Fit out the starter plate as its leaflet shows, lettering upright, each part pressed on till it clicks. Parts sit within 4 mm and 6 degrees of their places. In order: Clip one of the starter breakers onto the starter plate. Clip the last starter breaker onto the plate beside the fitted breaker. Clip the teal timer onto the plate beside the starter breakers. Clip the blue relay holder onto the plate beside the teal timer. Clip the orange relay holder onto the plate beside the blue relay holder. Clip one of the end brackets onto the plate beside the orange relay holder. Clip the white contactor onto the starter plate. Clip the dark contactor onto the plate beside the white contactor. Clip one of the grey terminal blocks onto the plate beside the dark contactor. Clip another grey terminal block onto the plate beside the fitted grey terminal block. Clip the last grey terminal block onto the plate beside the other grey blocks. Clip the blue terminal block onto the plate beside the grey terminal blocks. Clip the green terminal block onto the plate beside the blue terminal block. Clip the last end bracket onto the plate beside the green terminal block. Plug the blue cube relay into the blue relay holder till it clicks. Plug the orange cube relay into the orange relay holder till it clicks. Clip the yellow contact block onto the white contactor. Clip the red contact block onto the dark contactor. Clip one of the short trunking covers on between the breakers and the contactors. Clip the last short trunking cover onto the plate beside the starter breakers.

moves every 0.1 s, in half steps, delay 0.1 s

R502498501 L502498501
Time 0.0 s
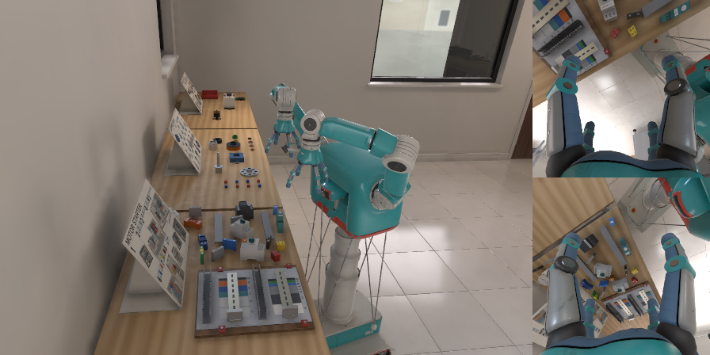C526 R518641619501600500540499408126t500427623i572500623m500572623r428500623e518605690 L537643549501600500460500592126t500573623i573500623m500427623r427500623e604607529

R503492500e479512494 L502492501e492508487
R504476501e452526484 L503476502e478518466
R501460498499500502500e442528474 L502460501e468516459
R500450500e453518470 L501450498e465508466
R502446501e467510468 L502446501e465504474
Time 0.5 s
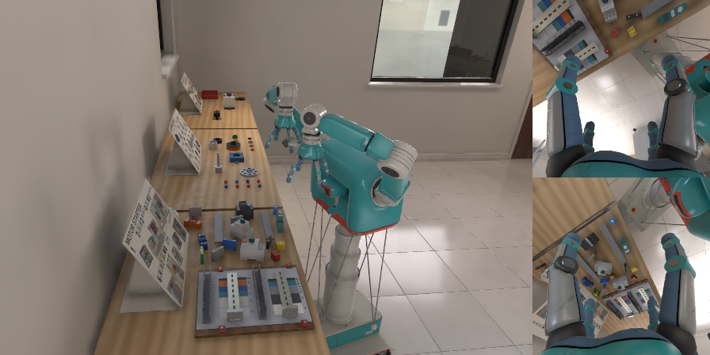C526 R519633619501600499541499409126t500427623i572500623m500572623r428500623e508609685 L537635549501600501460500592126t500573623i573500623m500427623r427500623e599609521

R502450501e481494476 L503452502e464502481
R500464500e492478491 L500464500e475496484
R500480500e496478499 L500478500e487490490
hold
L502498501
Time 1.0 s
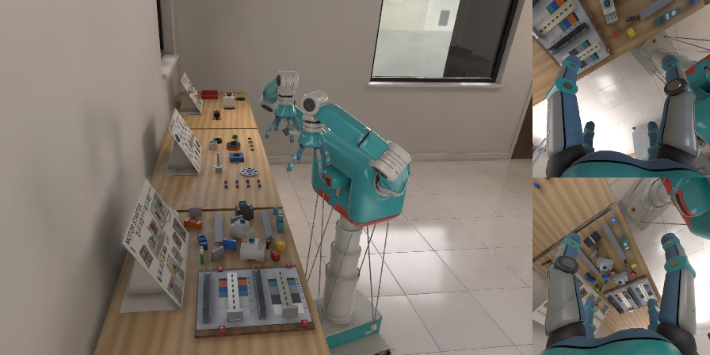C526 R518626619501600500541499409126t500427623i572500623m500572623r428500623e505606682 L537627549501600501460500592126t500573623i573500623m500427623r427500623e593608518

hold
L502496501
hold
B500500496
B499500484
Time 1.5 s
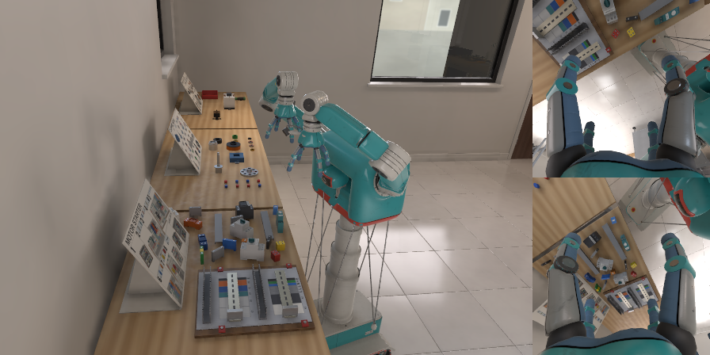C526 R518626619501600500541499409126t500427623i572500623m500572623r428500623e505606683 L537628549501600501460500592126t500573623i573500623m500427623r427500623e593608518

B498500467
L502496504 B498499452
R502498504500502500500 B498498442
B497496434
L497500500 B497495429
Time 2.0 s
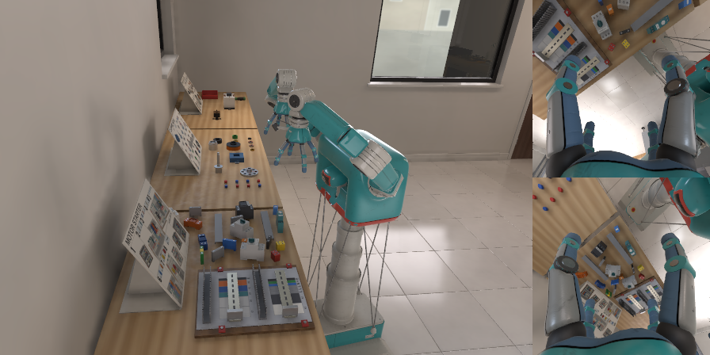C526 R517626633501600500523499403126t500427623i572500623m500572623r428500623e515606698 L523628561501600501477500597126t500573623i573500623m500427623r427500623e573608520

B497492430
B497490435
B497488442
B498486454
B499484469
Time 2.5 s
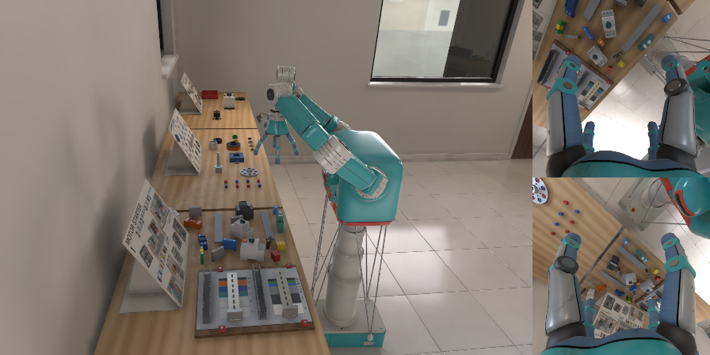C526 R518626650500600499501499400126t500427623i572500623m500572623r428500623e530606714 L508628579501600500499500600126t500573623i573500623m500427623r427500623e548608528

B499482486
L504496498
hold
R504496501500498500500
hold
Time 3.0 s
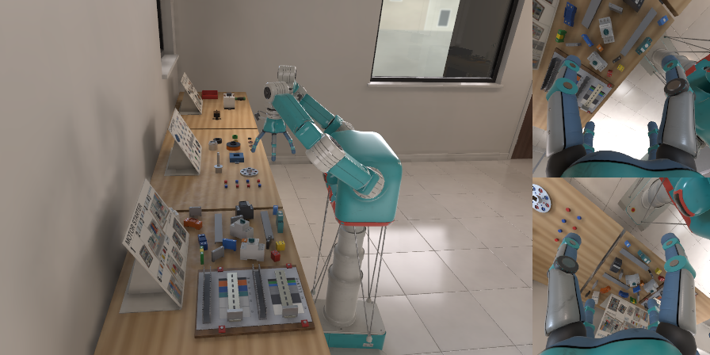C526 R519626652501600499500499400126t500427623i572500623m500572623r428500623e532606715 L508627580501600500501500600126t500573623i573500623m500427623r427500623e546608529

hold
hold
R506496499
hold
hold
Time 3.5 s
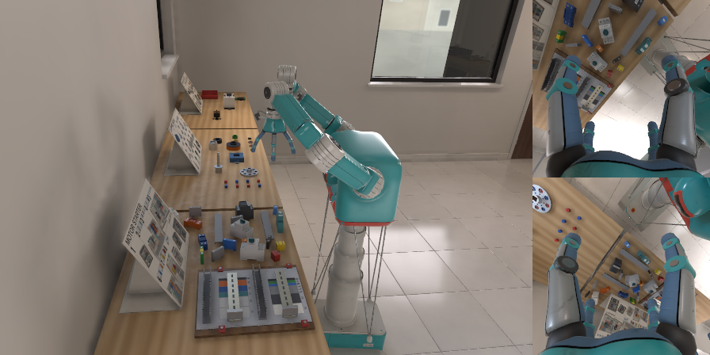C526 R519626652501600499500499400126t500427623i572500623m500572623r428500623e533606715 L508628581501600500501500600126t500573623i573500623m500427623r427500623e546608529

L488526499501480498500t500497500i496500500m500503500r504500500e506498495 B500500500
L474558498502456497500t500488500i488500500m500512500r512500500e504506488
L463586500505434496500t500488500i488500500m500512500r512500500e492522487
R501498498 L450608497506420495500t500490500i489500500m500511500r511500500e485532486
L443620492504414491500t500493500i496500500m500504500r504500500
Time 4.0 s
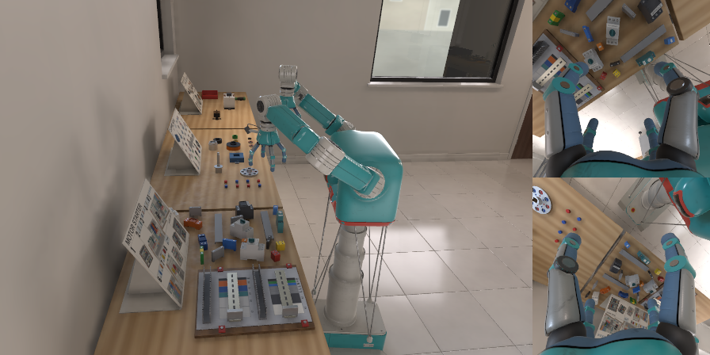C526 R520626652501600499499499400126t500427623i572500623m500572623r428500623e533606715 L499646581504600504458498591107t500560623i560500623m500440623r440500623e545612527

L446616495504412491500t500495500i496500500m500504500r504500500
R506496499 L450612497503412490500t500496500i496500500m500504500r504500500
L450614497503414490500t500501500
L447618498501416488500t500500499m500503500
L448616499500420487500t500499500i496500500m500504500r504500500
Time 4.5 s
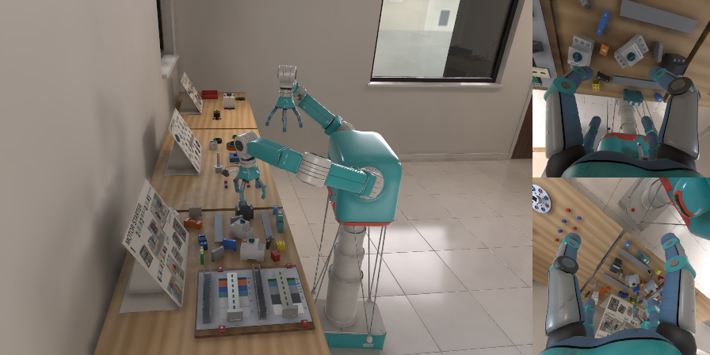C526 R519626652501600499500499400126t500427623i572500623m500572623r428500623e533606715 L484678580509599511405505530098t500556623i555500623m500445623r445500623e536624528

L456614499500428487500t500487500i479500499m500521499r521500499
L464612498500440490500t500497500i494500500m500506500r506500500
R502498501 L477588500499464494500t500502500i504500500m500496500r496500500
L490562500500482497500i511500500m500489500r489500500
L499528502
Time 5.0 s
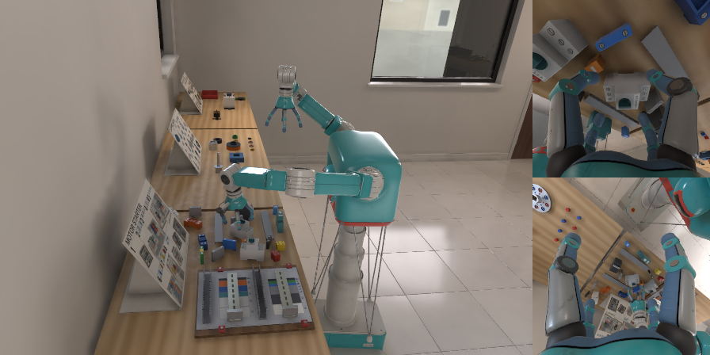C526 R519626652501600499500499400126t500427623i572500623m500572623r428500623e533606715 L475705580512598515402514485091t500553623i551500624m500449624r449500624e529637532

R504496501 L503506500
hold
hold
L502496501
hold
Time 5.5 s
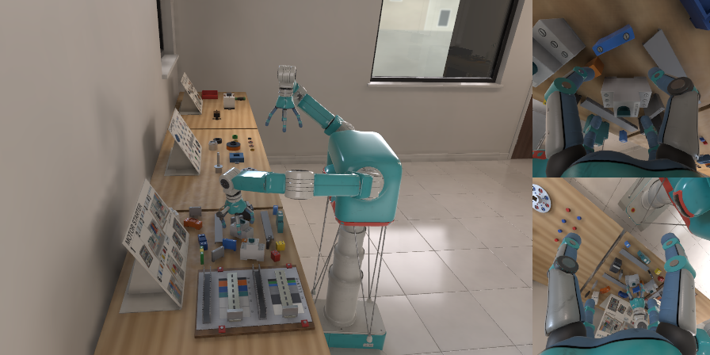C526 R519626652501600499500499400126t500427623i572500623m500572623r428500623e533606715 L475706580512598516402514485095t500554624i554500623m500446623r446500623e529637532

hold
hold
hold
L503494500
hold
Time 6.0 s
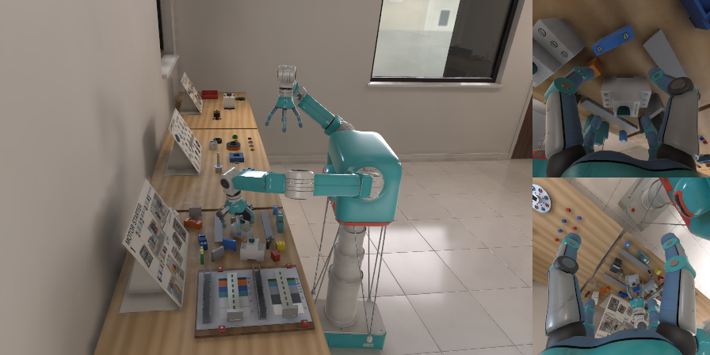C526 R519626652501600499500499400126t500427623i572500623m500572623r428500623e533606715 L476706580512598516402514485095t500554624i554500623m500446623r446500623e529637532

hold
L502496501
hold
L503502502t500494500i496500500m500504500r504500500
L502522511t500486500i489500500m500511500r511500500
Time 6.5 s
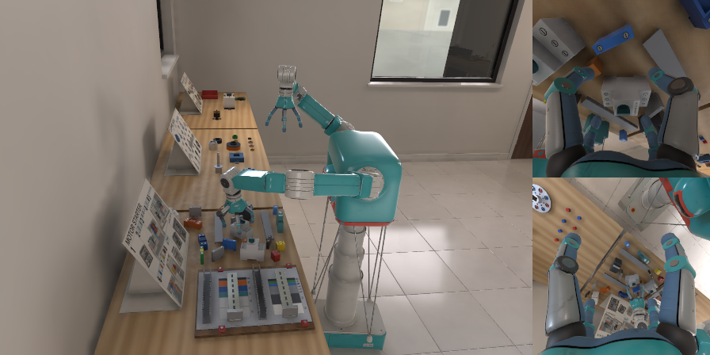C526 R519626652501600499500499400126t500427623i572500623m500572623r428500623e533606715 L476706580512598516402514485093t500553624i553500623m500446623r447500623e529637532

L500540517499500502500i489500500m500511500r511500500
L500534513i489500500m500511500r511500500
L501518506i488500500m500512500r512500500
Lt500496500i489500500m500511500r511500500
Lt500495500i495500500m500505500r499500500
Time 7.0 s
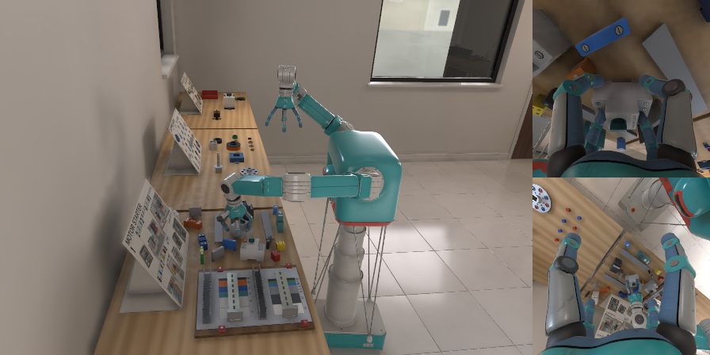C526 R519626652501600499500499400126t500427623i572500623m500572623r428500623e533606715 L475713583511598515402513485065t500540624i537500624m500462624r461500624e527641534

Lt500495500i496500500m500500499
Lt500499499m500502499r503500499
L503498500t500491497i485500496m500516496r518500496
Lt500480493i470500487m500532488r534500488
L503496502t500470486i460500475m500545476r546500476
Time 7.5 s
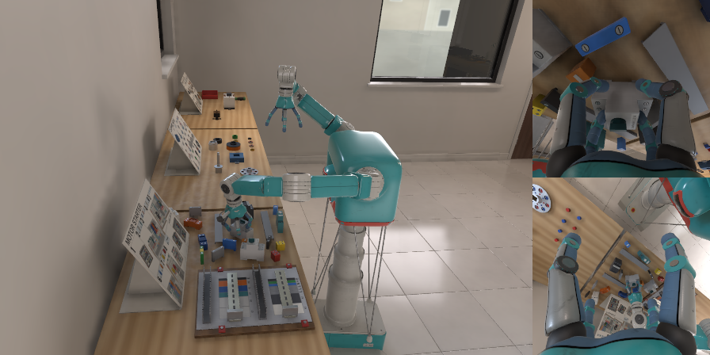C526 R519626652501600499500499400126t500427623i572500623m500572623r428500623e533606715 L475713583511598515402513485049t500527621i521500620m500465623r463500623e527641533

L503490502t500480490i473500483m500541478r543500478
L503464500t500516506i525500510m500502500r505500500
L502432494502504501500t500523511i532500512m500502501r506500500
L502404477500518503500i534500511r508500500
L503394452498534506500i514500503m500505500
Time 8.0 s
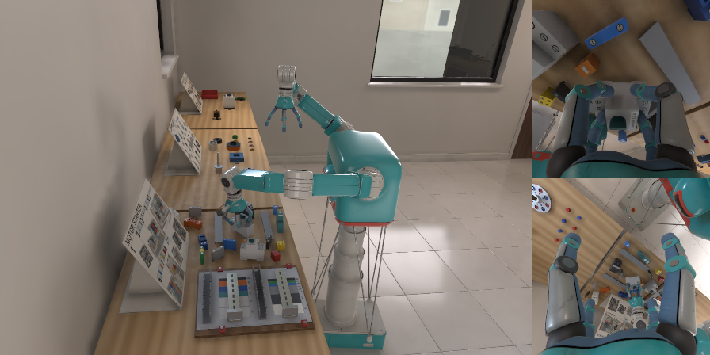C526 R519626652501600499500499400126t500427623i572500623m500572623r428500623e533606715 L476701581511598514401512491055t500530623i533500624m500462624r462500624e529635532

L504412421497556508500i501500500m500507499r510500499
L506442395497576508500i495500499m500509498r510500498e534480461
L506468379497586508500m500510498r511500498
L508486373496592505500m500511497r511500497
L508496373496594502500m500512497r512500497
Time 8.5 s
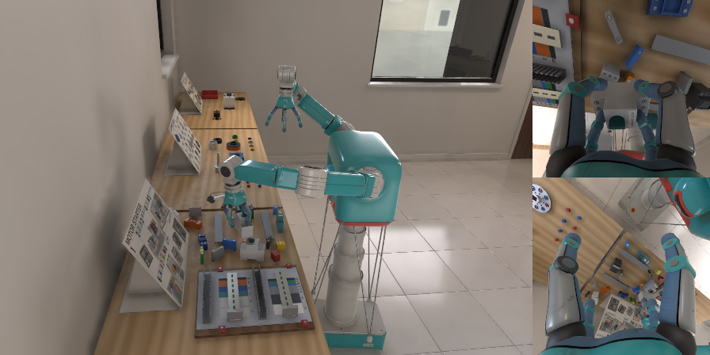C526 R519626652501600499500499400126t500427623i572500623m500572623r428500623e533606715 L477688552510599505417506556057t500532623i533500623m500462624r464500624e538631521

L506496372496594502500m500513497r512500497
L506494372496594499500m500514497r513500497
L508494373495594496500m500515496r513500496
L506496375495594494500m500516496r514500496
L505498374494594491500m500517496r515500496
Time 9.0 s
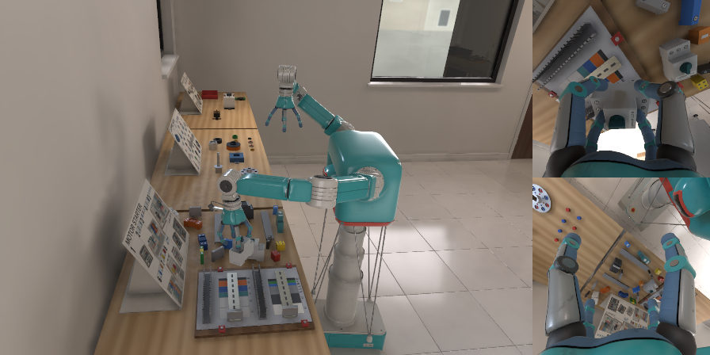C526 R519626652501600499500499400126t500427623i572500623m500572623r428500623e533606715 L478688517510599493490508599056t500532623i533500623m500462624r464500624e545635513

L505506376494592491500m500517495e506508492
L507518380496586489500m500518495r516500495
L506542395496572489500m500519495
L506568415496554492500m500520495r517500495
L504568445496532495500m500520494r518500495
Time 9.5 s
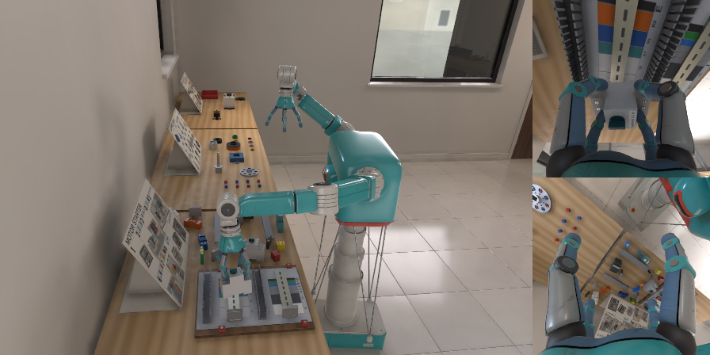C526 R519626652501600499500499400126t500427623i572500623m500572623r428500623e533606715 L478698487509598483557509582056t500532623i533500623m500463624r464500624e545641511

L504550475m500521494r518500494
L503530492498504499500m500520495r520500494
L502526491r524500494
Lr525500494
Lm500517497r527500494
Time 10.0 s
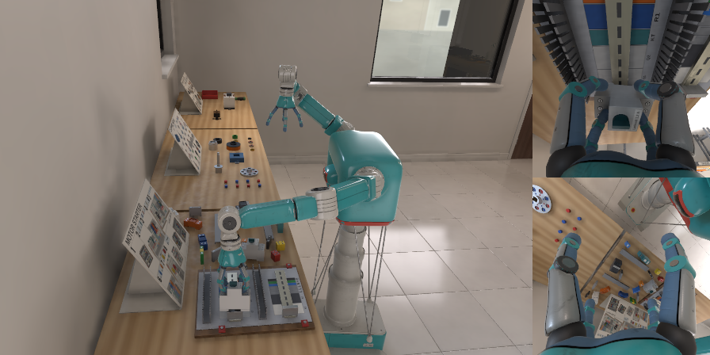C526 R520625653501600499500499400126t500427623i572500623m500572623r428500623e533606715 L478702484508598480562511578051t500532623i533500623m500468621r460500623e544643511

Lm500517498r528500493
Lr529500493
Lm500517498r531500492
Lm500516498r532500491
Lm500516499r534500491
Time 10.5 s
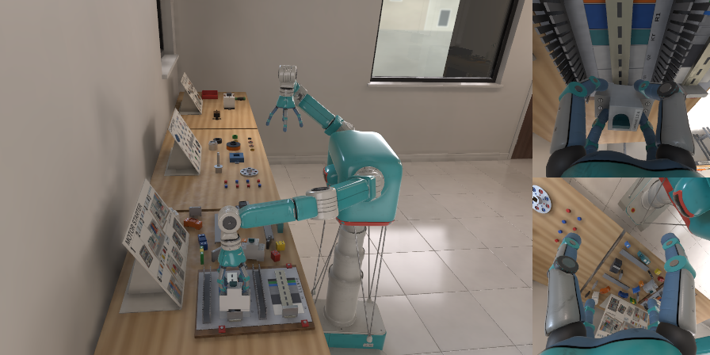C526 R520625653501600499500499400126t500427623i572500623m500572623r428500623e533607715 L478702484507598480562512578051t500532623i533500623m500468622r460500623e545643511

L504518491r535500490
L503508492r536500490
L502496494r537500488
L502486501m500516498r537500487
L498488519r537500486
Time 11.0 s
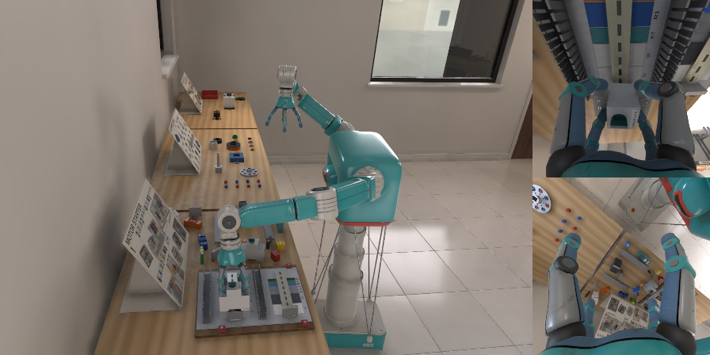C526 R519626652501600499500499400126t500427623i572500623m500572623r428500623e533607715 L478700484508598481562510578057t500532623i533500623m500462626r466500624e545643511

L496494532m500522495
L496506529m500528493
L498516519m500532491r524500487
L501514508m500536490r520500489
Lm500539488r516500490
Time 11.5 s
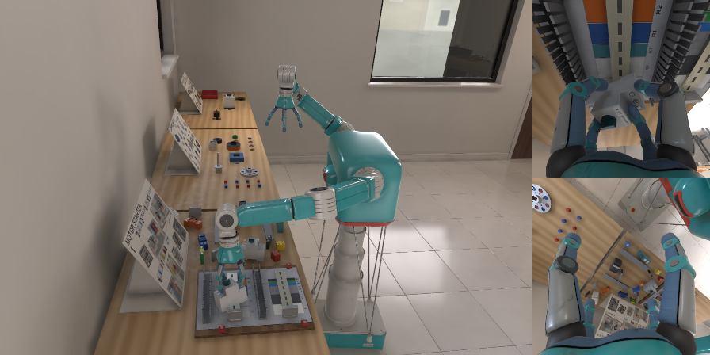C526 R519626652501600499500499400126t500427623i572500623m500572623r428500623e533606715 L477703489509598482562509578067t500532623i533500623m500452626r480500621e544643511

Lm500542486r513500492
Lm500544484r511500493
Lt500497500i495500499m500522495r513500495
Lt500488496i481500494m500516497r520500492
Lt500480492i471500487m500523494r530500485
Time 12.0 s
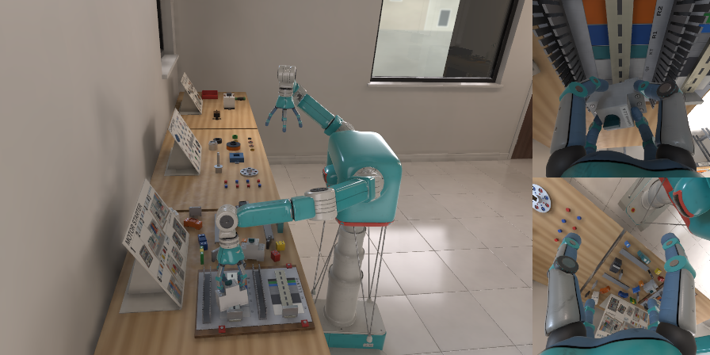C526 R519626652501600499500499400126t500427623i572500623m500572623r428500623e533606715 L477703489509598482562509578061t500528622i527500622m500454624r475500622e544643511

Lt500504501i505500501m500517498r492500501
Li516500505m500522498r485500502
Li520500506m500525497r482500502
Lt500506501i509500502m500523496r491500500
Lm500519495
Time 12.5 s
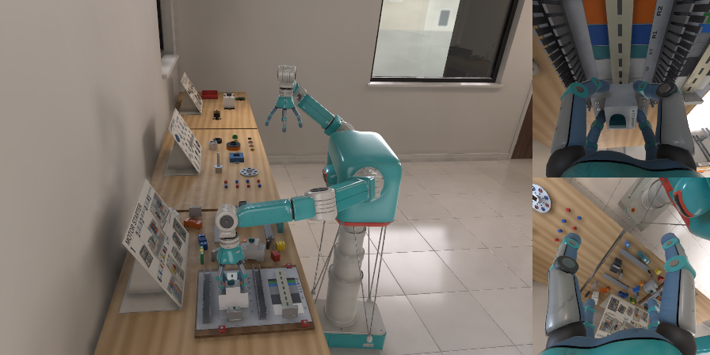C526 R519626652501600499500499400126t500427623i572500623m500572623r428500623e533606715 L477703489509598482562509578051t500532623i533500623m500467623r458500624e544643511

Lm500514496r504500499
Lm500510497r509500499
Lm500507498r513500499
Lm500505498r516500498
Lm500504499r518500498
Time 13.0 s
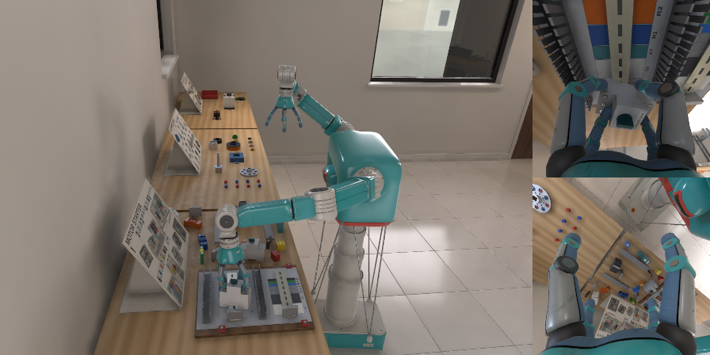C526 R519626652501600499500499400126t500427623i572500623m500572623r428500623e533606715 L477703489509598482562509578047t500533623i533500623m500473622r455500624e544643511

Lm500503499r520500497
Lm500504499r522500496
Lm500505498r522500496
Lm500506498r522500495
Lr522500495
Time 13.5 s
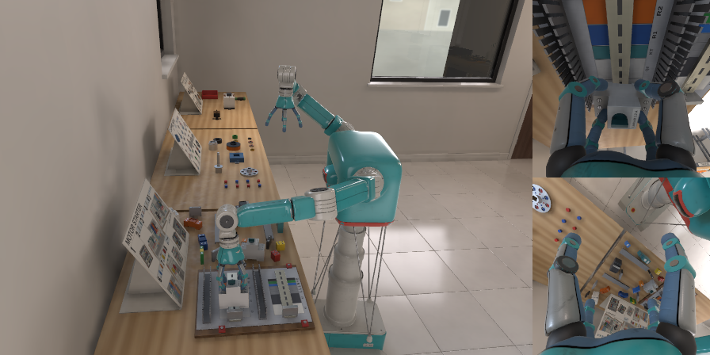C526 R519626652501600499500499400126t500427623i572500623m500572623r428500623e533606715 L477703489509598482562509578056t500533623i533500623m500464624r462500624e544643511

Lm500511497r521500494
Lm500514497r520500494
Lm500516496
Lm500518496
Lm500520496
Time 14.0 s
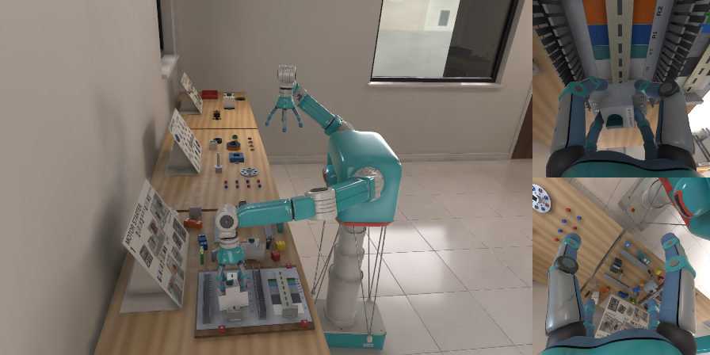C526 R519626652501600499500499400126t500427623i572500623m500572623r428500623e533606715 L477703489509598482562509578060t500533623i533500623m500459624r468500623e544643511

Lm500522495
L501496498502498501500m500523494r516500495
L502494497505498504500m500525494
L505494494509500504500m500526493
L507494488514500508500m500527493
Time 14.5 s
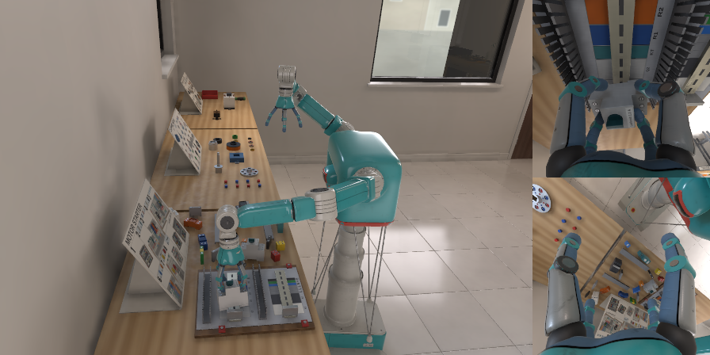C526 R519626652501600499500499400126t500427623i572500623m500572623r428500623e533606715 L477703489507599486561507579060t500533623i533500623m500460624r468500623e545643511

L508496486517500510500m500528492r516500495
L508496486516500509500m500529491
L507498488512498507500m500529491
L506502489508498503500m500530490
L504502491503500502500
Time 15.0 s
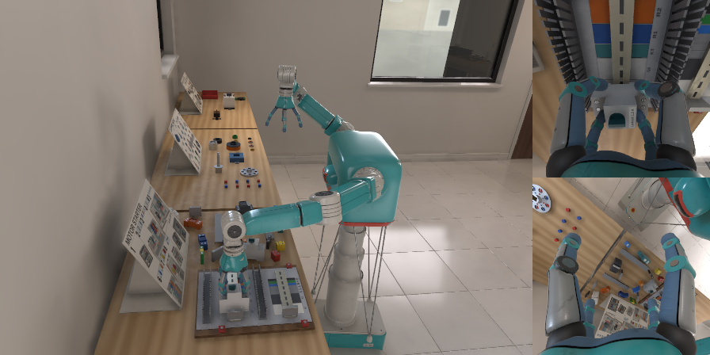C526 R519626652501600499500499400126t500427623i572500623m500572623r428500623e533606715 L479704485501600499560501580056t500533623i533500623m500464624r464500624e548645508

L504500495m500529489r521500494
Lr523500493
Lr525500492
Lm500526489r527500492
Lr528500491
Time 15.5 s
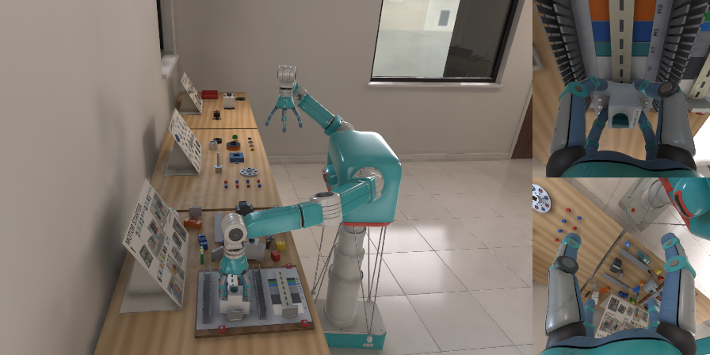C526 R519626652501600499500499400126t500427623i572500623m500572623r428500623e533606715 L479705485500600499560501580052t500533623i533500623m500468623r460500624e548645508

Lr529500490
Lr530500490
Lr531500489
L498496499500500497500r532500488
L493498500502500491500m500525489r533500488
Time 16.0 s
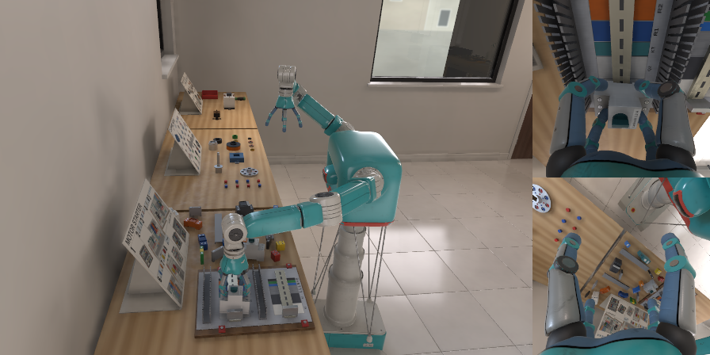C526 R519626652501600499500499400126t500427623i572500623m500572623r428500623e533606715 L479705485501600499560500580052t500533623i533500623m500467623r461500624e547646509

L486498499501498486500r534500487
L487498500501498486500r535500486
L493498502501500488500r536500486
Lr536500485e445530566
Lm500527489r537500485
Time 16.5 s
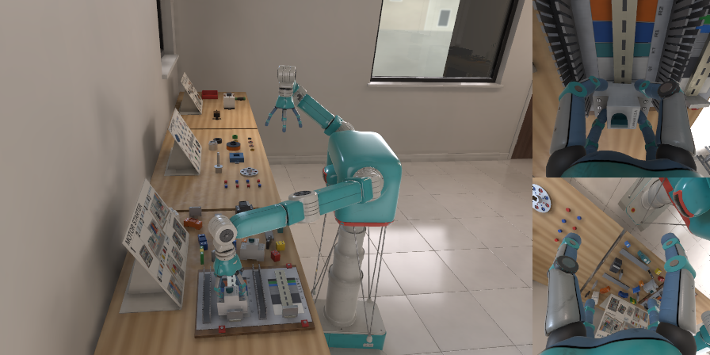C526 R519626652501600499500499400126t500427623i572500623m500572623r428500623e533606715 L476706485511599501560492580054t500533623i533500623m500466623r463500624e530654525

L504494498r537500484
hold
Lm500529489r537500484
Lm500530488r537500483
Lm500531488
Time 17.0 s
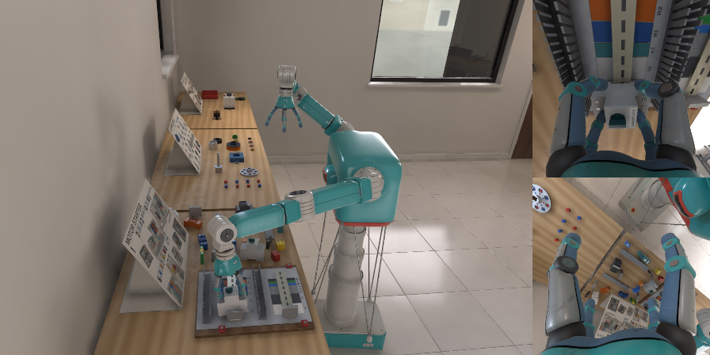C526 R519626652501600499500499400126t500427623i572500623m500572623r428500623e533606715 L476706485511599501560493580056t500533623i533500623m500463623r465500623e530654526

Lm500532488r536500483
Lm500534487
hold
Lm500536486r535500483
Lm500536485
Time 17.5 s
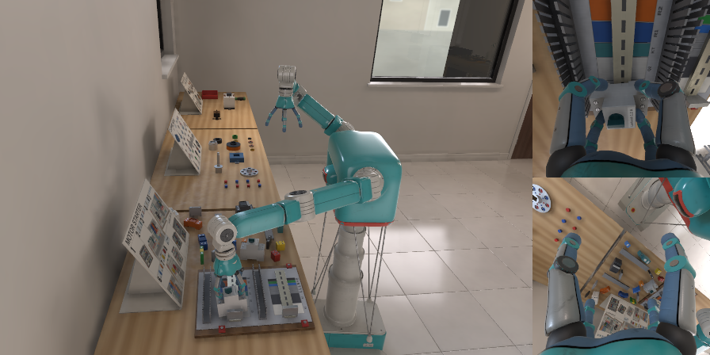C526 R519626652501600499500499400126t500427623i572500623m500572623r428500623e533607715 L476706485511599501560493580058t500533623i533500623m500462624r467500623e530654526

L501498498500500503500m500537485e523488470
L506500499501502506500m500538484e550474437
L510502500m500539483
L507500500500500503500
L503500502m500540482
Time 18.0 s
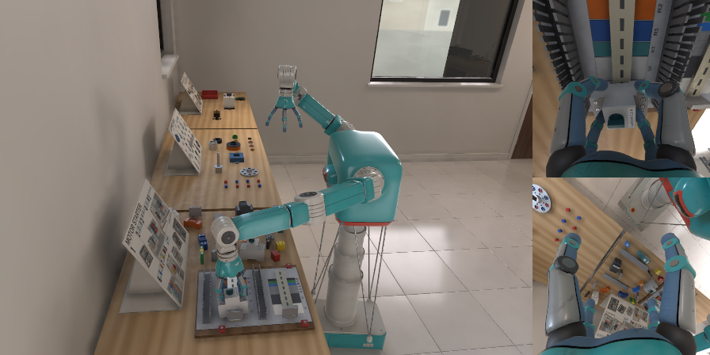C526 R519625652501600499500499400126t500427623i572500623m500572623r428500623e533606715 L477707485508600502560494580057t500533623i533500623m500462624r467500623e537650517

L506498502
L510496500
L511496498
L508498499500500503500
L507502500500500507500
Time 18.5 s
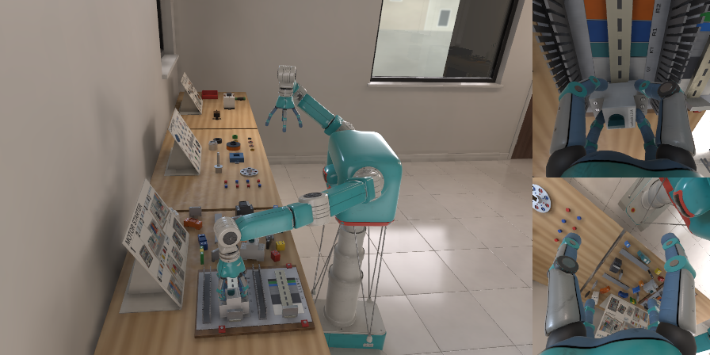C526 R519626652501600499500499400126t500427623i572500623m500572623r428500623e533606715 L478707485507600502560495579057t500533623i533500623m500462624r467500623e541649513

L507502500500500507500
L506504502500500507500
hold
L503504502
hold
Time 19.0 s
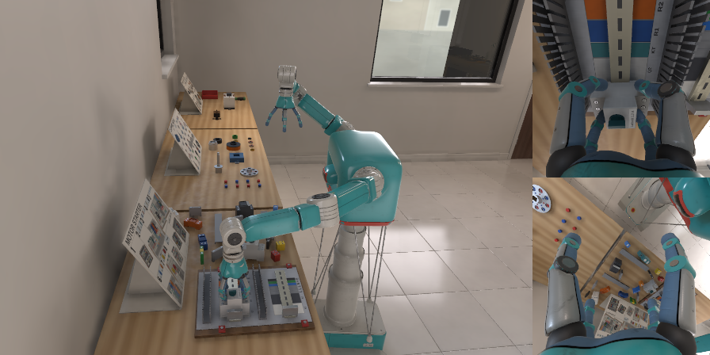C526 R519626652501600499500499400126t500427623i572500623m500572623r428500623e533606715 L479708485502600501561498579056t500533623i533500623m500463623r466500623e546648509

hold
hold
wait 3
L501500498
hold
hold
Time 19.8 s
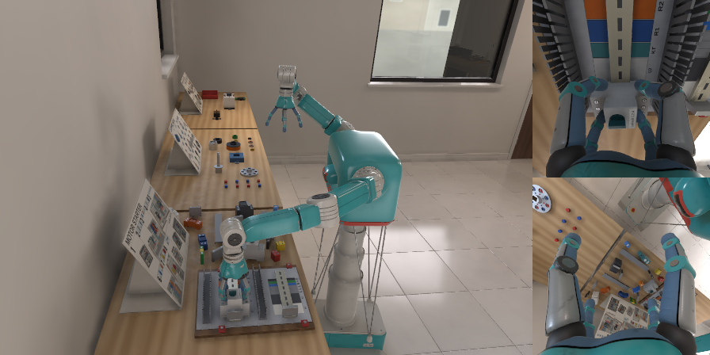C526 R519626652501600499500499400126t500427623i572500623m500572623r428500623e533606715 L479708485502600501561498579056t500533623i533500623m500464623r465500623e546648509

L503500500496502499500
L503502500493504500500
L502508497494502501500
L502514497
L502520497
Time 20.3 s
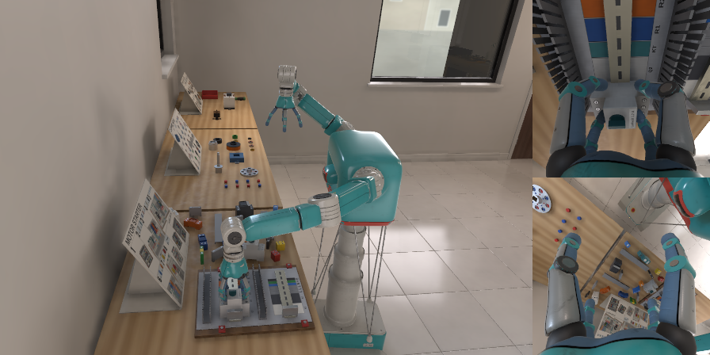C526 R520625652501600499500499400126t500427623i572500623m500572623r428500623e533606715 L479709485502600497562502578056t500533623i533500623m500463623r466500623e547647508

L502526497
Lm500538483
hold
hold
L504530495
L504534495
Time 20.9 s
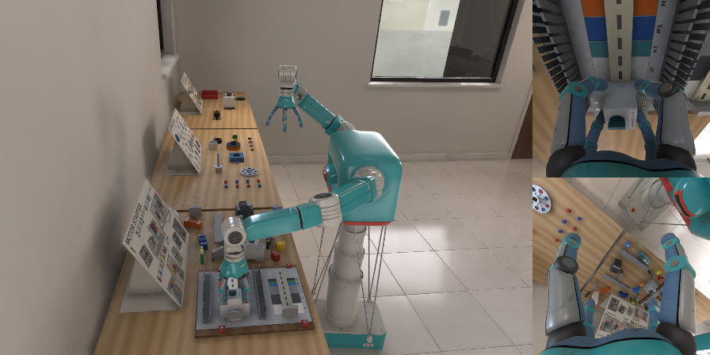C526 R520626653501600499500499400126t500427623i572500623m500572623r428500623e533606715 L479709485501600495562503579056t500533623i533500623m500464623r465500622e547647508

L504538495
L502540497r536500485
L502540497m500538484
hold
Lm500538485r536500486
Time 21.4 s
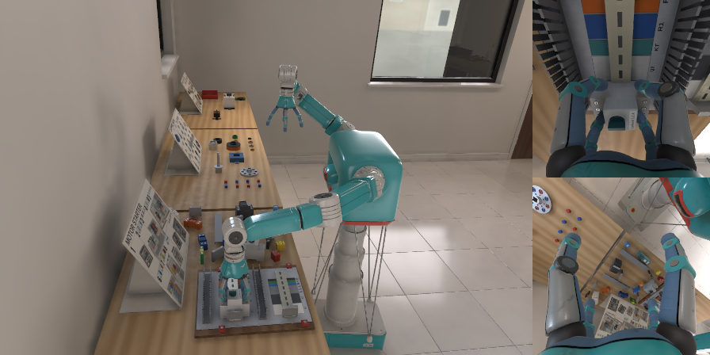C526 R520625653500600499500499400126t500427623i572500623m500572623r428500623e533606715 L479709484501600494561504579056t500533623i533500623m500464622r465500622e547648508

hold
Lt500506500i505500500m500533488r531500489
L502530501t500514500i514500500m500525492r523500494
L502522501t500520500i520500500m500516497r514500498
L502514501m500513499r510500500
L502506501m500510500r507500501
L502502501m500507500r503500501
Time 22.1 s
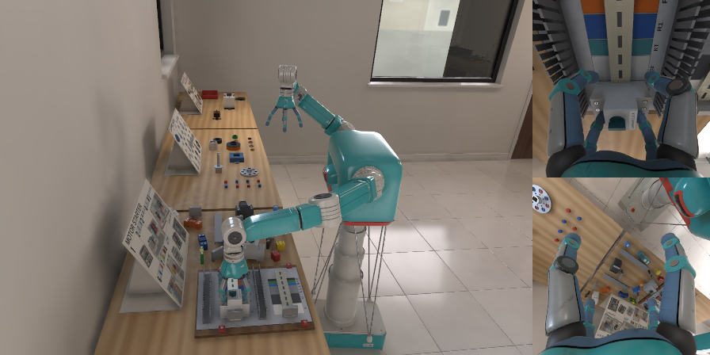C526 R520626652501600499500499400126t500427623i572500623m500572623r428500623e533606715 L479709484502600495562503579076t500552623i551500624m500463622r464500623e547647508

L502498501m500504501r500500501
L503498502m500501501r497500501
L502498504i501500500m500498501r494500501
L502496504m500496500r492500500
L501490508m500493500r490500500
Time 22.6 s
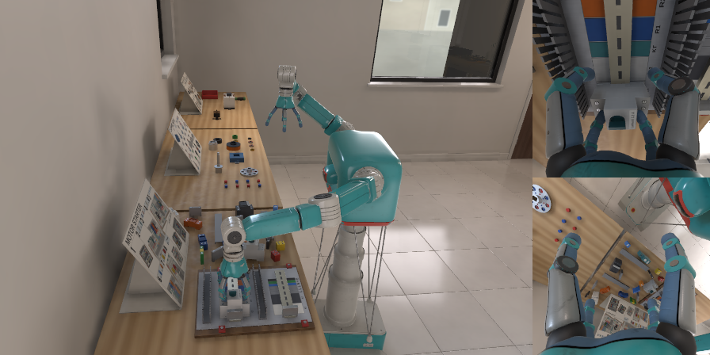C526 R519625652501600499500499400126t500427623i572500623m500572623r428500623e533606715 L479708485502600497562502578080t500554623i554500623m500460624r459500624e547647508

L500468513m500491500r489500499
L500446523m500490499r491500499
L504442551500502500500m500491499
L510452577502504501500
L517472600502506501500e528466489
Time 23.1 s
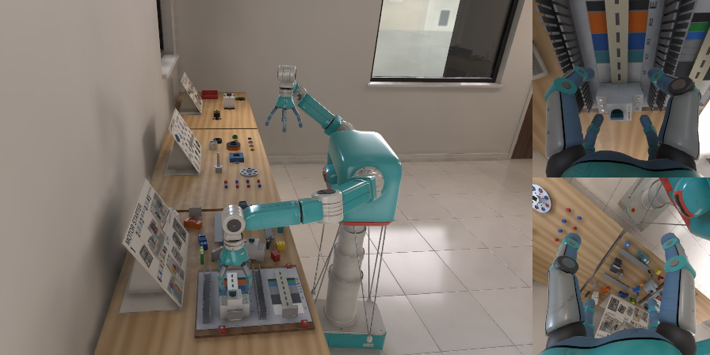C526 R519625652501600499500499400126t500427623i572500623m500572623r428500623e533606715 L479698494502600497563501578092t500554623i554500623m500448623r447500623e551640507

L521488616502508501500r499500500
L522498621503508500500
L523500622504508501500
L523498622503510502500
L523498620502510501500
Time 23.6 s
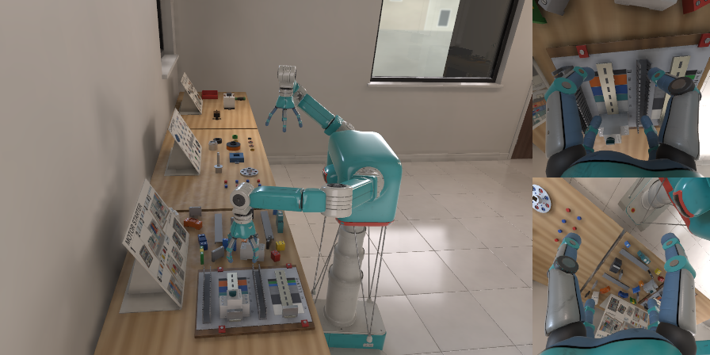C526 R519625652501600499500499400126t500427623i572500623m500572623r428500623e533606715 L485696525501600498568501573094t500554623i554500623m500446623r446500623e554636506

L523498620503508500500
L522500621503508500500e469490524
L520512613502508501500
L518524599502508501500
L512538557
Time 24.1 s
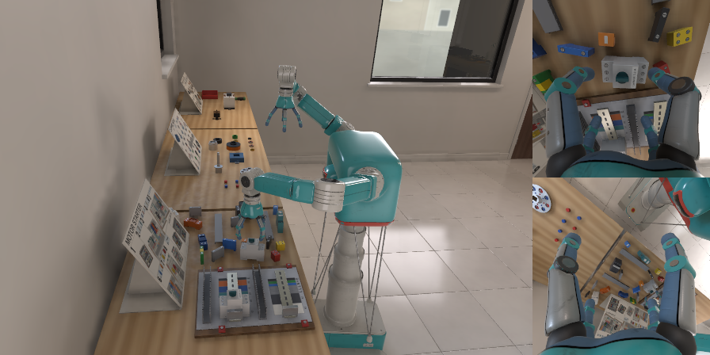C526 R519625652501600499500499400126t500427623i572500623m500572623r428500623e533606715 L491698557500600499574501567094t500554623i554500623m500446623r446500623e546635512

L506542519
L502528501
hold
hold
hold
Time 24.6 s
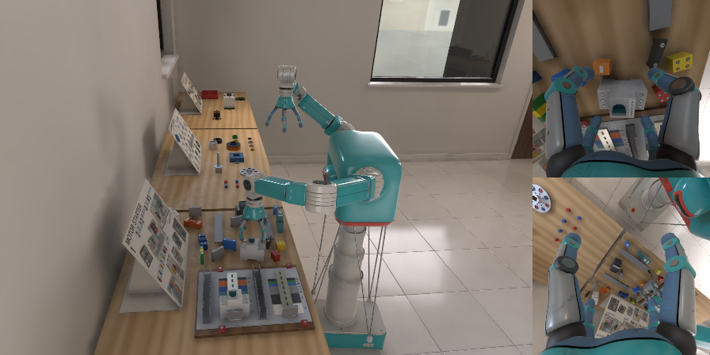C526 R519626652501600499500499400126t500427623i572500623m500572623r428500623e533606715 L491705561500600499575500566094t500554623i554500623m500446623r446500623e544638513

hold
L504518498503502500500t500491500i492500500m500508500r508500500
L506538499t500487500i489500500m500512500r511500500
L506534499t500489500i489500500m500512500r511500500
L503516500t500494500i489500500m500512500r512500500
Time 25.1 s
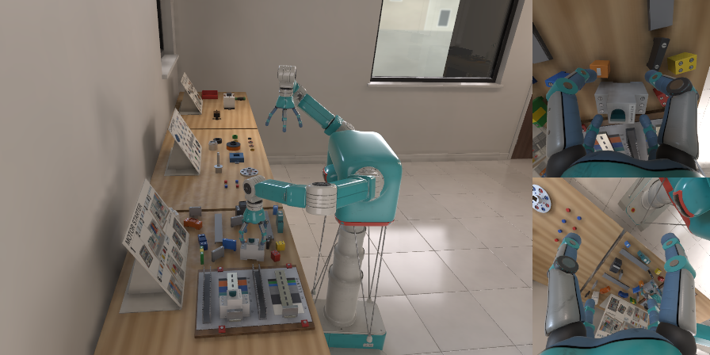C526 R519626652501600499500499400126t500427623i572500623m500572623r428500623e533606715 L492711561500600501575499566077t500544623i547500623m500454623r454500623e544640512

Lt500497500i488500500m500512500r512500500
Lt500491500i493500500m500505500r505500500
L502498501t500495500i494500500m500499500r500500499
L502498501t500495500
Lt500497499i494500498m500507498r508500498
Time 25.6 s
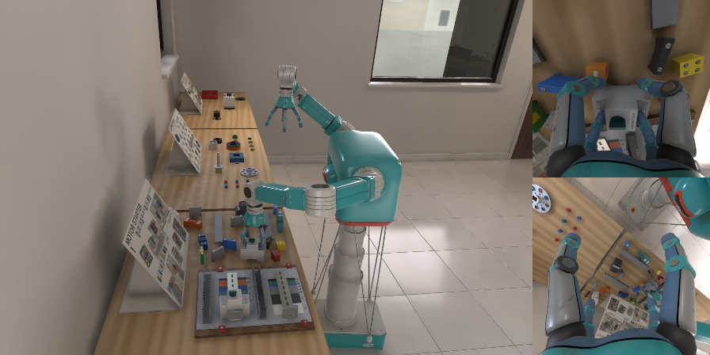C526 R519626652501600499500499400126t500427623i572500623m500572623r428500623e533606715 L492712561500600500575499566062t500536623i535500624m500461624r461500623e544641512

L502496497t500486496i479500493m500525493r524500494
Lt500475489i465500482m500540482r539500483
L501488498t500474487i465500478m500544477r543500477
L500464497t500511504i516500506m500504501r503500501
L498436489i530500513r504500501
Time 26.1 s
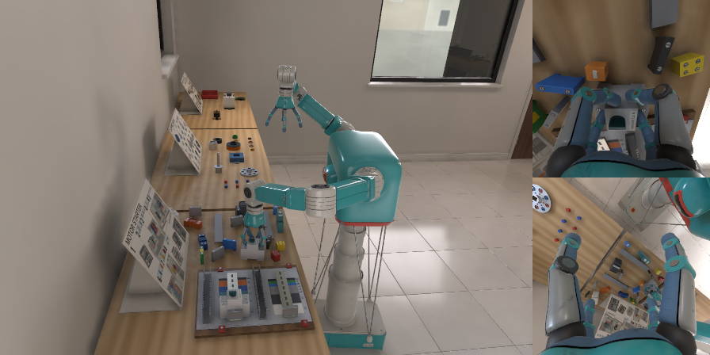C526 R519626652501600499500499400126t500427623i572500623m500572623r428500623e533606715 L492711561501600501575499566032t500510613i504500610m500465623r464500623e544640512

L493418462500496500500i532500513m500505500e524464491
L483414432500494497500i514500504m500507499r507500499
L476436405500492497500i504500501m500508499r509500499
L471466388500488497500i499500499m500509498
L468484379498488496500m500510498r510500498
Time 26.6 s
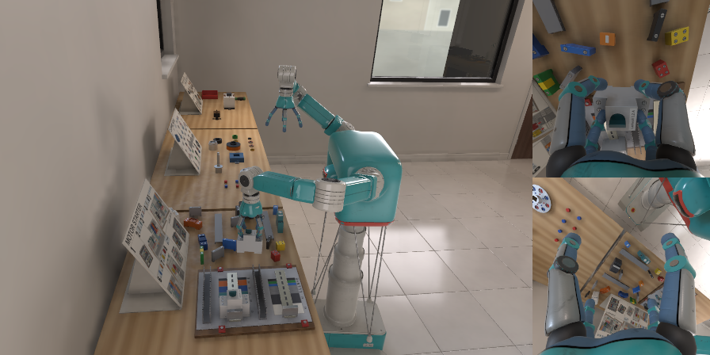C526 R519626652501600499500499400126t500427623i572500623m500572623r428500623e533606715 L487693544502600501572498570057t500533623i534500624m500462624r463500624e551634508

L470492377499488494500m500511497r511500497
L470500377499488494500m500512497r512500497
L471506378498488496500m500513497r512500497
L472524387497490498500m500514496r513500496
L477540400497490498500r514500496
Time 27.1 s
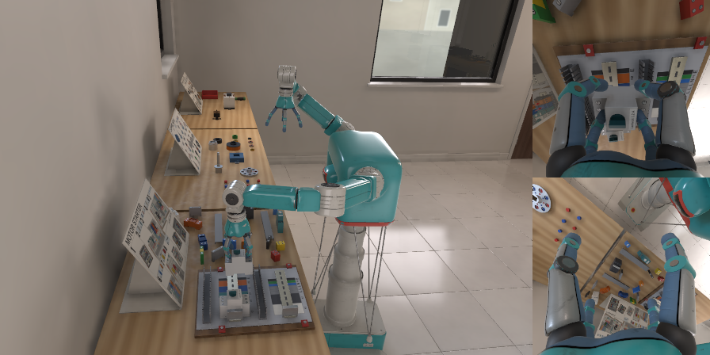C526 R519626652501600499500499400126t500427623i572500623m500572623r428500623e533606715 L479694511506600502563494577057t500533623i533500623m500463624r463500624e547640509

L488546433m500515496
L497542468m500516496r515500496
L501524488r516500496
Lm500517495
Lm500518495r517500495
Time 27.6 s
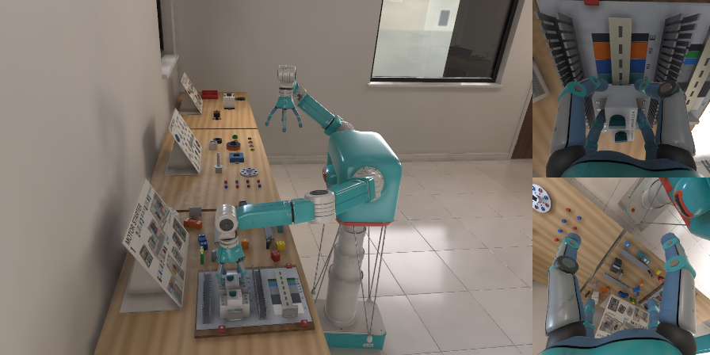C526 R519626652501600499500499400126t500427623i572500623m500572623r428500623e533606715 L476705498507600502561494579056t500533623i533500623m500463624r463500624e544646511

Lm500519495r518500495
hold
Lm500520494r519500494
Lm500521494r520500494
hold
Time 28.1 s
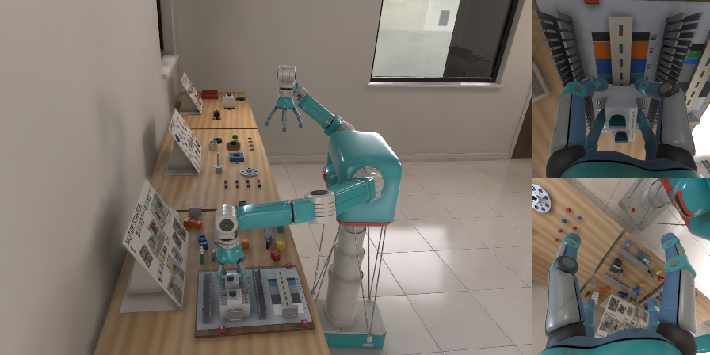C526 R519626652501600499500499400126t500427623i572500623m500572623r428500623e533606715 L476705498507600502561495579056t500533623i533500623m500463624r464500624e544646511

Lm500522493r521500493
Lm500523493
Lr522500493
L501496496503498500500m500524492r522500493
L500498490m500525492r523500492
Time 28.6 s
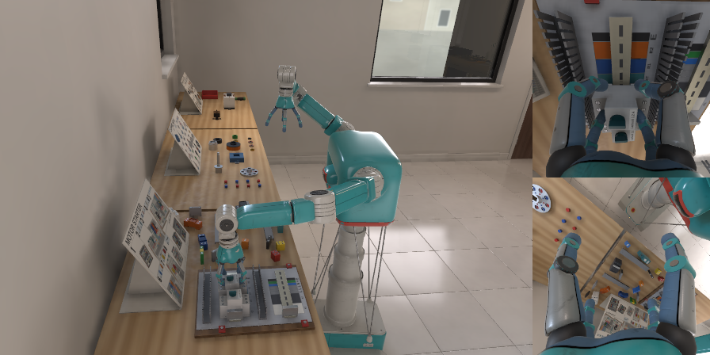C526 R519626652501600499500499400126t500427623i572500623m500572623r428500623e533606715 L476705498507600502561494579056t500533623i533500623m500463624r464500623e544646511

L500504490503498500500
L502508494m500526491r524500492
L507506498m500527491r525500492
L510500497499500502500
L511500498497500508500m500528490r526500491e522486481
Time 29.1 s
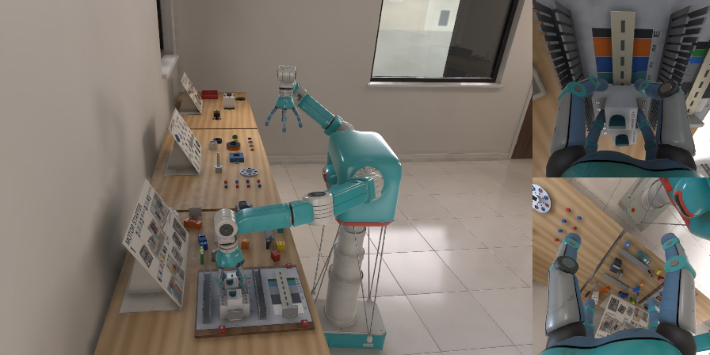C526 R519626652501600499500499400126t500427623i572500623m500572623r428500623e533606715 L476707497507600504560493580056t500533623i533500623m500464624r464500623e544647511

L512506501498500513500
L509510502499500512500m500529490r527500491
L504518501m500529490
L502526501m500530489r528500490
L502532501
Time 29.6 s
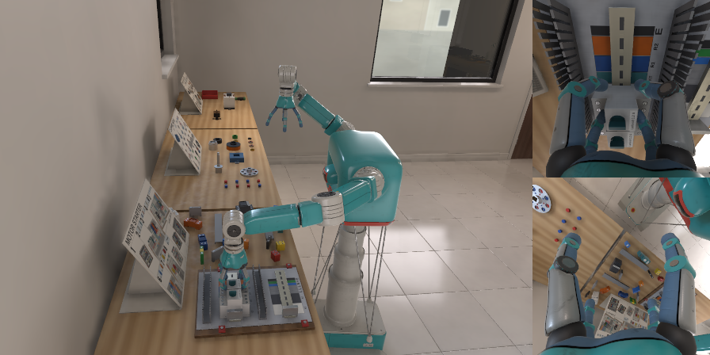C526 R520625652501600499500499400126t500427623i572500623m500572623r428500623e533606715 L477708496499600502560499580055t500533623i533500623m500464623r464500623e549645507

L502532501m500531489r529500490
hold
Lr530500491
Lm500532489r531500491
R498500499 Lt500506500i506500500m500527491r526500493
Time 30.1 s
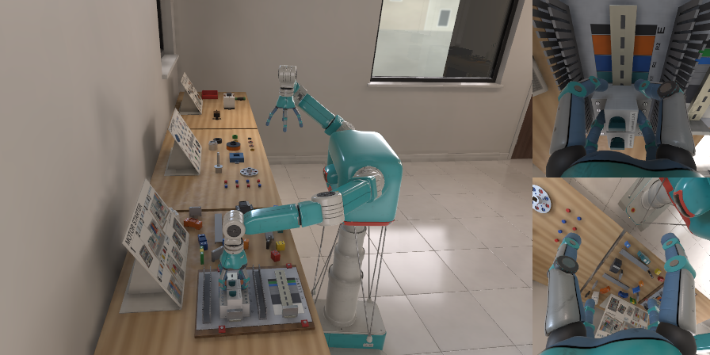C526 R520626653501600499500499400126t500427623i572500623m500572623r428500623e533606715 L477709496499600500560501580055t500533623i533500623m500464623r464500622e549645507

R497516518e507498530 L502522504t500514500i514500500m500519495r517500497
R496536539e516494559 L502514504t500520500i521500500m500509498r508500500
R495556564e526494585 L502508504m500506499r504500501
R496570579e525508596 L502502504i510500500m500503500r501500502
R497576588e518530599 L502500504m500500501r498500502
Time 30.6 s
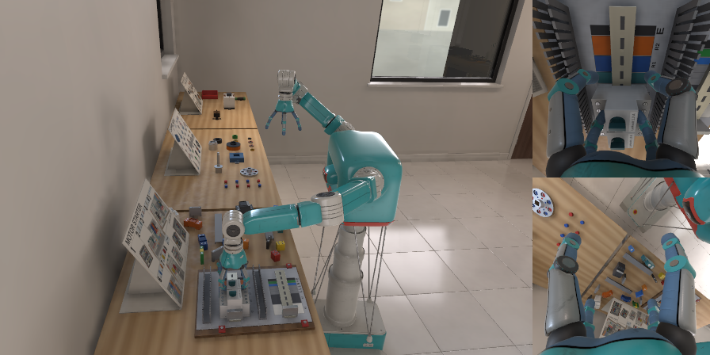C526 R519635663500600499500499400126t500427623i572500623m500572623r428500623e537607732 L477708497500600501560499580076t500552623i552500623m500463623r463500623e549645507

R497578590e516544595 L500498503m500497501r495500502
R498576589e521546588 L503496502m500495501r493500501
R500574587 L503496502m500493500r490500500
R500576587503500500500 L502496504m500489500r489500499
R498582586 L500490507m500489499r491500499
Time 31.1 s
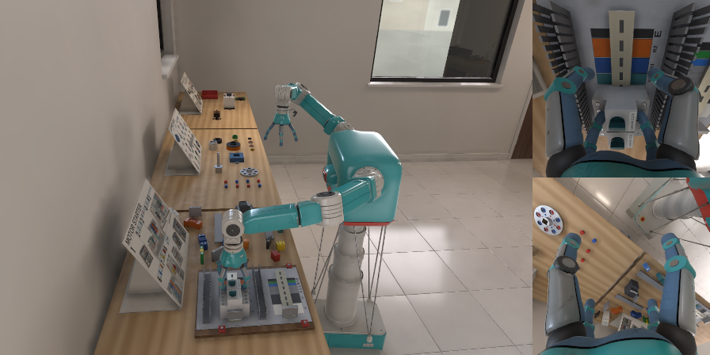C526 R517657687500600499500499400126t500427623i572500623m500572623r428500623e544619757 L477708497500600502560498580084t500554623i554500623m500456624r454500625e549645507

R497584578 L499466514r493500499
R500586567 L502444524500502500500m500495499
R502576544 L514442548500514500500
R503558520 L530456577500528500500
R501532506 L541476598500540500500
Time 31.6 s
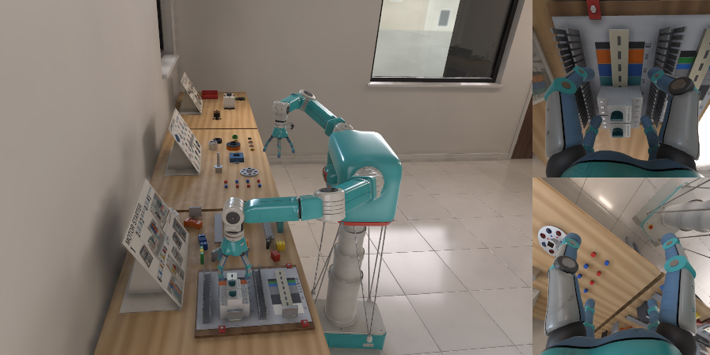C526 R517679704500600500499500400126t500427623i572500623m500572623r428500623e551630769 L479697506500600502566498575094t500554623i554500623m500446623r446500623e553639506

L550492607500546500500
L555496614500550500500
L555498616502550501500e515484496
L554498615502550501500
L554498615500550500500
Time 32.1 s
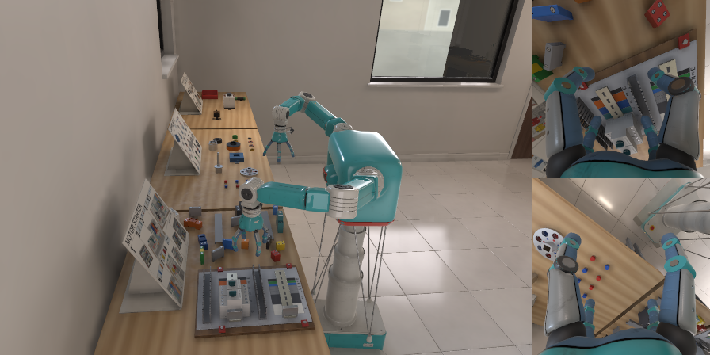C526 R517682705500600500499500400126t500427623i572500623m500572623r428500623e551631769 L493696536500600501592500540094t500554623i554500623m500446623r446500623e558635504

L554498615500550500500
L553498612500550500500
L553498612500550500500e462492527
L554498615500550500500e454490535
L554498615501548498500e445494544
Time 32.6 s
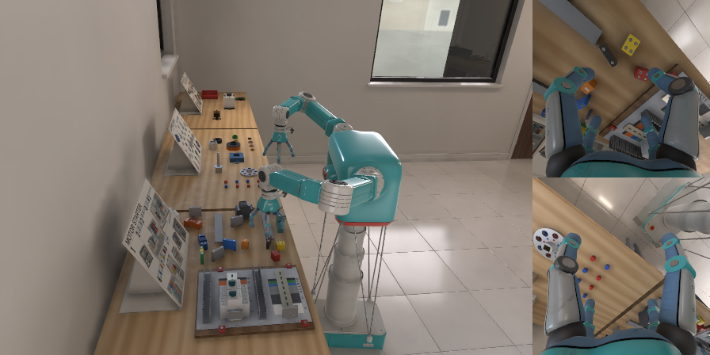C526 R516682705500600500499500400126t500427623i572500623m500572623r428500623e551631769 L507696566499600500600501493094t500554623i554500623m500446623r446500623e550633510

L554498615501550498500e438496553
L553498612500550500500
R503498500500498500500 L554500611500548500500
L551510606500546500500
L543522592500540500500e442508584
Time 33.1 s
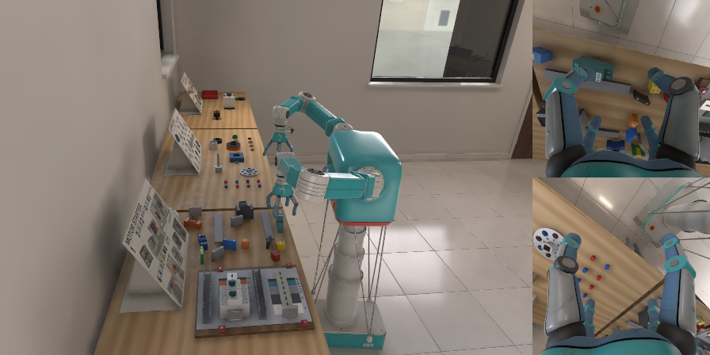C526 R517682705500600500500500400126t500427623i572500623m500572623r428500623e551631769 L522696597500600500586500449094t500554623i554500623m500446623r446500623e532633528

L526536555500524500500
R502498501 L511542518
L503528500
L501508498
hold
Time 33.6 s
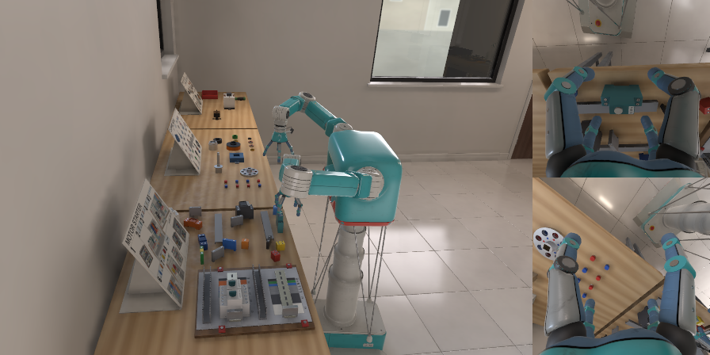C526 R516682705500600500500500400126t500427623i572500623m500572623r428500623e551631769 L526705607500600500577500437094t500554623i554500623m500446623r446500623e526637536

hold
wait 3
R503496500 L502498501500502500500
hold
R503496500 L501498498500500500500
hold
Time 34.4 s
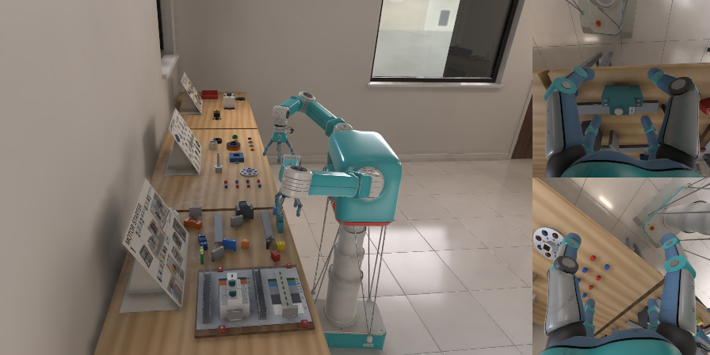C526 R517682705500600500500500400126t500427623i572500623m500572623r428500623e551631769 L526705607500600500577500436094t500554623i554500623m500446623r446500623e526637536

hold
hold
L500518497t500490500i492500500m500509500r508500500
L498536496500502500500t500486500i488500500m500513500r511500500
L500532497i488500500m500513500r511500500
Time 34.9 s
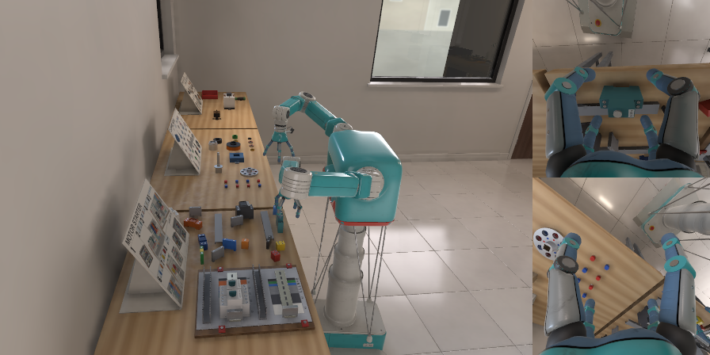C526 R517682705500600500500500400126t500427623i572500623m500572623r428500623e551631769 L526709607500600500577500436080t500546623i548500623m500452623r451500623e526640535

L501516498i488500500m500512500r511500500
Lt500496500i488500500m500511500r512500500
Lt500496500i495500500m500501500r507500500
Lt500495500i495500500m500498500r500500499
Lt500495500r499500499
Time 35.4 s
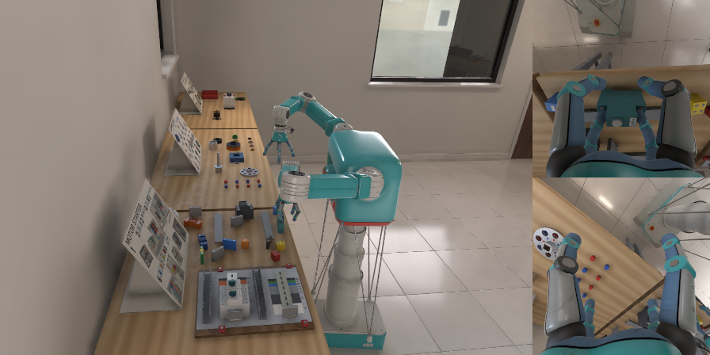C526 R517682705500600500500500400126t500427623i572500623m500572623r428500623e551630769 L526711606500600500577500436063t500537623i535500623m500460623r461500624e525641535

L500498500t500496499i493500498m500508499r508500498
Lt500485495i477500491m500526492r527500492
L500496500t500474488i463500480m500542481r542500481
L500490500t500474487i465500479m500544477r543500477
L498466499t500512505i518500508m500504501r503500501
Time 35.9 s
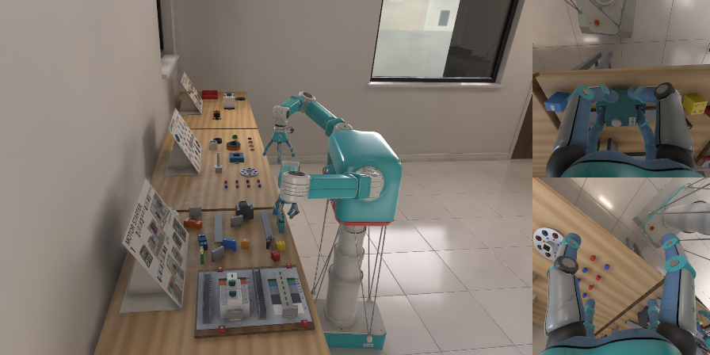C526 R517682705500600500500500400126t500427623i572500623m500572623r428500623e551631769 L526711606500600500577500436035t500511613i502500608m500464622r465500623e526641535

L496442492500496500500i530500515m500505501
L486424469500484500500
L472418444500474500500m500508499r506500499e547454448
L460436420500462500500t500502500m500509499r508500499e558468433
L452462404501454498500m500510498r509500498e562486431
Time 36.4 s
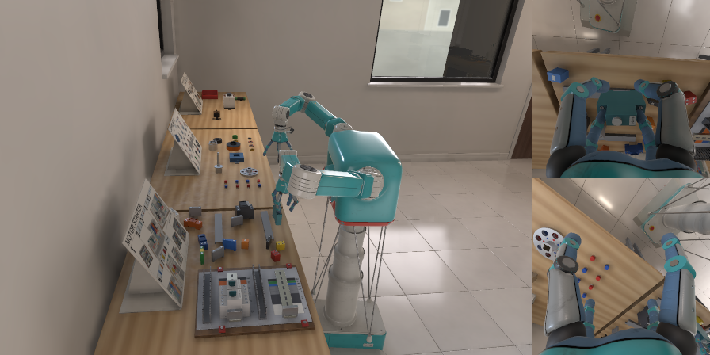C526 R517682705500600500500500400126t500427623i572500623m500572623r428500623e551631769 L520694595500600500587500451057t500533623i531500623m500463624r462500624e535631524

L446484395500450497500m500511498r510500498e559500434
L446494395500450497500m500511498r511500498e552506447
L446498395498450499500m500512497r512500498e548506456
L448496393497450498500m500513497r512500497e541504466
L448498393497448498500r513500497
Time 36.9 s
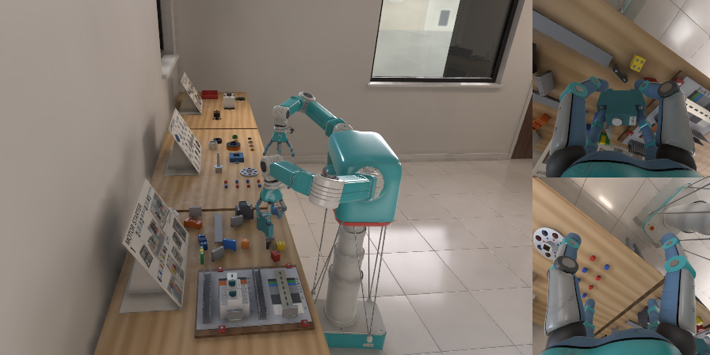C526 R517682705500600500500500400126t500427623i572500623m500572623r428500623e551631769 L504692567503600501600497496056t500533623i532500623m500463624r463500624e549632510

L446498395498448499500m500514497r514500497
L445498394498450499500m500515496r515500496
L446496395497450498500
L448496393496450499500m500516496r516500496
L448498393496450499500m500517495r517500495
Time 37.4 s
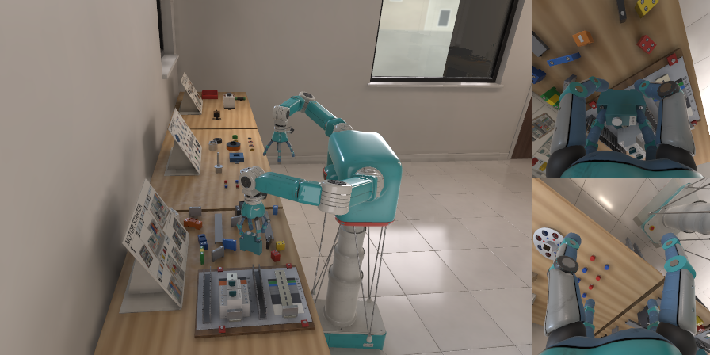C526 R517682705500600500500500400126t500427623i572500623m500572623r428500623e551631769 L489692538505600501590495543056t500533623i532500623m500464624r463500624e553635507

L449502394497450498500r518500495e482506511
L450508397497452498500m500518495
L453522402496456499500m500518494r519500495
L463540412496462499500m500519494
L479546442497478500500m500520494r520500494
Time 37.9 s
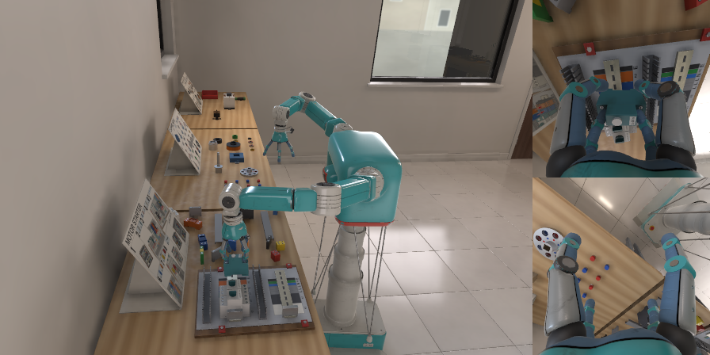C526 R517682705500600500500500400126t500427623i572500623m500572623r428500623e551631769 L476698511508600502564494577056t500533623i532500623m500464623r463500624e545640511

L492540471499492502500m500520494r521500494
L500522490499498502500m500521494
Lm500521493r522500493
Lm500522493r523500493
L500496500
Lm500523493r524500492
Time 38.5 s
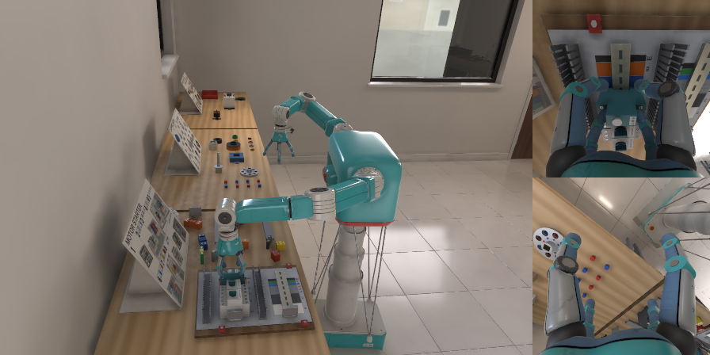C526 R517682705500600500500500400126t500427623i572500623m500572623r428500623e551631769 L475704507507600501561495579055t500533623i532500623m500464623r464500624e544643512

Lr525500492
Lm500524492
Lm500525492r526500491
hold
Lm500526491r527500490
Lr528500490
L502494501m500527491
Lr528500490
Lm500528490r529500489
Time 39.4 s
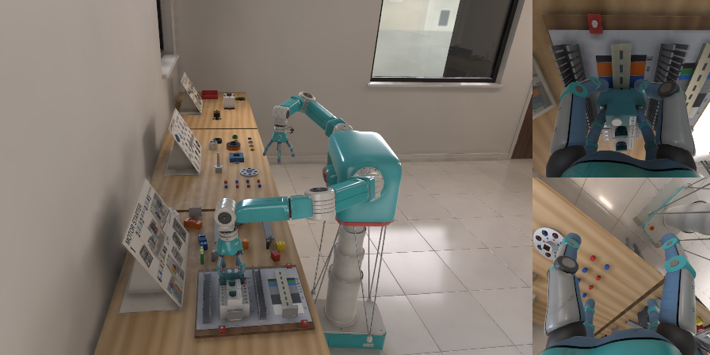C526 R517682705500600500500500400126t500427623i572500623m500572623r428500623e551631769 L475704507507600501561495579055t500533623i532500623m500464623r464500623e543643512

hold
Lm500529490r530500489
L502500497497500500500m500530489
L502506491494498498500r531500488
L502512491494498498500m500531489
L500514493r532500488
L504510495m500532488r532500487
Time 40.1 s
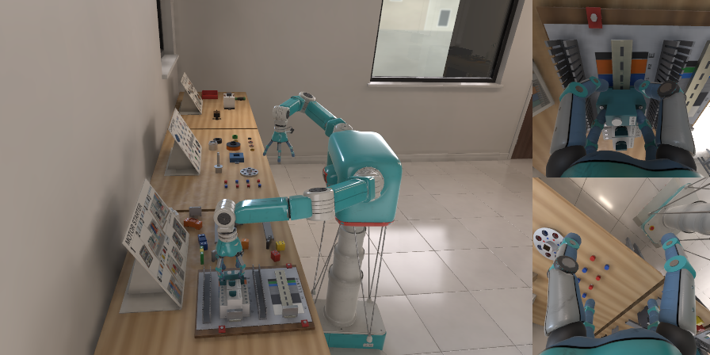C526 R517682705500600500500500400126t500427623i572500623m500572623r428500623e551631769 L475706506508600498560497580055t500533623i532500623m500464623r464500623e543645512

L508502499r533500487
L510502500499500504500
L513506500499500512500m500533487r534500487
L513512500499500512500r534500486
L510518500m500534486
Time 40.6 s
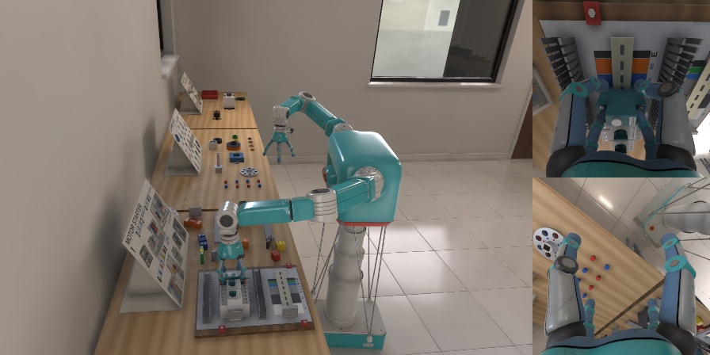C526 R517682705500600500500500400126t500427623i572500623m500572623r428500623e551631769 L476707505502600497560501580055t500533623i532500623m500464623r465500623e547644509

L506522499r535500486
L503526500m500535486
L503528500503500500500m500535486
Lm500536485r536500485
hold
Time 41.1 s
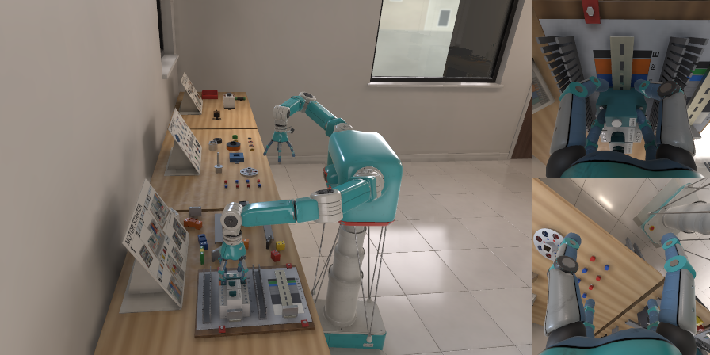C526 R517682705500600500500500400126t500427623i572500623m500572623r428500623e551631769 L476708505500600495560504580055t500533623i532500623m500464623r464500623e548644508

hold
L503520502t500509500i510500500m500528489r528500490
L503514502t500518500i518500500m500520494r520500494
L503508502t500524500i525500500m500509499r509500499
L503504502t500526500i528500500m500497504r496500505
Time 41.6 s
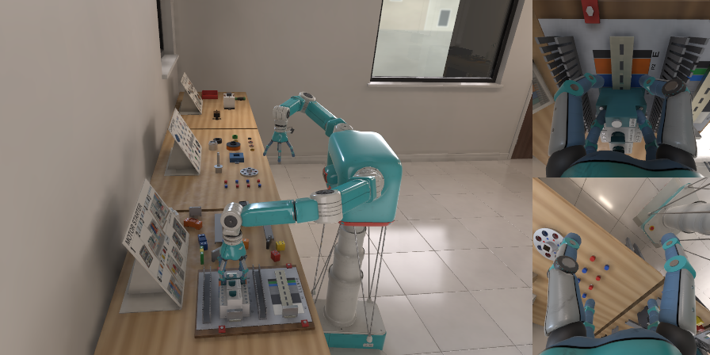C526 R517682705500600500500500400126t500427623i572500623m500572623r428500623e551631769 L476708506501600496560503580072t500549623i547500624m500463623r464500623e548644508

L503500502t500523500i526500499m500485507r484500507
L503500502i517500499m500479505r478500505
L503502500t500508499m500475500r473500500
L504506498m500479496r470500496
L503502502t500501500m500484495r476500493
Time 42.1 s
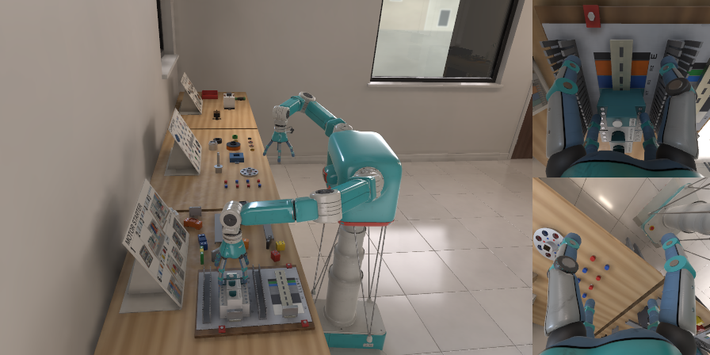C526 R517682705500600500500500400126t500427623i572500623m500572623r428500623e551631769 L476708506501600497560502580122t500572623i573500623m500437628r438500628e548644508

L500490510500498503500m500490496r486500495
L489476524498488506500m500495497r496500497
L477466540497474510500r501500499
L461470566498456519500
L446478585501436528500e476482522
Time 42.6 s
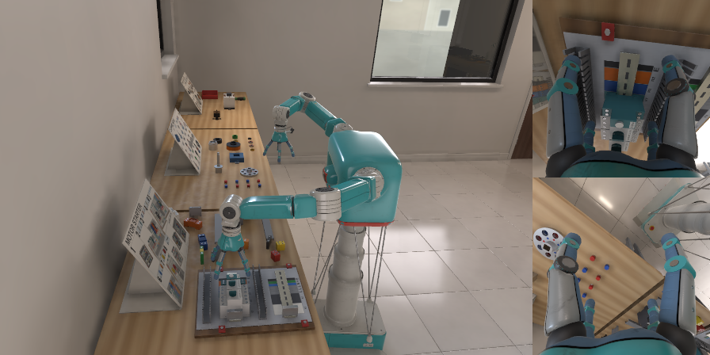C526 R517682705500600500500500400126t500427623i572500623m500572623r428500623e551631769 L471703515494600495543507590126t500573623i573500623m500428623r427500623e546641510

L435488596505424534500
L432494601508418536500
L429498604513418540500
L429498604517418540500
L430498603522420541500
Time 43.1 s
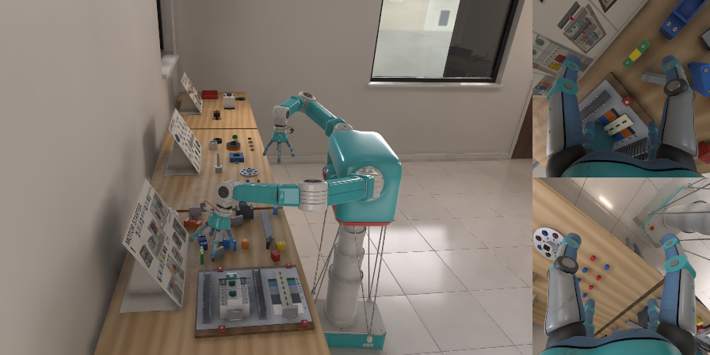C526 R517682705500600500500500400126t500427623i572500623m500572623r428500623e551631769 L451702543468594488468501595126t500573623i573500623m500427623r427500623e535640521

L429500602528420543500
L432510601532424544500
L439520592530434540500
L458530563523454530500e468524556
L478534533514474518500
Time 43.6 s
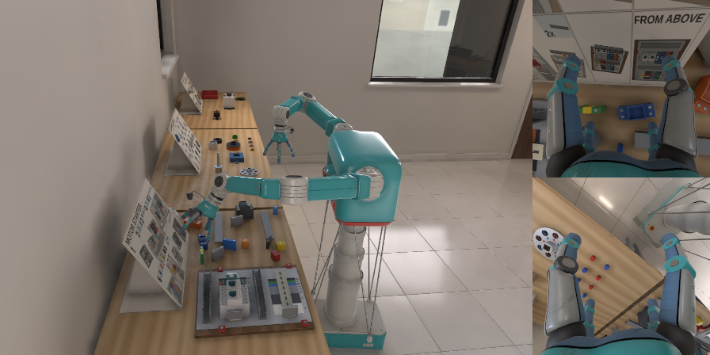C526 R517682705500600500500500400126t500427623i572500623m500572623r428500623e551631769 L434706567446582482425462555126t500573623i573500623m500427623r427500623e523646539

L492520511
hold
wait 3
L503498500
hold
L503498500
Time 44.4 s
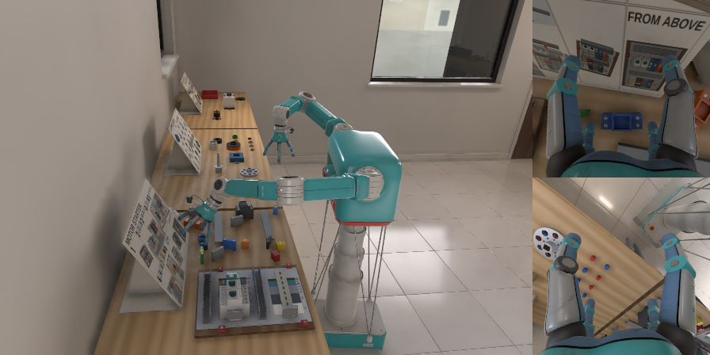C526 R517682705500600500500500400126t500427623i572500623m500572623r428500623e551631769 L433709568444581482424459551126t500573623i573500623m500427623r427500623e522647540

hold
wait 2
L504518501502498501500
L507536500
L507530500
hold
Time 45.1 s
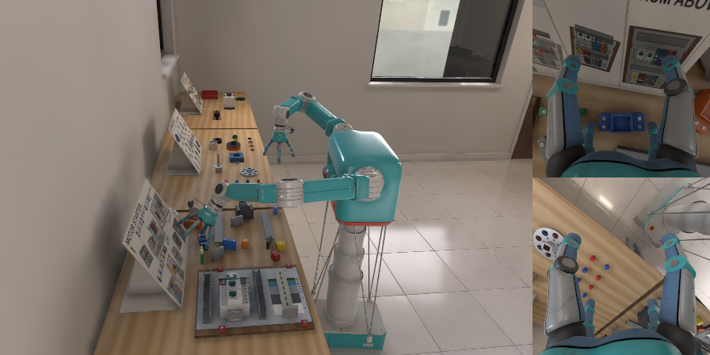C526 R517682705500600500500500400126t500427623i572500623m500572623r428500623e551631769 L433715569444581482424458550126t500573623i573500623m500427623r427500623e522650540

hold
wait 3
L500496500
hold
L500496500
hold
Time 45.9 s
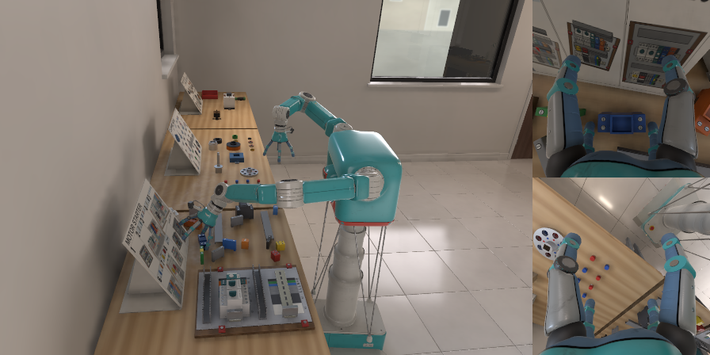C526 R517682705500600500500500400126t500427623i572500623m500572623r428500623e551631769 L433715568444581482424458549126t500573623i573500623m500427623r427500623e522650540

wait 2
L503496500501500498500t500491500i491500500m500509500r509500500
L503498500t500488500i488500500m500512500r513500500
Lt500489500i489500500m500511500r512500500
L503500500t500492499i490500499m500510499r511500499
Lt500494500i491500500m500499500r499500500
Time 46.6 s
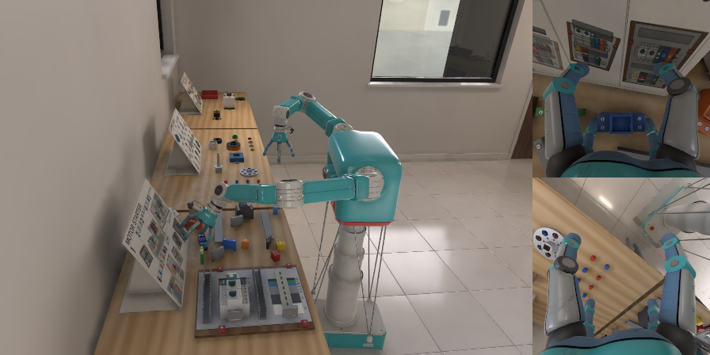C526 R517682705500600500500500400126t500427623i572500623m500572623r428500623e551631769 L433715568444581482424458549108t500560623i559500624m500439623r439500623e522651540

L504498501t500495500i496500500
L504494501t500496500i499500500m500502501r503500501
L504488501t500496501i485500500m500520501r521500501
L503464500t500481500i463500494m500543496r543500495
L505436494501496498500t500465495i446500481m500561483r560500482
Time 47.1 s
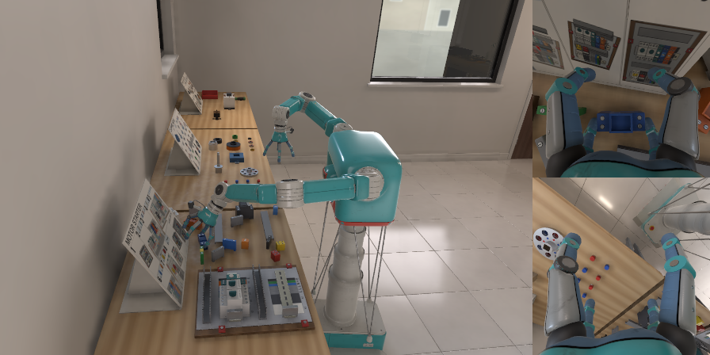C526 R517682705500600500500500400126t500427623i572500623m500572623r428500623e551631769 L434713568445581482423459549096t500549624i541500623m500440623r442500623e523649540

L520422470505482494500t500465492i453500478m500565478r564500477
L540426440508466489500t500484496i480500492m500559484r557500483
L555452414510450487500t500529503i545500513m500508500r505500500
L563482400509440484500m500510500r506500500
L566496395505436486500i544500509m500511499
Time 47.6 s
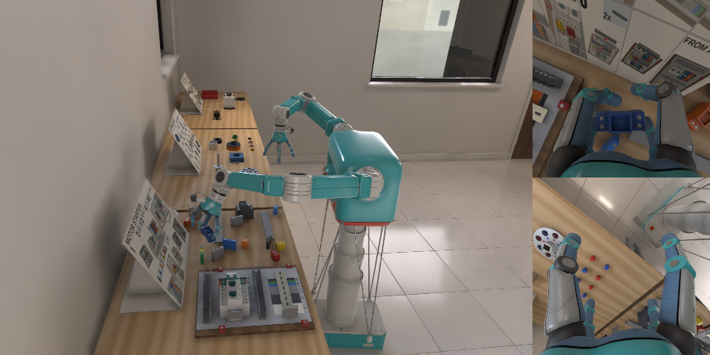C526 R517682705500600500500500400126t500427623i572500623m500572623r428500623e551631769 L445699551461588471408465517090t500543624i532500623m500440623r441500623e528640531

L569498392501432488500m500514500r510500500
L569498394497432490500m500515500r512500501
L569498394493434492500m500515500r514500500
L569498392489434494500m500516500r516500501e521492476
L568500393485436496500m500517500r518500500
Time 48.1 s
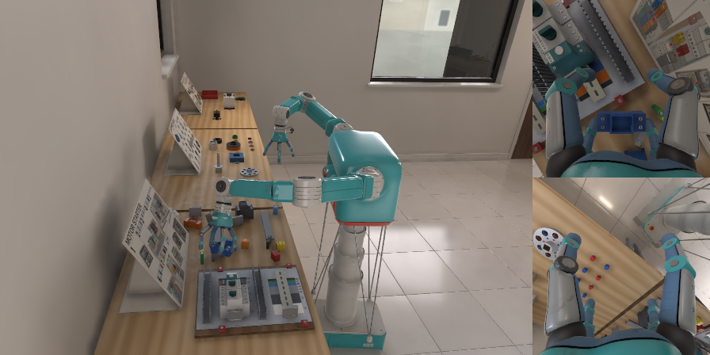C526 R517682705500600500500500400126t500427623i572500623m500572623r428500623e551631769 L464699521493588453413472459098t500552623i552500623m500442622r440500622e535638522

L563510400482440501500m500518501r519500501
L558526406482448501500m500519500r521500500
L539536434486466499500m500521500r522500500
L517540468493486500500m500522500r523500500
L506526489m500523500r525500500
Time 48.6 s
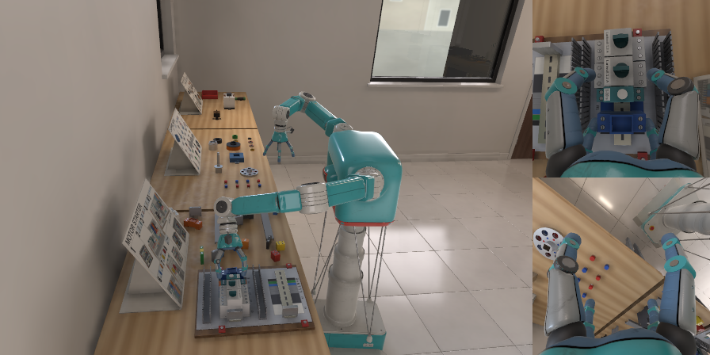C526 R517682705500600500500500400126t500427623i572500623m500572623r428500623e551631769 L476707500514581443435464433098t500552623i552500623m500442622r440500622e538643518

Lm500524500r526500500
Lm500525500r527500500
L502496501500500500500m500527500r529500499
Lm500528500r530500499
Lm500529500r531500499
Lm500530499r532500498
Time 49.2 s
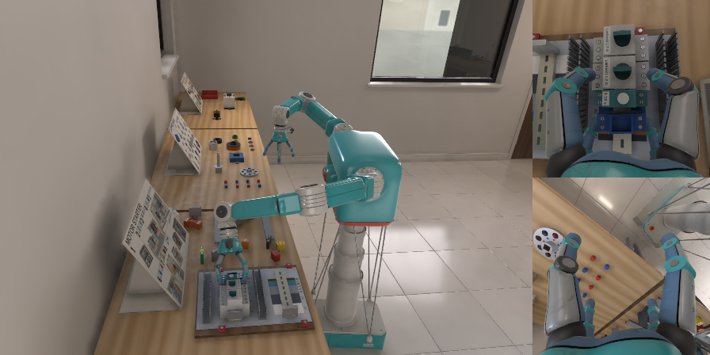C526 R517682705500600500500500400126t500427623i572500623m500572623r428500623e551631769 L476708500514581443435464433098t500552623i552500623m500441622r441500622e538643517

Lm500532499r533500498
L501498498m500533498r533500498
L500504490506500502500m500535498r534500497
L500510483509500504500m500536497r535500497
L502512484506500502500m500537497r536500497
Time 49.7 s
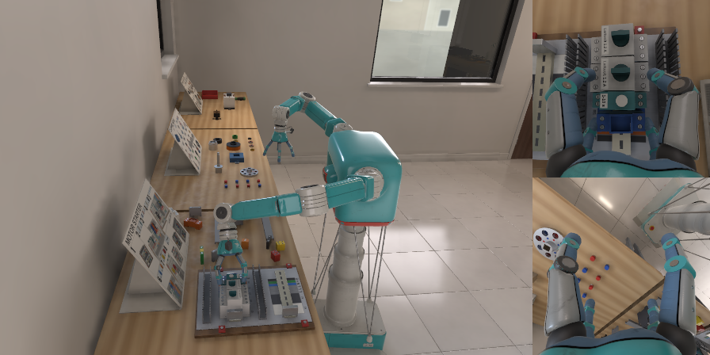C526 R517682705500600500500500400126t500427623i572500623m500572623r428500623e551631769 L476710498513583446435466432098t500553623i552500623m500441622r442500622e539644516

L503510492m500538496r537500496
L506506499m500539496r538500496
L508506499502500501500m500540495r539500495
L511510498500500507500m500541495r540500495
L511514498499500512500m500542494r541500495
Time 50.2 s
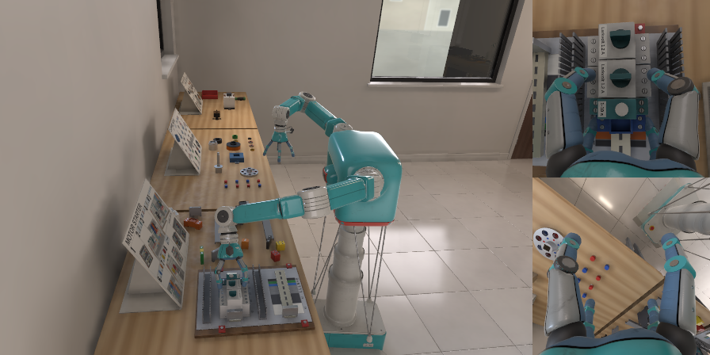C526 R517682705500600500500500400126t500427623i572500623m500572623r428500623e551631769 L477711497510584447436464432098t500553623i552500623m500441622r442500622e540644515

L508518499m500543493r542500494
L506524499499500502500m500544493r543500494
L503528500r544500493
L503532500m500544493
L502528497
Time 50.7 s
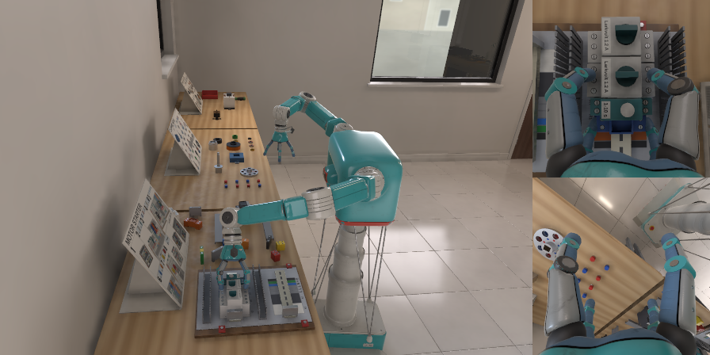C526 R517682705500600500500500400126t500427623i572500623m500572623r428500623e551631769 L477713497506585447438461431097t500553623i552500623m500442622r442500622e542644513

hold
hold
L503522500t500506500i507500500m500539497r539500497
L502518501t500515500i515500500m500531503r532500503
L502514501t500515500i515500500m500528505r529500505
L502510501m500526505r527500505
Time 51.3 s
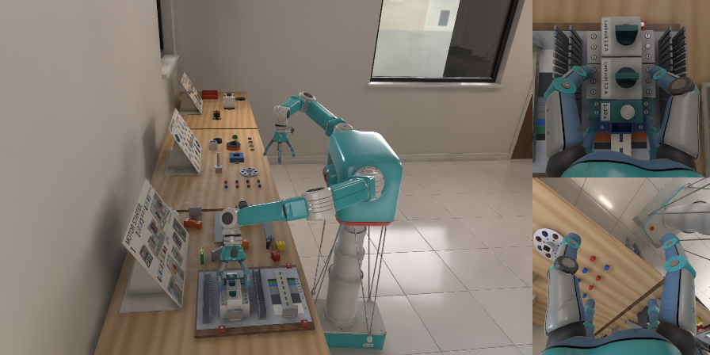C526 R517682705500600500500500400126t500427623i572500623m500572623r428500623e551631769 L477713497506585448438462431107t500562624i562500624m500442624r441500624e542644513

L501510498m500524504r525500504
L502510497m500522503r523500503
L502508497m500521503r521500502
L504508495m500519502r519500501
L504508495m500517502r518500501
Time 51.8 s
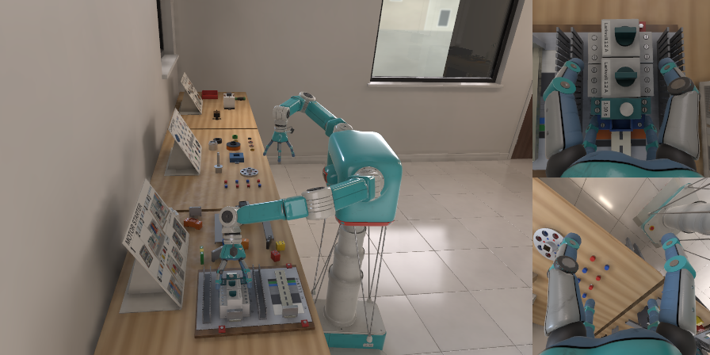C526 R517682705500600500500500400126t500427623i572500623m500572623r428500623e551631769 L477712498506585447438462432115t500569623i568500623m500441627r441500626e542644513

L504506495m500515501r516500501
Lm500513501r514500501
L504504495m500511501r512500501
L504502491m500510501r510500501
L506496489m500508500r509500500
L508472489498500499500m500507500r507500500
L515446496501500498500m500505500r506500500
L531434536510504500500m500502500r506500501
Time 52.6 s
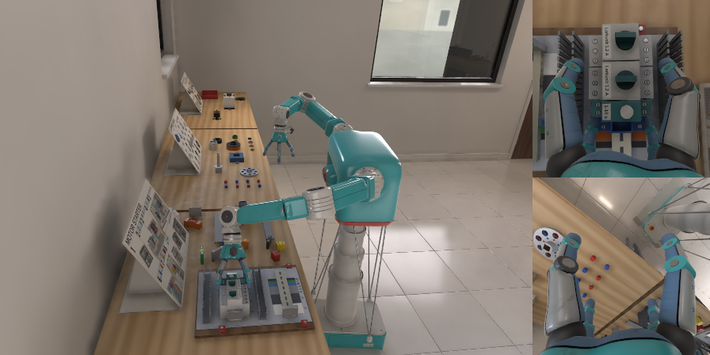C526 R516682705500600500500500400126t500427623i572500623m500572623r428500623e551631769 L478708496507585447437462432112t500569623i568500623m500443626r442500625e544641512

L545442576517506500500m500491498r492500499
L552454601521506498500m500488498r488500498e534464485
L553466610524508498500m500489498r489500498e527470490
L554470615523508500500e523476492
L555470614523508500500m500497499r497500499
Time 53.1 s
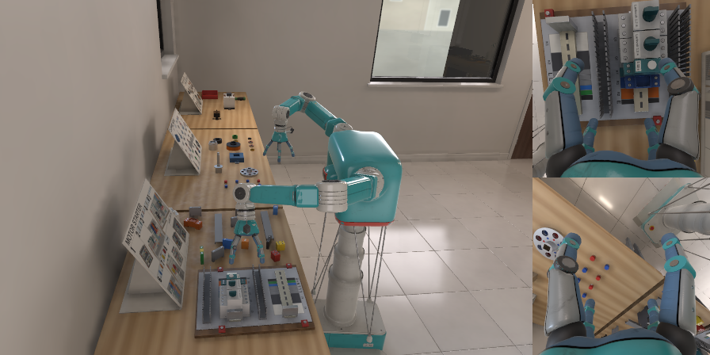C526 R517682705500600500500500400126t500427623i572500623m500572623r428500623e551631769 L490696519504592462433475431122t500569623i568500623m500433624r434500624e553633508

L555470614526508499500
L555470614526508499500
L554472615524508501500
L552472614524508501500
L553470612524508501500e492480514
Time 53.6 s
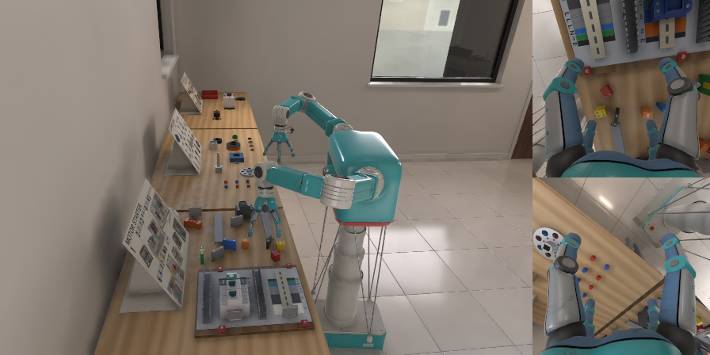C526 R517682705500600500500500400126t500427623i572500623m500572623r428500623e551631769 L505688551501598483427489432124t500569623i568500623m500432623r432500623e555629508

L551470608523510502500
L543476590519508502500
L532482567514504501500
L516490535508502499500
hold
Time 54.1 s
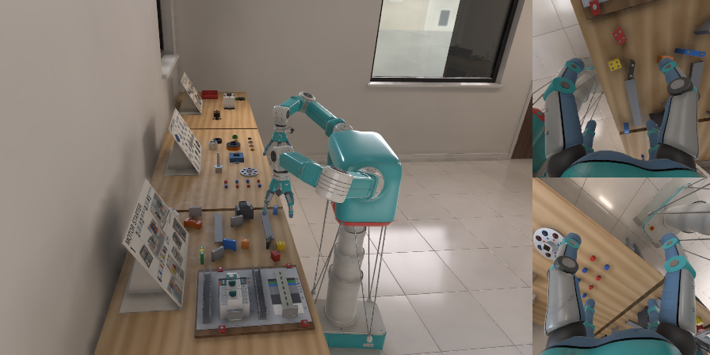C526 R517682705500600500500500400126t500427623i572500623m500572623r428500623e551631769 L516682575499600499423499436124t500569623i568500623m500432623r432500623e552625512

hold
L501498498
hold
hold
B500500502
B498500508
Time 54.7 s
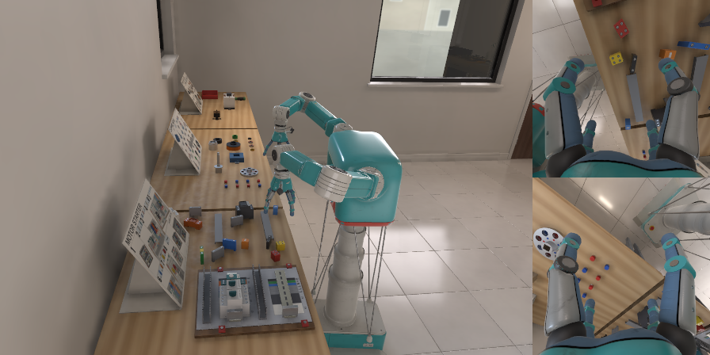C526 R517682705500600500500500400126t500427623i572500623m500572623r428500623e551631769 L516682575500600500423500436124t500569623i568500623m500432623r432500623e552625512

B495500518
B493500528
R504496498 B492501536
L503498500 B490502544
B487503553
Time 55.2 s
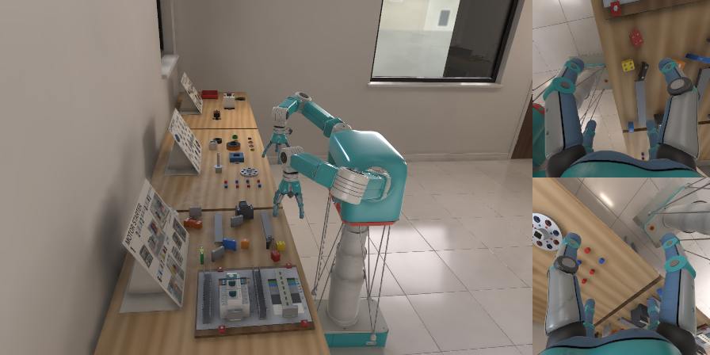C526 R515682697500600500510500400126t500427623i572500623m500572623r428500623e542631764 L527682568500600500430500429124t500569623i568500623m500432623r432500623e568625508

L501498498 B485504563
R503496500 B484505573
B483506582
L500498497 B482507590
R501498498 L503498500 B481508597
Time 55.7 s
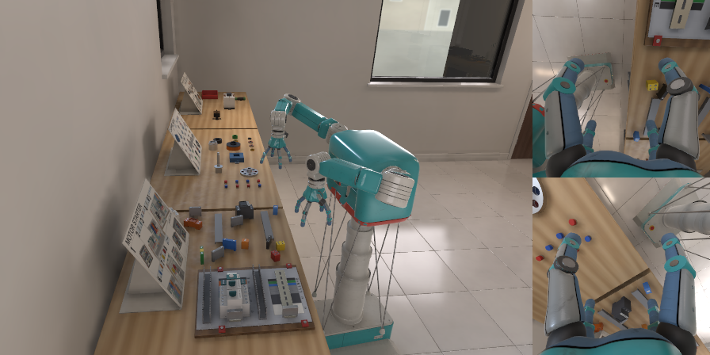C526 R513682679500600500530500405126t500427623i572500623m500572623r428500623e526631751 L552682556500600500446500416124t500569623i568500623m500432623r432500623e605625506

B480510602
B481512607
L500498497 B481514611
B481515611
R500498500 B483518607
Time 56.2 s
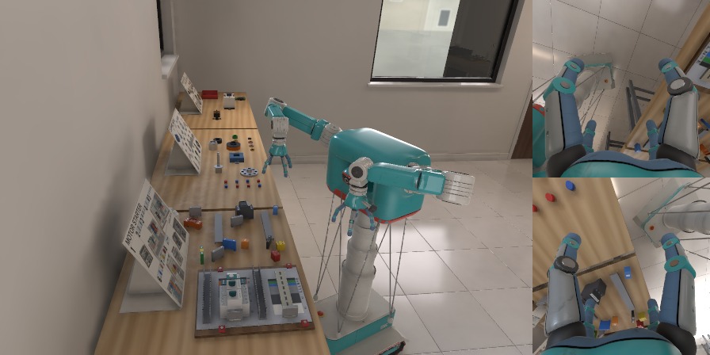C526 R516682655500600500556500417126t500427623i572500623m500572623r428500623e508631727 L588682547500600500472500404124t500569623i568500623m500432623r432500623e653626515

B484520605
B486521602
B487523597
B488525591
B489526585
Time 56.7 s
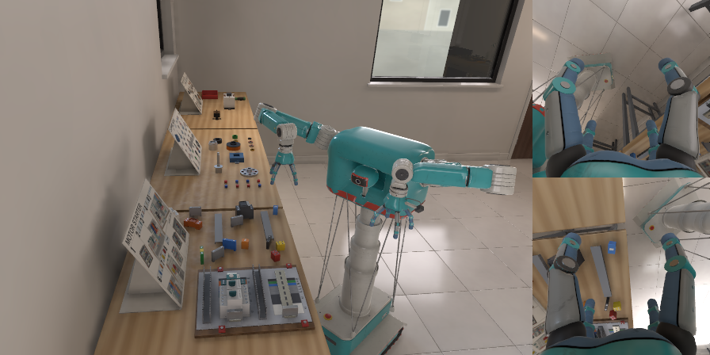C526 R523682633500600500575500434126t500427623i572500623m500572623r428500623e497631701 L620682548500600500498500400124t500569623i568500623m500432623r432500623e692626533

B490528577
R500498500 B491529568
R500498503 L499498502 B494531559
B496532546
B497533527
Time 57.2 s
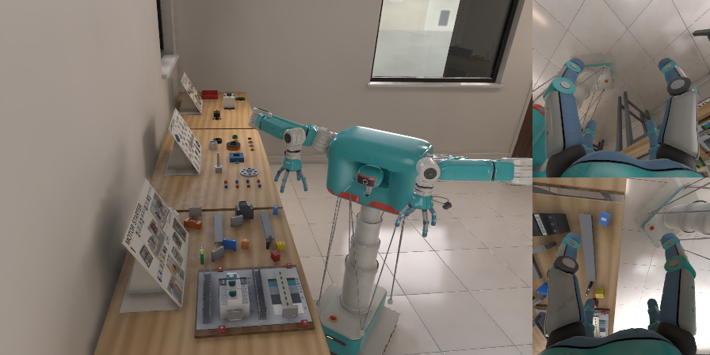C526 R530682618500600500586500449126t500427623i572500623m500572623r428500623e492631680 L641682551500600500515500401124t500569623i568500623m500432623r432500623e713626549

R498498503 L496498502 B500534512
B509535511
L502498497 B521535501
R496502492 L496502489 B533534495
B544533501
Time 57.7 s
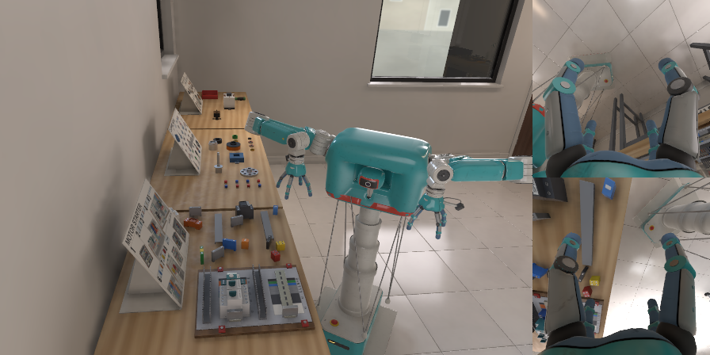C526 R529682602500600500590500456126t500427623i572500623m500572623r428500623e486631661 L645682544500600500524500403124t500569623i568500623m500432623r432500623e718626548

B553533506
B559533509
B562533511
B561533511
B559533508
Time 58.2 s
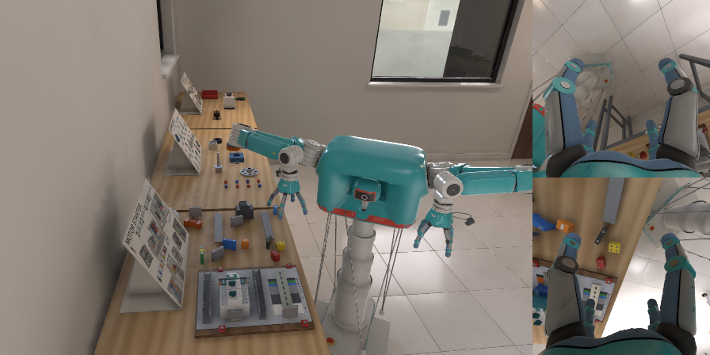C526 R521682562500600500594500466126t500427623i572500623m500572623r428500623e472631616 L643682517500600500534500406124t500569623i568500623m500432623r432500623e715626530

R502496501 B552533503
B543533499
B530534493
B516534486
hold
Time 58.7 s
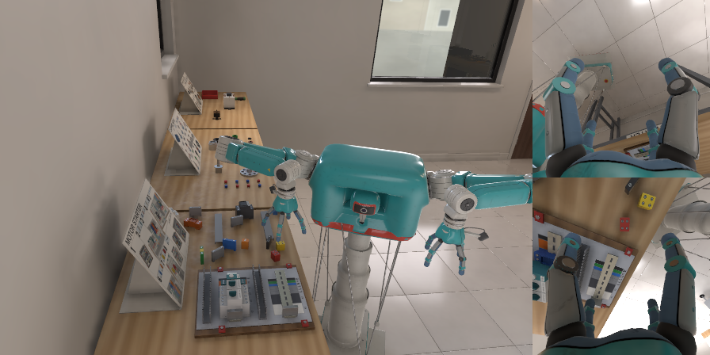C526 R519682536500600501596500473126t500427623i572500623m500572623r428500623e466631586 L643682500500600500541500409124t500569623i568500623m500432623r432500623e714625518

hold
hold
hold
hold
hold
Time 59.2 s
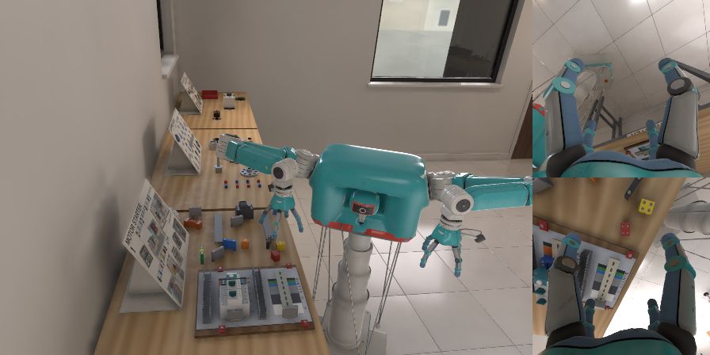C526 R516682539500600500595500469126t500427623i572500623m500572623r428500623e466631592 L639682499500600500537500407124t500569623i568500623m500432623r432500623e711626513

hold
hold
R478502516496494502500 B500500500
R453506532492488504500
R427512548486484505500
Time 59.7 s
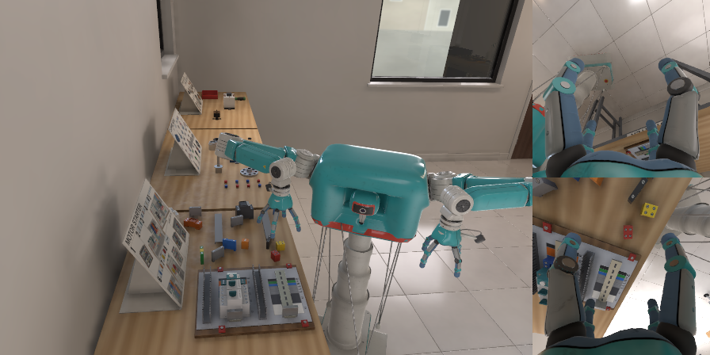C526 R511683542499600498596501473126t500427623i572500623m500572623r428500623e464631599 L638682497500600500536500407124t500569623i568500623m500432623r432500623e710626512

R413514560484478508500 L504496505
R408512566483476510500
R405516564483476510500
R402518561484476511500
R402516564483476512500
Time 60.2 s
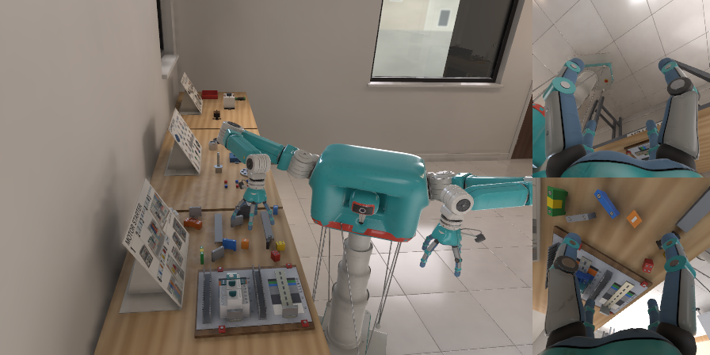C526 R485688558493598481600506494126t500427623i572500623m500572623r428500623e465630637 L639682498500600500537500407124t500569623i568500623m500432623r432500623e711626513

R402514567483478512500e559488622
R404514568485478514500e560494603 L499498502
R402516564485478514500e560496587 L497498500
R402516561485478516500e552498567
R402516561485478516500e545504554
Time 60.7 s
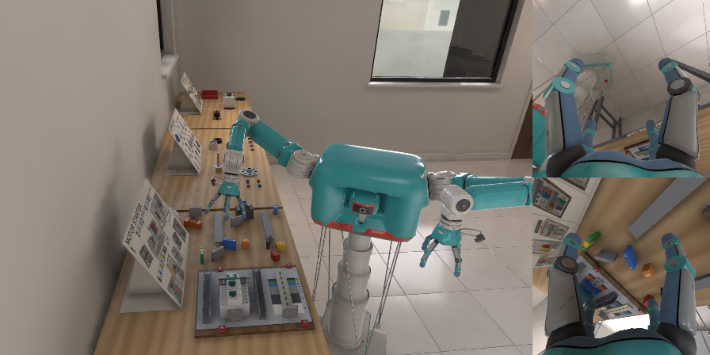C526 R458693575487592464597519512126t500427623i572500623m500572623r428500623e481628664 L639682499500600500537500407124t500569623i568500623m500432623r432500623e711625513

R402518564485478516500e536512542
R403520562487478518500e523522532
R404524561486478519500
R411536556487480518500
R423548550489484514500
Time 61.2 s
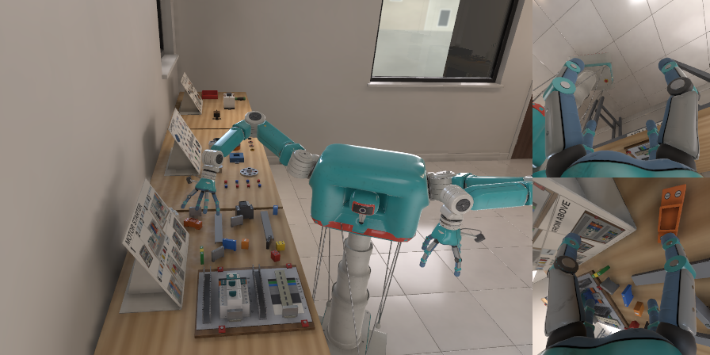C526 R431700591481584448589536526126t500427623i572500623m500572623r428500623e487635672 L639682499500600500537500407124t500569623i568500623m500432623r432500623e711626513

R453550530494490511500
R478544513498494506500
R495522504
R499506502499500502500
hold
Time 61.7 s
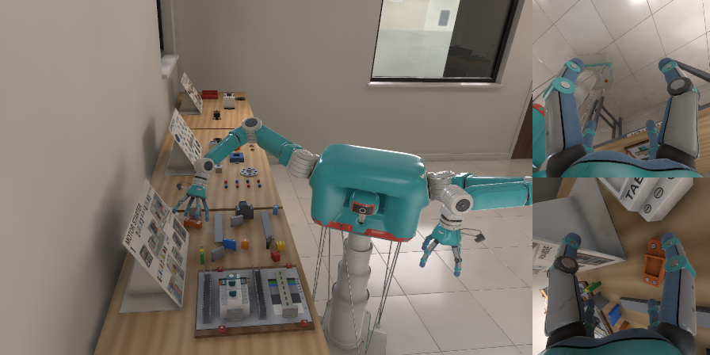C526 R424709595480581445586542530126t500427623i572500623m500572623r428500623e485640672 L639682499500600500537500407124t500569623i568500623m500432623r432500623e711626513

hold
hold
R490496497
R479500494501500498500
R484520495
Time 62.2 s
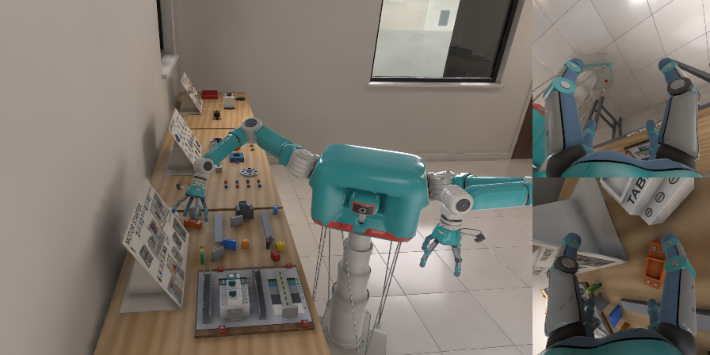C526 R422709595480581445586541530126t500427623i572500623m500572623r428500623e483640671 L639682499500600500537500407124t500569623i568500623m500432623r432500623e711626513

R497536498
R502526501
hold
hold
R500498500
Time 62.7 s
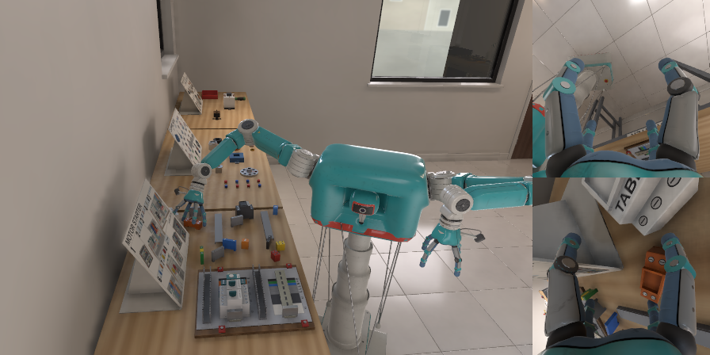C526 R421714594480581445586541530126t500427623i572500623m500572623r428500623e481642669 L639682499500600500537500407124t500569623i568500623m500432623r432500623e711626513

hold
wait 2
Rt500508500i492500500m500492500r508500500
R500498500499498502500t500512500i488500500m500488500r512500500
R499500502t500511500i489500500m500489500r511500500
R500500503t500509499i490500499m500490499r510500499
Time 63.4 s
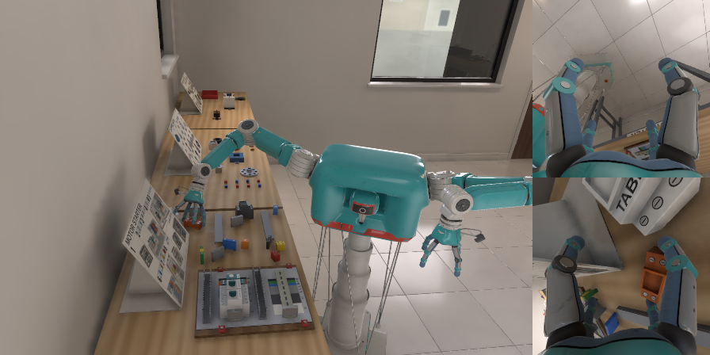C526 R421715594480581445586542530113t500437624i563500624m500563624r437500624e481642669 L639682499500600500537500407124t500569623i568500623m500432623r432500623e711626513

Rt500506500i501500500m500502500r509500500
R500498503t500505500r504500500
R500496503t500505500i502500500r504500500
R502492504t500504501i481500501m500481501r515500500
R504470498t500519500i457500496m500456496r537500494
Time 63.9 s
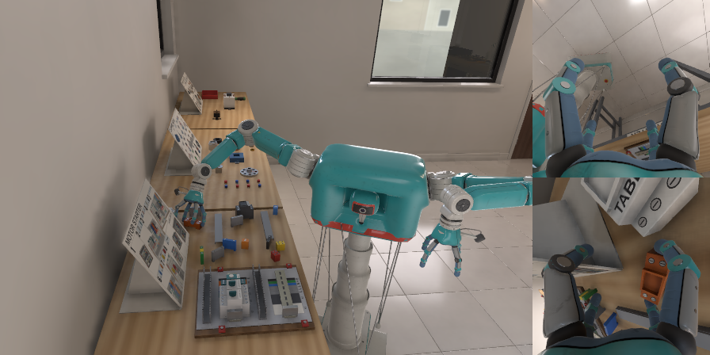C526 R421715595480581445586542530104t500446623i562500623m500564624r447500623e482642670 L639682499500600500537500407124t500569623i568500623m500432623r432500623e711626513

R507446490t500535494i439500482m500438482r553500480
R522436464501494498500t500536490i436500476m500435476r547500476
R538438439501490498500t500517495i441500482m500441482r521500490
R550456417501486498500t500474504i489500500m500489500r457500514
R556476405502484497500t500465506i492500499m500491499r450500517
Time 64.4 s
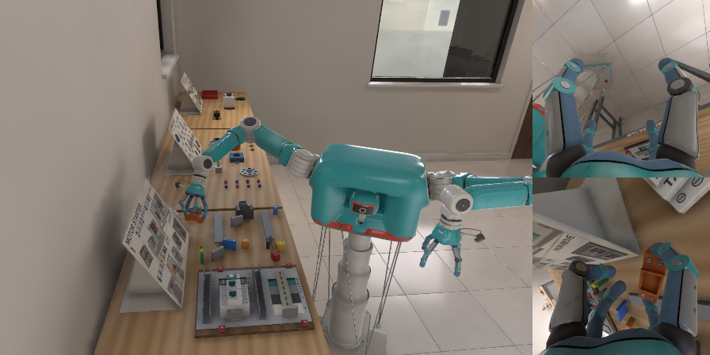C526 R428701585483581444584541535063t500482618i558500623m500558623r499500607e481637667 L639682499500600500537500407124t500569623i568500623m500432623r432500623e711626513

R559490402501484496500i490500499m500489499r455500510
R562496401500484497500t500488500i488500500m500487500r478500501
R562496401500484497500i486500500m500485500r490500500
R560496400500484497500i484500501m500484500
R559498402500484497500i483500501m500483500
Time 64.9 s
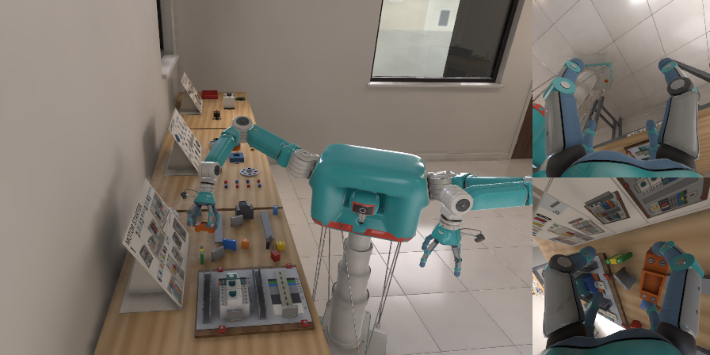C526 R444699557495582443579538548098t500448623i560500622m500559622r449500623e470634651 L639682499500600500537500407124t500569623i568500623m500432623r432500623e711626513

R562498401500484497500i481500501m500482500
R562496401498484499500i480500501m500480501
R560496400498484499500i478500501m500479501
R559498402497484498500i477500500m500478500
R558500403497486498500i476500500m500477500e486498402
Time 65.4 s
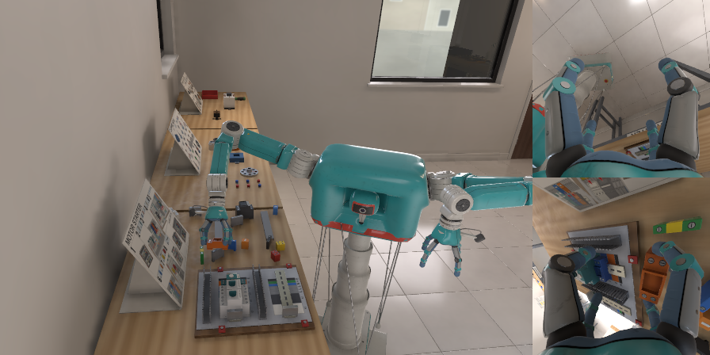C526 R461700530505582443572537559098t500448623i559500622m500559622r448500623e462634627 L639682499500600500537500407124t500569623i568500623m500432623r432500623e711626513

R556506405498486499500i475500500m500475500
R552512411498486499500i474500500m500474500
R537524438498490499500i472500500m500473500
R521526466498494499500i471500499m500472499
R508514486498498499500i470500499m500470499
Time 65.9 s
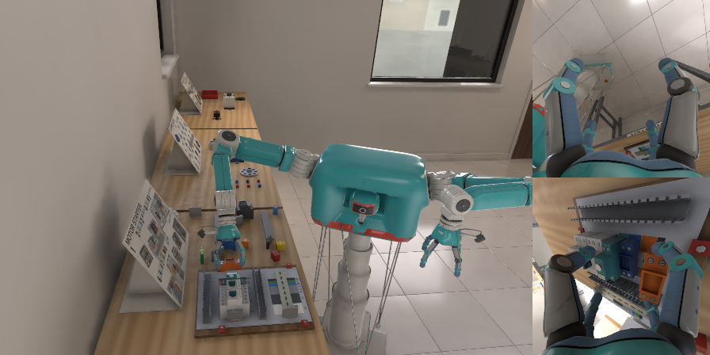C526 R475704508513581443565537567098t500448623i559500622m500559622r448500623e461636606 L639682499500600500537500407124t500569623i568500623m500432623r432500623e711625513

Ri469500499m500469499
Ri468500498m500468498
R500498503i467500498m500467498
Ri466500498m500466498
Ri465500497m500464497
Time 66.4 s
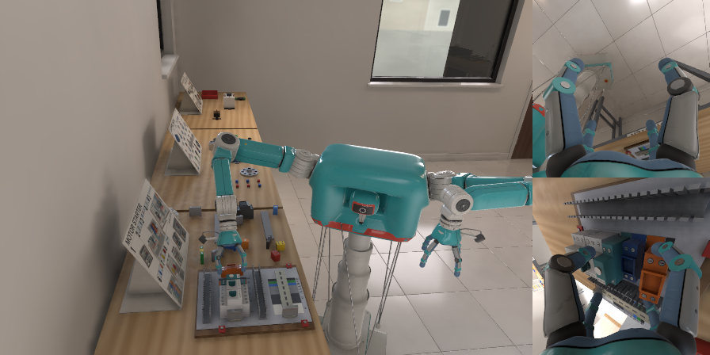C526 R475706506514581442565537567098t500448623i558500622m500559622r448500623e461636605 L639682499500600500537500407124t500569623i568500623m500432623r432500623e711625513

R500496503i464500497m500463497
Ri463500497m500462497
Ri462500496m500461496
Ri461500496m500460496
R500502493502500501500i459500495m500460495
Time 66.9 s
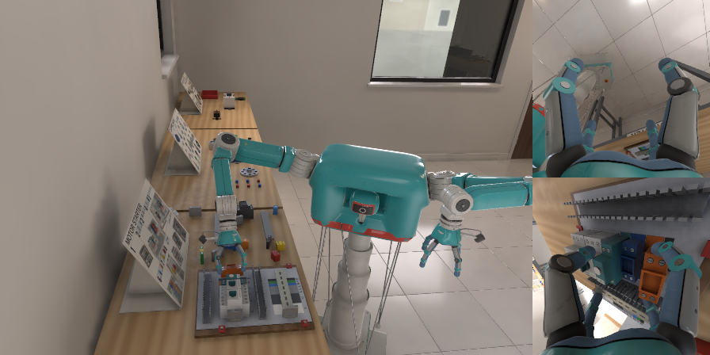C526 R475706507514581442565537567097t500448623i559500622m500558623r448500623e461636605 L639682499500600500537500407124t500569623i568500623m500432623r432500623e711625513

R500514477506502502500i458500495m500459495
R499520474506504502500i457500494m500458494
R499518484i456500493m500457493
R502510497m500456493
R506504502i455500493
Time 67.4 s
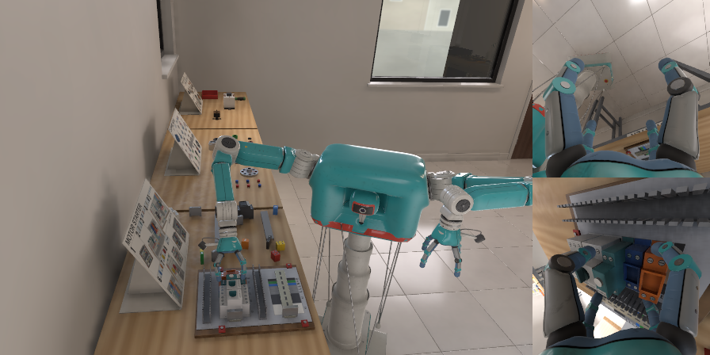C526 R475710502512583445566535567097t500448623i558500622m500558623r448500623e462638599 L639682499500600500537500407124t500569623i568500623m500432623r432500623e711625513

R509504502501500506500
R508508499499500512500e506488489
R508514499499500512500e506490485
R506520499
R501526498500500500500
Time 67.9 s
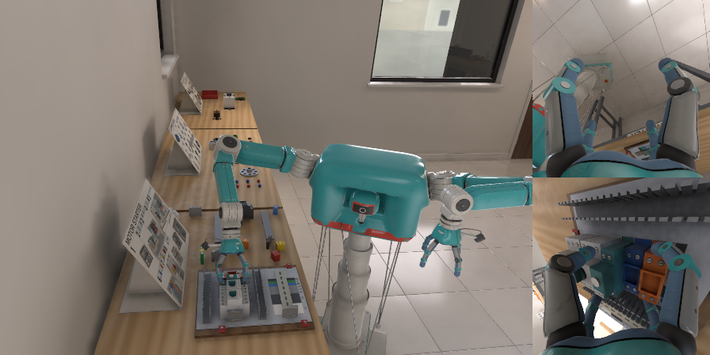C526 R476711502506583444563540567097t500448623i558500622m500558622r448500623e463636597 L639682499500600500537500407124t500569623i568500623m500432623r432500623e711626513

R500530500
R499532502
hold
hold
Rm500456493
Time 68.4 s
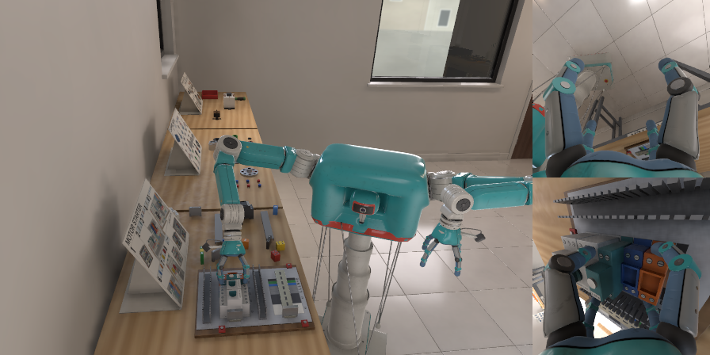C526 R477712502506583445562540567097t500448623i558500622m500558622r448500623e463636596 L640682499500600500537500407124t500569623i568500623m500432623r432500623e711626513

hold
R499522502t500489500i464500499m500465499r489500500
R499518502t500484500i470500504m500471504r484500500
R499514502i472500505m500473505
R499512502i474500505m500474505
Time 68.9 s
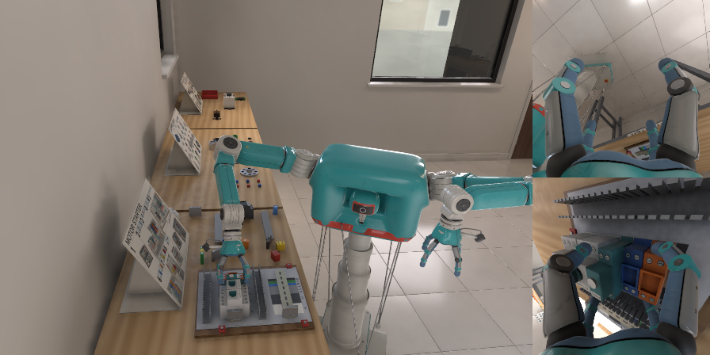C526 R477712502506583445562540567110t500435623i559500624m500559624r436500624e463636596 L639682499500600500537500407124t500569623i568500623m500432623r432500623e711626513

R498512499i475500504m500476504
R498510499i477500503m500478503
R498508499i479500502m500480502
R500508497i481500501m500481502
R500506497i483500501m500483502
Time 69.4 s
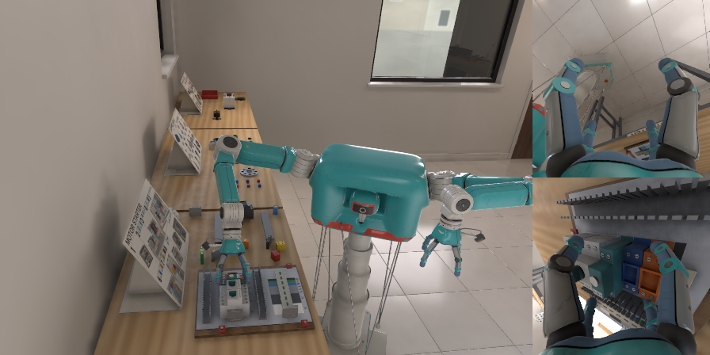C526 R476711502506583445563539567115t500432623i559500627m500559627r432500623e463636597 L639682499500600500537500407124t500569623i568500623m500432623r432500623e711626513

Ri485500501m500485501
R500504497i487500501m500487501
Ri489500501m500489501
R499502494i491500500m500490501
R502500491i493500500m500492500
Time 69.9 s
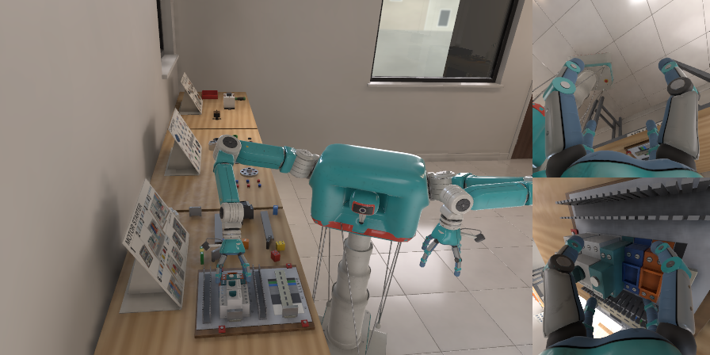C526 R476711502506583445563539567115t500431623i559500626m500560626r432500623e463636597 L639682499500600500537500407124t500569623i568500623m500432623r432500623e711626513

R502484487i494500500m500493500
R502456481i496500500m500494500
R497422488498504499500i497500500m500496500
R487398508504512495500i505500499m500503499e504464528
R474402541508518489500i510500498m500510498e501464548
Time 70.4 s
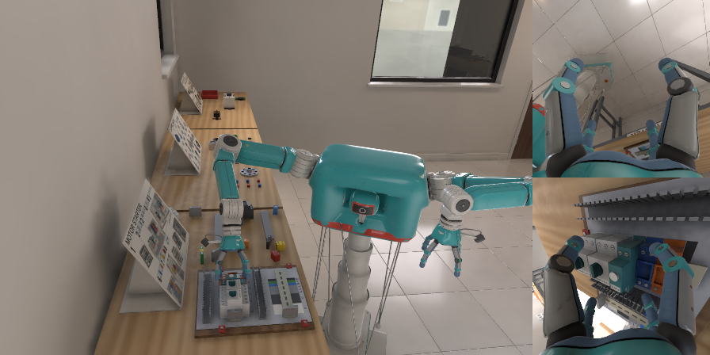C526 R476700499506583445565539565112t500432623i557500625m500556625r432500623e464631599 L639682499500600500537500407124t500569623i568500623m500432623r432500623e711626513

R462430577510526483500i510500498m500511498
R453462602512532481500
R452484611513534482500i504500499
R453494612514534485500
R453498612514532485500
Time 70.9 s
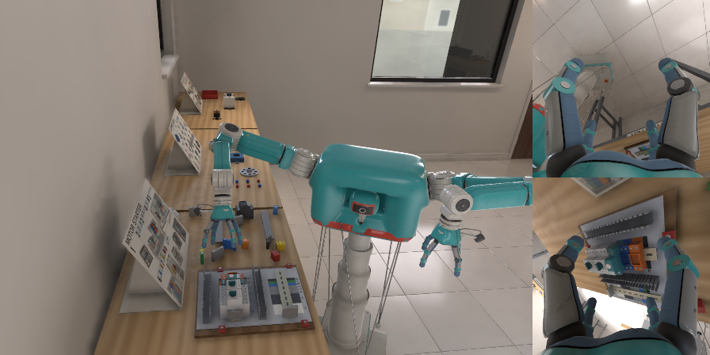C526 R464687523505588453585521548123t500432623i567500623m500568623r432500623e463630623 L639682499500600500537500407124t500569623i568500623m500432623r432500623e711626513

R450498613514534485500
R446498612514534485500
R444498611514534485500
R441498608512534487500
R438498606514536488500e522518561
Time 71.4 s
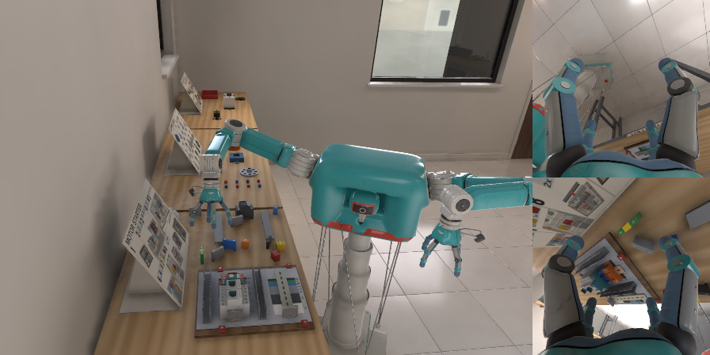C526 R450687554504593462598504520123t500432623i568500623m500568623r432500623e468634646 L639682499500600500537500407124t500569623i568500623m500432623r432500623e711626513

R434498605513536490500e520518550
R430498603513534490500e519514542
R429498602513534490500
R426496599512536491500
R424498598512536494500
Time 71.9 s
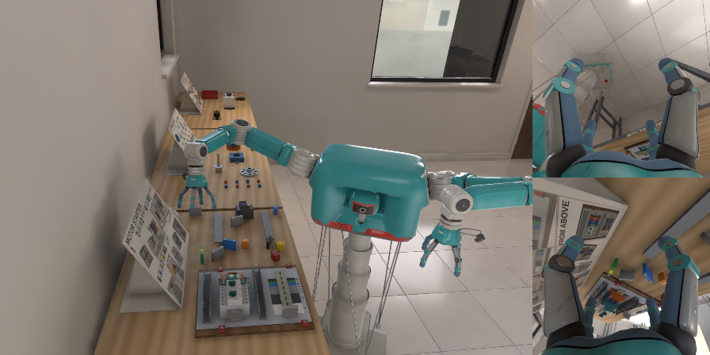C526 R431687582503596472599493486123t500432623i568500623m500568623r432500623e473637657 L639682499500600500537500407124t500569623i568500623m500432623r432500623e711625513

R422498597512534494500
R420498593512534494500
R420498593512536494500
R420500593512536494500
R422514591511534496500
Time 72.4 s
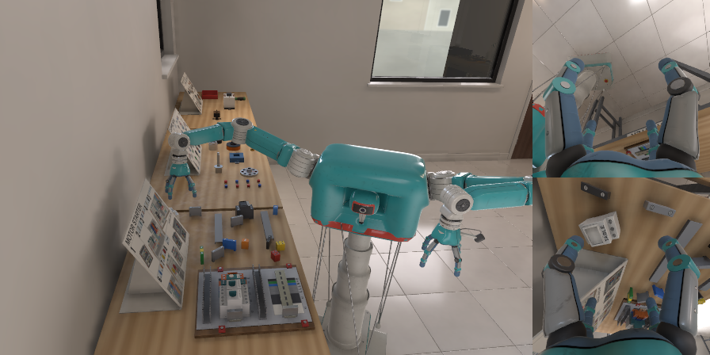C526 R409687608502598481588490453123t500432623i568500623m500568623r432500623e471635654 L639682499500600500537500407124t500569623i568500623m500432623r432500623e711625513

R426536585511532496500
R439560572510528497500
R457582550507520500500
R475584534504512501500
R488568519
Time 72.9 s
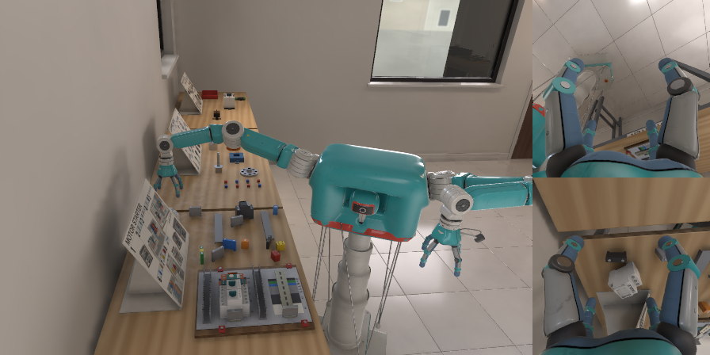C526 R393702626501599489574492433123t500432623i568500623m500568623r432500623e463637638 L639682499500600500537500407124t500569623i568500623m500432623r432500623e711625513

R495544506
R500518500
hold
hold
R500498500
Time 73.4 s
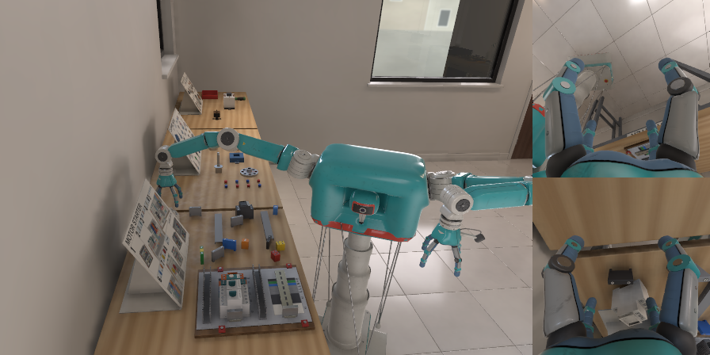C526 R392711628501599490573492432123t500432623i568500623m500568623r432500623e462639635 L639682499500600500537500407124t500569623i568500623m500432623r432500623e711625513

hold
hold
Rt500505500i497500500m500497500r503500500
R501498498t500511500i489500500m500489500r511500500
R500500497502498501500t500511502i484500503m500484503r516500503
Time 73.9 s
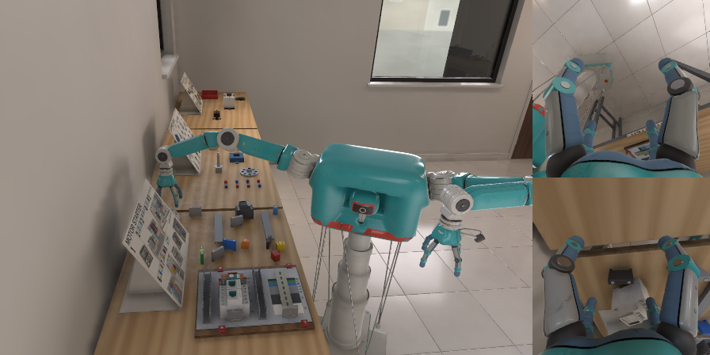C526 R392711627501599490573492432118t500434623i566500623m500566623r434500623e462639634 L639682499500600500537500407124t500569623i568500623m500432623r432500623e711625513

R498500496t500500499i498500500m500499500r501500500
Rt500499499i498500499m500498499r502500499e501504506
R500500497
R500514503t500503500
R500528500t500511501i486500500m500487500r514500500
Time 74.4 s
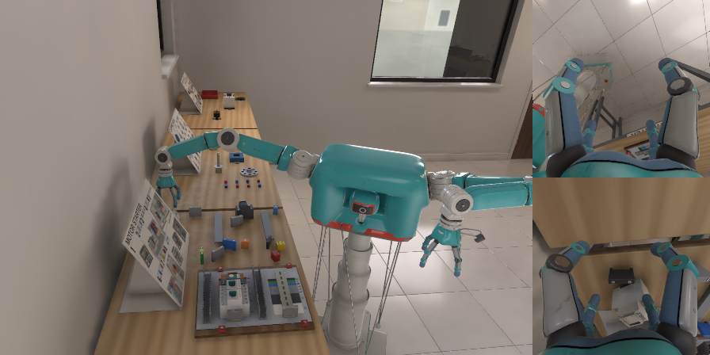C526 R392712627500600490574493433104t500440623i557500623m500557623r443500623e462640634 L639682499500600500537500407124t500569623i568500623m500432623r432500623e711625513

R500534500t500526499i465500496m500465496r535500496
R499530502499500502500t500500499i502500500m500502500r497500500
R500518500t500492500r487500500
Rm500520500r479500500
Rt500495500m500510499r490500499
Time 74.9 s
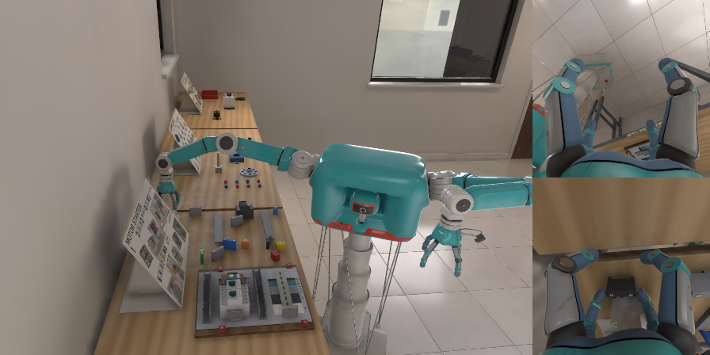C526 R392719626500599490574493433093t500446623i551500624m500552624r448500624e461643633 L639682499500600500537500407124t500569623i568500623m500432623r432500623e711625513

Rm500503499r497500499
hold
Ri501500500m500499500r501500500
R500498503
hold
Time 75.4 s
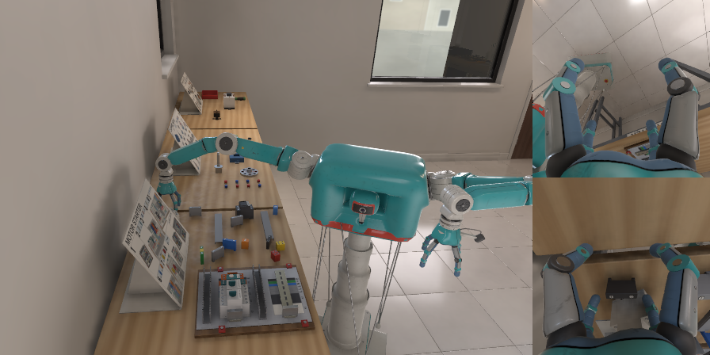C526 R392720626500599490574493433100t500444623i556500623m500557623r443500623e461643633 L639682499500600500537500407124t500569623i568500623m500432623r432500623e711625513

hold
hold
R500498500498498499500t500508500i492500500m500491500r509500500
R500498500500496497500t500512500i488500500m500487500r512500500
R500500500i488500500m500488500r512500500
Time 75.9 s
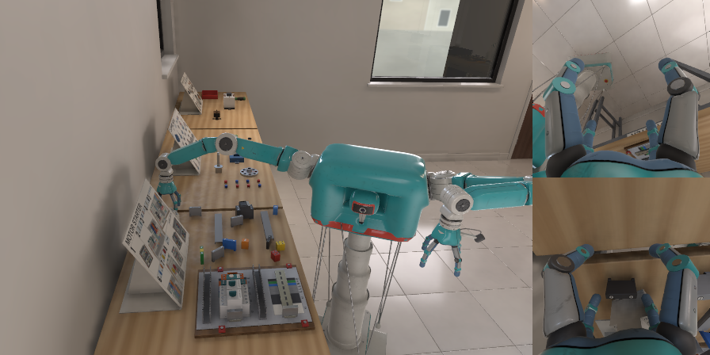C526 R392719627501599489575492434087t500450623i551500623m500550623r449500623e461644632 L639682499500600500537500407124t500569623i568500623m500432623r432500623e711625513

R500502500500498500500t500506500i488500500m500488500r512500500
Rt500503500i494500500m500495500r506500500
R502496501t500504500i495500500m500495500r505500500
R500496500t500504500i496500500m500500501r499500500
R500498497t500505500m500501500e501504508
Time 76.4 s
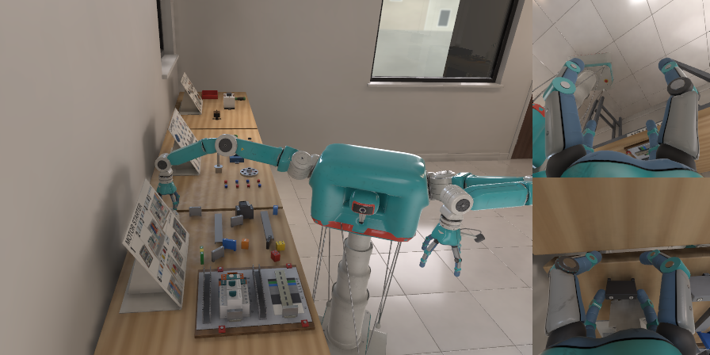C526 R392720626501599490575492435070t500458623i540500623m500542623r458500623e460644632 L639682499500600500537500407124t500569623i568500623m500432623r432500623e711625513

R501498498t500503499i495500499m500494499r506500499
R500490503t500515496i478500494m500476494r524500494
R501464498t500525491i464500484m500461484r539500485
R501434498t500524491i467500484m500460483r540500483
R506404492t500489504i517500505m500499501r502500501
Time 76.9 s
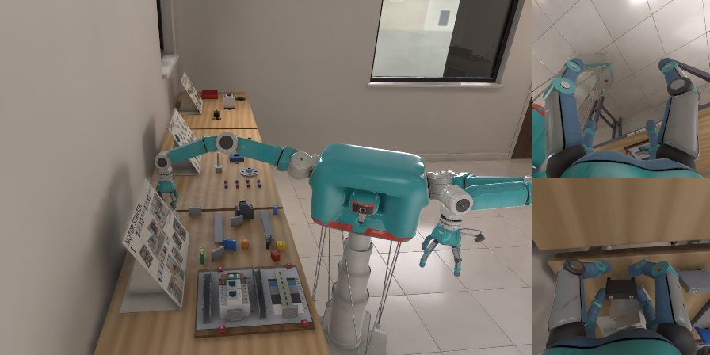C526 R392713626501599490575492435042t500482616i509500612m500538622r461500622e462641635 L639682499500600500537500407124t500569623i568500623m500432623r432500623e711625513

R515388484t500480507m500499501
R534396461500498500500t500481506r503500501
R552414437r505500500
R567444418m500496499r506500499
R576474409501498498500m500495499r507500499
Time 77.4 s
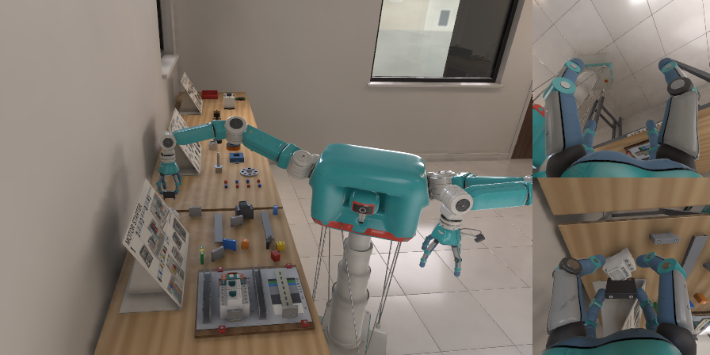C526 R403689613501599490576492435065t500463623i537500623m500541624r459500624e469630647 L639682499500600500537500407124t500569623i568500623m500432623r432500623e711625513

R579490404500498497500m500494499r508500499
R582496401500498497500
R583498402500498497500m500493499r508500499
R583500402m500492499r509500499
R580500403498498496500
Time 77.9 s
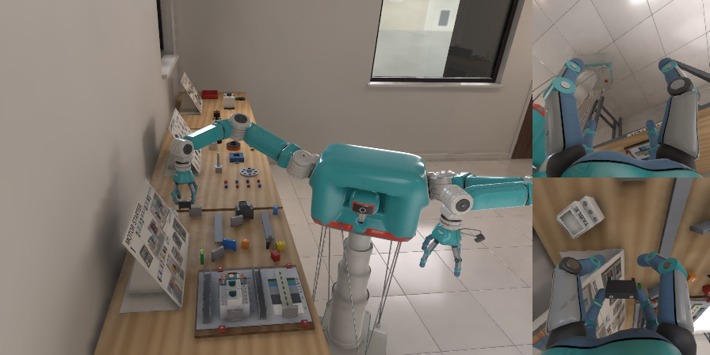C526 R425688586503599490577491436065t500463623i537500623m500541624r460500624e470629648 L639682499500600500537500407124t500569623i568500623m500432623r432500623e711625513

R582498401m500491499
R580498403500500497500m500490499r510500498
R580498403500498497500
R580498403500498497500m500489498
R580498403r510500498
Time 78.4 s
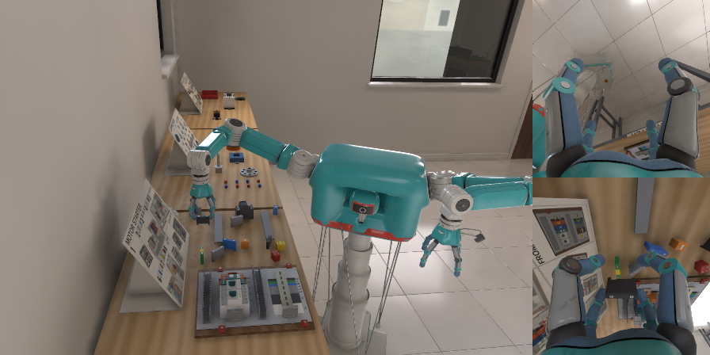C526 R447688559506599490578489438065t500463623i537500623m500541624r461500623e464632635 L639682499500600500537500407124t500569623i568500623m500432623r432500623e711625513

R580498403500498497500m500488498r511500498
R580504403m500488498
R575524406m500487498
R566546412500498497500m500487497r512500497e494524411
R550572427m500486497e498528426
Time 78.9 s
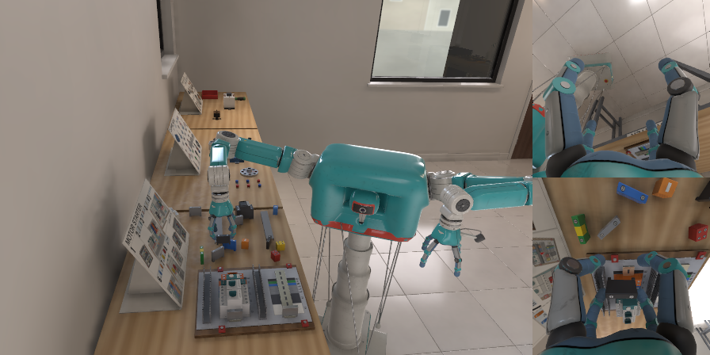C526 R468694533508599491578488439064t500463623i537500623m500540623r461500623e460638611 L639682499500600500537500407124t500569623i568500623m500432623r432500623e711625513

R534588445498500499500r513500497e500534440
R517582468m500486497
R506558485m500485497
R502528494r514500497
Rr515500497
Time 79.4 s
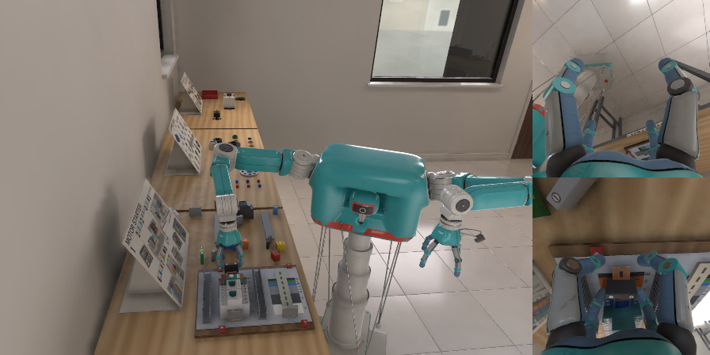C526 R473712524508599491578488439064t500463623i537500623m500539623r460500623e460646601 L639682499500600500537500407124t500569623i568500623m500432623r432500623e711625513

Rm500484497
R500496503
Rr516500497
Rm500483496
Rr517500497
hold
R500500500498500499500
R501506498491500498500m500482496r518500496
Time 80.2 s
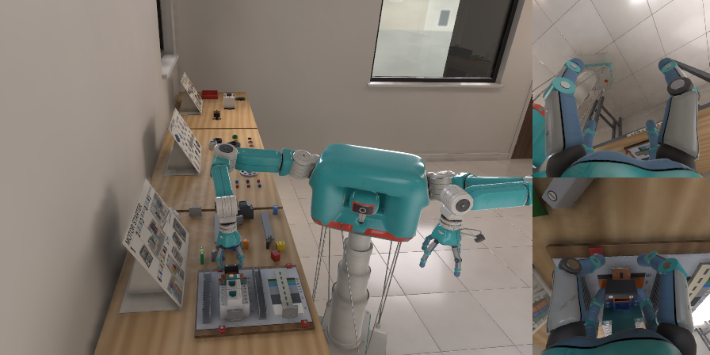C526 R473712524508599491578488439063t500463623i537500623m500539623r460500623e460646601 L639682499500600500537500407124t500569623i568500623m500432623r432500623e711625513

R500512497484500498500
R500514497r519500496
R501512496m500481496
R505508496
R507504500499500502500r520500495
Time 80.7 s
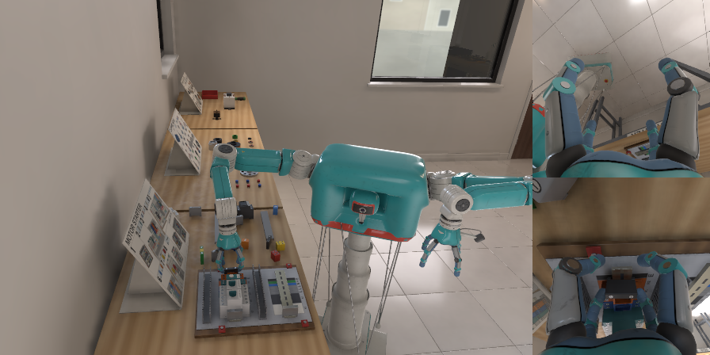C526 R473716523510598483578482440063t500463623i537500623m500539623r461500623e460647602 L639682499500600500537500407124t500569623i568500623m500432623r432500623e711625513

R505504504498500509500
R506504502498500513500m500480495
R504502501498500509500r520500495
Rr521500495
R500500503m500479495
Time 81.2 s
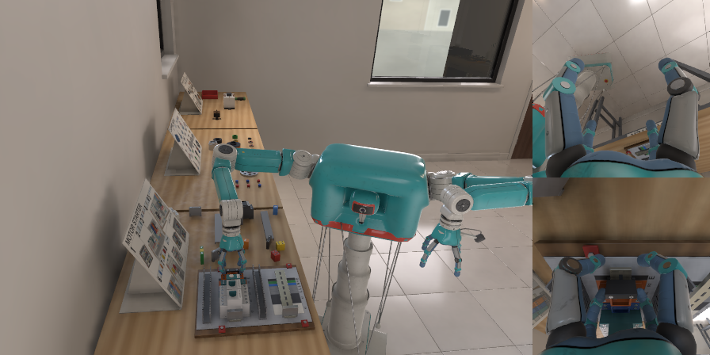C526 R474716522503598481579486440063t500463623i537500623m500539623r461500623e460647602 L639682499500600500537500407124t500569623i568500623m500432623r432500623e711625513

hold
Rr522500494
hold
R500500503t500495500i505500500m500483496r518500495
R499500504t500487500i513500500m500492499r508500498
Rm500494499r506500498
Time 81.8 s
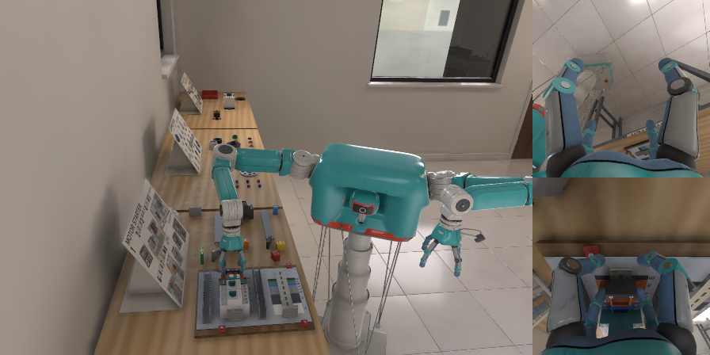C526 R474716523503598482579486440066t500460623i539500623m500539623r461500623e460647603 L639682499500600500537500407124t500569623i568500623m500432623r432500623e711625513

R501500506m500496499r504500499
Rm500498500r503500500
R499500504m500500499r501500500
R499500504i501500500m500502500r500500501
R498500509m500503500r499500500
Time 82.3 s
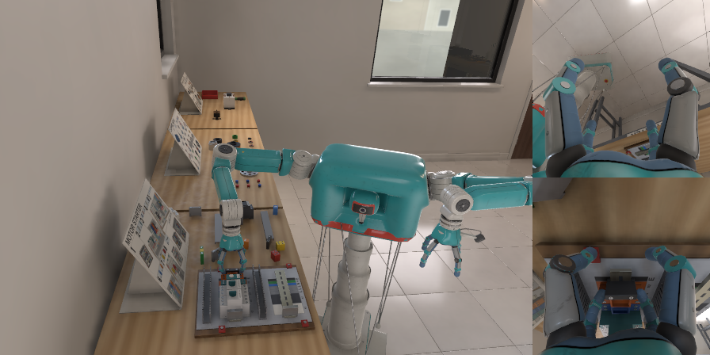C526 R474717523503598482579486440078t500450623i550500623m500541623r458500623e460647603 L639682499500600500537500407124t500569623i568500623m500432623r432500623e711625513

R500500510m500504500r497500500
R500498507m500505500r496500500
Rm500506500r494500500
Rm500505500r494500500
hold
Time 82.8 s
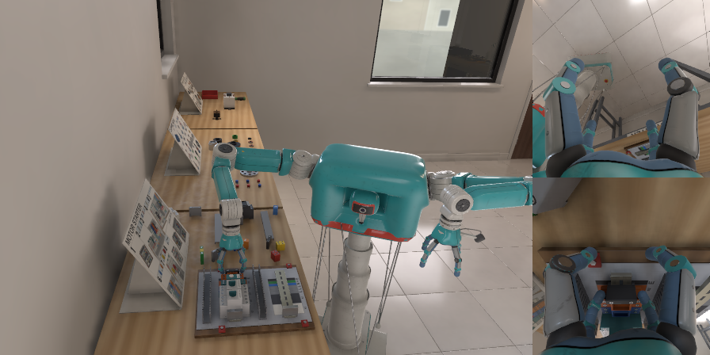C526 R474717525503598482579487440085t500450623i550500623m500548623r453500623e459647604 L639682499500600500537500407124t500569623i568500623m500432623r432500623e711625513

Rm500502500r497500500
hold
R501482498t500509500i492500500m500491500r509500500
R502456497502500501500t500513500i488500500m500488500r512500500
R503450492503500502500i488500500m500488500r512500500
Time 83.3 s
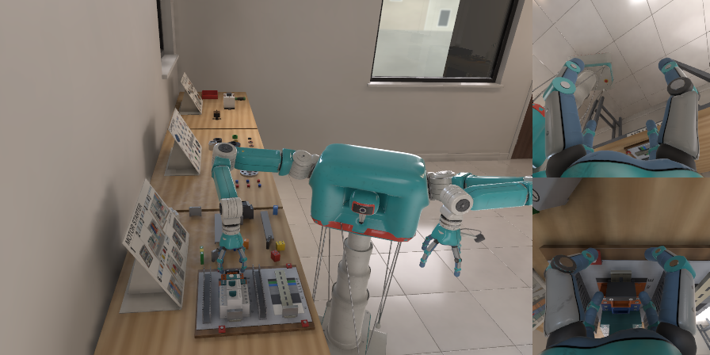C526 R474713524503598482579487440074t500457623i545500623m500544623r456500623e460645604 L639682499500600500537500407124t500569623i568500623m500432623r432500623e711625513

R502472487t500511500i488500500m500488500r512500500
R502494487504500501500t500512500i488500500m500488500r512500500
R501500488t500504499i494500499m500494499r506500499
R502498491504500501500t500517494i475500491m500476491r524500491
R502498494t500502500i496500500m500497500r503500500
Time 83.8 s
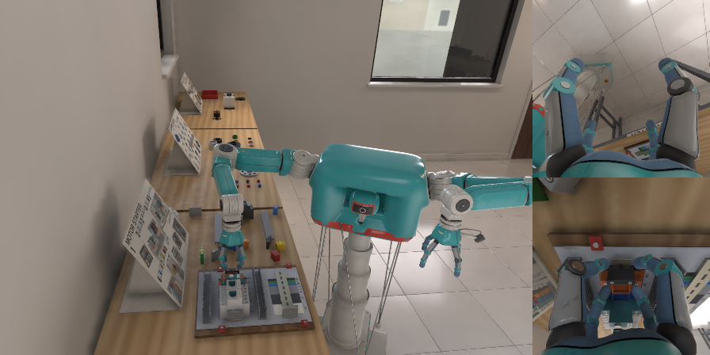C526 R474710521502599486579490440042t500472622i527500622m500527621r473500622e460645599 L639682499500600500537500407124t500569623i568500623m500432623r432500623e711625513

R502500494504500501500t500514496i481500493m500481493r519500493
R500502497t500496503i507500504m500507504r493500504
R500500500503500500500t500496502i507500503
R500500500503500500500
R502500501502500501500i505500501
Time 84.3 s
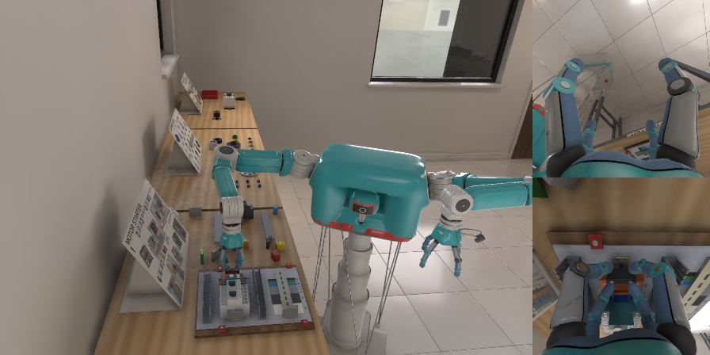C526 R475711520502599489579492440038t500474623i525500623m500525623r474500623e461646597 L639682499500600500537500407124t500569623i568500623m500432623r432500623e711625513

R502502501
R499506502
R499516502
R502522501
R500530503 L500498500
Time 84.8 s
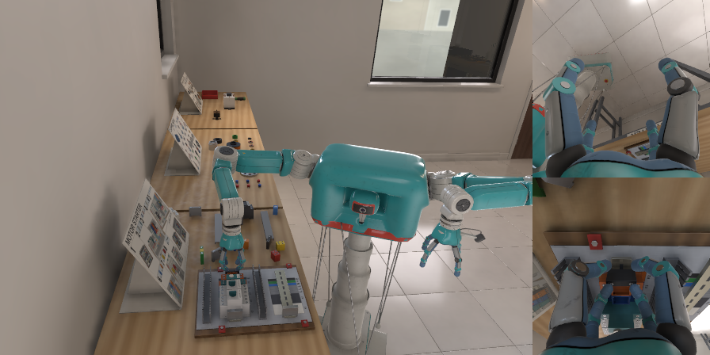C526 R475712520501599488579492439041t500473623i527500623m500527622r473500622e461647597 L639682499500600500537500407124t500569623i568500623m500432623r432500623e711625513

R500534503
hold
hold
Rm500502503
R499526504t500495500i505500500m500508503r493500502
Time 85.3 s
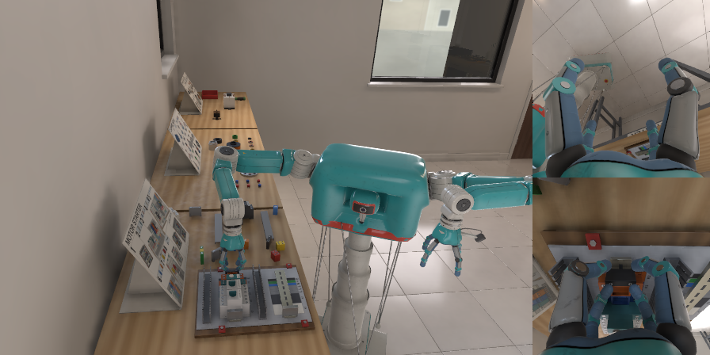C526 R475713520501599487579491440040t500473623i527500623m500526621r474500622e461647597 L640682499500600500537500407124t500569623i568500623m500432623r432500623e711625513

R498510506t500486500i513500500m500519503r482500502
R497492508t500479500i521500500m500531502r470500501e502486497
R499480512t500478500i523500500m500541500r462500499e502484501
R502468514m500529498r479500499
R500452520m500506499r496500500
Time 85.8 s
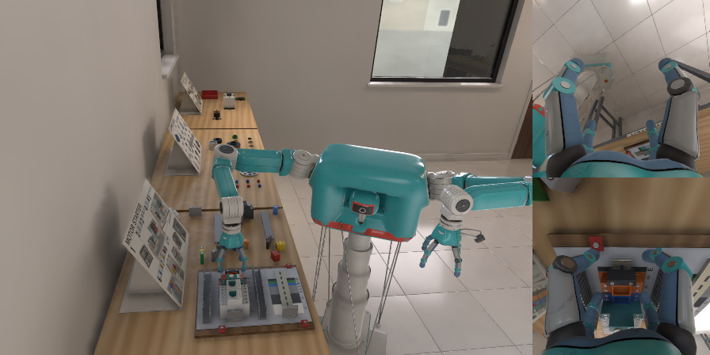C526 R475709522501599489579492440099t500448623i551500624m500561623r441500623e461645599 L639682499500600500537500407124t500569623i568500623m500432623r432500623e711625513

R496432525m500494500
R495408534m500492501r505500501
R493388542r503500500
R486384552
R473394560502496501500
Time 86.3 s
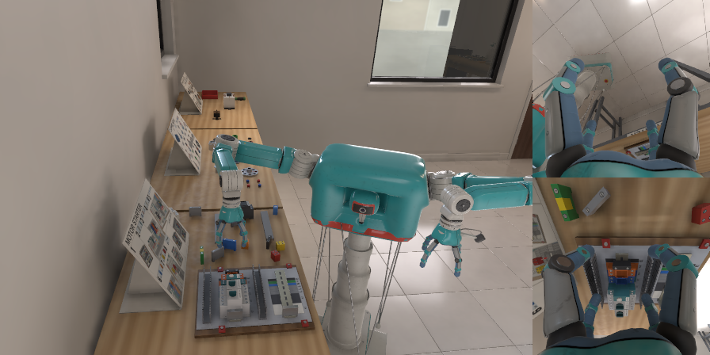C526 R472684531501599489579492440096t500446623i554500623m500555623r445500623e461636609 L639682499500600500537500407124t500569623i568500623m500432623r432500623e711625513

R449428572504490501500
R425464584504488501500
R413486590504486501500
R410496590503484502500
R408498589503484502500
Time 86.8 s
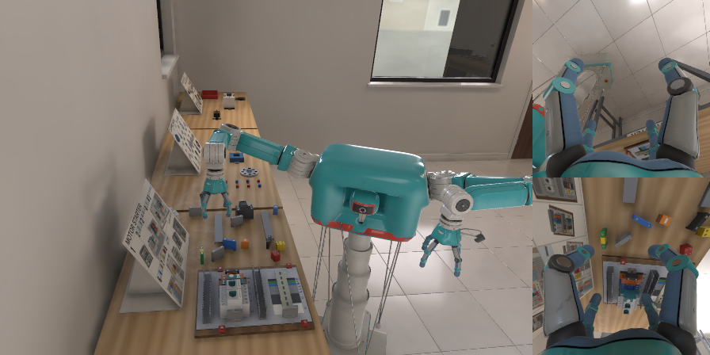C526 R453674553501600492586495449096t500446623i554500623m500555623r446500623e463632629 L639682499500600500537500407124t500569623i568500623m500432623r432500623e711625513

R408498589504484501500
R408498589504484501500
R408498589503484502500
R407498590505484504500
R410498590506484502500
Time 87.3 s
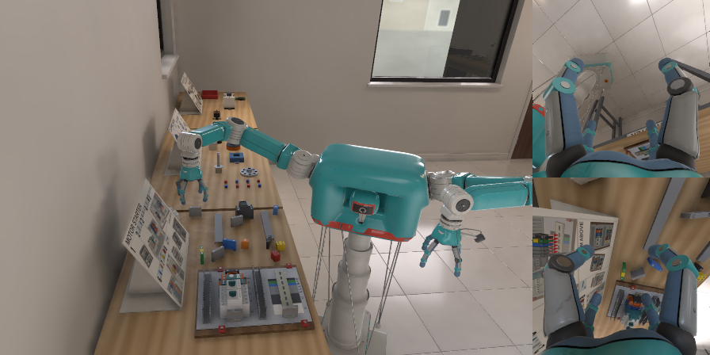C526 R427674578501600495593497462096t500446623i554500623m500555623r446500623e467630641 L639682499500600500537500407124t500569623i568500623m500432623r432500623e711625513

R410498587504484501500
R410498587504484501500
R408500589504484501500
R411506586503484502500
R426538572503486502500
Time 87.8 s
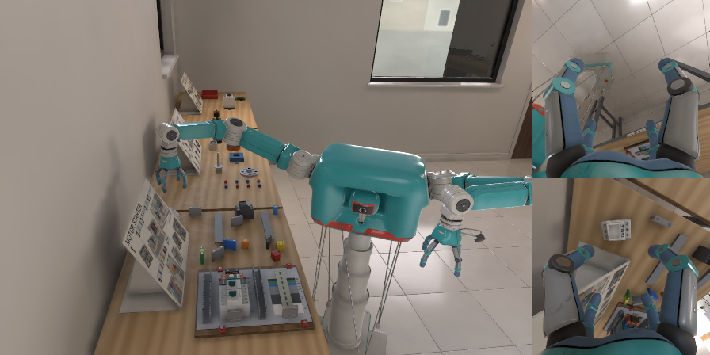C526 R402675601501600498597499476096t500446623i554500623m500555623r446500623e465632637 L639682499500600500537500407124t500569623i568500623m500432623r432500623e711625513

R446574555504490501500
R470602530502494501500
R489612512
R500592503
R502562501
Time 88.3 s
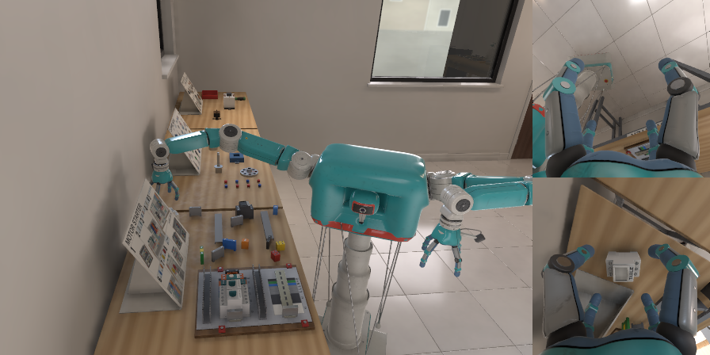C526 R394700609500600500598500481096t500446623i554500623m500555623r446500623e462638634 L639682499500600500537500407124t500569623i568500623m500432623r432500623e711625513

R500530500
hold
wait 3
R502498501
hold
R503510502t500507500i492500500m500492500r508500500
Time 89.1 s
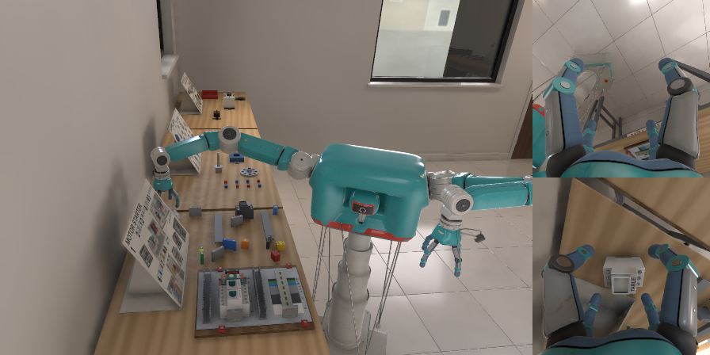C526 R394705609500600500598500481096t500446623i554500623m500555623r446500623e462638634 L639682499500600500537500407124t500569623i568500623m500432623r432500623e711625513

R506532502t500510500i488500500m500489500r512500500
R508536503t500509500i488500500m500489500r512500500
R503524502501500498500t500507500i488500500m500488500r512500500
R500508503i488500500m500488500r512500500
R500502500t500504500i495500500m500490500r505500500
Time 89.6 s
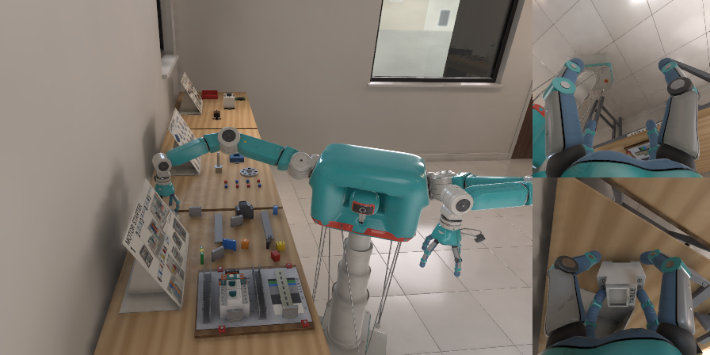C526 R395711609501600500598499481069t500457623i538500623m500540623r461500623e462640633 L639682499500600500537500407124t500569623i568500623m500432623r432500623e711625513

Rt500510500i495500500m500500499r500500499
Rt500505499i493500498m500492498r508500498
Rt500515495i475500491m500474491r527500491
Rt500526488i461500478m500457478r543500478
R503496500t500530485i461500473m500451470r548500470
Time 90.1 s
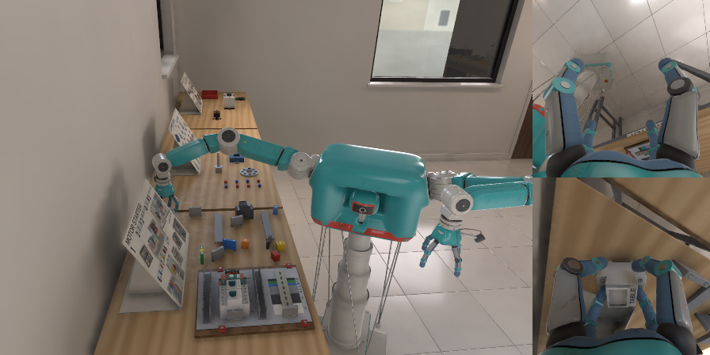C526 R395712609501600500598499481047t500476619i514500616m500536622r465500622e461640633 L639682499500600500537500407124t500569623i568500623m500432623r432500623e711625513

R503494500t500515494i481500489m500456476r543500476
R501478498t500480510i530500514m500496501r503500501
R500450500i537500515r504500501
R500416500t500481508i537500512m500495501r505500501
R502388501i513500503m500492500r507500500
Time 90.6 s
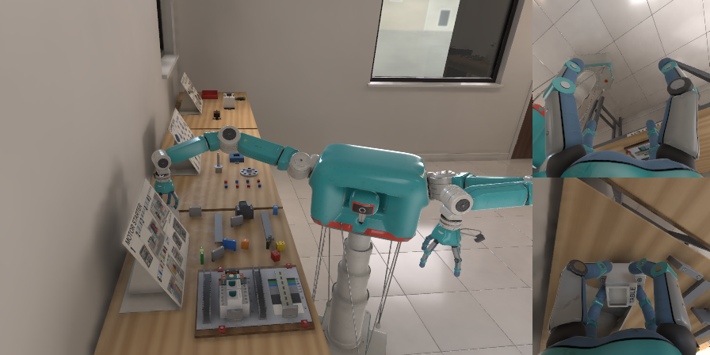C526 R395702609501600500598500481055t500469623i535500624m500538624r462500624e463637635 L639682499500600500537500407124t500569623i568500623m500432623r432500623e711625513

R504376498i499500499m500491499r509500499
R510372493500502500500i494500499m500490498r510500498
R528382476500504500500
R552400454500506500500m500489497r511500497
R571430436500508500500m500488497r512500497
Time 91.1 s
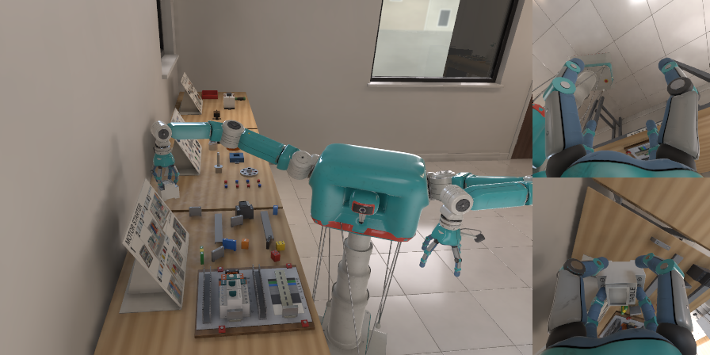C526 R402671603501600500598500479056t500468623i534500624m500537625r463500624e465632637 L639682499500600500537500407124t500569623i568500623m500432623r432500623e711625513

R584462425498510499500m500488496r513500496
R591484418500510497500m500487496r514500496
R595494416500510497500m500486496
R596496415498510499500m500485496r515500496
R594496415498510499500
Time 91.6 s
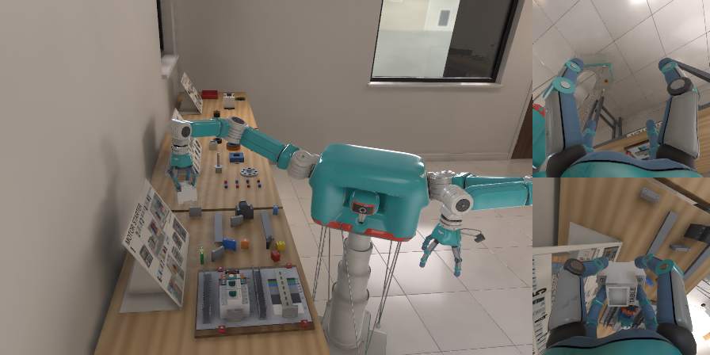C526 R426666581501600501595499470056t500468623i533500624m500537624r463500624e466629639 L639682499500600500537500407124t500569623i568500623m500432623r432500623e711625513

R595498416500510497500m500484496r516500496
R592498417498512496500m500483495r517500495
R592496417498512496500m500482495
R592496417500510497500r518500495e486508442
R594496415498510499500m500481494r519500494
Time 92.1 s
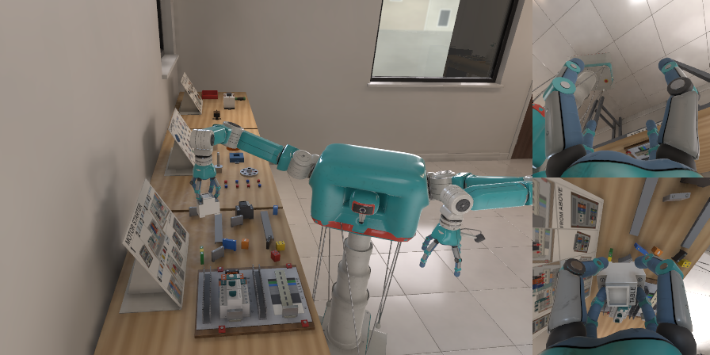C526 R452667558503600501592497461056t500468623i533500624m500537624r464500624e463632627 L639682499500600500537500407124t500569623i568500623m500432623r432500623e711625513

R594494415498510499500m500480494
R594498418500510497500r520500494
R592496417500510497500m500479494
R591496418500512497500m500478493r521500493
R594496418498512499500r522500493
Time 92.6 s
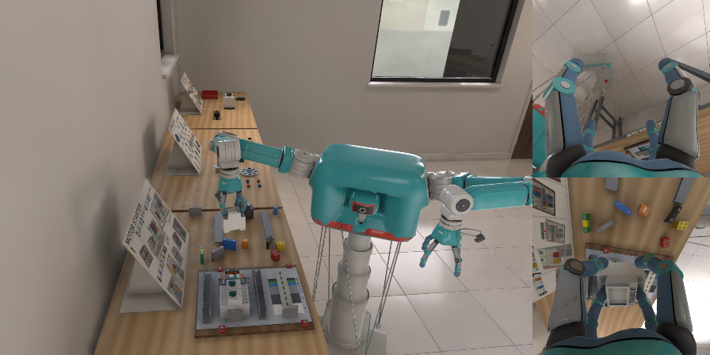C526 R478666535505600501588496452056t500468623i533500624m500536624r464500624e462635603 L639682499500600500537500407124t500569623i568500623m500432623r432500623e711625513

R592496417498510499500m500477493
R592496417500510497500r523500493e534496401
R592496417500510497500m500476492
R595498416498510499500m500475492r524500492
R591512418498510499500
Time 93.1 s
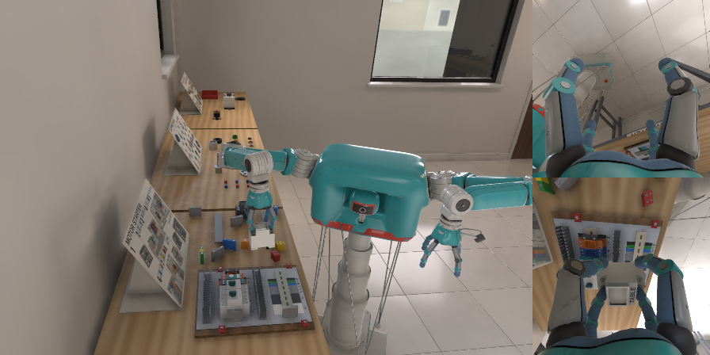C526 R503667512506600502583496444055t500468623i533500624m500536624r464500624e472635575 L639682499500600500537500407124t500569623i568500623m500432623r432500623e711625513

R583534420498508499500m500474491r525500492
R568560429498506499500m500473491r526500491
R548586443498504499500e535536454
R530604457498504499500m500472490r527500491
R513610470498502499500
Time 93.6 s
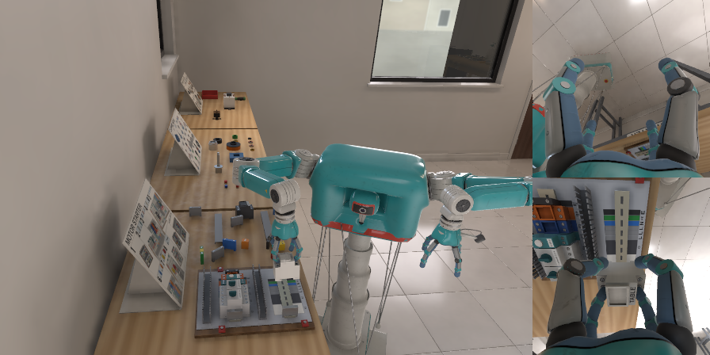C526 R520686494507600502579496439055t500468623i533500624m500536624r464500623e484643558 L639682499500600500537500407124t500569623i568500623m500432623r432500623e711626513

R506598479m500471489r528500490
R501574488
R502540494m500470489r529500490
R503514500r529500489
Rm500470488r530500489
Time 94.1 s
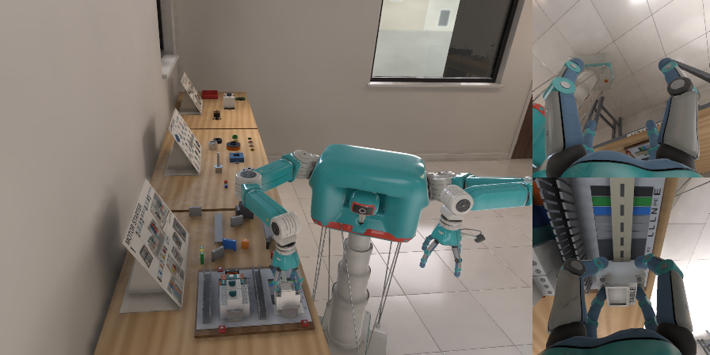C526 R521704490507600501579495439055t500468623i533500624m500536623r464500623e486653556 L639682499500600500537500407124t500569623i568500623m500432623r432500623e711626513

Rm500469488
Rr531500488
Rm500468487
Rr532500488
Rm500467487r533500487
hold
R500496500500500500500m500467486r533500486
R501498496501500498500m500466486r534500486
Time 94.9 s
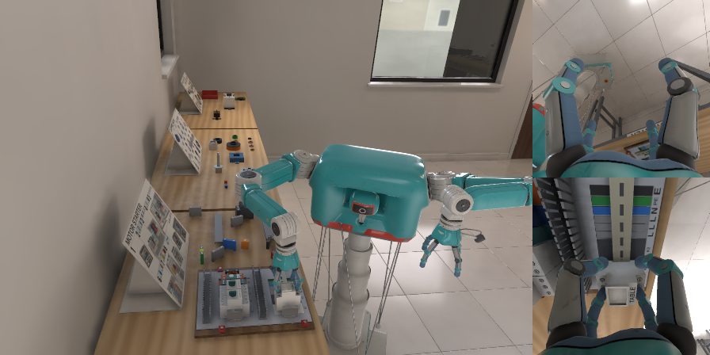C526 R521704490507600501579495439055t500468623i533500624m500536623r464500623e486653556 L639682499500600500537500407124t500569623i568500623m500432623r432500623e711626513

R500502493
R502508494m500465485r535500485
R504508498
R507502500m500465484r536500484
R509500502499502504500m500464484
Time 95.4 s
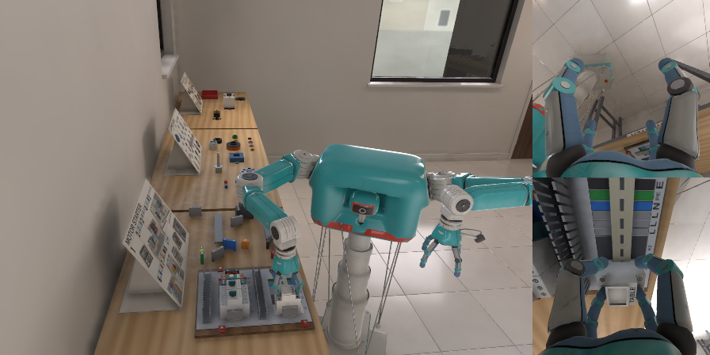C526 R521706489508600502579495439055t500468623i533500624m500535623r464500623e487654554 L639682499500600500537500407124t500569623i568500623m500432623r432500623e711626513

R509502502499502512500r537500484
R508506503498500513500m500464483
R503512502m500463483r537500483
R500518503
R500524503m500463483
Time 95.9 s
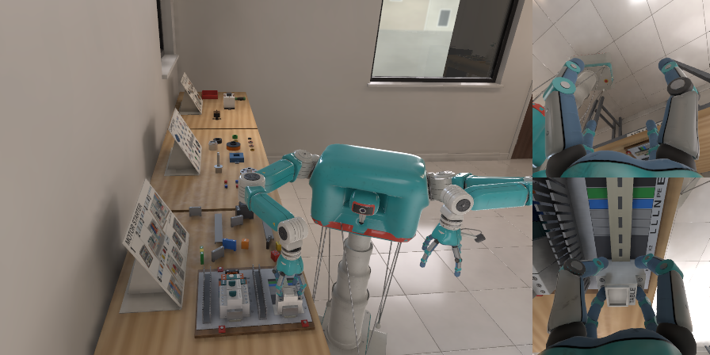C526 R522707488501600500579499438054t500468623i533500624m500535623r464500623e489654553 L639682499500600500537500407124t500569623i568500623m500432623r432500623e711626513

R500526503
hold
hold
hold
hold
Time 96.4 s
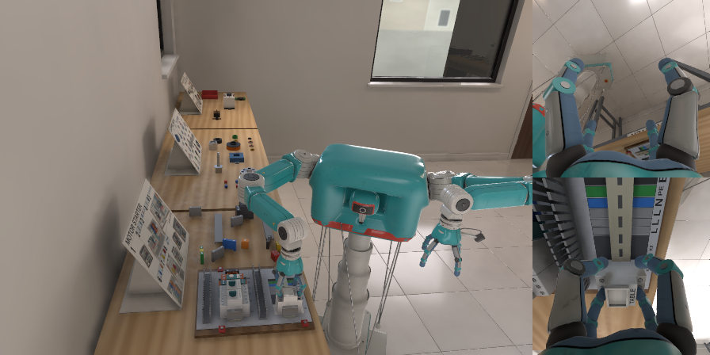C526 R522708489501600498579498438054t500468623i533500624m500535623r464500623e488654554 L639682499500600500537500407124t500569623i568500623m500432623r432500623e711626513

R500516503t500491500i509500500m500471488r530500488
R500510503t500482500i517500500m500480493r521500493
R500506503t500480500i520500499m500486496r515500496
R500500503m500489498r512500498e504494498
R500498503i508500499m500492499r509500499
R500496503m500495500r506500500
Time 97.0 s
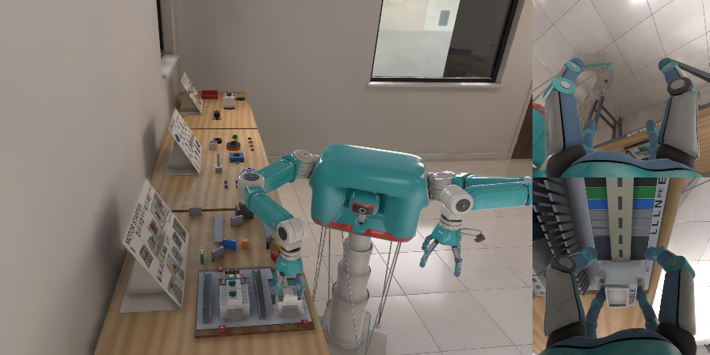C526 R522708489501600500579499438076t500447623i552500623m500536622r463500623e488653554 L639682499500600500537500407124t500569623i568500623m500432623r432500623e711625513

R501496506m500498500r503500500
R501494506m500502500r501500500
R500494507m500504501r497500500
R500488510m500507501r495500500
R496468519500498500500m500509500r493500500
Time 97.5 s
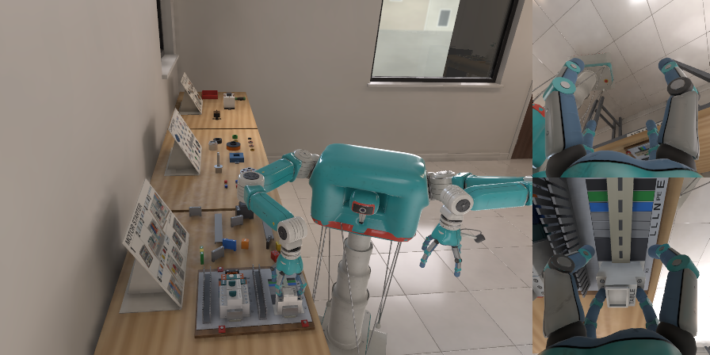C526 R522707490501600501579500438081t500446623i554500623m500540623r460500623e488652554 L639682499500600500537500407124t500569623i568500623m500432623r432500623e711625513

R490448533498496499500m500511500r490500500
R474444558497492498500m500510499r490500500
R459450582497486498500r492500500
R446466599495480496500
R442480607494476495500m500502500r497500500
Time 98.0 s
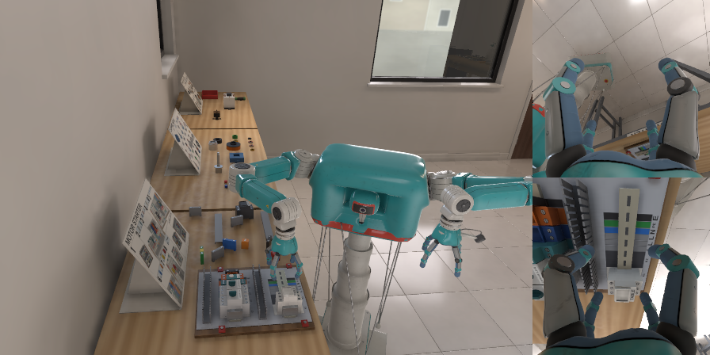C526 R515695504502600498584497445093t500446623i554500623m500553623r448500623e473647570 L639682499500600500537500407124t500569623i568500623m500432623r432500623e711625513

R439492612494474495500e436484619
R437498610495474496500
R438498609495474496500
R438498609494476498500
R438498609492476497500
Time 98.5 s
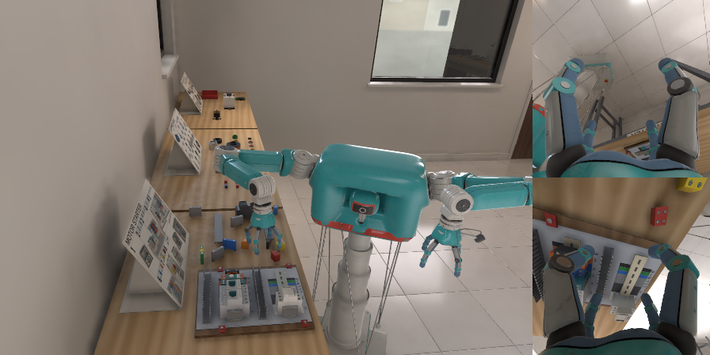C526 R498694533507599493594491467095t500446623i554500623m500554623r446500624e460642606 L639682499500600500537500407124t500569623i568500623m500432623r432500623e711625513

R437498608492474497500
R437498608494474498500
R438496606494476498500
R450496587494480498500
R462498567494484498500
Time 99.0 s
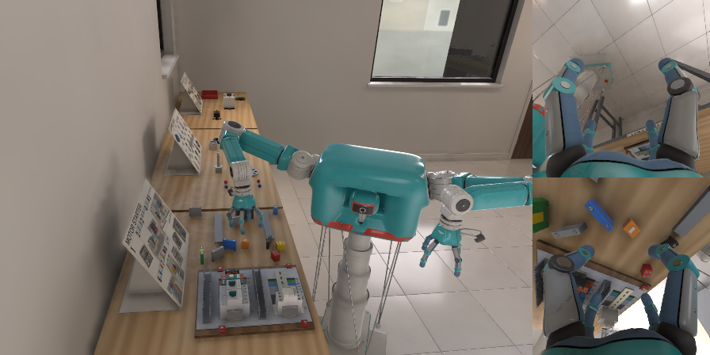C526 R481694562512598487599487490095t500446623i554500623m500554623r446500624e468628642 L639682499500600500537500407124t500569623i568500623m500432623r432500623e711625513

R478498536
hold
hold
R500498500
B500500499
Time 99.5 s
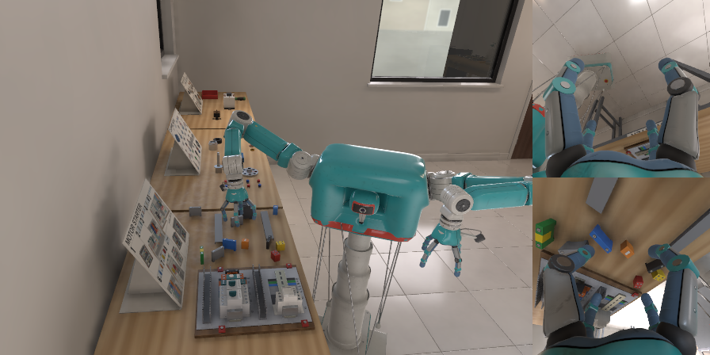C526 R477694568513598486599486495095t500446623i554500623m500554623r446500624e471625647 L639682499500600500537500407124t500569623i568500623m500432623r432500623e711625513

B500500492
B500500479
R500498503 L499498502 B500500463
B500499450
R500498503 B500498441
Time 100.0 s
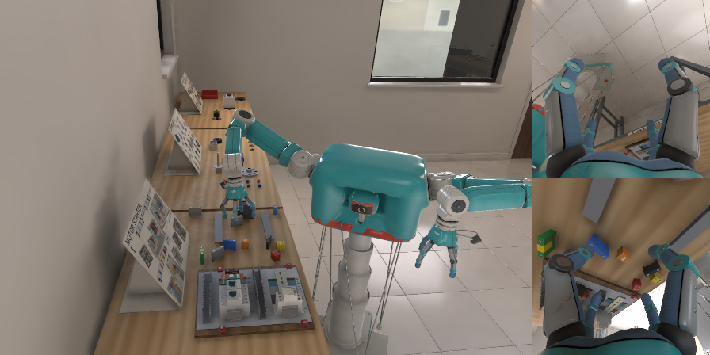C526 R476694578512598485598486488095t500446623i554500623m500554623r446500624e477625659 L632682497500600500530500405124t500569623i568500623m500432623r432500623e703625504

L498498499 B500497432
B501495426
R499498502 L499498502 B501493428
B501491432
B500490438
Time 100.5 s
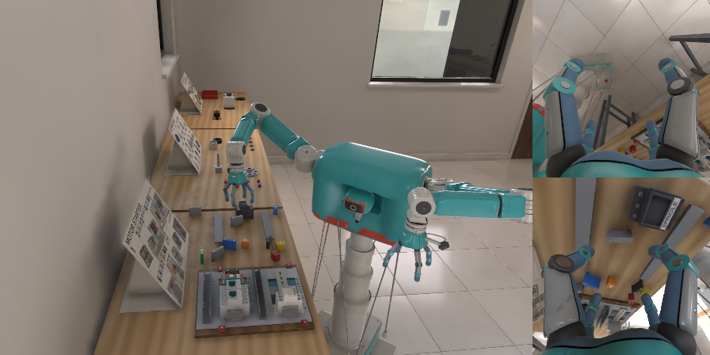C526 R474694610508598482592486464095t500446623i554500623m500554623r446500624e497625689 L606682492500600500505500400124t500569623i568500623m500432623r432500623e675625481

B500488450
R501498498 B500486459
B500485472
L501498498 B500484488
R502496497 L506498499
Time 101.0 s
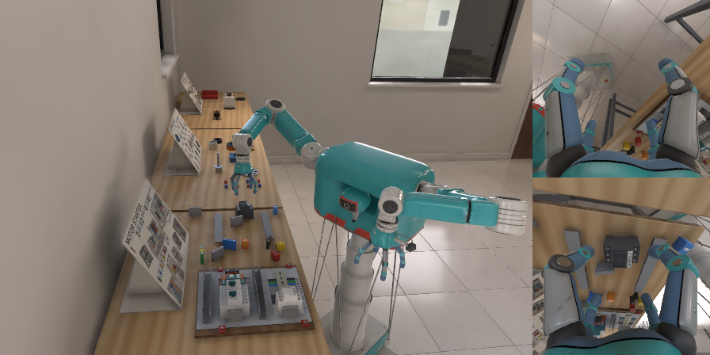C526 R477694629505598481586486450095t500446623i554500623m500554623r446500624e509625702 L589682492500600500490500401124t500569623i568500623m500432623r432500623e659625472

R503496500
R500498503
hold
hold
hold
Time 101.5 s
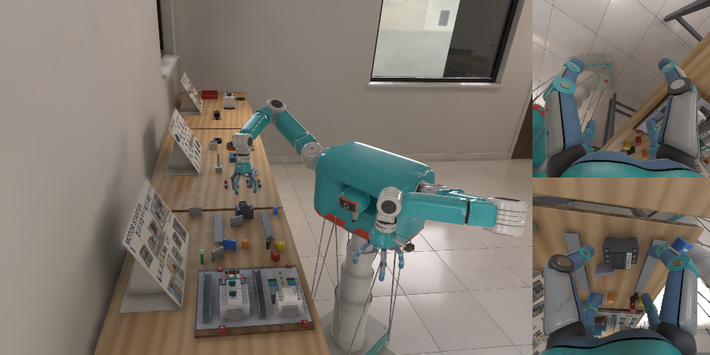C526 R477694629505598481585486450095t500446623i554500623m500554623r446500624e509625701 L589682492500600500490500401124t500569623i568500623m500432623r432500623e659625472

hold
R498518509 B500500500
R496540515
R499546512500502500500
R501538506
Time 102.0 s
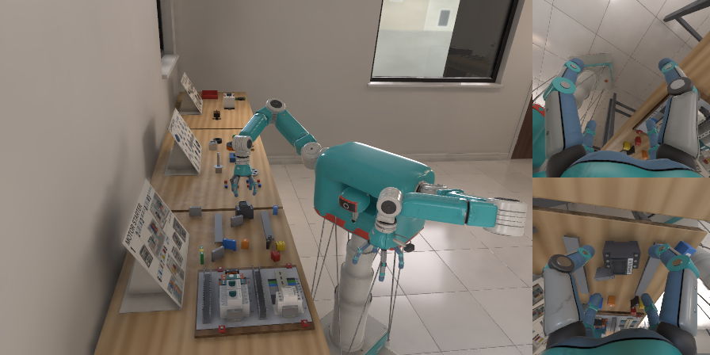C526 R476700630505598481585486450095t500446623i554500623m500554623r446500624e508626701 L589682492500600500490500401124t500569623i568500623m500432623r432500623e659625471

R502520501
R502506501
hold
hold
hold
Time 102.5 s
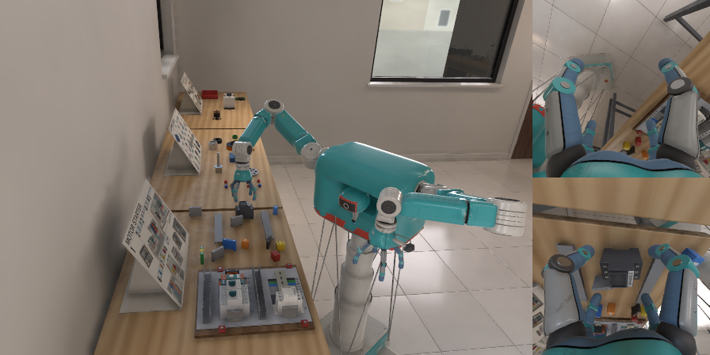C526 R477704631505598481585486449095t500446623i554500623m500554623r446500624e508626701 L589682492500600500490500401124t500569623i568500623m500432623r432500623e659625472

hold
R500526500t500505500i495500500m500496500r503500500
R499550502502498501500t500513500i487500500m500488500r511500500
R499542502t500512500m500488500
R500520503i488500500m500488500r511500500
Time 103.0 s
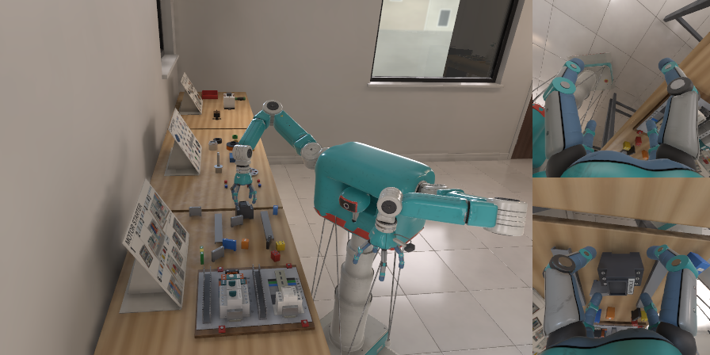C526 R477711631505598482585487450081t500454623i547500623m500548623r452500624e505628699 L589682492500600500490500401124t500569623i568500623m500432623r432500623e659625472

R502506501t500503500i488500500m500488500r511500500
Rt500504500i495500500m500490500r511500500
Rt500505500i495500500m500495500r505500500
Rt500505500i496500500m500501500r499500499
Rt500505500r499500499
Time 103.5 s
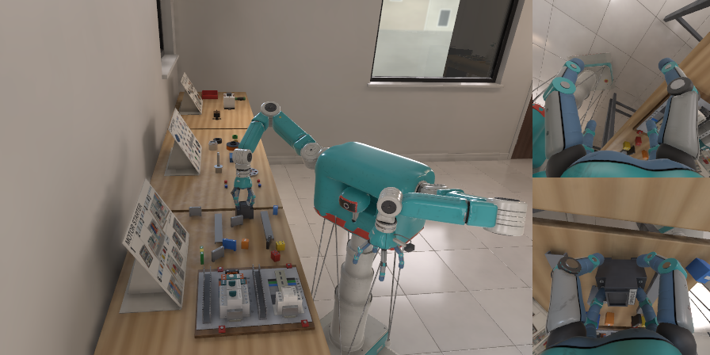C526 R477713631504598482586487450062t500462623i536500623m500538624r461500624e504628699 L589682492500600500490500401124t500569623i568500623m500432623r432500623e659625472

R500498500t500504499i495500499m500492498r508500498
R501496498t500515495i478500492m500474492r527500492
R501490498t500526488i464500481m500459480r542500481
R501464498t500526487i465500479m500457477r544500477
R504436495t500489505i517500507m500497501r504500501
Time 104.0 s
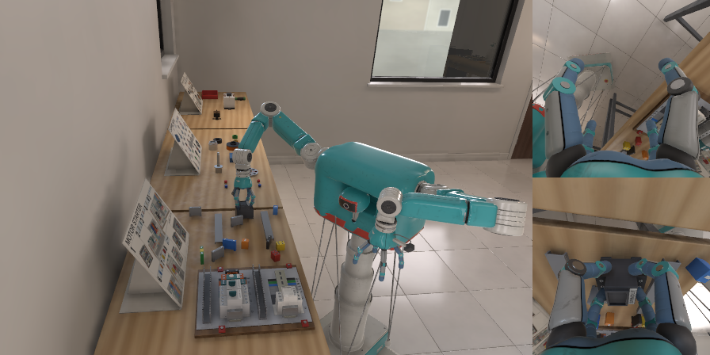C526 R477712631505598482586487450038t500484616i508500613m500535623r464500623e505628700 L589682492500600500490500401124t500569623i568500623m500432623r432500623e659625472

R509416474i530500514m500497501r505500501
R518412449498502499500i534500512m500496500r506500500
R528442416t500492502i515500503m500493499r508500499
R534476391501504498500i503500500m500492499r509500498
R537494378m500491498r510500498
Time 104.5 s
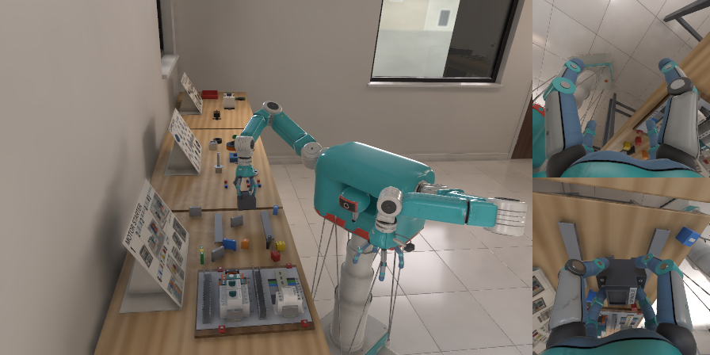C526 R482694617505598482585486449056t500468623i535500624m500538624r462500624e496632693 L589682492500600500490500401124t500569623i568500623m500432623r432500623e659625472

R537496378498504499500m500490498r511500498e410554400
R540496380497504498500m500489498
R542494381498504499500m500488497r512500497
R540496380498504499500i499500500r513500497
R538498379498504499500m500487497
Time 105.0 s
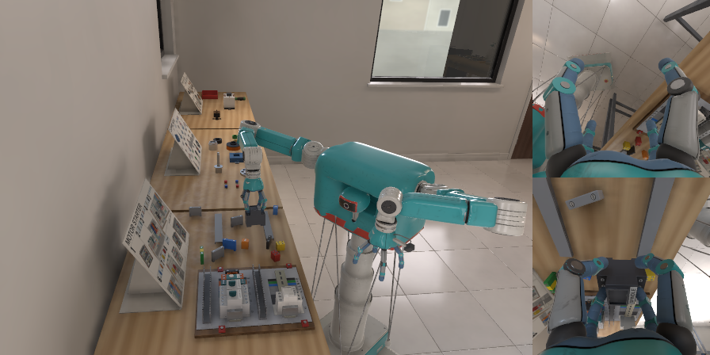C526 R492694583506598483583485446057t500467623i533500623m500537624r463500624e476645661 L589682492500600500490500401124t500569623i568500623m500432623r432500623e659625472

R541498378m500486497r514500496e481520366
R542496381498502496500m500485496r515500496e497508368
R542494381498504496500
R540496380m500484496r516500496
R540496380498502499500m500483495r516500495
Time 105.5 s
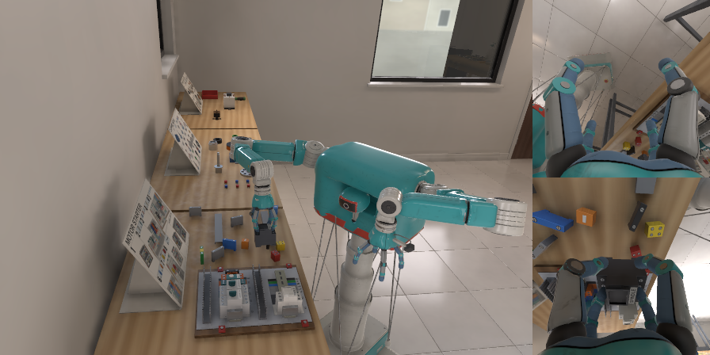C526 R503694550508598483581484443056t500467623i533500623m500537624r464500624e476649625 L589682492500600500490500401124t500569623i568500623m500432623r432500623e659625472

R540494380498504499500m500482495r517500495
R539494382498504499500r518500495
R540498383m500481494r518500494
R539510384498502499500m500480494r519500494
R532522397498502499500
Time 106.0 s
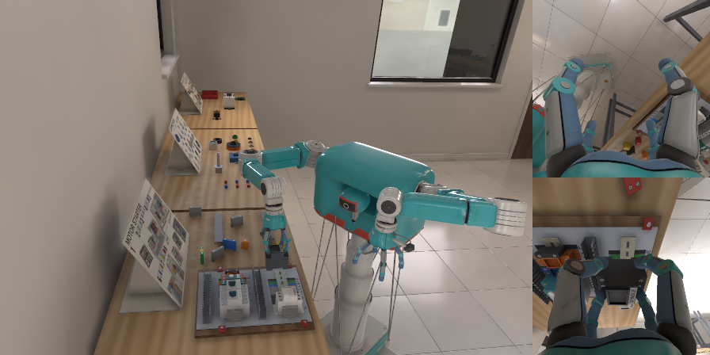C526 R514695517509598483579483441056t500467623i533500623m500537624r464500624e492650593 L589682492500600500490500401124t500569623i568500623m500432623r432500623e659625472

R522534431m500479494r520500494
R511538466m500479493r521500493e526516475
R501526488m500478493
Rm500477493r522500493
Rr523500493
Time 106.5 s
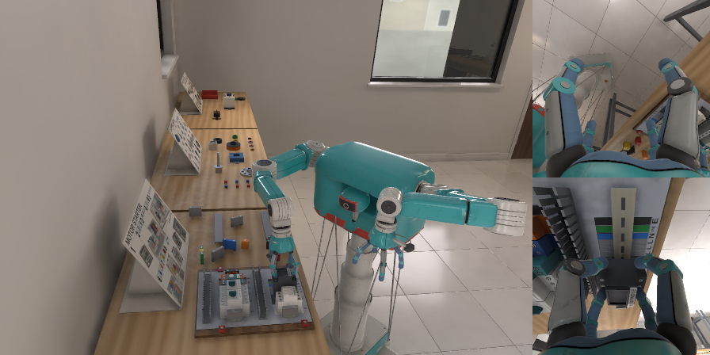C526 R518703504509598483578482440056t500467623i533500623m500536624r464500623e500654585 L589682492500600500490500401124t500569623i568500623m500432623r432500623e659625472

Rm500476492
Rr524500492
Rm500475492
Rm500474491r525500492
Rr526500491
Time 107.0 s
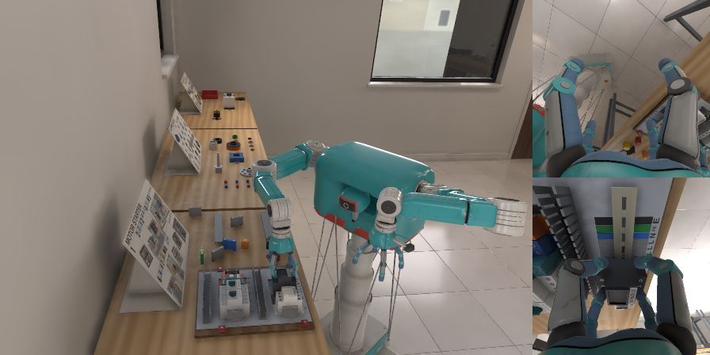C526 R518703504509598483578482440056t500467623i533500623m500536624r464500623e500654585 L589682492500600500490500401124t500569623i568500623m500432623r432500623e659625472

R503496500m500473491
R506506489500500500500m500473490r527500491
R508514479502500501500m500472490
R508516483r528500490
R506510492m500471489
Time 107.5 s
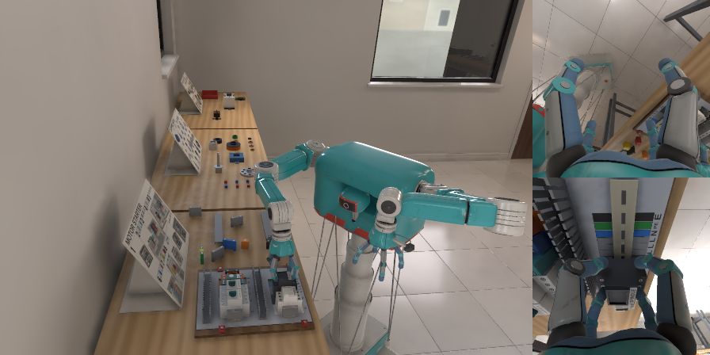C526 R519706501509598484578483440055t500467623i533500623m500536624r464500623e504655582 L589682492500600500490500401124t500569623i568500623m500432623r432500623e659625472

R506504499500500500500r529500490
R507500500m500470489r529500490
R510502500498500509500m500470488r530500489
R510506503496500515500
R508508503m500469488r531500489
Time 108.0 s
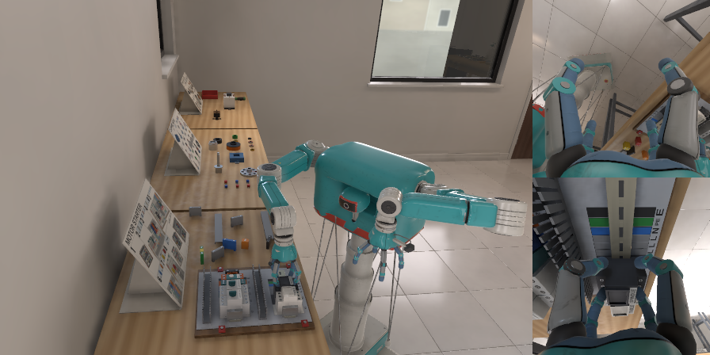C526 R521708500504598483579486440055t500467623i533500623m500536623r464500623e504655581 L589682492500600500490500401124t500569623i568500623m500432623r432500623e659625472

R502514501500498503500m500469488r532500488
R500520503m500469487
R500524503m500468487r533500487
R500524503
R500524503r534500487
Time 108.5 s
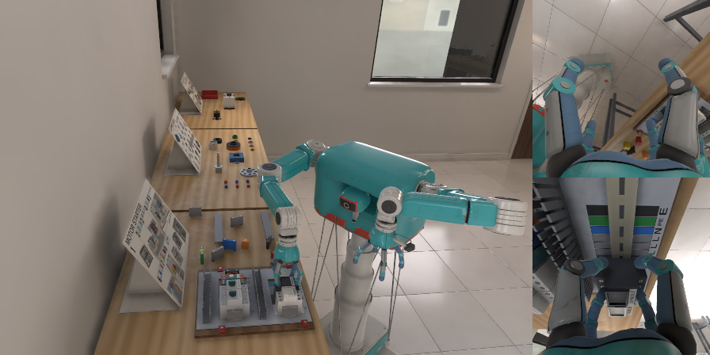C526 R521709500502598480580487441055t500467623i533500623m500535623r464500623e504656581 L589682492500600500490500401124t500569623i568500623m500432623r432500623e659625472

Rm500467487
Rr535500487
Rt500495500i505500500m500471490r531500489
R502516504t500487500i513500500m500479494r523500493
R502510504t500479500i521500500m500489499r513500497
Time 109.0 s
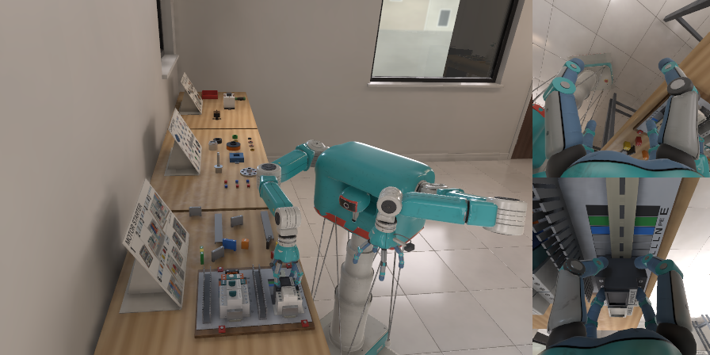C526 R521709500502598480580486441057t500465623i535500624m500535622r464500623e504656582 L589682493500600500490500401124t500569623i568500623m500432623r432500623e659625472

R502506504t500476500i524500500m500499502r503500501
R502500504i518500499m500504503r498500502
R502498504m500509503r494500502
R503498502m500512502r491500501
R503498502m500516501r488500500
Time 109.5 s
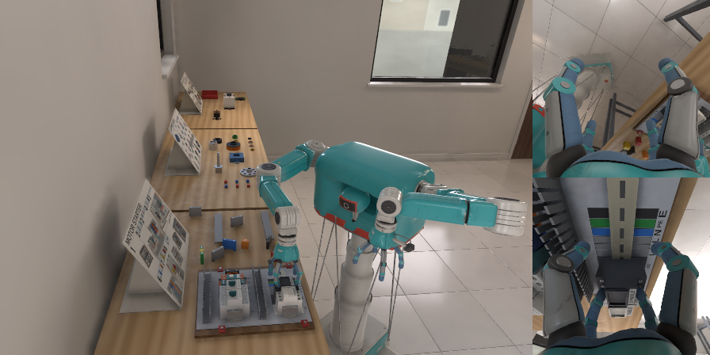C526 R521708501502598482580488441088t500439623i560500623m500540625r459500625e504656581 L589682492500600500490500401124t500569623i568500623m500432623r432500623e659625472

R502496504m500517499r484500499
R500494507m500514498r486500498
R499490512m500509498r490500498
R492474521m500505498
R484458535r497500499
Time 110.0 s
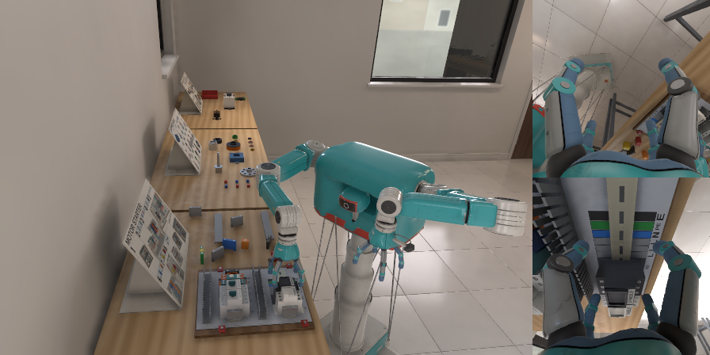C526 R520707502502598483580488441108t500439623i561500623m500560624r441500624e502654583 L589682492500600500490500401124t500569623i568500623m500432623r432500623e659625472

R467456558497502500500e445472554
R450468580
R436480595496500499500
R431492598
R428496599497500498500
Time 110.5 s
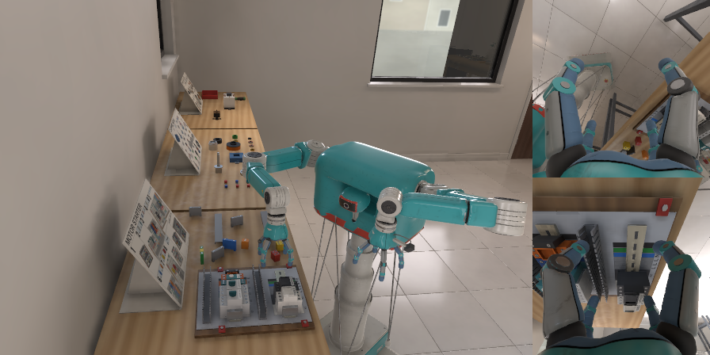C526 R508699521502598480579486441109t500439623i561500623m500561623r439500623e484651605 L589682492500600500490500401124t500569623i568500623m500432623r432500623e659625472

R429498602497500498500
R429498602497500500500e461494616
R428498599497500500500
R428498599497500498500
R428498599497500498500
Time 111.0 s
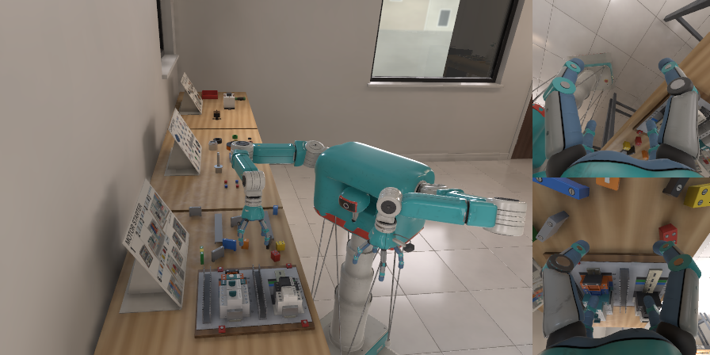C526 R487699548503597476579483441110t500439623i561500623m500561623r439500623e474651636 L589682492500600500490500401124t500569623i568500623m500432623r432500623e659625472

R427498600497500500500
R428498599497500500500
R428498599496500499500
R429498602496500499500
R430498600
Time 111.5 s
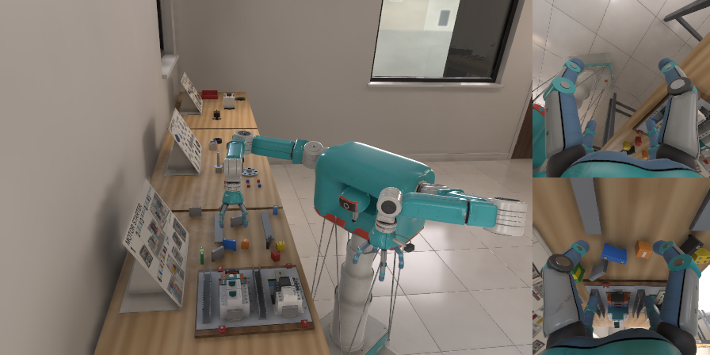C526 R467699575503596472579480442110t500439623i561500623m500561623r439500623e477649665 L589682492500600500490500401124t500569623i568500623m500432623r432500623e659625472

R430498597497500500500e527478570
R427500598496500499500e529478564
R426498599496500499500e530482557
R427498600497500498500
R430498597497500498500
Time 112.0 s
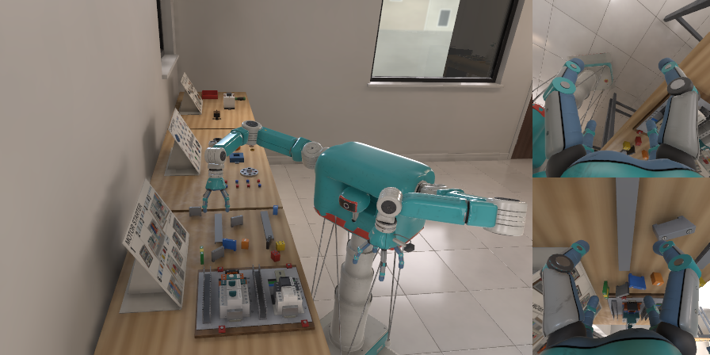C526 R447699602504595468579477443110t500439623i561500623m500561623r439500623e484644681 L589682492500600500490500401124t500569623i568500623m500432623r432500623e659625472

R430500597497500500500
R428504599497500500500
R431518596496500499500
R438532583
R460540553
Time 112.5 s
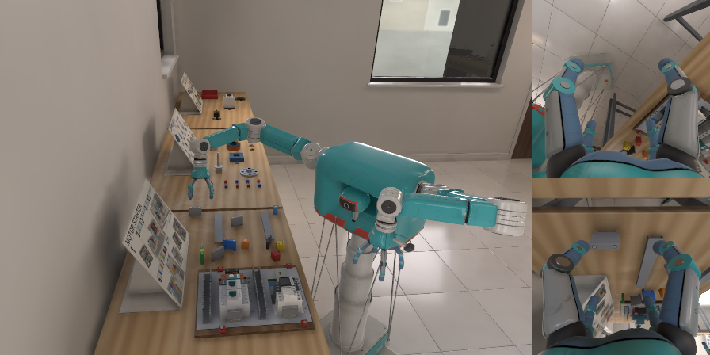C526 R427703628505593464578474443110t500439623i561500623m500561623r439500623e486646685 L589682492500600500490500401124t500569623i568500623m500432623r432500623e659625472

R484540525500500500500
R496526509
hold
hold
hold
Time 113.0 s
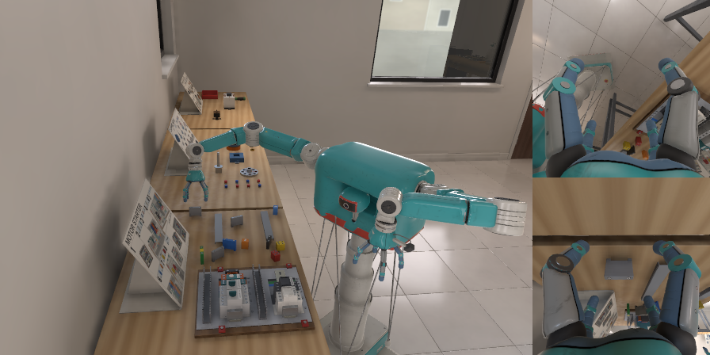C526 R423710633505593464578474443110t500439623i561500623m500561623r439500623e485649684 L589682492500600500490500401124t500569623i568500623m500432623r432500623e659625472

hold
hold
hold
R498530496499498502500t500509500i491500500m500491500r509500500
R495560494t500513500i487500500m500488500r513500500e490526487
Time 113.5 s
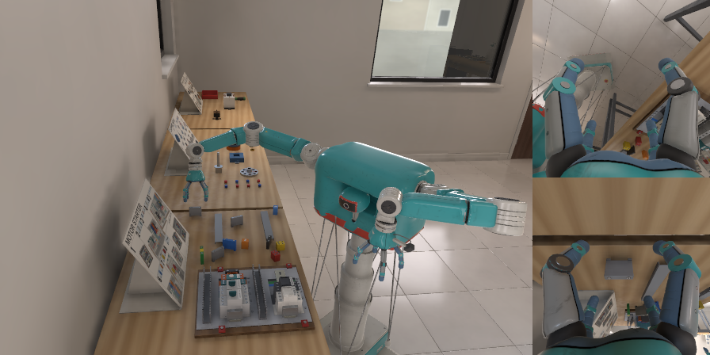C526 R423710633505593464578474443109t500439623i561500623m500561623r439500623e485650684 L589682492500600500490500401124t500569623i568500623m500432623r432500623e659625472

R495552496i487500500m500488500r512500500e491522488
R497524498i488500500m500488500r512500500e496506492
Rt500503500i495500500m500495500r505500500e500500497
Rt500504500i495500500m500495500r505500500
R502498501t500506500i497500500m500500501r500500501
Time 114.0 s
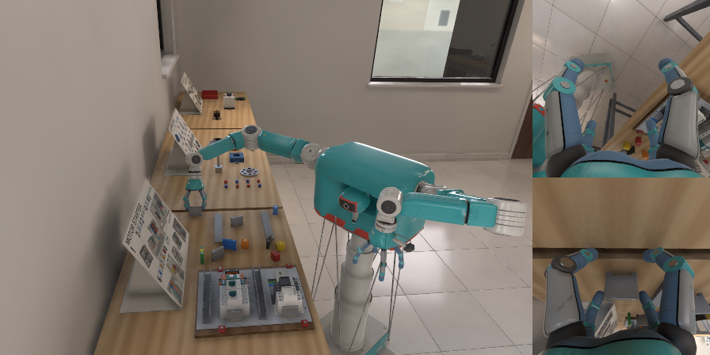C526 R422720632505593464579474444081t500452623i545500623m500547623r454500623e484652682 L589682492500600500490500401124t500569623i568500623m500432623r432500623e659626472

R501498498t500499500i493500500m500492500r508500500
R501496498t500512498i475500494m500473494r527500494
R501490498t500525493i459500483m500455483r545500483
R504468498t500529491i460500479m500452478r548500478
R508440493t500492501i520500505m500498500r501500500
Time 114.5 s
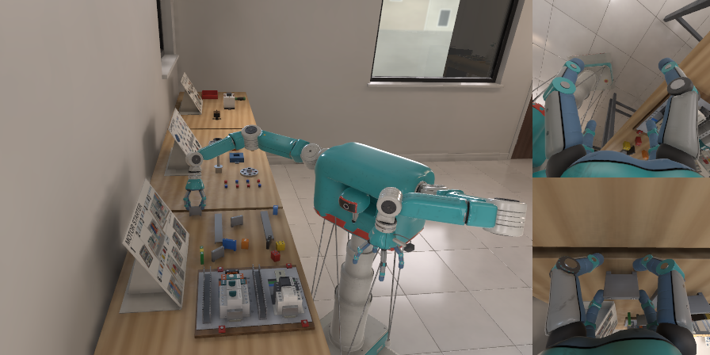C526 R423719631505593464579474444058t500472620i514500615m500543623r458500623e484651682 L589682492500600500490500401124t500569623i568500623m500432623r432500623e659626472

R524420475t500482505r501500500
R540418453t500481505
R558438429m500496500r504500500
R571464416501500498500i506500500m500495500r505500500
R576482409m500494500r506500500
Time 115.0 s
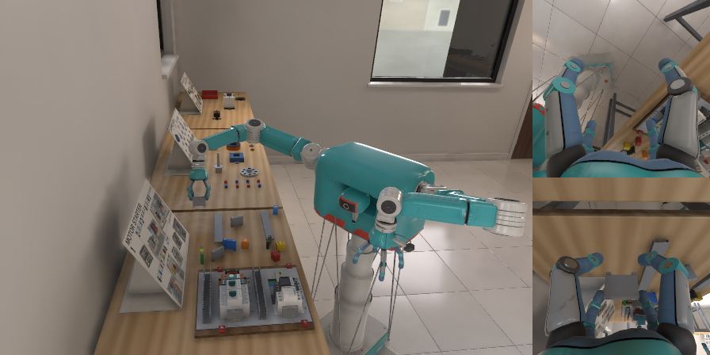C526 R433701619505593464579475444073t500459623i541500623m500545623r455500623e486644684 L589682492500600500490500401124t500569623i568500623m500432623r432500623e659626472

R578492406
R577498408500500497500m500493499r507500499e485504476
R578498406e479506464
R578498406m500492499r508500499
R578498406498500499500
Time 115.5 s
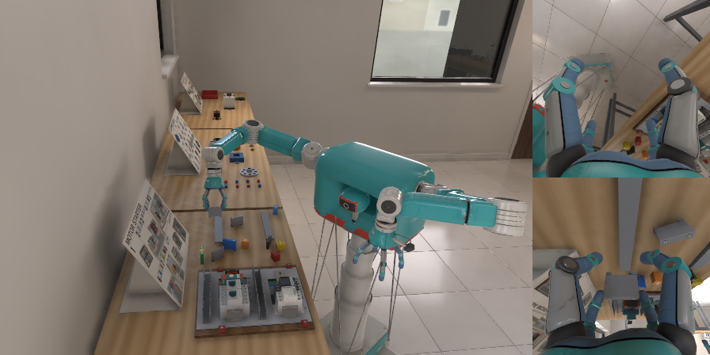C526 R454700593506594465579474444073t500458623i542500623m500545623r455500623e482646676 L589682492500600500490500401124t500569623i568500623m500432623r432500623e659625472

R576496405m500491499r509500499
R574498408500500497500
R576498409m500490499r510500499e476516425
R577498408e481508416
R578496406498500499500m500489499r511500499
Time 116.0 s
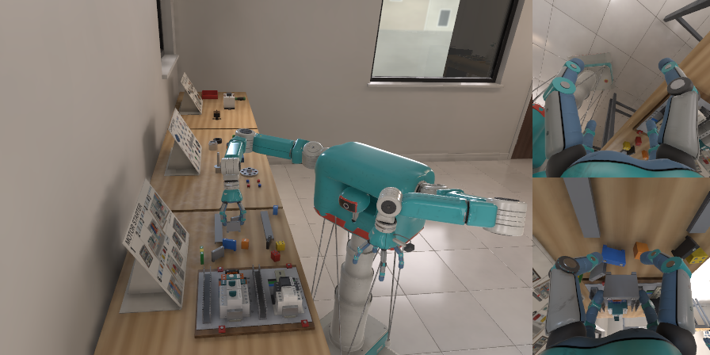C526 R475700567508593465578473444073t500458623i542500623m500544623r456500623e475650656 L589682492500600500490500401124t500569623i568500623m500432623r432500623e659625472

R578496406
R577496408500500497500m500488499r512500499
R577498408
R574498408498500499500m500487499r513500499
R575498406498500499500e522500394
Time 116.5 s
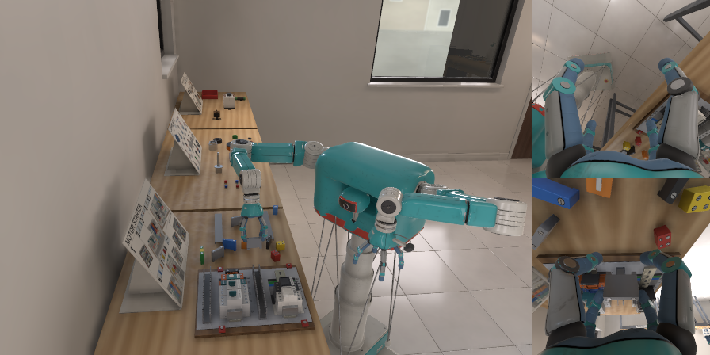C526 R496700542509593465578472444072t500458623i542500623m500544623r456500623e475654628 L589682492500600500490500401124t500569623i568500623m500432623r432500623e659626472

R578500406
R577506408498500499500m500486498r514500498
R568526413500500497500
R558540423r515500498
R536546449m500485498
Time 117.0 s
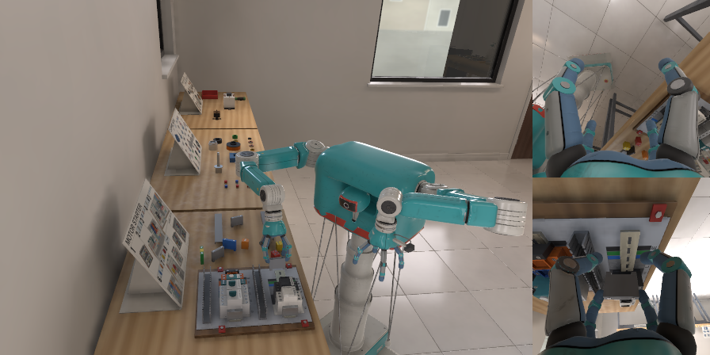C526 R516705517511593466577470444072t500458623i542500623m500544623r456500623e486657602 L589682492500600500490500401124t500569623i568500623m500432623r432500623e659625472

R518542473
R505524494m500484498r516500498
hold
Rr517500497
Rm500483497
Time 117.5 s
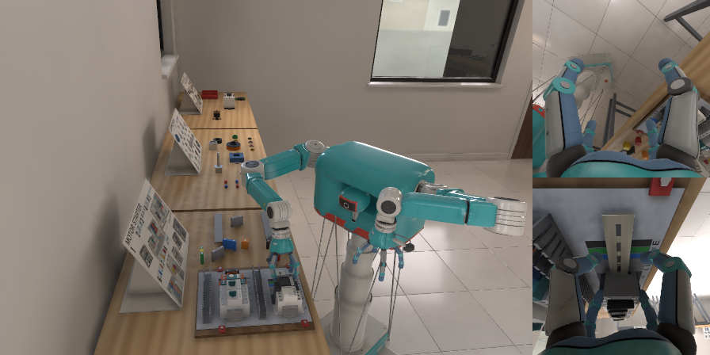C526 R519712511511593465577470444072t500458623i542500623m500544623r456500623e488661598 L589682492500600500490500401124t500569623i568500623m500432623r432500623e659625472

hold
Rr517500497
Rm500482497r518500497
hold
R500498500498500499500
R496504492494502498500m500481496r519500496
R495510486490502497500
R498512489
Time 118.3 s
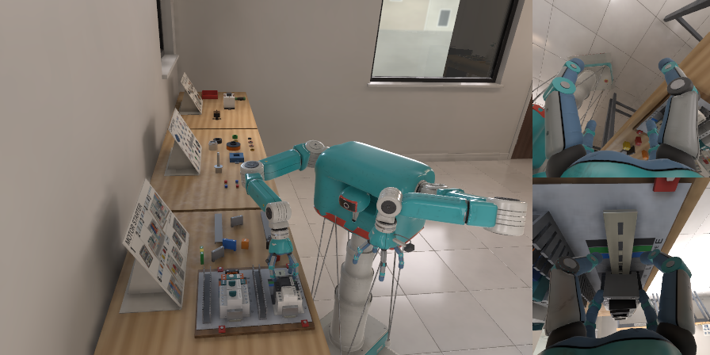C526 R518714510512592462576467445072t500458623i542500623m500543623r457500623e488663599 L589682492500600500490500401124t500569623i568500623m500432623r432500623e659625472

R500510493497500500500m500481496r520500496
R505506496m500480496
R508502499499500502500
R510506500500500507500
R508508499498500513500m500480496r521500496e503490492
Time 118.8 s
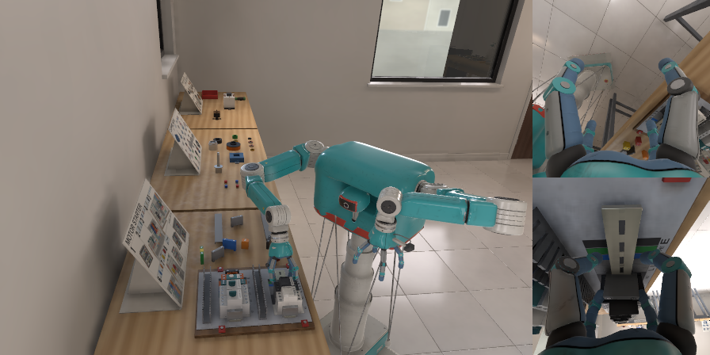C526 R519716509510591460577468445071t500458623i542500623m500543623r456500623e488664598 L589682492500600500490500401124t500569623i568500623m500432623r432500623e659625472

R506502499499500512500
R504500498m500480496r522500495
Rm500479496
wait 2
R503500500t500491500i509500500m500488499r514500498
R502502501t500487500i513500500m500494500r508500499
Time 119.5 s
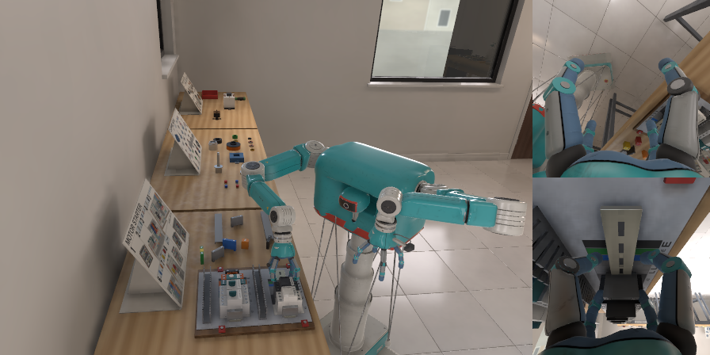C526 R519716509505591459578471445072t500458623i542500623m500543623r456500623e489662598 L589682492500600500490500401124t500569623i568500623m500432623r432500623e659625472

Rm500496501r506500500
R502502501m500498501r504500500
R500502503m500500501r502500501
R502502504t500499500m500502500r500500501
R501504506m500504500r499500500
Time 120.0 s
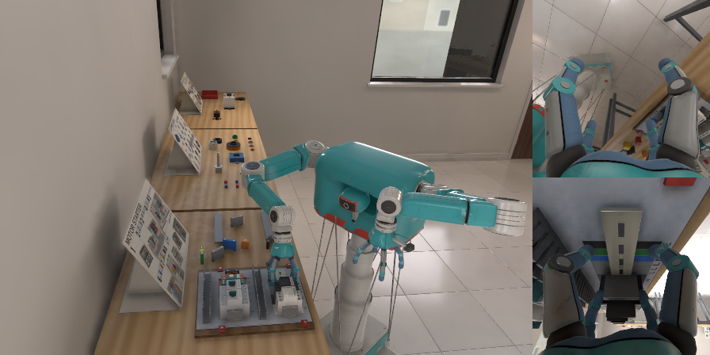C526 R519716509505591459578471445086t500446623i554500623m500545624r454500624e488662598 L589682492500600500490500401124t500569623i568500623m500432623r432500623e659625472

R501504508m500505500r498500500
R500502507m500505500r496500500
Rm500506500r494500500
R500498503r493500499
Rm500504499
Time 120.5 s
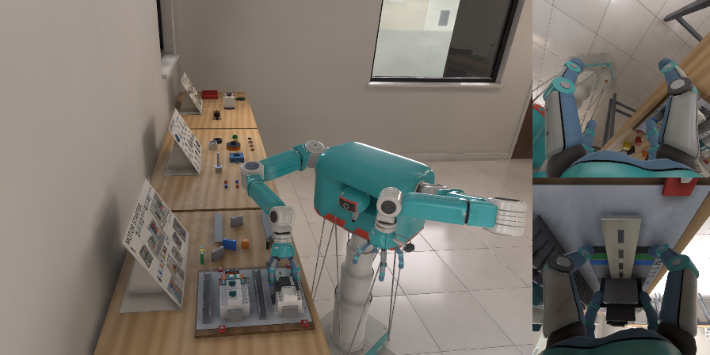C526 R519717510505591460578471445093t500445623i554500623m500552624r449500624e488662599 L589682492500600500490500401124t500569623i568500623m500432623r432500623e659625472

hold
R502496501i501500500m500503499
Rr499500500
Ri502500500m500503499
Ri501500500m500503500
hold
Rm500503500
R503492500t500505500i496500500m500496500r505500500
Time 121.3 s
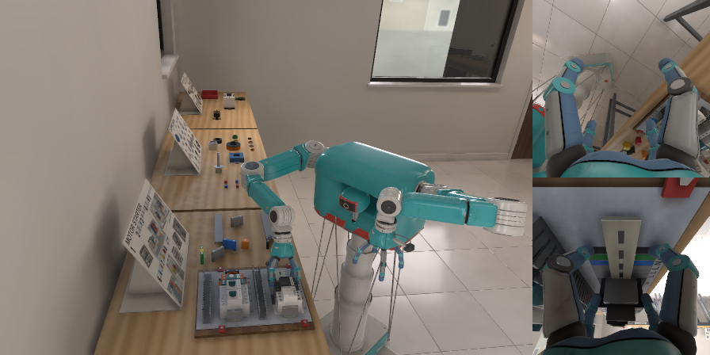C526 R519717510505591460578471445096t500445623i555500623m500554623r445500623e488662599 L589682492500600500490500401124t500569623i568500623m500432623r432500623e659625472

R501468498t500512500i488500500m500488500r513500500
R502448497498500499500i488500500m500488500
R502460494t500508500i488500500m500488500r512500500
R502484491497500500500t500504500i488500500m500488500r512500500
R502498491497500500500t500503500i488500500m500489500r511500500
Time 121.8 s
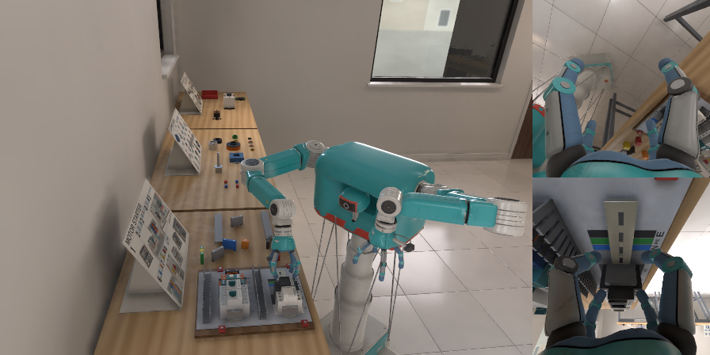C526 R519709509506591458578470446069t500458623i540500623m500540623r460500623e488659598 L589682492500600500490500401124t500569623i568500623m500432623r432500623e659625472

R502500494497500500500t500510500i495500500m500495500r505500500
R504498495496500499500t500510500i495500500m500495500r504500500
R504498495t500510498i486500496m500486496r514500496
R502500497t500502500i497500500m500498500r502500500
R501500498497500500500t500511497i486500496m500486496r514500496
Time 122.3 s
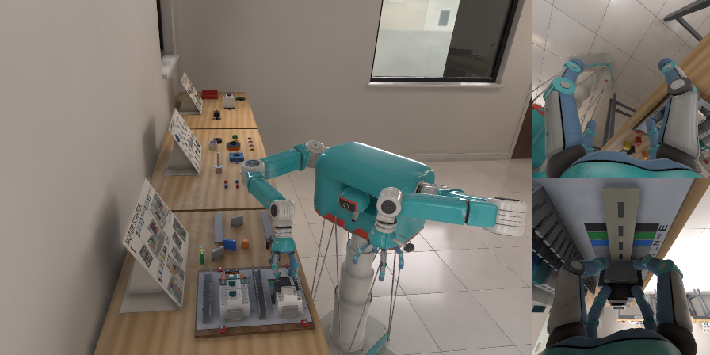C526 R520710507506590456578469446044t500469622i527500621m500527622r473500621e488660598 L589682492500600500490500401124t500569623i568500623m500432623r432500623e659625472

R500500500t500499501i505500502m500505502r495500502
R500500500t500498501
R502502501
R502504501
R502510501
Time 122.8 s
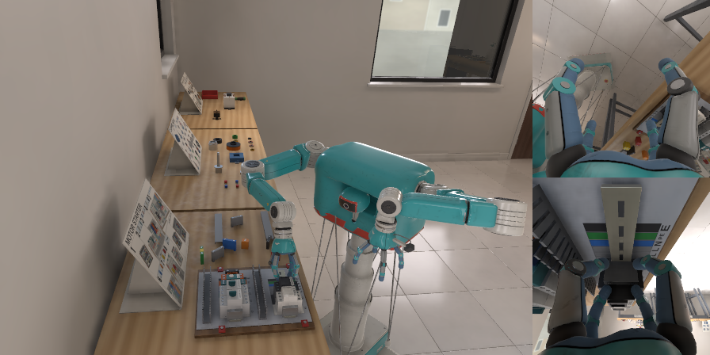C526 R519711507506589455578468447049t500469623i531500623m500531623r469500623e488661598 L589682492500600500490500401124t500569623i568500623m500432623r432500623e659625472

R502518501
R502526501
R502532501
R502532501
hold
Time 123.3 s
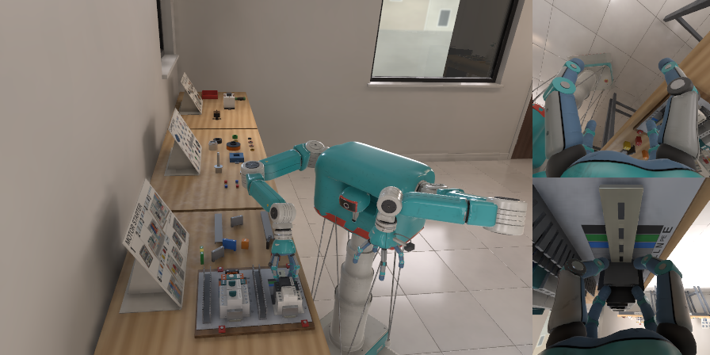C526 R519712507506588452578466448050t500469623i531500623m500532622r469500622e488662599 L589682493500600500490500401124t500569623i568500623m500432623r432500623e659625472

hold
R502510504t500491500i509500500m500510502r490500502
R501492506t500483500i517500500m500521501r479500501
R498480509t500476500i524500500m500531499r467500499
R499468512t500478500i523500500m500535497r466500497
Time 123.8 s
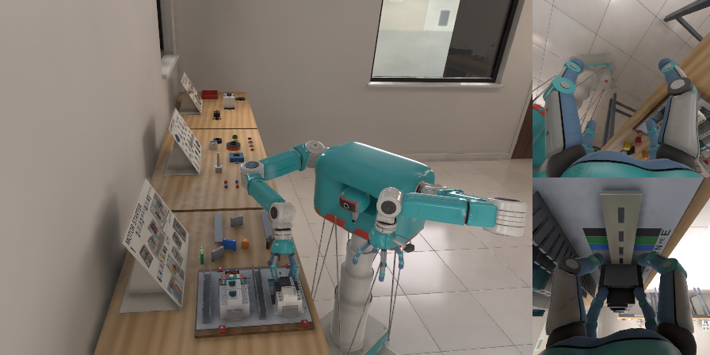C526 R519711508506589455578468447081t500453624i546500624m500547624r452500624e487661599 L589682492500600500490500401124t500569623i568500623m500432623r432500623e659625472

R489466522502496501500i516500499m500520498r482500498
R472462531505494504500m500504500r497500500
R446468545508488506500m500496501r504500501e476470539
R425478556512482507500m500495501
R410488563514480508500r503500501
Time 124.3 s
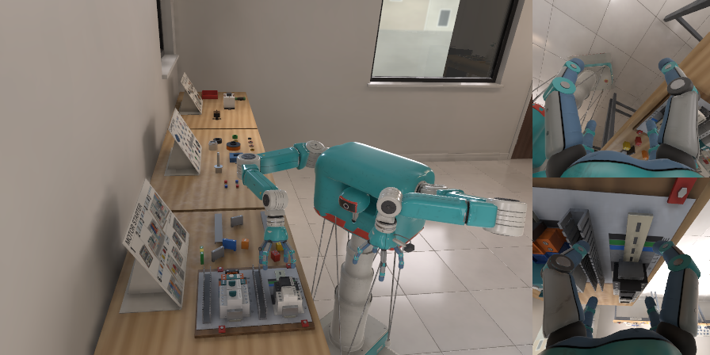C526 R508703517506592460584474452111t500439624i561500623m500563623r437500623e482655608 L589682492500600500490500401124t500569623i568500623m500432623r432500623e659626472

R404492565516478509500r502500500
R401498566516476509500r501500500
R399498564517476508500
R400496563515476506500
R400496563515474506500e491490536
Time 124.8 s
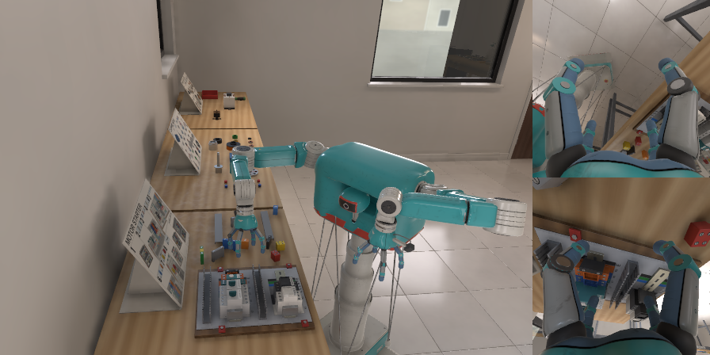C526 R481702535507597475594485469110t500439623i561500623m500562623r439500623e477653622 L589682492500600500490500401124t500569623i568500623m500432623r432500623e659626472

R401500566516474505500e494490525
R402502564516476505500e496494519
R406516562515476504500e497504508
R416528555512478504500
R445534536508486503500
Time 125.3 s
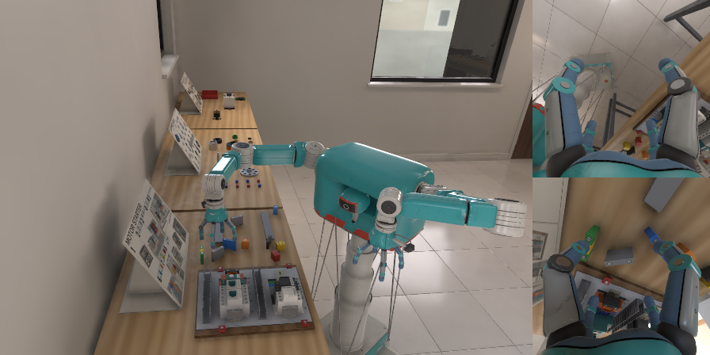C526 R455706552508599489599491490110t500439623i561500623m500562623r439500623e476653626 L589682492500600500490500401124t500569623i568500623m500432623r432500623e659625472

R474538518506492502500
R492522504
R500506500
hold
hold
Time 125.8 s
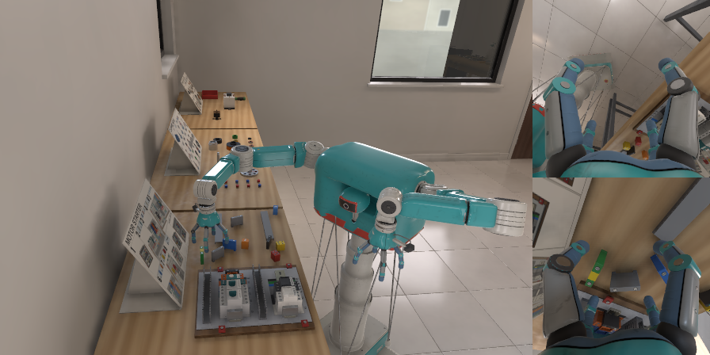C526 R451712554507599492599492493110t500439623i561500623m500562623r439500623e476656625 L589682492500600500490500401124t500569623i568500623m500432623r432500623e659625472

hold
R508518499499492502500
R514536498499484502500
R511528498500488500500
hold
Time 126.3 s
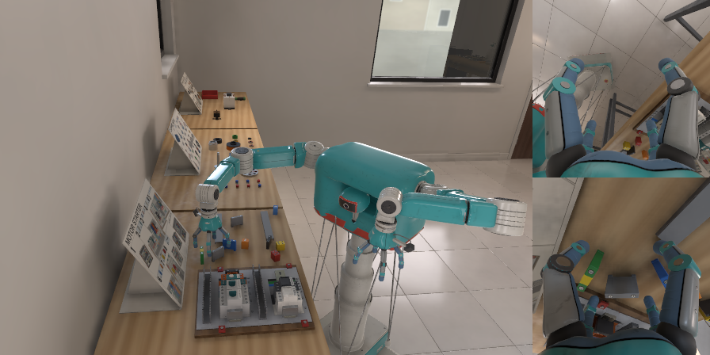C526 R453717553507599492600493500110t500439623i561500623m500562623r439500623e476658625 L589682492500600500490500401124t500569623i568500623m500432623r432500623e659626472

R502498501
hold
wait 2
R500498503500498500500t500508500i491500500m500491500r509500500
R498498503t500511500i488500500m500487500r512500500
R498500503t500510500i488500500m500487500r512500500
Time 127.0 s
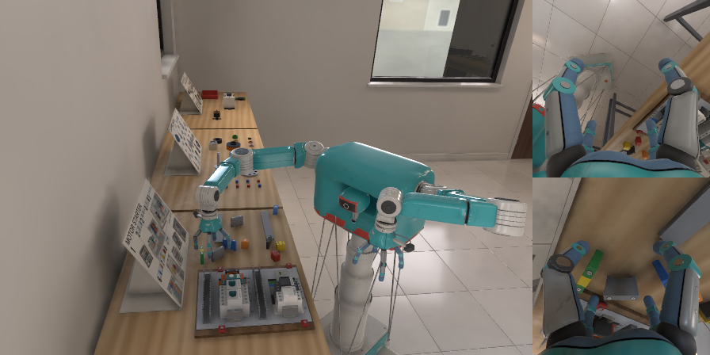C526 R453718554507599492600493501101t500443624i557500623m500557623r443500623e476659625 L589682492500600500490500401124t500569623i568500623m500432623r432500623e659625472

Rt500507499i488500500m500488500r512500500
Ri495500500m500495500r505500500
R502496501t500504500i495500500m500495500r505500500
R503496500t500506500i496500500m500500501r499500500
R503498500t500500501i493500500m500492500r507500500
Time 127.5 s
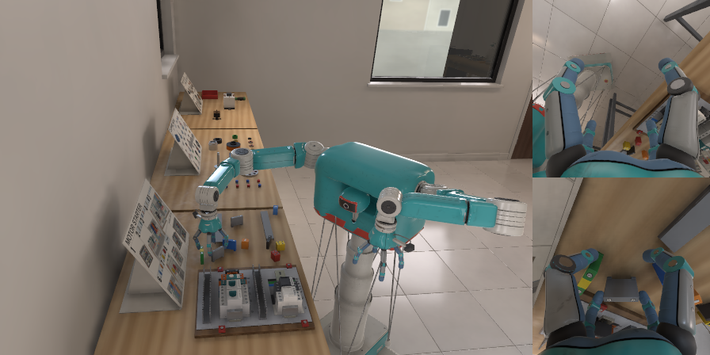C526 R453718554507599492600493501080t500453623i545500623m500546623r454500623e476659625 L589682492500600500490500401124t500569623i568500623m500432623r432500623e659625472

R503496500t500512498i475500494m500473494r527500494
R503490500t500526493i459500483m500455482r545500483
R506466499t500530491i460500480m500452478r548500478
R511440496500502500500t500492502i519500505m500499500r502500500
R532418484501510498500t500481505
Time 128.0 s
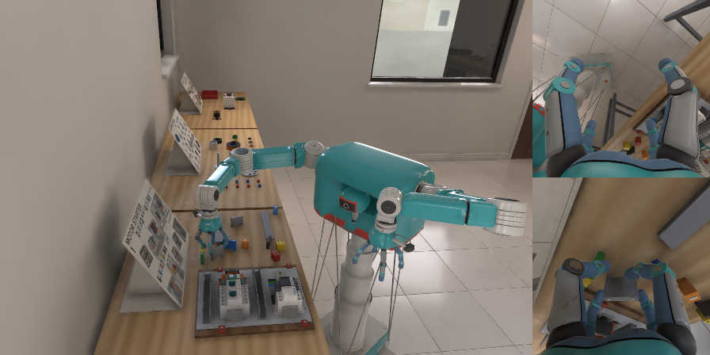C526 R453714553507599493600493501048t500480617i505500609m500542623r457500623e476656625 L589682492500600500490500401124t500569623i568500623m500432623r432500623e659626472

R560414467501518498500r503500500e505454484
R583436452500524497500m500497500r505500500e508460473
R599464444500528497500m500496500r506500500
R607484440500530497500m500495500
R609496442502532497500m500494500r507500500
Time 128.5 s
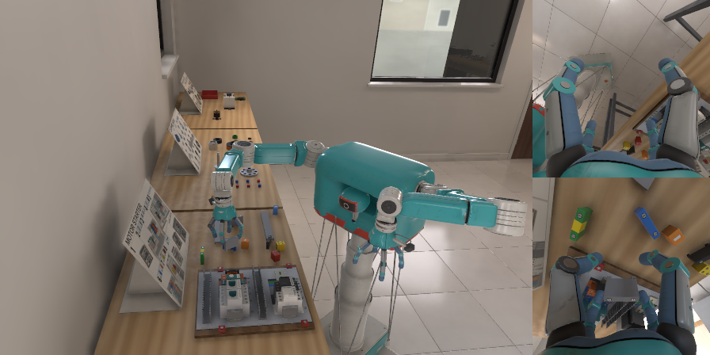C526 R473698542507599492598491481074t500459623i541500623m500545623r455500623e478648617 L589682492500600500490500401124t500569623i568500623m500432623r432500623e659625472

R608496439501532496500m500493500r507500500
R607496440501532496500r507500500
R607500440501532496500m500492499r508500499e533496432
R608506439500532497500m500491499e540494433
R598524439500530497500r509500499
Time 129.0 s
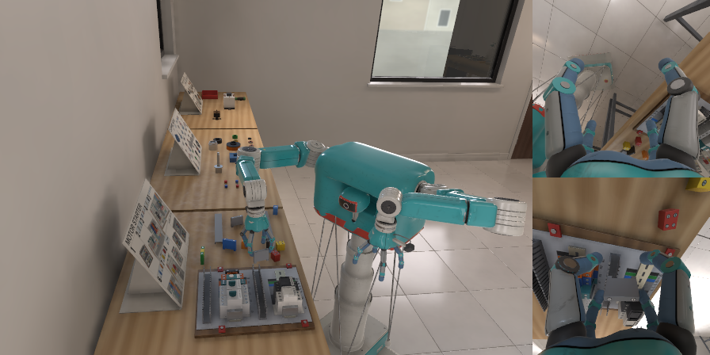C526 R503699525508599491588489453073t500458623i541500623m500545623r456500623e487648600 L589682492500600500490500401124t500569623i568500623m500432623r432500623e659625472

R584542445501526496500m500490499
R552548464500516497500r509500499
R524544481m500489499r510500499
R506524492500502500500
R501506498m500488499r511500499
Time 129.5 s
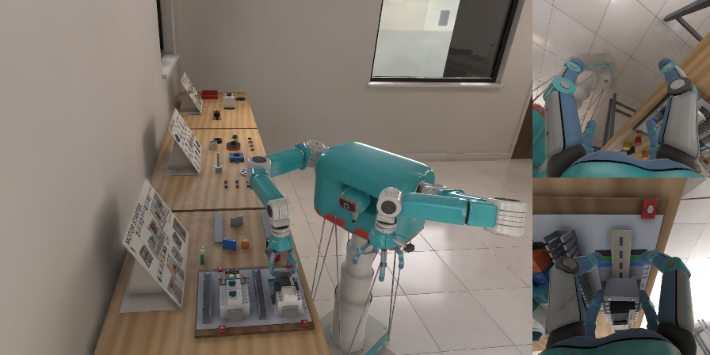C526 R518710515508599491579488440073t500458623i541500623m500545623r456500623e495654590 L589682492500600500490500401124t500569623i568500623m500432623r432500623e659625472

hold
R500496503m500487498r512500498
hold
Rm500487498
Rm500486498r513500498
hold
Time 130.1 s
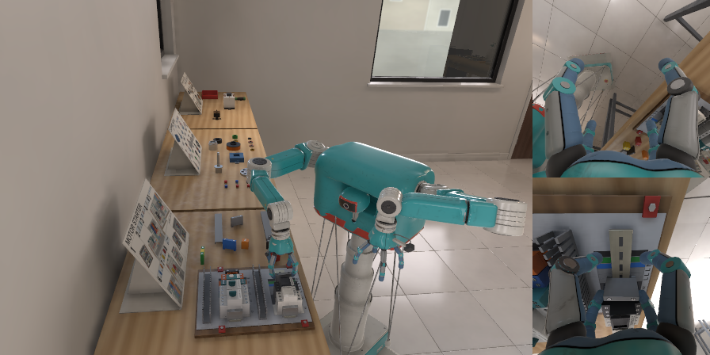C526 R518710514509599491579488440072t500458623i541500623m500544623r456500623e495654590 L589682492500600500490500401124t500569623i568500623m500432623r432500623e659625472

R502498501r514500498
R501504496494500501500m500485498
R500510490492500501500
R500512493494500501500m500484497r515500497
R502512497
R506506499r516500497
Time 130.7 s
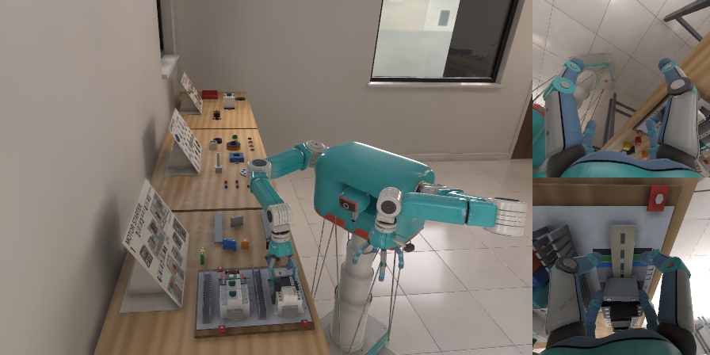C526 R518713513508599487579486440072t500458623i541500623m500544623r456500623e494656590 L589682492500600500490500401124t500569623i568500623m500432623r432500623e659625472

R508502499499500502500m500484497
R507502500498500509500m500483497
R507504500498500513500r517500497
R506502502498500509500
R503498502m500482497
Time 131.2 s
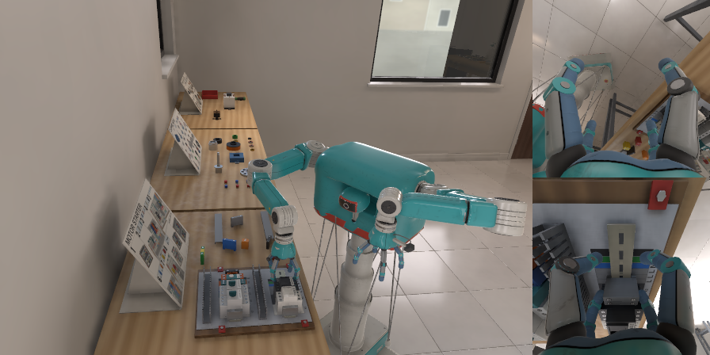C526 R519714512501599485579490440072t500458623i541500623m500543623r456500623e495655589 L589682492500600500490500401124t500569623i568500623m500432623r432500623e659625472

R502498501502500501500r518500497
hold
Rr519500497
Rm500481497
Rt500495500i505500500m500486498r515500498
R500500503t500487500i513500500m500495500r505500501
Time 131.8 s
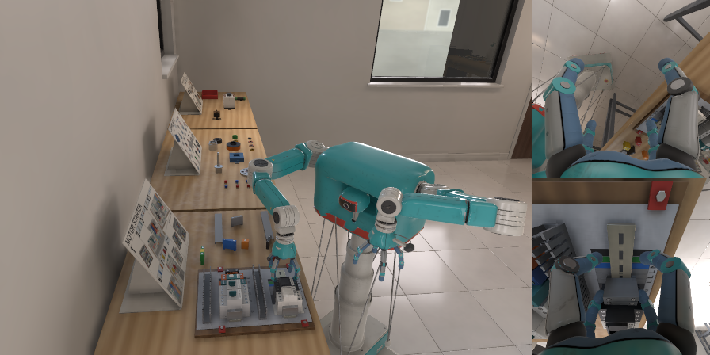C526 R519714512501599486579491440072t500458623i542500623m500543623r456500623e495655589 L589682492500600500490500401124t500569623i568500623m500432623r432500623e659625472

Ri513500500m500497500r503500501
R500500503m500499501r502500501
R500500503t500497500m500501501r500500501
R500500503m500503501r499500501
R500500503m500504500r498500500
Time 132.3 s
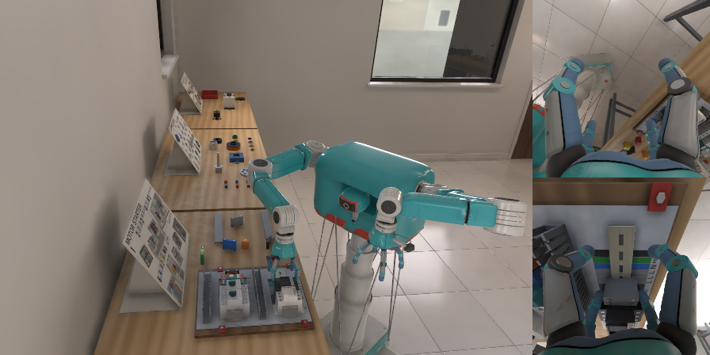C526 R519714513501599486579491440087t500446623i555500623m500546624r454500624e495655589 L589682492500600500490500401124t500569623i568500623m500432623r432500623e659625472

R500498503m500505500r497500500
Rm500506499r495500499
Rm500506499r494500499
Rr495500499
hold
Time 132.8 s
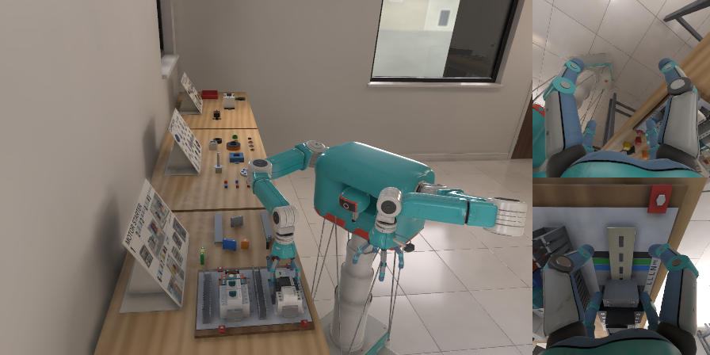C526 R519714513501599486579491440094t500445623i555500623m500553623r448500624e495655590 L589682492500600500490500401124t500569623i568500623m500432623r432500623e659625472

Rr498500500
R502492501t500506500i496500500m500496500r504500500
R502468501t500514500i488500500m500488500r512500500e500478500
R501446498t500512500m500488500e502468497
R502458497501500498500i488500500m500488500r512500500e506478492
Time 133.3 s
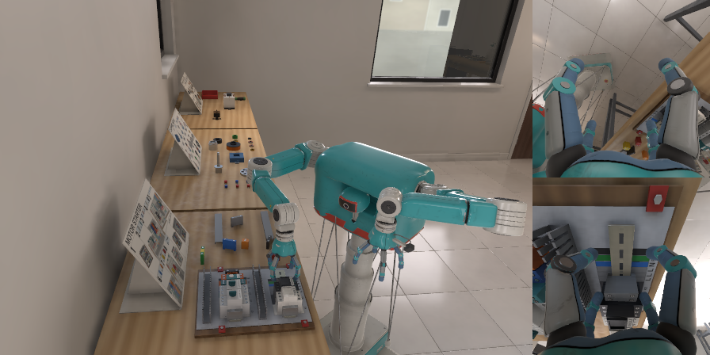C526 R519709513501599486579491440076t500456623i546500623m500546623r455500623e495652589 L589682492500600500490500401124t500569623i568500623m500432623r432500623e659626472

R502484494t500503500i488500500m500488500r512500500
R502498491502500501500t500504500i488500500m500489500r511500500
R502500491502500501500t500510500i495500500m500495500r505500500
R503500492t500505500i495500500m500495500r504500500
R503500492503500500500t500505500
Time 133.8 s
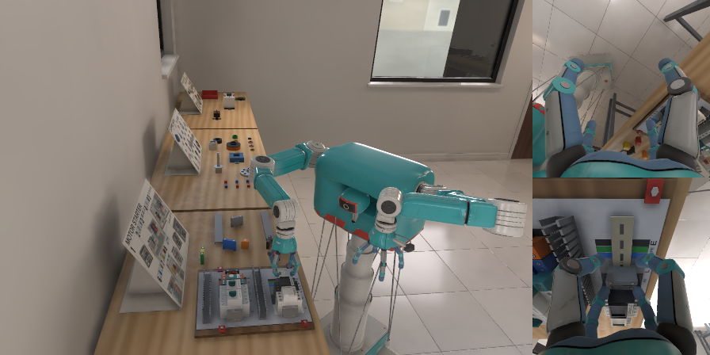C526 R519707511501599487579491440055t500465623i534500623m500534623r466500623e497651587 L589682492500600500490500401124t500569623i568500623m500432623r432500623e659626472

Rt500503499i493500499m500494499r507500499
R501500498t500511497i484500495m500484495r517500495
R503502500502500501500t500504499i495500499m500495499r505500499
R502502501t500499501i504500501m500504501r495500501
R502500501r491500502
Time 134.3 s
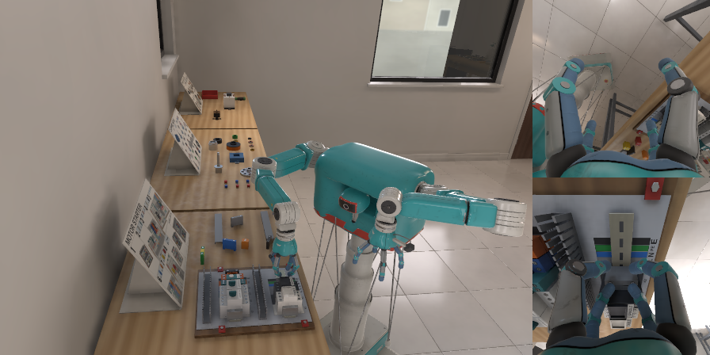C526 R520708510501599490579493440041t500471622i525500622m500525622r475500622e499652585 L589682492500600500490500401124t500569623i568500623m500432623r432500623e659626472

R499502502
R502512501
R502520501
R502524501
R500530503m500501501r499500501
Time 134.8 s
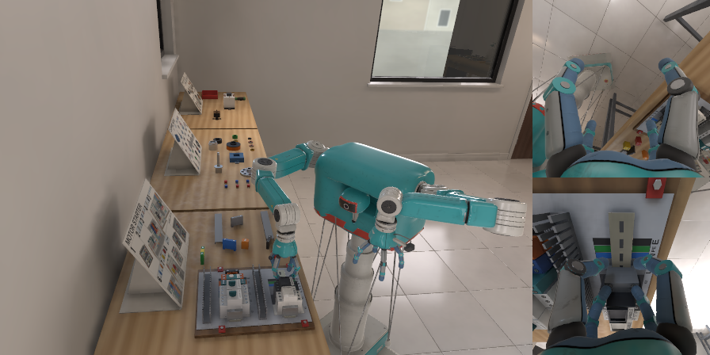C526 R519710509501599488579492440049t500469623i531500623m500531622r469500622e499653586 L589682492500600500490500401124t500569623i568500623m500432623r432500623e659626472

R500530503
R500530503m500501502r498500503
hold
Rm500503503
R502524504t500495500i505500500m500508504r492500503
R501508506t500487500i513500500m500519503r481500502
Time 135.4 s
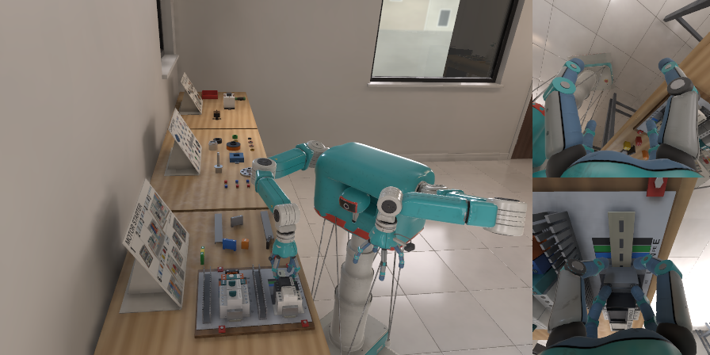C526 R519710509501599487579491440048t500468623i531500623m500530621r470500622e498653586 L589682493500600500490500401124t500569623i568500623m500432623r432500623e659626472

R501492508t500480500i521500500m500531502r469500501
R502480511t500475500i526500500m500544498r458500497
R501472516m500530497r479500498
R489480534500498500500m500508498r495500499
R475492556500494500500m500495500
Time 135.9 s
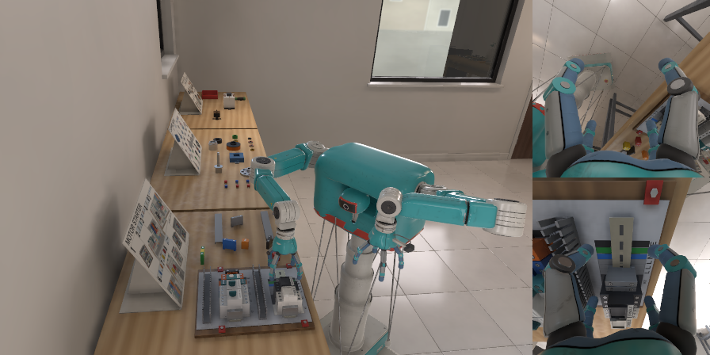C526 R519707512501599489580492440115t500440624i559500624m500569622r433500622e495651589 L589682492500600500490500401124t500569623i568500623m500432623r432500623e659626472

R460498580500492500500m500493501r504500501e444490568
R453496600500490500500
R450498610501490498500r502500500
R450498610503490500500
R448498609502490501500m500499500
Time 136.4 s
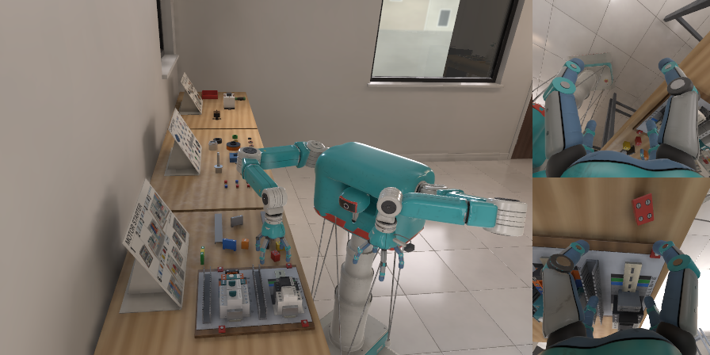C526 R507706537502599489584492446111t500438623i561500623m500562623r439500623e480649614 L589682492500600500490500401124t500569623i568500623m500432623r432500623e659626472

R450498607502490501500
R450498607501490498500e478486613
R448498609501490498500
R448498609502490501500
R450498610502490501500
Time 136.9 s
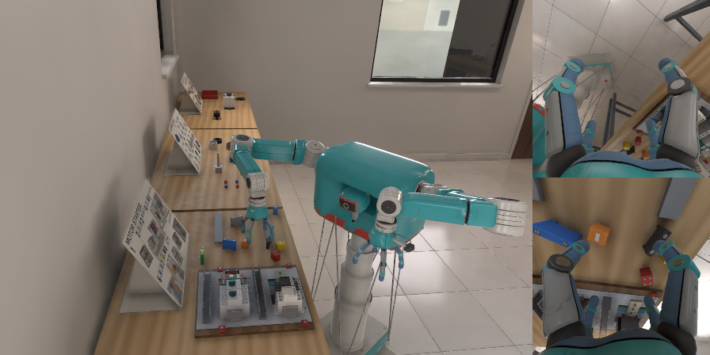C526 R492706566503599490589492455110t500439623i561500623m500562623r439500623e474646646 L589682492500600500490500401124t500569623i568500623m500432623r432500623e659625472

R450498607500490500500
R450498607501490498500
R451498606501490498500
R449498604502490501500
R450504603502490501500
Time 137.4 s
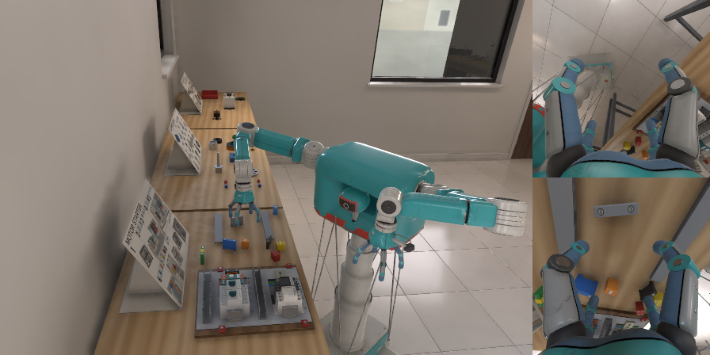C526 R478707595504599490593492463110t500439623i561500623m500561623r439500623e482642675 L589682492500600500490500401124t500569623i568500623m500432623r432500623e659625472

R455512596500490500500
R467520570
R480524540500496500500
R491516516
hold
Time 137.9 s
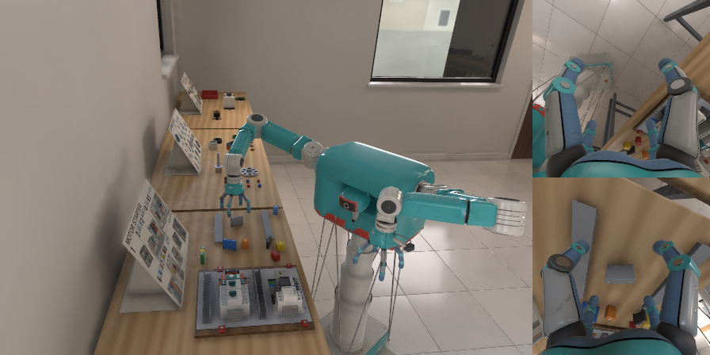C526 R468712614505599490595492469110t500439623i561500623m500561623r439500623e488639686 L589682492500600500490500401124t500569623i568500623m500432623r432500623e659625472

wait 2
R503498500
hold
R502498501
hold
R500502500t500504500i496500500m500495500r505500500
R499518502t500512500i489500500m500487500r512500500
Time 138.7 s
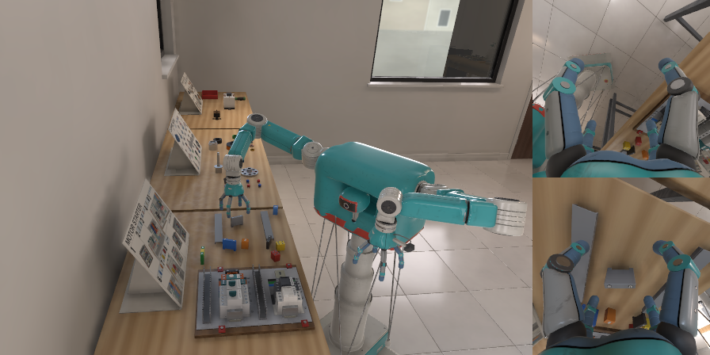C526 R468712614505599490595493469109t500439623i561500623m500561623r439500623e488639686 L589682492500600500490500401124t500569623i568500623m500432623r432500623e659625472

R498532503503502500500i488500500m500487500r512500500
R498528503t500508500i489500500m500487500r512500500
R500514500t500504500i489500500m500495500r506500500
Rt500504500i495500500m500495500r505500500
Rt500505500i495500500m500499500r501500500
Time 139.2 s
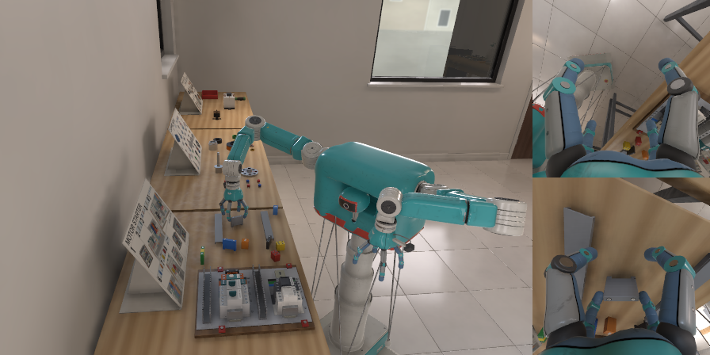C526 R468718614505600491595493468082t500451624i545500623m500547623r453500623e487642685 L589682492500600500490500401124t500569623i568500623m500432623r432500623e659625472

Rt500496500i499500500m500498500r502500500
R500498500t500505499i484500497m500483498r517500498
R501496498t500521496i465500488m500463489r537500489
R502490497t500537488i451500473m500448474r552500474
R505468494t500499500i512500502m500498500r502500500
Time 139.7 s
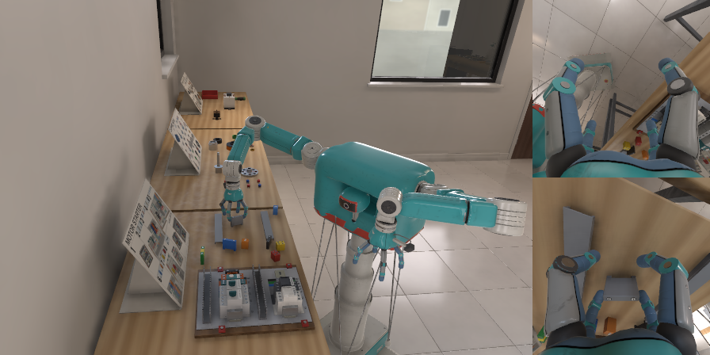C526 R468718614505600491595493468064t500466622i522500618m500543623r457500623e487642685 L589682492500600500490500401124t500569623i568500623m500432623r432500623e659625472

R509446484500502500500
R522438457498506499500i535500513e490488477
R538446429500508497500m500496500r504500500e475494454
R548466406501508498500m500495500r505500500e461508428
R554484395501510498500r506500500e456522412
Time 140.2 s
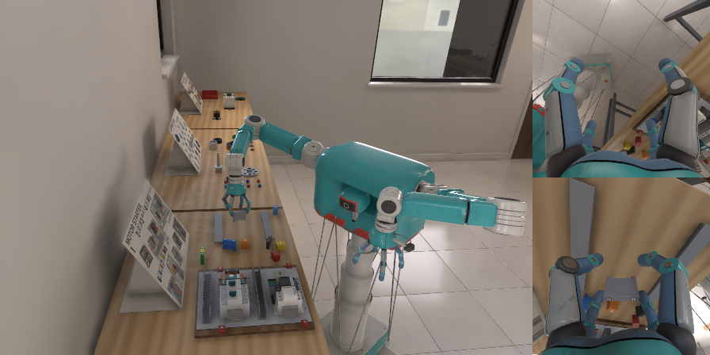C526 R474705602505599491593492464073t500459623i540500623m500545623r455500623e482640675 L589682492500600500490500401124t500569623i568500623m500432623r432500623e659625472

R556492392500512497500m500494500e460522400
R555496394498512499500m500493500r507500500
R555498394498510499500r507500500
R556498392500510497500m500492500r508500500
R556498392500512497500
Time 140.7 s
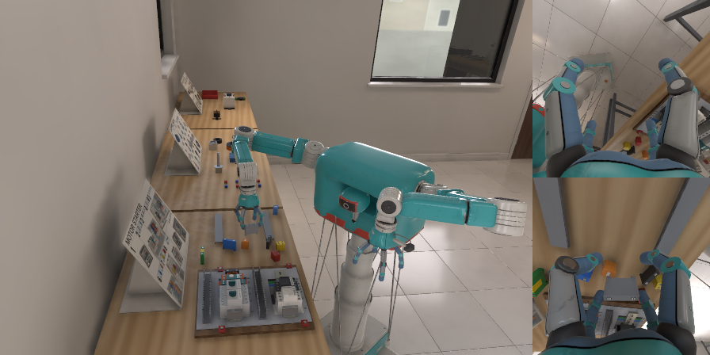C526 R489704572506599491589490455073t500459623i542500623m500545623r455500624e474646646 L589682492500600500490500401124t500569623i568500623m500432623r432500623e659625472

R556498392500512497500m500491499r509500499
R556496392500510497500e517504380
R556496392498510499500m500490499r510500499
R556498392498510499500m500490499
R556500392501510498500m500489498r511500498
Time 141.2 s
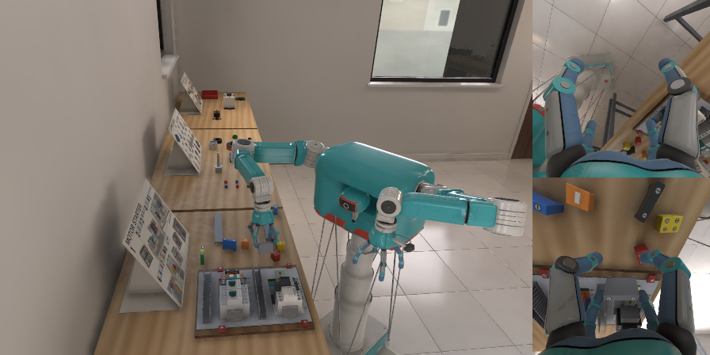C526 R505704543508599491583489446072t500459623i542500623m500544624r456500624e480648614 L589682492500600500490500401124t500569623i568500623m500432623r432500623e659625472

R554506395501510498500
R549514404498510499500m500488498r512500498
R537522430
R520526460498504499500e529512462
R508518483m500487498r513500498
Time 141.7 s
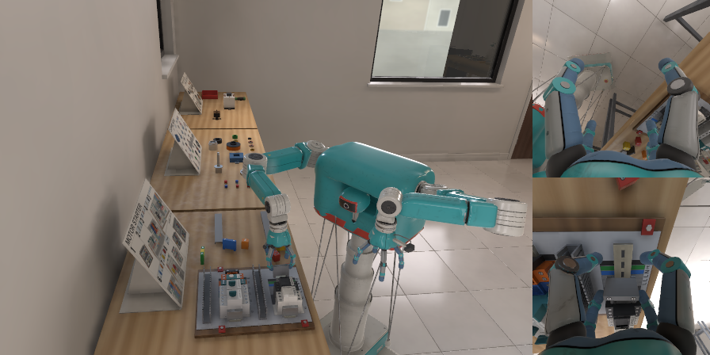C526 R517709519508599492579488440072t500459623i542500623m500544623r456500623e492652593 L589682492500600500490500401124t500569623i568500623m500432623r432500623e659625472

hold
Rr514500498
Rm500486498
hold
Rm500485498r515500497
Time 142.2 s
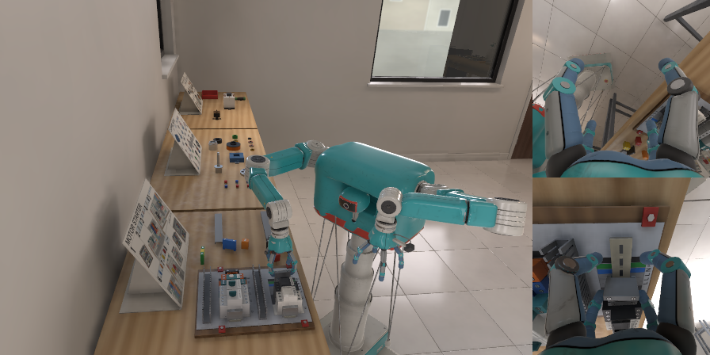C526 R517711517509599491578488439072t500459623i542500623m500544623r456500623e493653592 L589682492500600500490500401124t500569623i568500623m500432623r432500623e659625472

hold
hold
Rm500484498r516500498
R501498498497500500500
R502502494494500501500m500483498
R500508493494500501500m500483497r517500497
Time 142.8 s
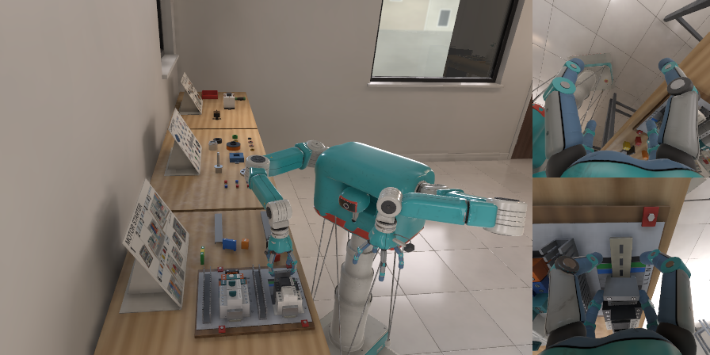C526 R517711517509599490578487439072t500459623i542500623m500544623r456500623e492653592 L589682492500600500490500401124t500569623i568500623m500432623r432500623e659625472

R501512496
R504510498497500500500m500482497
R508504499r518500497
R509502502499500504500
R507504500499500512500m500481497
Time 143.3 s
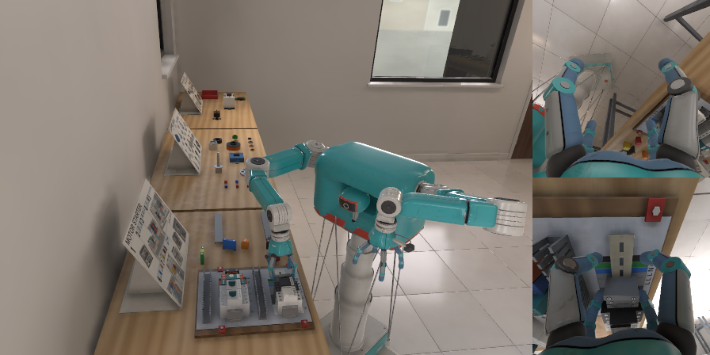C526 R518714515508599487578486440072t500459623i542500623m500544623r456500623e493654592 L589682492500600500490500401124t500569623i568500623m500432623r432500623e659625472

R506502502499500512500r519500497
R503500502500500507500
R500498503r520500497
Rm500480496r520500496
hold
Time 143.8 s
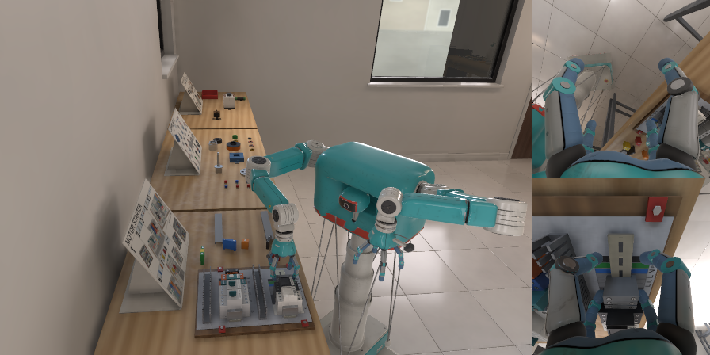C526 R519714515501599486579491440072t500459623i542500623m500543623r456500623e493653591 L589682492500600500490500401124t500569623i568500623m500432623r432500623e659625472

Rr521500496
hold
Rt500491501i509500500m500489499r512500499
R500500503t500486501i513500500m500495500r506500500
Rt500488500m500497500r504500500
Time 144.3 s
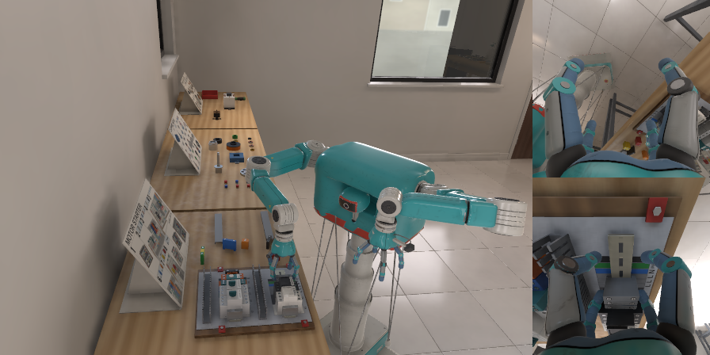C526 R518714516501599486579491440080t500451624i548500623m500544623r456500623e493653591 L589682492500600500490500401124t500569623i568500623m500432623r432500623e659625472

R500500503m500498500r502500500
R502500504m500500501r501500500
Rm500501501r499500501
R500498503m500503500r498500501
Rm500504500r496500501
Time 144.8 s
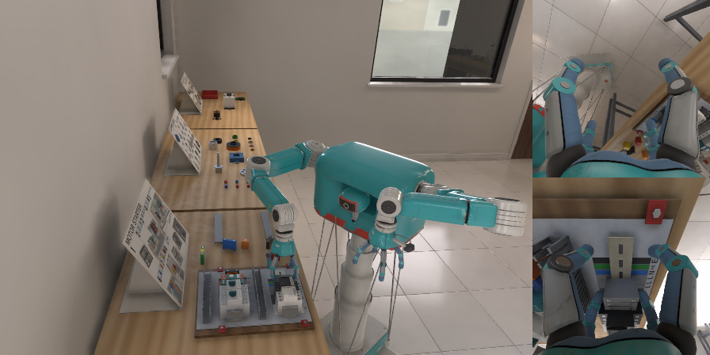C526 R518714516501599486579491440089t500445623i554500623m500547624r453500624e493653592 L589682492500600500490500401124t500569623i568500623m500432623r432500623e659625472

Rm500506499r496500500
Rm500506499r494500499
Rm500505499r495500499
Rr496500499
Rm500502500
R502482501t500511500i492500500m500491500r508500500
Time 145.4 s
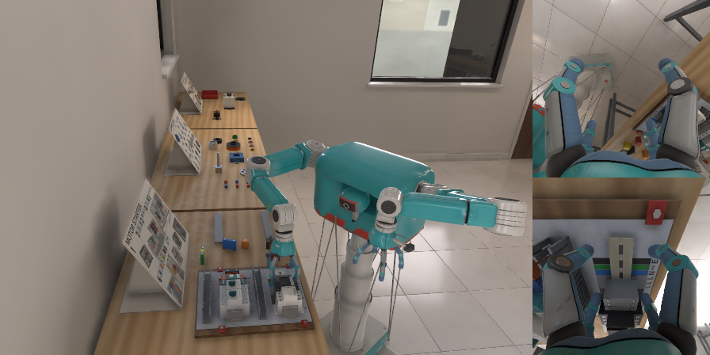C526 R518714516501599486579491440096t500445623i554500623m500554623r446500623e493653592 L589682492500600500490500401124t500569623i568500623m500432623r432500623e659625472

R502454501t500514500i488500500m500488500r512500500
R501450498i488500500m500488500r512500500
R502474494i488500500m500488500r512500500
R503494492503498500500i488500500m500488500r512500500
R504500491t500507500i490500500m500490500r510500500
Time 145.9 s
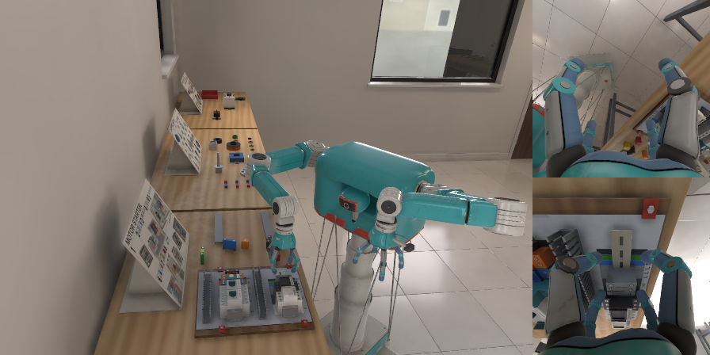C526 R518707515501599487579491440068t500459623i540500623m500540623r460500623e494650591 L589682492500600500490500401124t500569623i568500623m500432623r432500623e659625472

R503500492502500501500t500510500i495500500m500495500r505500500
R502500494t500504500i494500499m500494499r506500499
R502500494502500501500t500516495i475500491m500476491r525500491
R501500496t500504499i494500499m500494499r506500499
R501500498t500515496i483500494m500483494r517500494
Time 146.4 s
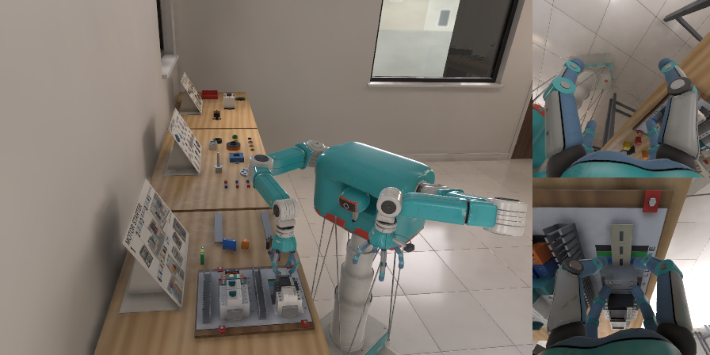C526 R519708513501599489580492440036t500472621i522500620m500522620r479500620e496650588 L589682492500600500490500401124t500569623i568500623m500432623r432500623e659625472

R502500501t500495503i512500504m500512504r488500504
R502502501t500494502
R502502501
R502506501
R502516501
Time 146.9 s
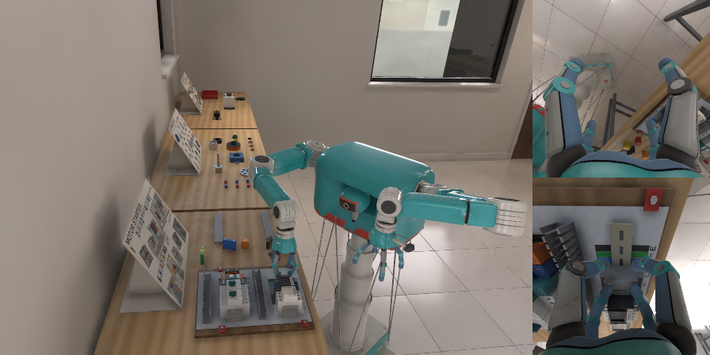C526 R519709513501599489580492440047t500469623i530500623m500530623r470500623e496651588 L589682492500600500490500401124t500569623i568500623m500432623r432500623e659625472

R502522501
R500528503503500500500
R500532503m500501501r498500501
hold
Rm500502503
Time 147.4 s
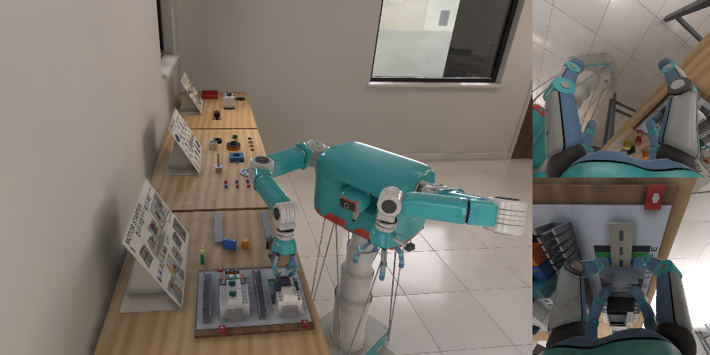C526 R519710512501599487579491440048t500469623i531500623m500530621r470500622e496652589 L589682493500600500490500401124t500569623i568500623m500432623r432500623e659625472

Rm500503503
Rm500504504r497500503
R498518506t500491501i509500500m500515504r487500503
R500498507t500482501i518500500m500527503r475500502
R500484510t500476500i525500500m500540500r462500499e501486498
R502476511t500478500i523500500m500544495r467500497e498482503
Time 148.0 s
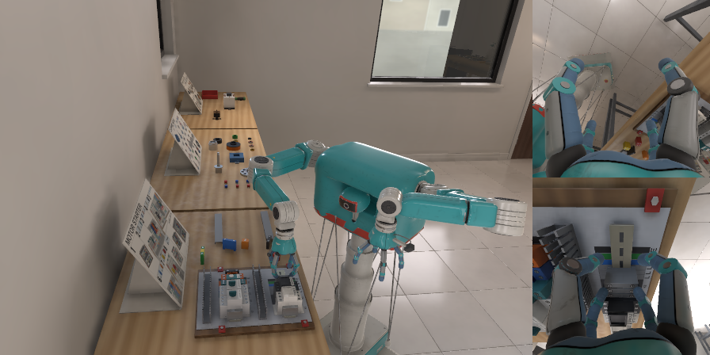C526 R519709513501599489579492440085t500452624i546500624m500551625r449500625e496651589 L589683492500600500490500401124t500569623i568500623m500432623r432500623e659626472

R490474523502502501500t500486499m500516497r487500498e484482521
R473486540499506502500m500498499r500500499e468486539
R452496557497510500500m500490502r505500501
R435500576497514500500
R427496588497516500500
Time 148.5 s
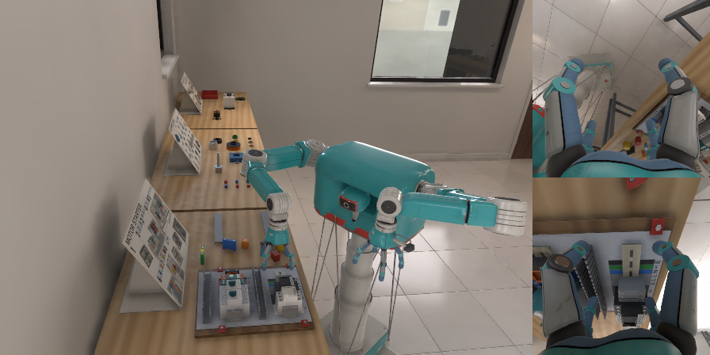C526 R509706525500599488575492434111t500439623i561500624m500563623r438500623e486648601 L589682492500600500490500401124t500569623i568500623m500432623r432500623e659625472

R423496592497516500500
R423498592496514499500
R423498592496516499500e467490608
R423498592497516500500
R424496591497516500500
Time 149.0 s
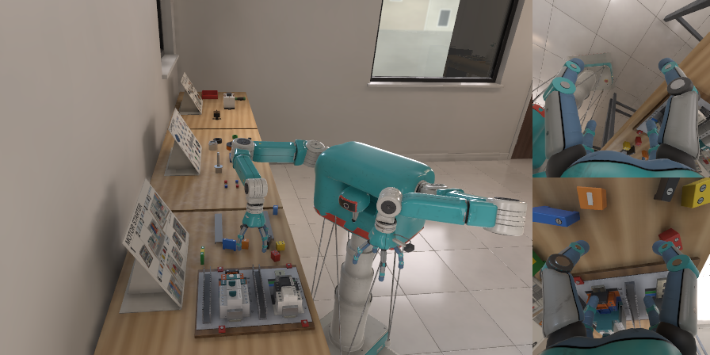C526 R487706550498599484564489424110t500439623i561500624m500561623r438500623e475647630 L589682492500600500490500401124t500569623i568500623m500432623r432500623e659625472

R426500589497516500500
R427506588497514500500
R440512573497512500500
R461520548497508500500
R479518524498504499500
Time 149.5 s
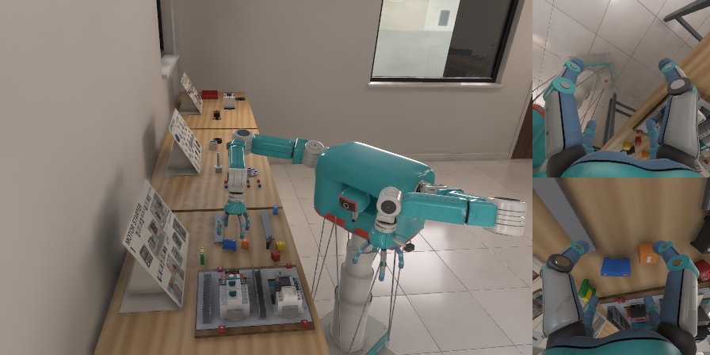C526 R470709570495598481555487418110t500438623i561500624m500561623r438500623e475647653 L589682492500600500490500401124t500569623i568500623m500432623r432500623e659625472

hold
hold
R503498500
hold
hold
R506522502t500507500i493500500m500492500r508500500
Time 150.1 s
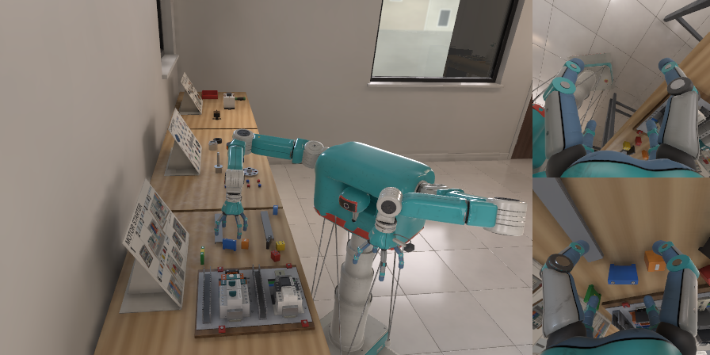C526 R469711571496598481554486417110t500438623i561500624m500561623r438500623e475648654 L589682492500600500490500401124t500569623i568500623m500432623r432500623e659625472

R509544502t500511500i490500500m500489500r512500500
R507538500i490500500m500489500r512500500e498512489
R503520500t500507500i490500500m500489500r512500500
Rt500505500i489500500m500490500r510500500
Rt500505500i496500500m500495500r505500500
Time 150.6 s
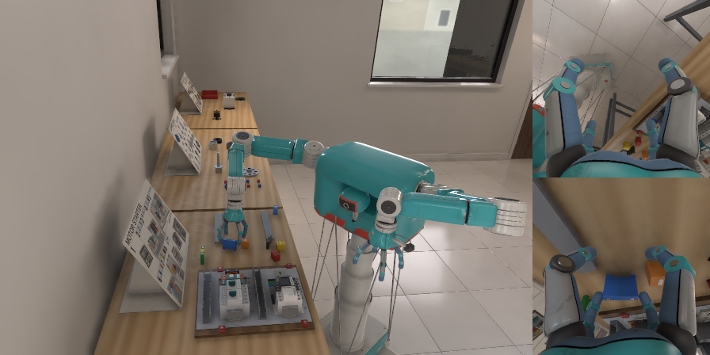C526 R470719571496598481554486417082t500451623i547500624m500547623r454500623e474650653 L589682492500600500490500401124t500569623i568500623m500432623r432500623e659625472

Rt500506500i496500500m500501500r499500500
R500498500t500499500i495500499m500494499r506500499
R501496498t500511499i475500494m500474495r526500495
R501490498t500526494i458500483m500455483r545500483
R501468498t500532489i456500476m500449475r550500475
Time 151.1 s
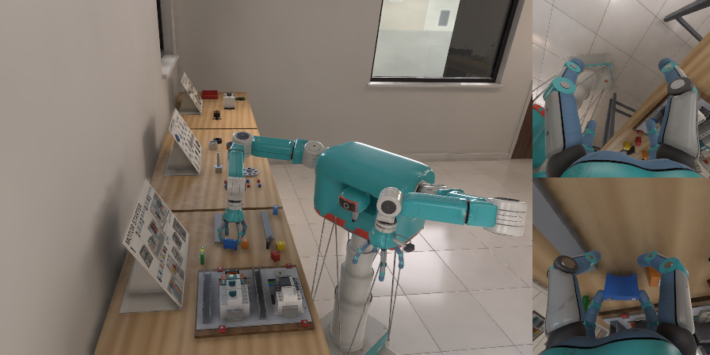C526 R470718571496598481554486417065t500465622i523500619m500543623r457500623e474650652 L589682492500600500490500401124t500569623i568500623m500432623r432500623e659625472

R506444495t500493501i518500504m500498500r501500500
R523426480501496498500t500481505
R539418462501492498500
R557436440501488498500m500496500r504500500
R572460427501484498500i507500501m500495500
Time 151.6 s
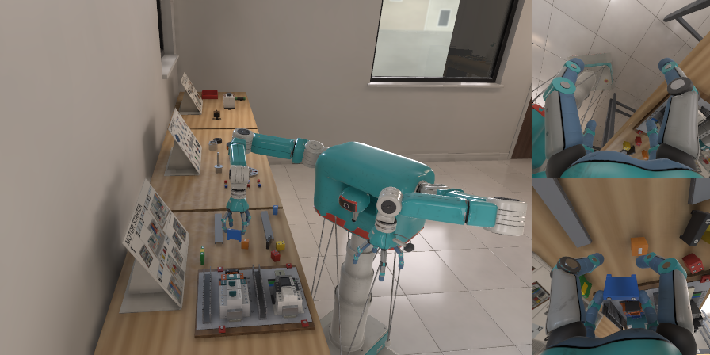C526 R478701563498598481559486420073t500459623i539500623m500545623r455500623e474644645 L589682492500600500490500401124t500569623i568500623m500432623r432500623e659625472

R580480420500484497500m500494500r506500500e506492409
R581492418500484497500m500493500
R580496417500482497500r507500500
R578498419499482494500m500492500
R578502419498484496500m500492499r508500499
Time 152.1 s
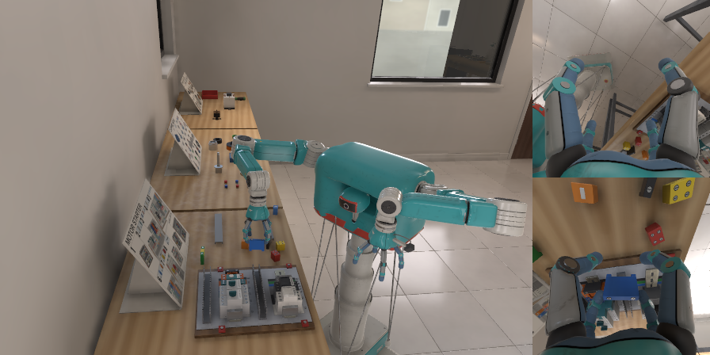C526 R500699540504598482570484431073t500458623i542500623m500544624r455500624e478645620 L589682492500600500490500401124t500569623i568500623m500432623r432500623e659626472

R578510419498484496500r509500499
R572528424500484497500m500491499e537518418
R560542433498488499500r510500499
R536546455498492499500m500491499
R516540479m500490499r511500499
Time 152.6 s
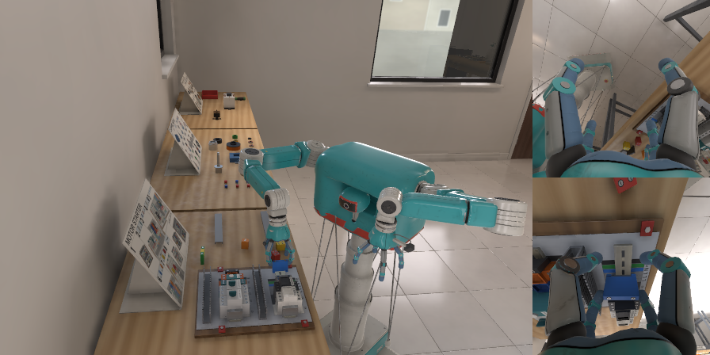C526 R517708521509598483578483440073t500458623i542500623m500544624r455500623e487651599 L589682492500600500490500401124t500569623i568500623m500432623r432500623e659625472

R504522495m500490498
Rm500489498r512500498
hold
Rm500489498r513500498
Rm500488498
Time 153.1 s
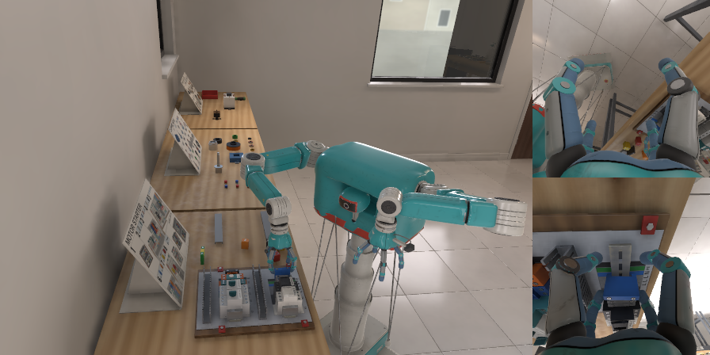C526 R517711521509598482578482440073t500458623i542500623m500544623r456500623e488653599 L589682492500600500490500401124t500569623i568500623m500432623r432500623e659625472

Rm500487498r513500498
hold
Rm500486498r514500498
R500498500497500500500
R499504494492500501500
R499508492487500500500m500485498r515500498
R499512492490500500500
R501512496m500484498
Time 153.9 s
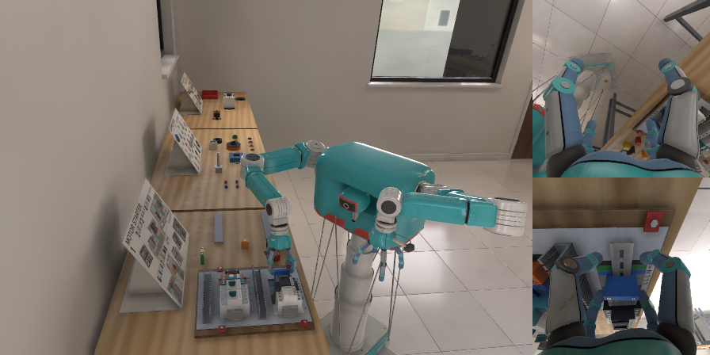C526 R517713519509597476578479441073t500458623i542500623m500544623r456500623e487655600 L589682492500600500490500401124t500569623i568500623m500432623r432500623e659625472

R506506499r516500498
R509502502m500483498
R509504502500500507500
R507506500498500513500m500483498r517500498
R504502501499500512500r517500497
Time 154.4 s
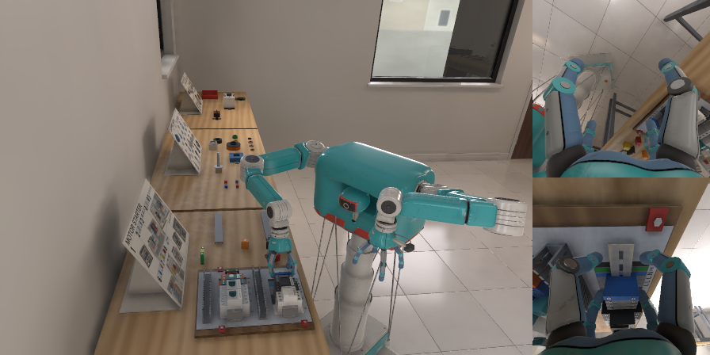C526 R518715518505597475579480442072t500458623i542500623m500543623r456500623e488655599 L589682492500600500490500401124t500569623i568500623m500432623r432500623e659625472

R500498503m500482497r518500497
hold
Rr519500497
Rm500481497
hold
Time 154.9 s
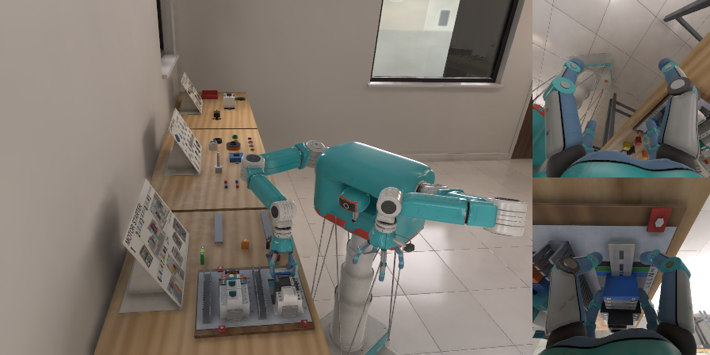C526 R518715518502597474579483442072t500458623i542500623m500544623r456500623e488654599 L589682492500600500490500401124t500569623i568500623m500432623r432500623e659625472

Rt500495500i505500500m500485498r515500498
Rt500487500i513500500m500495500r506500500
R500500503m500497501r503500500
Rm500499501r501500500
R502500504m500500501r499500500
Rm500501500r498500500
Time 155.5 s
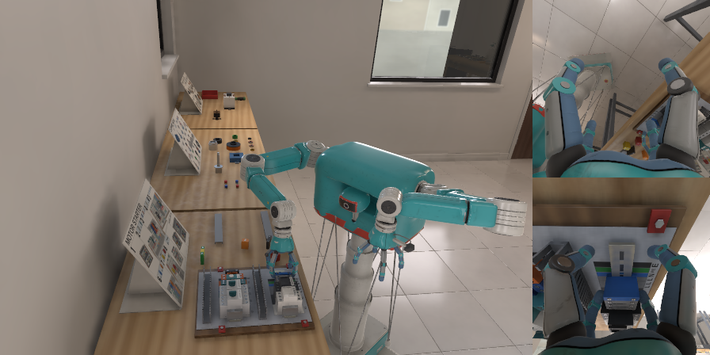C526 R518715519502597474579483442087t500446623i554500623m500546624r454500623e488654599 L589682492500600500490500401124t500569623i568500623m500432623r432500623e659625472

R500500503i501500500m500502500r497500500
Rm500504499r496500500
Rm500506499r495500500
Rm500506499r494500500
Rm500505500r495500500
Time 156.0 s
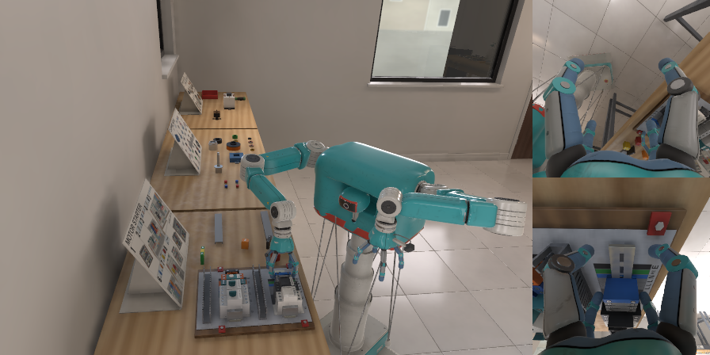C526 R518715519502597475579483442093t500446623i554500623m500552623r449500623e487654599 L589682492500600500490500401124t500569623i568500623m500432623r432500623e659625472

Rm500503500
hold
R502492501t500506500i496500500m500496500r504500500
R502468501501500498500t500513500i489500500m500489500r511500500
R503448500i489500500m500489500r511500500
R502460497501500498500i489500500m500489500r511500500
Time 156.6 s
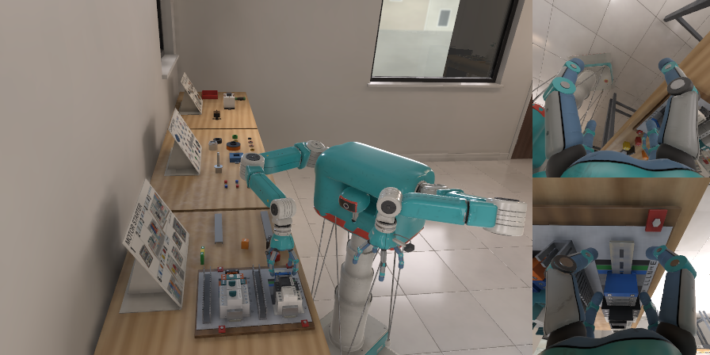C526 R518710519503597475579483442077t500456623i547500623m500546623r454500624e488652599 L589682492500600500490500401124t500569623i568500623m500432623r432500623e659625472

R502484494503500500500t500503500i488500500m500488500r512500500
R502498491503500500500t500503500i488500500m500488500r512500500
R502500491503500500500t500510500i495500500m500495500r505500500
R503498492504500501500t500505500i494500500m500495500r505500500
R503498492t500505500
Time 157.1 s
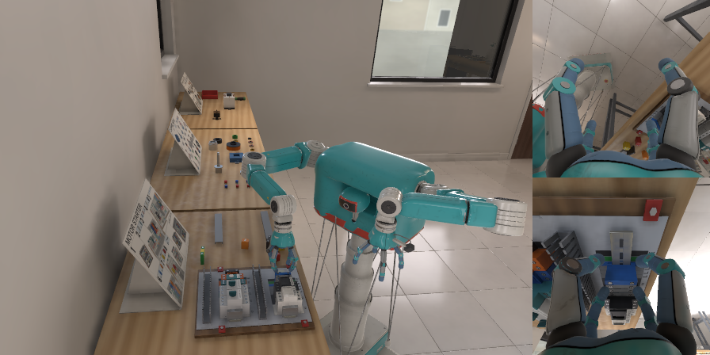C526 R518708517503598478579485441056t500465623i535500624m500534624r466500624e490651596 L589682492500600500490500401124t500569623i568500623m500432623r432500623e659625472

R504500495502500501500t500503499i494500498m500494498r507500498
R501500498503500500500t500512497i484500495m500484495r517500495
R500500500503500500500t500503499i496500499m500496499r504500499
R500500500502500501500t500499500i504500501m500504501r496500501
R502500501t500496501
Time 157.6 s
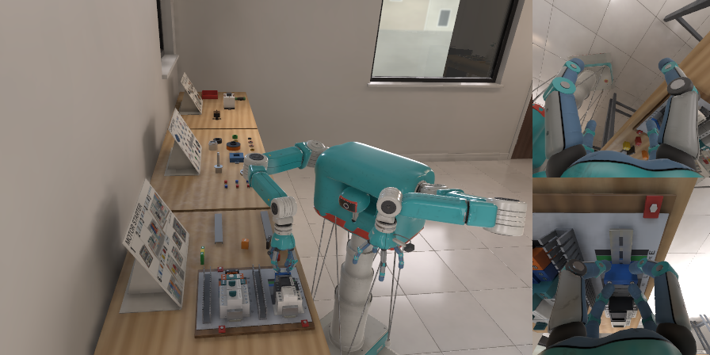C526 R518709516503598481579486441042t500470622i526500622m500526622r474500622e491651594 L589682492500600500490500401124t500569623i568500623m500432623r432500623e659625472

R502502501t500498501e502492497
R502510501e501500498
R502518501
R500526503
R499532504m500501501r499500501
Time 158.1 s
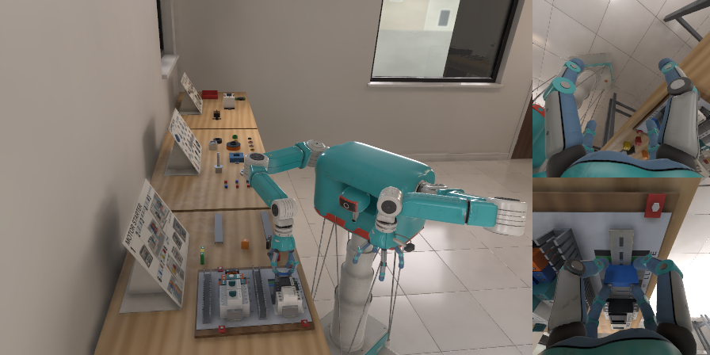C526 R518711516502598479579485441049t500468623i531500623m500531622r469500622e491651594 L589682492500600500490500401124t500569623i568500623m500432623r432500623e659625472

R500530503
Rr499500502
Rm500501503
hold
R500526503t500495500i506500500m500507503r493500502
R501510506t500486500i514500500m500518503r482500502
R500492507t500479500i522500500m500530502r469500501
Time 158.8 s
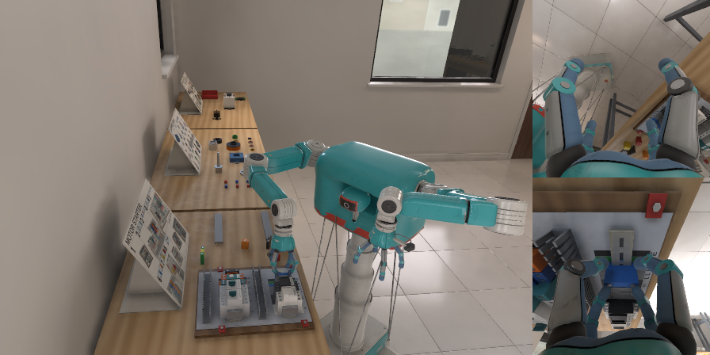C526 R518711516503597478579484441052t500466623i534500623m500531622r469500622e490652595 L589682493500600500490500401124t500569623i568500623m500432623r432500623e659625472

R503480510t500476500i525500500m500542498r464500498
R499470514502502501500t500483500m500527498r482500499
R482470521503514500500m500507499r495500499
R460476527504526498500m500495501
R433484532506544499500r503500500
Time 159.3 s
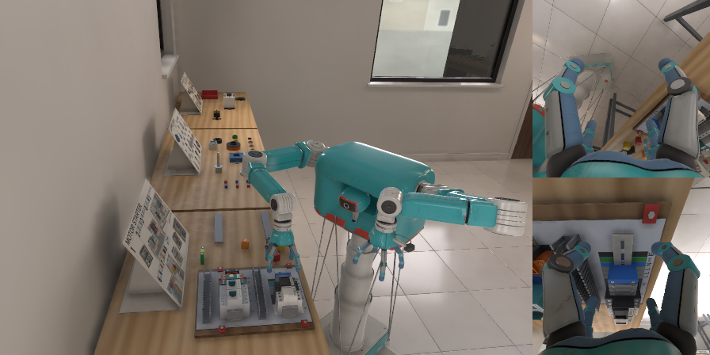C526 R515705520502598481575486435114t500440623i560500623m500567623r437500623e488648599 L589682492500600500490500401124t500569623i568500623m500432623r432500623e659625472

R412490541506558499500m500496500e475484544
R398494546506568499500e474486548
R392496547503574500500e476490549
R392498547503574500500
R391498548502574501500
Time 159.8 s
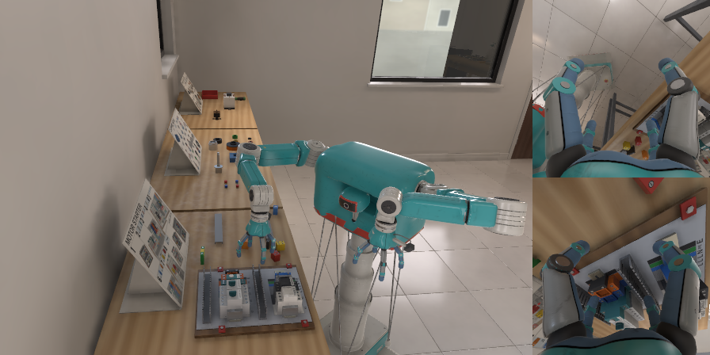C526 R489704531493599487525489404109t500439623i561500623m500561623r439500623e481646611 L589682492500600500490500401124t500569623i568500623m500432623r432500623e659626472

R391498548500572503500
R392500547499572504500
R394508545498572506500
R404518541495566506500e492508517
R434526528496544505500e497506508
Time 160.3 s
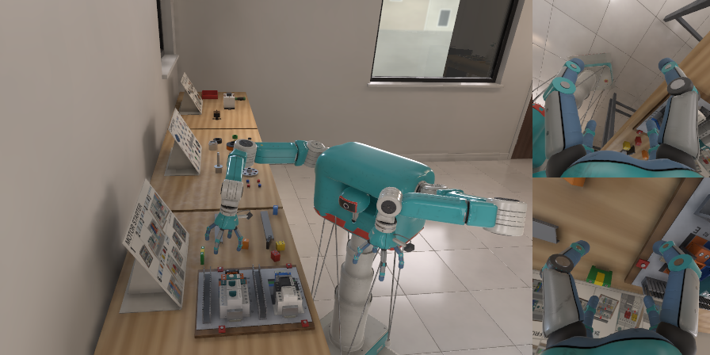C526 R459706543484599495459488410109t500439623i561500623m500561623r439500623e478647619 L589682492500600500490500401124t500569623i568500623m500432623r432500623e659625472

R465528516498524503500e496514502
R488518506499510502500e497514500
R498506503
hold
hold
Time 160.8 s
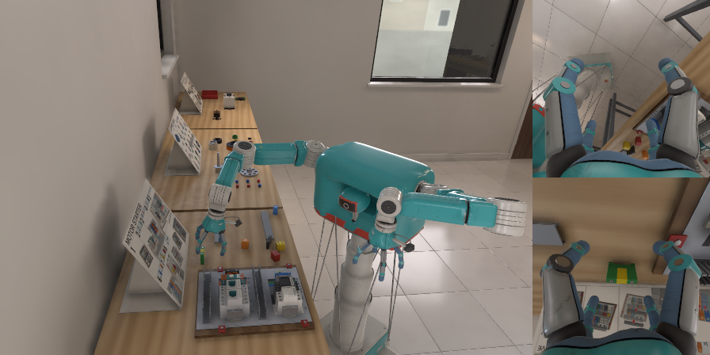C526 R452711546482598496444486418109t500439623i561500623m500561623r439500623e478649619 L589682492500600500490500401124t500569623i568500623m500432623r432500623e659625472

hold
hold
R508496496502510501500
R516498492502518501500
R512510494
R506524499500504500500
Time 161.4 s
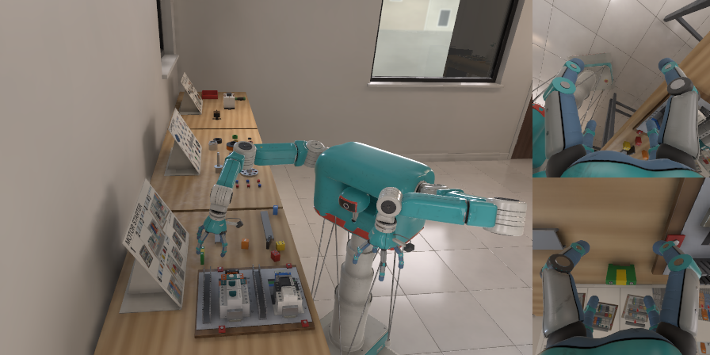C526 R454711545481598498438487422109t500439623i561500623m500561623r439500623e478649617 L589682492500600500490500401124t500569623i568500623m500432623r432500623e659625472

R500530503
R502526501
R502516501
hold
hold
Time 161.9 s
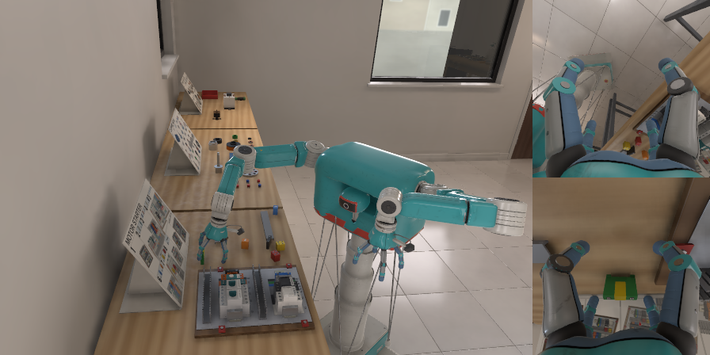C526 R454718545481598499438487423109t500439623i561500623m500561623r439500623e478653617 L589682492500600500490500401124t500569623i568500623m500432623r432500623e659625472

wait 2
Rt500507500i491500500m500491500r509500500
R502498501499502502500t500511500i487500500m500488500r513500500
R502500501t500510500i487500500m500488500r513500500
R502502501t500507500i487500500m500488500r513500500
R502498501t500504500i495500500m500495500r506500500
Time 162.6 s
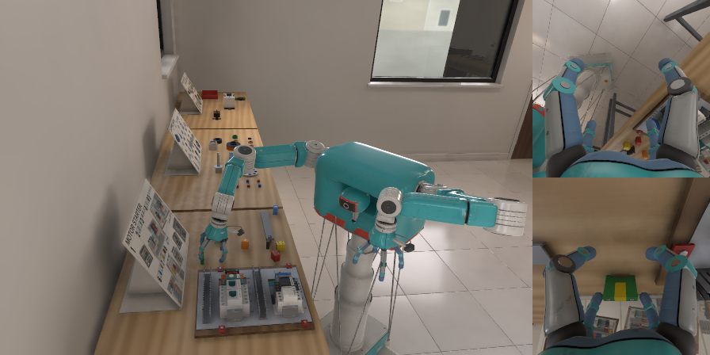C526 R454719545480598498437486423085t500450623i547500623m500548623r452500623e478653617 L589682492500600500490500401124t500569623i568500623m500432623r432500623e659625472

Rt500504500i495500500m500495500r505500500
R500496500t500506500i497500500m500501500r499500500
R499498502t500499500i493500500m500492500r508500500
R499496502t500512498i475500494m500473494r527500494
R499490502t500526493i459500483m500455483r544500483
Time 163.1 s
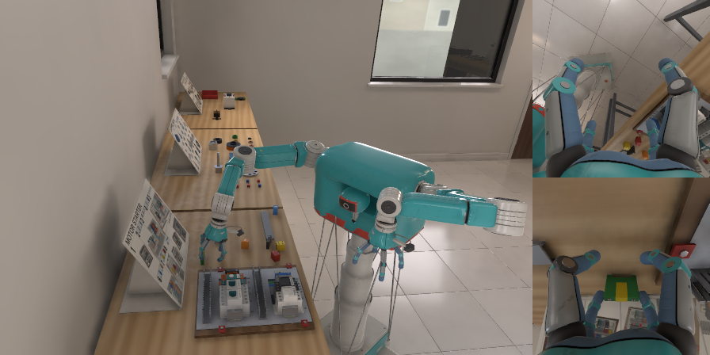C526 R453719545480598498437486423076t500456623i536500622m500544623r457500623e478653617 L589682492500600500490500401124t500569623i568500623m500432623r432500623e659625472

R500468500t500530491i460500479m500452478r547500478
R504440501500498500500t500493502i520500505m500498501r501500501
R521416496501488498500m500498500e504452505
R540408490502472494500m500497500
R570432480503448492500m500495500
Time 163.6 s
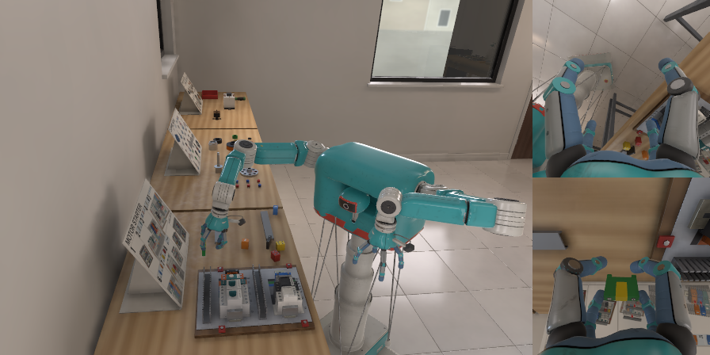C526 R458703544483598497445488417071t500461623i536500623m500545623r455500624e479644617 L589682492500600500490500401124t500569623i568500623m500432623r432500623e659626472

R599466472504428491500m500494500r504500499
R611490468502420491500m500493500r505500499
R612496467499418492500r506500499
R614498468498416493500m500493499e509500474
R615498466496414495500m500492499r507500499
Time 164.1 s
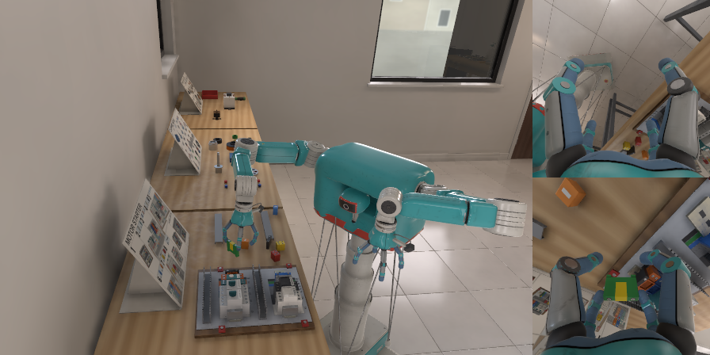C526 R487699535495599489515490402073t500459624i541500623m500544624r455500623e481643614 L589682492500600500490500401124t500569623i568500623m500432623r432500623e659626472

R614498465494416495500r508500499
R612504467491418496500m500492499
R600524467490428497500m500491499r509500499
R581546468491442498500r510500499
R548552476494464501500
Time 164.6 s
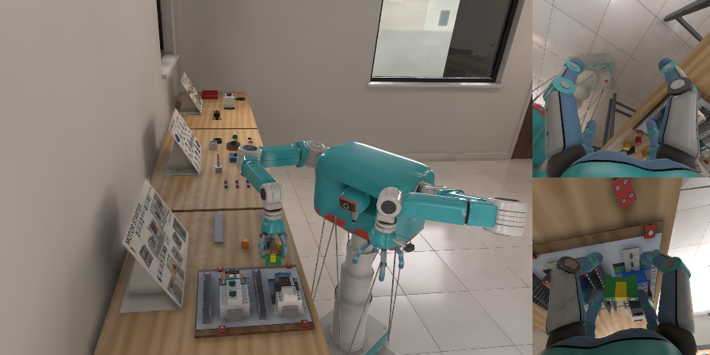C526 R515704526508598483574482436072t500459624i541500623m500544623r455500623e485649603 L589682492500600500490500401124t500569623i568500623m500432623r432500623e659626472

R518544486497486500500m500490499r511500499
R504524495
Rm500489498r512500498
hold
Rm500488498r513500498
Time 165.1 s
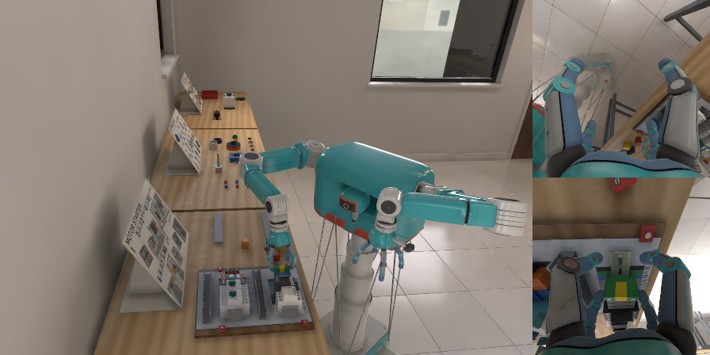C526 R517711524509598482578482441072t500459624i541500623m500544623r456500623e486653601 L589682492500600500490500401124t500569623i568500623m500432623r432500623e659626472

hold
hold
R500504497493502500500m500487498r514500498
R496512495487502498500
R498514496490502497500m500486498
R501510496r515500498
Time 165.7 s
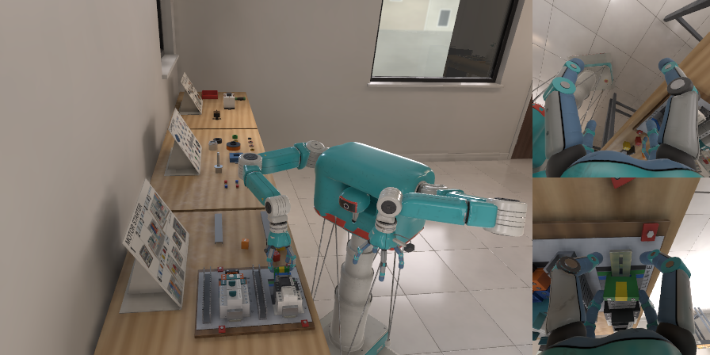C526 R516713523510597476577478441072t500459624i541500623m500544623r456500623e485656603 L589682492500600500490500401124t500569623i568500623m500432623r432500623e659626472

R507506498
R508502499499500502500m500485498r516500498
R506502502498500509500e504488495
R506504502499500514500m500484498r516500498
R506502502500500510500
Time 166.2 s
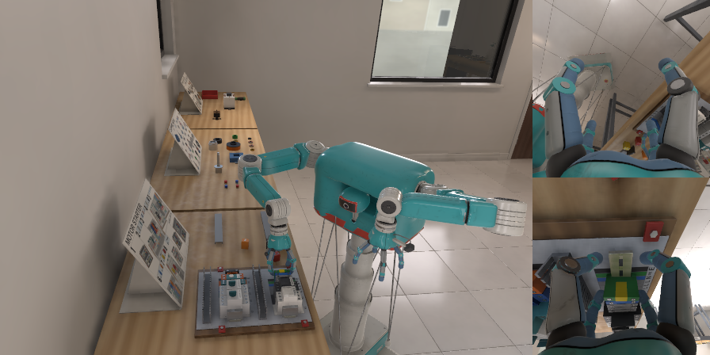C526 R517715522506597475578480441072t500459624i541500623m500544623r456500623e486654602 L589682492500600500490500401124t500569623i568500623m500432623r432500623e659625472

R503500502m500483498r517500498
hold
Rr518500498
Rm500483497
Rm500482497r519500497
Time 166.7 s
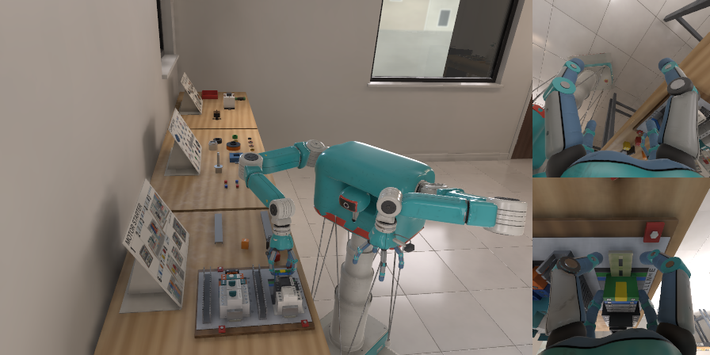C526 R518715522503597474579482441071t500459624i541500623m500543623r456500623e486654602 L589682492500600500490500401124t500569623i568500623m500432623r432500623e659625472

Rt500495500i505500500m500487498r515500498
R500500503t500487500i513500500m500496500r505500500
R499502504t500487500m500499501r503500501
Ri509500500m500500501r501500501
Rm500502501r500500501
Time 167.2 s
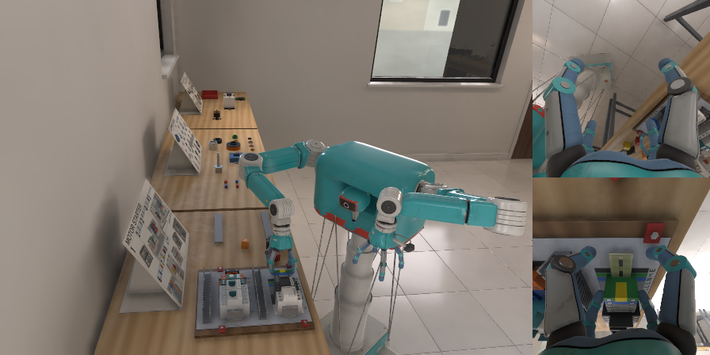C526 R517715522503597474579482441087t500446624i553500623m500546624r454500624e486654602 L589682492500600500490500401124t500569623i568500623m500432623r432500623e659625472

R502500504m500503500r498500500
Rm500504500r497500500
R500498503m500505500r496500500
Rm500506500r495500500
Rm500505499r494500499
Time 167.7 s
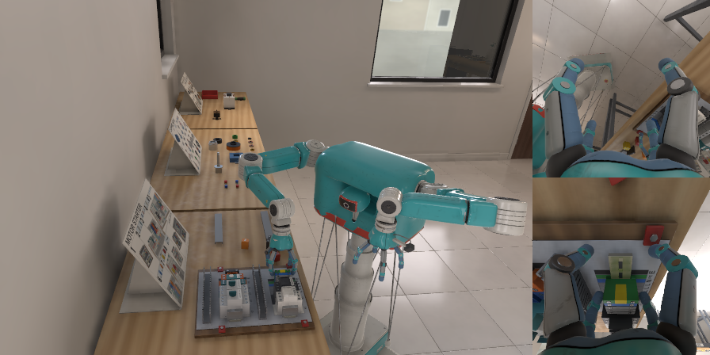C526 R517715523503597475579482441093t500445624i555500623m500551624r450500624e485655602 L589682492500600500490500401124t500569623i568500623m500432623r432500623e659625472

hold
hold
R502468501t500507500i497500500m500497500r503500500
R501446498t500514500i489500500m500488500r511500500
R502458494502500501500i489500500r512500500
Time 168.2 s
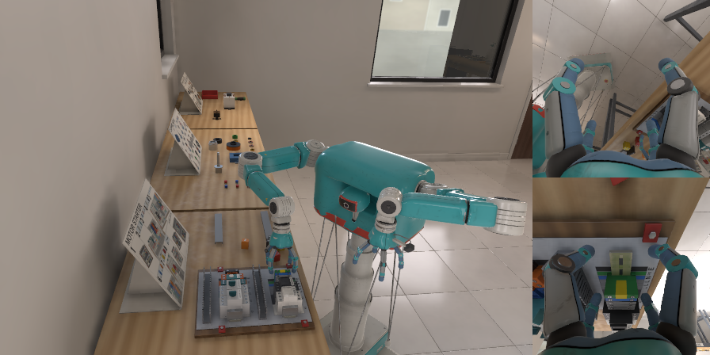C526 R517710522503597475579482441086t500451624i551500623m500551623r449500623e485652602 L589682492500600500490500401124t500569623i568500623m500432623r432500623e659625472

R502484491504500501500i489500500m500488500r511500500
R503496490i488500500m500488500r512500500
R503498492502500501500t500503500i488500500m500488500r512500500
R503498492503500502500t500510500i495500500m500495500r505500500
R502498494504500501500t500505500i494500500m500495500r505500500
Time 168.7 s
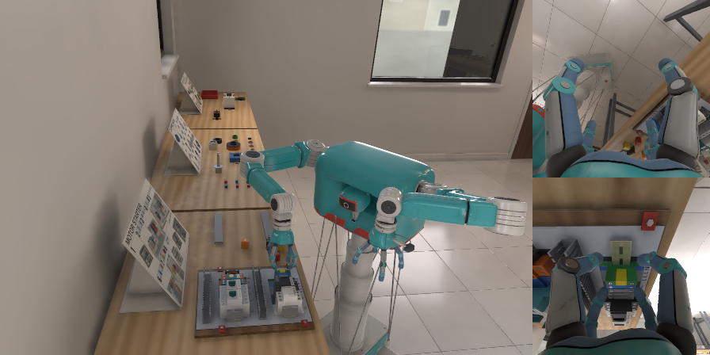C526 R518708520502598478579485440059t500462624i535500624m500534623r466500624e488651599 L589682492500600500490500401124t500569623i568500623m500432623r432500623e659625472

R501500496t500506500
R501500498503500500500t500504499i493500499m500493499r507500499
R503500500t500511497i485500496m500485496r515500496
R503500500502500501500t500501500i500500499m500501500r500500499
R500502500502500501500i504500501m500504501r496500501
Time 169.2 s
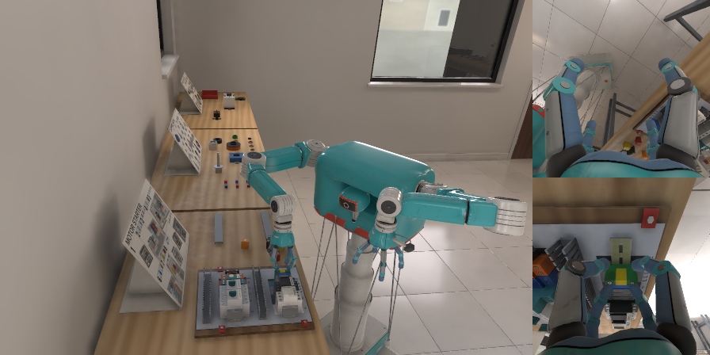C526 R518709519503598480579486440038t500472622i525500621m500524622r476500621e489651597 L589682492500600500490500401124t500569623i568500623m500432623r432500623e659625472

R499504502t500496501
R500512503r496500501
R503518502i501500500
R502526504m500502500
R500532503
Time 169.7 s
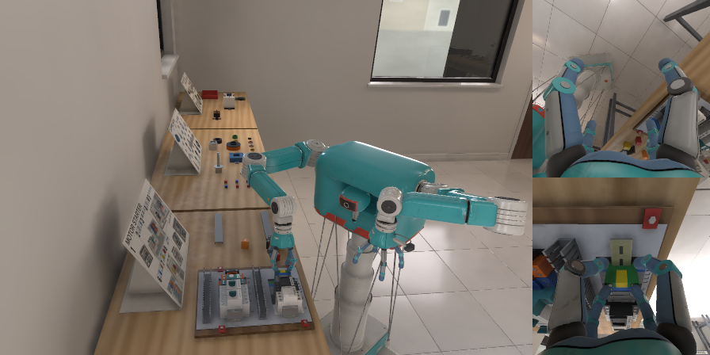C526 R518710519502598479579486440048t500468623i531500623m500530622r469500622e489652597 L589682492500600500490500401124t500569623i568500623m500432623r432500623e659625472

R500532503r499500501
Rm500503503r499500502
Rm500504503
Rm500504504
R502526504t500495500i505500500m500510504r493500503
R501510506t500487500i514500500m500521503r482500502
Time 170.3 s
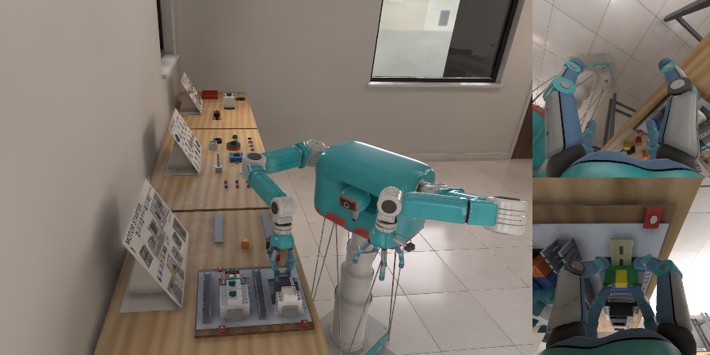C526 R518711519502597478579485440049t500468623i532500623m500529621r469500622e488653598 L589682493500600500490500401124t500569623i568500623m500432623r432500623e659625472

R500492507t500484500i516500500m500529502r475500502
R502482511i513500500m500531501r476500500
R501472516503496502500m500515499r493500499
R491480538504480508500m500498499r502500499e486476522
R483490562509460514500m500492500r505500500
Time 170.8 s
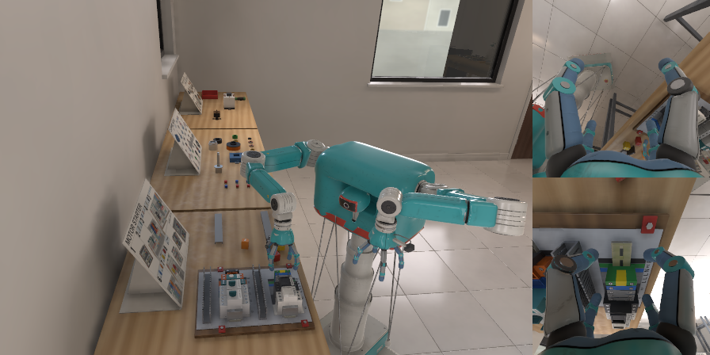C526 R517707524501598482583489445091t500452623i548500623m500556623r448500623e487649600 L589682492500600500490500401124t500569623i568500623m500432623r432500623e659625472

R473496590514440521500m500493500r504500500
R467496610518424523500m500496500
R464500621522418524500
R465500624525416524500
R466504619528418519500m500499500
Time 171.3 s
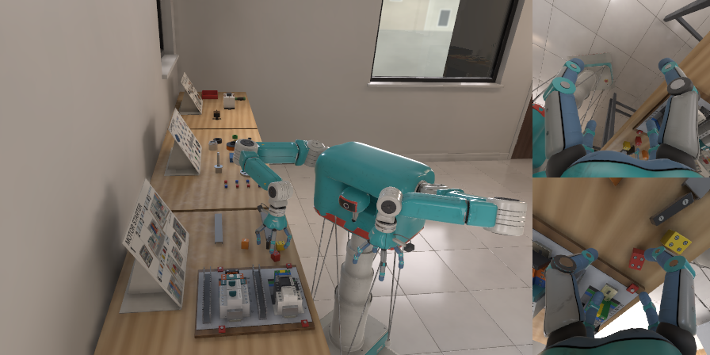C526 R507707553488599495599513511084t500452623i548500623m500549623r451500623e479644619 L589682492500600500490500401124t500569623i568500623m500432623r432500623e659625472

R467510610528424516500
R477520580522444511500e489492552
R487526548514468505500
R494516521507484500500
hold
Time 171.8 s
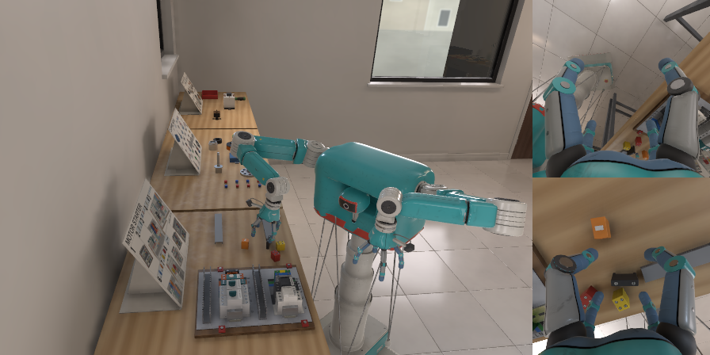C526 R501712572480598504583515555084t500452623i548500623m500549623r451500623e476643631 L589682492500600500490500401124t500569623i568500623m500432623r432500623e659626472

R502498501500500500500
R503498500
hold
hold
hold
R495498504
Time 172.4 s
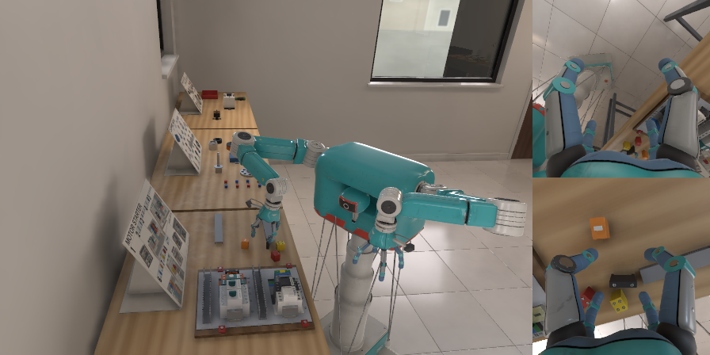C526 R501712572480598504582515555084t500452623i548500623m500549623r451500623e476643630 L589682492500600500490500401124t500569623i568500623m500432623r432500623e659626472

R490502507
R492520507
R498534503
R502526501
hold
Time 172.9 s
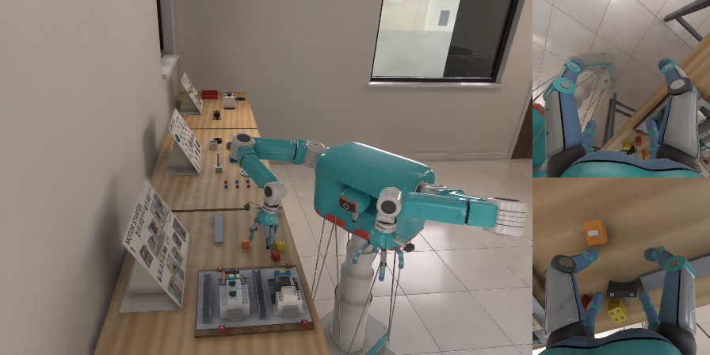C526 R500718573480598504583515555084t500452623i548500623m500549623r451500623e475646631 L589682492500600500490500401124t500569623i568500623m500432623r432500623e659626472

hold
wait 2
Rt500508500i492500500m500492500r508500500
R499498502500502503500t500504500i494500500m500494500r506500500
Rt500518497i474500495m500474495r526500495
R500500500500500500500t500505500i495500500m500495500r505500500
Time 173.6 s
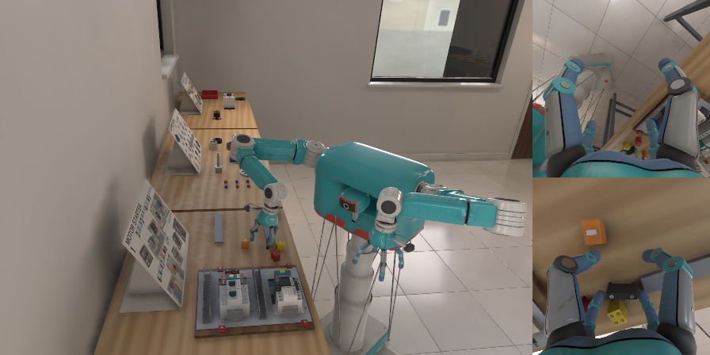C526 R500718573479598505583515554073t500457623i543500623m500543623r457500623e475646631 L589682492500600500490500401124t500569623i568500623m500432623r432500623e659626472

Ri498500500m500498500r502500500
R504498501t500498501m500497500r503500500
R504496501r504500500
R504492501m500495500r505500500
R502470497500504500500m500494500r506500500
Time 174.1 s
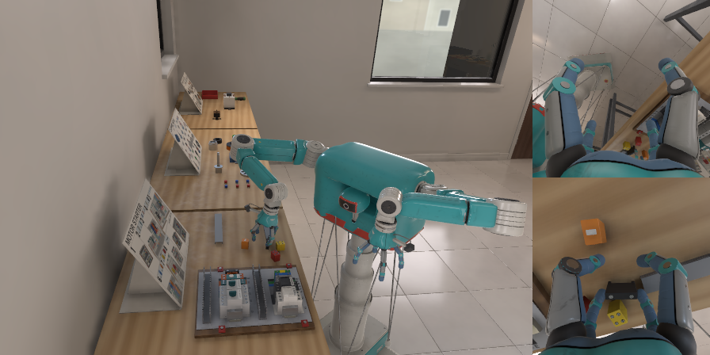C526 R500718572479598504583515554065t500462623i537500623m500541623r459500623e475646631 L589682492500600500490500401124t500569623i568500623m500432623r432500623e659626472

R504448488498510499500m500493500
R514440461498530496500r507500499
R523444432498552493500m500492499
R530460407500570493500r508500499
R534480398500578493500m500491499r508500499e537498398
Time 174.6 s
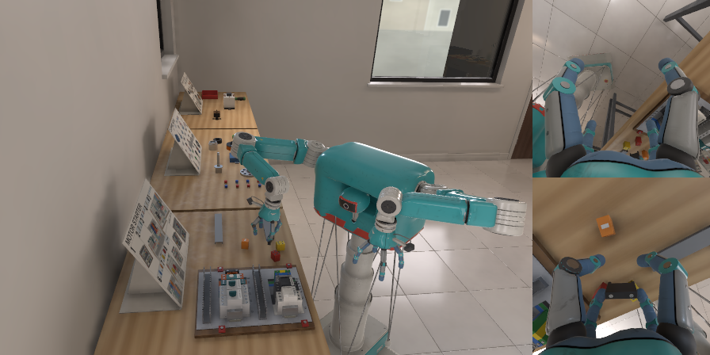C526 R504705562485598508595512528065t500463623i537500623m500540624r460500624e479641618 L589682492500600500490500401124t500569623i568500623m500432623r432500623e659626472

R538492393502582494500r509500499
R536498392504584495500m500490499
R532508397507578498500r510500498
R529516404507570500500m500490498r511500498
R520522433504548501500m500489498
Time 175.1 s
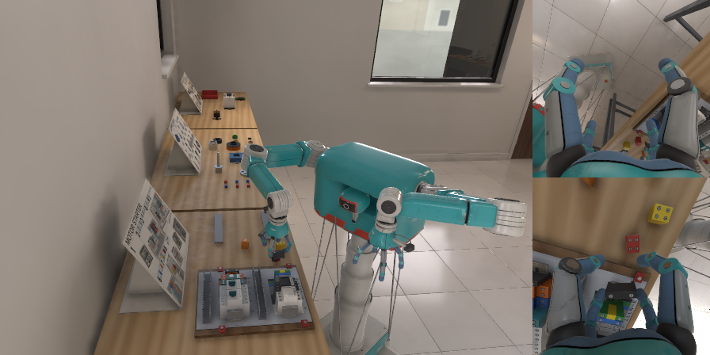C526 R514706533500598520589509456064t500463623i537500623m500540624r460500623e495646590 L589682492500600500490500401124t500569623i568500623m500432623r432500623e659626472

R510524463502528501500r511500498
R502516487m500488498r512500498
R501504496500502500500
Rr513500498
Rm500487497
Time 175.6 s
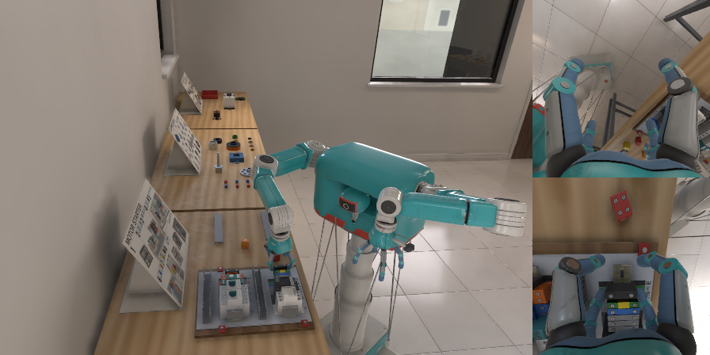C526 R516710526504597522580510440064t500463623i537500623m500540624r460500623e500649585 L589682492500600500490500401124t500569623i568500623m500432623r432500623e659626472

Rr514500497
Rm500486497
hold
Rm500486497r515500497
R502498501m500485497
R502504497497504500500
R503510492496506499500r516500496
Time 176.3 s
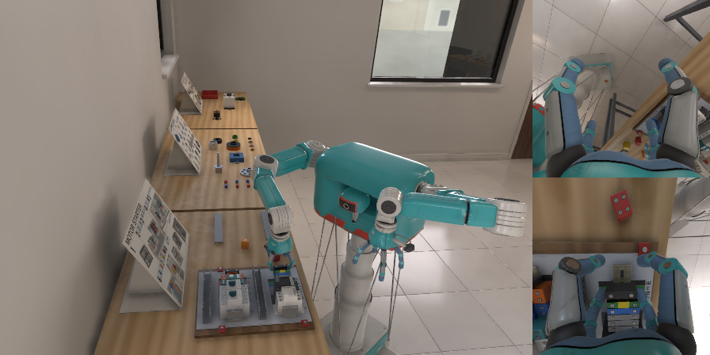C526 R516711525504598521579510440064t500463623i537500623m500539623r460500623e500650585 L589682492500600500490500401124t500569623i568500623m500432623r432500623e659626472

R503512492m500484496
R502512494r517500496e506502495
R504514495499502502500
R505514496r520500496
R507516498500502510500m500489498r522500496
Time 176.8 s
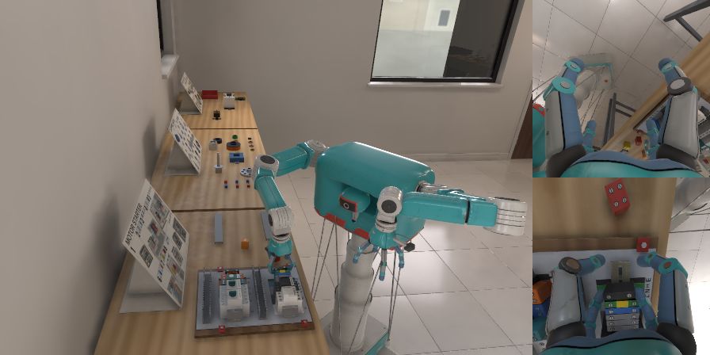C526 R517712524505598518578507438058t500463623i537500623m500534621r456500623e500650585 L589682493500600500490500401124t500569623i568500623m500432623r432500623e659626472

R507520498501502516500m500490499r524500495
R504518498502502514500m500491500r526500495
Rm500488499
R499498502r523500494
Rr523500494
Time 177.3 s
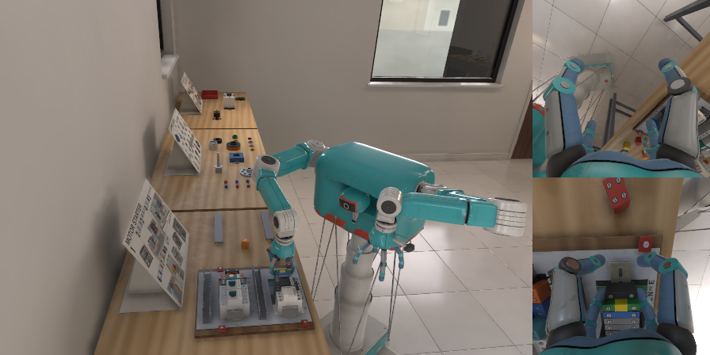C526 R518714524498598518577513437064t500463623i537500623m500540624r462500623e501649584 L589682492500600500490500401124t500569623i568500623m500432623r432500623e659626472

hold
R502500501m500483497
Rt500495500i505500500m500488497r516500496
Rt500487500i514500500m500497499r507500499
R500500503m500499499r504500499
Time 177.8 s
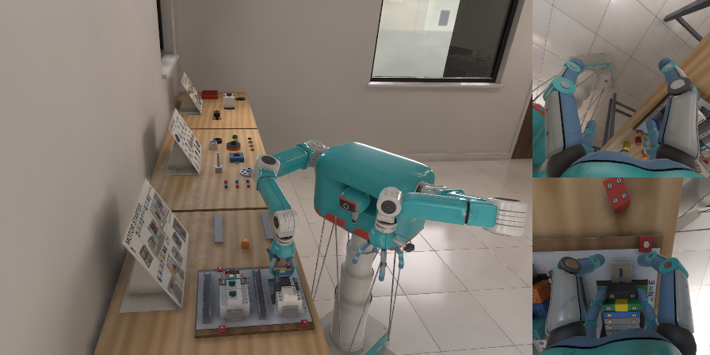C526 R518714524498598518577513437071t500458623i541500623m500541624r462500623e501649584 L589682492500600500490500401124t500569623i568500623m500432623r432500623e659626472

Rm500500499r502500500
R500500503i504500500m500501499r501500500
R502498504m500502499r498500500
Rm500504500r496500500
Rm500505500r495500500
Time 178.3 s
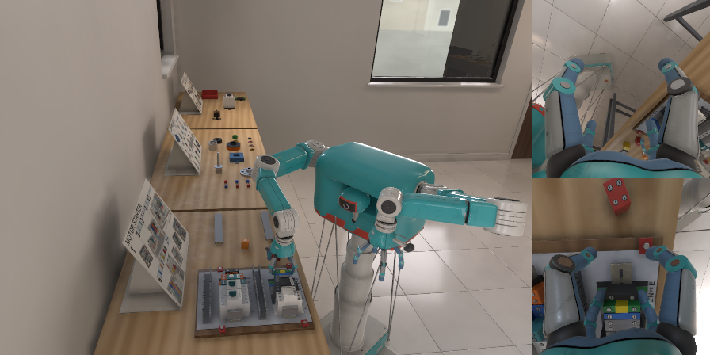C526 R517714524498598518577513437081t500450623i550500623m500544622r459500623e500649584 L589682492500600500490500401124t500569623i568500623m500432623r432500623e659626472

Rm500505500r494500500
Rm500505500r493500500
Rr494500500
hold
hold
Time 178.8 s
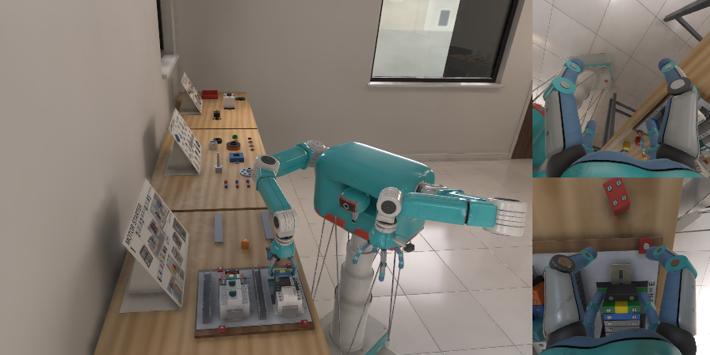C526 R518714524498598518577514437087t500450623i550500623m500550623r451500623e501649584 L589682492500600500490500401124t500569623i568500623m500432623r432500623e659626472

R500470503496498499500t500505500i495500500m500495500r505500500
R500448503491496498500t500513500i488500500m500487500r512500500
R500462500486496499500i488500500r512500500
R501492498482496497500t500512500i488500500m500488500r512500500
R501506498481498496500t500512500i488500500m500488500r512500500
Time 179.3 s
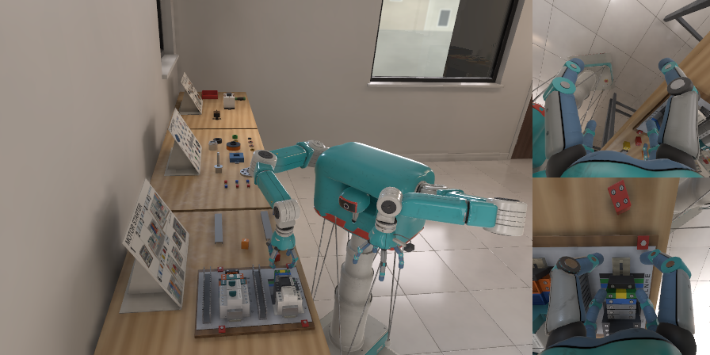C526 R518708524499600509579506439062t500463623i539500623m500538623r462500623e497646589 L589682492500600500490500401124t500569623i568500623m500432623r432500623e659626472

R502508497480500497500t500510500i488500500m500489500r511500500
R504506495480500497500t500510497i485500496m500486496r515500496
R504504495480500497500t500502500i498500500m500498500r502500500
R501504498480500497500t500508498i489500497m500490497r511500497
R502504501481500498500t500518493i476500489m500477490r523500489
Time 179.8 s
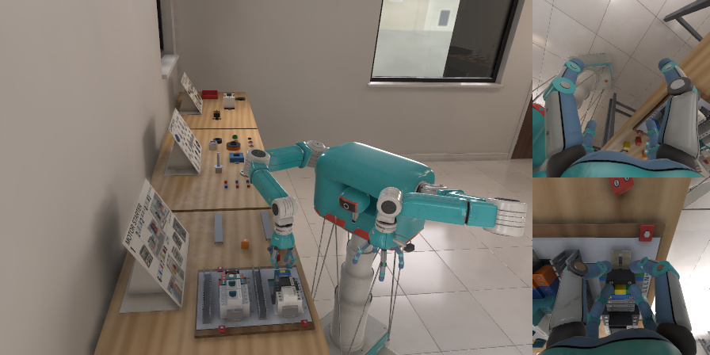C526 R518710522501599490579493439037t500475622i525500622m500525621r475500622e490648595 L589682492500600500490500401124t500569623i568500623m500432623r432500623e659626472

R500504503484500498500t500503499i495500499m500496499r505500499e484500521
R500504503488500499500t500492503i509500504m500509504r490500504
R502502501r484500507
R502504501
R500510500
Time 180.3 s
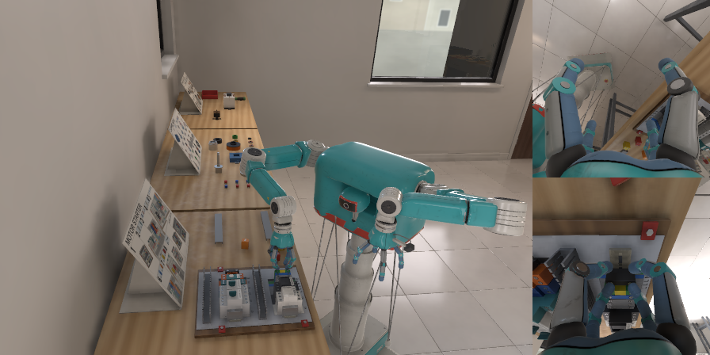C526 R518712522502598481579487440039t500474623i525500623m500526623r474500623e488648599 L589682492500600500490500401124t500569623i568500623m500432623r432500623e659625472

R500518503i502500500
R500526503
R500532503r498500501
R500532503m500502501
Rm500503502
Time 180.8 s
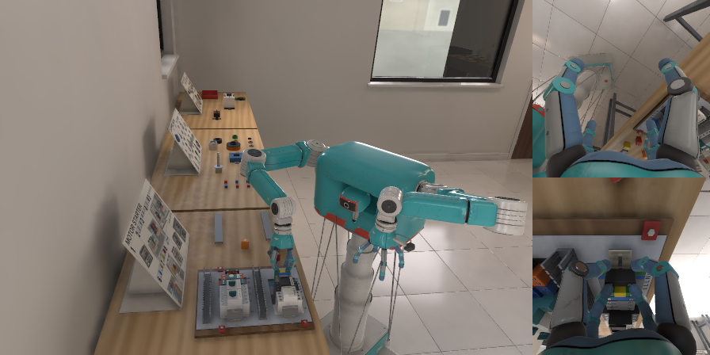C526 R518713522502598478579485440040t500473623i527500623m500526621r474500622e488649599 L589682493500600500490500401124t500569623i568500623m500432623r432500623e659625472

R500530503506498499500m500503503r498500502
hold
Rm500503504r497500503
R500526503m500504504
R499510504
R500494507507500500500m500505504r496500503
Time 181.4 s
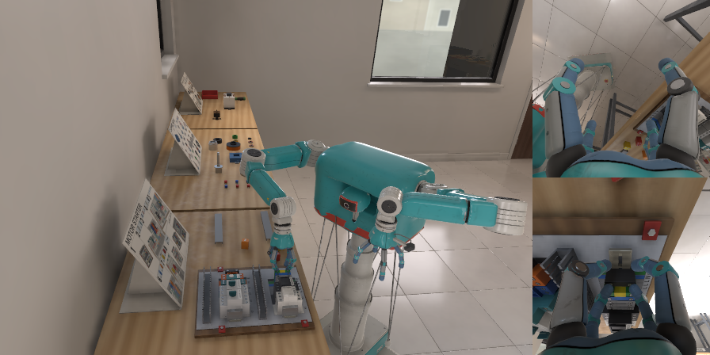C526 R518713522503597478579484441040t500473623i527500623m500526622r474500622e487649600 L589682493500600500490500401124t500569623i568500623m500432623r432500623e659625472

R499482512
R501472516r498500501
R499458524m500499499r501500499
R492448537502500501500m500497498r502500498
R483446560504500501500e478462549
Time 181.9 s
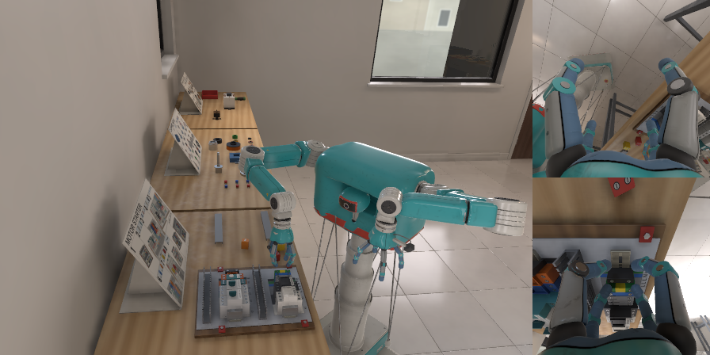C526 R517706526502598481579486440043t500473623i527500623m500529625r471500624e485644604 L589682492500600500490500401124t500569623i568500623m500432623r432500623e659625472

R473448582e472462571
R464456601504500501500e468470589
R462468611507500500500e472478597
R460474613509500502500e478480603
R460476613507500500500e486482609
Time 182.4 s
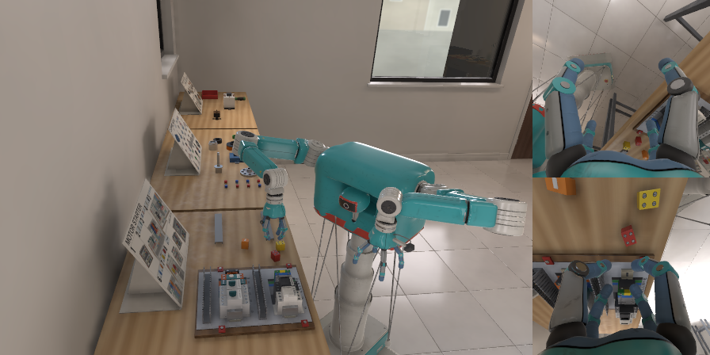C526 R508695551502599485579490440041t500473623i527500623m500527624r473500623e477636629 L589682492500600500490500401124t500569623i568500623m500432623r432500623e659625472

R458478613507500500500e494484611
R456478615509500502500
R459478612509500502500
R460476613508500499500
R459476614508500499500
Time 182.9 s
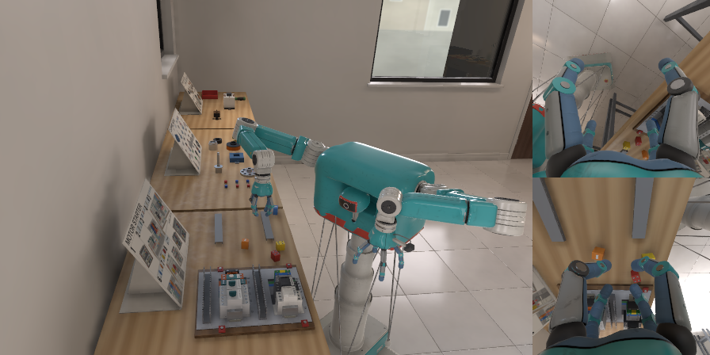C526 R496689582500600492579494439041t500473623i527500623m500527624r473500623e479632661 L589682492500600500490500401124t500569623i568500623m500432623r432500623e659625472

R458476613509500502500
R459478612509500502500
R460478607507500500500
R467482590506500502500
R476486565504500501500
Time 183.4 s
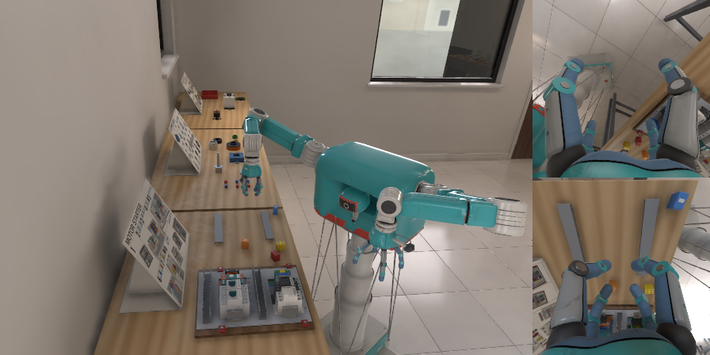C526 R484684612500600498579498439041t500473623i527500623m500527624r473500623e492630687 L589682492500600500490500401124t500569623i568500623m500432623r432500623e659625472

R488490533
hold
hold
R502498501
R502498501
B500500495
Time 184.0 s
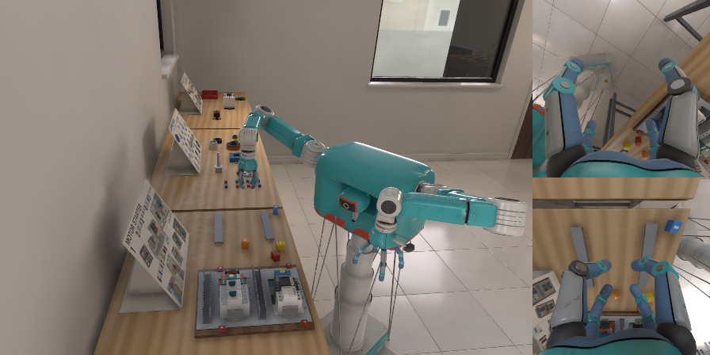C526 R482682618500600499579499439041t500473623i527500623m500527624r473500623e495630691 L589682492500600500490500401124t500569623i568500623m500432623r432500623e659625472

B500500487
B499500476
R502498504 B499499466
B499498458
R499498502 L497498500 B499497451
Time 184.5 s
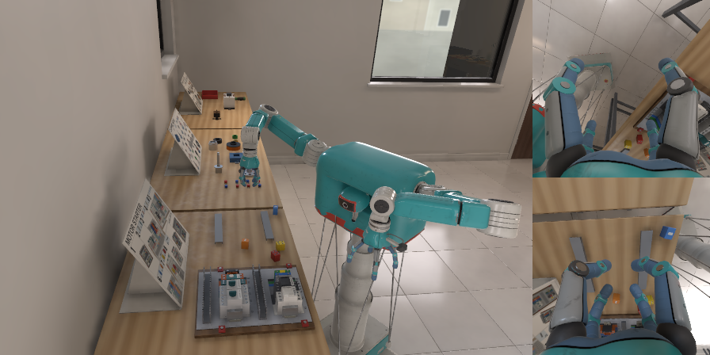C526 R485682628500600499574500433041t500473623i527500623m500527624r473500623e504630700 L582682494500600500482500402124t500569623i568500623m500432623r432500623e648625467

B499496442
R502498501500502500500 B499495435
R502498501 B498493430
B498491427
L499498502 B498490421
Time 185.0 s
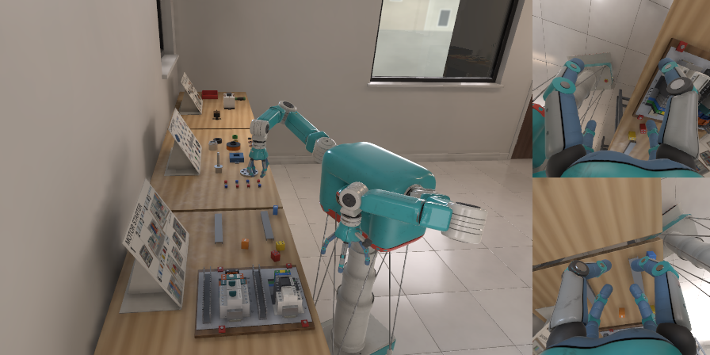C526 R495682653500600499557500418041t500473623i527500623m500527624r473500623e532630721 L560682501500600500461500408124t500569623i568500623m500432623r432500623e616625460

B497488420
B496485423
R502498501 B496483424
B495480423
B495478426
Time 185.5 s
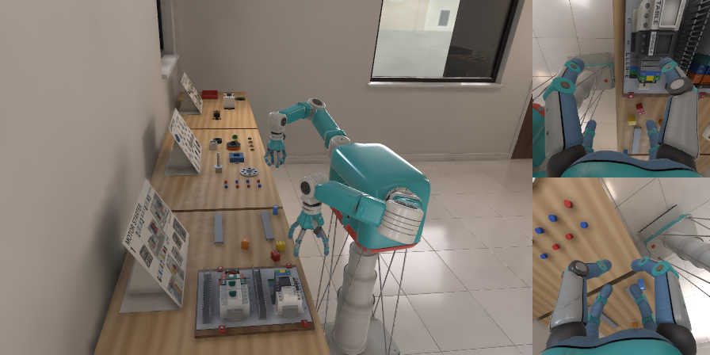C526 R517682683500600499530500404041t500473623i527500623m500527624r473500623e572630736 L532682518500600500435500424124t500569623i568500623m500432623r432500623e574625462

B495475427
B496473430
B496471436
B497469442
R498496499 B499467444
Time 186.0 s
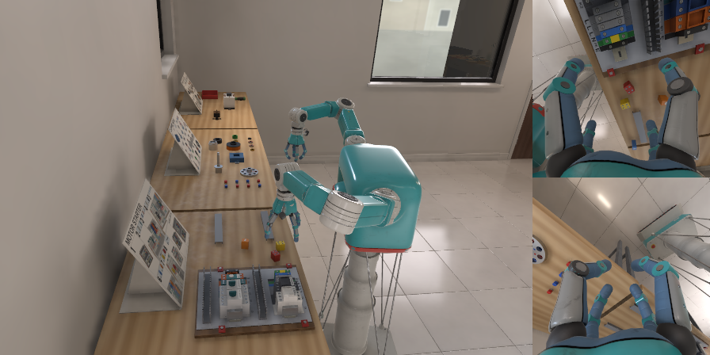C526 R540682701500600499506499400041t500473623i527500623m500527624r473500623e606630738 L516682537500600500419500442124t500569623i568500623m500432623r432500623e545625472

B501466448
B502465460
B503463470
L501498498 B504462482
R498500499 B505462494
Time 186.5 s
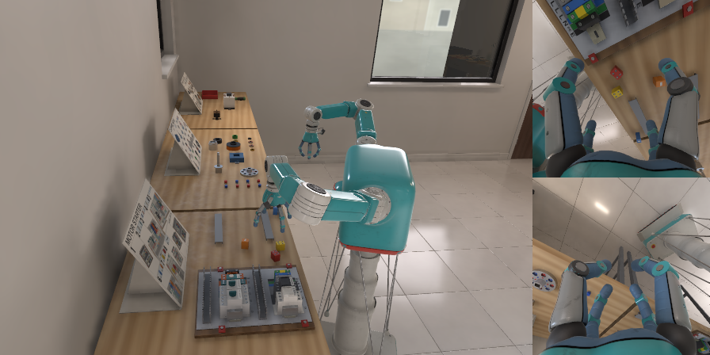C526 R557682709499600500491500400041t500473623i527500623m500527624r473500623e626630737 L508682551500600500411500455124t500569623i568500623m500432623r432500623e528625481

L501498498
hold
hold
hold
R502496501500498500500
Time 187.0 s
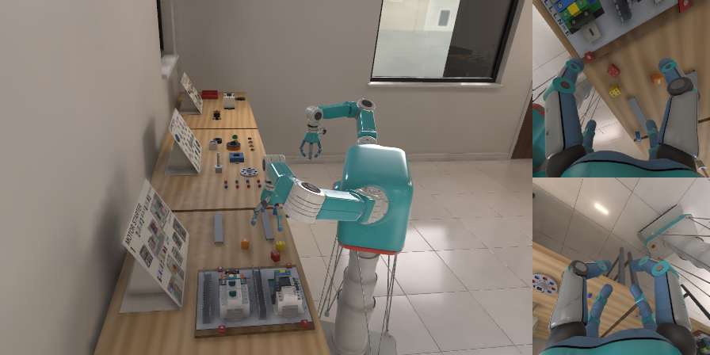C526 R556682709500600500490500400041t500473623i527500623m500527624r473500623e624630737 L508682551500600500411500455124t500569623i568500623m500432623r432500623e528625481

hold
hold
hold
L504502515500522500500t500492500i493500500m500507500r507500500 B500500500
L507506530499546502500t500487500i488500500m500512500r511500500
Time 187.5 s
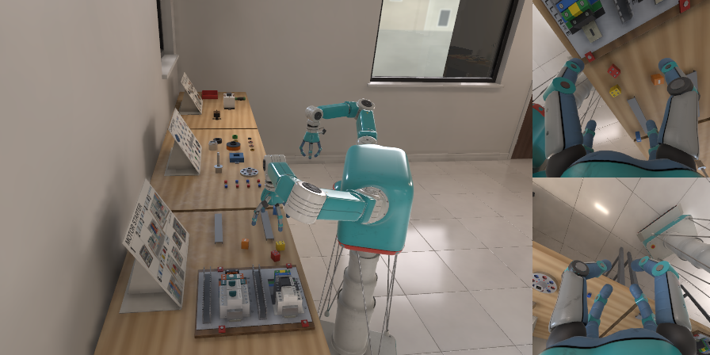C526 R556682709500600500492499400041t500473623i527500623m500527624r473500623e625630737 L508682551500600500410500456124t500569623i568500623m500432623r432500623e528626482

L511508548499570502500i489500500m500511500r511500500
R498498499 L510512553499584502500t500493500i489500500m500511500r510500500
R494498498 L508516556499590502500t500495500i489500500m500511500r511500500
L513512560499594504500t500496500i489500500m500511500r511500500e465512554
R507496500 L515512564499594504500t500495500i490500500m500510500r510500500e467508558
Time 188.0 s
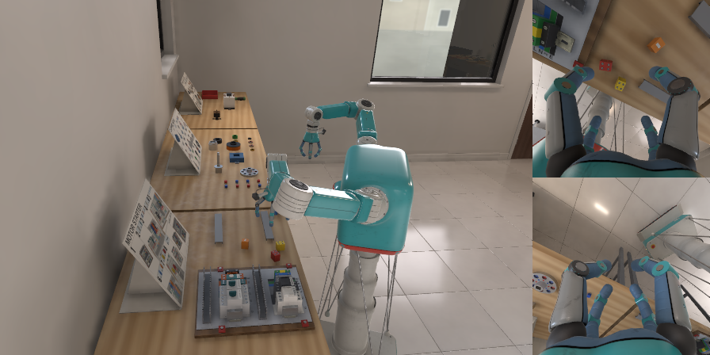C526 R556682709500600500491500400041t500473623i527500623m500527624r473500623e624630737 L510686565499600500404499527092t500554623i551500623m500449623r449500624e518629494

R504498501 L511514566498594503500t500493500i495500500m500504500r504500500
R502500501 L506514565496594502500t500492500i496500500m500504500r504500500
L508514563496594502500t500499500i494500499m500506499r506500499
L510514563496594502500t500486498i474500493m500527493r527500493
L512514561496594502500t500497500i501500500m500500499r500500499
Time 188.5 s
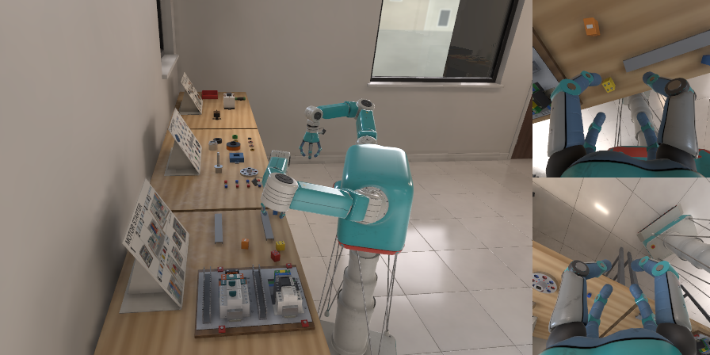C526 R556682709500600500491500400041t500473623i527500623m500527624r473500623e624630737 L512691582496600500461499592074t500547623i541500623m500459623r459500623e510633512

L510514560496594502500t500498500i506500501m500494501r494500501
L510514560496594502500e489514562
L510514560495592504500e493508562
L510514563495594504500
L509512562495594504500
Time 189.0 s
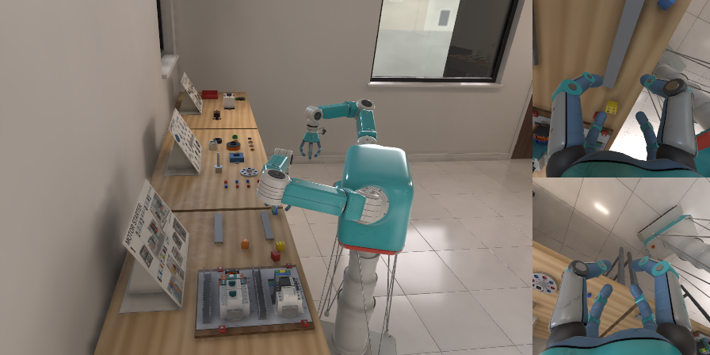C526 R556682709500600500491500400041t500473623i527500623m500527624r473500623e624630737 L515695599494600500546503589071t500542623i542500623m500458623r458500623e507637529

L510514560495594504500i501500500m500499500
L510514560493592502500
L510514563492594504500
L510512563492594504500
L512514561492594504500
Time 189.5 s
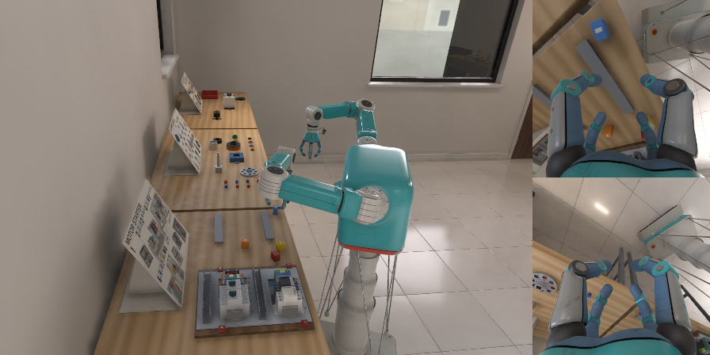C526 R556682709500600500491500400041t500473623i527500623m500527624r473500623e624630737 L517700616492600500597508521072t500542623i542500623m500457623r458500623e508642546

L510516560492594504500
L509520562490594503500
L509532562490592503500
L508546556492586504500
L508550536496558502500
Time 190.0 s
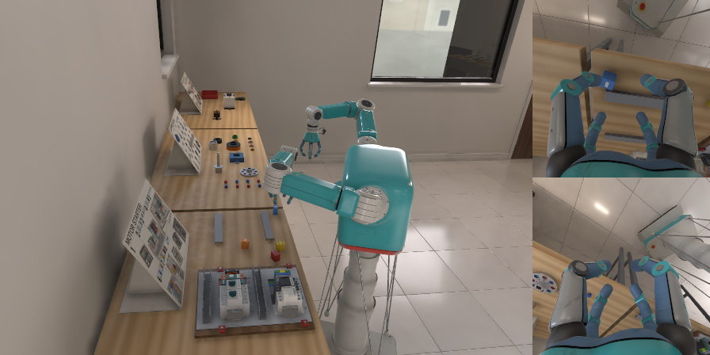C526 R556682709500600500491500400041t500473623i527500623m500527624r473500623e624630737 L520707633490599500579508439072t500542623i543500623m500457623r458500623e513648563

L504544515497528500500
L502526504
hold
hold
hold
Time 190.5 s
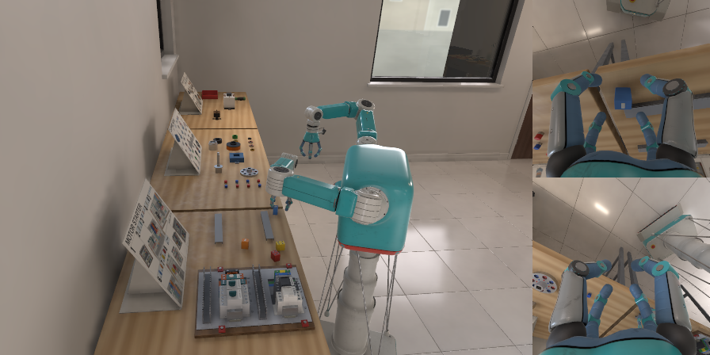C526 R556682709500600500491499400041t500473623i527500623m500527624r473500623e624630737 L520715637490599501565507424072t500542623i543500623m500457623r458500623e514651565

hold
L505516496t500491500i492500500m500508500r508500500
L508530493500502500500t500488500i488500500m500512500r512500500
L506524495t500488500i488500500m500512500r512500500
L504510498t500488500i488500500m500512500r513500500
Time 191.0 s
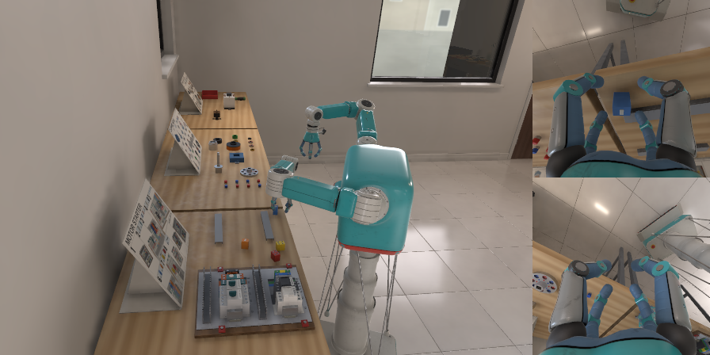C526 R556682709500600500491499400041t500473623i527500623m500527624r473500623e624630737 L521719636490599501564507424055t500534623i535500623m500465623r465500623e514654565

L503504500t500494500i493500500m500505500r506500500
Lt500495500i495500500m500505500r506500500
L500498500t500497499i496500499m500504499r505500499
L498496499t500489495i485500494m500516494r516500493
Lt500482491i476500487m500527487r527500486
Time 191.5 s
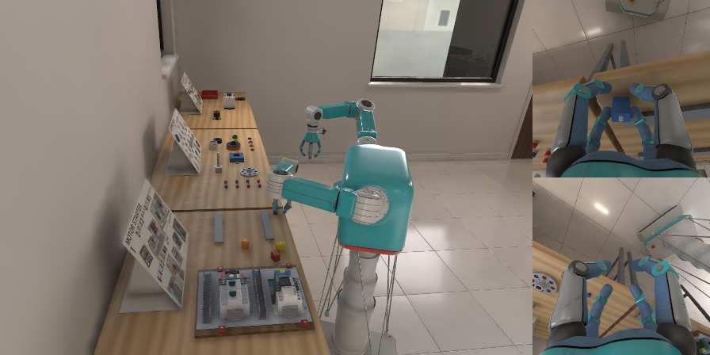C526 R556682709500600500491500400041t500473623i527500623m500527624r473500623e624630737 L521721636490599501564507424038t500524623i525500623m500472623r474500624e514654565

L498490499t500484491i477500487m500528485r528500485
L498466499500498500500t500493496i489500494m500525488r524500488
L497440490500496500500t500514507i517500510m500503501r501500501
L490424467500486500500t500515508
L481420438500474497500
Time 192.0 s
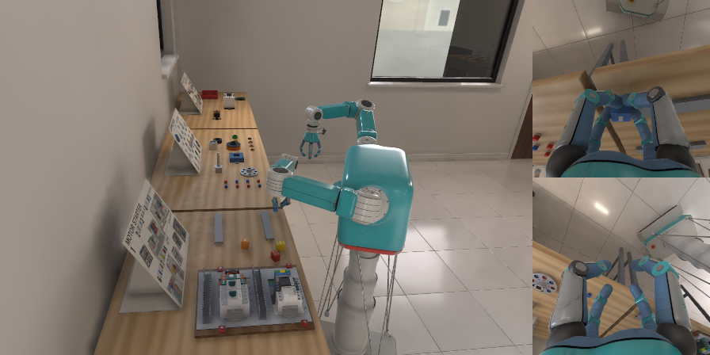C526 R556682709500600499491499400041t500473623i527500623m500527624r473500623e624630737 L520712634490599501566507425029t500515619i512500618m500473624r474500623e512648561

L470438413499464494500m500506499
L464464395499456494500r505500500
L462486387498454493500m500507498r505500499
L461494386496452495500r506500498
L461498386495452496500m500507498r507500498
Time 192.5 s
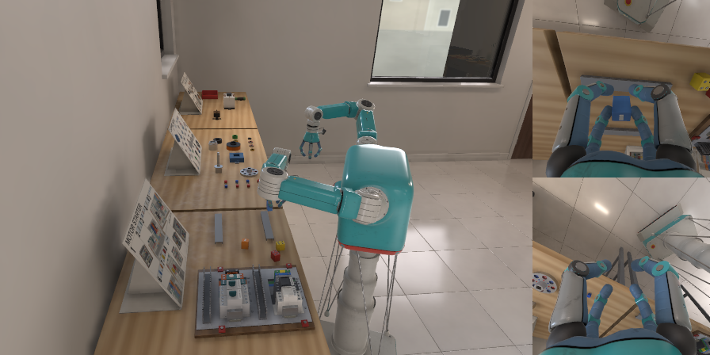C526 R556682709500600499491499400041t500473623i527500623m500527624r473500623e624630737 L511701608495600497589503455036t500523623i523500623m500474624r473500625e506643534

L461498386495454496500r508500498
L462498384495454496500m500508498r508500498
L461498386495452496500m500508497r509500497
L459498384494452498500m500509497
L462498387493454500500r509500496e529488412
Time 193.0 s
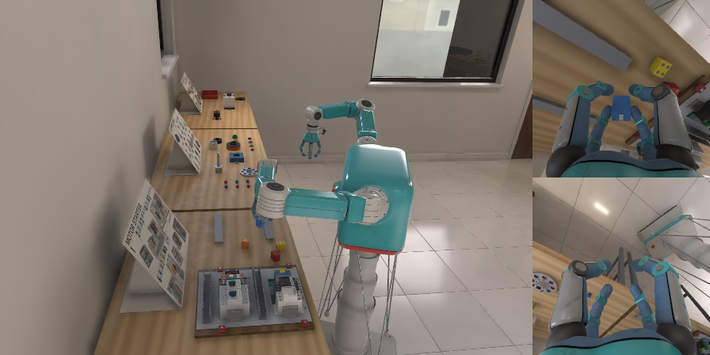C526 R556682709500600499491499400041t500473623i527500623m500527624r473500623e624630737 L500701577501600491600499499036t500523623i523500623m500474624r474500624e509642506

L461496386493454500500m500509497r510500496
L460496387493454500500
L461498386491452498500m500510496r510500496
L460498387490452500500r511500496
L460498387490454500500m500511496
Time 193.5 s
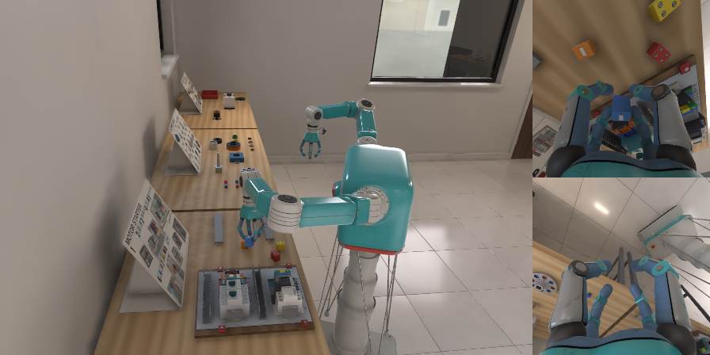C526 R556682709500600499491499400041t500473623i527500623m500527624r473500623e624630737 L489701545507599486591500542036t500523623i523500623m500474624r474500624e519641486

L461498388490456503500m500511496r512500496
L463500390490456503500e530494463
L465504394490458503500m500512496e523496472
L474508421490468503500m500512495r513500495e517500480
L484514448493480502500
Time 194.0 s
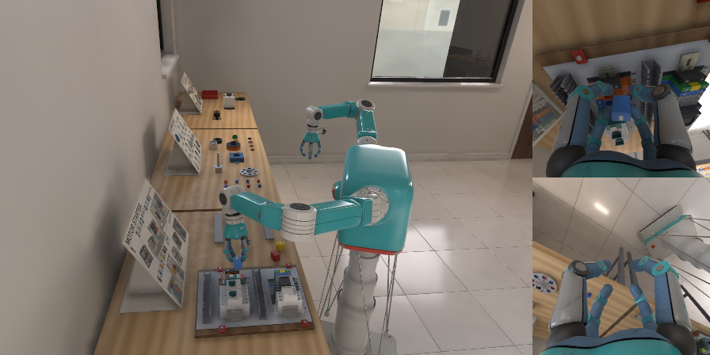C526 R556682709500600500491499400041t500473623i527500623m500527624r473500623e624630737 L478702516512597481566506575036t500523623i523500623m500474624r474500624e526640477

L494508475m500513495r514500495
hold
L502498501500500500500
Lm500514495r515500495
hold
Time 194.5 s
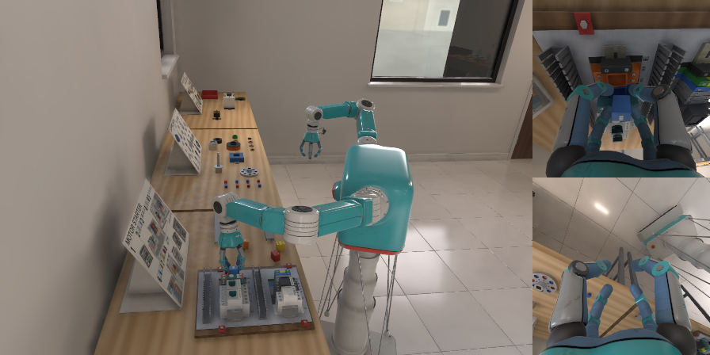C526 R556682709500600500491499400041t500473623i527500623m500527624r473500623e624630737 L477704511513597480562508578035t500523623i523500623m500475623r474500623e526641477

hold
Lm500515495r516500494
hold
L502496501m500515494
Lm500516494
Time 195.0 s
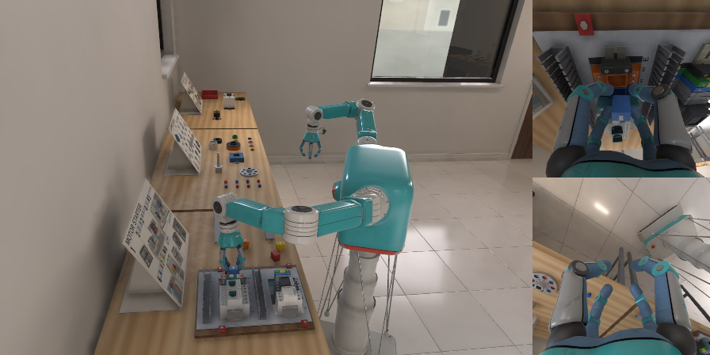C526 R556682709500600500491500400041t500473623i527500623m500527624r473500623e624630737 L477704511513597480562508578036t500523623i523500623m500475624r475500624e526641477

Lr517500493
hold
Lm500517493
L500500500
L498510499497500500500
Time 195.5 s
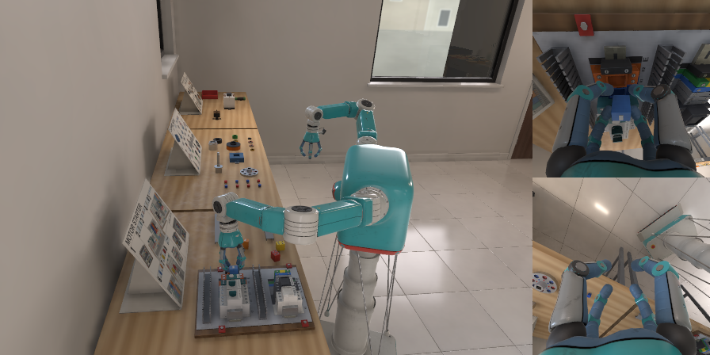C526 R556682709500600500491500400041t500473623i527500623m500527624r473500623e624630737 L477704512513597480562508578035t500523623i523500623m500475624r475500624e526641477

L495520496493500500500r518500493
L495518496m500518493
L498510499r518500492
L499504502
L498500503502500504500m500519492r519500492
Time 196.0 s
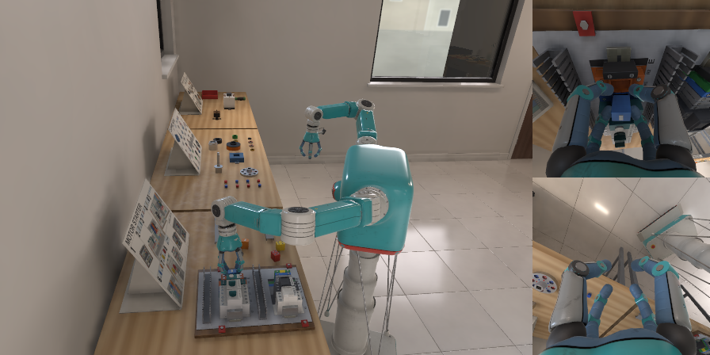C526 R556682709500600500491500400041t500473623i527500623m500527624r473500623e624630737 L476709511513596477562510578035t500523623i523500623m500475624r475500623e524643478

L501504498510500513500
L509506494519502522500
L509502494514502518500
L505500496507500508500m500520492
Lr520500492
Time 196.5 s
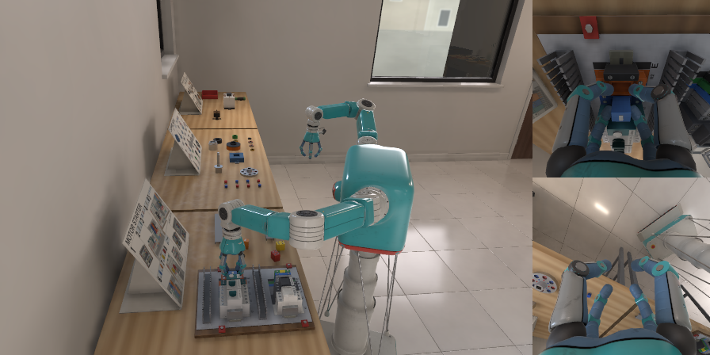C526 R557682709500600500491500400041t500473623i527500623m500527624r473500623e624630737 L476709511501599486561510579035t500523623i523500623m500475623r475500623e530642472

hold
Lm500521491
Lr520500491
hold
L500498500500500500500r521500491
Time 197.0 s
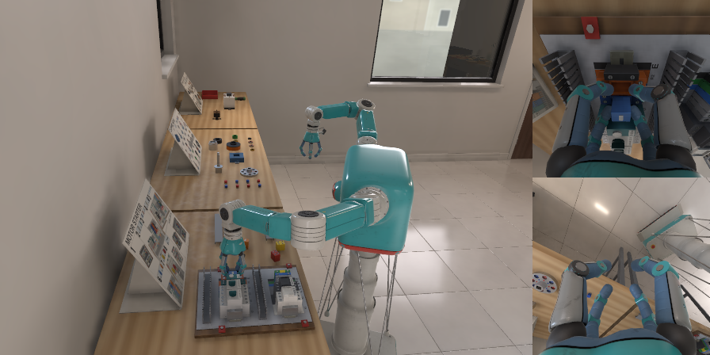C526 R556682709500600500491499400041t500473623i527500623m500527624r473500623e624630737 L476709511501599487561510579035t500523623i523500623m500475623r475500623e531642472

Lm500522491
hold
Lm500522490
Lt500503500i503500500m500520491r519500492
L502500501t500511500i511500500m500511493r510500494
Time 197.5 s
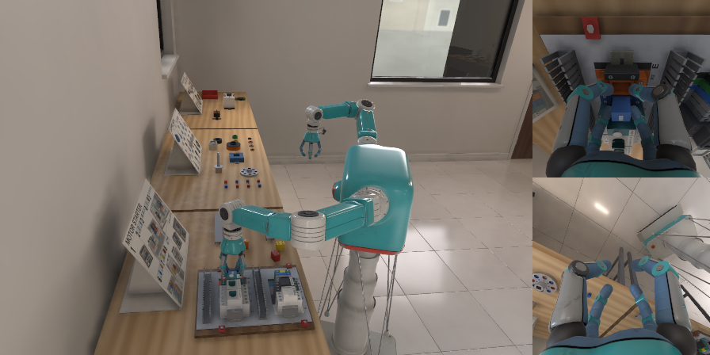C526 R556682709500600500491499400041t500473623i527500623m500527624r473500623e624630737 L476709511501599487561510579035t500523623i523500623m500475623r475500623e530642472

L502502501t500513500i513500500m500507494r506500495
Lm500505495r504500495
Lt500504500m500503496r502500496
Lm500502498r501500498
Lm500500499r499500499
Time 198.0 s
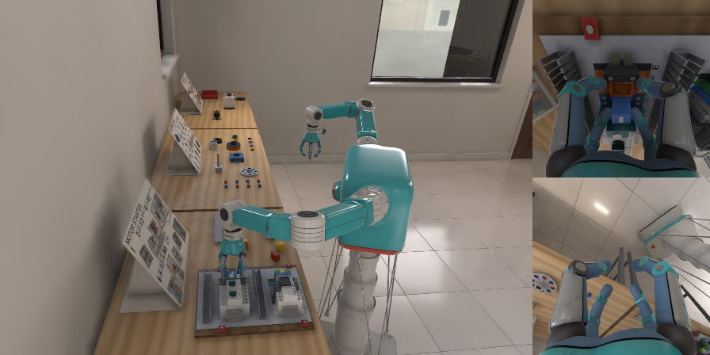C526 R556682709500600500491500400041t500473623i527500623m500527624r473500623e624630737 L476710511501599487561510579050t500536623i536500623m500473620r473500620e530642472

Lm500499500r498500500
Lm500497501r497500501
Lm500496502r496500502
L502496501m500494502r495500502
Lm500494502r494500502
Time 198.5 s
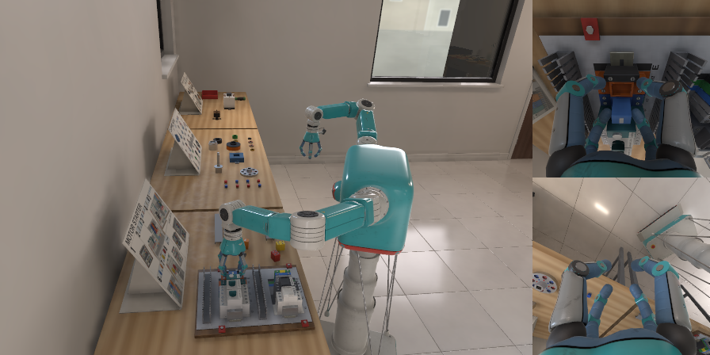C526 R556682709500600500491500400041t500473623i527500623m500527624r473500623e624630737 L476710511501599487561510579053t500536623i537500623m500470621r469500621e530642472

L502498501m500495502
L502498501r497500501
hold
Lm500499500
hold
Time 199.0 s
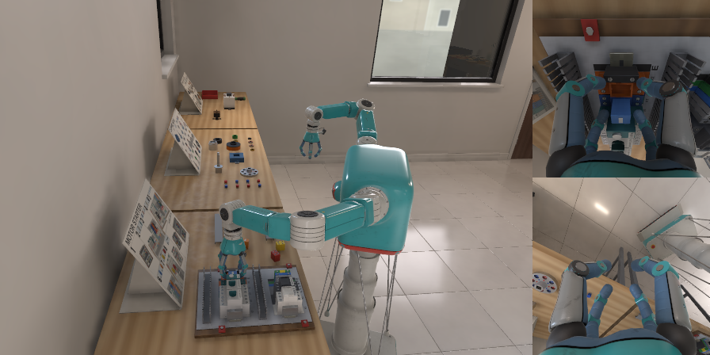C526 R556682709500600500491500400041t500473623i527500623m500527624r473500623e624630737 L476710511501599487561510579059t500536623i537500623m500464623r464500623e530642472

hold
L501470498498500499500t500493500i493500500m500507500r506500500
L501446496t500488500i488500500m500512500r512500500
L503458492496500499500t500488500i488500500m500512500r512500500
L504488488t500487500i487500500m500513500r512500500
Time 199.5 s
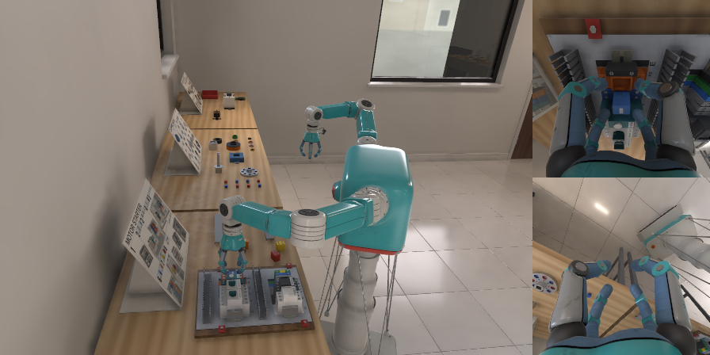C526 R556682709500600500491499400041t500473623i527500623m500527624r473500623e624630737 L476703511501599486561510579044t500528623i529500624m500471624r471500623e531640472

L501502488496500499500t500488500i487500500m500513500r512500500
L503504490494500498500t500495499i494500498m500506498r506500499
L503504492t500484492i476500487m500524487r523500488
L503502492497500500500t500497500i496500500m500504500r505500500
L502502494t500489495i484500492m500516492r516500492
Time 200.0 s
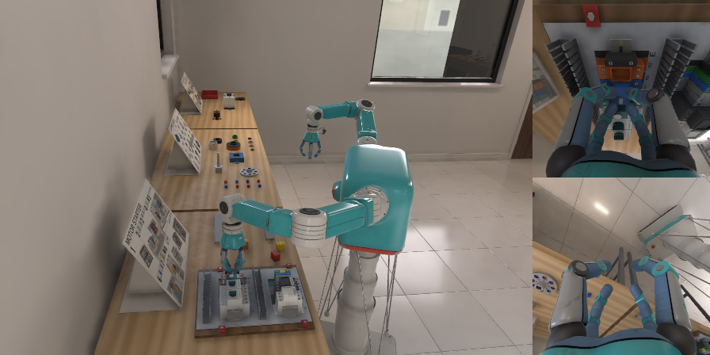C526 R556682709500600500491499400041t500473623i527500623m500527624r473500623e624630737 L476704508503598482561513578006t500510620i509500618m500491618r490500619e531640472

L501504498t500505504i506500505m500494505r494500505
L500512500t500494497i492500496m500508496r508500496
L501520498t500505503i506500504m500494504r494500504
L503526500i505500503m500494503r495500503
L502532497i506500503m500492504r492500504
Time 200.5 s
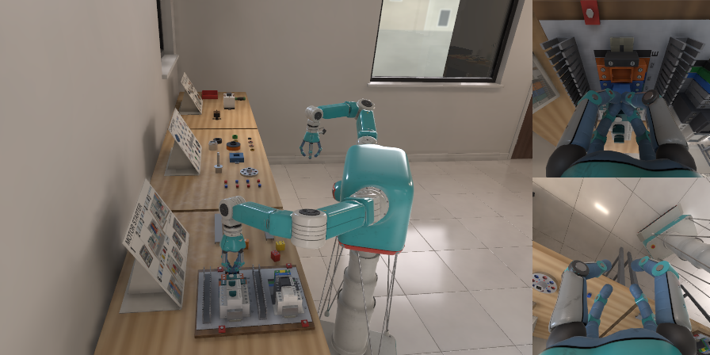C526 R557682709499600499491499400041t500473623i527500623m500527624r473500623e624630737 L476705508501598481561514578005t500510622i510500621m500492620r492500620e531641472

L502532494i503500501m500491505r491500505
Lm500490506r490500506
Lm500488507r489500507
Lm500487508r488500508
L504526498t500505500i505500500m500481508r481500508
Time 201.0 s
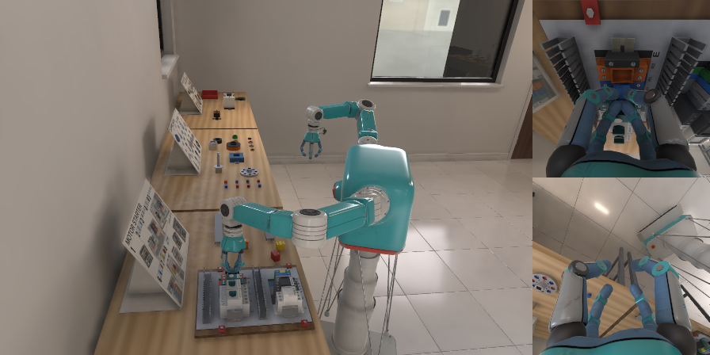C526 R557682709499600499491499400041t500473623i527500623m500527624r473500623e624630737 L476706508501598481561515578009t500514623i514500623m500492619r492500619e531641472

R497496498 L503512500t500513500i513500500m500469507r470500507
L502494501t500521500i521500500m500457504r457500504
L500484503t500524500i525500500m500452499r448500499
L500474513m500473497r467500496
L505480536503502500500m500494498r486500497
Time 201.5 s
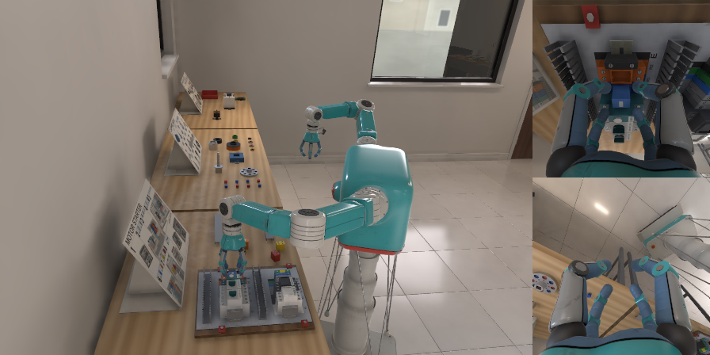C526 R556682709500600500491500400041t500473623i527500623m500527624r473500623e624630737 L476704509503598481561514578074t500537624i535500623m500450624r451500624e530640473

L510490567506506499500m500509500r508500500
L514498598508510499500m500511500r514500501e466500535
L517498618510512500500m500508500r512500501e461498546
L518498626512514501500
L518498629512514501500
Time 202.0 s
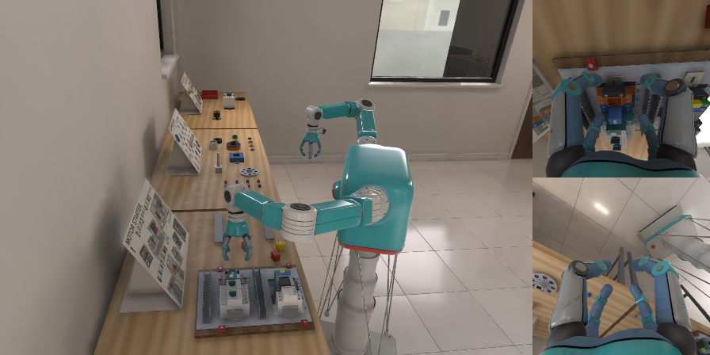C526 R557682709500600500491500400041t500473623i527500623m500527624r473500623e624631737 L479702532502599487567509574074t500543623i543500623m500456623r455500623e521640483

L518500629513512500500r502500500
L519506624513512500500
L518522619512512501500
L515542604510510503500
L509552564506506502500
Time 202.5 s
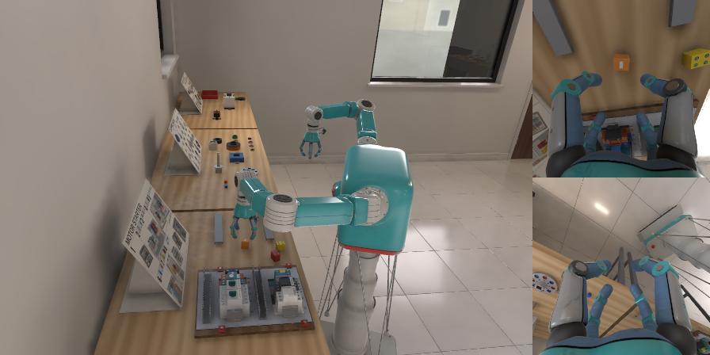C526 R556682709500600500491500400041t500473623i527500623m500527624r473500623e624631737 L484706566500600498575501566073t500543623i543500623m500457623r457500623e510646502

L505548526503504500500
L504528505
hold
hold
L500498500
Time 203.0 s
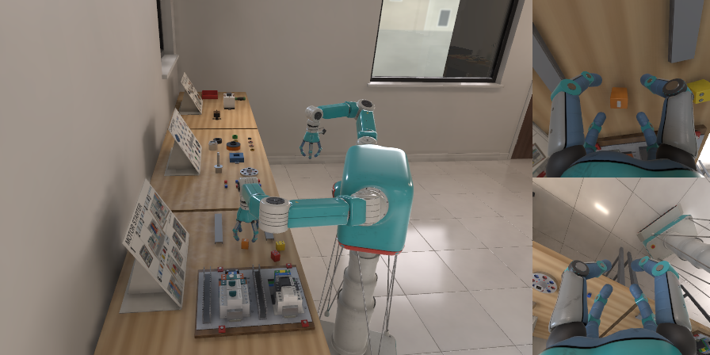C526 R556682709500600500491499400041t500473623i527500623m500527624r473500623e624631737 L485714573500600500577500564073t500543623i543500623m500457623r457500623e509650504

hold
hold
hold
L500514503502502501500t500491500i492500500m500508500r508500500
L498530506502506501500t500488500i488500500m500512500r512500500e497512508
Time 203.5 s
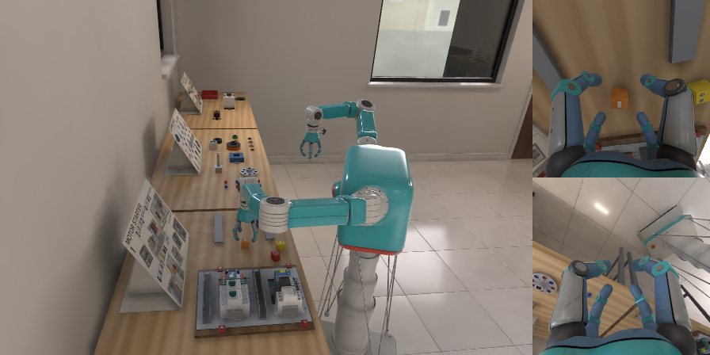C526 R557682709500600500491499400041t500473623i527500623m500527624r473500623e624631737 L485716573500600500577500564070t500541624i542500623m500458623r458500623e509651505

L498526503t500488500i488500500m500512500r512500500
L499510502t500488500i488500500m500512500r512500500
Lt500494500i493500500m500510500r507500500
Lt500494500i495500500m500505500r505500500
L501498498t500498499i499500499m500501499r502500499
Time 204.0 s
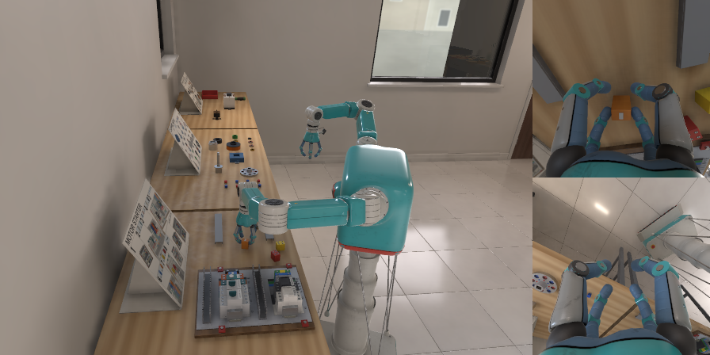C526 R556682709500600500491500400041t500473623i527500623m500527624r473500623e624631737 L484720574500600500578500562039t500525624i527500623m500473624r472500624e508652506

Lt500493497i491500496m500509496r510500496
L501496496t500487494i482500492m500519492r520500492
L501490496t500482491i475500487m500527486r527500486
L501466496t500485492i478500488m500529484r529500484
L500440487498498499500t500511505i512500507m500502501r502500501
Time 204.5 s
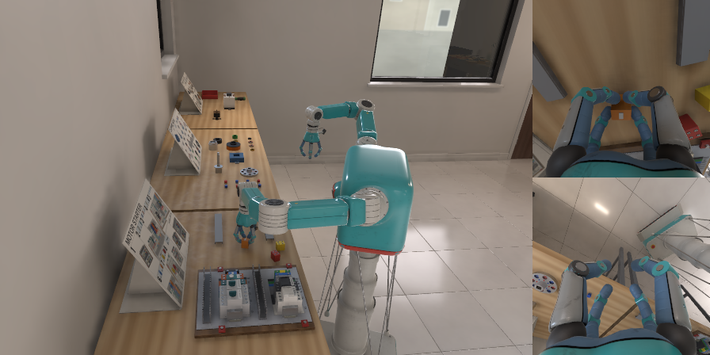C526 R556682709500600500491500400041t500473623i527500623m500527624r473500623e624631737 L484717573500600500578500562020t500508615i505500613m500475622r475500622e509651505

L494426458497494498500
L488428426495490496500
L483448400495486494500m500504500r504500500
L480472383493484492500m500505500r505500500
L478490376493484492500m500506499r506500499
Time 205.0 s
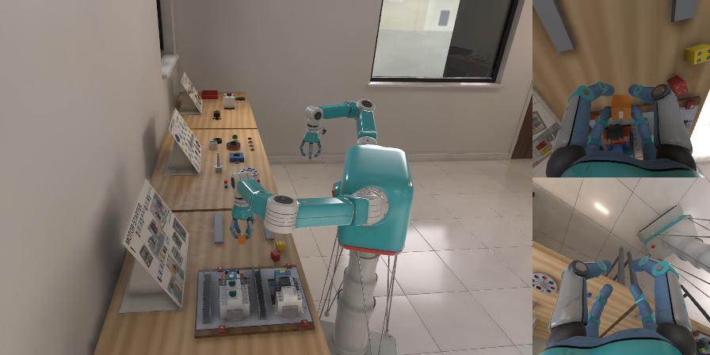C526 R556682709500600499491499400041t500473623i527500623m500527624r473500623e624631737 L480703552504600496572500570037t500523623i523500623m500473624r473500625e515643491

L478496379493484492500m500507498e535488446
L480500377490484493500m500507498r507500498
L482504387492486494500m500508498r507500497
L488512413494490495500r508500497
L490514443494492498500m500508497r508500497
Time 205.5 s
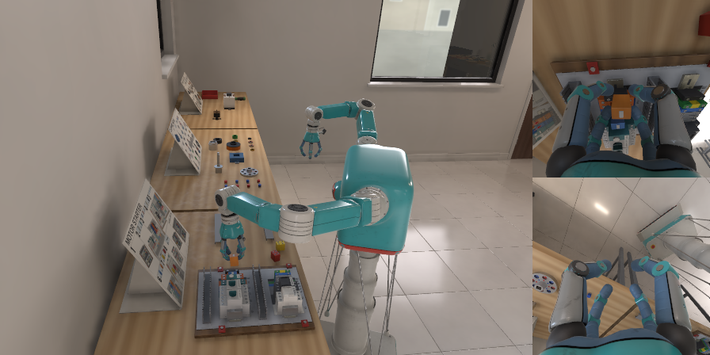C526 R557682709500600500491500400041t500473623i527500623m500527624r473500623e624630737 L475704522511599491562500578036t500523623i523500623m500474625r474500624e524642479

L496508472m500509497r509500497
hold
Lm500509496r509500496
Lm500510496r510500496
Lr510500496
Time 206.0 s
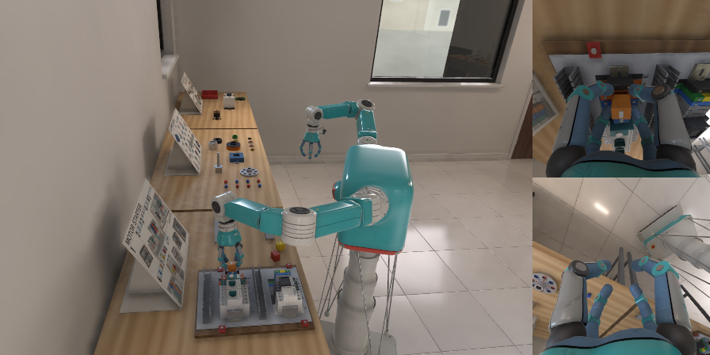C526 R556682709500600500491500400041t500473623i527500623m500527624r473500623e624630737 L474705518511599490560501580036t500523623i523500623m500474624r474500624e525643478

L502498501m500511496r511500496
hold
hold
L504502495503500500500r512500495
L504506491504500501500m500512495
L503508492503500502500r512500495
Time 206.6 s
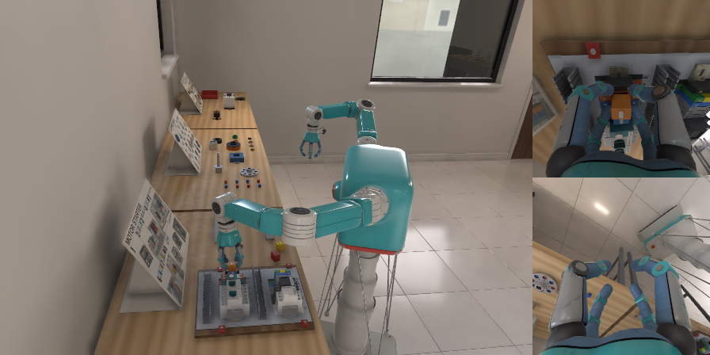C526 R556682709500600500491499400041t500473623i527500623m500527624r473500623e624630737 L475706517511599492561500580036t500523623i523500623m500474624r475500623e526643477

L501506498m500513495r513500495
L498504503
L495502504502500501500m500513495
L502504497510500513500m500514495r514500495
L510506493519500524500
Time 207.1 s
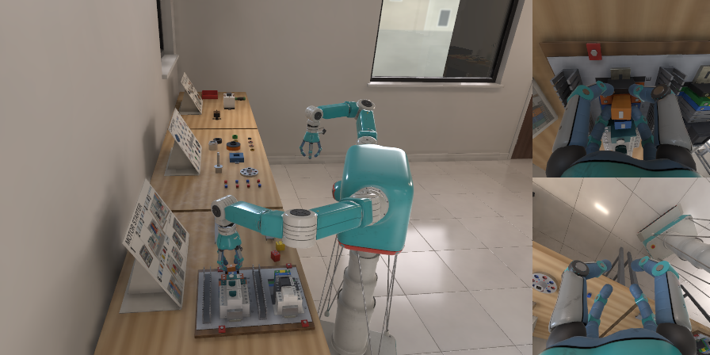C526 R556682709500600499491499400041t500473623i527500623m500527624r473500623e624630737 L474708517507600495561500580035t500523623i523500623m500475623r474500623e527643475

L510504493516500519500m500514495
L506500499m500515495r515500495
Lr515500495
hold
Lm500516494r516500495
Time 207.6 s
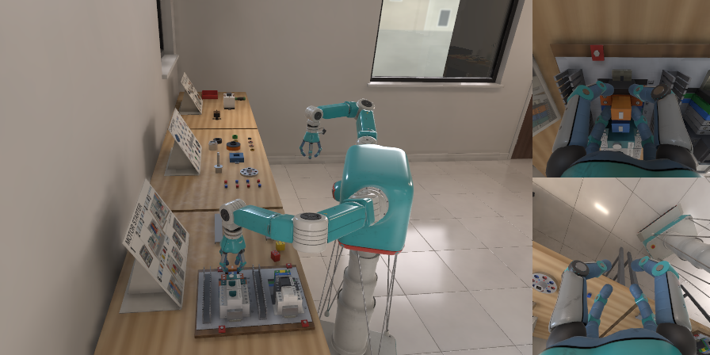C526 R557682709500600500491499400041t500473623i527500623m500527624r473500623e624630737 L475709517498600502560500580035t500523623i523500623m500475623r475500623e532643470

hold
Lt500505500i505500500m500512495r511500495
Lt500513500i513500500m500502496r502500497
Li513500500m500500496r500500497
Lm500499497r498500498
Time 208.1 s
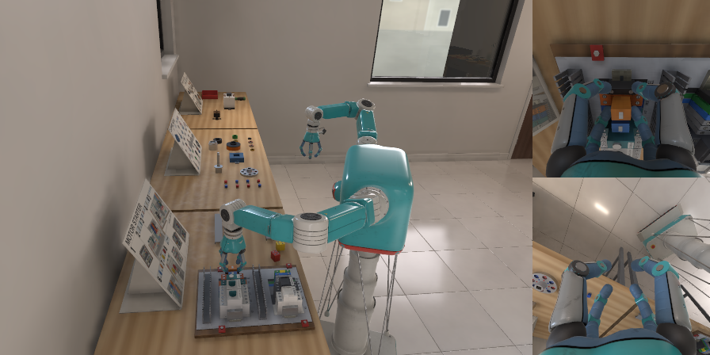C526 R556682709500600500491500400041t500473623i527500623m500527624r473500623e624630737 L475709517499600502560499580047t500533623i532500623m500473621r473500622e532643470

Lm500498499r497500499
Lm500496500r496500500
Lm500495501r495500500
Lm500494502r494500501
L502496501m500494502r494500502
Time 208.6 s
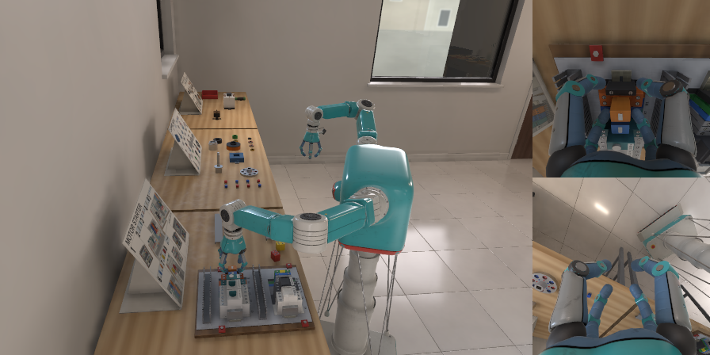C526 R556682709500600500491500400041t500473623i527500623m500527624r473500623e624630737 L475709517499600502560499580055t500536623i537500623m500468621r468500621e532643470

L500496503m500496502
hold
hold
hold
hold
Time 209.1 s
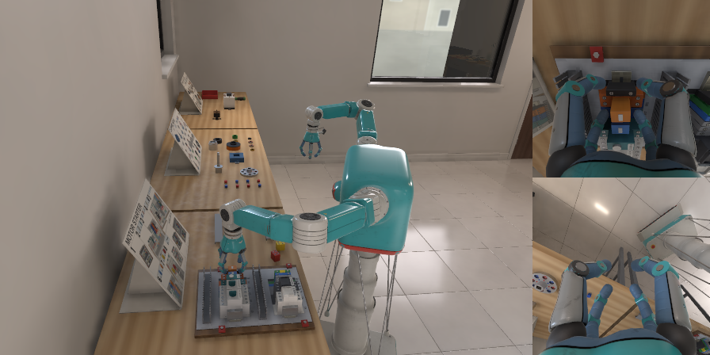C526 R556682709500600500491500400041t500473623i527500623m500527624r473500623e624630737 L475709517499600502560499580059t500536623i537500623m500464623r464500623e532643470

hold
L500470500501500498500t500496500i495500500m500504500r504500500
L501446498500500497500t500489500i488500500m500512500r512500500
L502460497t500489500i488500500m500512500r512500500
L504488495t500488500i487500500m500512500r512500500
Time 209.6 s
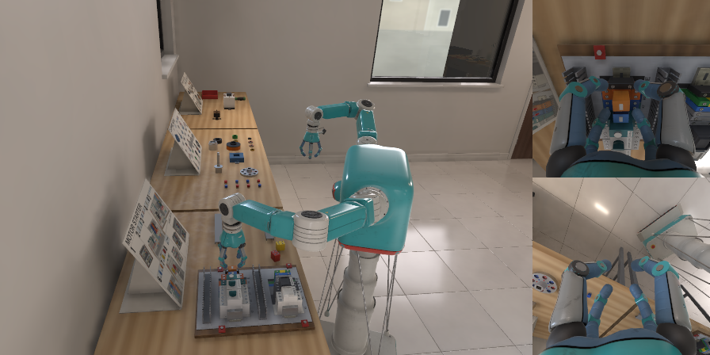C526 R557682709500600500491499400041t500473623i527500623m500527624r473500623e624630737 L475702517500600502561499580042t500527623i528500624m500472623r472500623e532641471

L503502492498500499500t500488500i487500500m500513500r512500500
L503504490t500493500i492500499m500508499r508500499
L502504491t500490496i484500493m500516493r516500493
L503504492497500500500t500497500i496500500m500504500r503500500
L502504494t500492496i487500494m500512494r512500494
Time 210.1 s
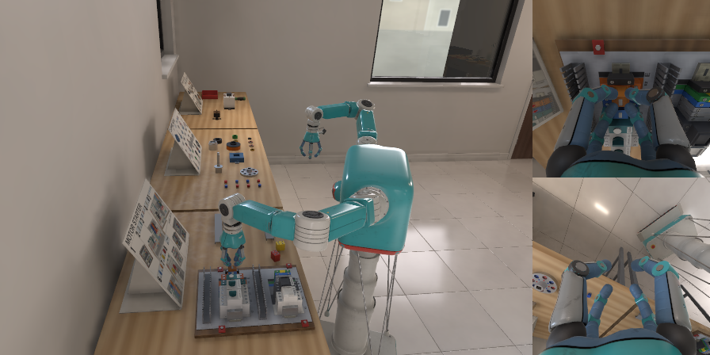C526 R557682709500600500491500400041t500473623i527500623m500527624r473500623e624630737 L476703515500600500561500580012t500514621i511500620m500488620r488500620e533641470

L501504498t500481488i474500481m500525481r525500482
L501512498t500499500i498500500m500502500r502500500
L503520500t500499500i497500499m500504499r503500500
L502520501t500506505i508500505m500493505r492500506
L503526500t500503502i503500502m500495503r495500503
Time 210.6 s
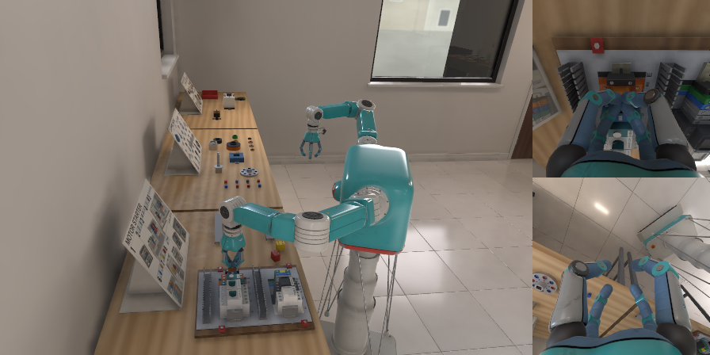C526 R557682709499600499491499400041t500473623i527500623m500527624r473500623e624630737 L476705515499600500561500580004t500510621i507500620m500493618r494500618e533642470

L502528497t500502501i502500501m500496503r496500503
Lt500502501i507500504m500491506r490500506
Li508500504m500489507r489500507
Li509500505m500488508r487500508
Lm500486509r485500509
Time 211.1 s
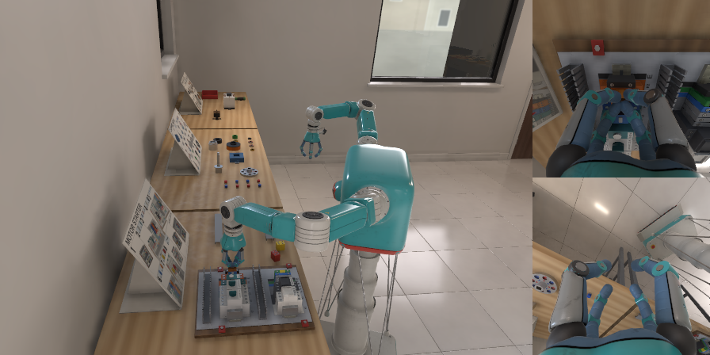C526 R557682709499600499491499400041t500473623i527500623m500527624r473500623e624630737 L476706515499600500561501579008t500514623i514500623m500493618r493500618e532642470

L502530494i501500500m500484509r483500509
L502534494m500482510r481500510
L503538492i498500499m500480510r480500510
L503540492m500478511r478500511
L503540492501500496500m500477511r476500511
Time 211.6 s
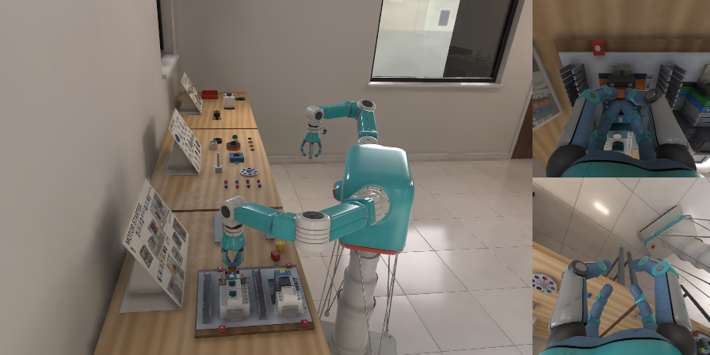C526 R557682710499600499491499400041t500473623i527500623m500527624r473500623e624630737 L476705515498600500561501580008t500514623i514500623m500493619r494500619e532642470

Lm500475511r474500511
Lm500473511r472500511
Lm500471511r470500511
Lm500469511r468500511
L503544492m500467510r465500510
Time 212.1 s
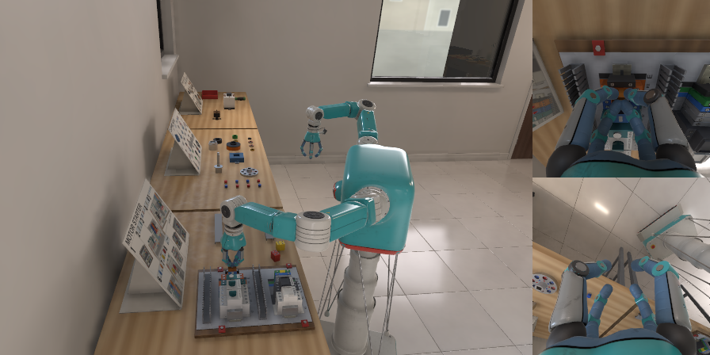C526 R557682710499600499491499400041t500473623i527500623m500527624r473500623e624630737 L475705515498600500561501580009t500514623i514500623m500492621r493500621e533642470

L503548492m500467509r465500509
Lm500466509r464500509
Lm500465509r463500509
L504550495m500464509r462500509
Lm500463509r461500509
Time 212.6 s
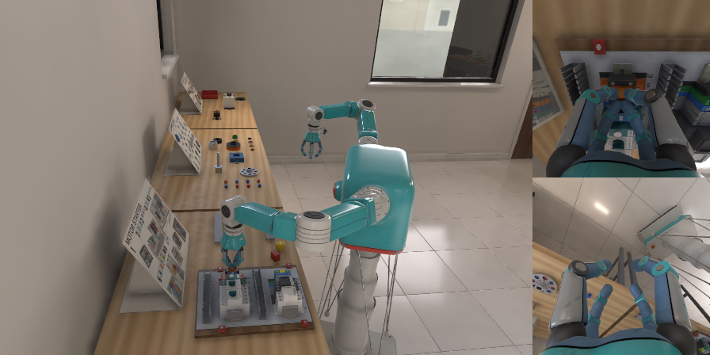C526 R557682710499600499491499400041t500473623i527500623m500527624r473500623e624630737 L475705515498600500560501580009t500514623i514500623m500492621r492500621e533642470

Lm500462509r460500509
Lm500461509r458500509
L504544495t500503500i503500500m500456507r454500507
L502522497t500512500i511500500m500446504r443500503
L504498498t500519500i520500500m500441498r435500497
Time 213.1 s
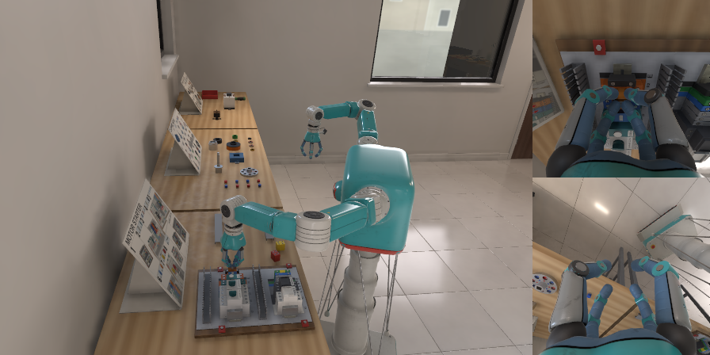C526 R557682710499600499491499400041t500473623i527500623m500527624r473500623e624630737 L475704516498600500561501579026t500518623i517500623m500478625r480500624e532642470

L503488500t500522500i523500500m500444491r442500492
L503472512502504501500m500495496r493500496
L522478531502518501500m500518500r520500501
L541492548500534500500m500525502r527500502e500488503
L562498567500552500500m500517501r519500501
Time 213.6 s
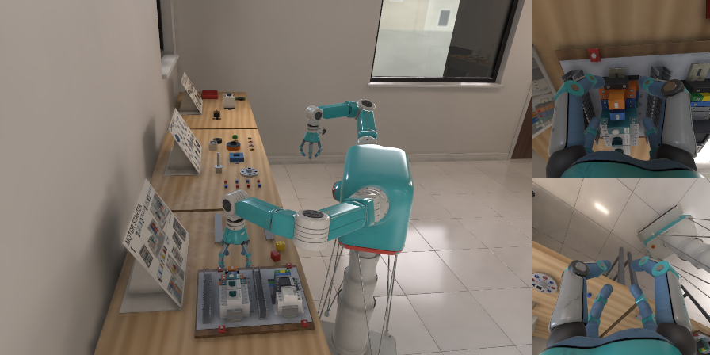C526 R556682709500600500491500400041t500473623i527500623m500527624r473500623e624630737 L480702521500600500571500571075t500539623i539500623m500451623r450500623e532640471

L579496584500564500500m500509500
L586496592500570500500r504500500
L586498592501572498500
L586498592501572498500
L586500592500570500500e457500548
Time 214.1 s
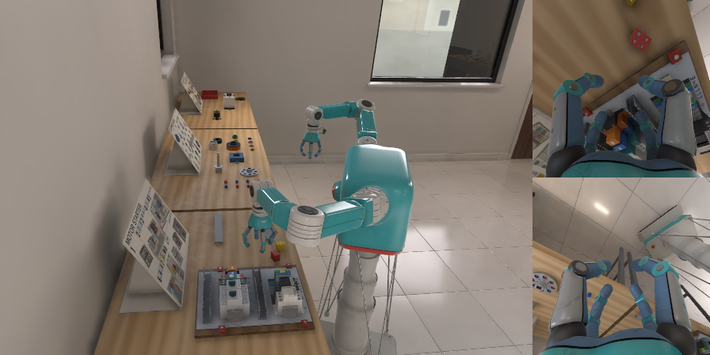C526 R556682709500600500491500400041t500473623i527500623m500527624r473500623e624630737 L503701545500600500599500513067t500540623i540500623m500459623r460500623e526640476

L584504591500570500500
L583510590498568499500
L574532581500562497500
L566554569501554498500
L542558541501532498500
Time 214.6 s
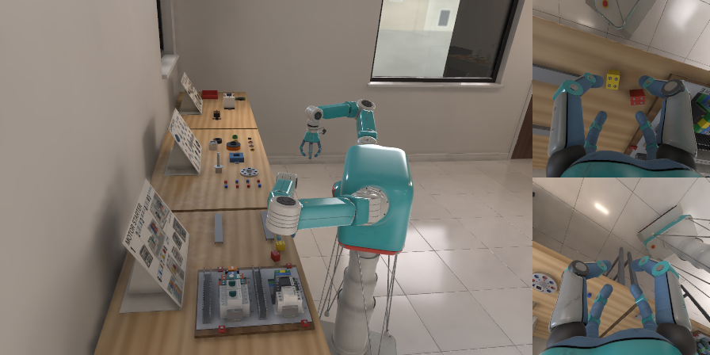C526 R556682709500600500491500400041t500473623i527500623m500527624r473500623e624630737 L523709568500600500589500454067t500540623i540500623m500459623r460500623e512646496

L516548515502512501500
L504528501
L503508500
hold
hold
hold
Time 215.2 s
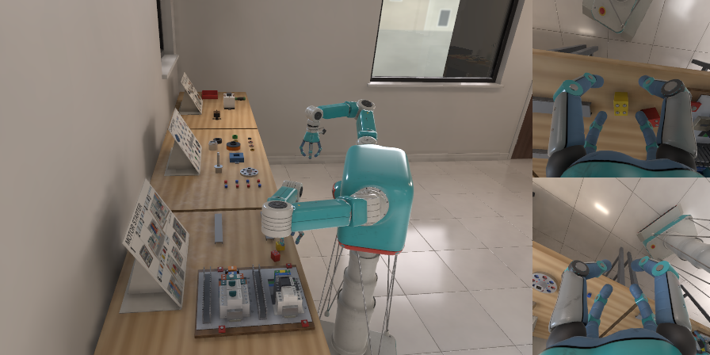C526 R556682709500600500491500400041t500473623i527500623m500527624r473500623e624630737 L526715570500600500586500450067t500540623i540500623m500459623r460500623e511651499

hold
L500498500
L498508499498502499500t500491500i491500500m500509500r509500500
L497526498t500488500i488500500m500512500r512500500e498510506
L496530499t500487500i488500500m500512500r512500500
L497518500t500488500i487500500m500513500r513500500
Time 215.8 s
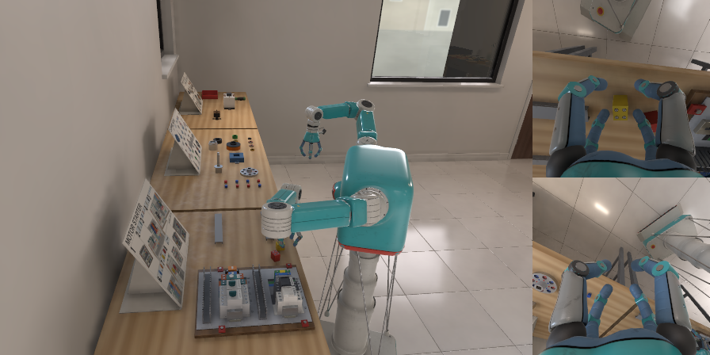C526 R556682709500600500491500400041t500473623i527500623m500527624r473500623e624631737 L525720570501600500586499449047t500529623i530500623m500469623r469500623e510652500

L500508500t500494500i494500500m500506500r506500500
L501502498t500495500i494500500m500506500r506500500
Lt500497498i496500498m500504498r504500498
Lt500491496i488500495m500513495r513500495
L498498499t500487493i481500490m500521490r521500490
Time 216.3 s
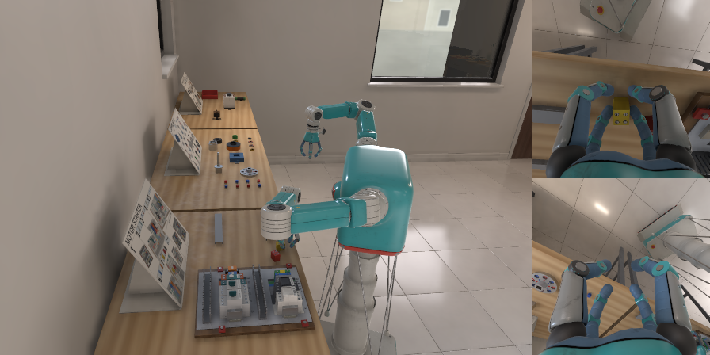C526 R556682709500600500491499400041t500473623i527500623m500527624r473500623e624631737 L525721569500600500586499449029t500519622i520500622m500476623r477500623e510653500

L498496499t500487494i481500490m500523489r523500489
L498480499t500492496i488500493m500522489r522500489
L500454500t500511506i514500508m500502501r501500501
L501424498
L501400498500498500500i514500507r502500501
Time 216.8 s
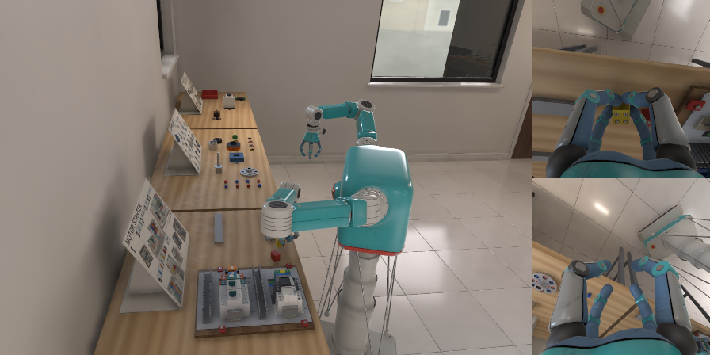C526 R556682709500600500491499400041t500473623i527500623m500527624r473500623e624631737 L524712569500600500586500449028t500517622i515500621m500476624r476500624e511648498

L500396477498486499500m500504499
L499416442497468498500m500505499r505500499
L496444409497452498500r506500498e562458411
L494476391495444496500m500506498r506500498e577474398
L493494382494438495500r507500498e590486397
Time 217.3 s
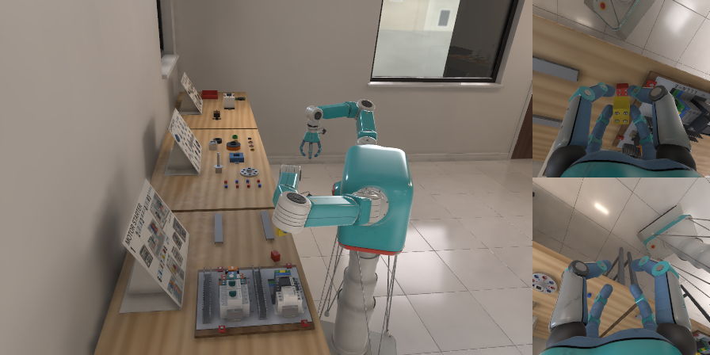C526 R556682709500600500491499400041t500473623i527500623m500527624r473500623e624630737 L523694552503600498598497479031t500521623i521500623m500476625r476500624e524635480

L494500381492436497500m500507497r507500497e598488409
L495498384492438497500
L496498382491438498500m500507497r508500497
L494496381490436500500m500508497r508500497
L492496381490436500500
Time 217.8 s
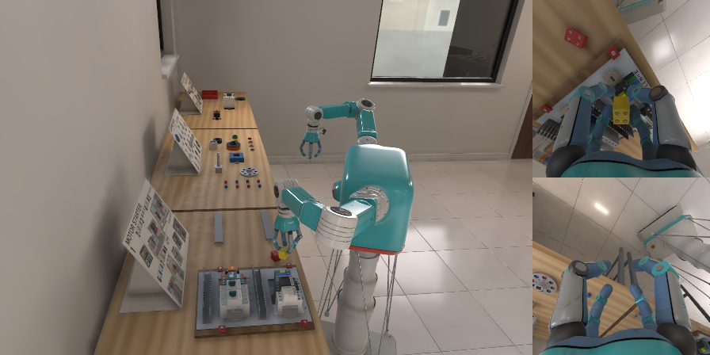C526 R557682709500600499491499400041t500473623i527500623m500527624r473500623e624630737 L521694519508600494592495539031t500521623i521500623m500477624r477500624e553632460

L492498381490438500500r509500497
L494500385488440499500m500509497
L496506405490452500500r510500496
L498514436494468501500m500510496
L499514464496482502500
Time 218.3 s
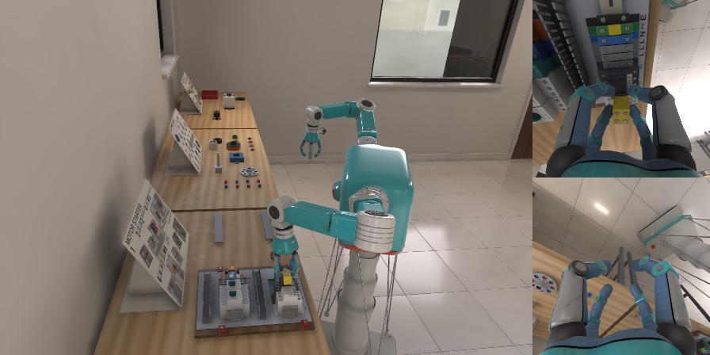C526 R557682709500600500491499400041t500473623i527500623m500527624r473500623e624630737 L520696492512599491563499578031t500521623i521500623m500477624r477500624e571630455

L500506487497494500500r510500496
Lm500511496r511500496
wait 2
Lm500512496
Lr512500495
Lm500512495
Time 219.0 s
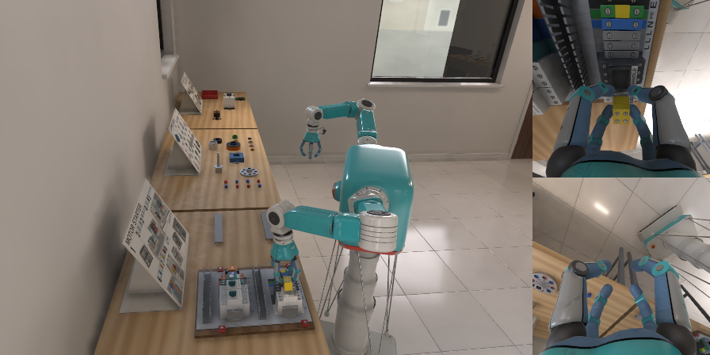C526 R557682709500600500491500400041t500473623i527500623m500527624r473500623e624630737 L519697491512599490561500579030t500521623i521500623m500477624r477500624e572630455

Lr513500495
L502500497497500500500m500513495
L505504494493500500500m500513495
L505508494491500498500
L502508497r514500495
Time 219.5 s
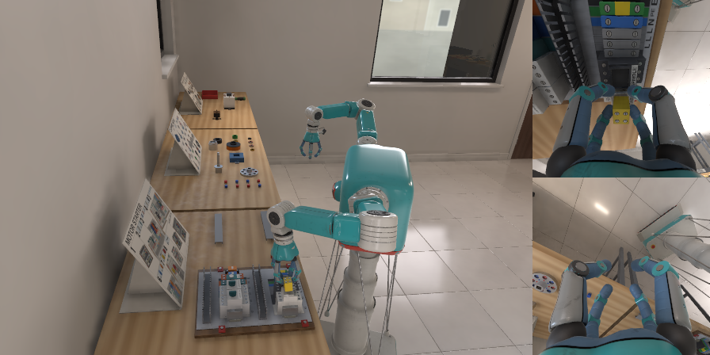C526 R557682709500600500491500400041t500473623i527500623m500527624r473500623e624630737 L520698490512598487561503579030t500521623i521500623m500477624r477500623e571630455

L499506502m500514494
L495502504r514500494
L497500500505500506500
L505502496516500519500m500515494r515500494
L509502494519500522500
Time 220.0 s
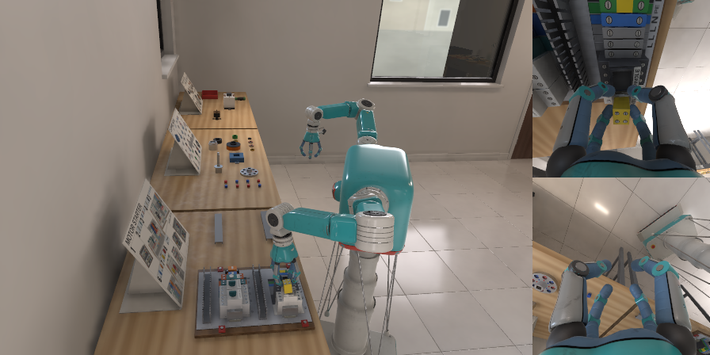C526 R556682709500600500491499400041t500473623i527500623m500527624r473500623e624630737 L519700490510599488561503579030t500521623i521500623m500478623r477500623e575629455

L505500496510500513500
L501500498r516500494
L500500500
Lm500516494
Lm500516493r516500493
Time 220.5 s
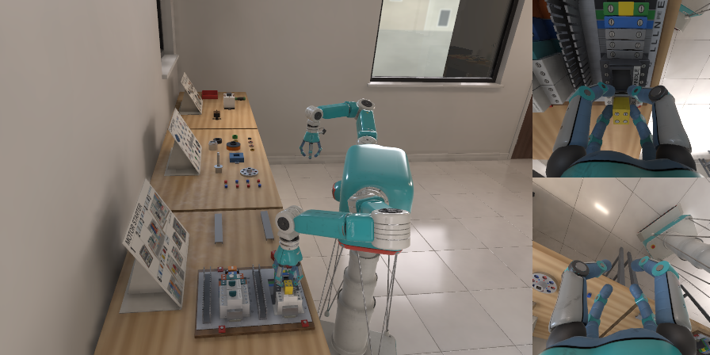C526 R557682709500600500491500400041t500473623i527500623m500527624r473500623e624630737 L520700489501600495560503580030t500521623i521500623m500477623r478500623e579628455

hold
Lt500508500i508500500m500508495r508500495
L502500501t500513500i513500500m500502496r502500496
Lm500500496r500500496
Lm500498497r498500497
Lm500497498r497500498
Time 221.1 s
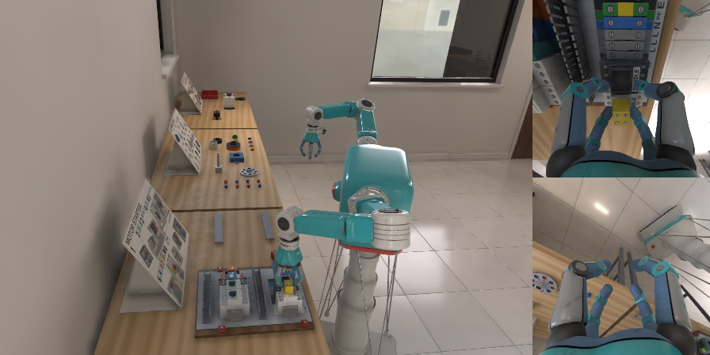C526 R557682709500600500491500400041t500473623i527500623m500527624r473500623e624630737 L520700490501600495560503580045t500533623i532500623m500475620r475500620e579628455

L500498500m500496500r496500500
Lm500495501r495500501
Lm500494503r494500503
L502498501m500495503r494500503
hold
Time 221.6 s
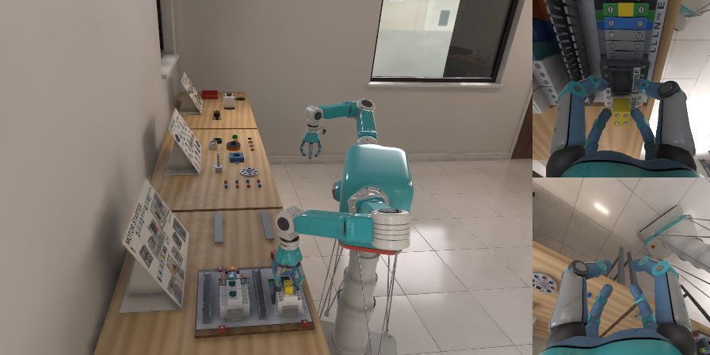C526 R557682709500600500491500400041t500473623i527500623m500527624r473500623e624630737 L520700490501600495560503580052t500534623i534500623m500468622r468500622e579628455

Lm500498501
L500496500
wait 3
L501470496502502501500t500491500i492500500m500508500r508500500e515506496
L503446490t500487500i488500500m500512500r512500500
L505460484504500501500t500487500i488500500m500512500r512500500
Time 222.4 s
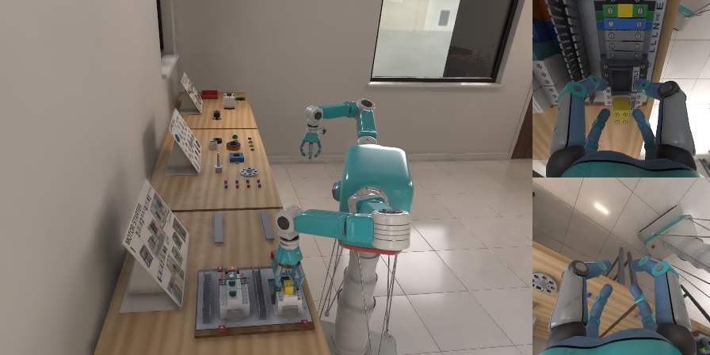C526 R556682709500600500491500400041t500473623i527500623m500527624r473500623e624630737 L520696489501600496561503579046t500529624i531500623m500470623r470500623e582629455

L504488481504500501500t500487500i488500500m500512500r512500500
L503502482504500501500i488500500m500512500r512500500
L501504488i494500500m500506500r505500500
L502502491503500500500t500496500i494500500m500506500r506500500
L503502492t500495498i495500498m500505498r505500498
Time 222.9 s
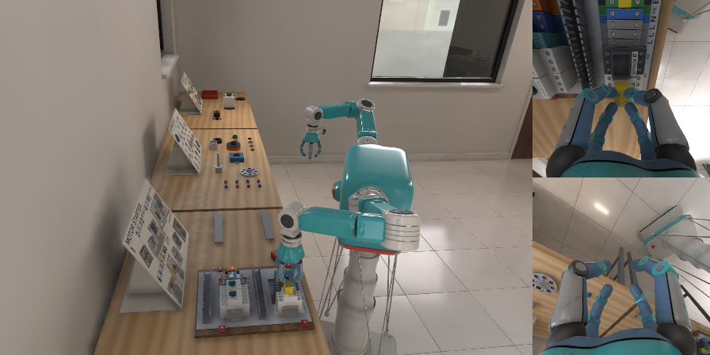C526 R557682709500600500491500400041t500473623i527500623m500527624r473500623e624630737 L521694485500600499561501579016t500514624i515500624m500485624r484500623e586628455

L504504495t500489494i485500492m500515492r515500492
L501506498t500500499i498500500m500502500r502500500
L500512500t500503502m500498502
L500520500
L502524501
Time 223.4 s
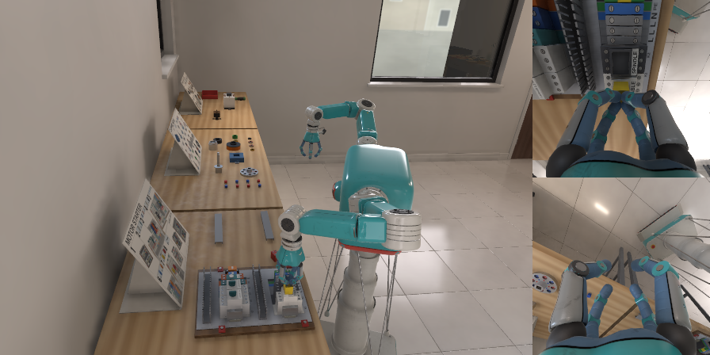C526 R557682709500600499491499400041t500473623i527500623m500527624r473500623e624630737 L521696485500600500561500579006t500510622i510500622m500491622r490500622e586628455

L501530498i503500501
L501532498t500503502i503500502m500497502r497500502
Lt500504502i504500502
Lm500496502r496500502
Lt500505503r496500503
L500528500t500511503i510500503m500490503r490500503
L500512500t500521503i521500502m500479502r479500503
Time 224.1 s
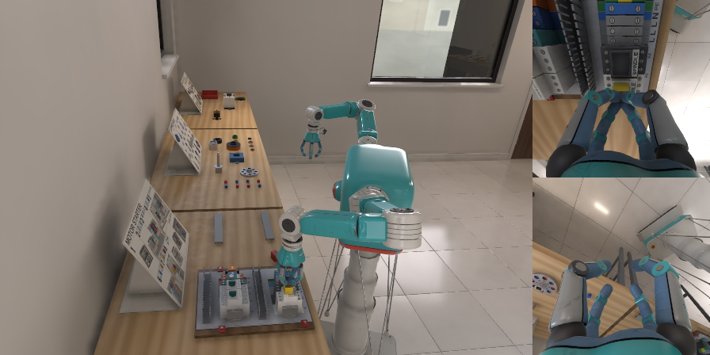C526 R557683710499600499491499400041t500473623i527500623m500527624r473500623e624630737 L521696485499600499561501579006t500509621i510500622m500490622r490500622e586628455

L500494503501500498500t500534502i533500501m500467501r467500501
L498480509t500542499i542500499m500458499r458500499
L500474517t500520499i525500499r466500497
L496482535500496500500t500502499i506500499m500493499r491500499
L492494554500492500500t500492501i495500501m500506501r506500501
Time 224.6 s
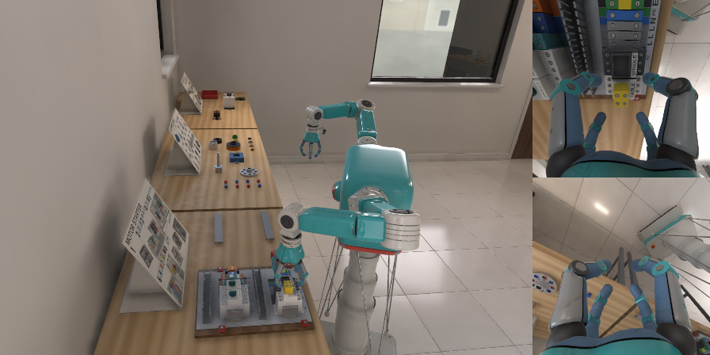C526 R557682709500600500491499400041t500473623i527500623m500527624r473500623e624630737 L521693488500600500560500580085t500548622i547500622m500450622r450500621e584628455

L487496580500488500500i493500501m500510502
L486496602502484501500r507500501
L485498614502482501500
L485500614500482500500
L484498615500482500500
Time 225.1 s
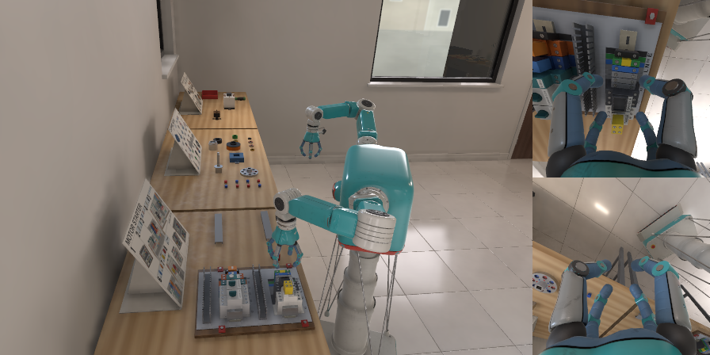C526 R557682709500600500491500400041t500473623i527500623m500527624r473500623e624630737 L517692513500600500550500587068t500540623i540500623m500460623r459500623e559631458

L483498612502482501500e383512550
L485502614502482501500
L486508612502482501500
L486528605502482501500
L488550593502484501500
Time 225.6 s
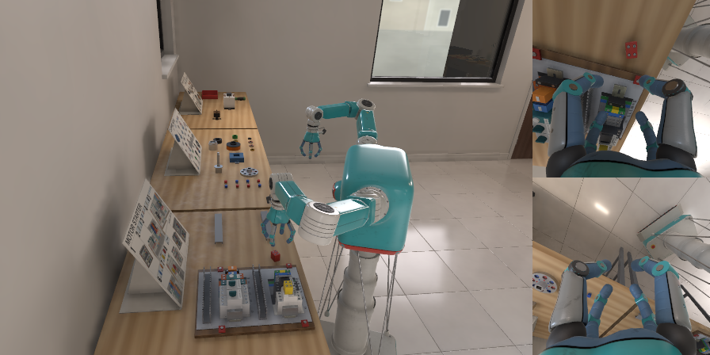C526 R557682709500600500491500400041t500473623i527500623m500527624r473500623e624630737 L513694543500600500535500594067t500540623i540500623m500460623r459500623e529636475

L491574568501490498500e436538565
L496586542501494498500
L500572517
L502550504
L502524501
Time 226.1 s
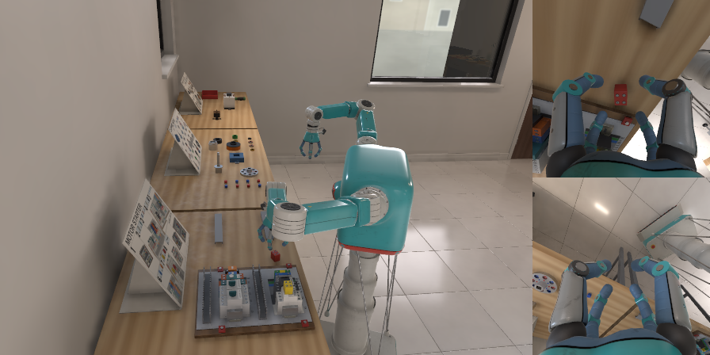C526 R556682709500600500491500400041t500473623i527500623m500527624r473500623e624630737 L511714557501600500528500596067t500540623i540500623m500460624r459500623e518646486

L500506500
hold
hold
hold
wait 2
L500516500500500503500t500492500i492500500m500509500r508500500
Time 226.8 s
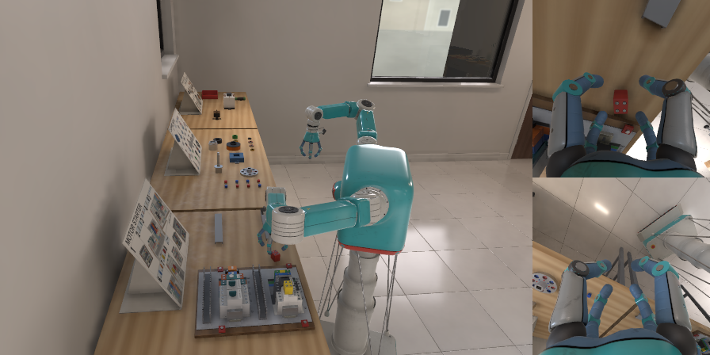C526 R556682709500600500491499400041t500473623i527500623m500527624r473500623e624630737 L511716557501600500528500596067t500540623i540500623m500460624r459500623e518647486

L500532500t500488500i488500500m500512500r512500500
L503526500t500488500i488500500m500513500r512500500
L500510500t500488500i488500500m500513500r512500500
L500502500t500495500i493500500m500506500r510500500
Lt500495500i495500500m500506499r505500500
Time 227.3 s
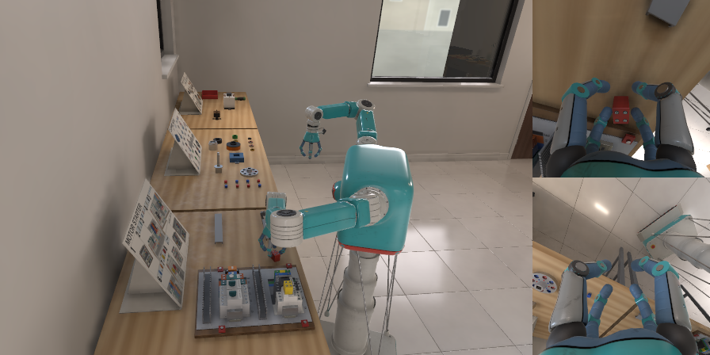C526 R556682709500600500491499400041t500473623i527500623m500527624r473500623e624630737 L511721557499600500528500596037t500525623i526500623m500475624r473500623e517650486

L503498500t500499500i498500500m500503499r501500500
L504498498t500492497i489500496m500514495r511500496
Lt500484492i478500488m500525487r523500488
L502490497t500479488i471500482m500532480r531500481
L501468498t500487493i482500489m500528483r529500484
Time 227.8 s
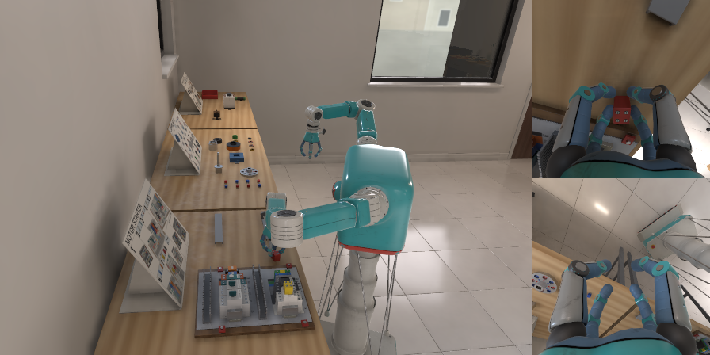C526 R556682709500600500491500400041t500473623i527500623m500527624r473500623e624630737 L511721556499600500528500596020t500512618i510500617m500479622r476500623e518650486

L501442498t500512507i516500509m500500501r503500501
L502416487498502499500
L506400469497504498500m500500501
L510408443498510496500r506500499
L514428418496516495500r507500498e569458434
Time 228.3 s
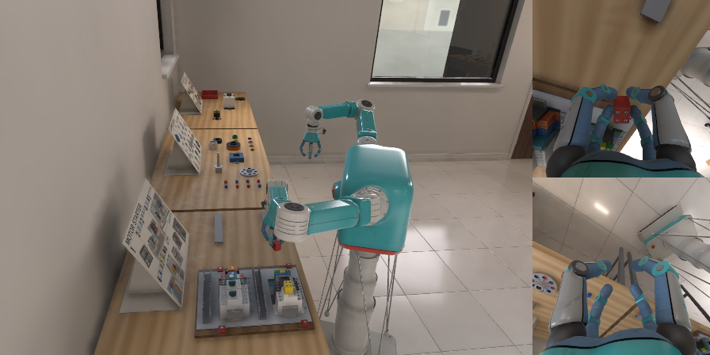C526 R556682709500600499491499400041t500473623i527500623m500527624r473500623e624630737 L512702552500600499530501595030t500520623i519500622m500477624r475500625e525639479

L516456399493520492500m500503499r507500498e580468430
L516478389493522492500m500504498r507500498
L515492386494524491500m500505498
L516498385494524491500m500506497r507500497
L517502388494522491500m500507497r507500497
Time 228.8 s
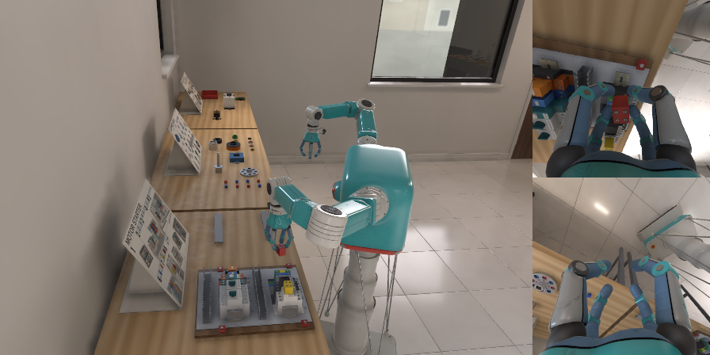C526 R556682709500600499491499400041t500473623i527500623m500527624r473500623e624630737 L515694523507600494549502587032t500521623i521500623m500475624r477500624e550633461

L515506396494520491500
L512510421496516492500m500508497r507500497
L507512450498510496500m500509497
L502508477498506499500r508500497
L500502493m500510497
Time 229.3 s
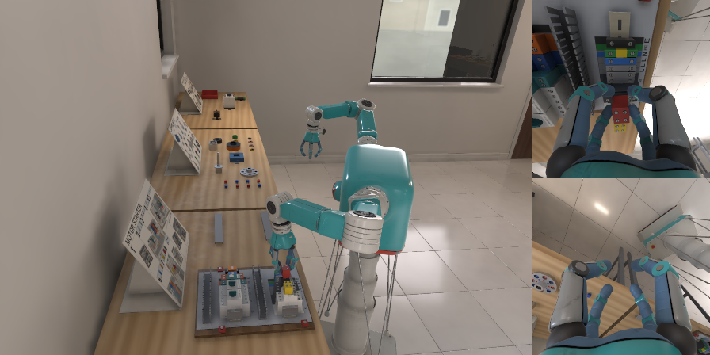C526 R557682709500600500491499400041t500473623i527500623m500527624r473500623e624630737 L518697502511599491560501580032t500521623i521500623m500476624r478500624e564631456

hold
Lm500511497
hold
Lm500512496r509500496
hold
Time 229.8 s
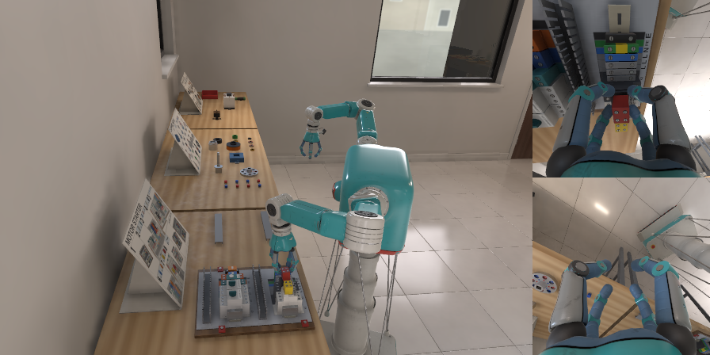C526 R557682709500600500491500400041t500473623i527500623m500527624r473500623e624630737 L518697502511599490561501579031t500521623i521500623m500477624r477500624e563631456

Lr510500496
Lm500512495
L501498498
L502502497500504500500m500513495r511500496
L505506494497508500500
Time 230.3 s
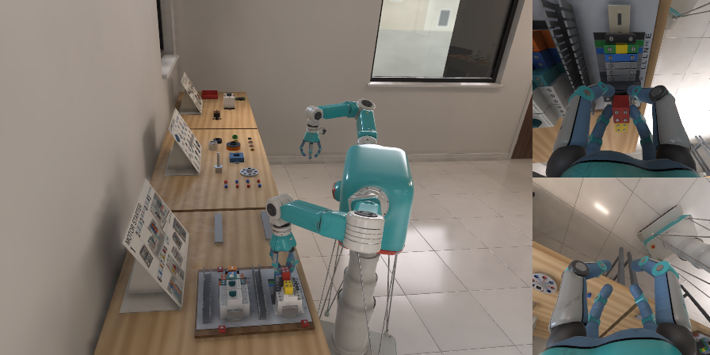C526 R557682709500600500491500400041t500473623i527500623m500527624r473500623e624630737 L518697501511599490561501579030t500521623i521500623m500477624r477500623e564631456

L504506495m500513495
L501506498500502500500r512500496
L498504503m500514494r512500495
L495500504502500501500r513500495
L500502500510500513500
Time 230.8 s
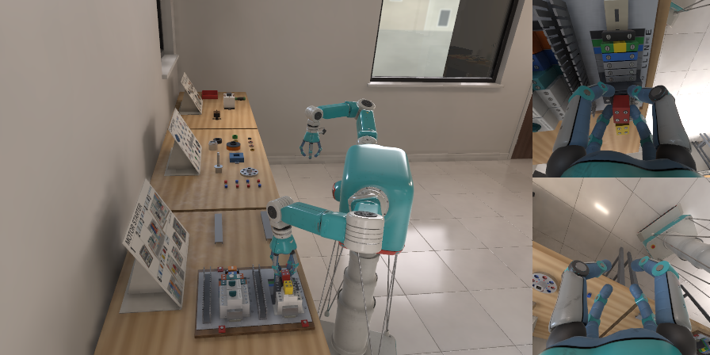C526 R557682709500600500491500400041t500473623i527500623m500527624r473500623e624630737 L518699501511599489564501577030t500521623i521500623m500478624r477500624e563632456

L509504494519500524500m500514494
L509500494516500519500r514500495
L504500498m500515494
L500500500r514500494
Lr515500494
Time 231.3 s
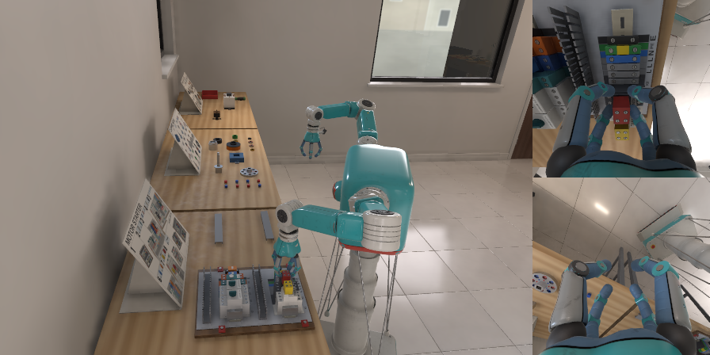C526 R556682709500600500491499400041t500473623i527500623m500527624r473500623e624630737 L519699500499600499564502577030t500521623i521500623m500478623r477500624e574629455

hold
hold
Lt500504500i504500501m500511495r511500495
L502500501t500513500i513500500m500502496r502500496
Li512500500m500500496r500500496
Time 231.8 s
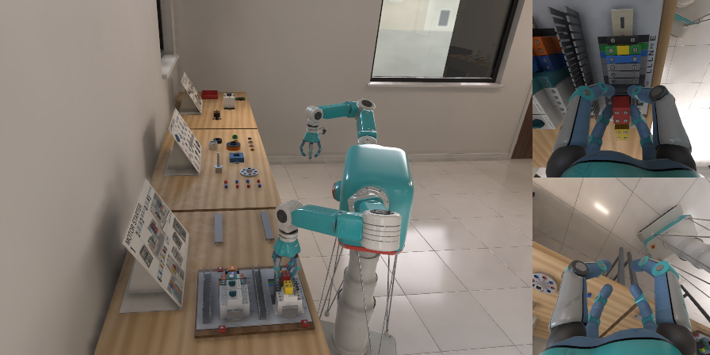C526 R557682709500600500491499400041t500473623i527500623m500527624r473500623e624630737 L519699500499600499564502577032t500523623i523500623m500477623r477500623e574629455

Lm500498497r498500497
Lm500497499r497500499
Lm500496500r496500500
L500498500m500495501r495500501
Lm500494502r494500502
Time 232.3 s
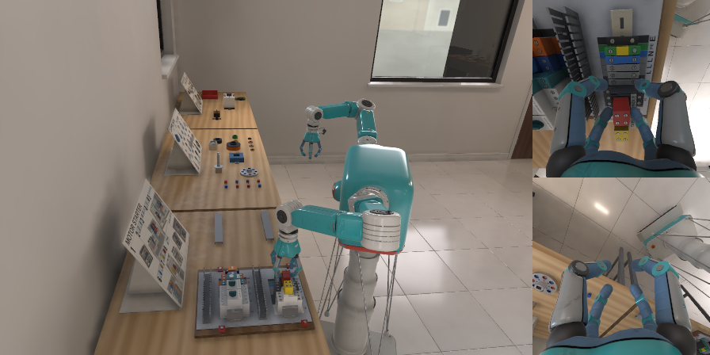C526 R557682709500600500491500400041t500473623i527500623m500527624r473500623e624630737 L519700501499600499564501577048t500534623i533500623m500473621r473500621e573629455

Lm500495502r495500502
L502496501m500496502
L500496503r498500501
hold
hold
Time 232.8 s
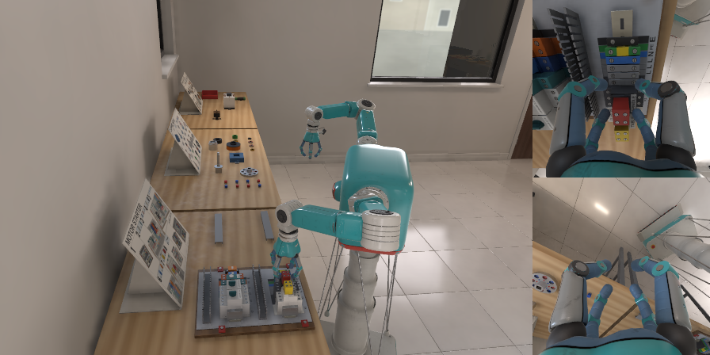C526 R557682709500600500491500400041t500473623i527500623m500527624r473500623e624630737 L519700501499600499564501577054t500534623i534500623m500467623r467500623e573629455

hold
hold
hold
L501498498
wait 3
L501470496500498500500t500491500i492500500m500509500r508500500
L502448491501496498500t500488500i488500500m500512500r512500500
L504462485501496498500t500487500i488500500m500512500r512500500e517502498
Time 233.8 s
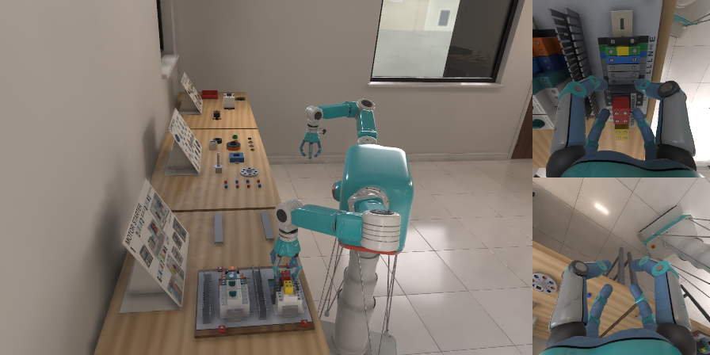C526 R556682709500600500491500400041t500473623i527500623m500527624r473500623e624630737 L519696500499600499563501578046t500529623i530500623m500470623r470500623e575628455

L503488482500496500500t500487500i488500500m500513500r512500500
L501502486500496500500t500489500i487500500m500512500r512500500
L501504488t500490496i486500494m500514494r514500494
L502504491502500501500t500497499i497500499m500504499r503500499
L503504492t500494497i491500496m500509496r509500496
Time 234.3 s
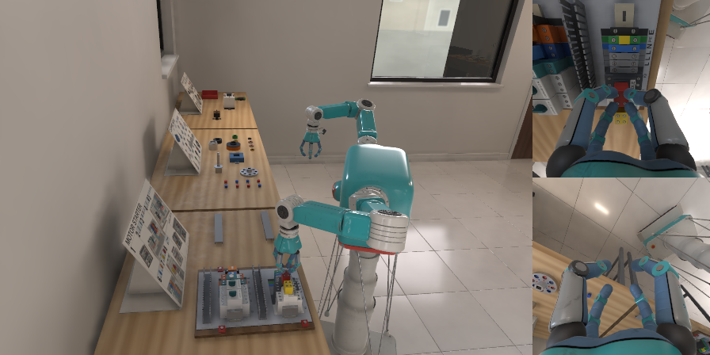C526 R557682709500600500491499400041t500473623i527500623m500527624r473500623e624630737 L519694497500600499561501580009t500511622i511500621m500489621r488500621e578629455

L504504495t500484491i478500487m500522486r521500487
L501504498t500501500i501500500m500500501r499500500
L500512500t500499500i497500499m500503499r503500499
L500520500t500505503i505500504m500495504r495500504
L500522500t500499500i497500500m500503499r502500500
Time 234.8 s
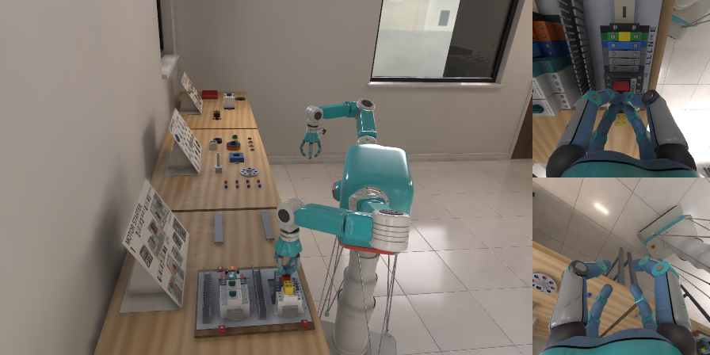C526 R557682709500600500491499400041t500473623i527500623m500527624r473500623e624630737 L519696496499600500561500579002t500508620i508500620m500492620r491500620e579629455

L501528498t500492496i487500492m500513492r512500493
L501528498t500488493i481500487m500519487r519500488
L500528497t500490494i484500489m500517489r516500490
Lt500490495i483500489m500517489r516500489
Lt500489494i482500488m500519488r518500488
L498522496i481500487m500519487
L498506496t500500499i494500495m500507495r506500495
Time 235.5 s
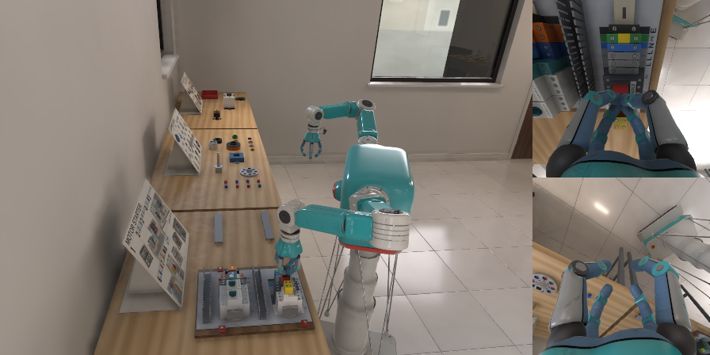C526 R557682710499600499491499400041t500473623i527500623m500527624r473500623e624630737 L520697496499600500561501579000t500506619i506500619m500494619r494500619e578629455

L497488500t500522505i519500504m500481504r481500504
L498476506t500532505i537500504m500462504r463500504
L500472517500500500500t500535503i537500504m500462504r463500504
L497482538m500474501
L492494561
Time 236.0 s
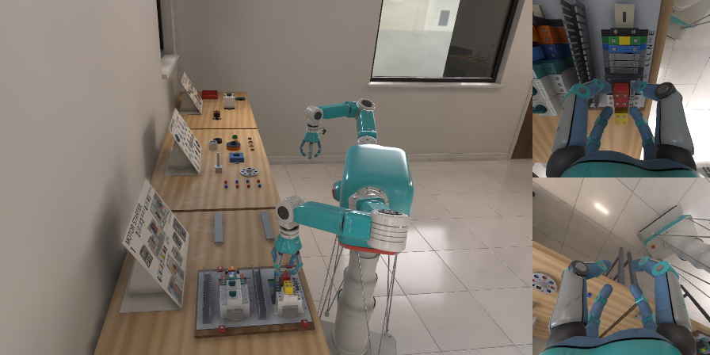C526 R557682709499600500491499400041t500473623i527500623m500527624r473500623e624630737 L519693499500600500561500579064t500539624i538500624m500462624r462500624e575629455

L487502590
L484504611
L484502621
L485502624
L485504624e373516572
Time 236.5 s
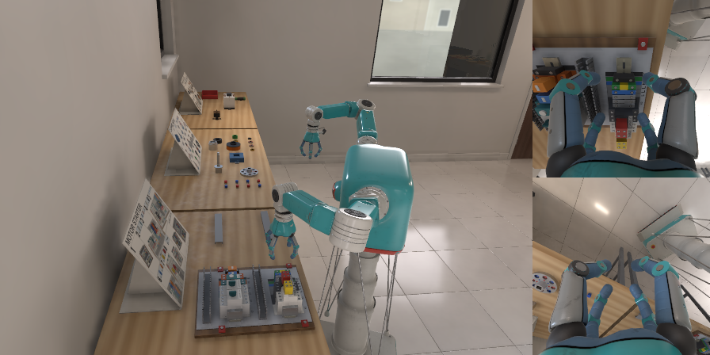C526 R557682709500600500491500400041t500473623i527500623m500527624r473500623e624630737 L516694526500600500561500579077t500545623i545500623m500455623r455500623e545634463

L484504625e381510588
L485502624502500501500
L484504621
L484504621
L486504622
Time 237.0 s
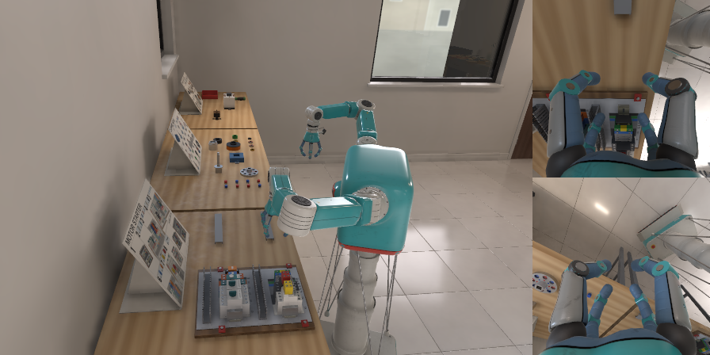C526 R556682709500600500491500400041t500473623i527500623m500527624r473500623e624630737 L511695560500600500561500579078t500545623i545500623m500455623r455500623e517638491

L485502624e447502620
L486502622
L486504622
L486510619
L485524616
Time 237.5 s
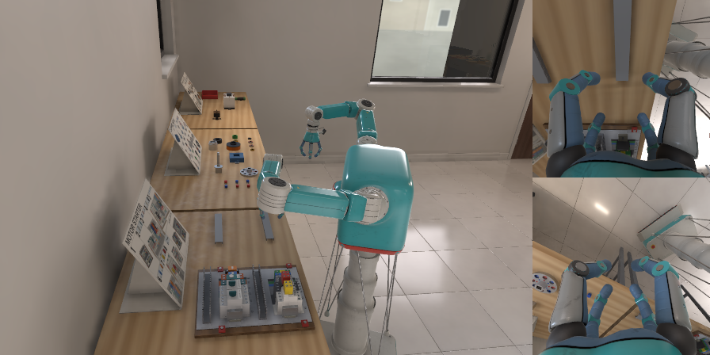C526 R556682709500600500491500400041t500473623i527500623m500527624r473500623e624630737 L507697593500600499561500579078t500545623i545500623m500455623r455500623e506640524

L488544606
L492572581
L493590552
L496582525
L500556507
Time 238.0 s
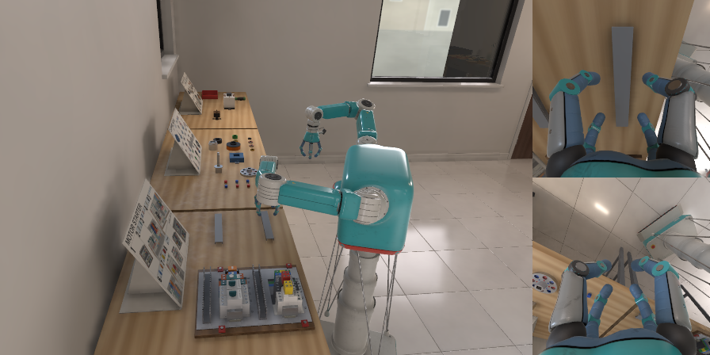C526 R556682709500600500491500400041t500473623i527500623m500527624r473500623e624630737 L504714616500600499561500580078t500545623i545500623m500455623r455500623e506652544

L502528501
hold
hold
hold
hold
L503512500t500491500i492500500m500508500r508500500
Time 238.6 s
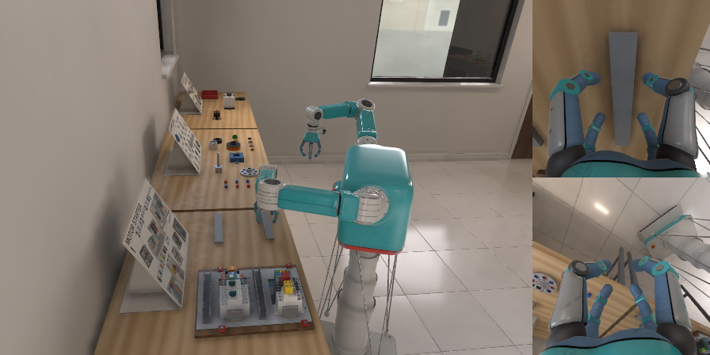C526 R556682709500600500491499400041t500473623i527500623m500527624r473500623e624630737 L504720616500600500561500579078t500545623i545500623m500455623r455500623e506654544

L504524501t500488500i488500500m500512500r512500500
L504520501t500488500i488500500m500512500r512500500
L503508500t500488500i488500500m500512500r512500500
L503502500t500488500i487500500m500513500r512500500
Lt500495499i492500498m500508498r508500498
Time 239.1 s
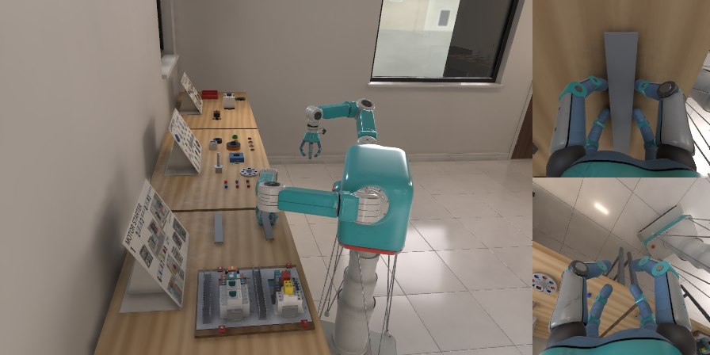C526 R556682709500600500491499400041t500473623i527500623m500527624r473500623e624630737 L504724616500600500561500580046t500529624i531500624m500469624r470500624e506656545

Lt500482492i473500487m500527487r526500488
Lt500470481i457500470m500542470r541500471
L500496500t500465476i453500462m500546462r546500463
L500488500i454500464m500545464
L501462498t500467478
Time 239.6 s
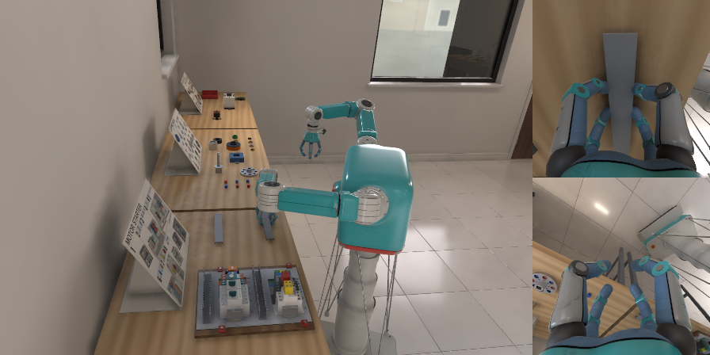C526 R556682709500600500491499400041t500473623i527500623m500527624r473500623e624630737 L504724616500600500561500580040t500526622i528500622m500472622r472500622e506656545

L502436491
L500416463
L498408433501500498500
L496428402
L496460382500500497500
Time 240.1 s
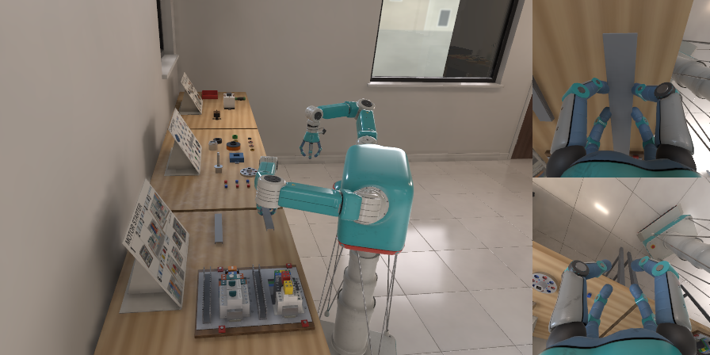C526 R556682709500600499491499400041t500473623i527500623m500527624r473500623e624630737 L504704603500600501561499579040t500526622i528500622m500472622r472500622e505645530

L495484374499500494500e512486377
L493494372499500494500e524488375
L494500371
L495498374500500497500
L493498372499500494500
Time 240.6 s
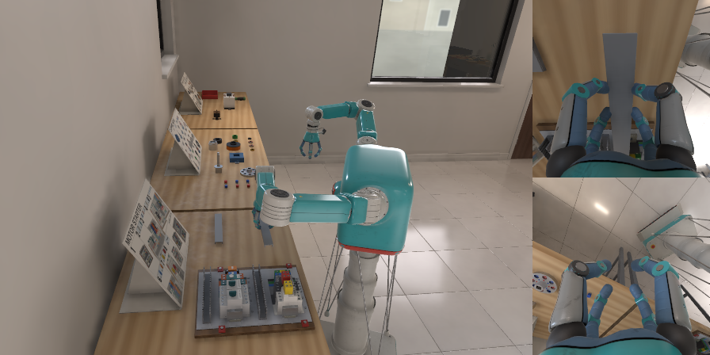C526 R556682709500600499491499400041t500473623i527500623m500527624r473500623e624630737 L501703568503600501561497579040t500526622i528500622m500472622r473500622e513642496

L493498370
L494498371500500497500
L494498371500500497500
L493498372499500494500
L493498372e578480439
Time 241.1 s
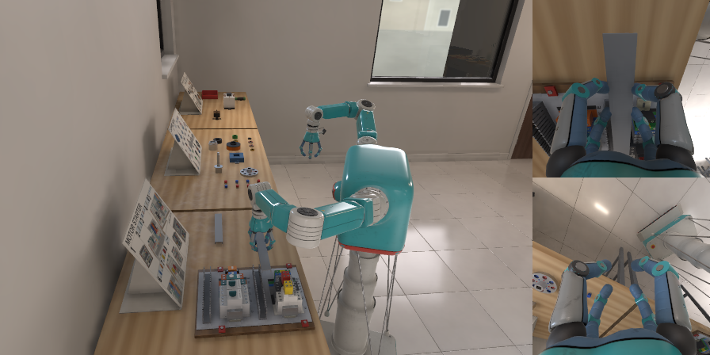C526 R557682709500600499491499400041t500473623i527500623m500527624r473500623e624630737 L499703533508600502561494579040t500526622i528500622m500472622r473500622e533640470

L493504372500500497500
L495512384500500497500
L496524415
L497528450498500499500
L498518479
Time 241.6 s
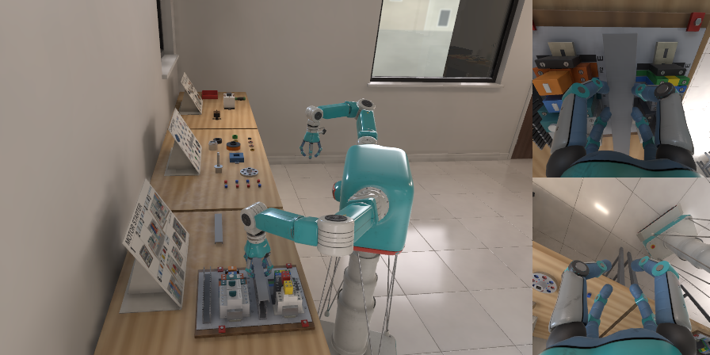C526 R557682709500600500491499400041t500473623i527500623m500527624r473500623e624630737 L498708507510600502560492579040t500526622i528500622m500472622r473500622e548638461

hold
L502498501
hold
hold
hold
L498502503501502498500
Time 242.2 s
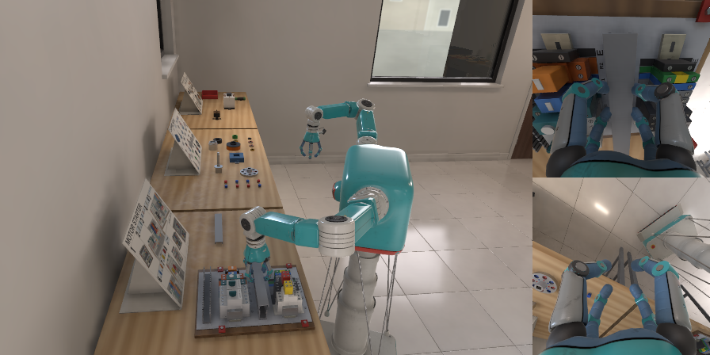C526 R556682709500600500491500400041t500473623i527500623m500527624r473500623e624630737 L498709506510600502560493580040t500526622i528500622m500472622r473500622e548638461

L496508505
L498510503
L502510501
L506506502
L509502502499500502500
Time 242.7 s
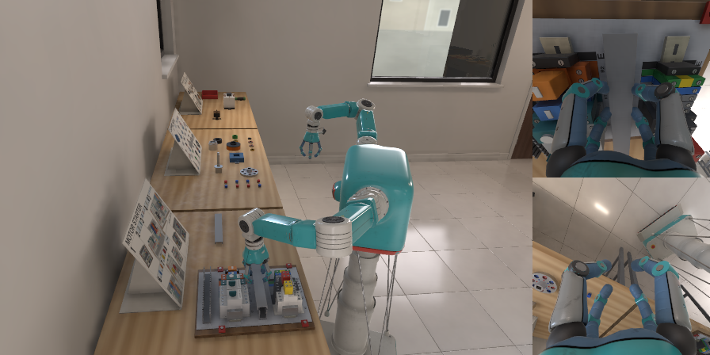C526 R556682709500600500491500400041t500473623i527500623m500527624r473500623e624630737 L497712507510599502561492579040t500526622i528500622m500472622r473500622e546639461

L506502499499500512500
L506506499498500519500
L506514499499500514500
L503520500499500504500
L500522500
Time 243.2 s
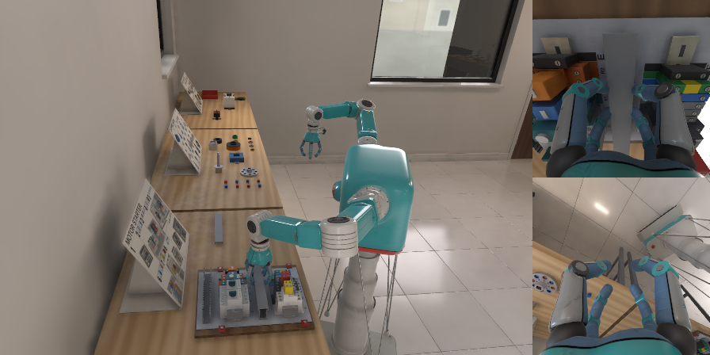C526 R557682709500600500491499400041t500473623i527500623m500527624r473500623e624630737 L498713507499600501561500579040t500526622i528500622m500472622r472500622e549638460

L501526498
L501522498
Li455500465r543500466
hold
hold
L501508498
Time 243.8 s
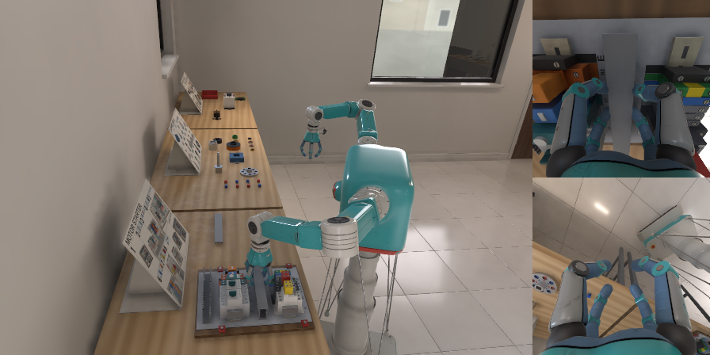C526 R557682709499600499491499400041t500473623i527500623m500527624r473500623e624630737 L498714507499600501561500579040t500526621i528500622m500473621r474500621e549639460

L501498498
L501496496
L502498494
L502506497
L502514497
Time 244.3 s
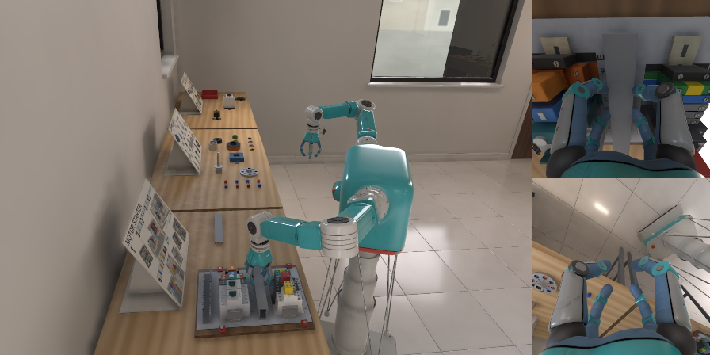C526 R557682709500600499491499400041t500473623i527500623m500527624r473500623e624630737 L498714507500600501561499579040t500526621i528500622m500473621r474500621e550639459

L501524498
L501534498
L503536500
hold
L502534501
hold
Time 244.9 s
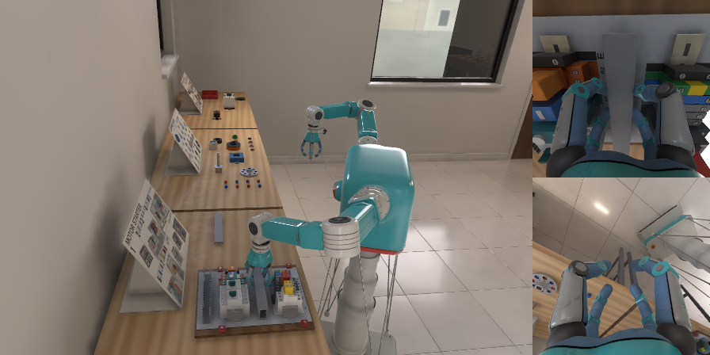C526 R557682709499600499491499400041t500473623i527500623m500527624r473500623e624630737 L498714507499600501561500579040t500526621i527500621m500473621r474500621e550639459

Lt500475486i463500477m500537477r536500478
L502526501t500491496i485500495m500515495r514500495
L502518501t500501500i500500501m500500501r500500501
L502512501t500502500i501500500m500499500r499500500
L502506501t500502500i502500500m500498500r498500500
L502502501t500503500i503500500m500497500r498500500
L502496501t500514502i513500501m500487501r487500501
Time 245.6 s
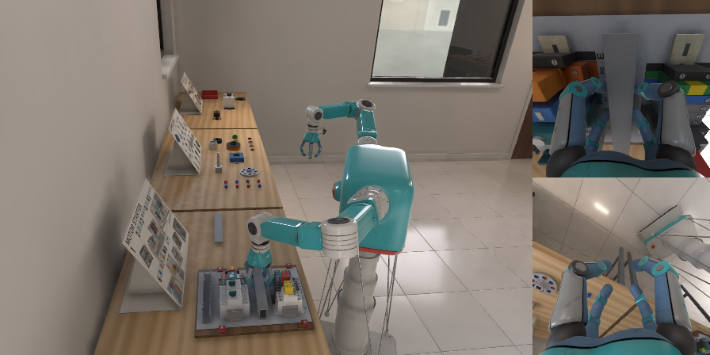C526 R557682709500600500491499400041t500473623i527500623m500527624r473500623e624630737 L498715507500600501561500579047t500529621i531500622m500469622r470500621e549639459

L502494501t500519502i518500501m500482501r481500501
L500494500t500514502r484500502
L498492499t500505501i506500500m500486500r493500501
L497486498m500486499r494500500
L497462498t500499500m500485499r494500500
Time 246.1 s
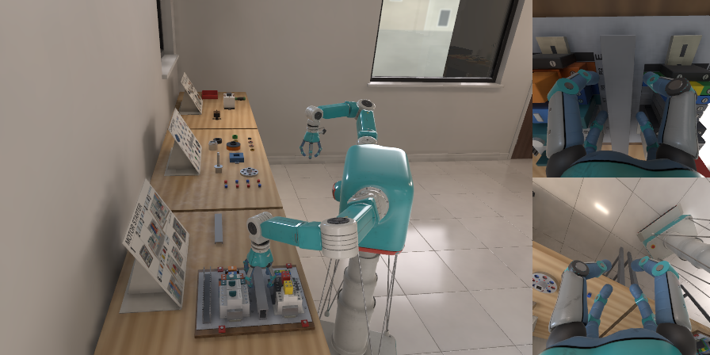C526 R556682709500600500491500400041t500473623i527500623m500527624r473500623e624630737 L498714507501600501561499579072t500546623i547500623m500461623r458500623e550639459

L494436505m500484499r493500500
L481440536m500496500r497500500
L463456572m500504501r501500500e438502533
L448476599m500507501
L444490608
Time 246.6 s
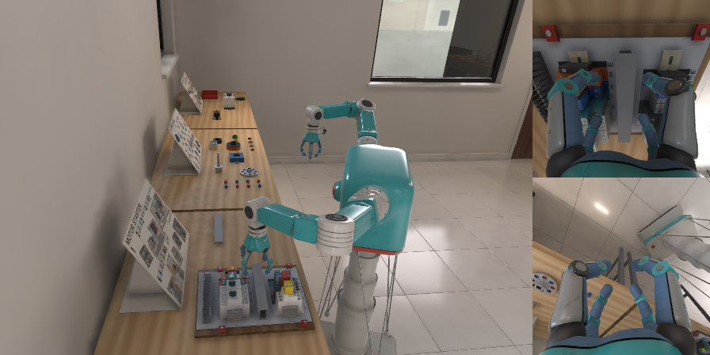C526 R557682709500600500491500400041t500473623i527500623m500527624r473500623e624630737 L492702517500600501561499579082t500545623i546500623m500450623r453500623e539638466

L445498614
L444498615
L444498615
L443498612
L443498612
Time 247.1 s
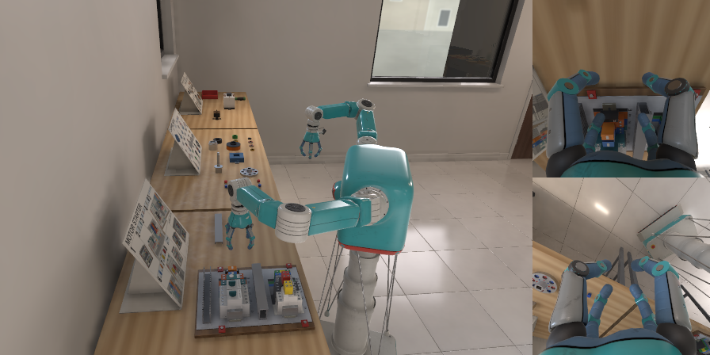C526 R556682709500600500491500400041t500473623i527500623m500527624r473500623e624630737 L477701549501600500561499579078t500545623i546500623m500454623r454500623e515644491

L443498612500500503500e450508613
L445496614e460506620
L446496612e468510629
L448498603e482512627
L452500594
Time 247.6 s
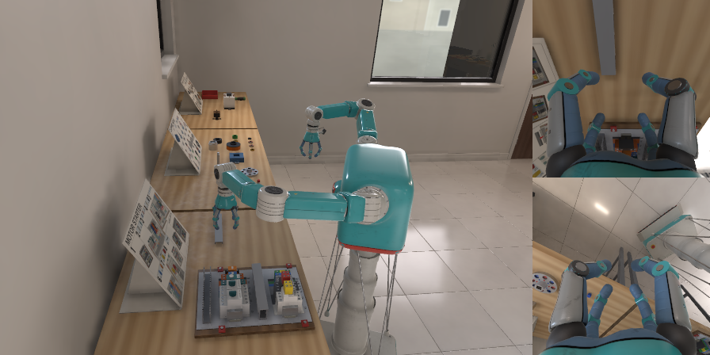C526 R556682709500600500491500400041t500473623i527500623m500527624r473500623e624630737 L462701579501600500561499579078t500545623i546500623m500454623r454500623e505647524

L462526574499500502500
L477568548
L488588519
L495574504
L500544500
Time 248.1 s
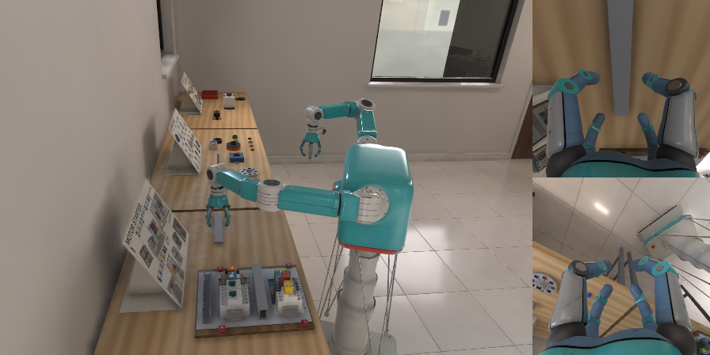C526 R556682709500600500491500400041t500473623i527500623m500527624r473500623e624630737 L454716593501600500561500579078t500545623i546500623m500454623r454500623e506657543

hold
hold
L501496498
hold
hold
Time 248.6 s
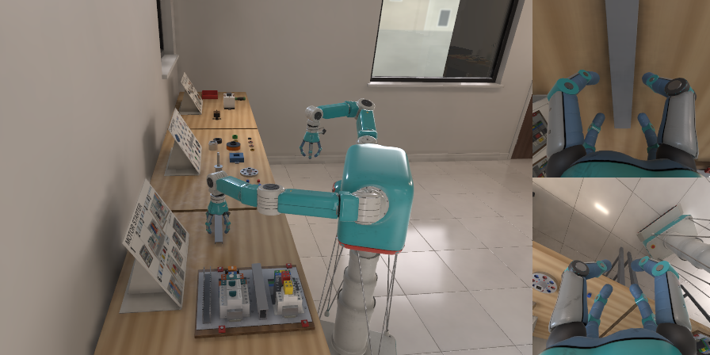C526 R556682709500600500491499400041t500473623i527500623m500527624r473500623e624630737 L454720593500600500561500579078t500545623i546500623m500454623r454500623e506658543

L502512497500498500500t500492500i491500500m500508500r508500500
L505526496t500488500i488500500m500512500r512500500
L505524496t500488500i488500500m500512500r512500500
L501510498t500488500i488500500m500512500r512500500
L501500498t500488500i488500500m500513500r512500500
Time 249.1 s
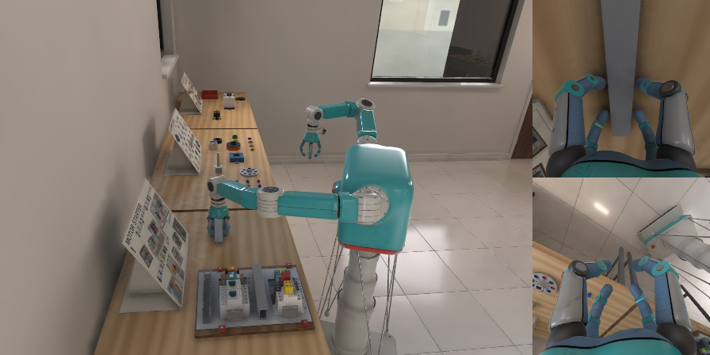C526 R556682709500600500491500400041t500473623i527500623m500527624r473500623e624630737 L455725593500600500561500580052t500532623i534500623m500466623r466500623e506660542

Lt500495500i489500500m500508500r511500500
Li499500500m500502500r501500500
Lt500484493i479500491m500523490r521500491
L500498500t500470484i461500476m500540475r538500476
L500490500t500463474i452500462m500548460r547500461
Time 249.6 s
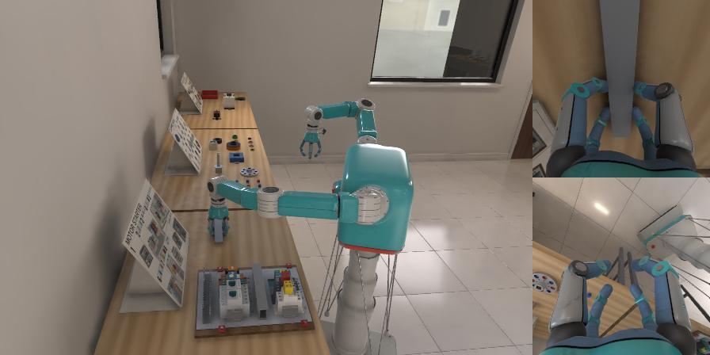C526 R556682709500600500491500400041t500473623i527500623m500527624r473500623e624630737 L455725593501600500561500580042t500527623i529500623m500472623r473500623e506660542

L501464498t500464475
L502436491
L504414468
L504406438501498498500
L505430406
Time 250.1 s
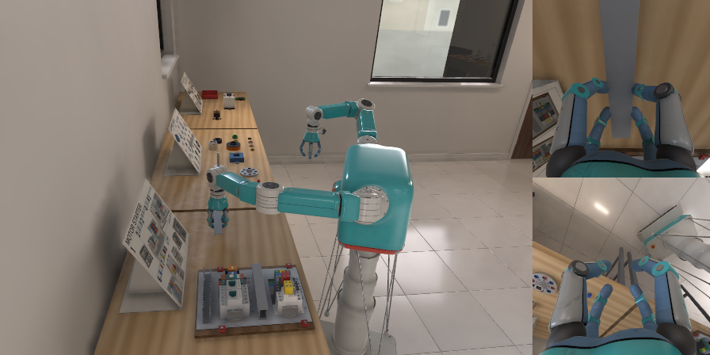C526 R556682709500600499491499400041t500473623i527500623m500527624r473500623e624630737 L455708586500600500560500580040t500526622i528500622m500472623r473500622e505651533

L506458385501500496500
L507484378
L506492372501500496500
L508498373499500494500
L506498375
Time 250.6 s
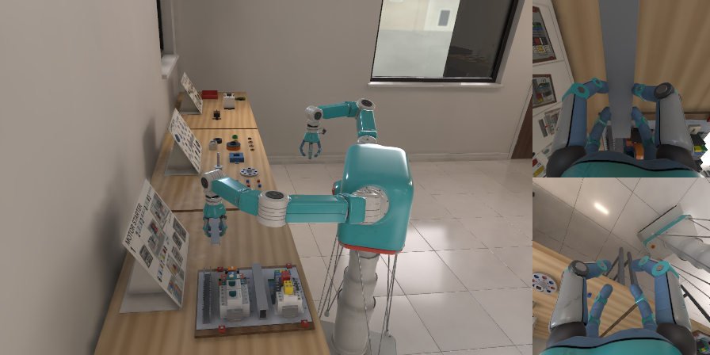C526 R556682709500600499491499400041t500473623i527500623m500527624r473500623e624630737 L456703553504600501560497580040t500526622i528500622m500472623r473500622e509647504

L505498374500500497500
L506496372501500496500
L506496372499500494500
L505498374499500494500
L506498375
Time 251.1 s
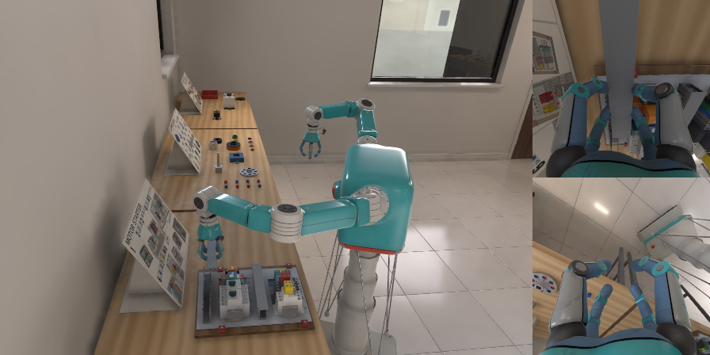C526 R556682709500600499491499400041t500473623i527500623m500527624r473500623e624630737 L457703519507600501560495580040t500526622i528500622m500472623r473500622e518647485

L505498374500500497500
L505504376500500497500
L505512386501500496500
L504522418
L502528454
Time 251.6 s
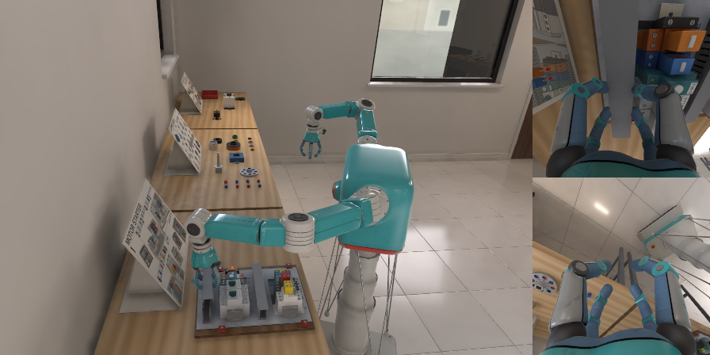C526 R556682709500600500491500400041t500473623i527500623m500527624r473500623e624630737 L458706488510599502560492580040t500526622i528500622m500472623r473500622e525648476

L502518481
hold
hold
hold
hold
L496504502
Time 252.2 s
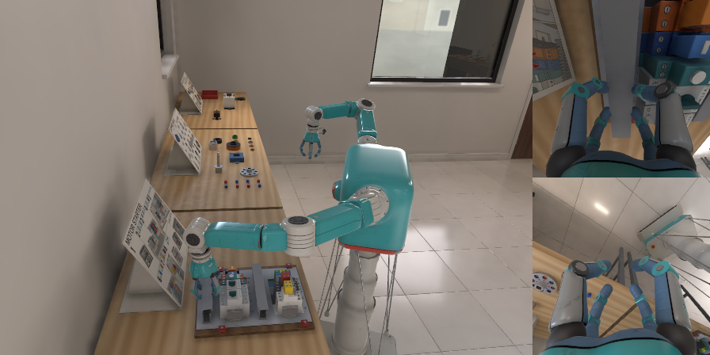C526 R556682709500600500491500400041t500473623i527500623m500527624r473500623e624630737 L458709486510599502560493580040t500526622i528500622m500472623r473500622e525649476

L494510505497502500500
L495512506
L499510502500502500500t500466477i454500462m501547461
L504506498
L508504499499500502500
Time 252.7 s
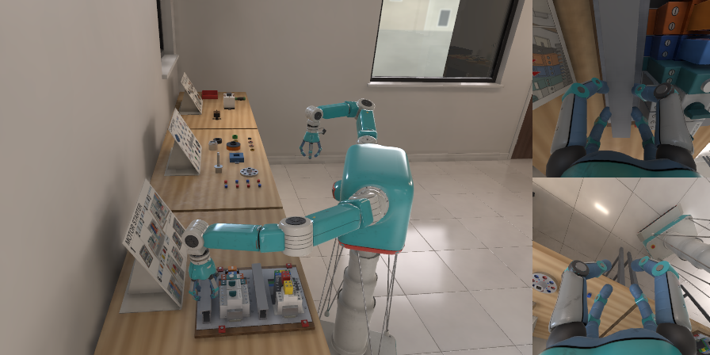C526 R556682709500600500491499400041t500473623i527500623m500527624r473500623e624630737 L457712487510599501561493579040t500526622i528500622m500472623r473500622e524651477

L507504500497500510500
L506508499497500520500
L504518501499500514500e520494480
L502526501e501502498
L500530500
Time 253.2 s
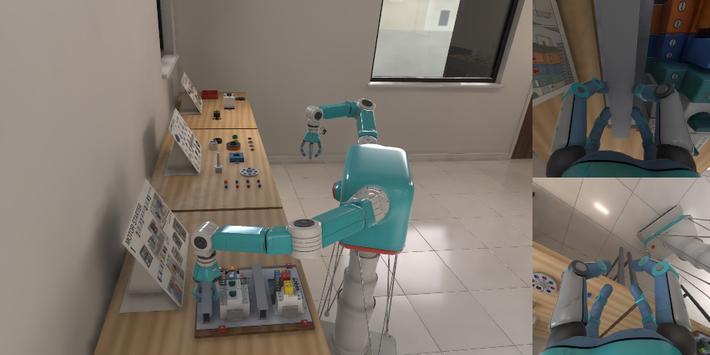C526 R557682709499600499491499400041t500473623i527500623m500527624r473500623e624630737 L458714487499600500561501579040t500526622i528500622m500472623r473500622e529649472

L500536500
L500534500t500466477i455500465m500546463r545500464
hold
hold
L500524500t500473485i462500477m500539476r537500477
L502518501t500490496i485500495m500516495r515500495
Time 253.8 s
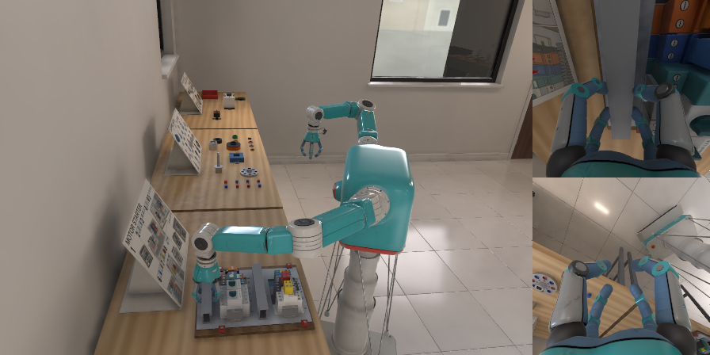C526 R557682710499600499491499400041t500473623i527500623m500527624r473500623e624630737 L458714487499600500561501579040t500525621i528500621m500473622r474500621e528649472

L502512501t500501500i500500501m500500501r500500501
L502506501t500502500i501500500m500499500r499500500
L502502501t500502500i502500500m500498500r498500500
L502500501t500503500i503500500m500497500r497500500
L502498501t500508501i507500501m500493500r493500500
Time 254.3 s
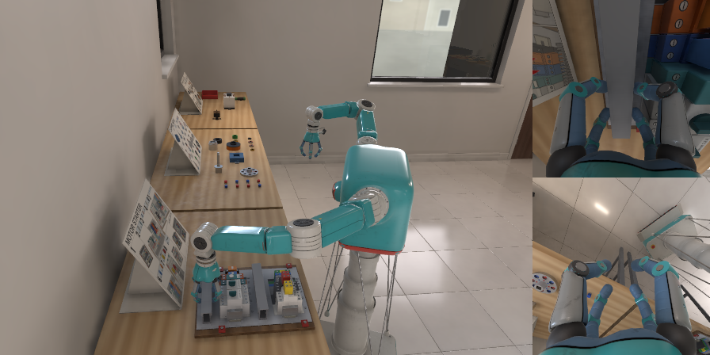C526 R557682709500600500491499400041t500473623i527500623m500527624r473500623e624630737 L458714487500600500561500579046t500529622i531500622m500469623r471500622e529649472

L500496500t500509501i508500501m500492500r491500501
L500494500i507500501
L503488500t500502501i502500500m500498500r493500501
L504472498i499500500r494500500
L507454498r494500500
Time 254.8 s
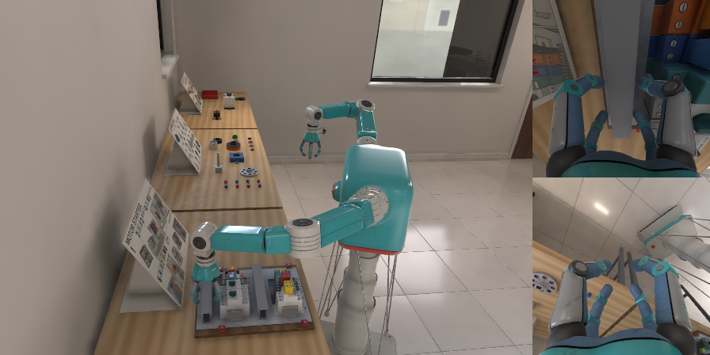C526 R556682709500600500491500400041t500473623i527500623m500527624r473500623e624630737 L458713487500600500561500579062t500538623i539500623m500462623r463500623e529648472

L512436494r499500500
L518424489r502500500
L527418480
L531418478
L529432482
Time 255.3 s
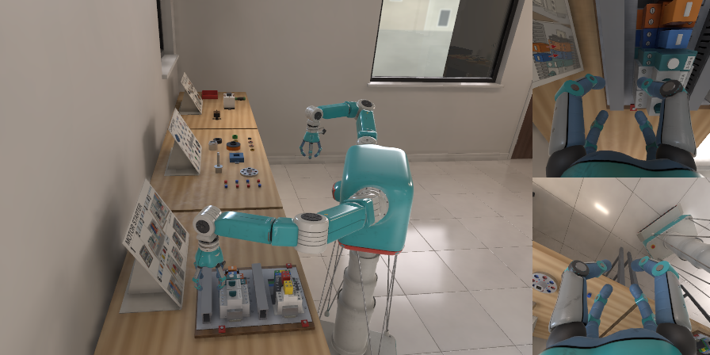C526 R556682709500600500491500400041t500473623i527500623m500527624r473500623e624630737 L462694483500600499561501579061t500537623i537500623m500462623r462500623e535640468

L521452486r501500500
L512474491
hold
hold
hold
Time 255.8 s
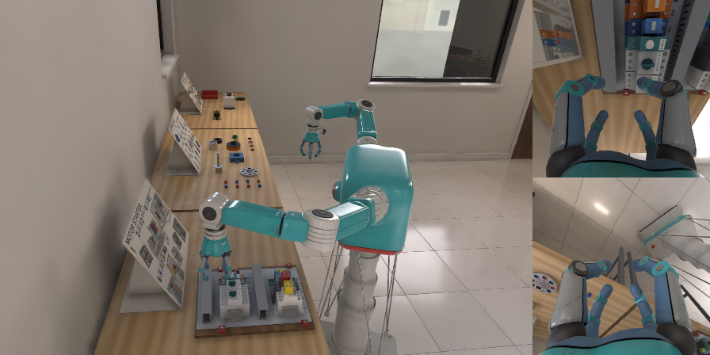C526 R556682709500600500491500400041t500473623i527500623m500527624r473500623e624630737 L466686481500600500561500579061t500537623i537500623m500462623r462500623e537638467

hold
hold
hold
hold
hold
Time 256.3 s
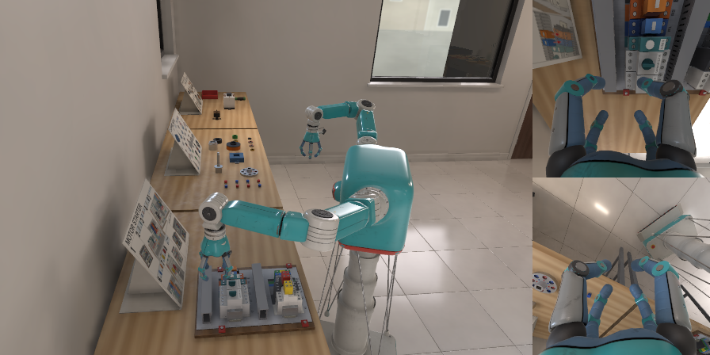C526 R556682709500600500491500400041t500473623i527500623m500527624r473500623e624630737 L466686481500600500561500579061t500537623i537500623m500462623r462500623e537638467

hold
hold
hold
hold
hold
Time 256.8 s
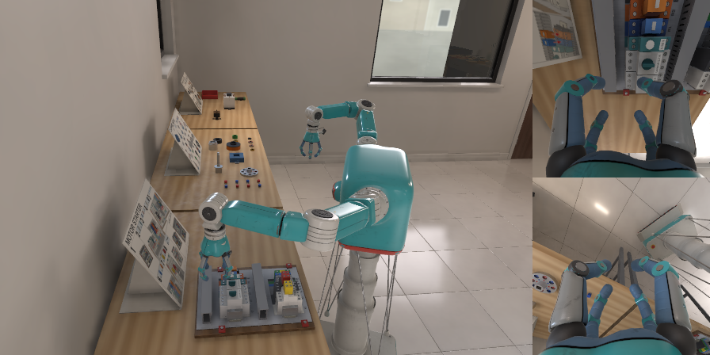C526 R556682709500600500491500400041t500473623i527500623m500527624r473500623e624630737 L466686481500600500561500579061t500537623i537500623m500462623r462500623e537638467

done
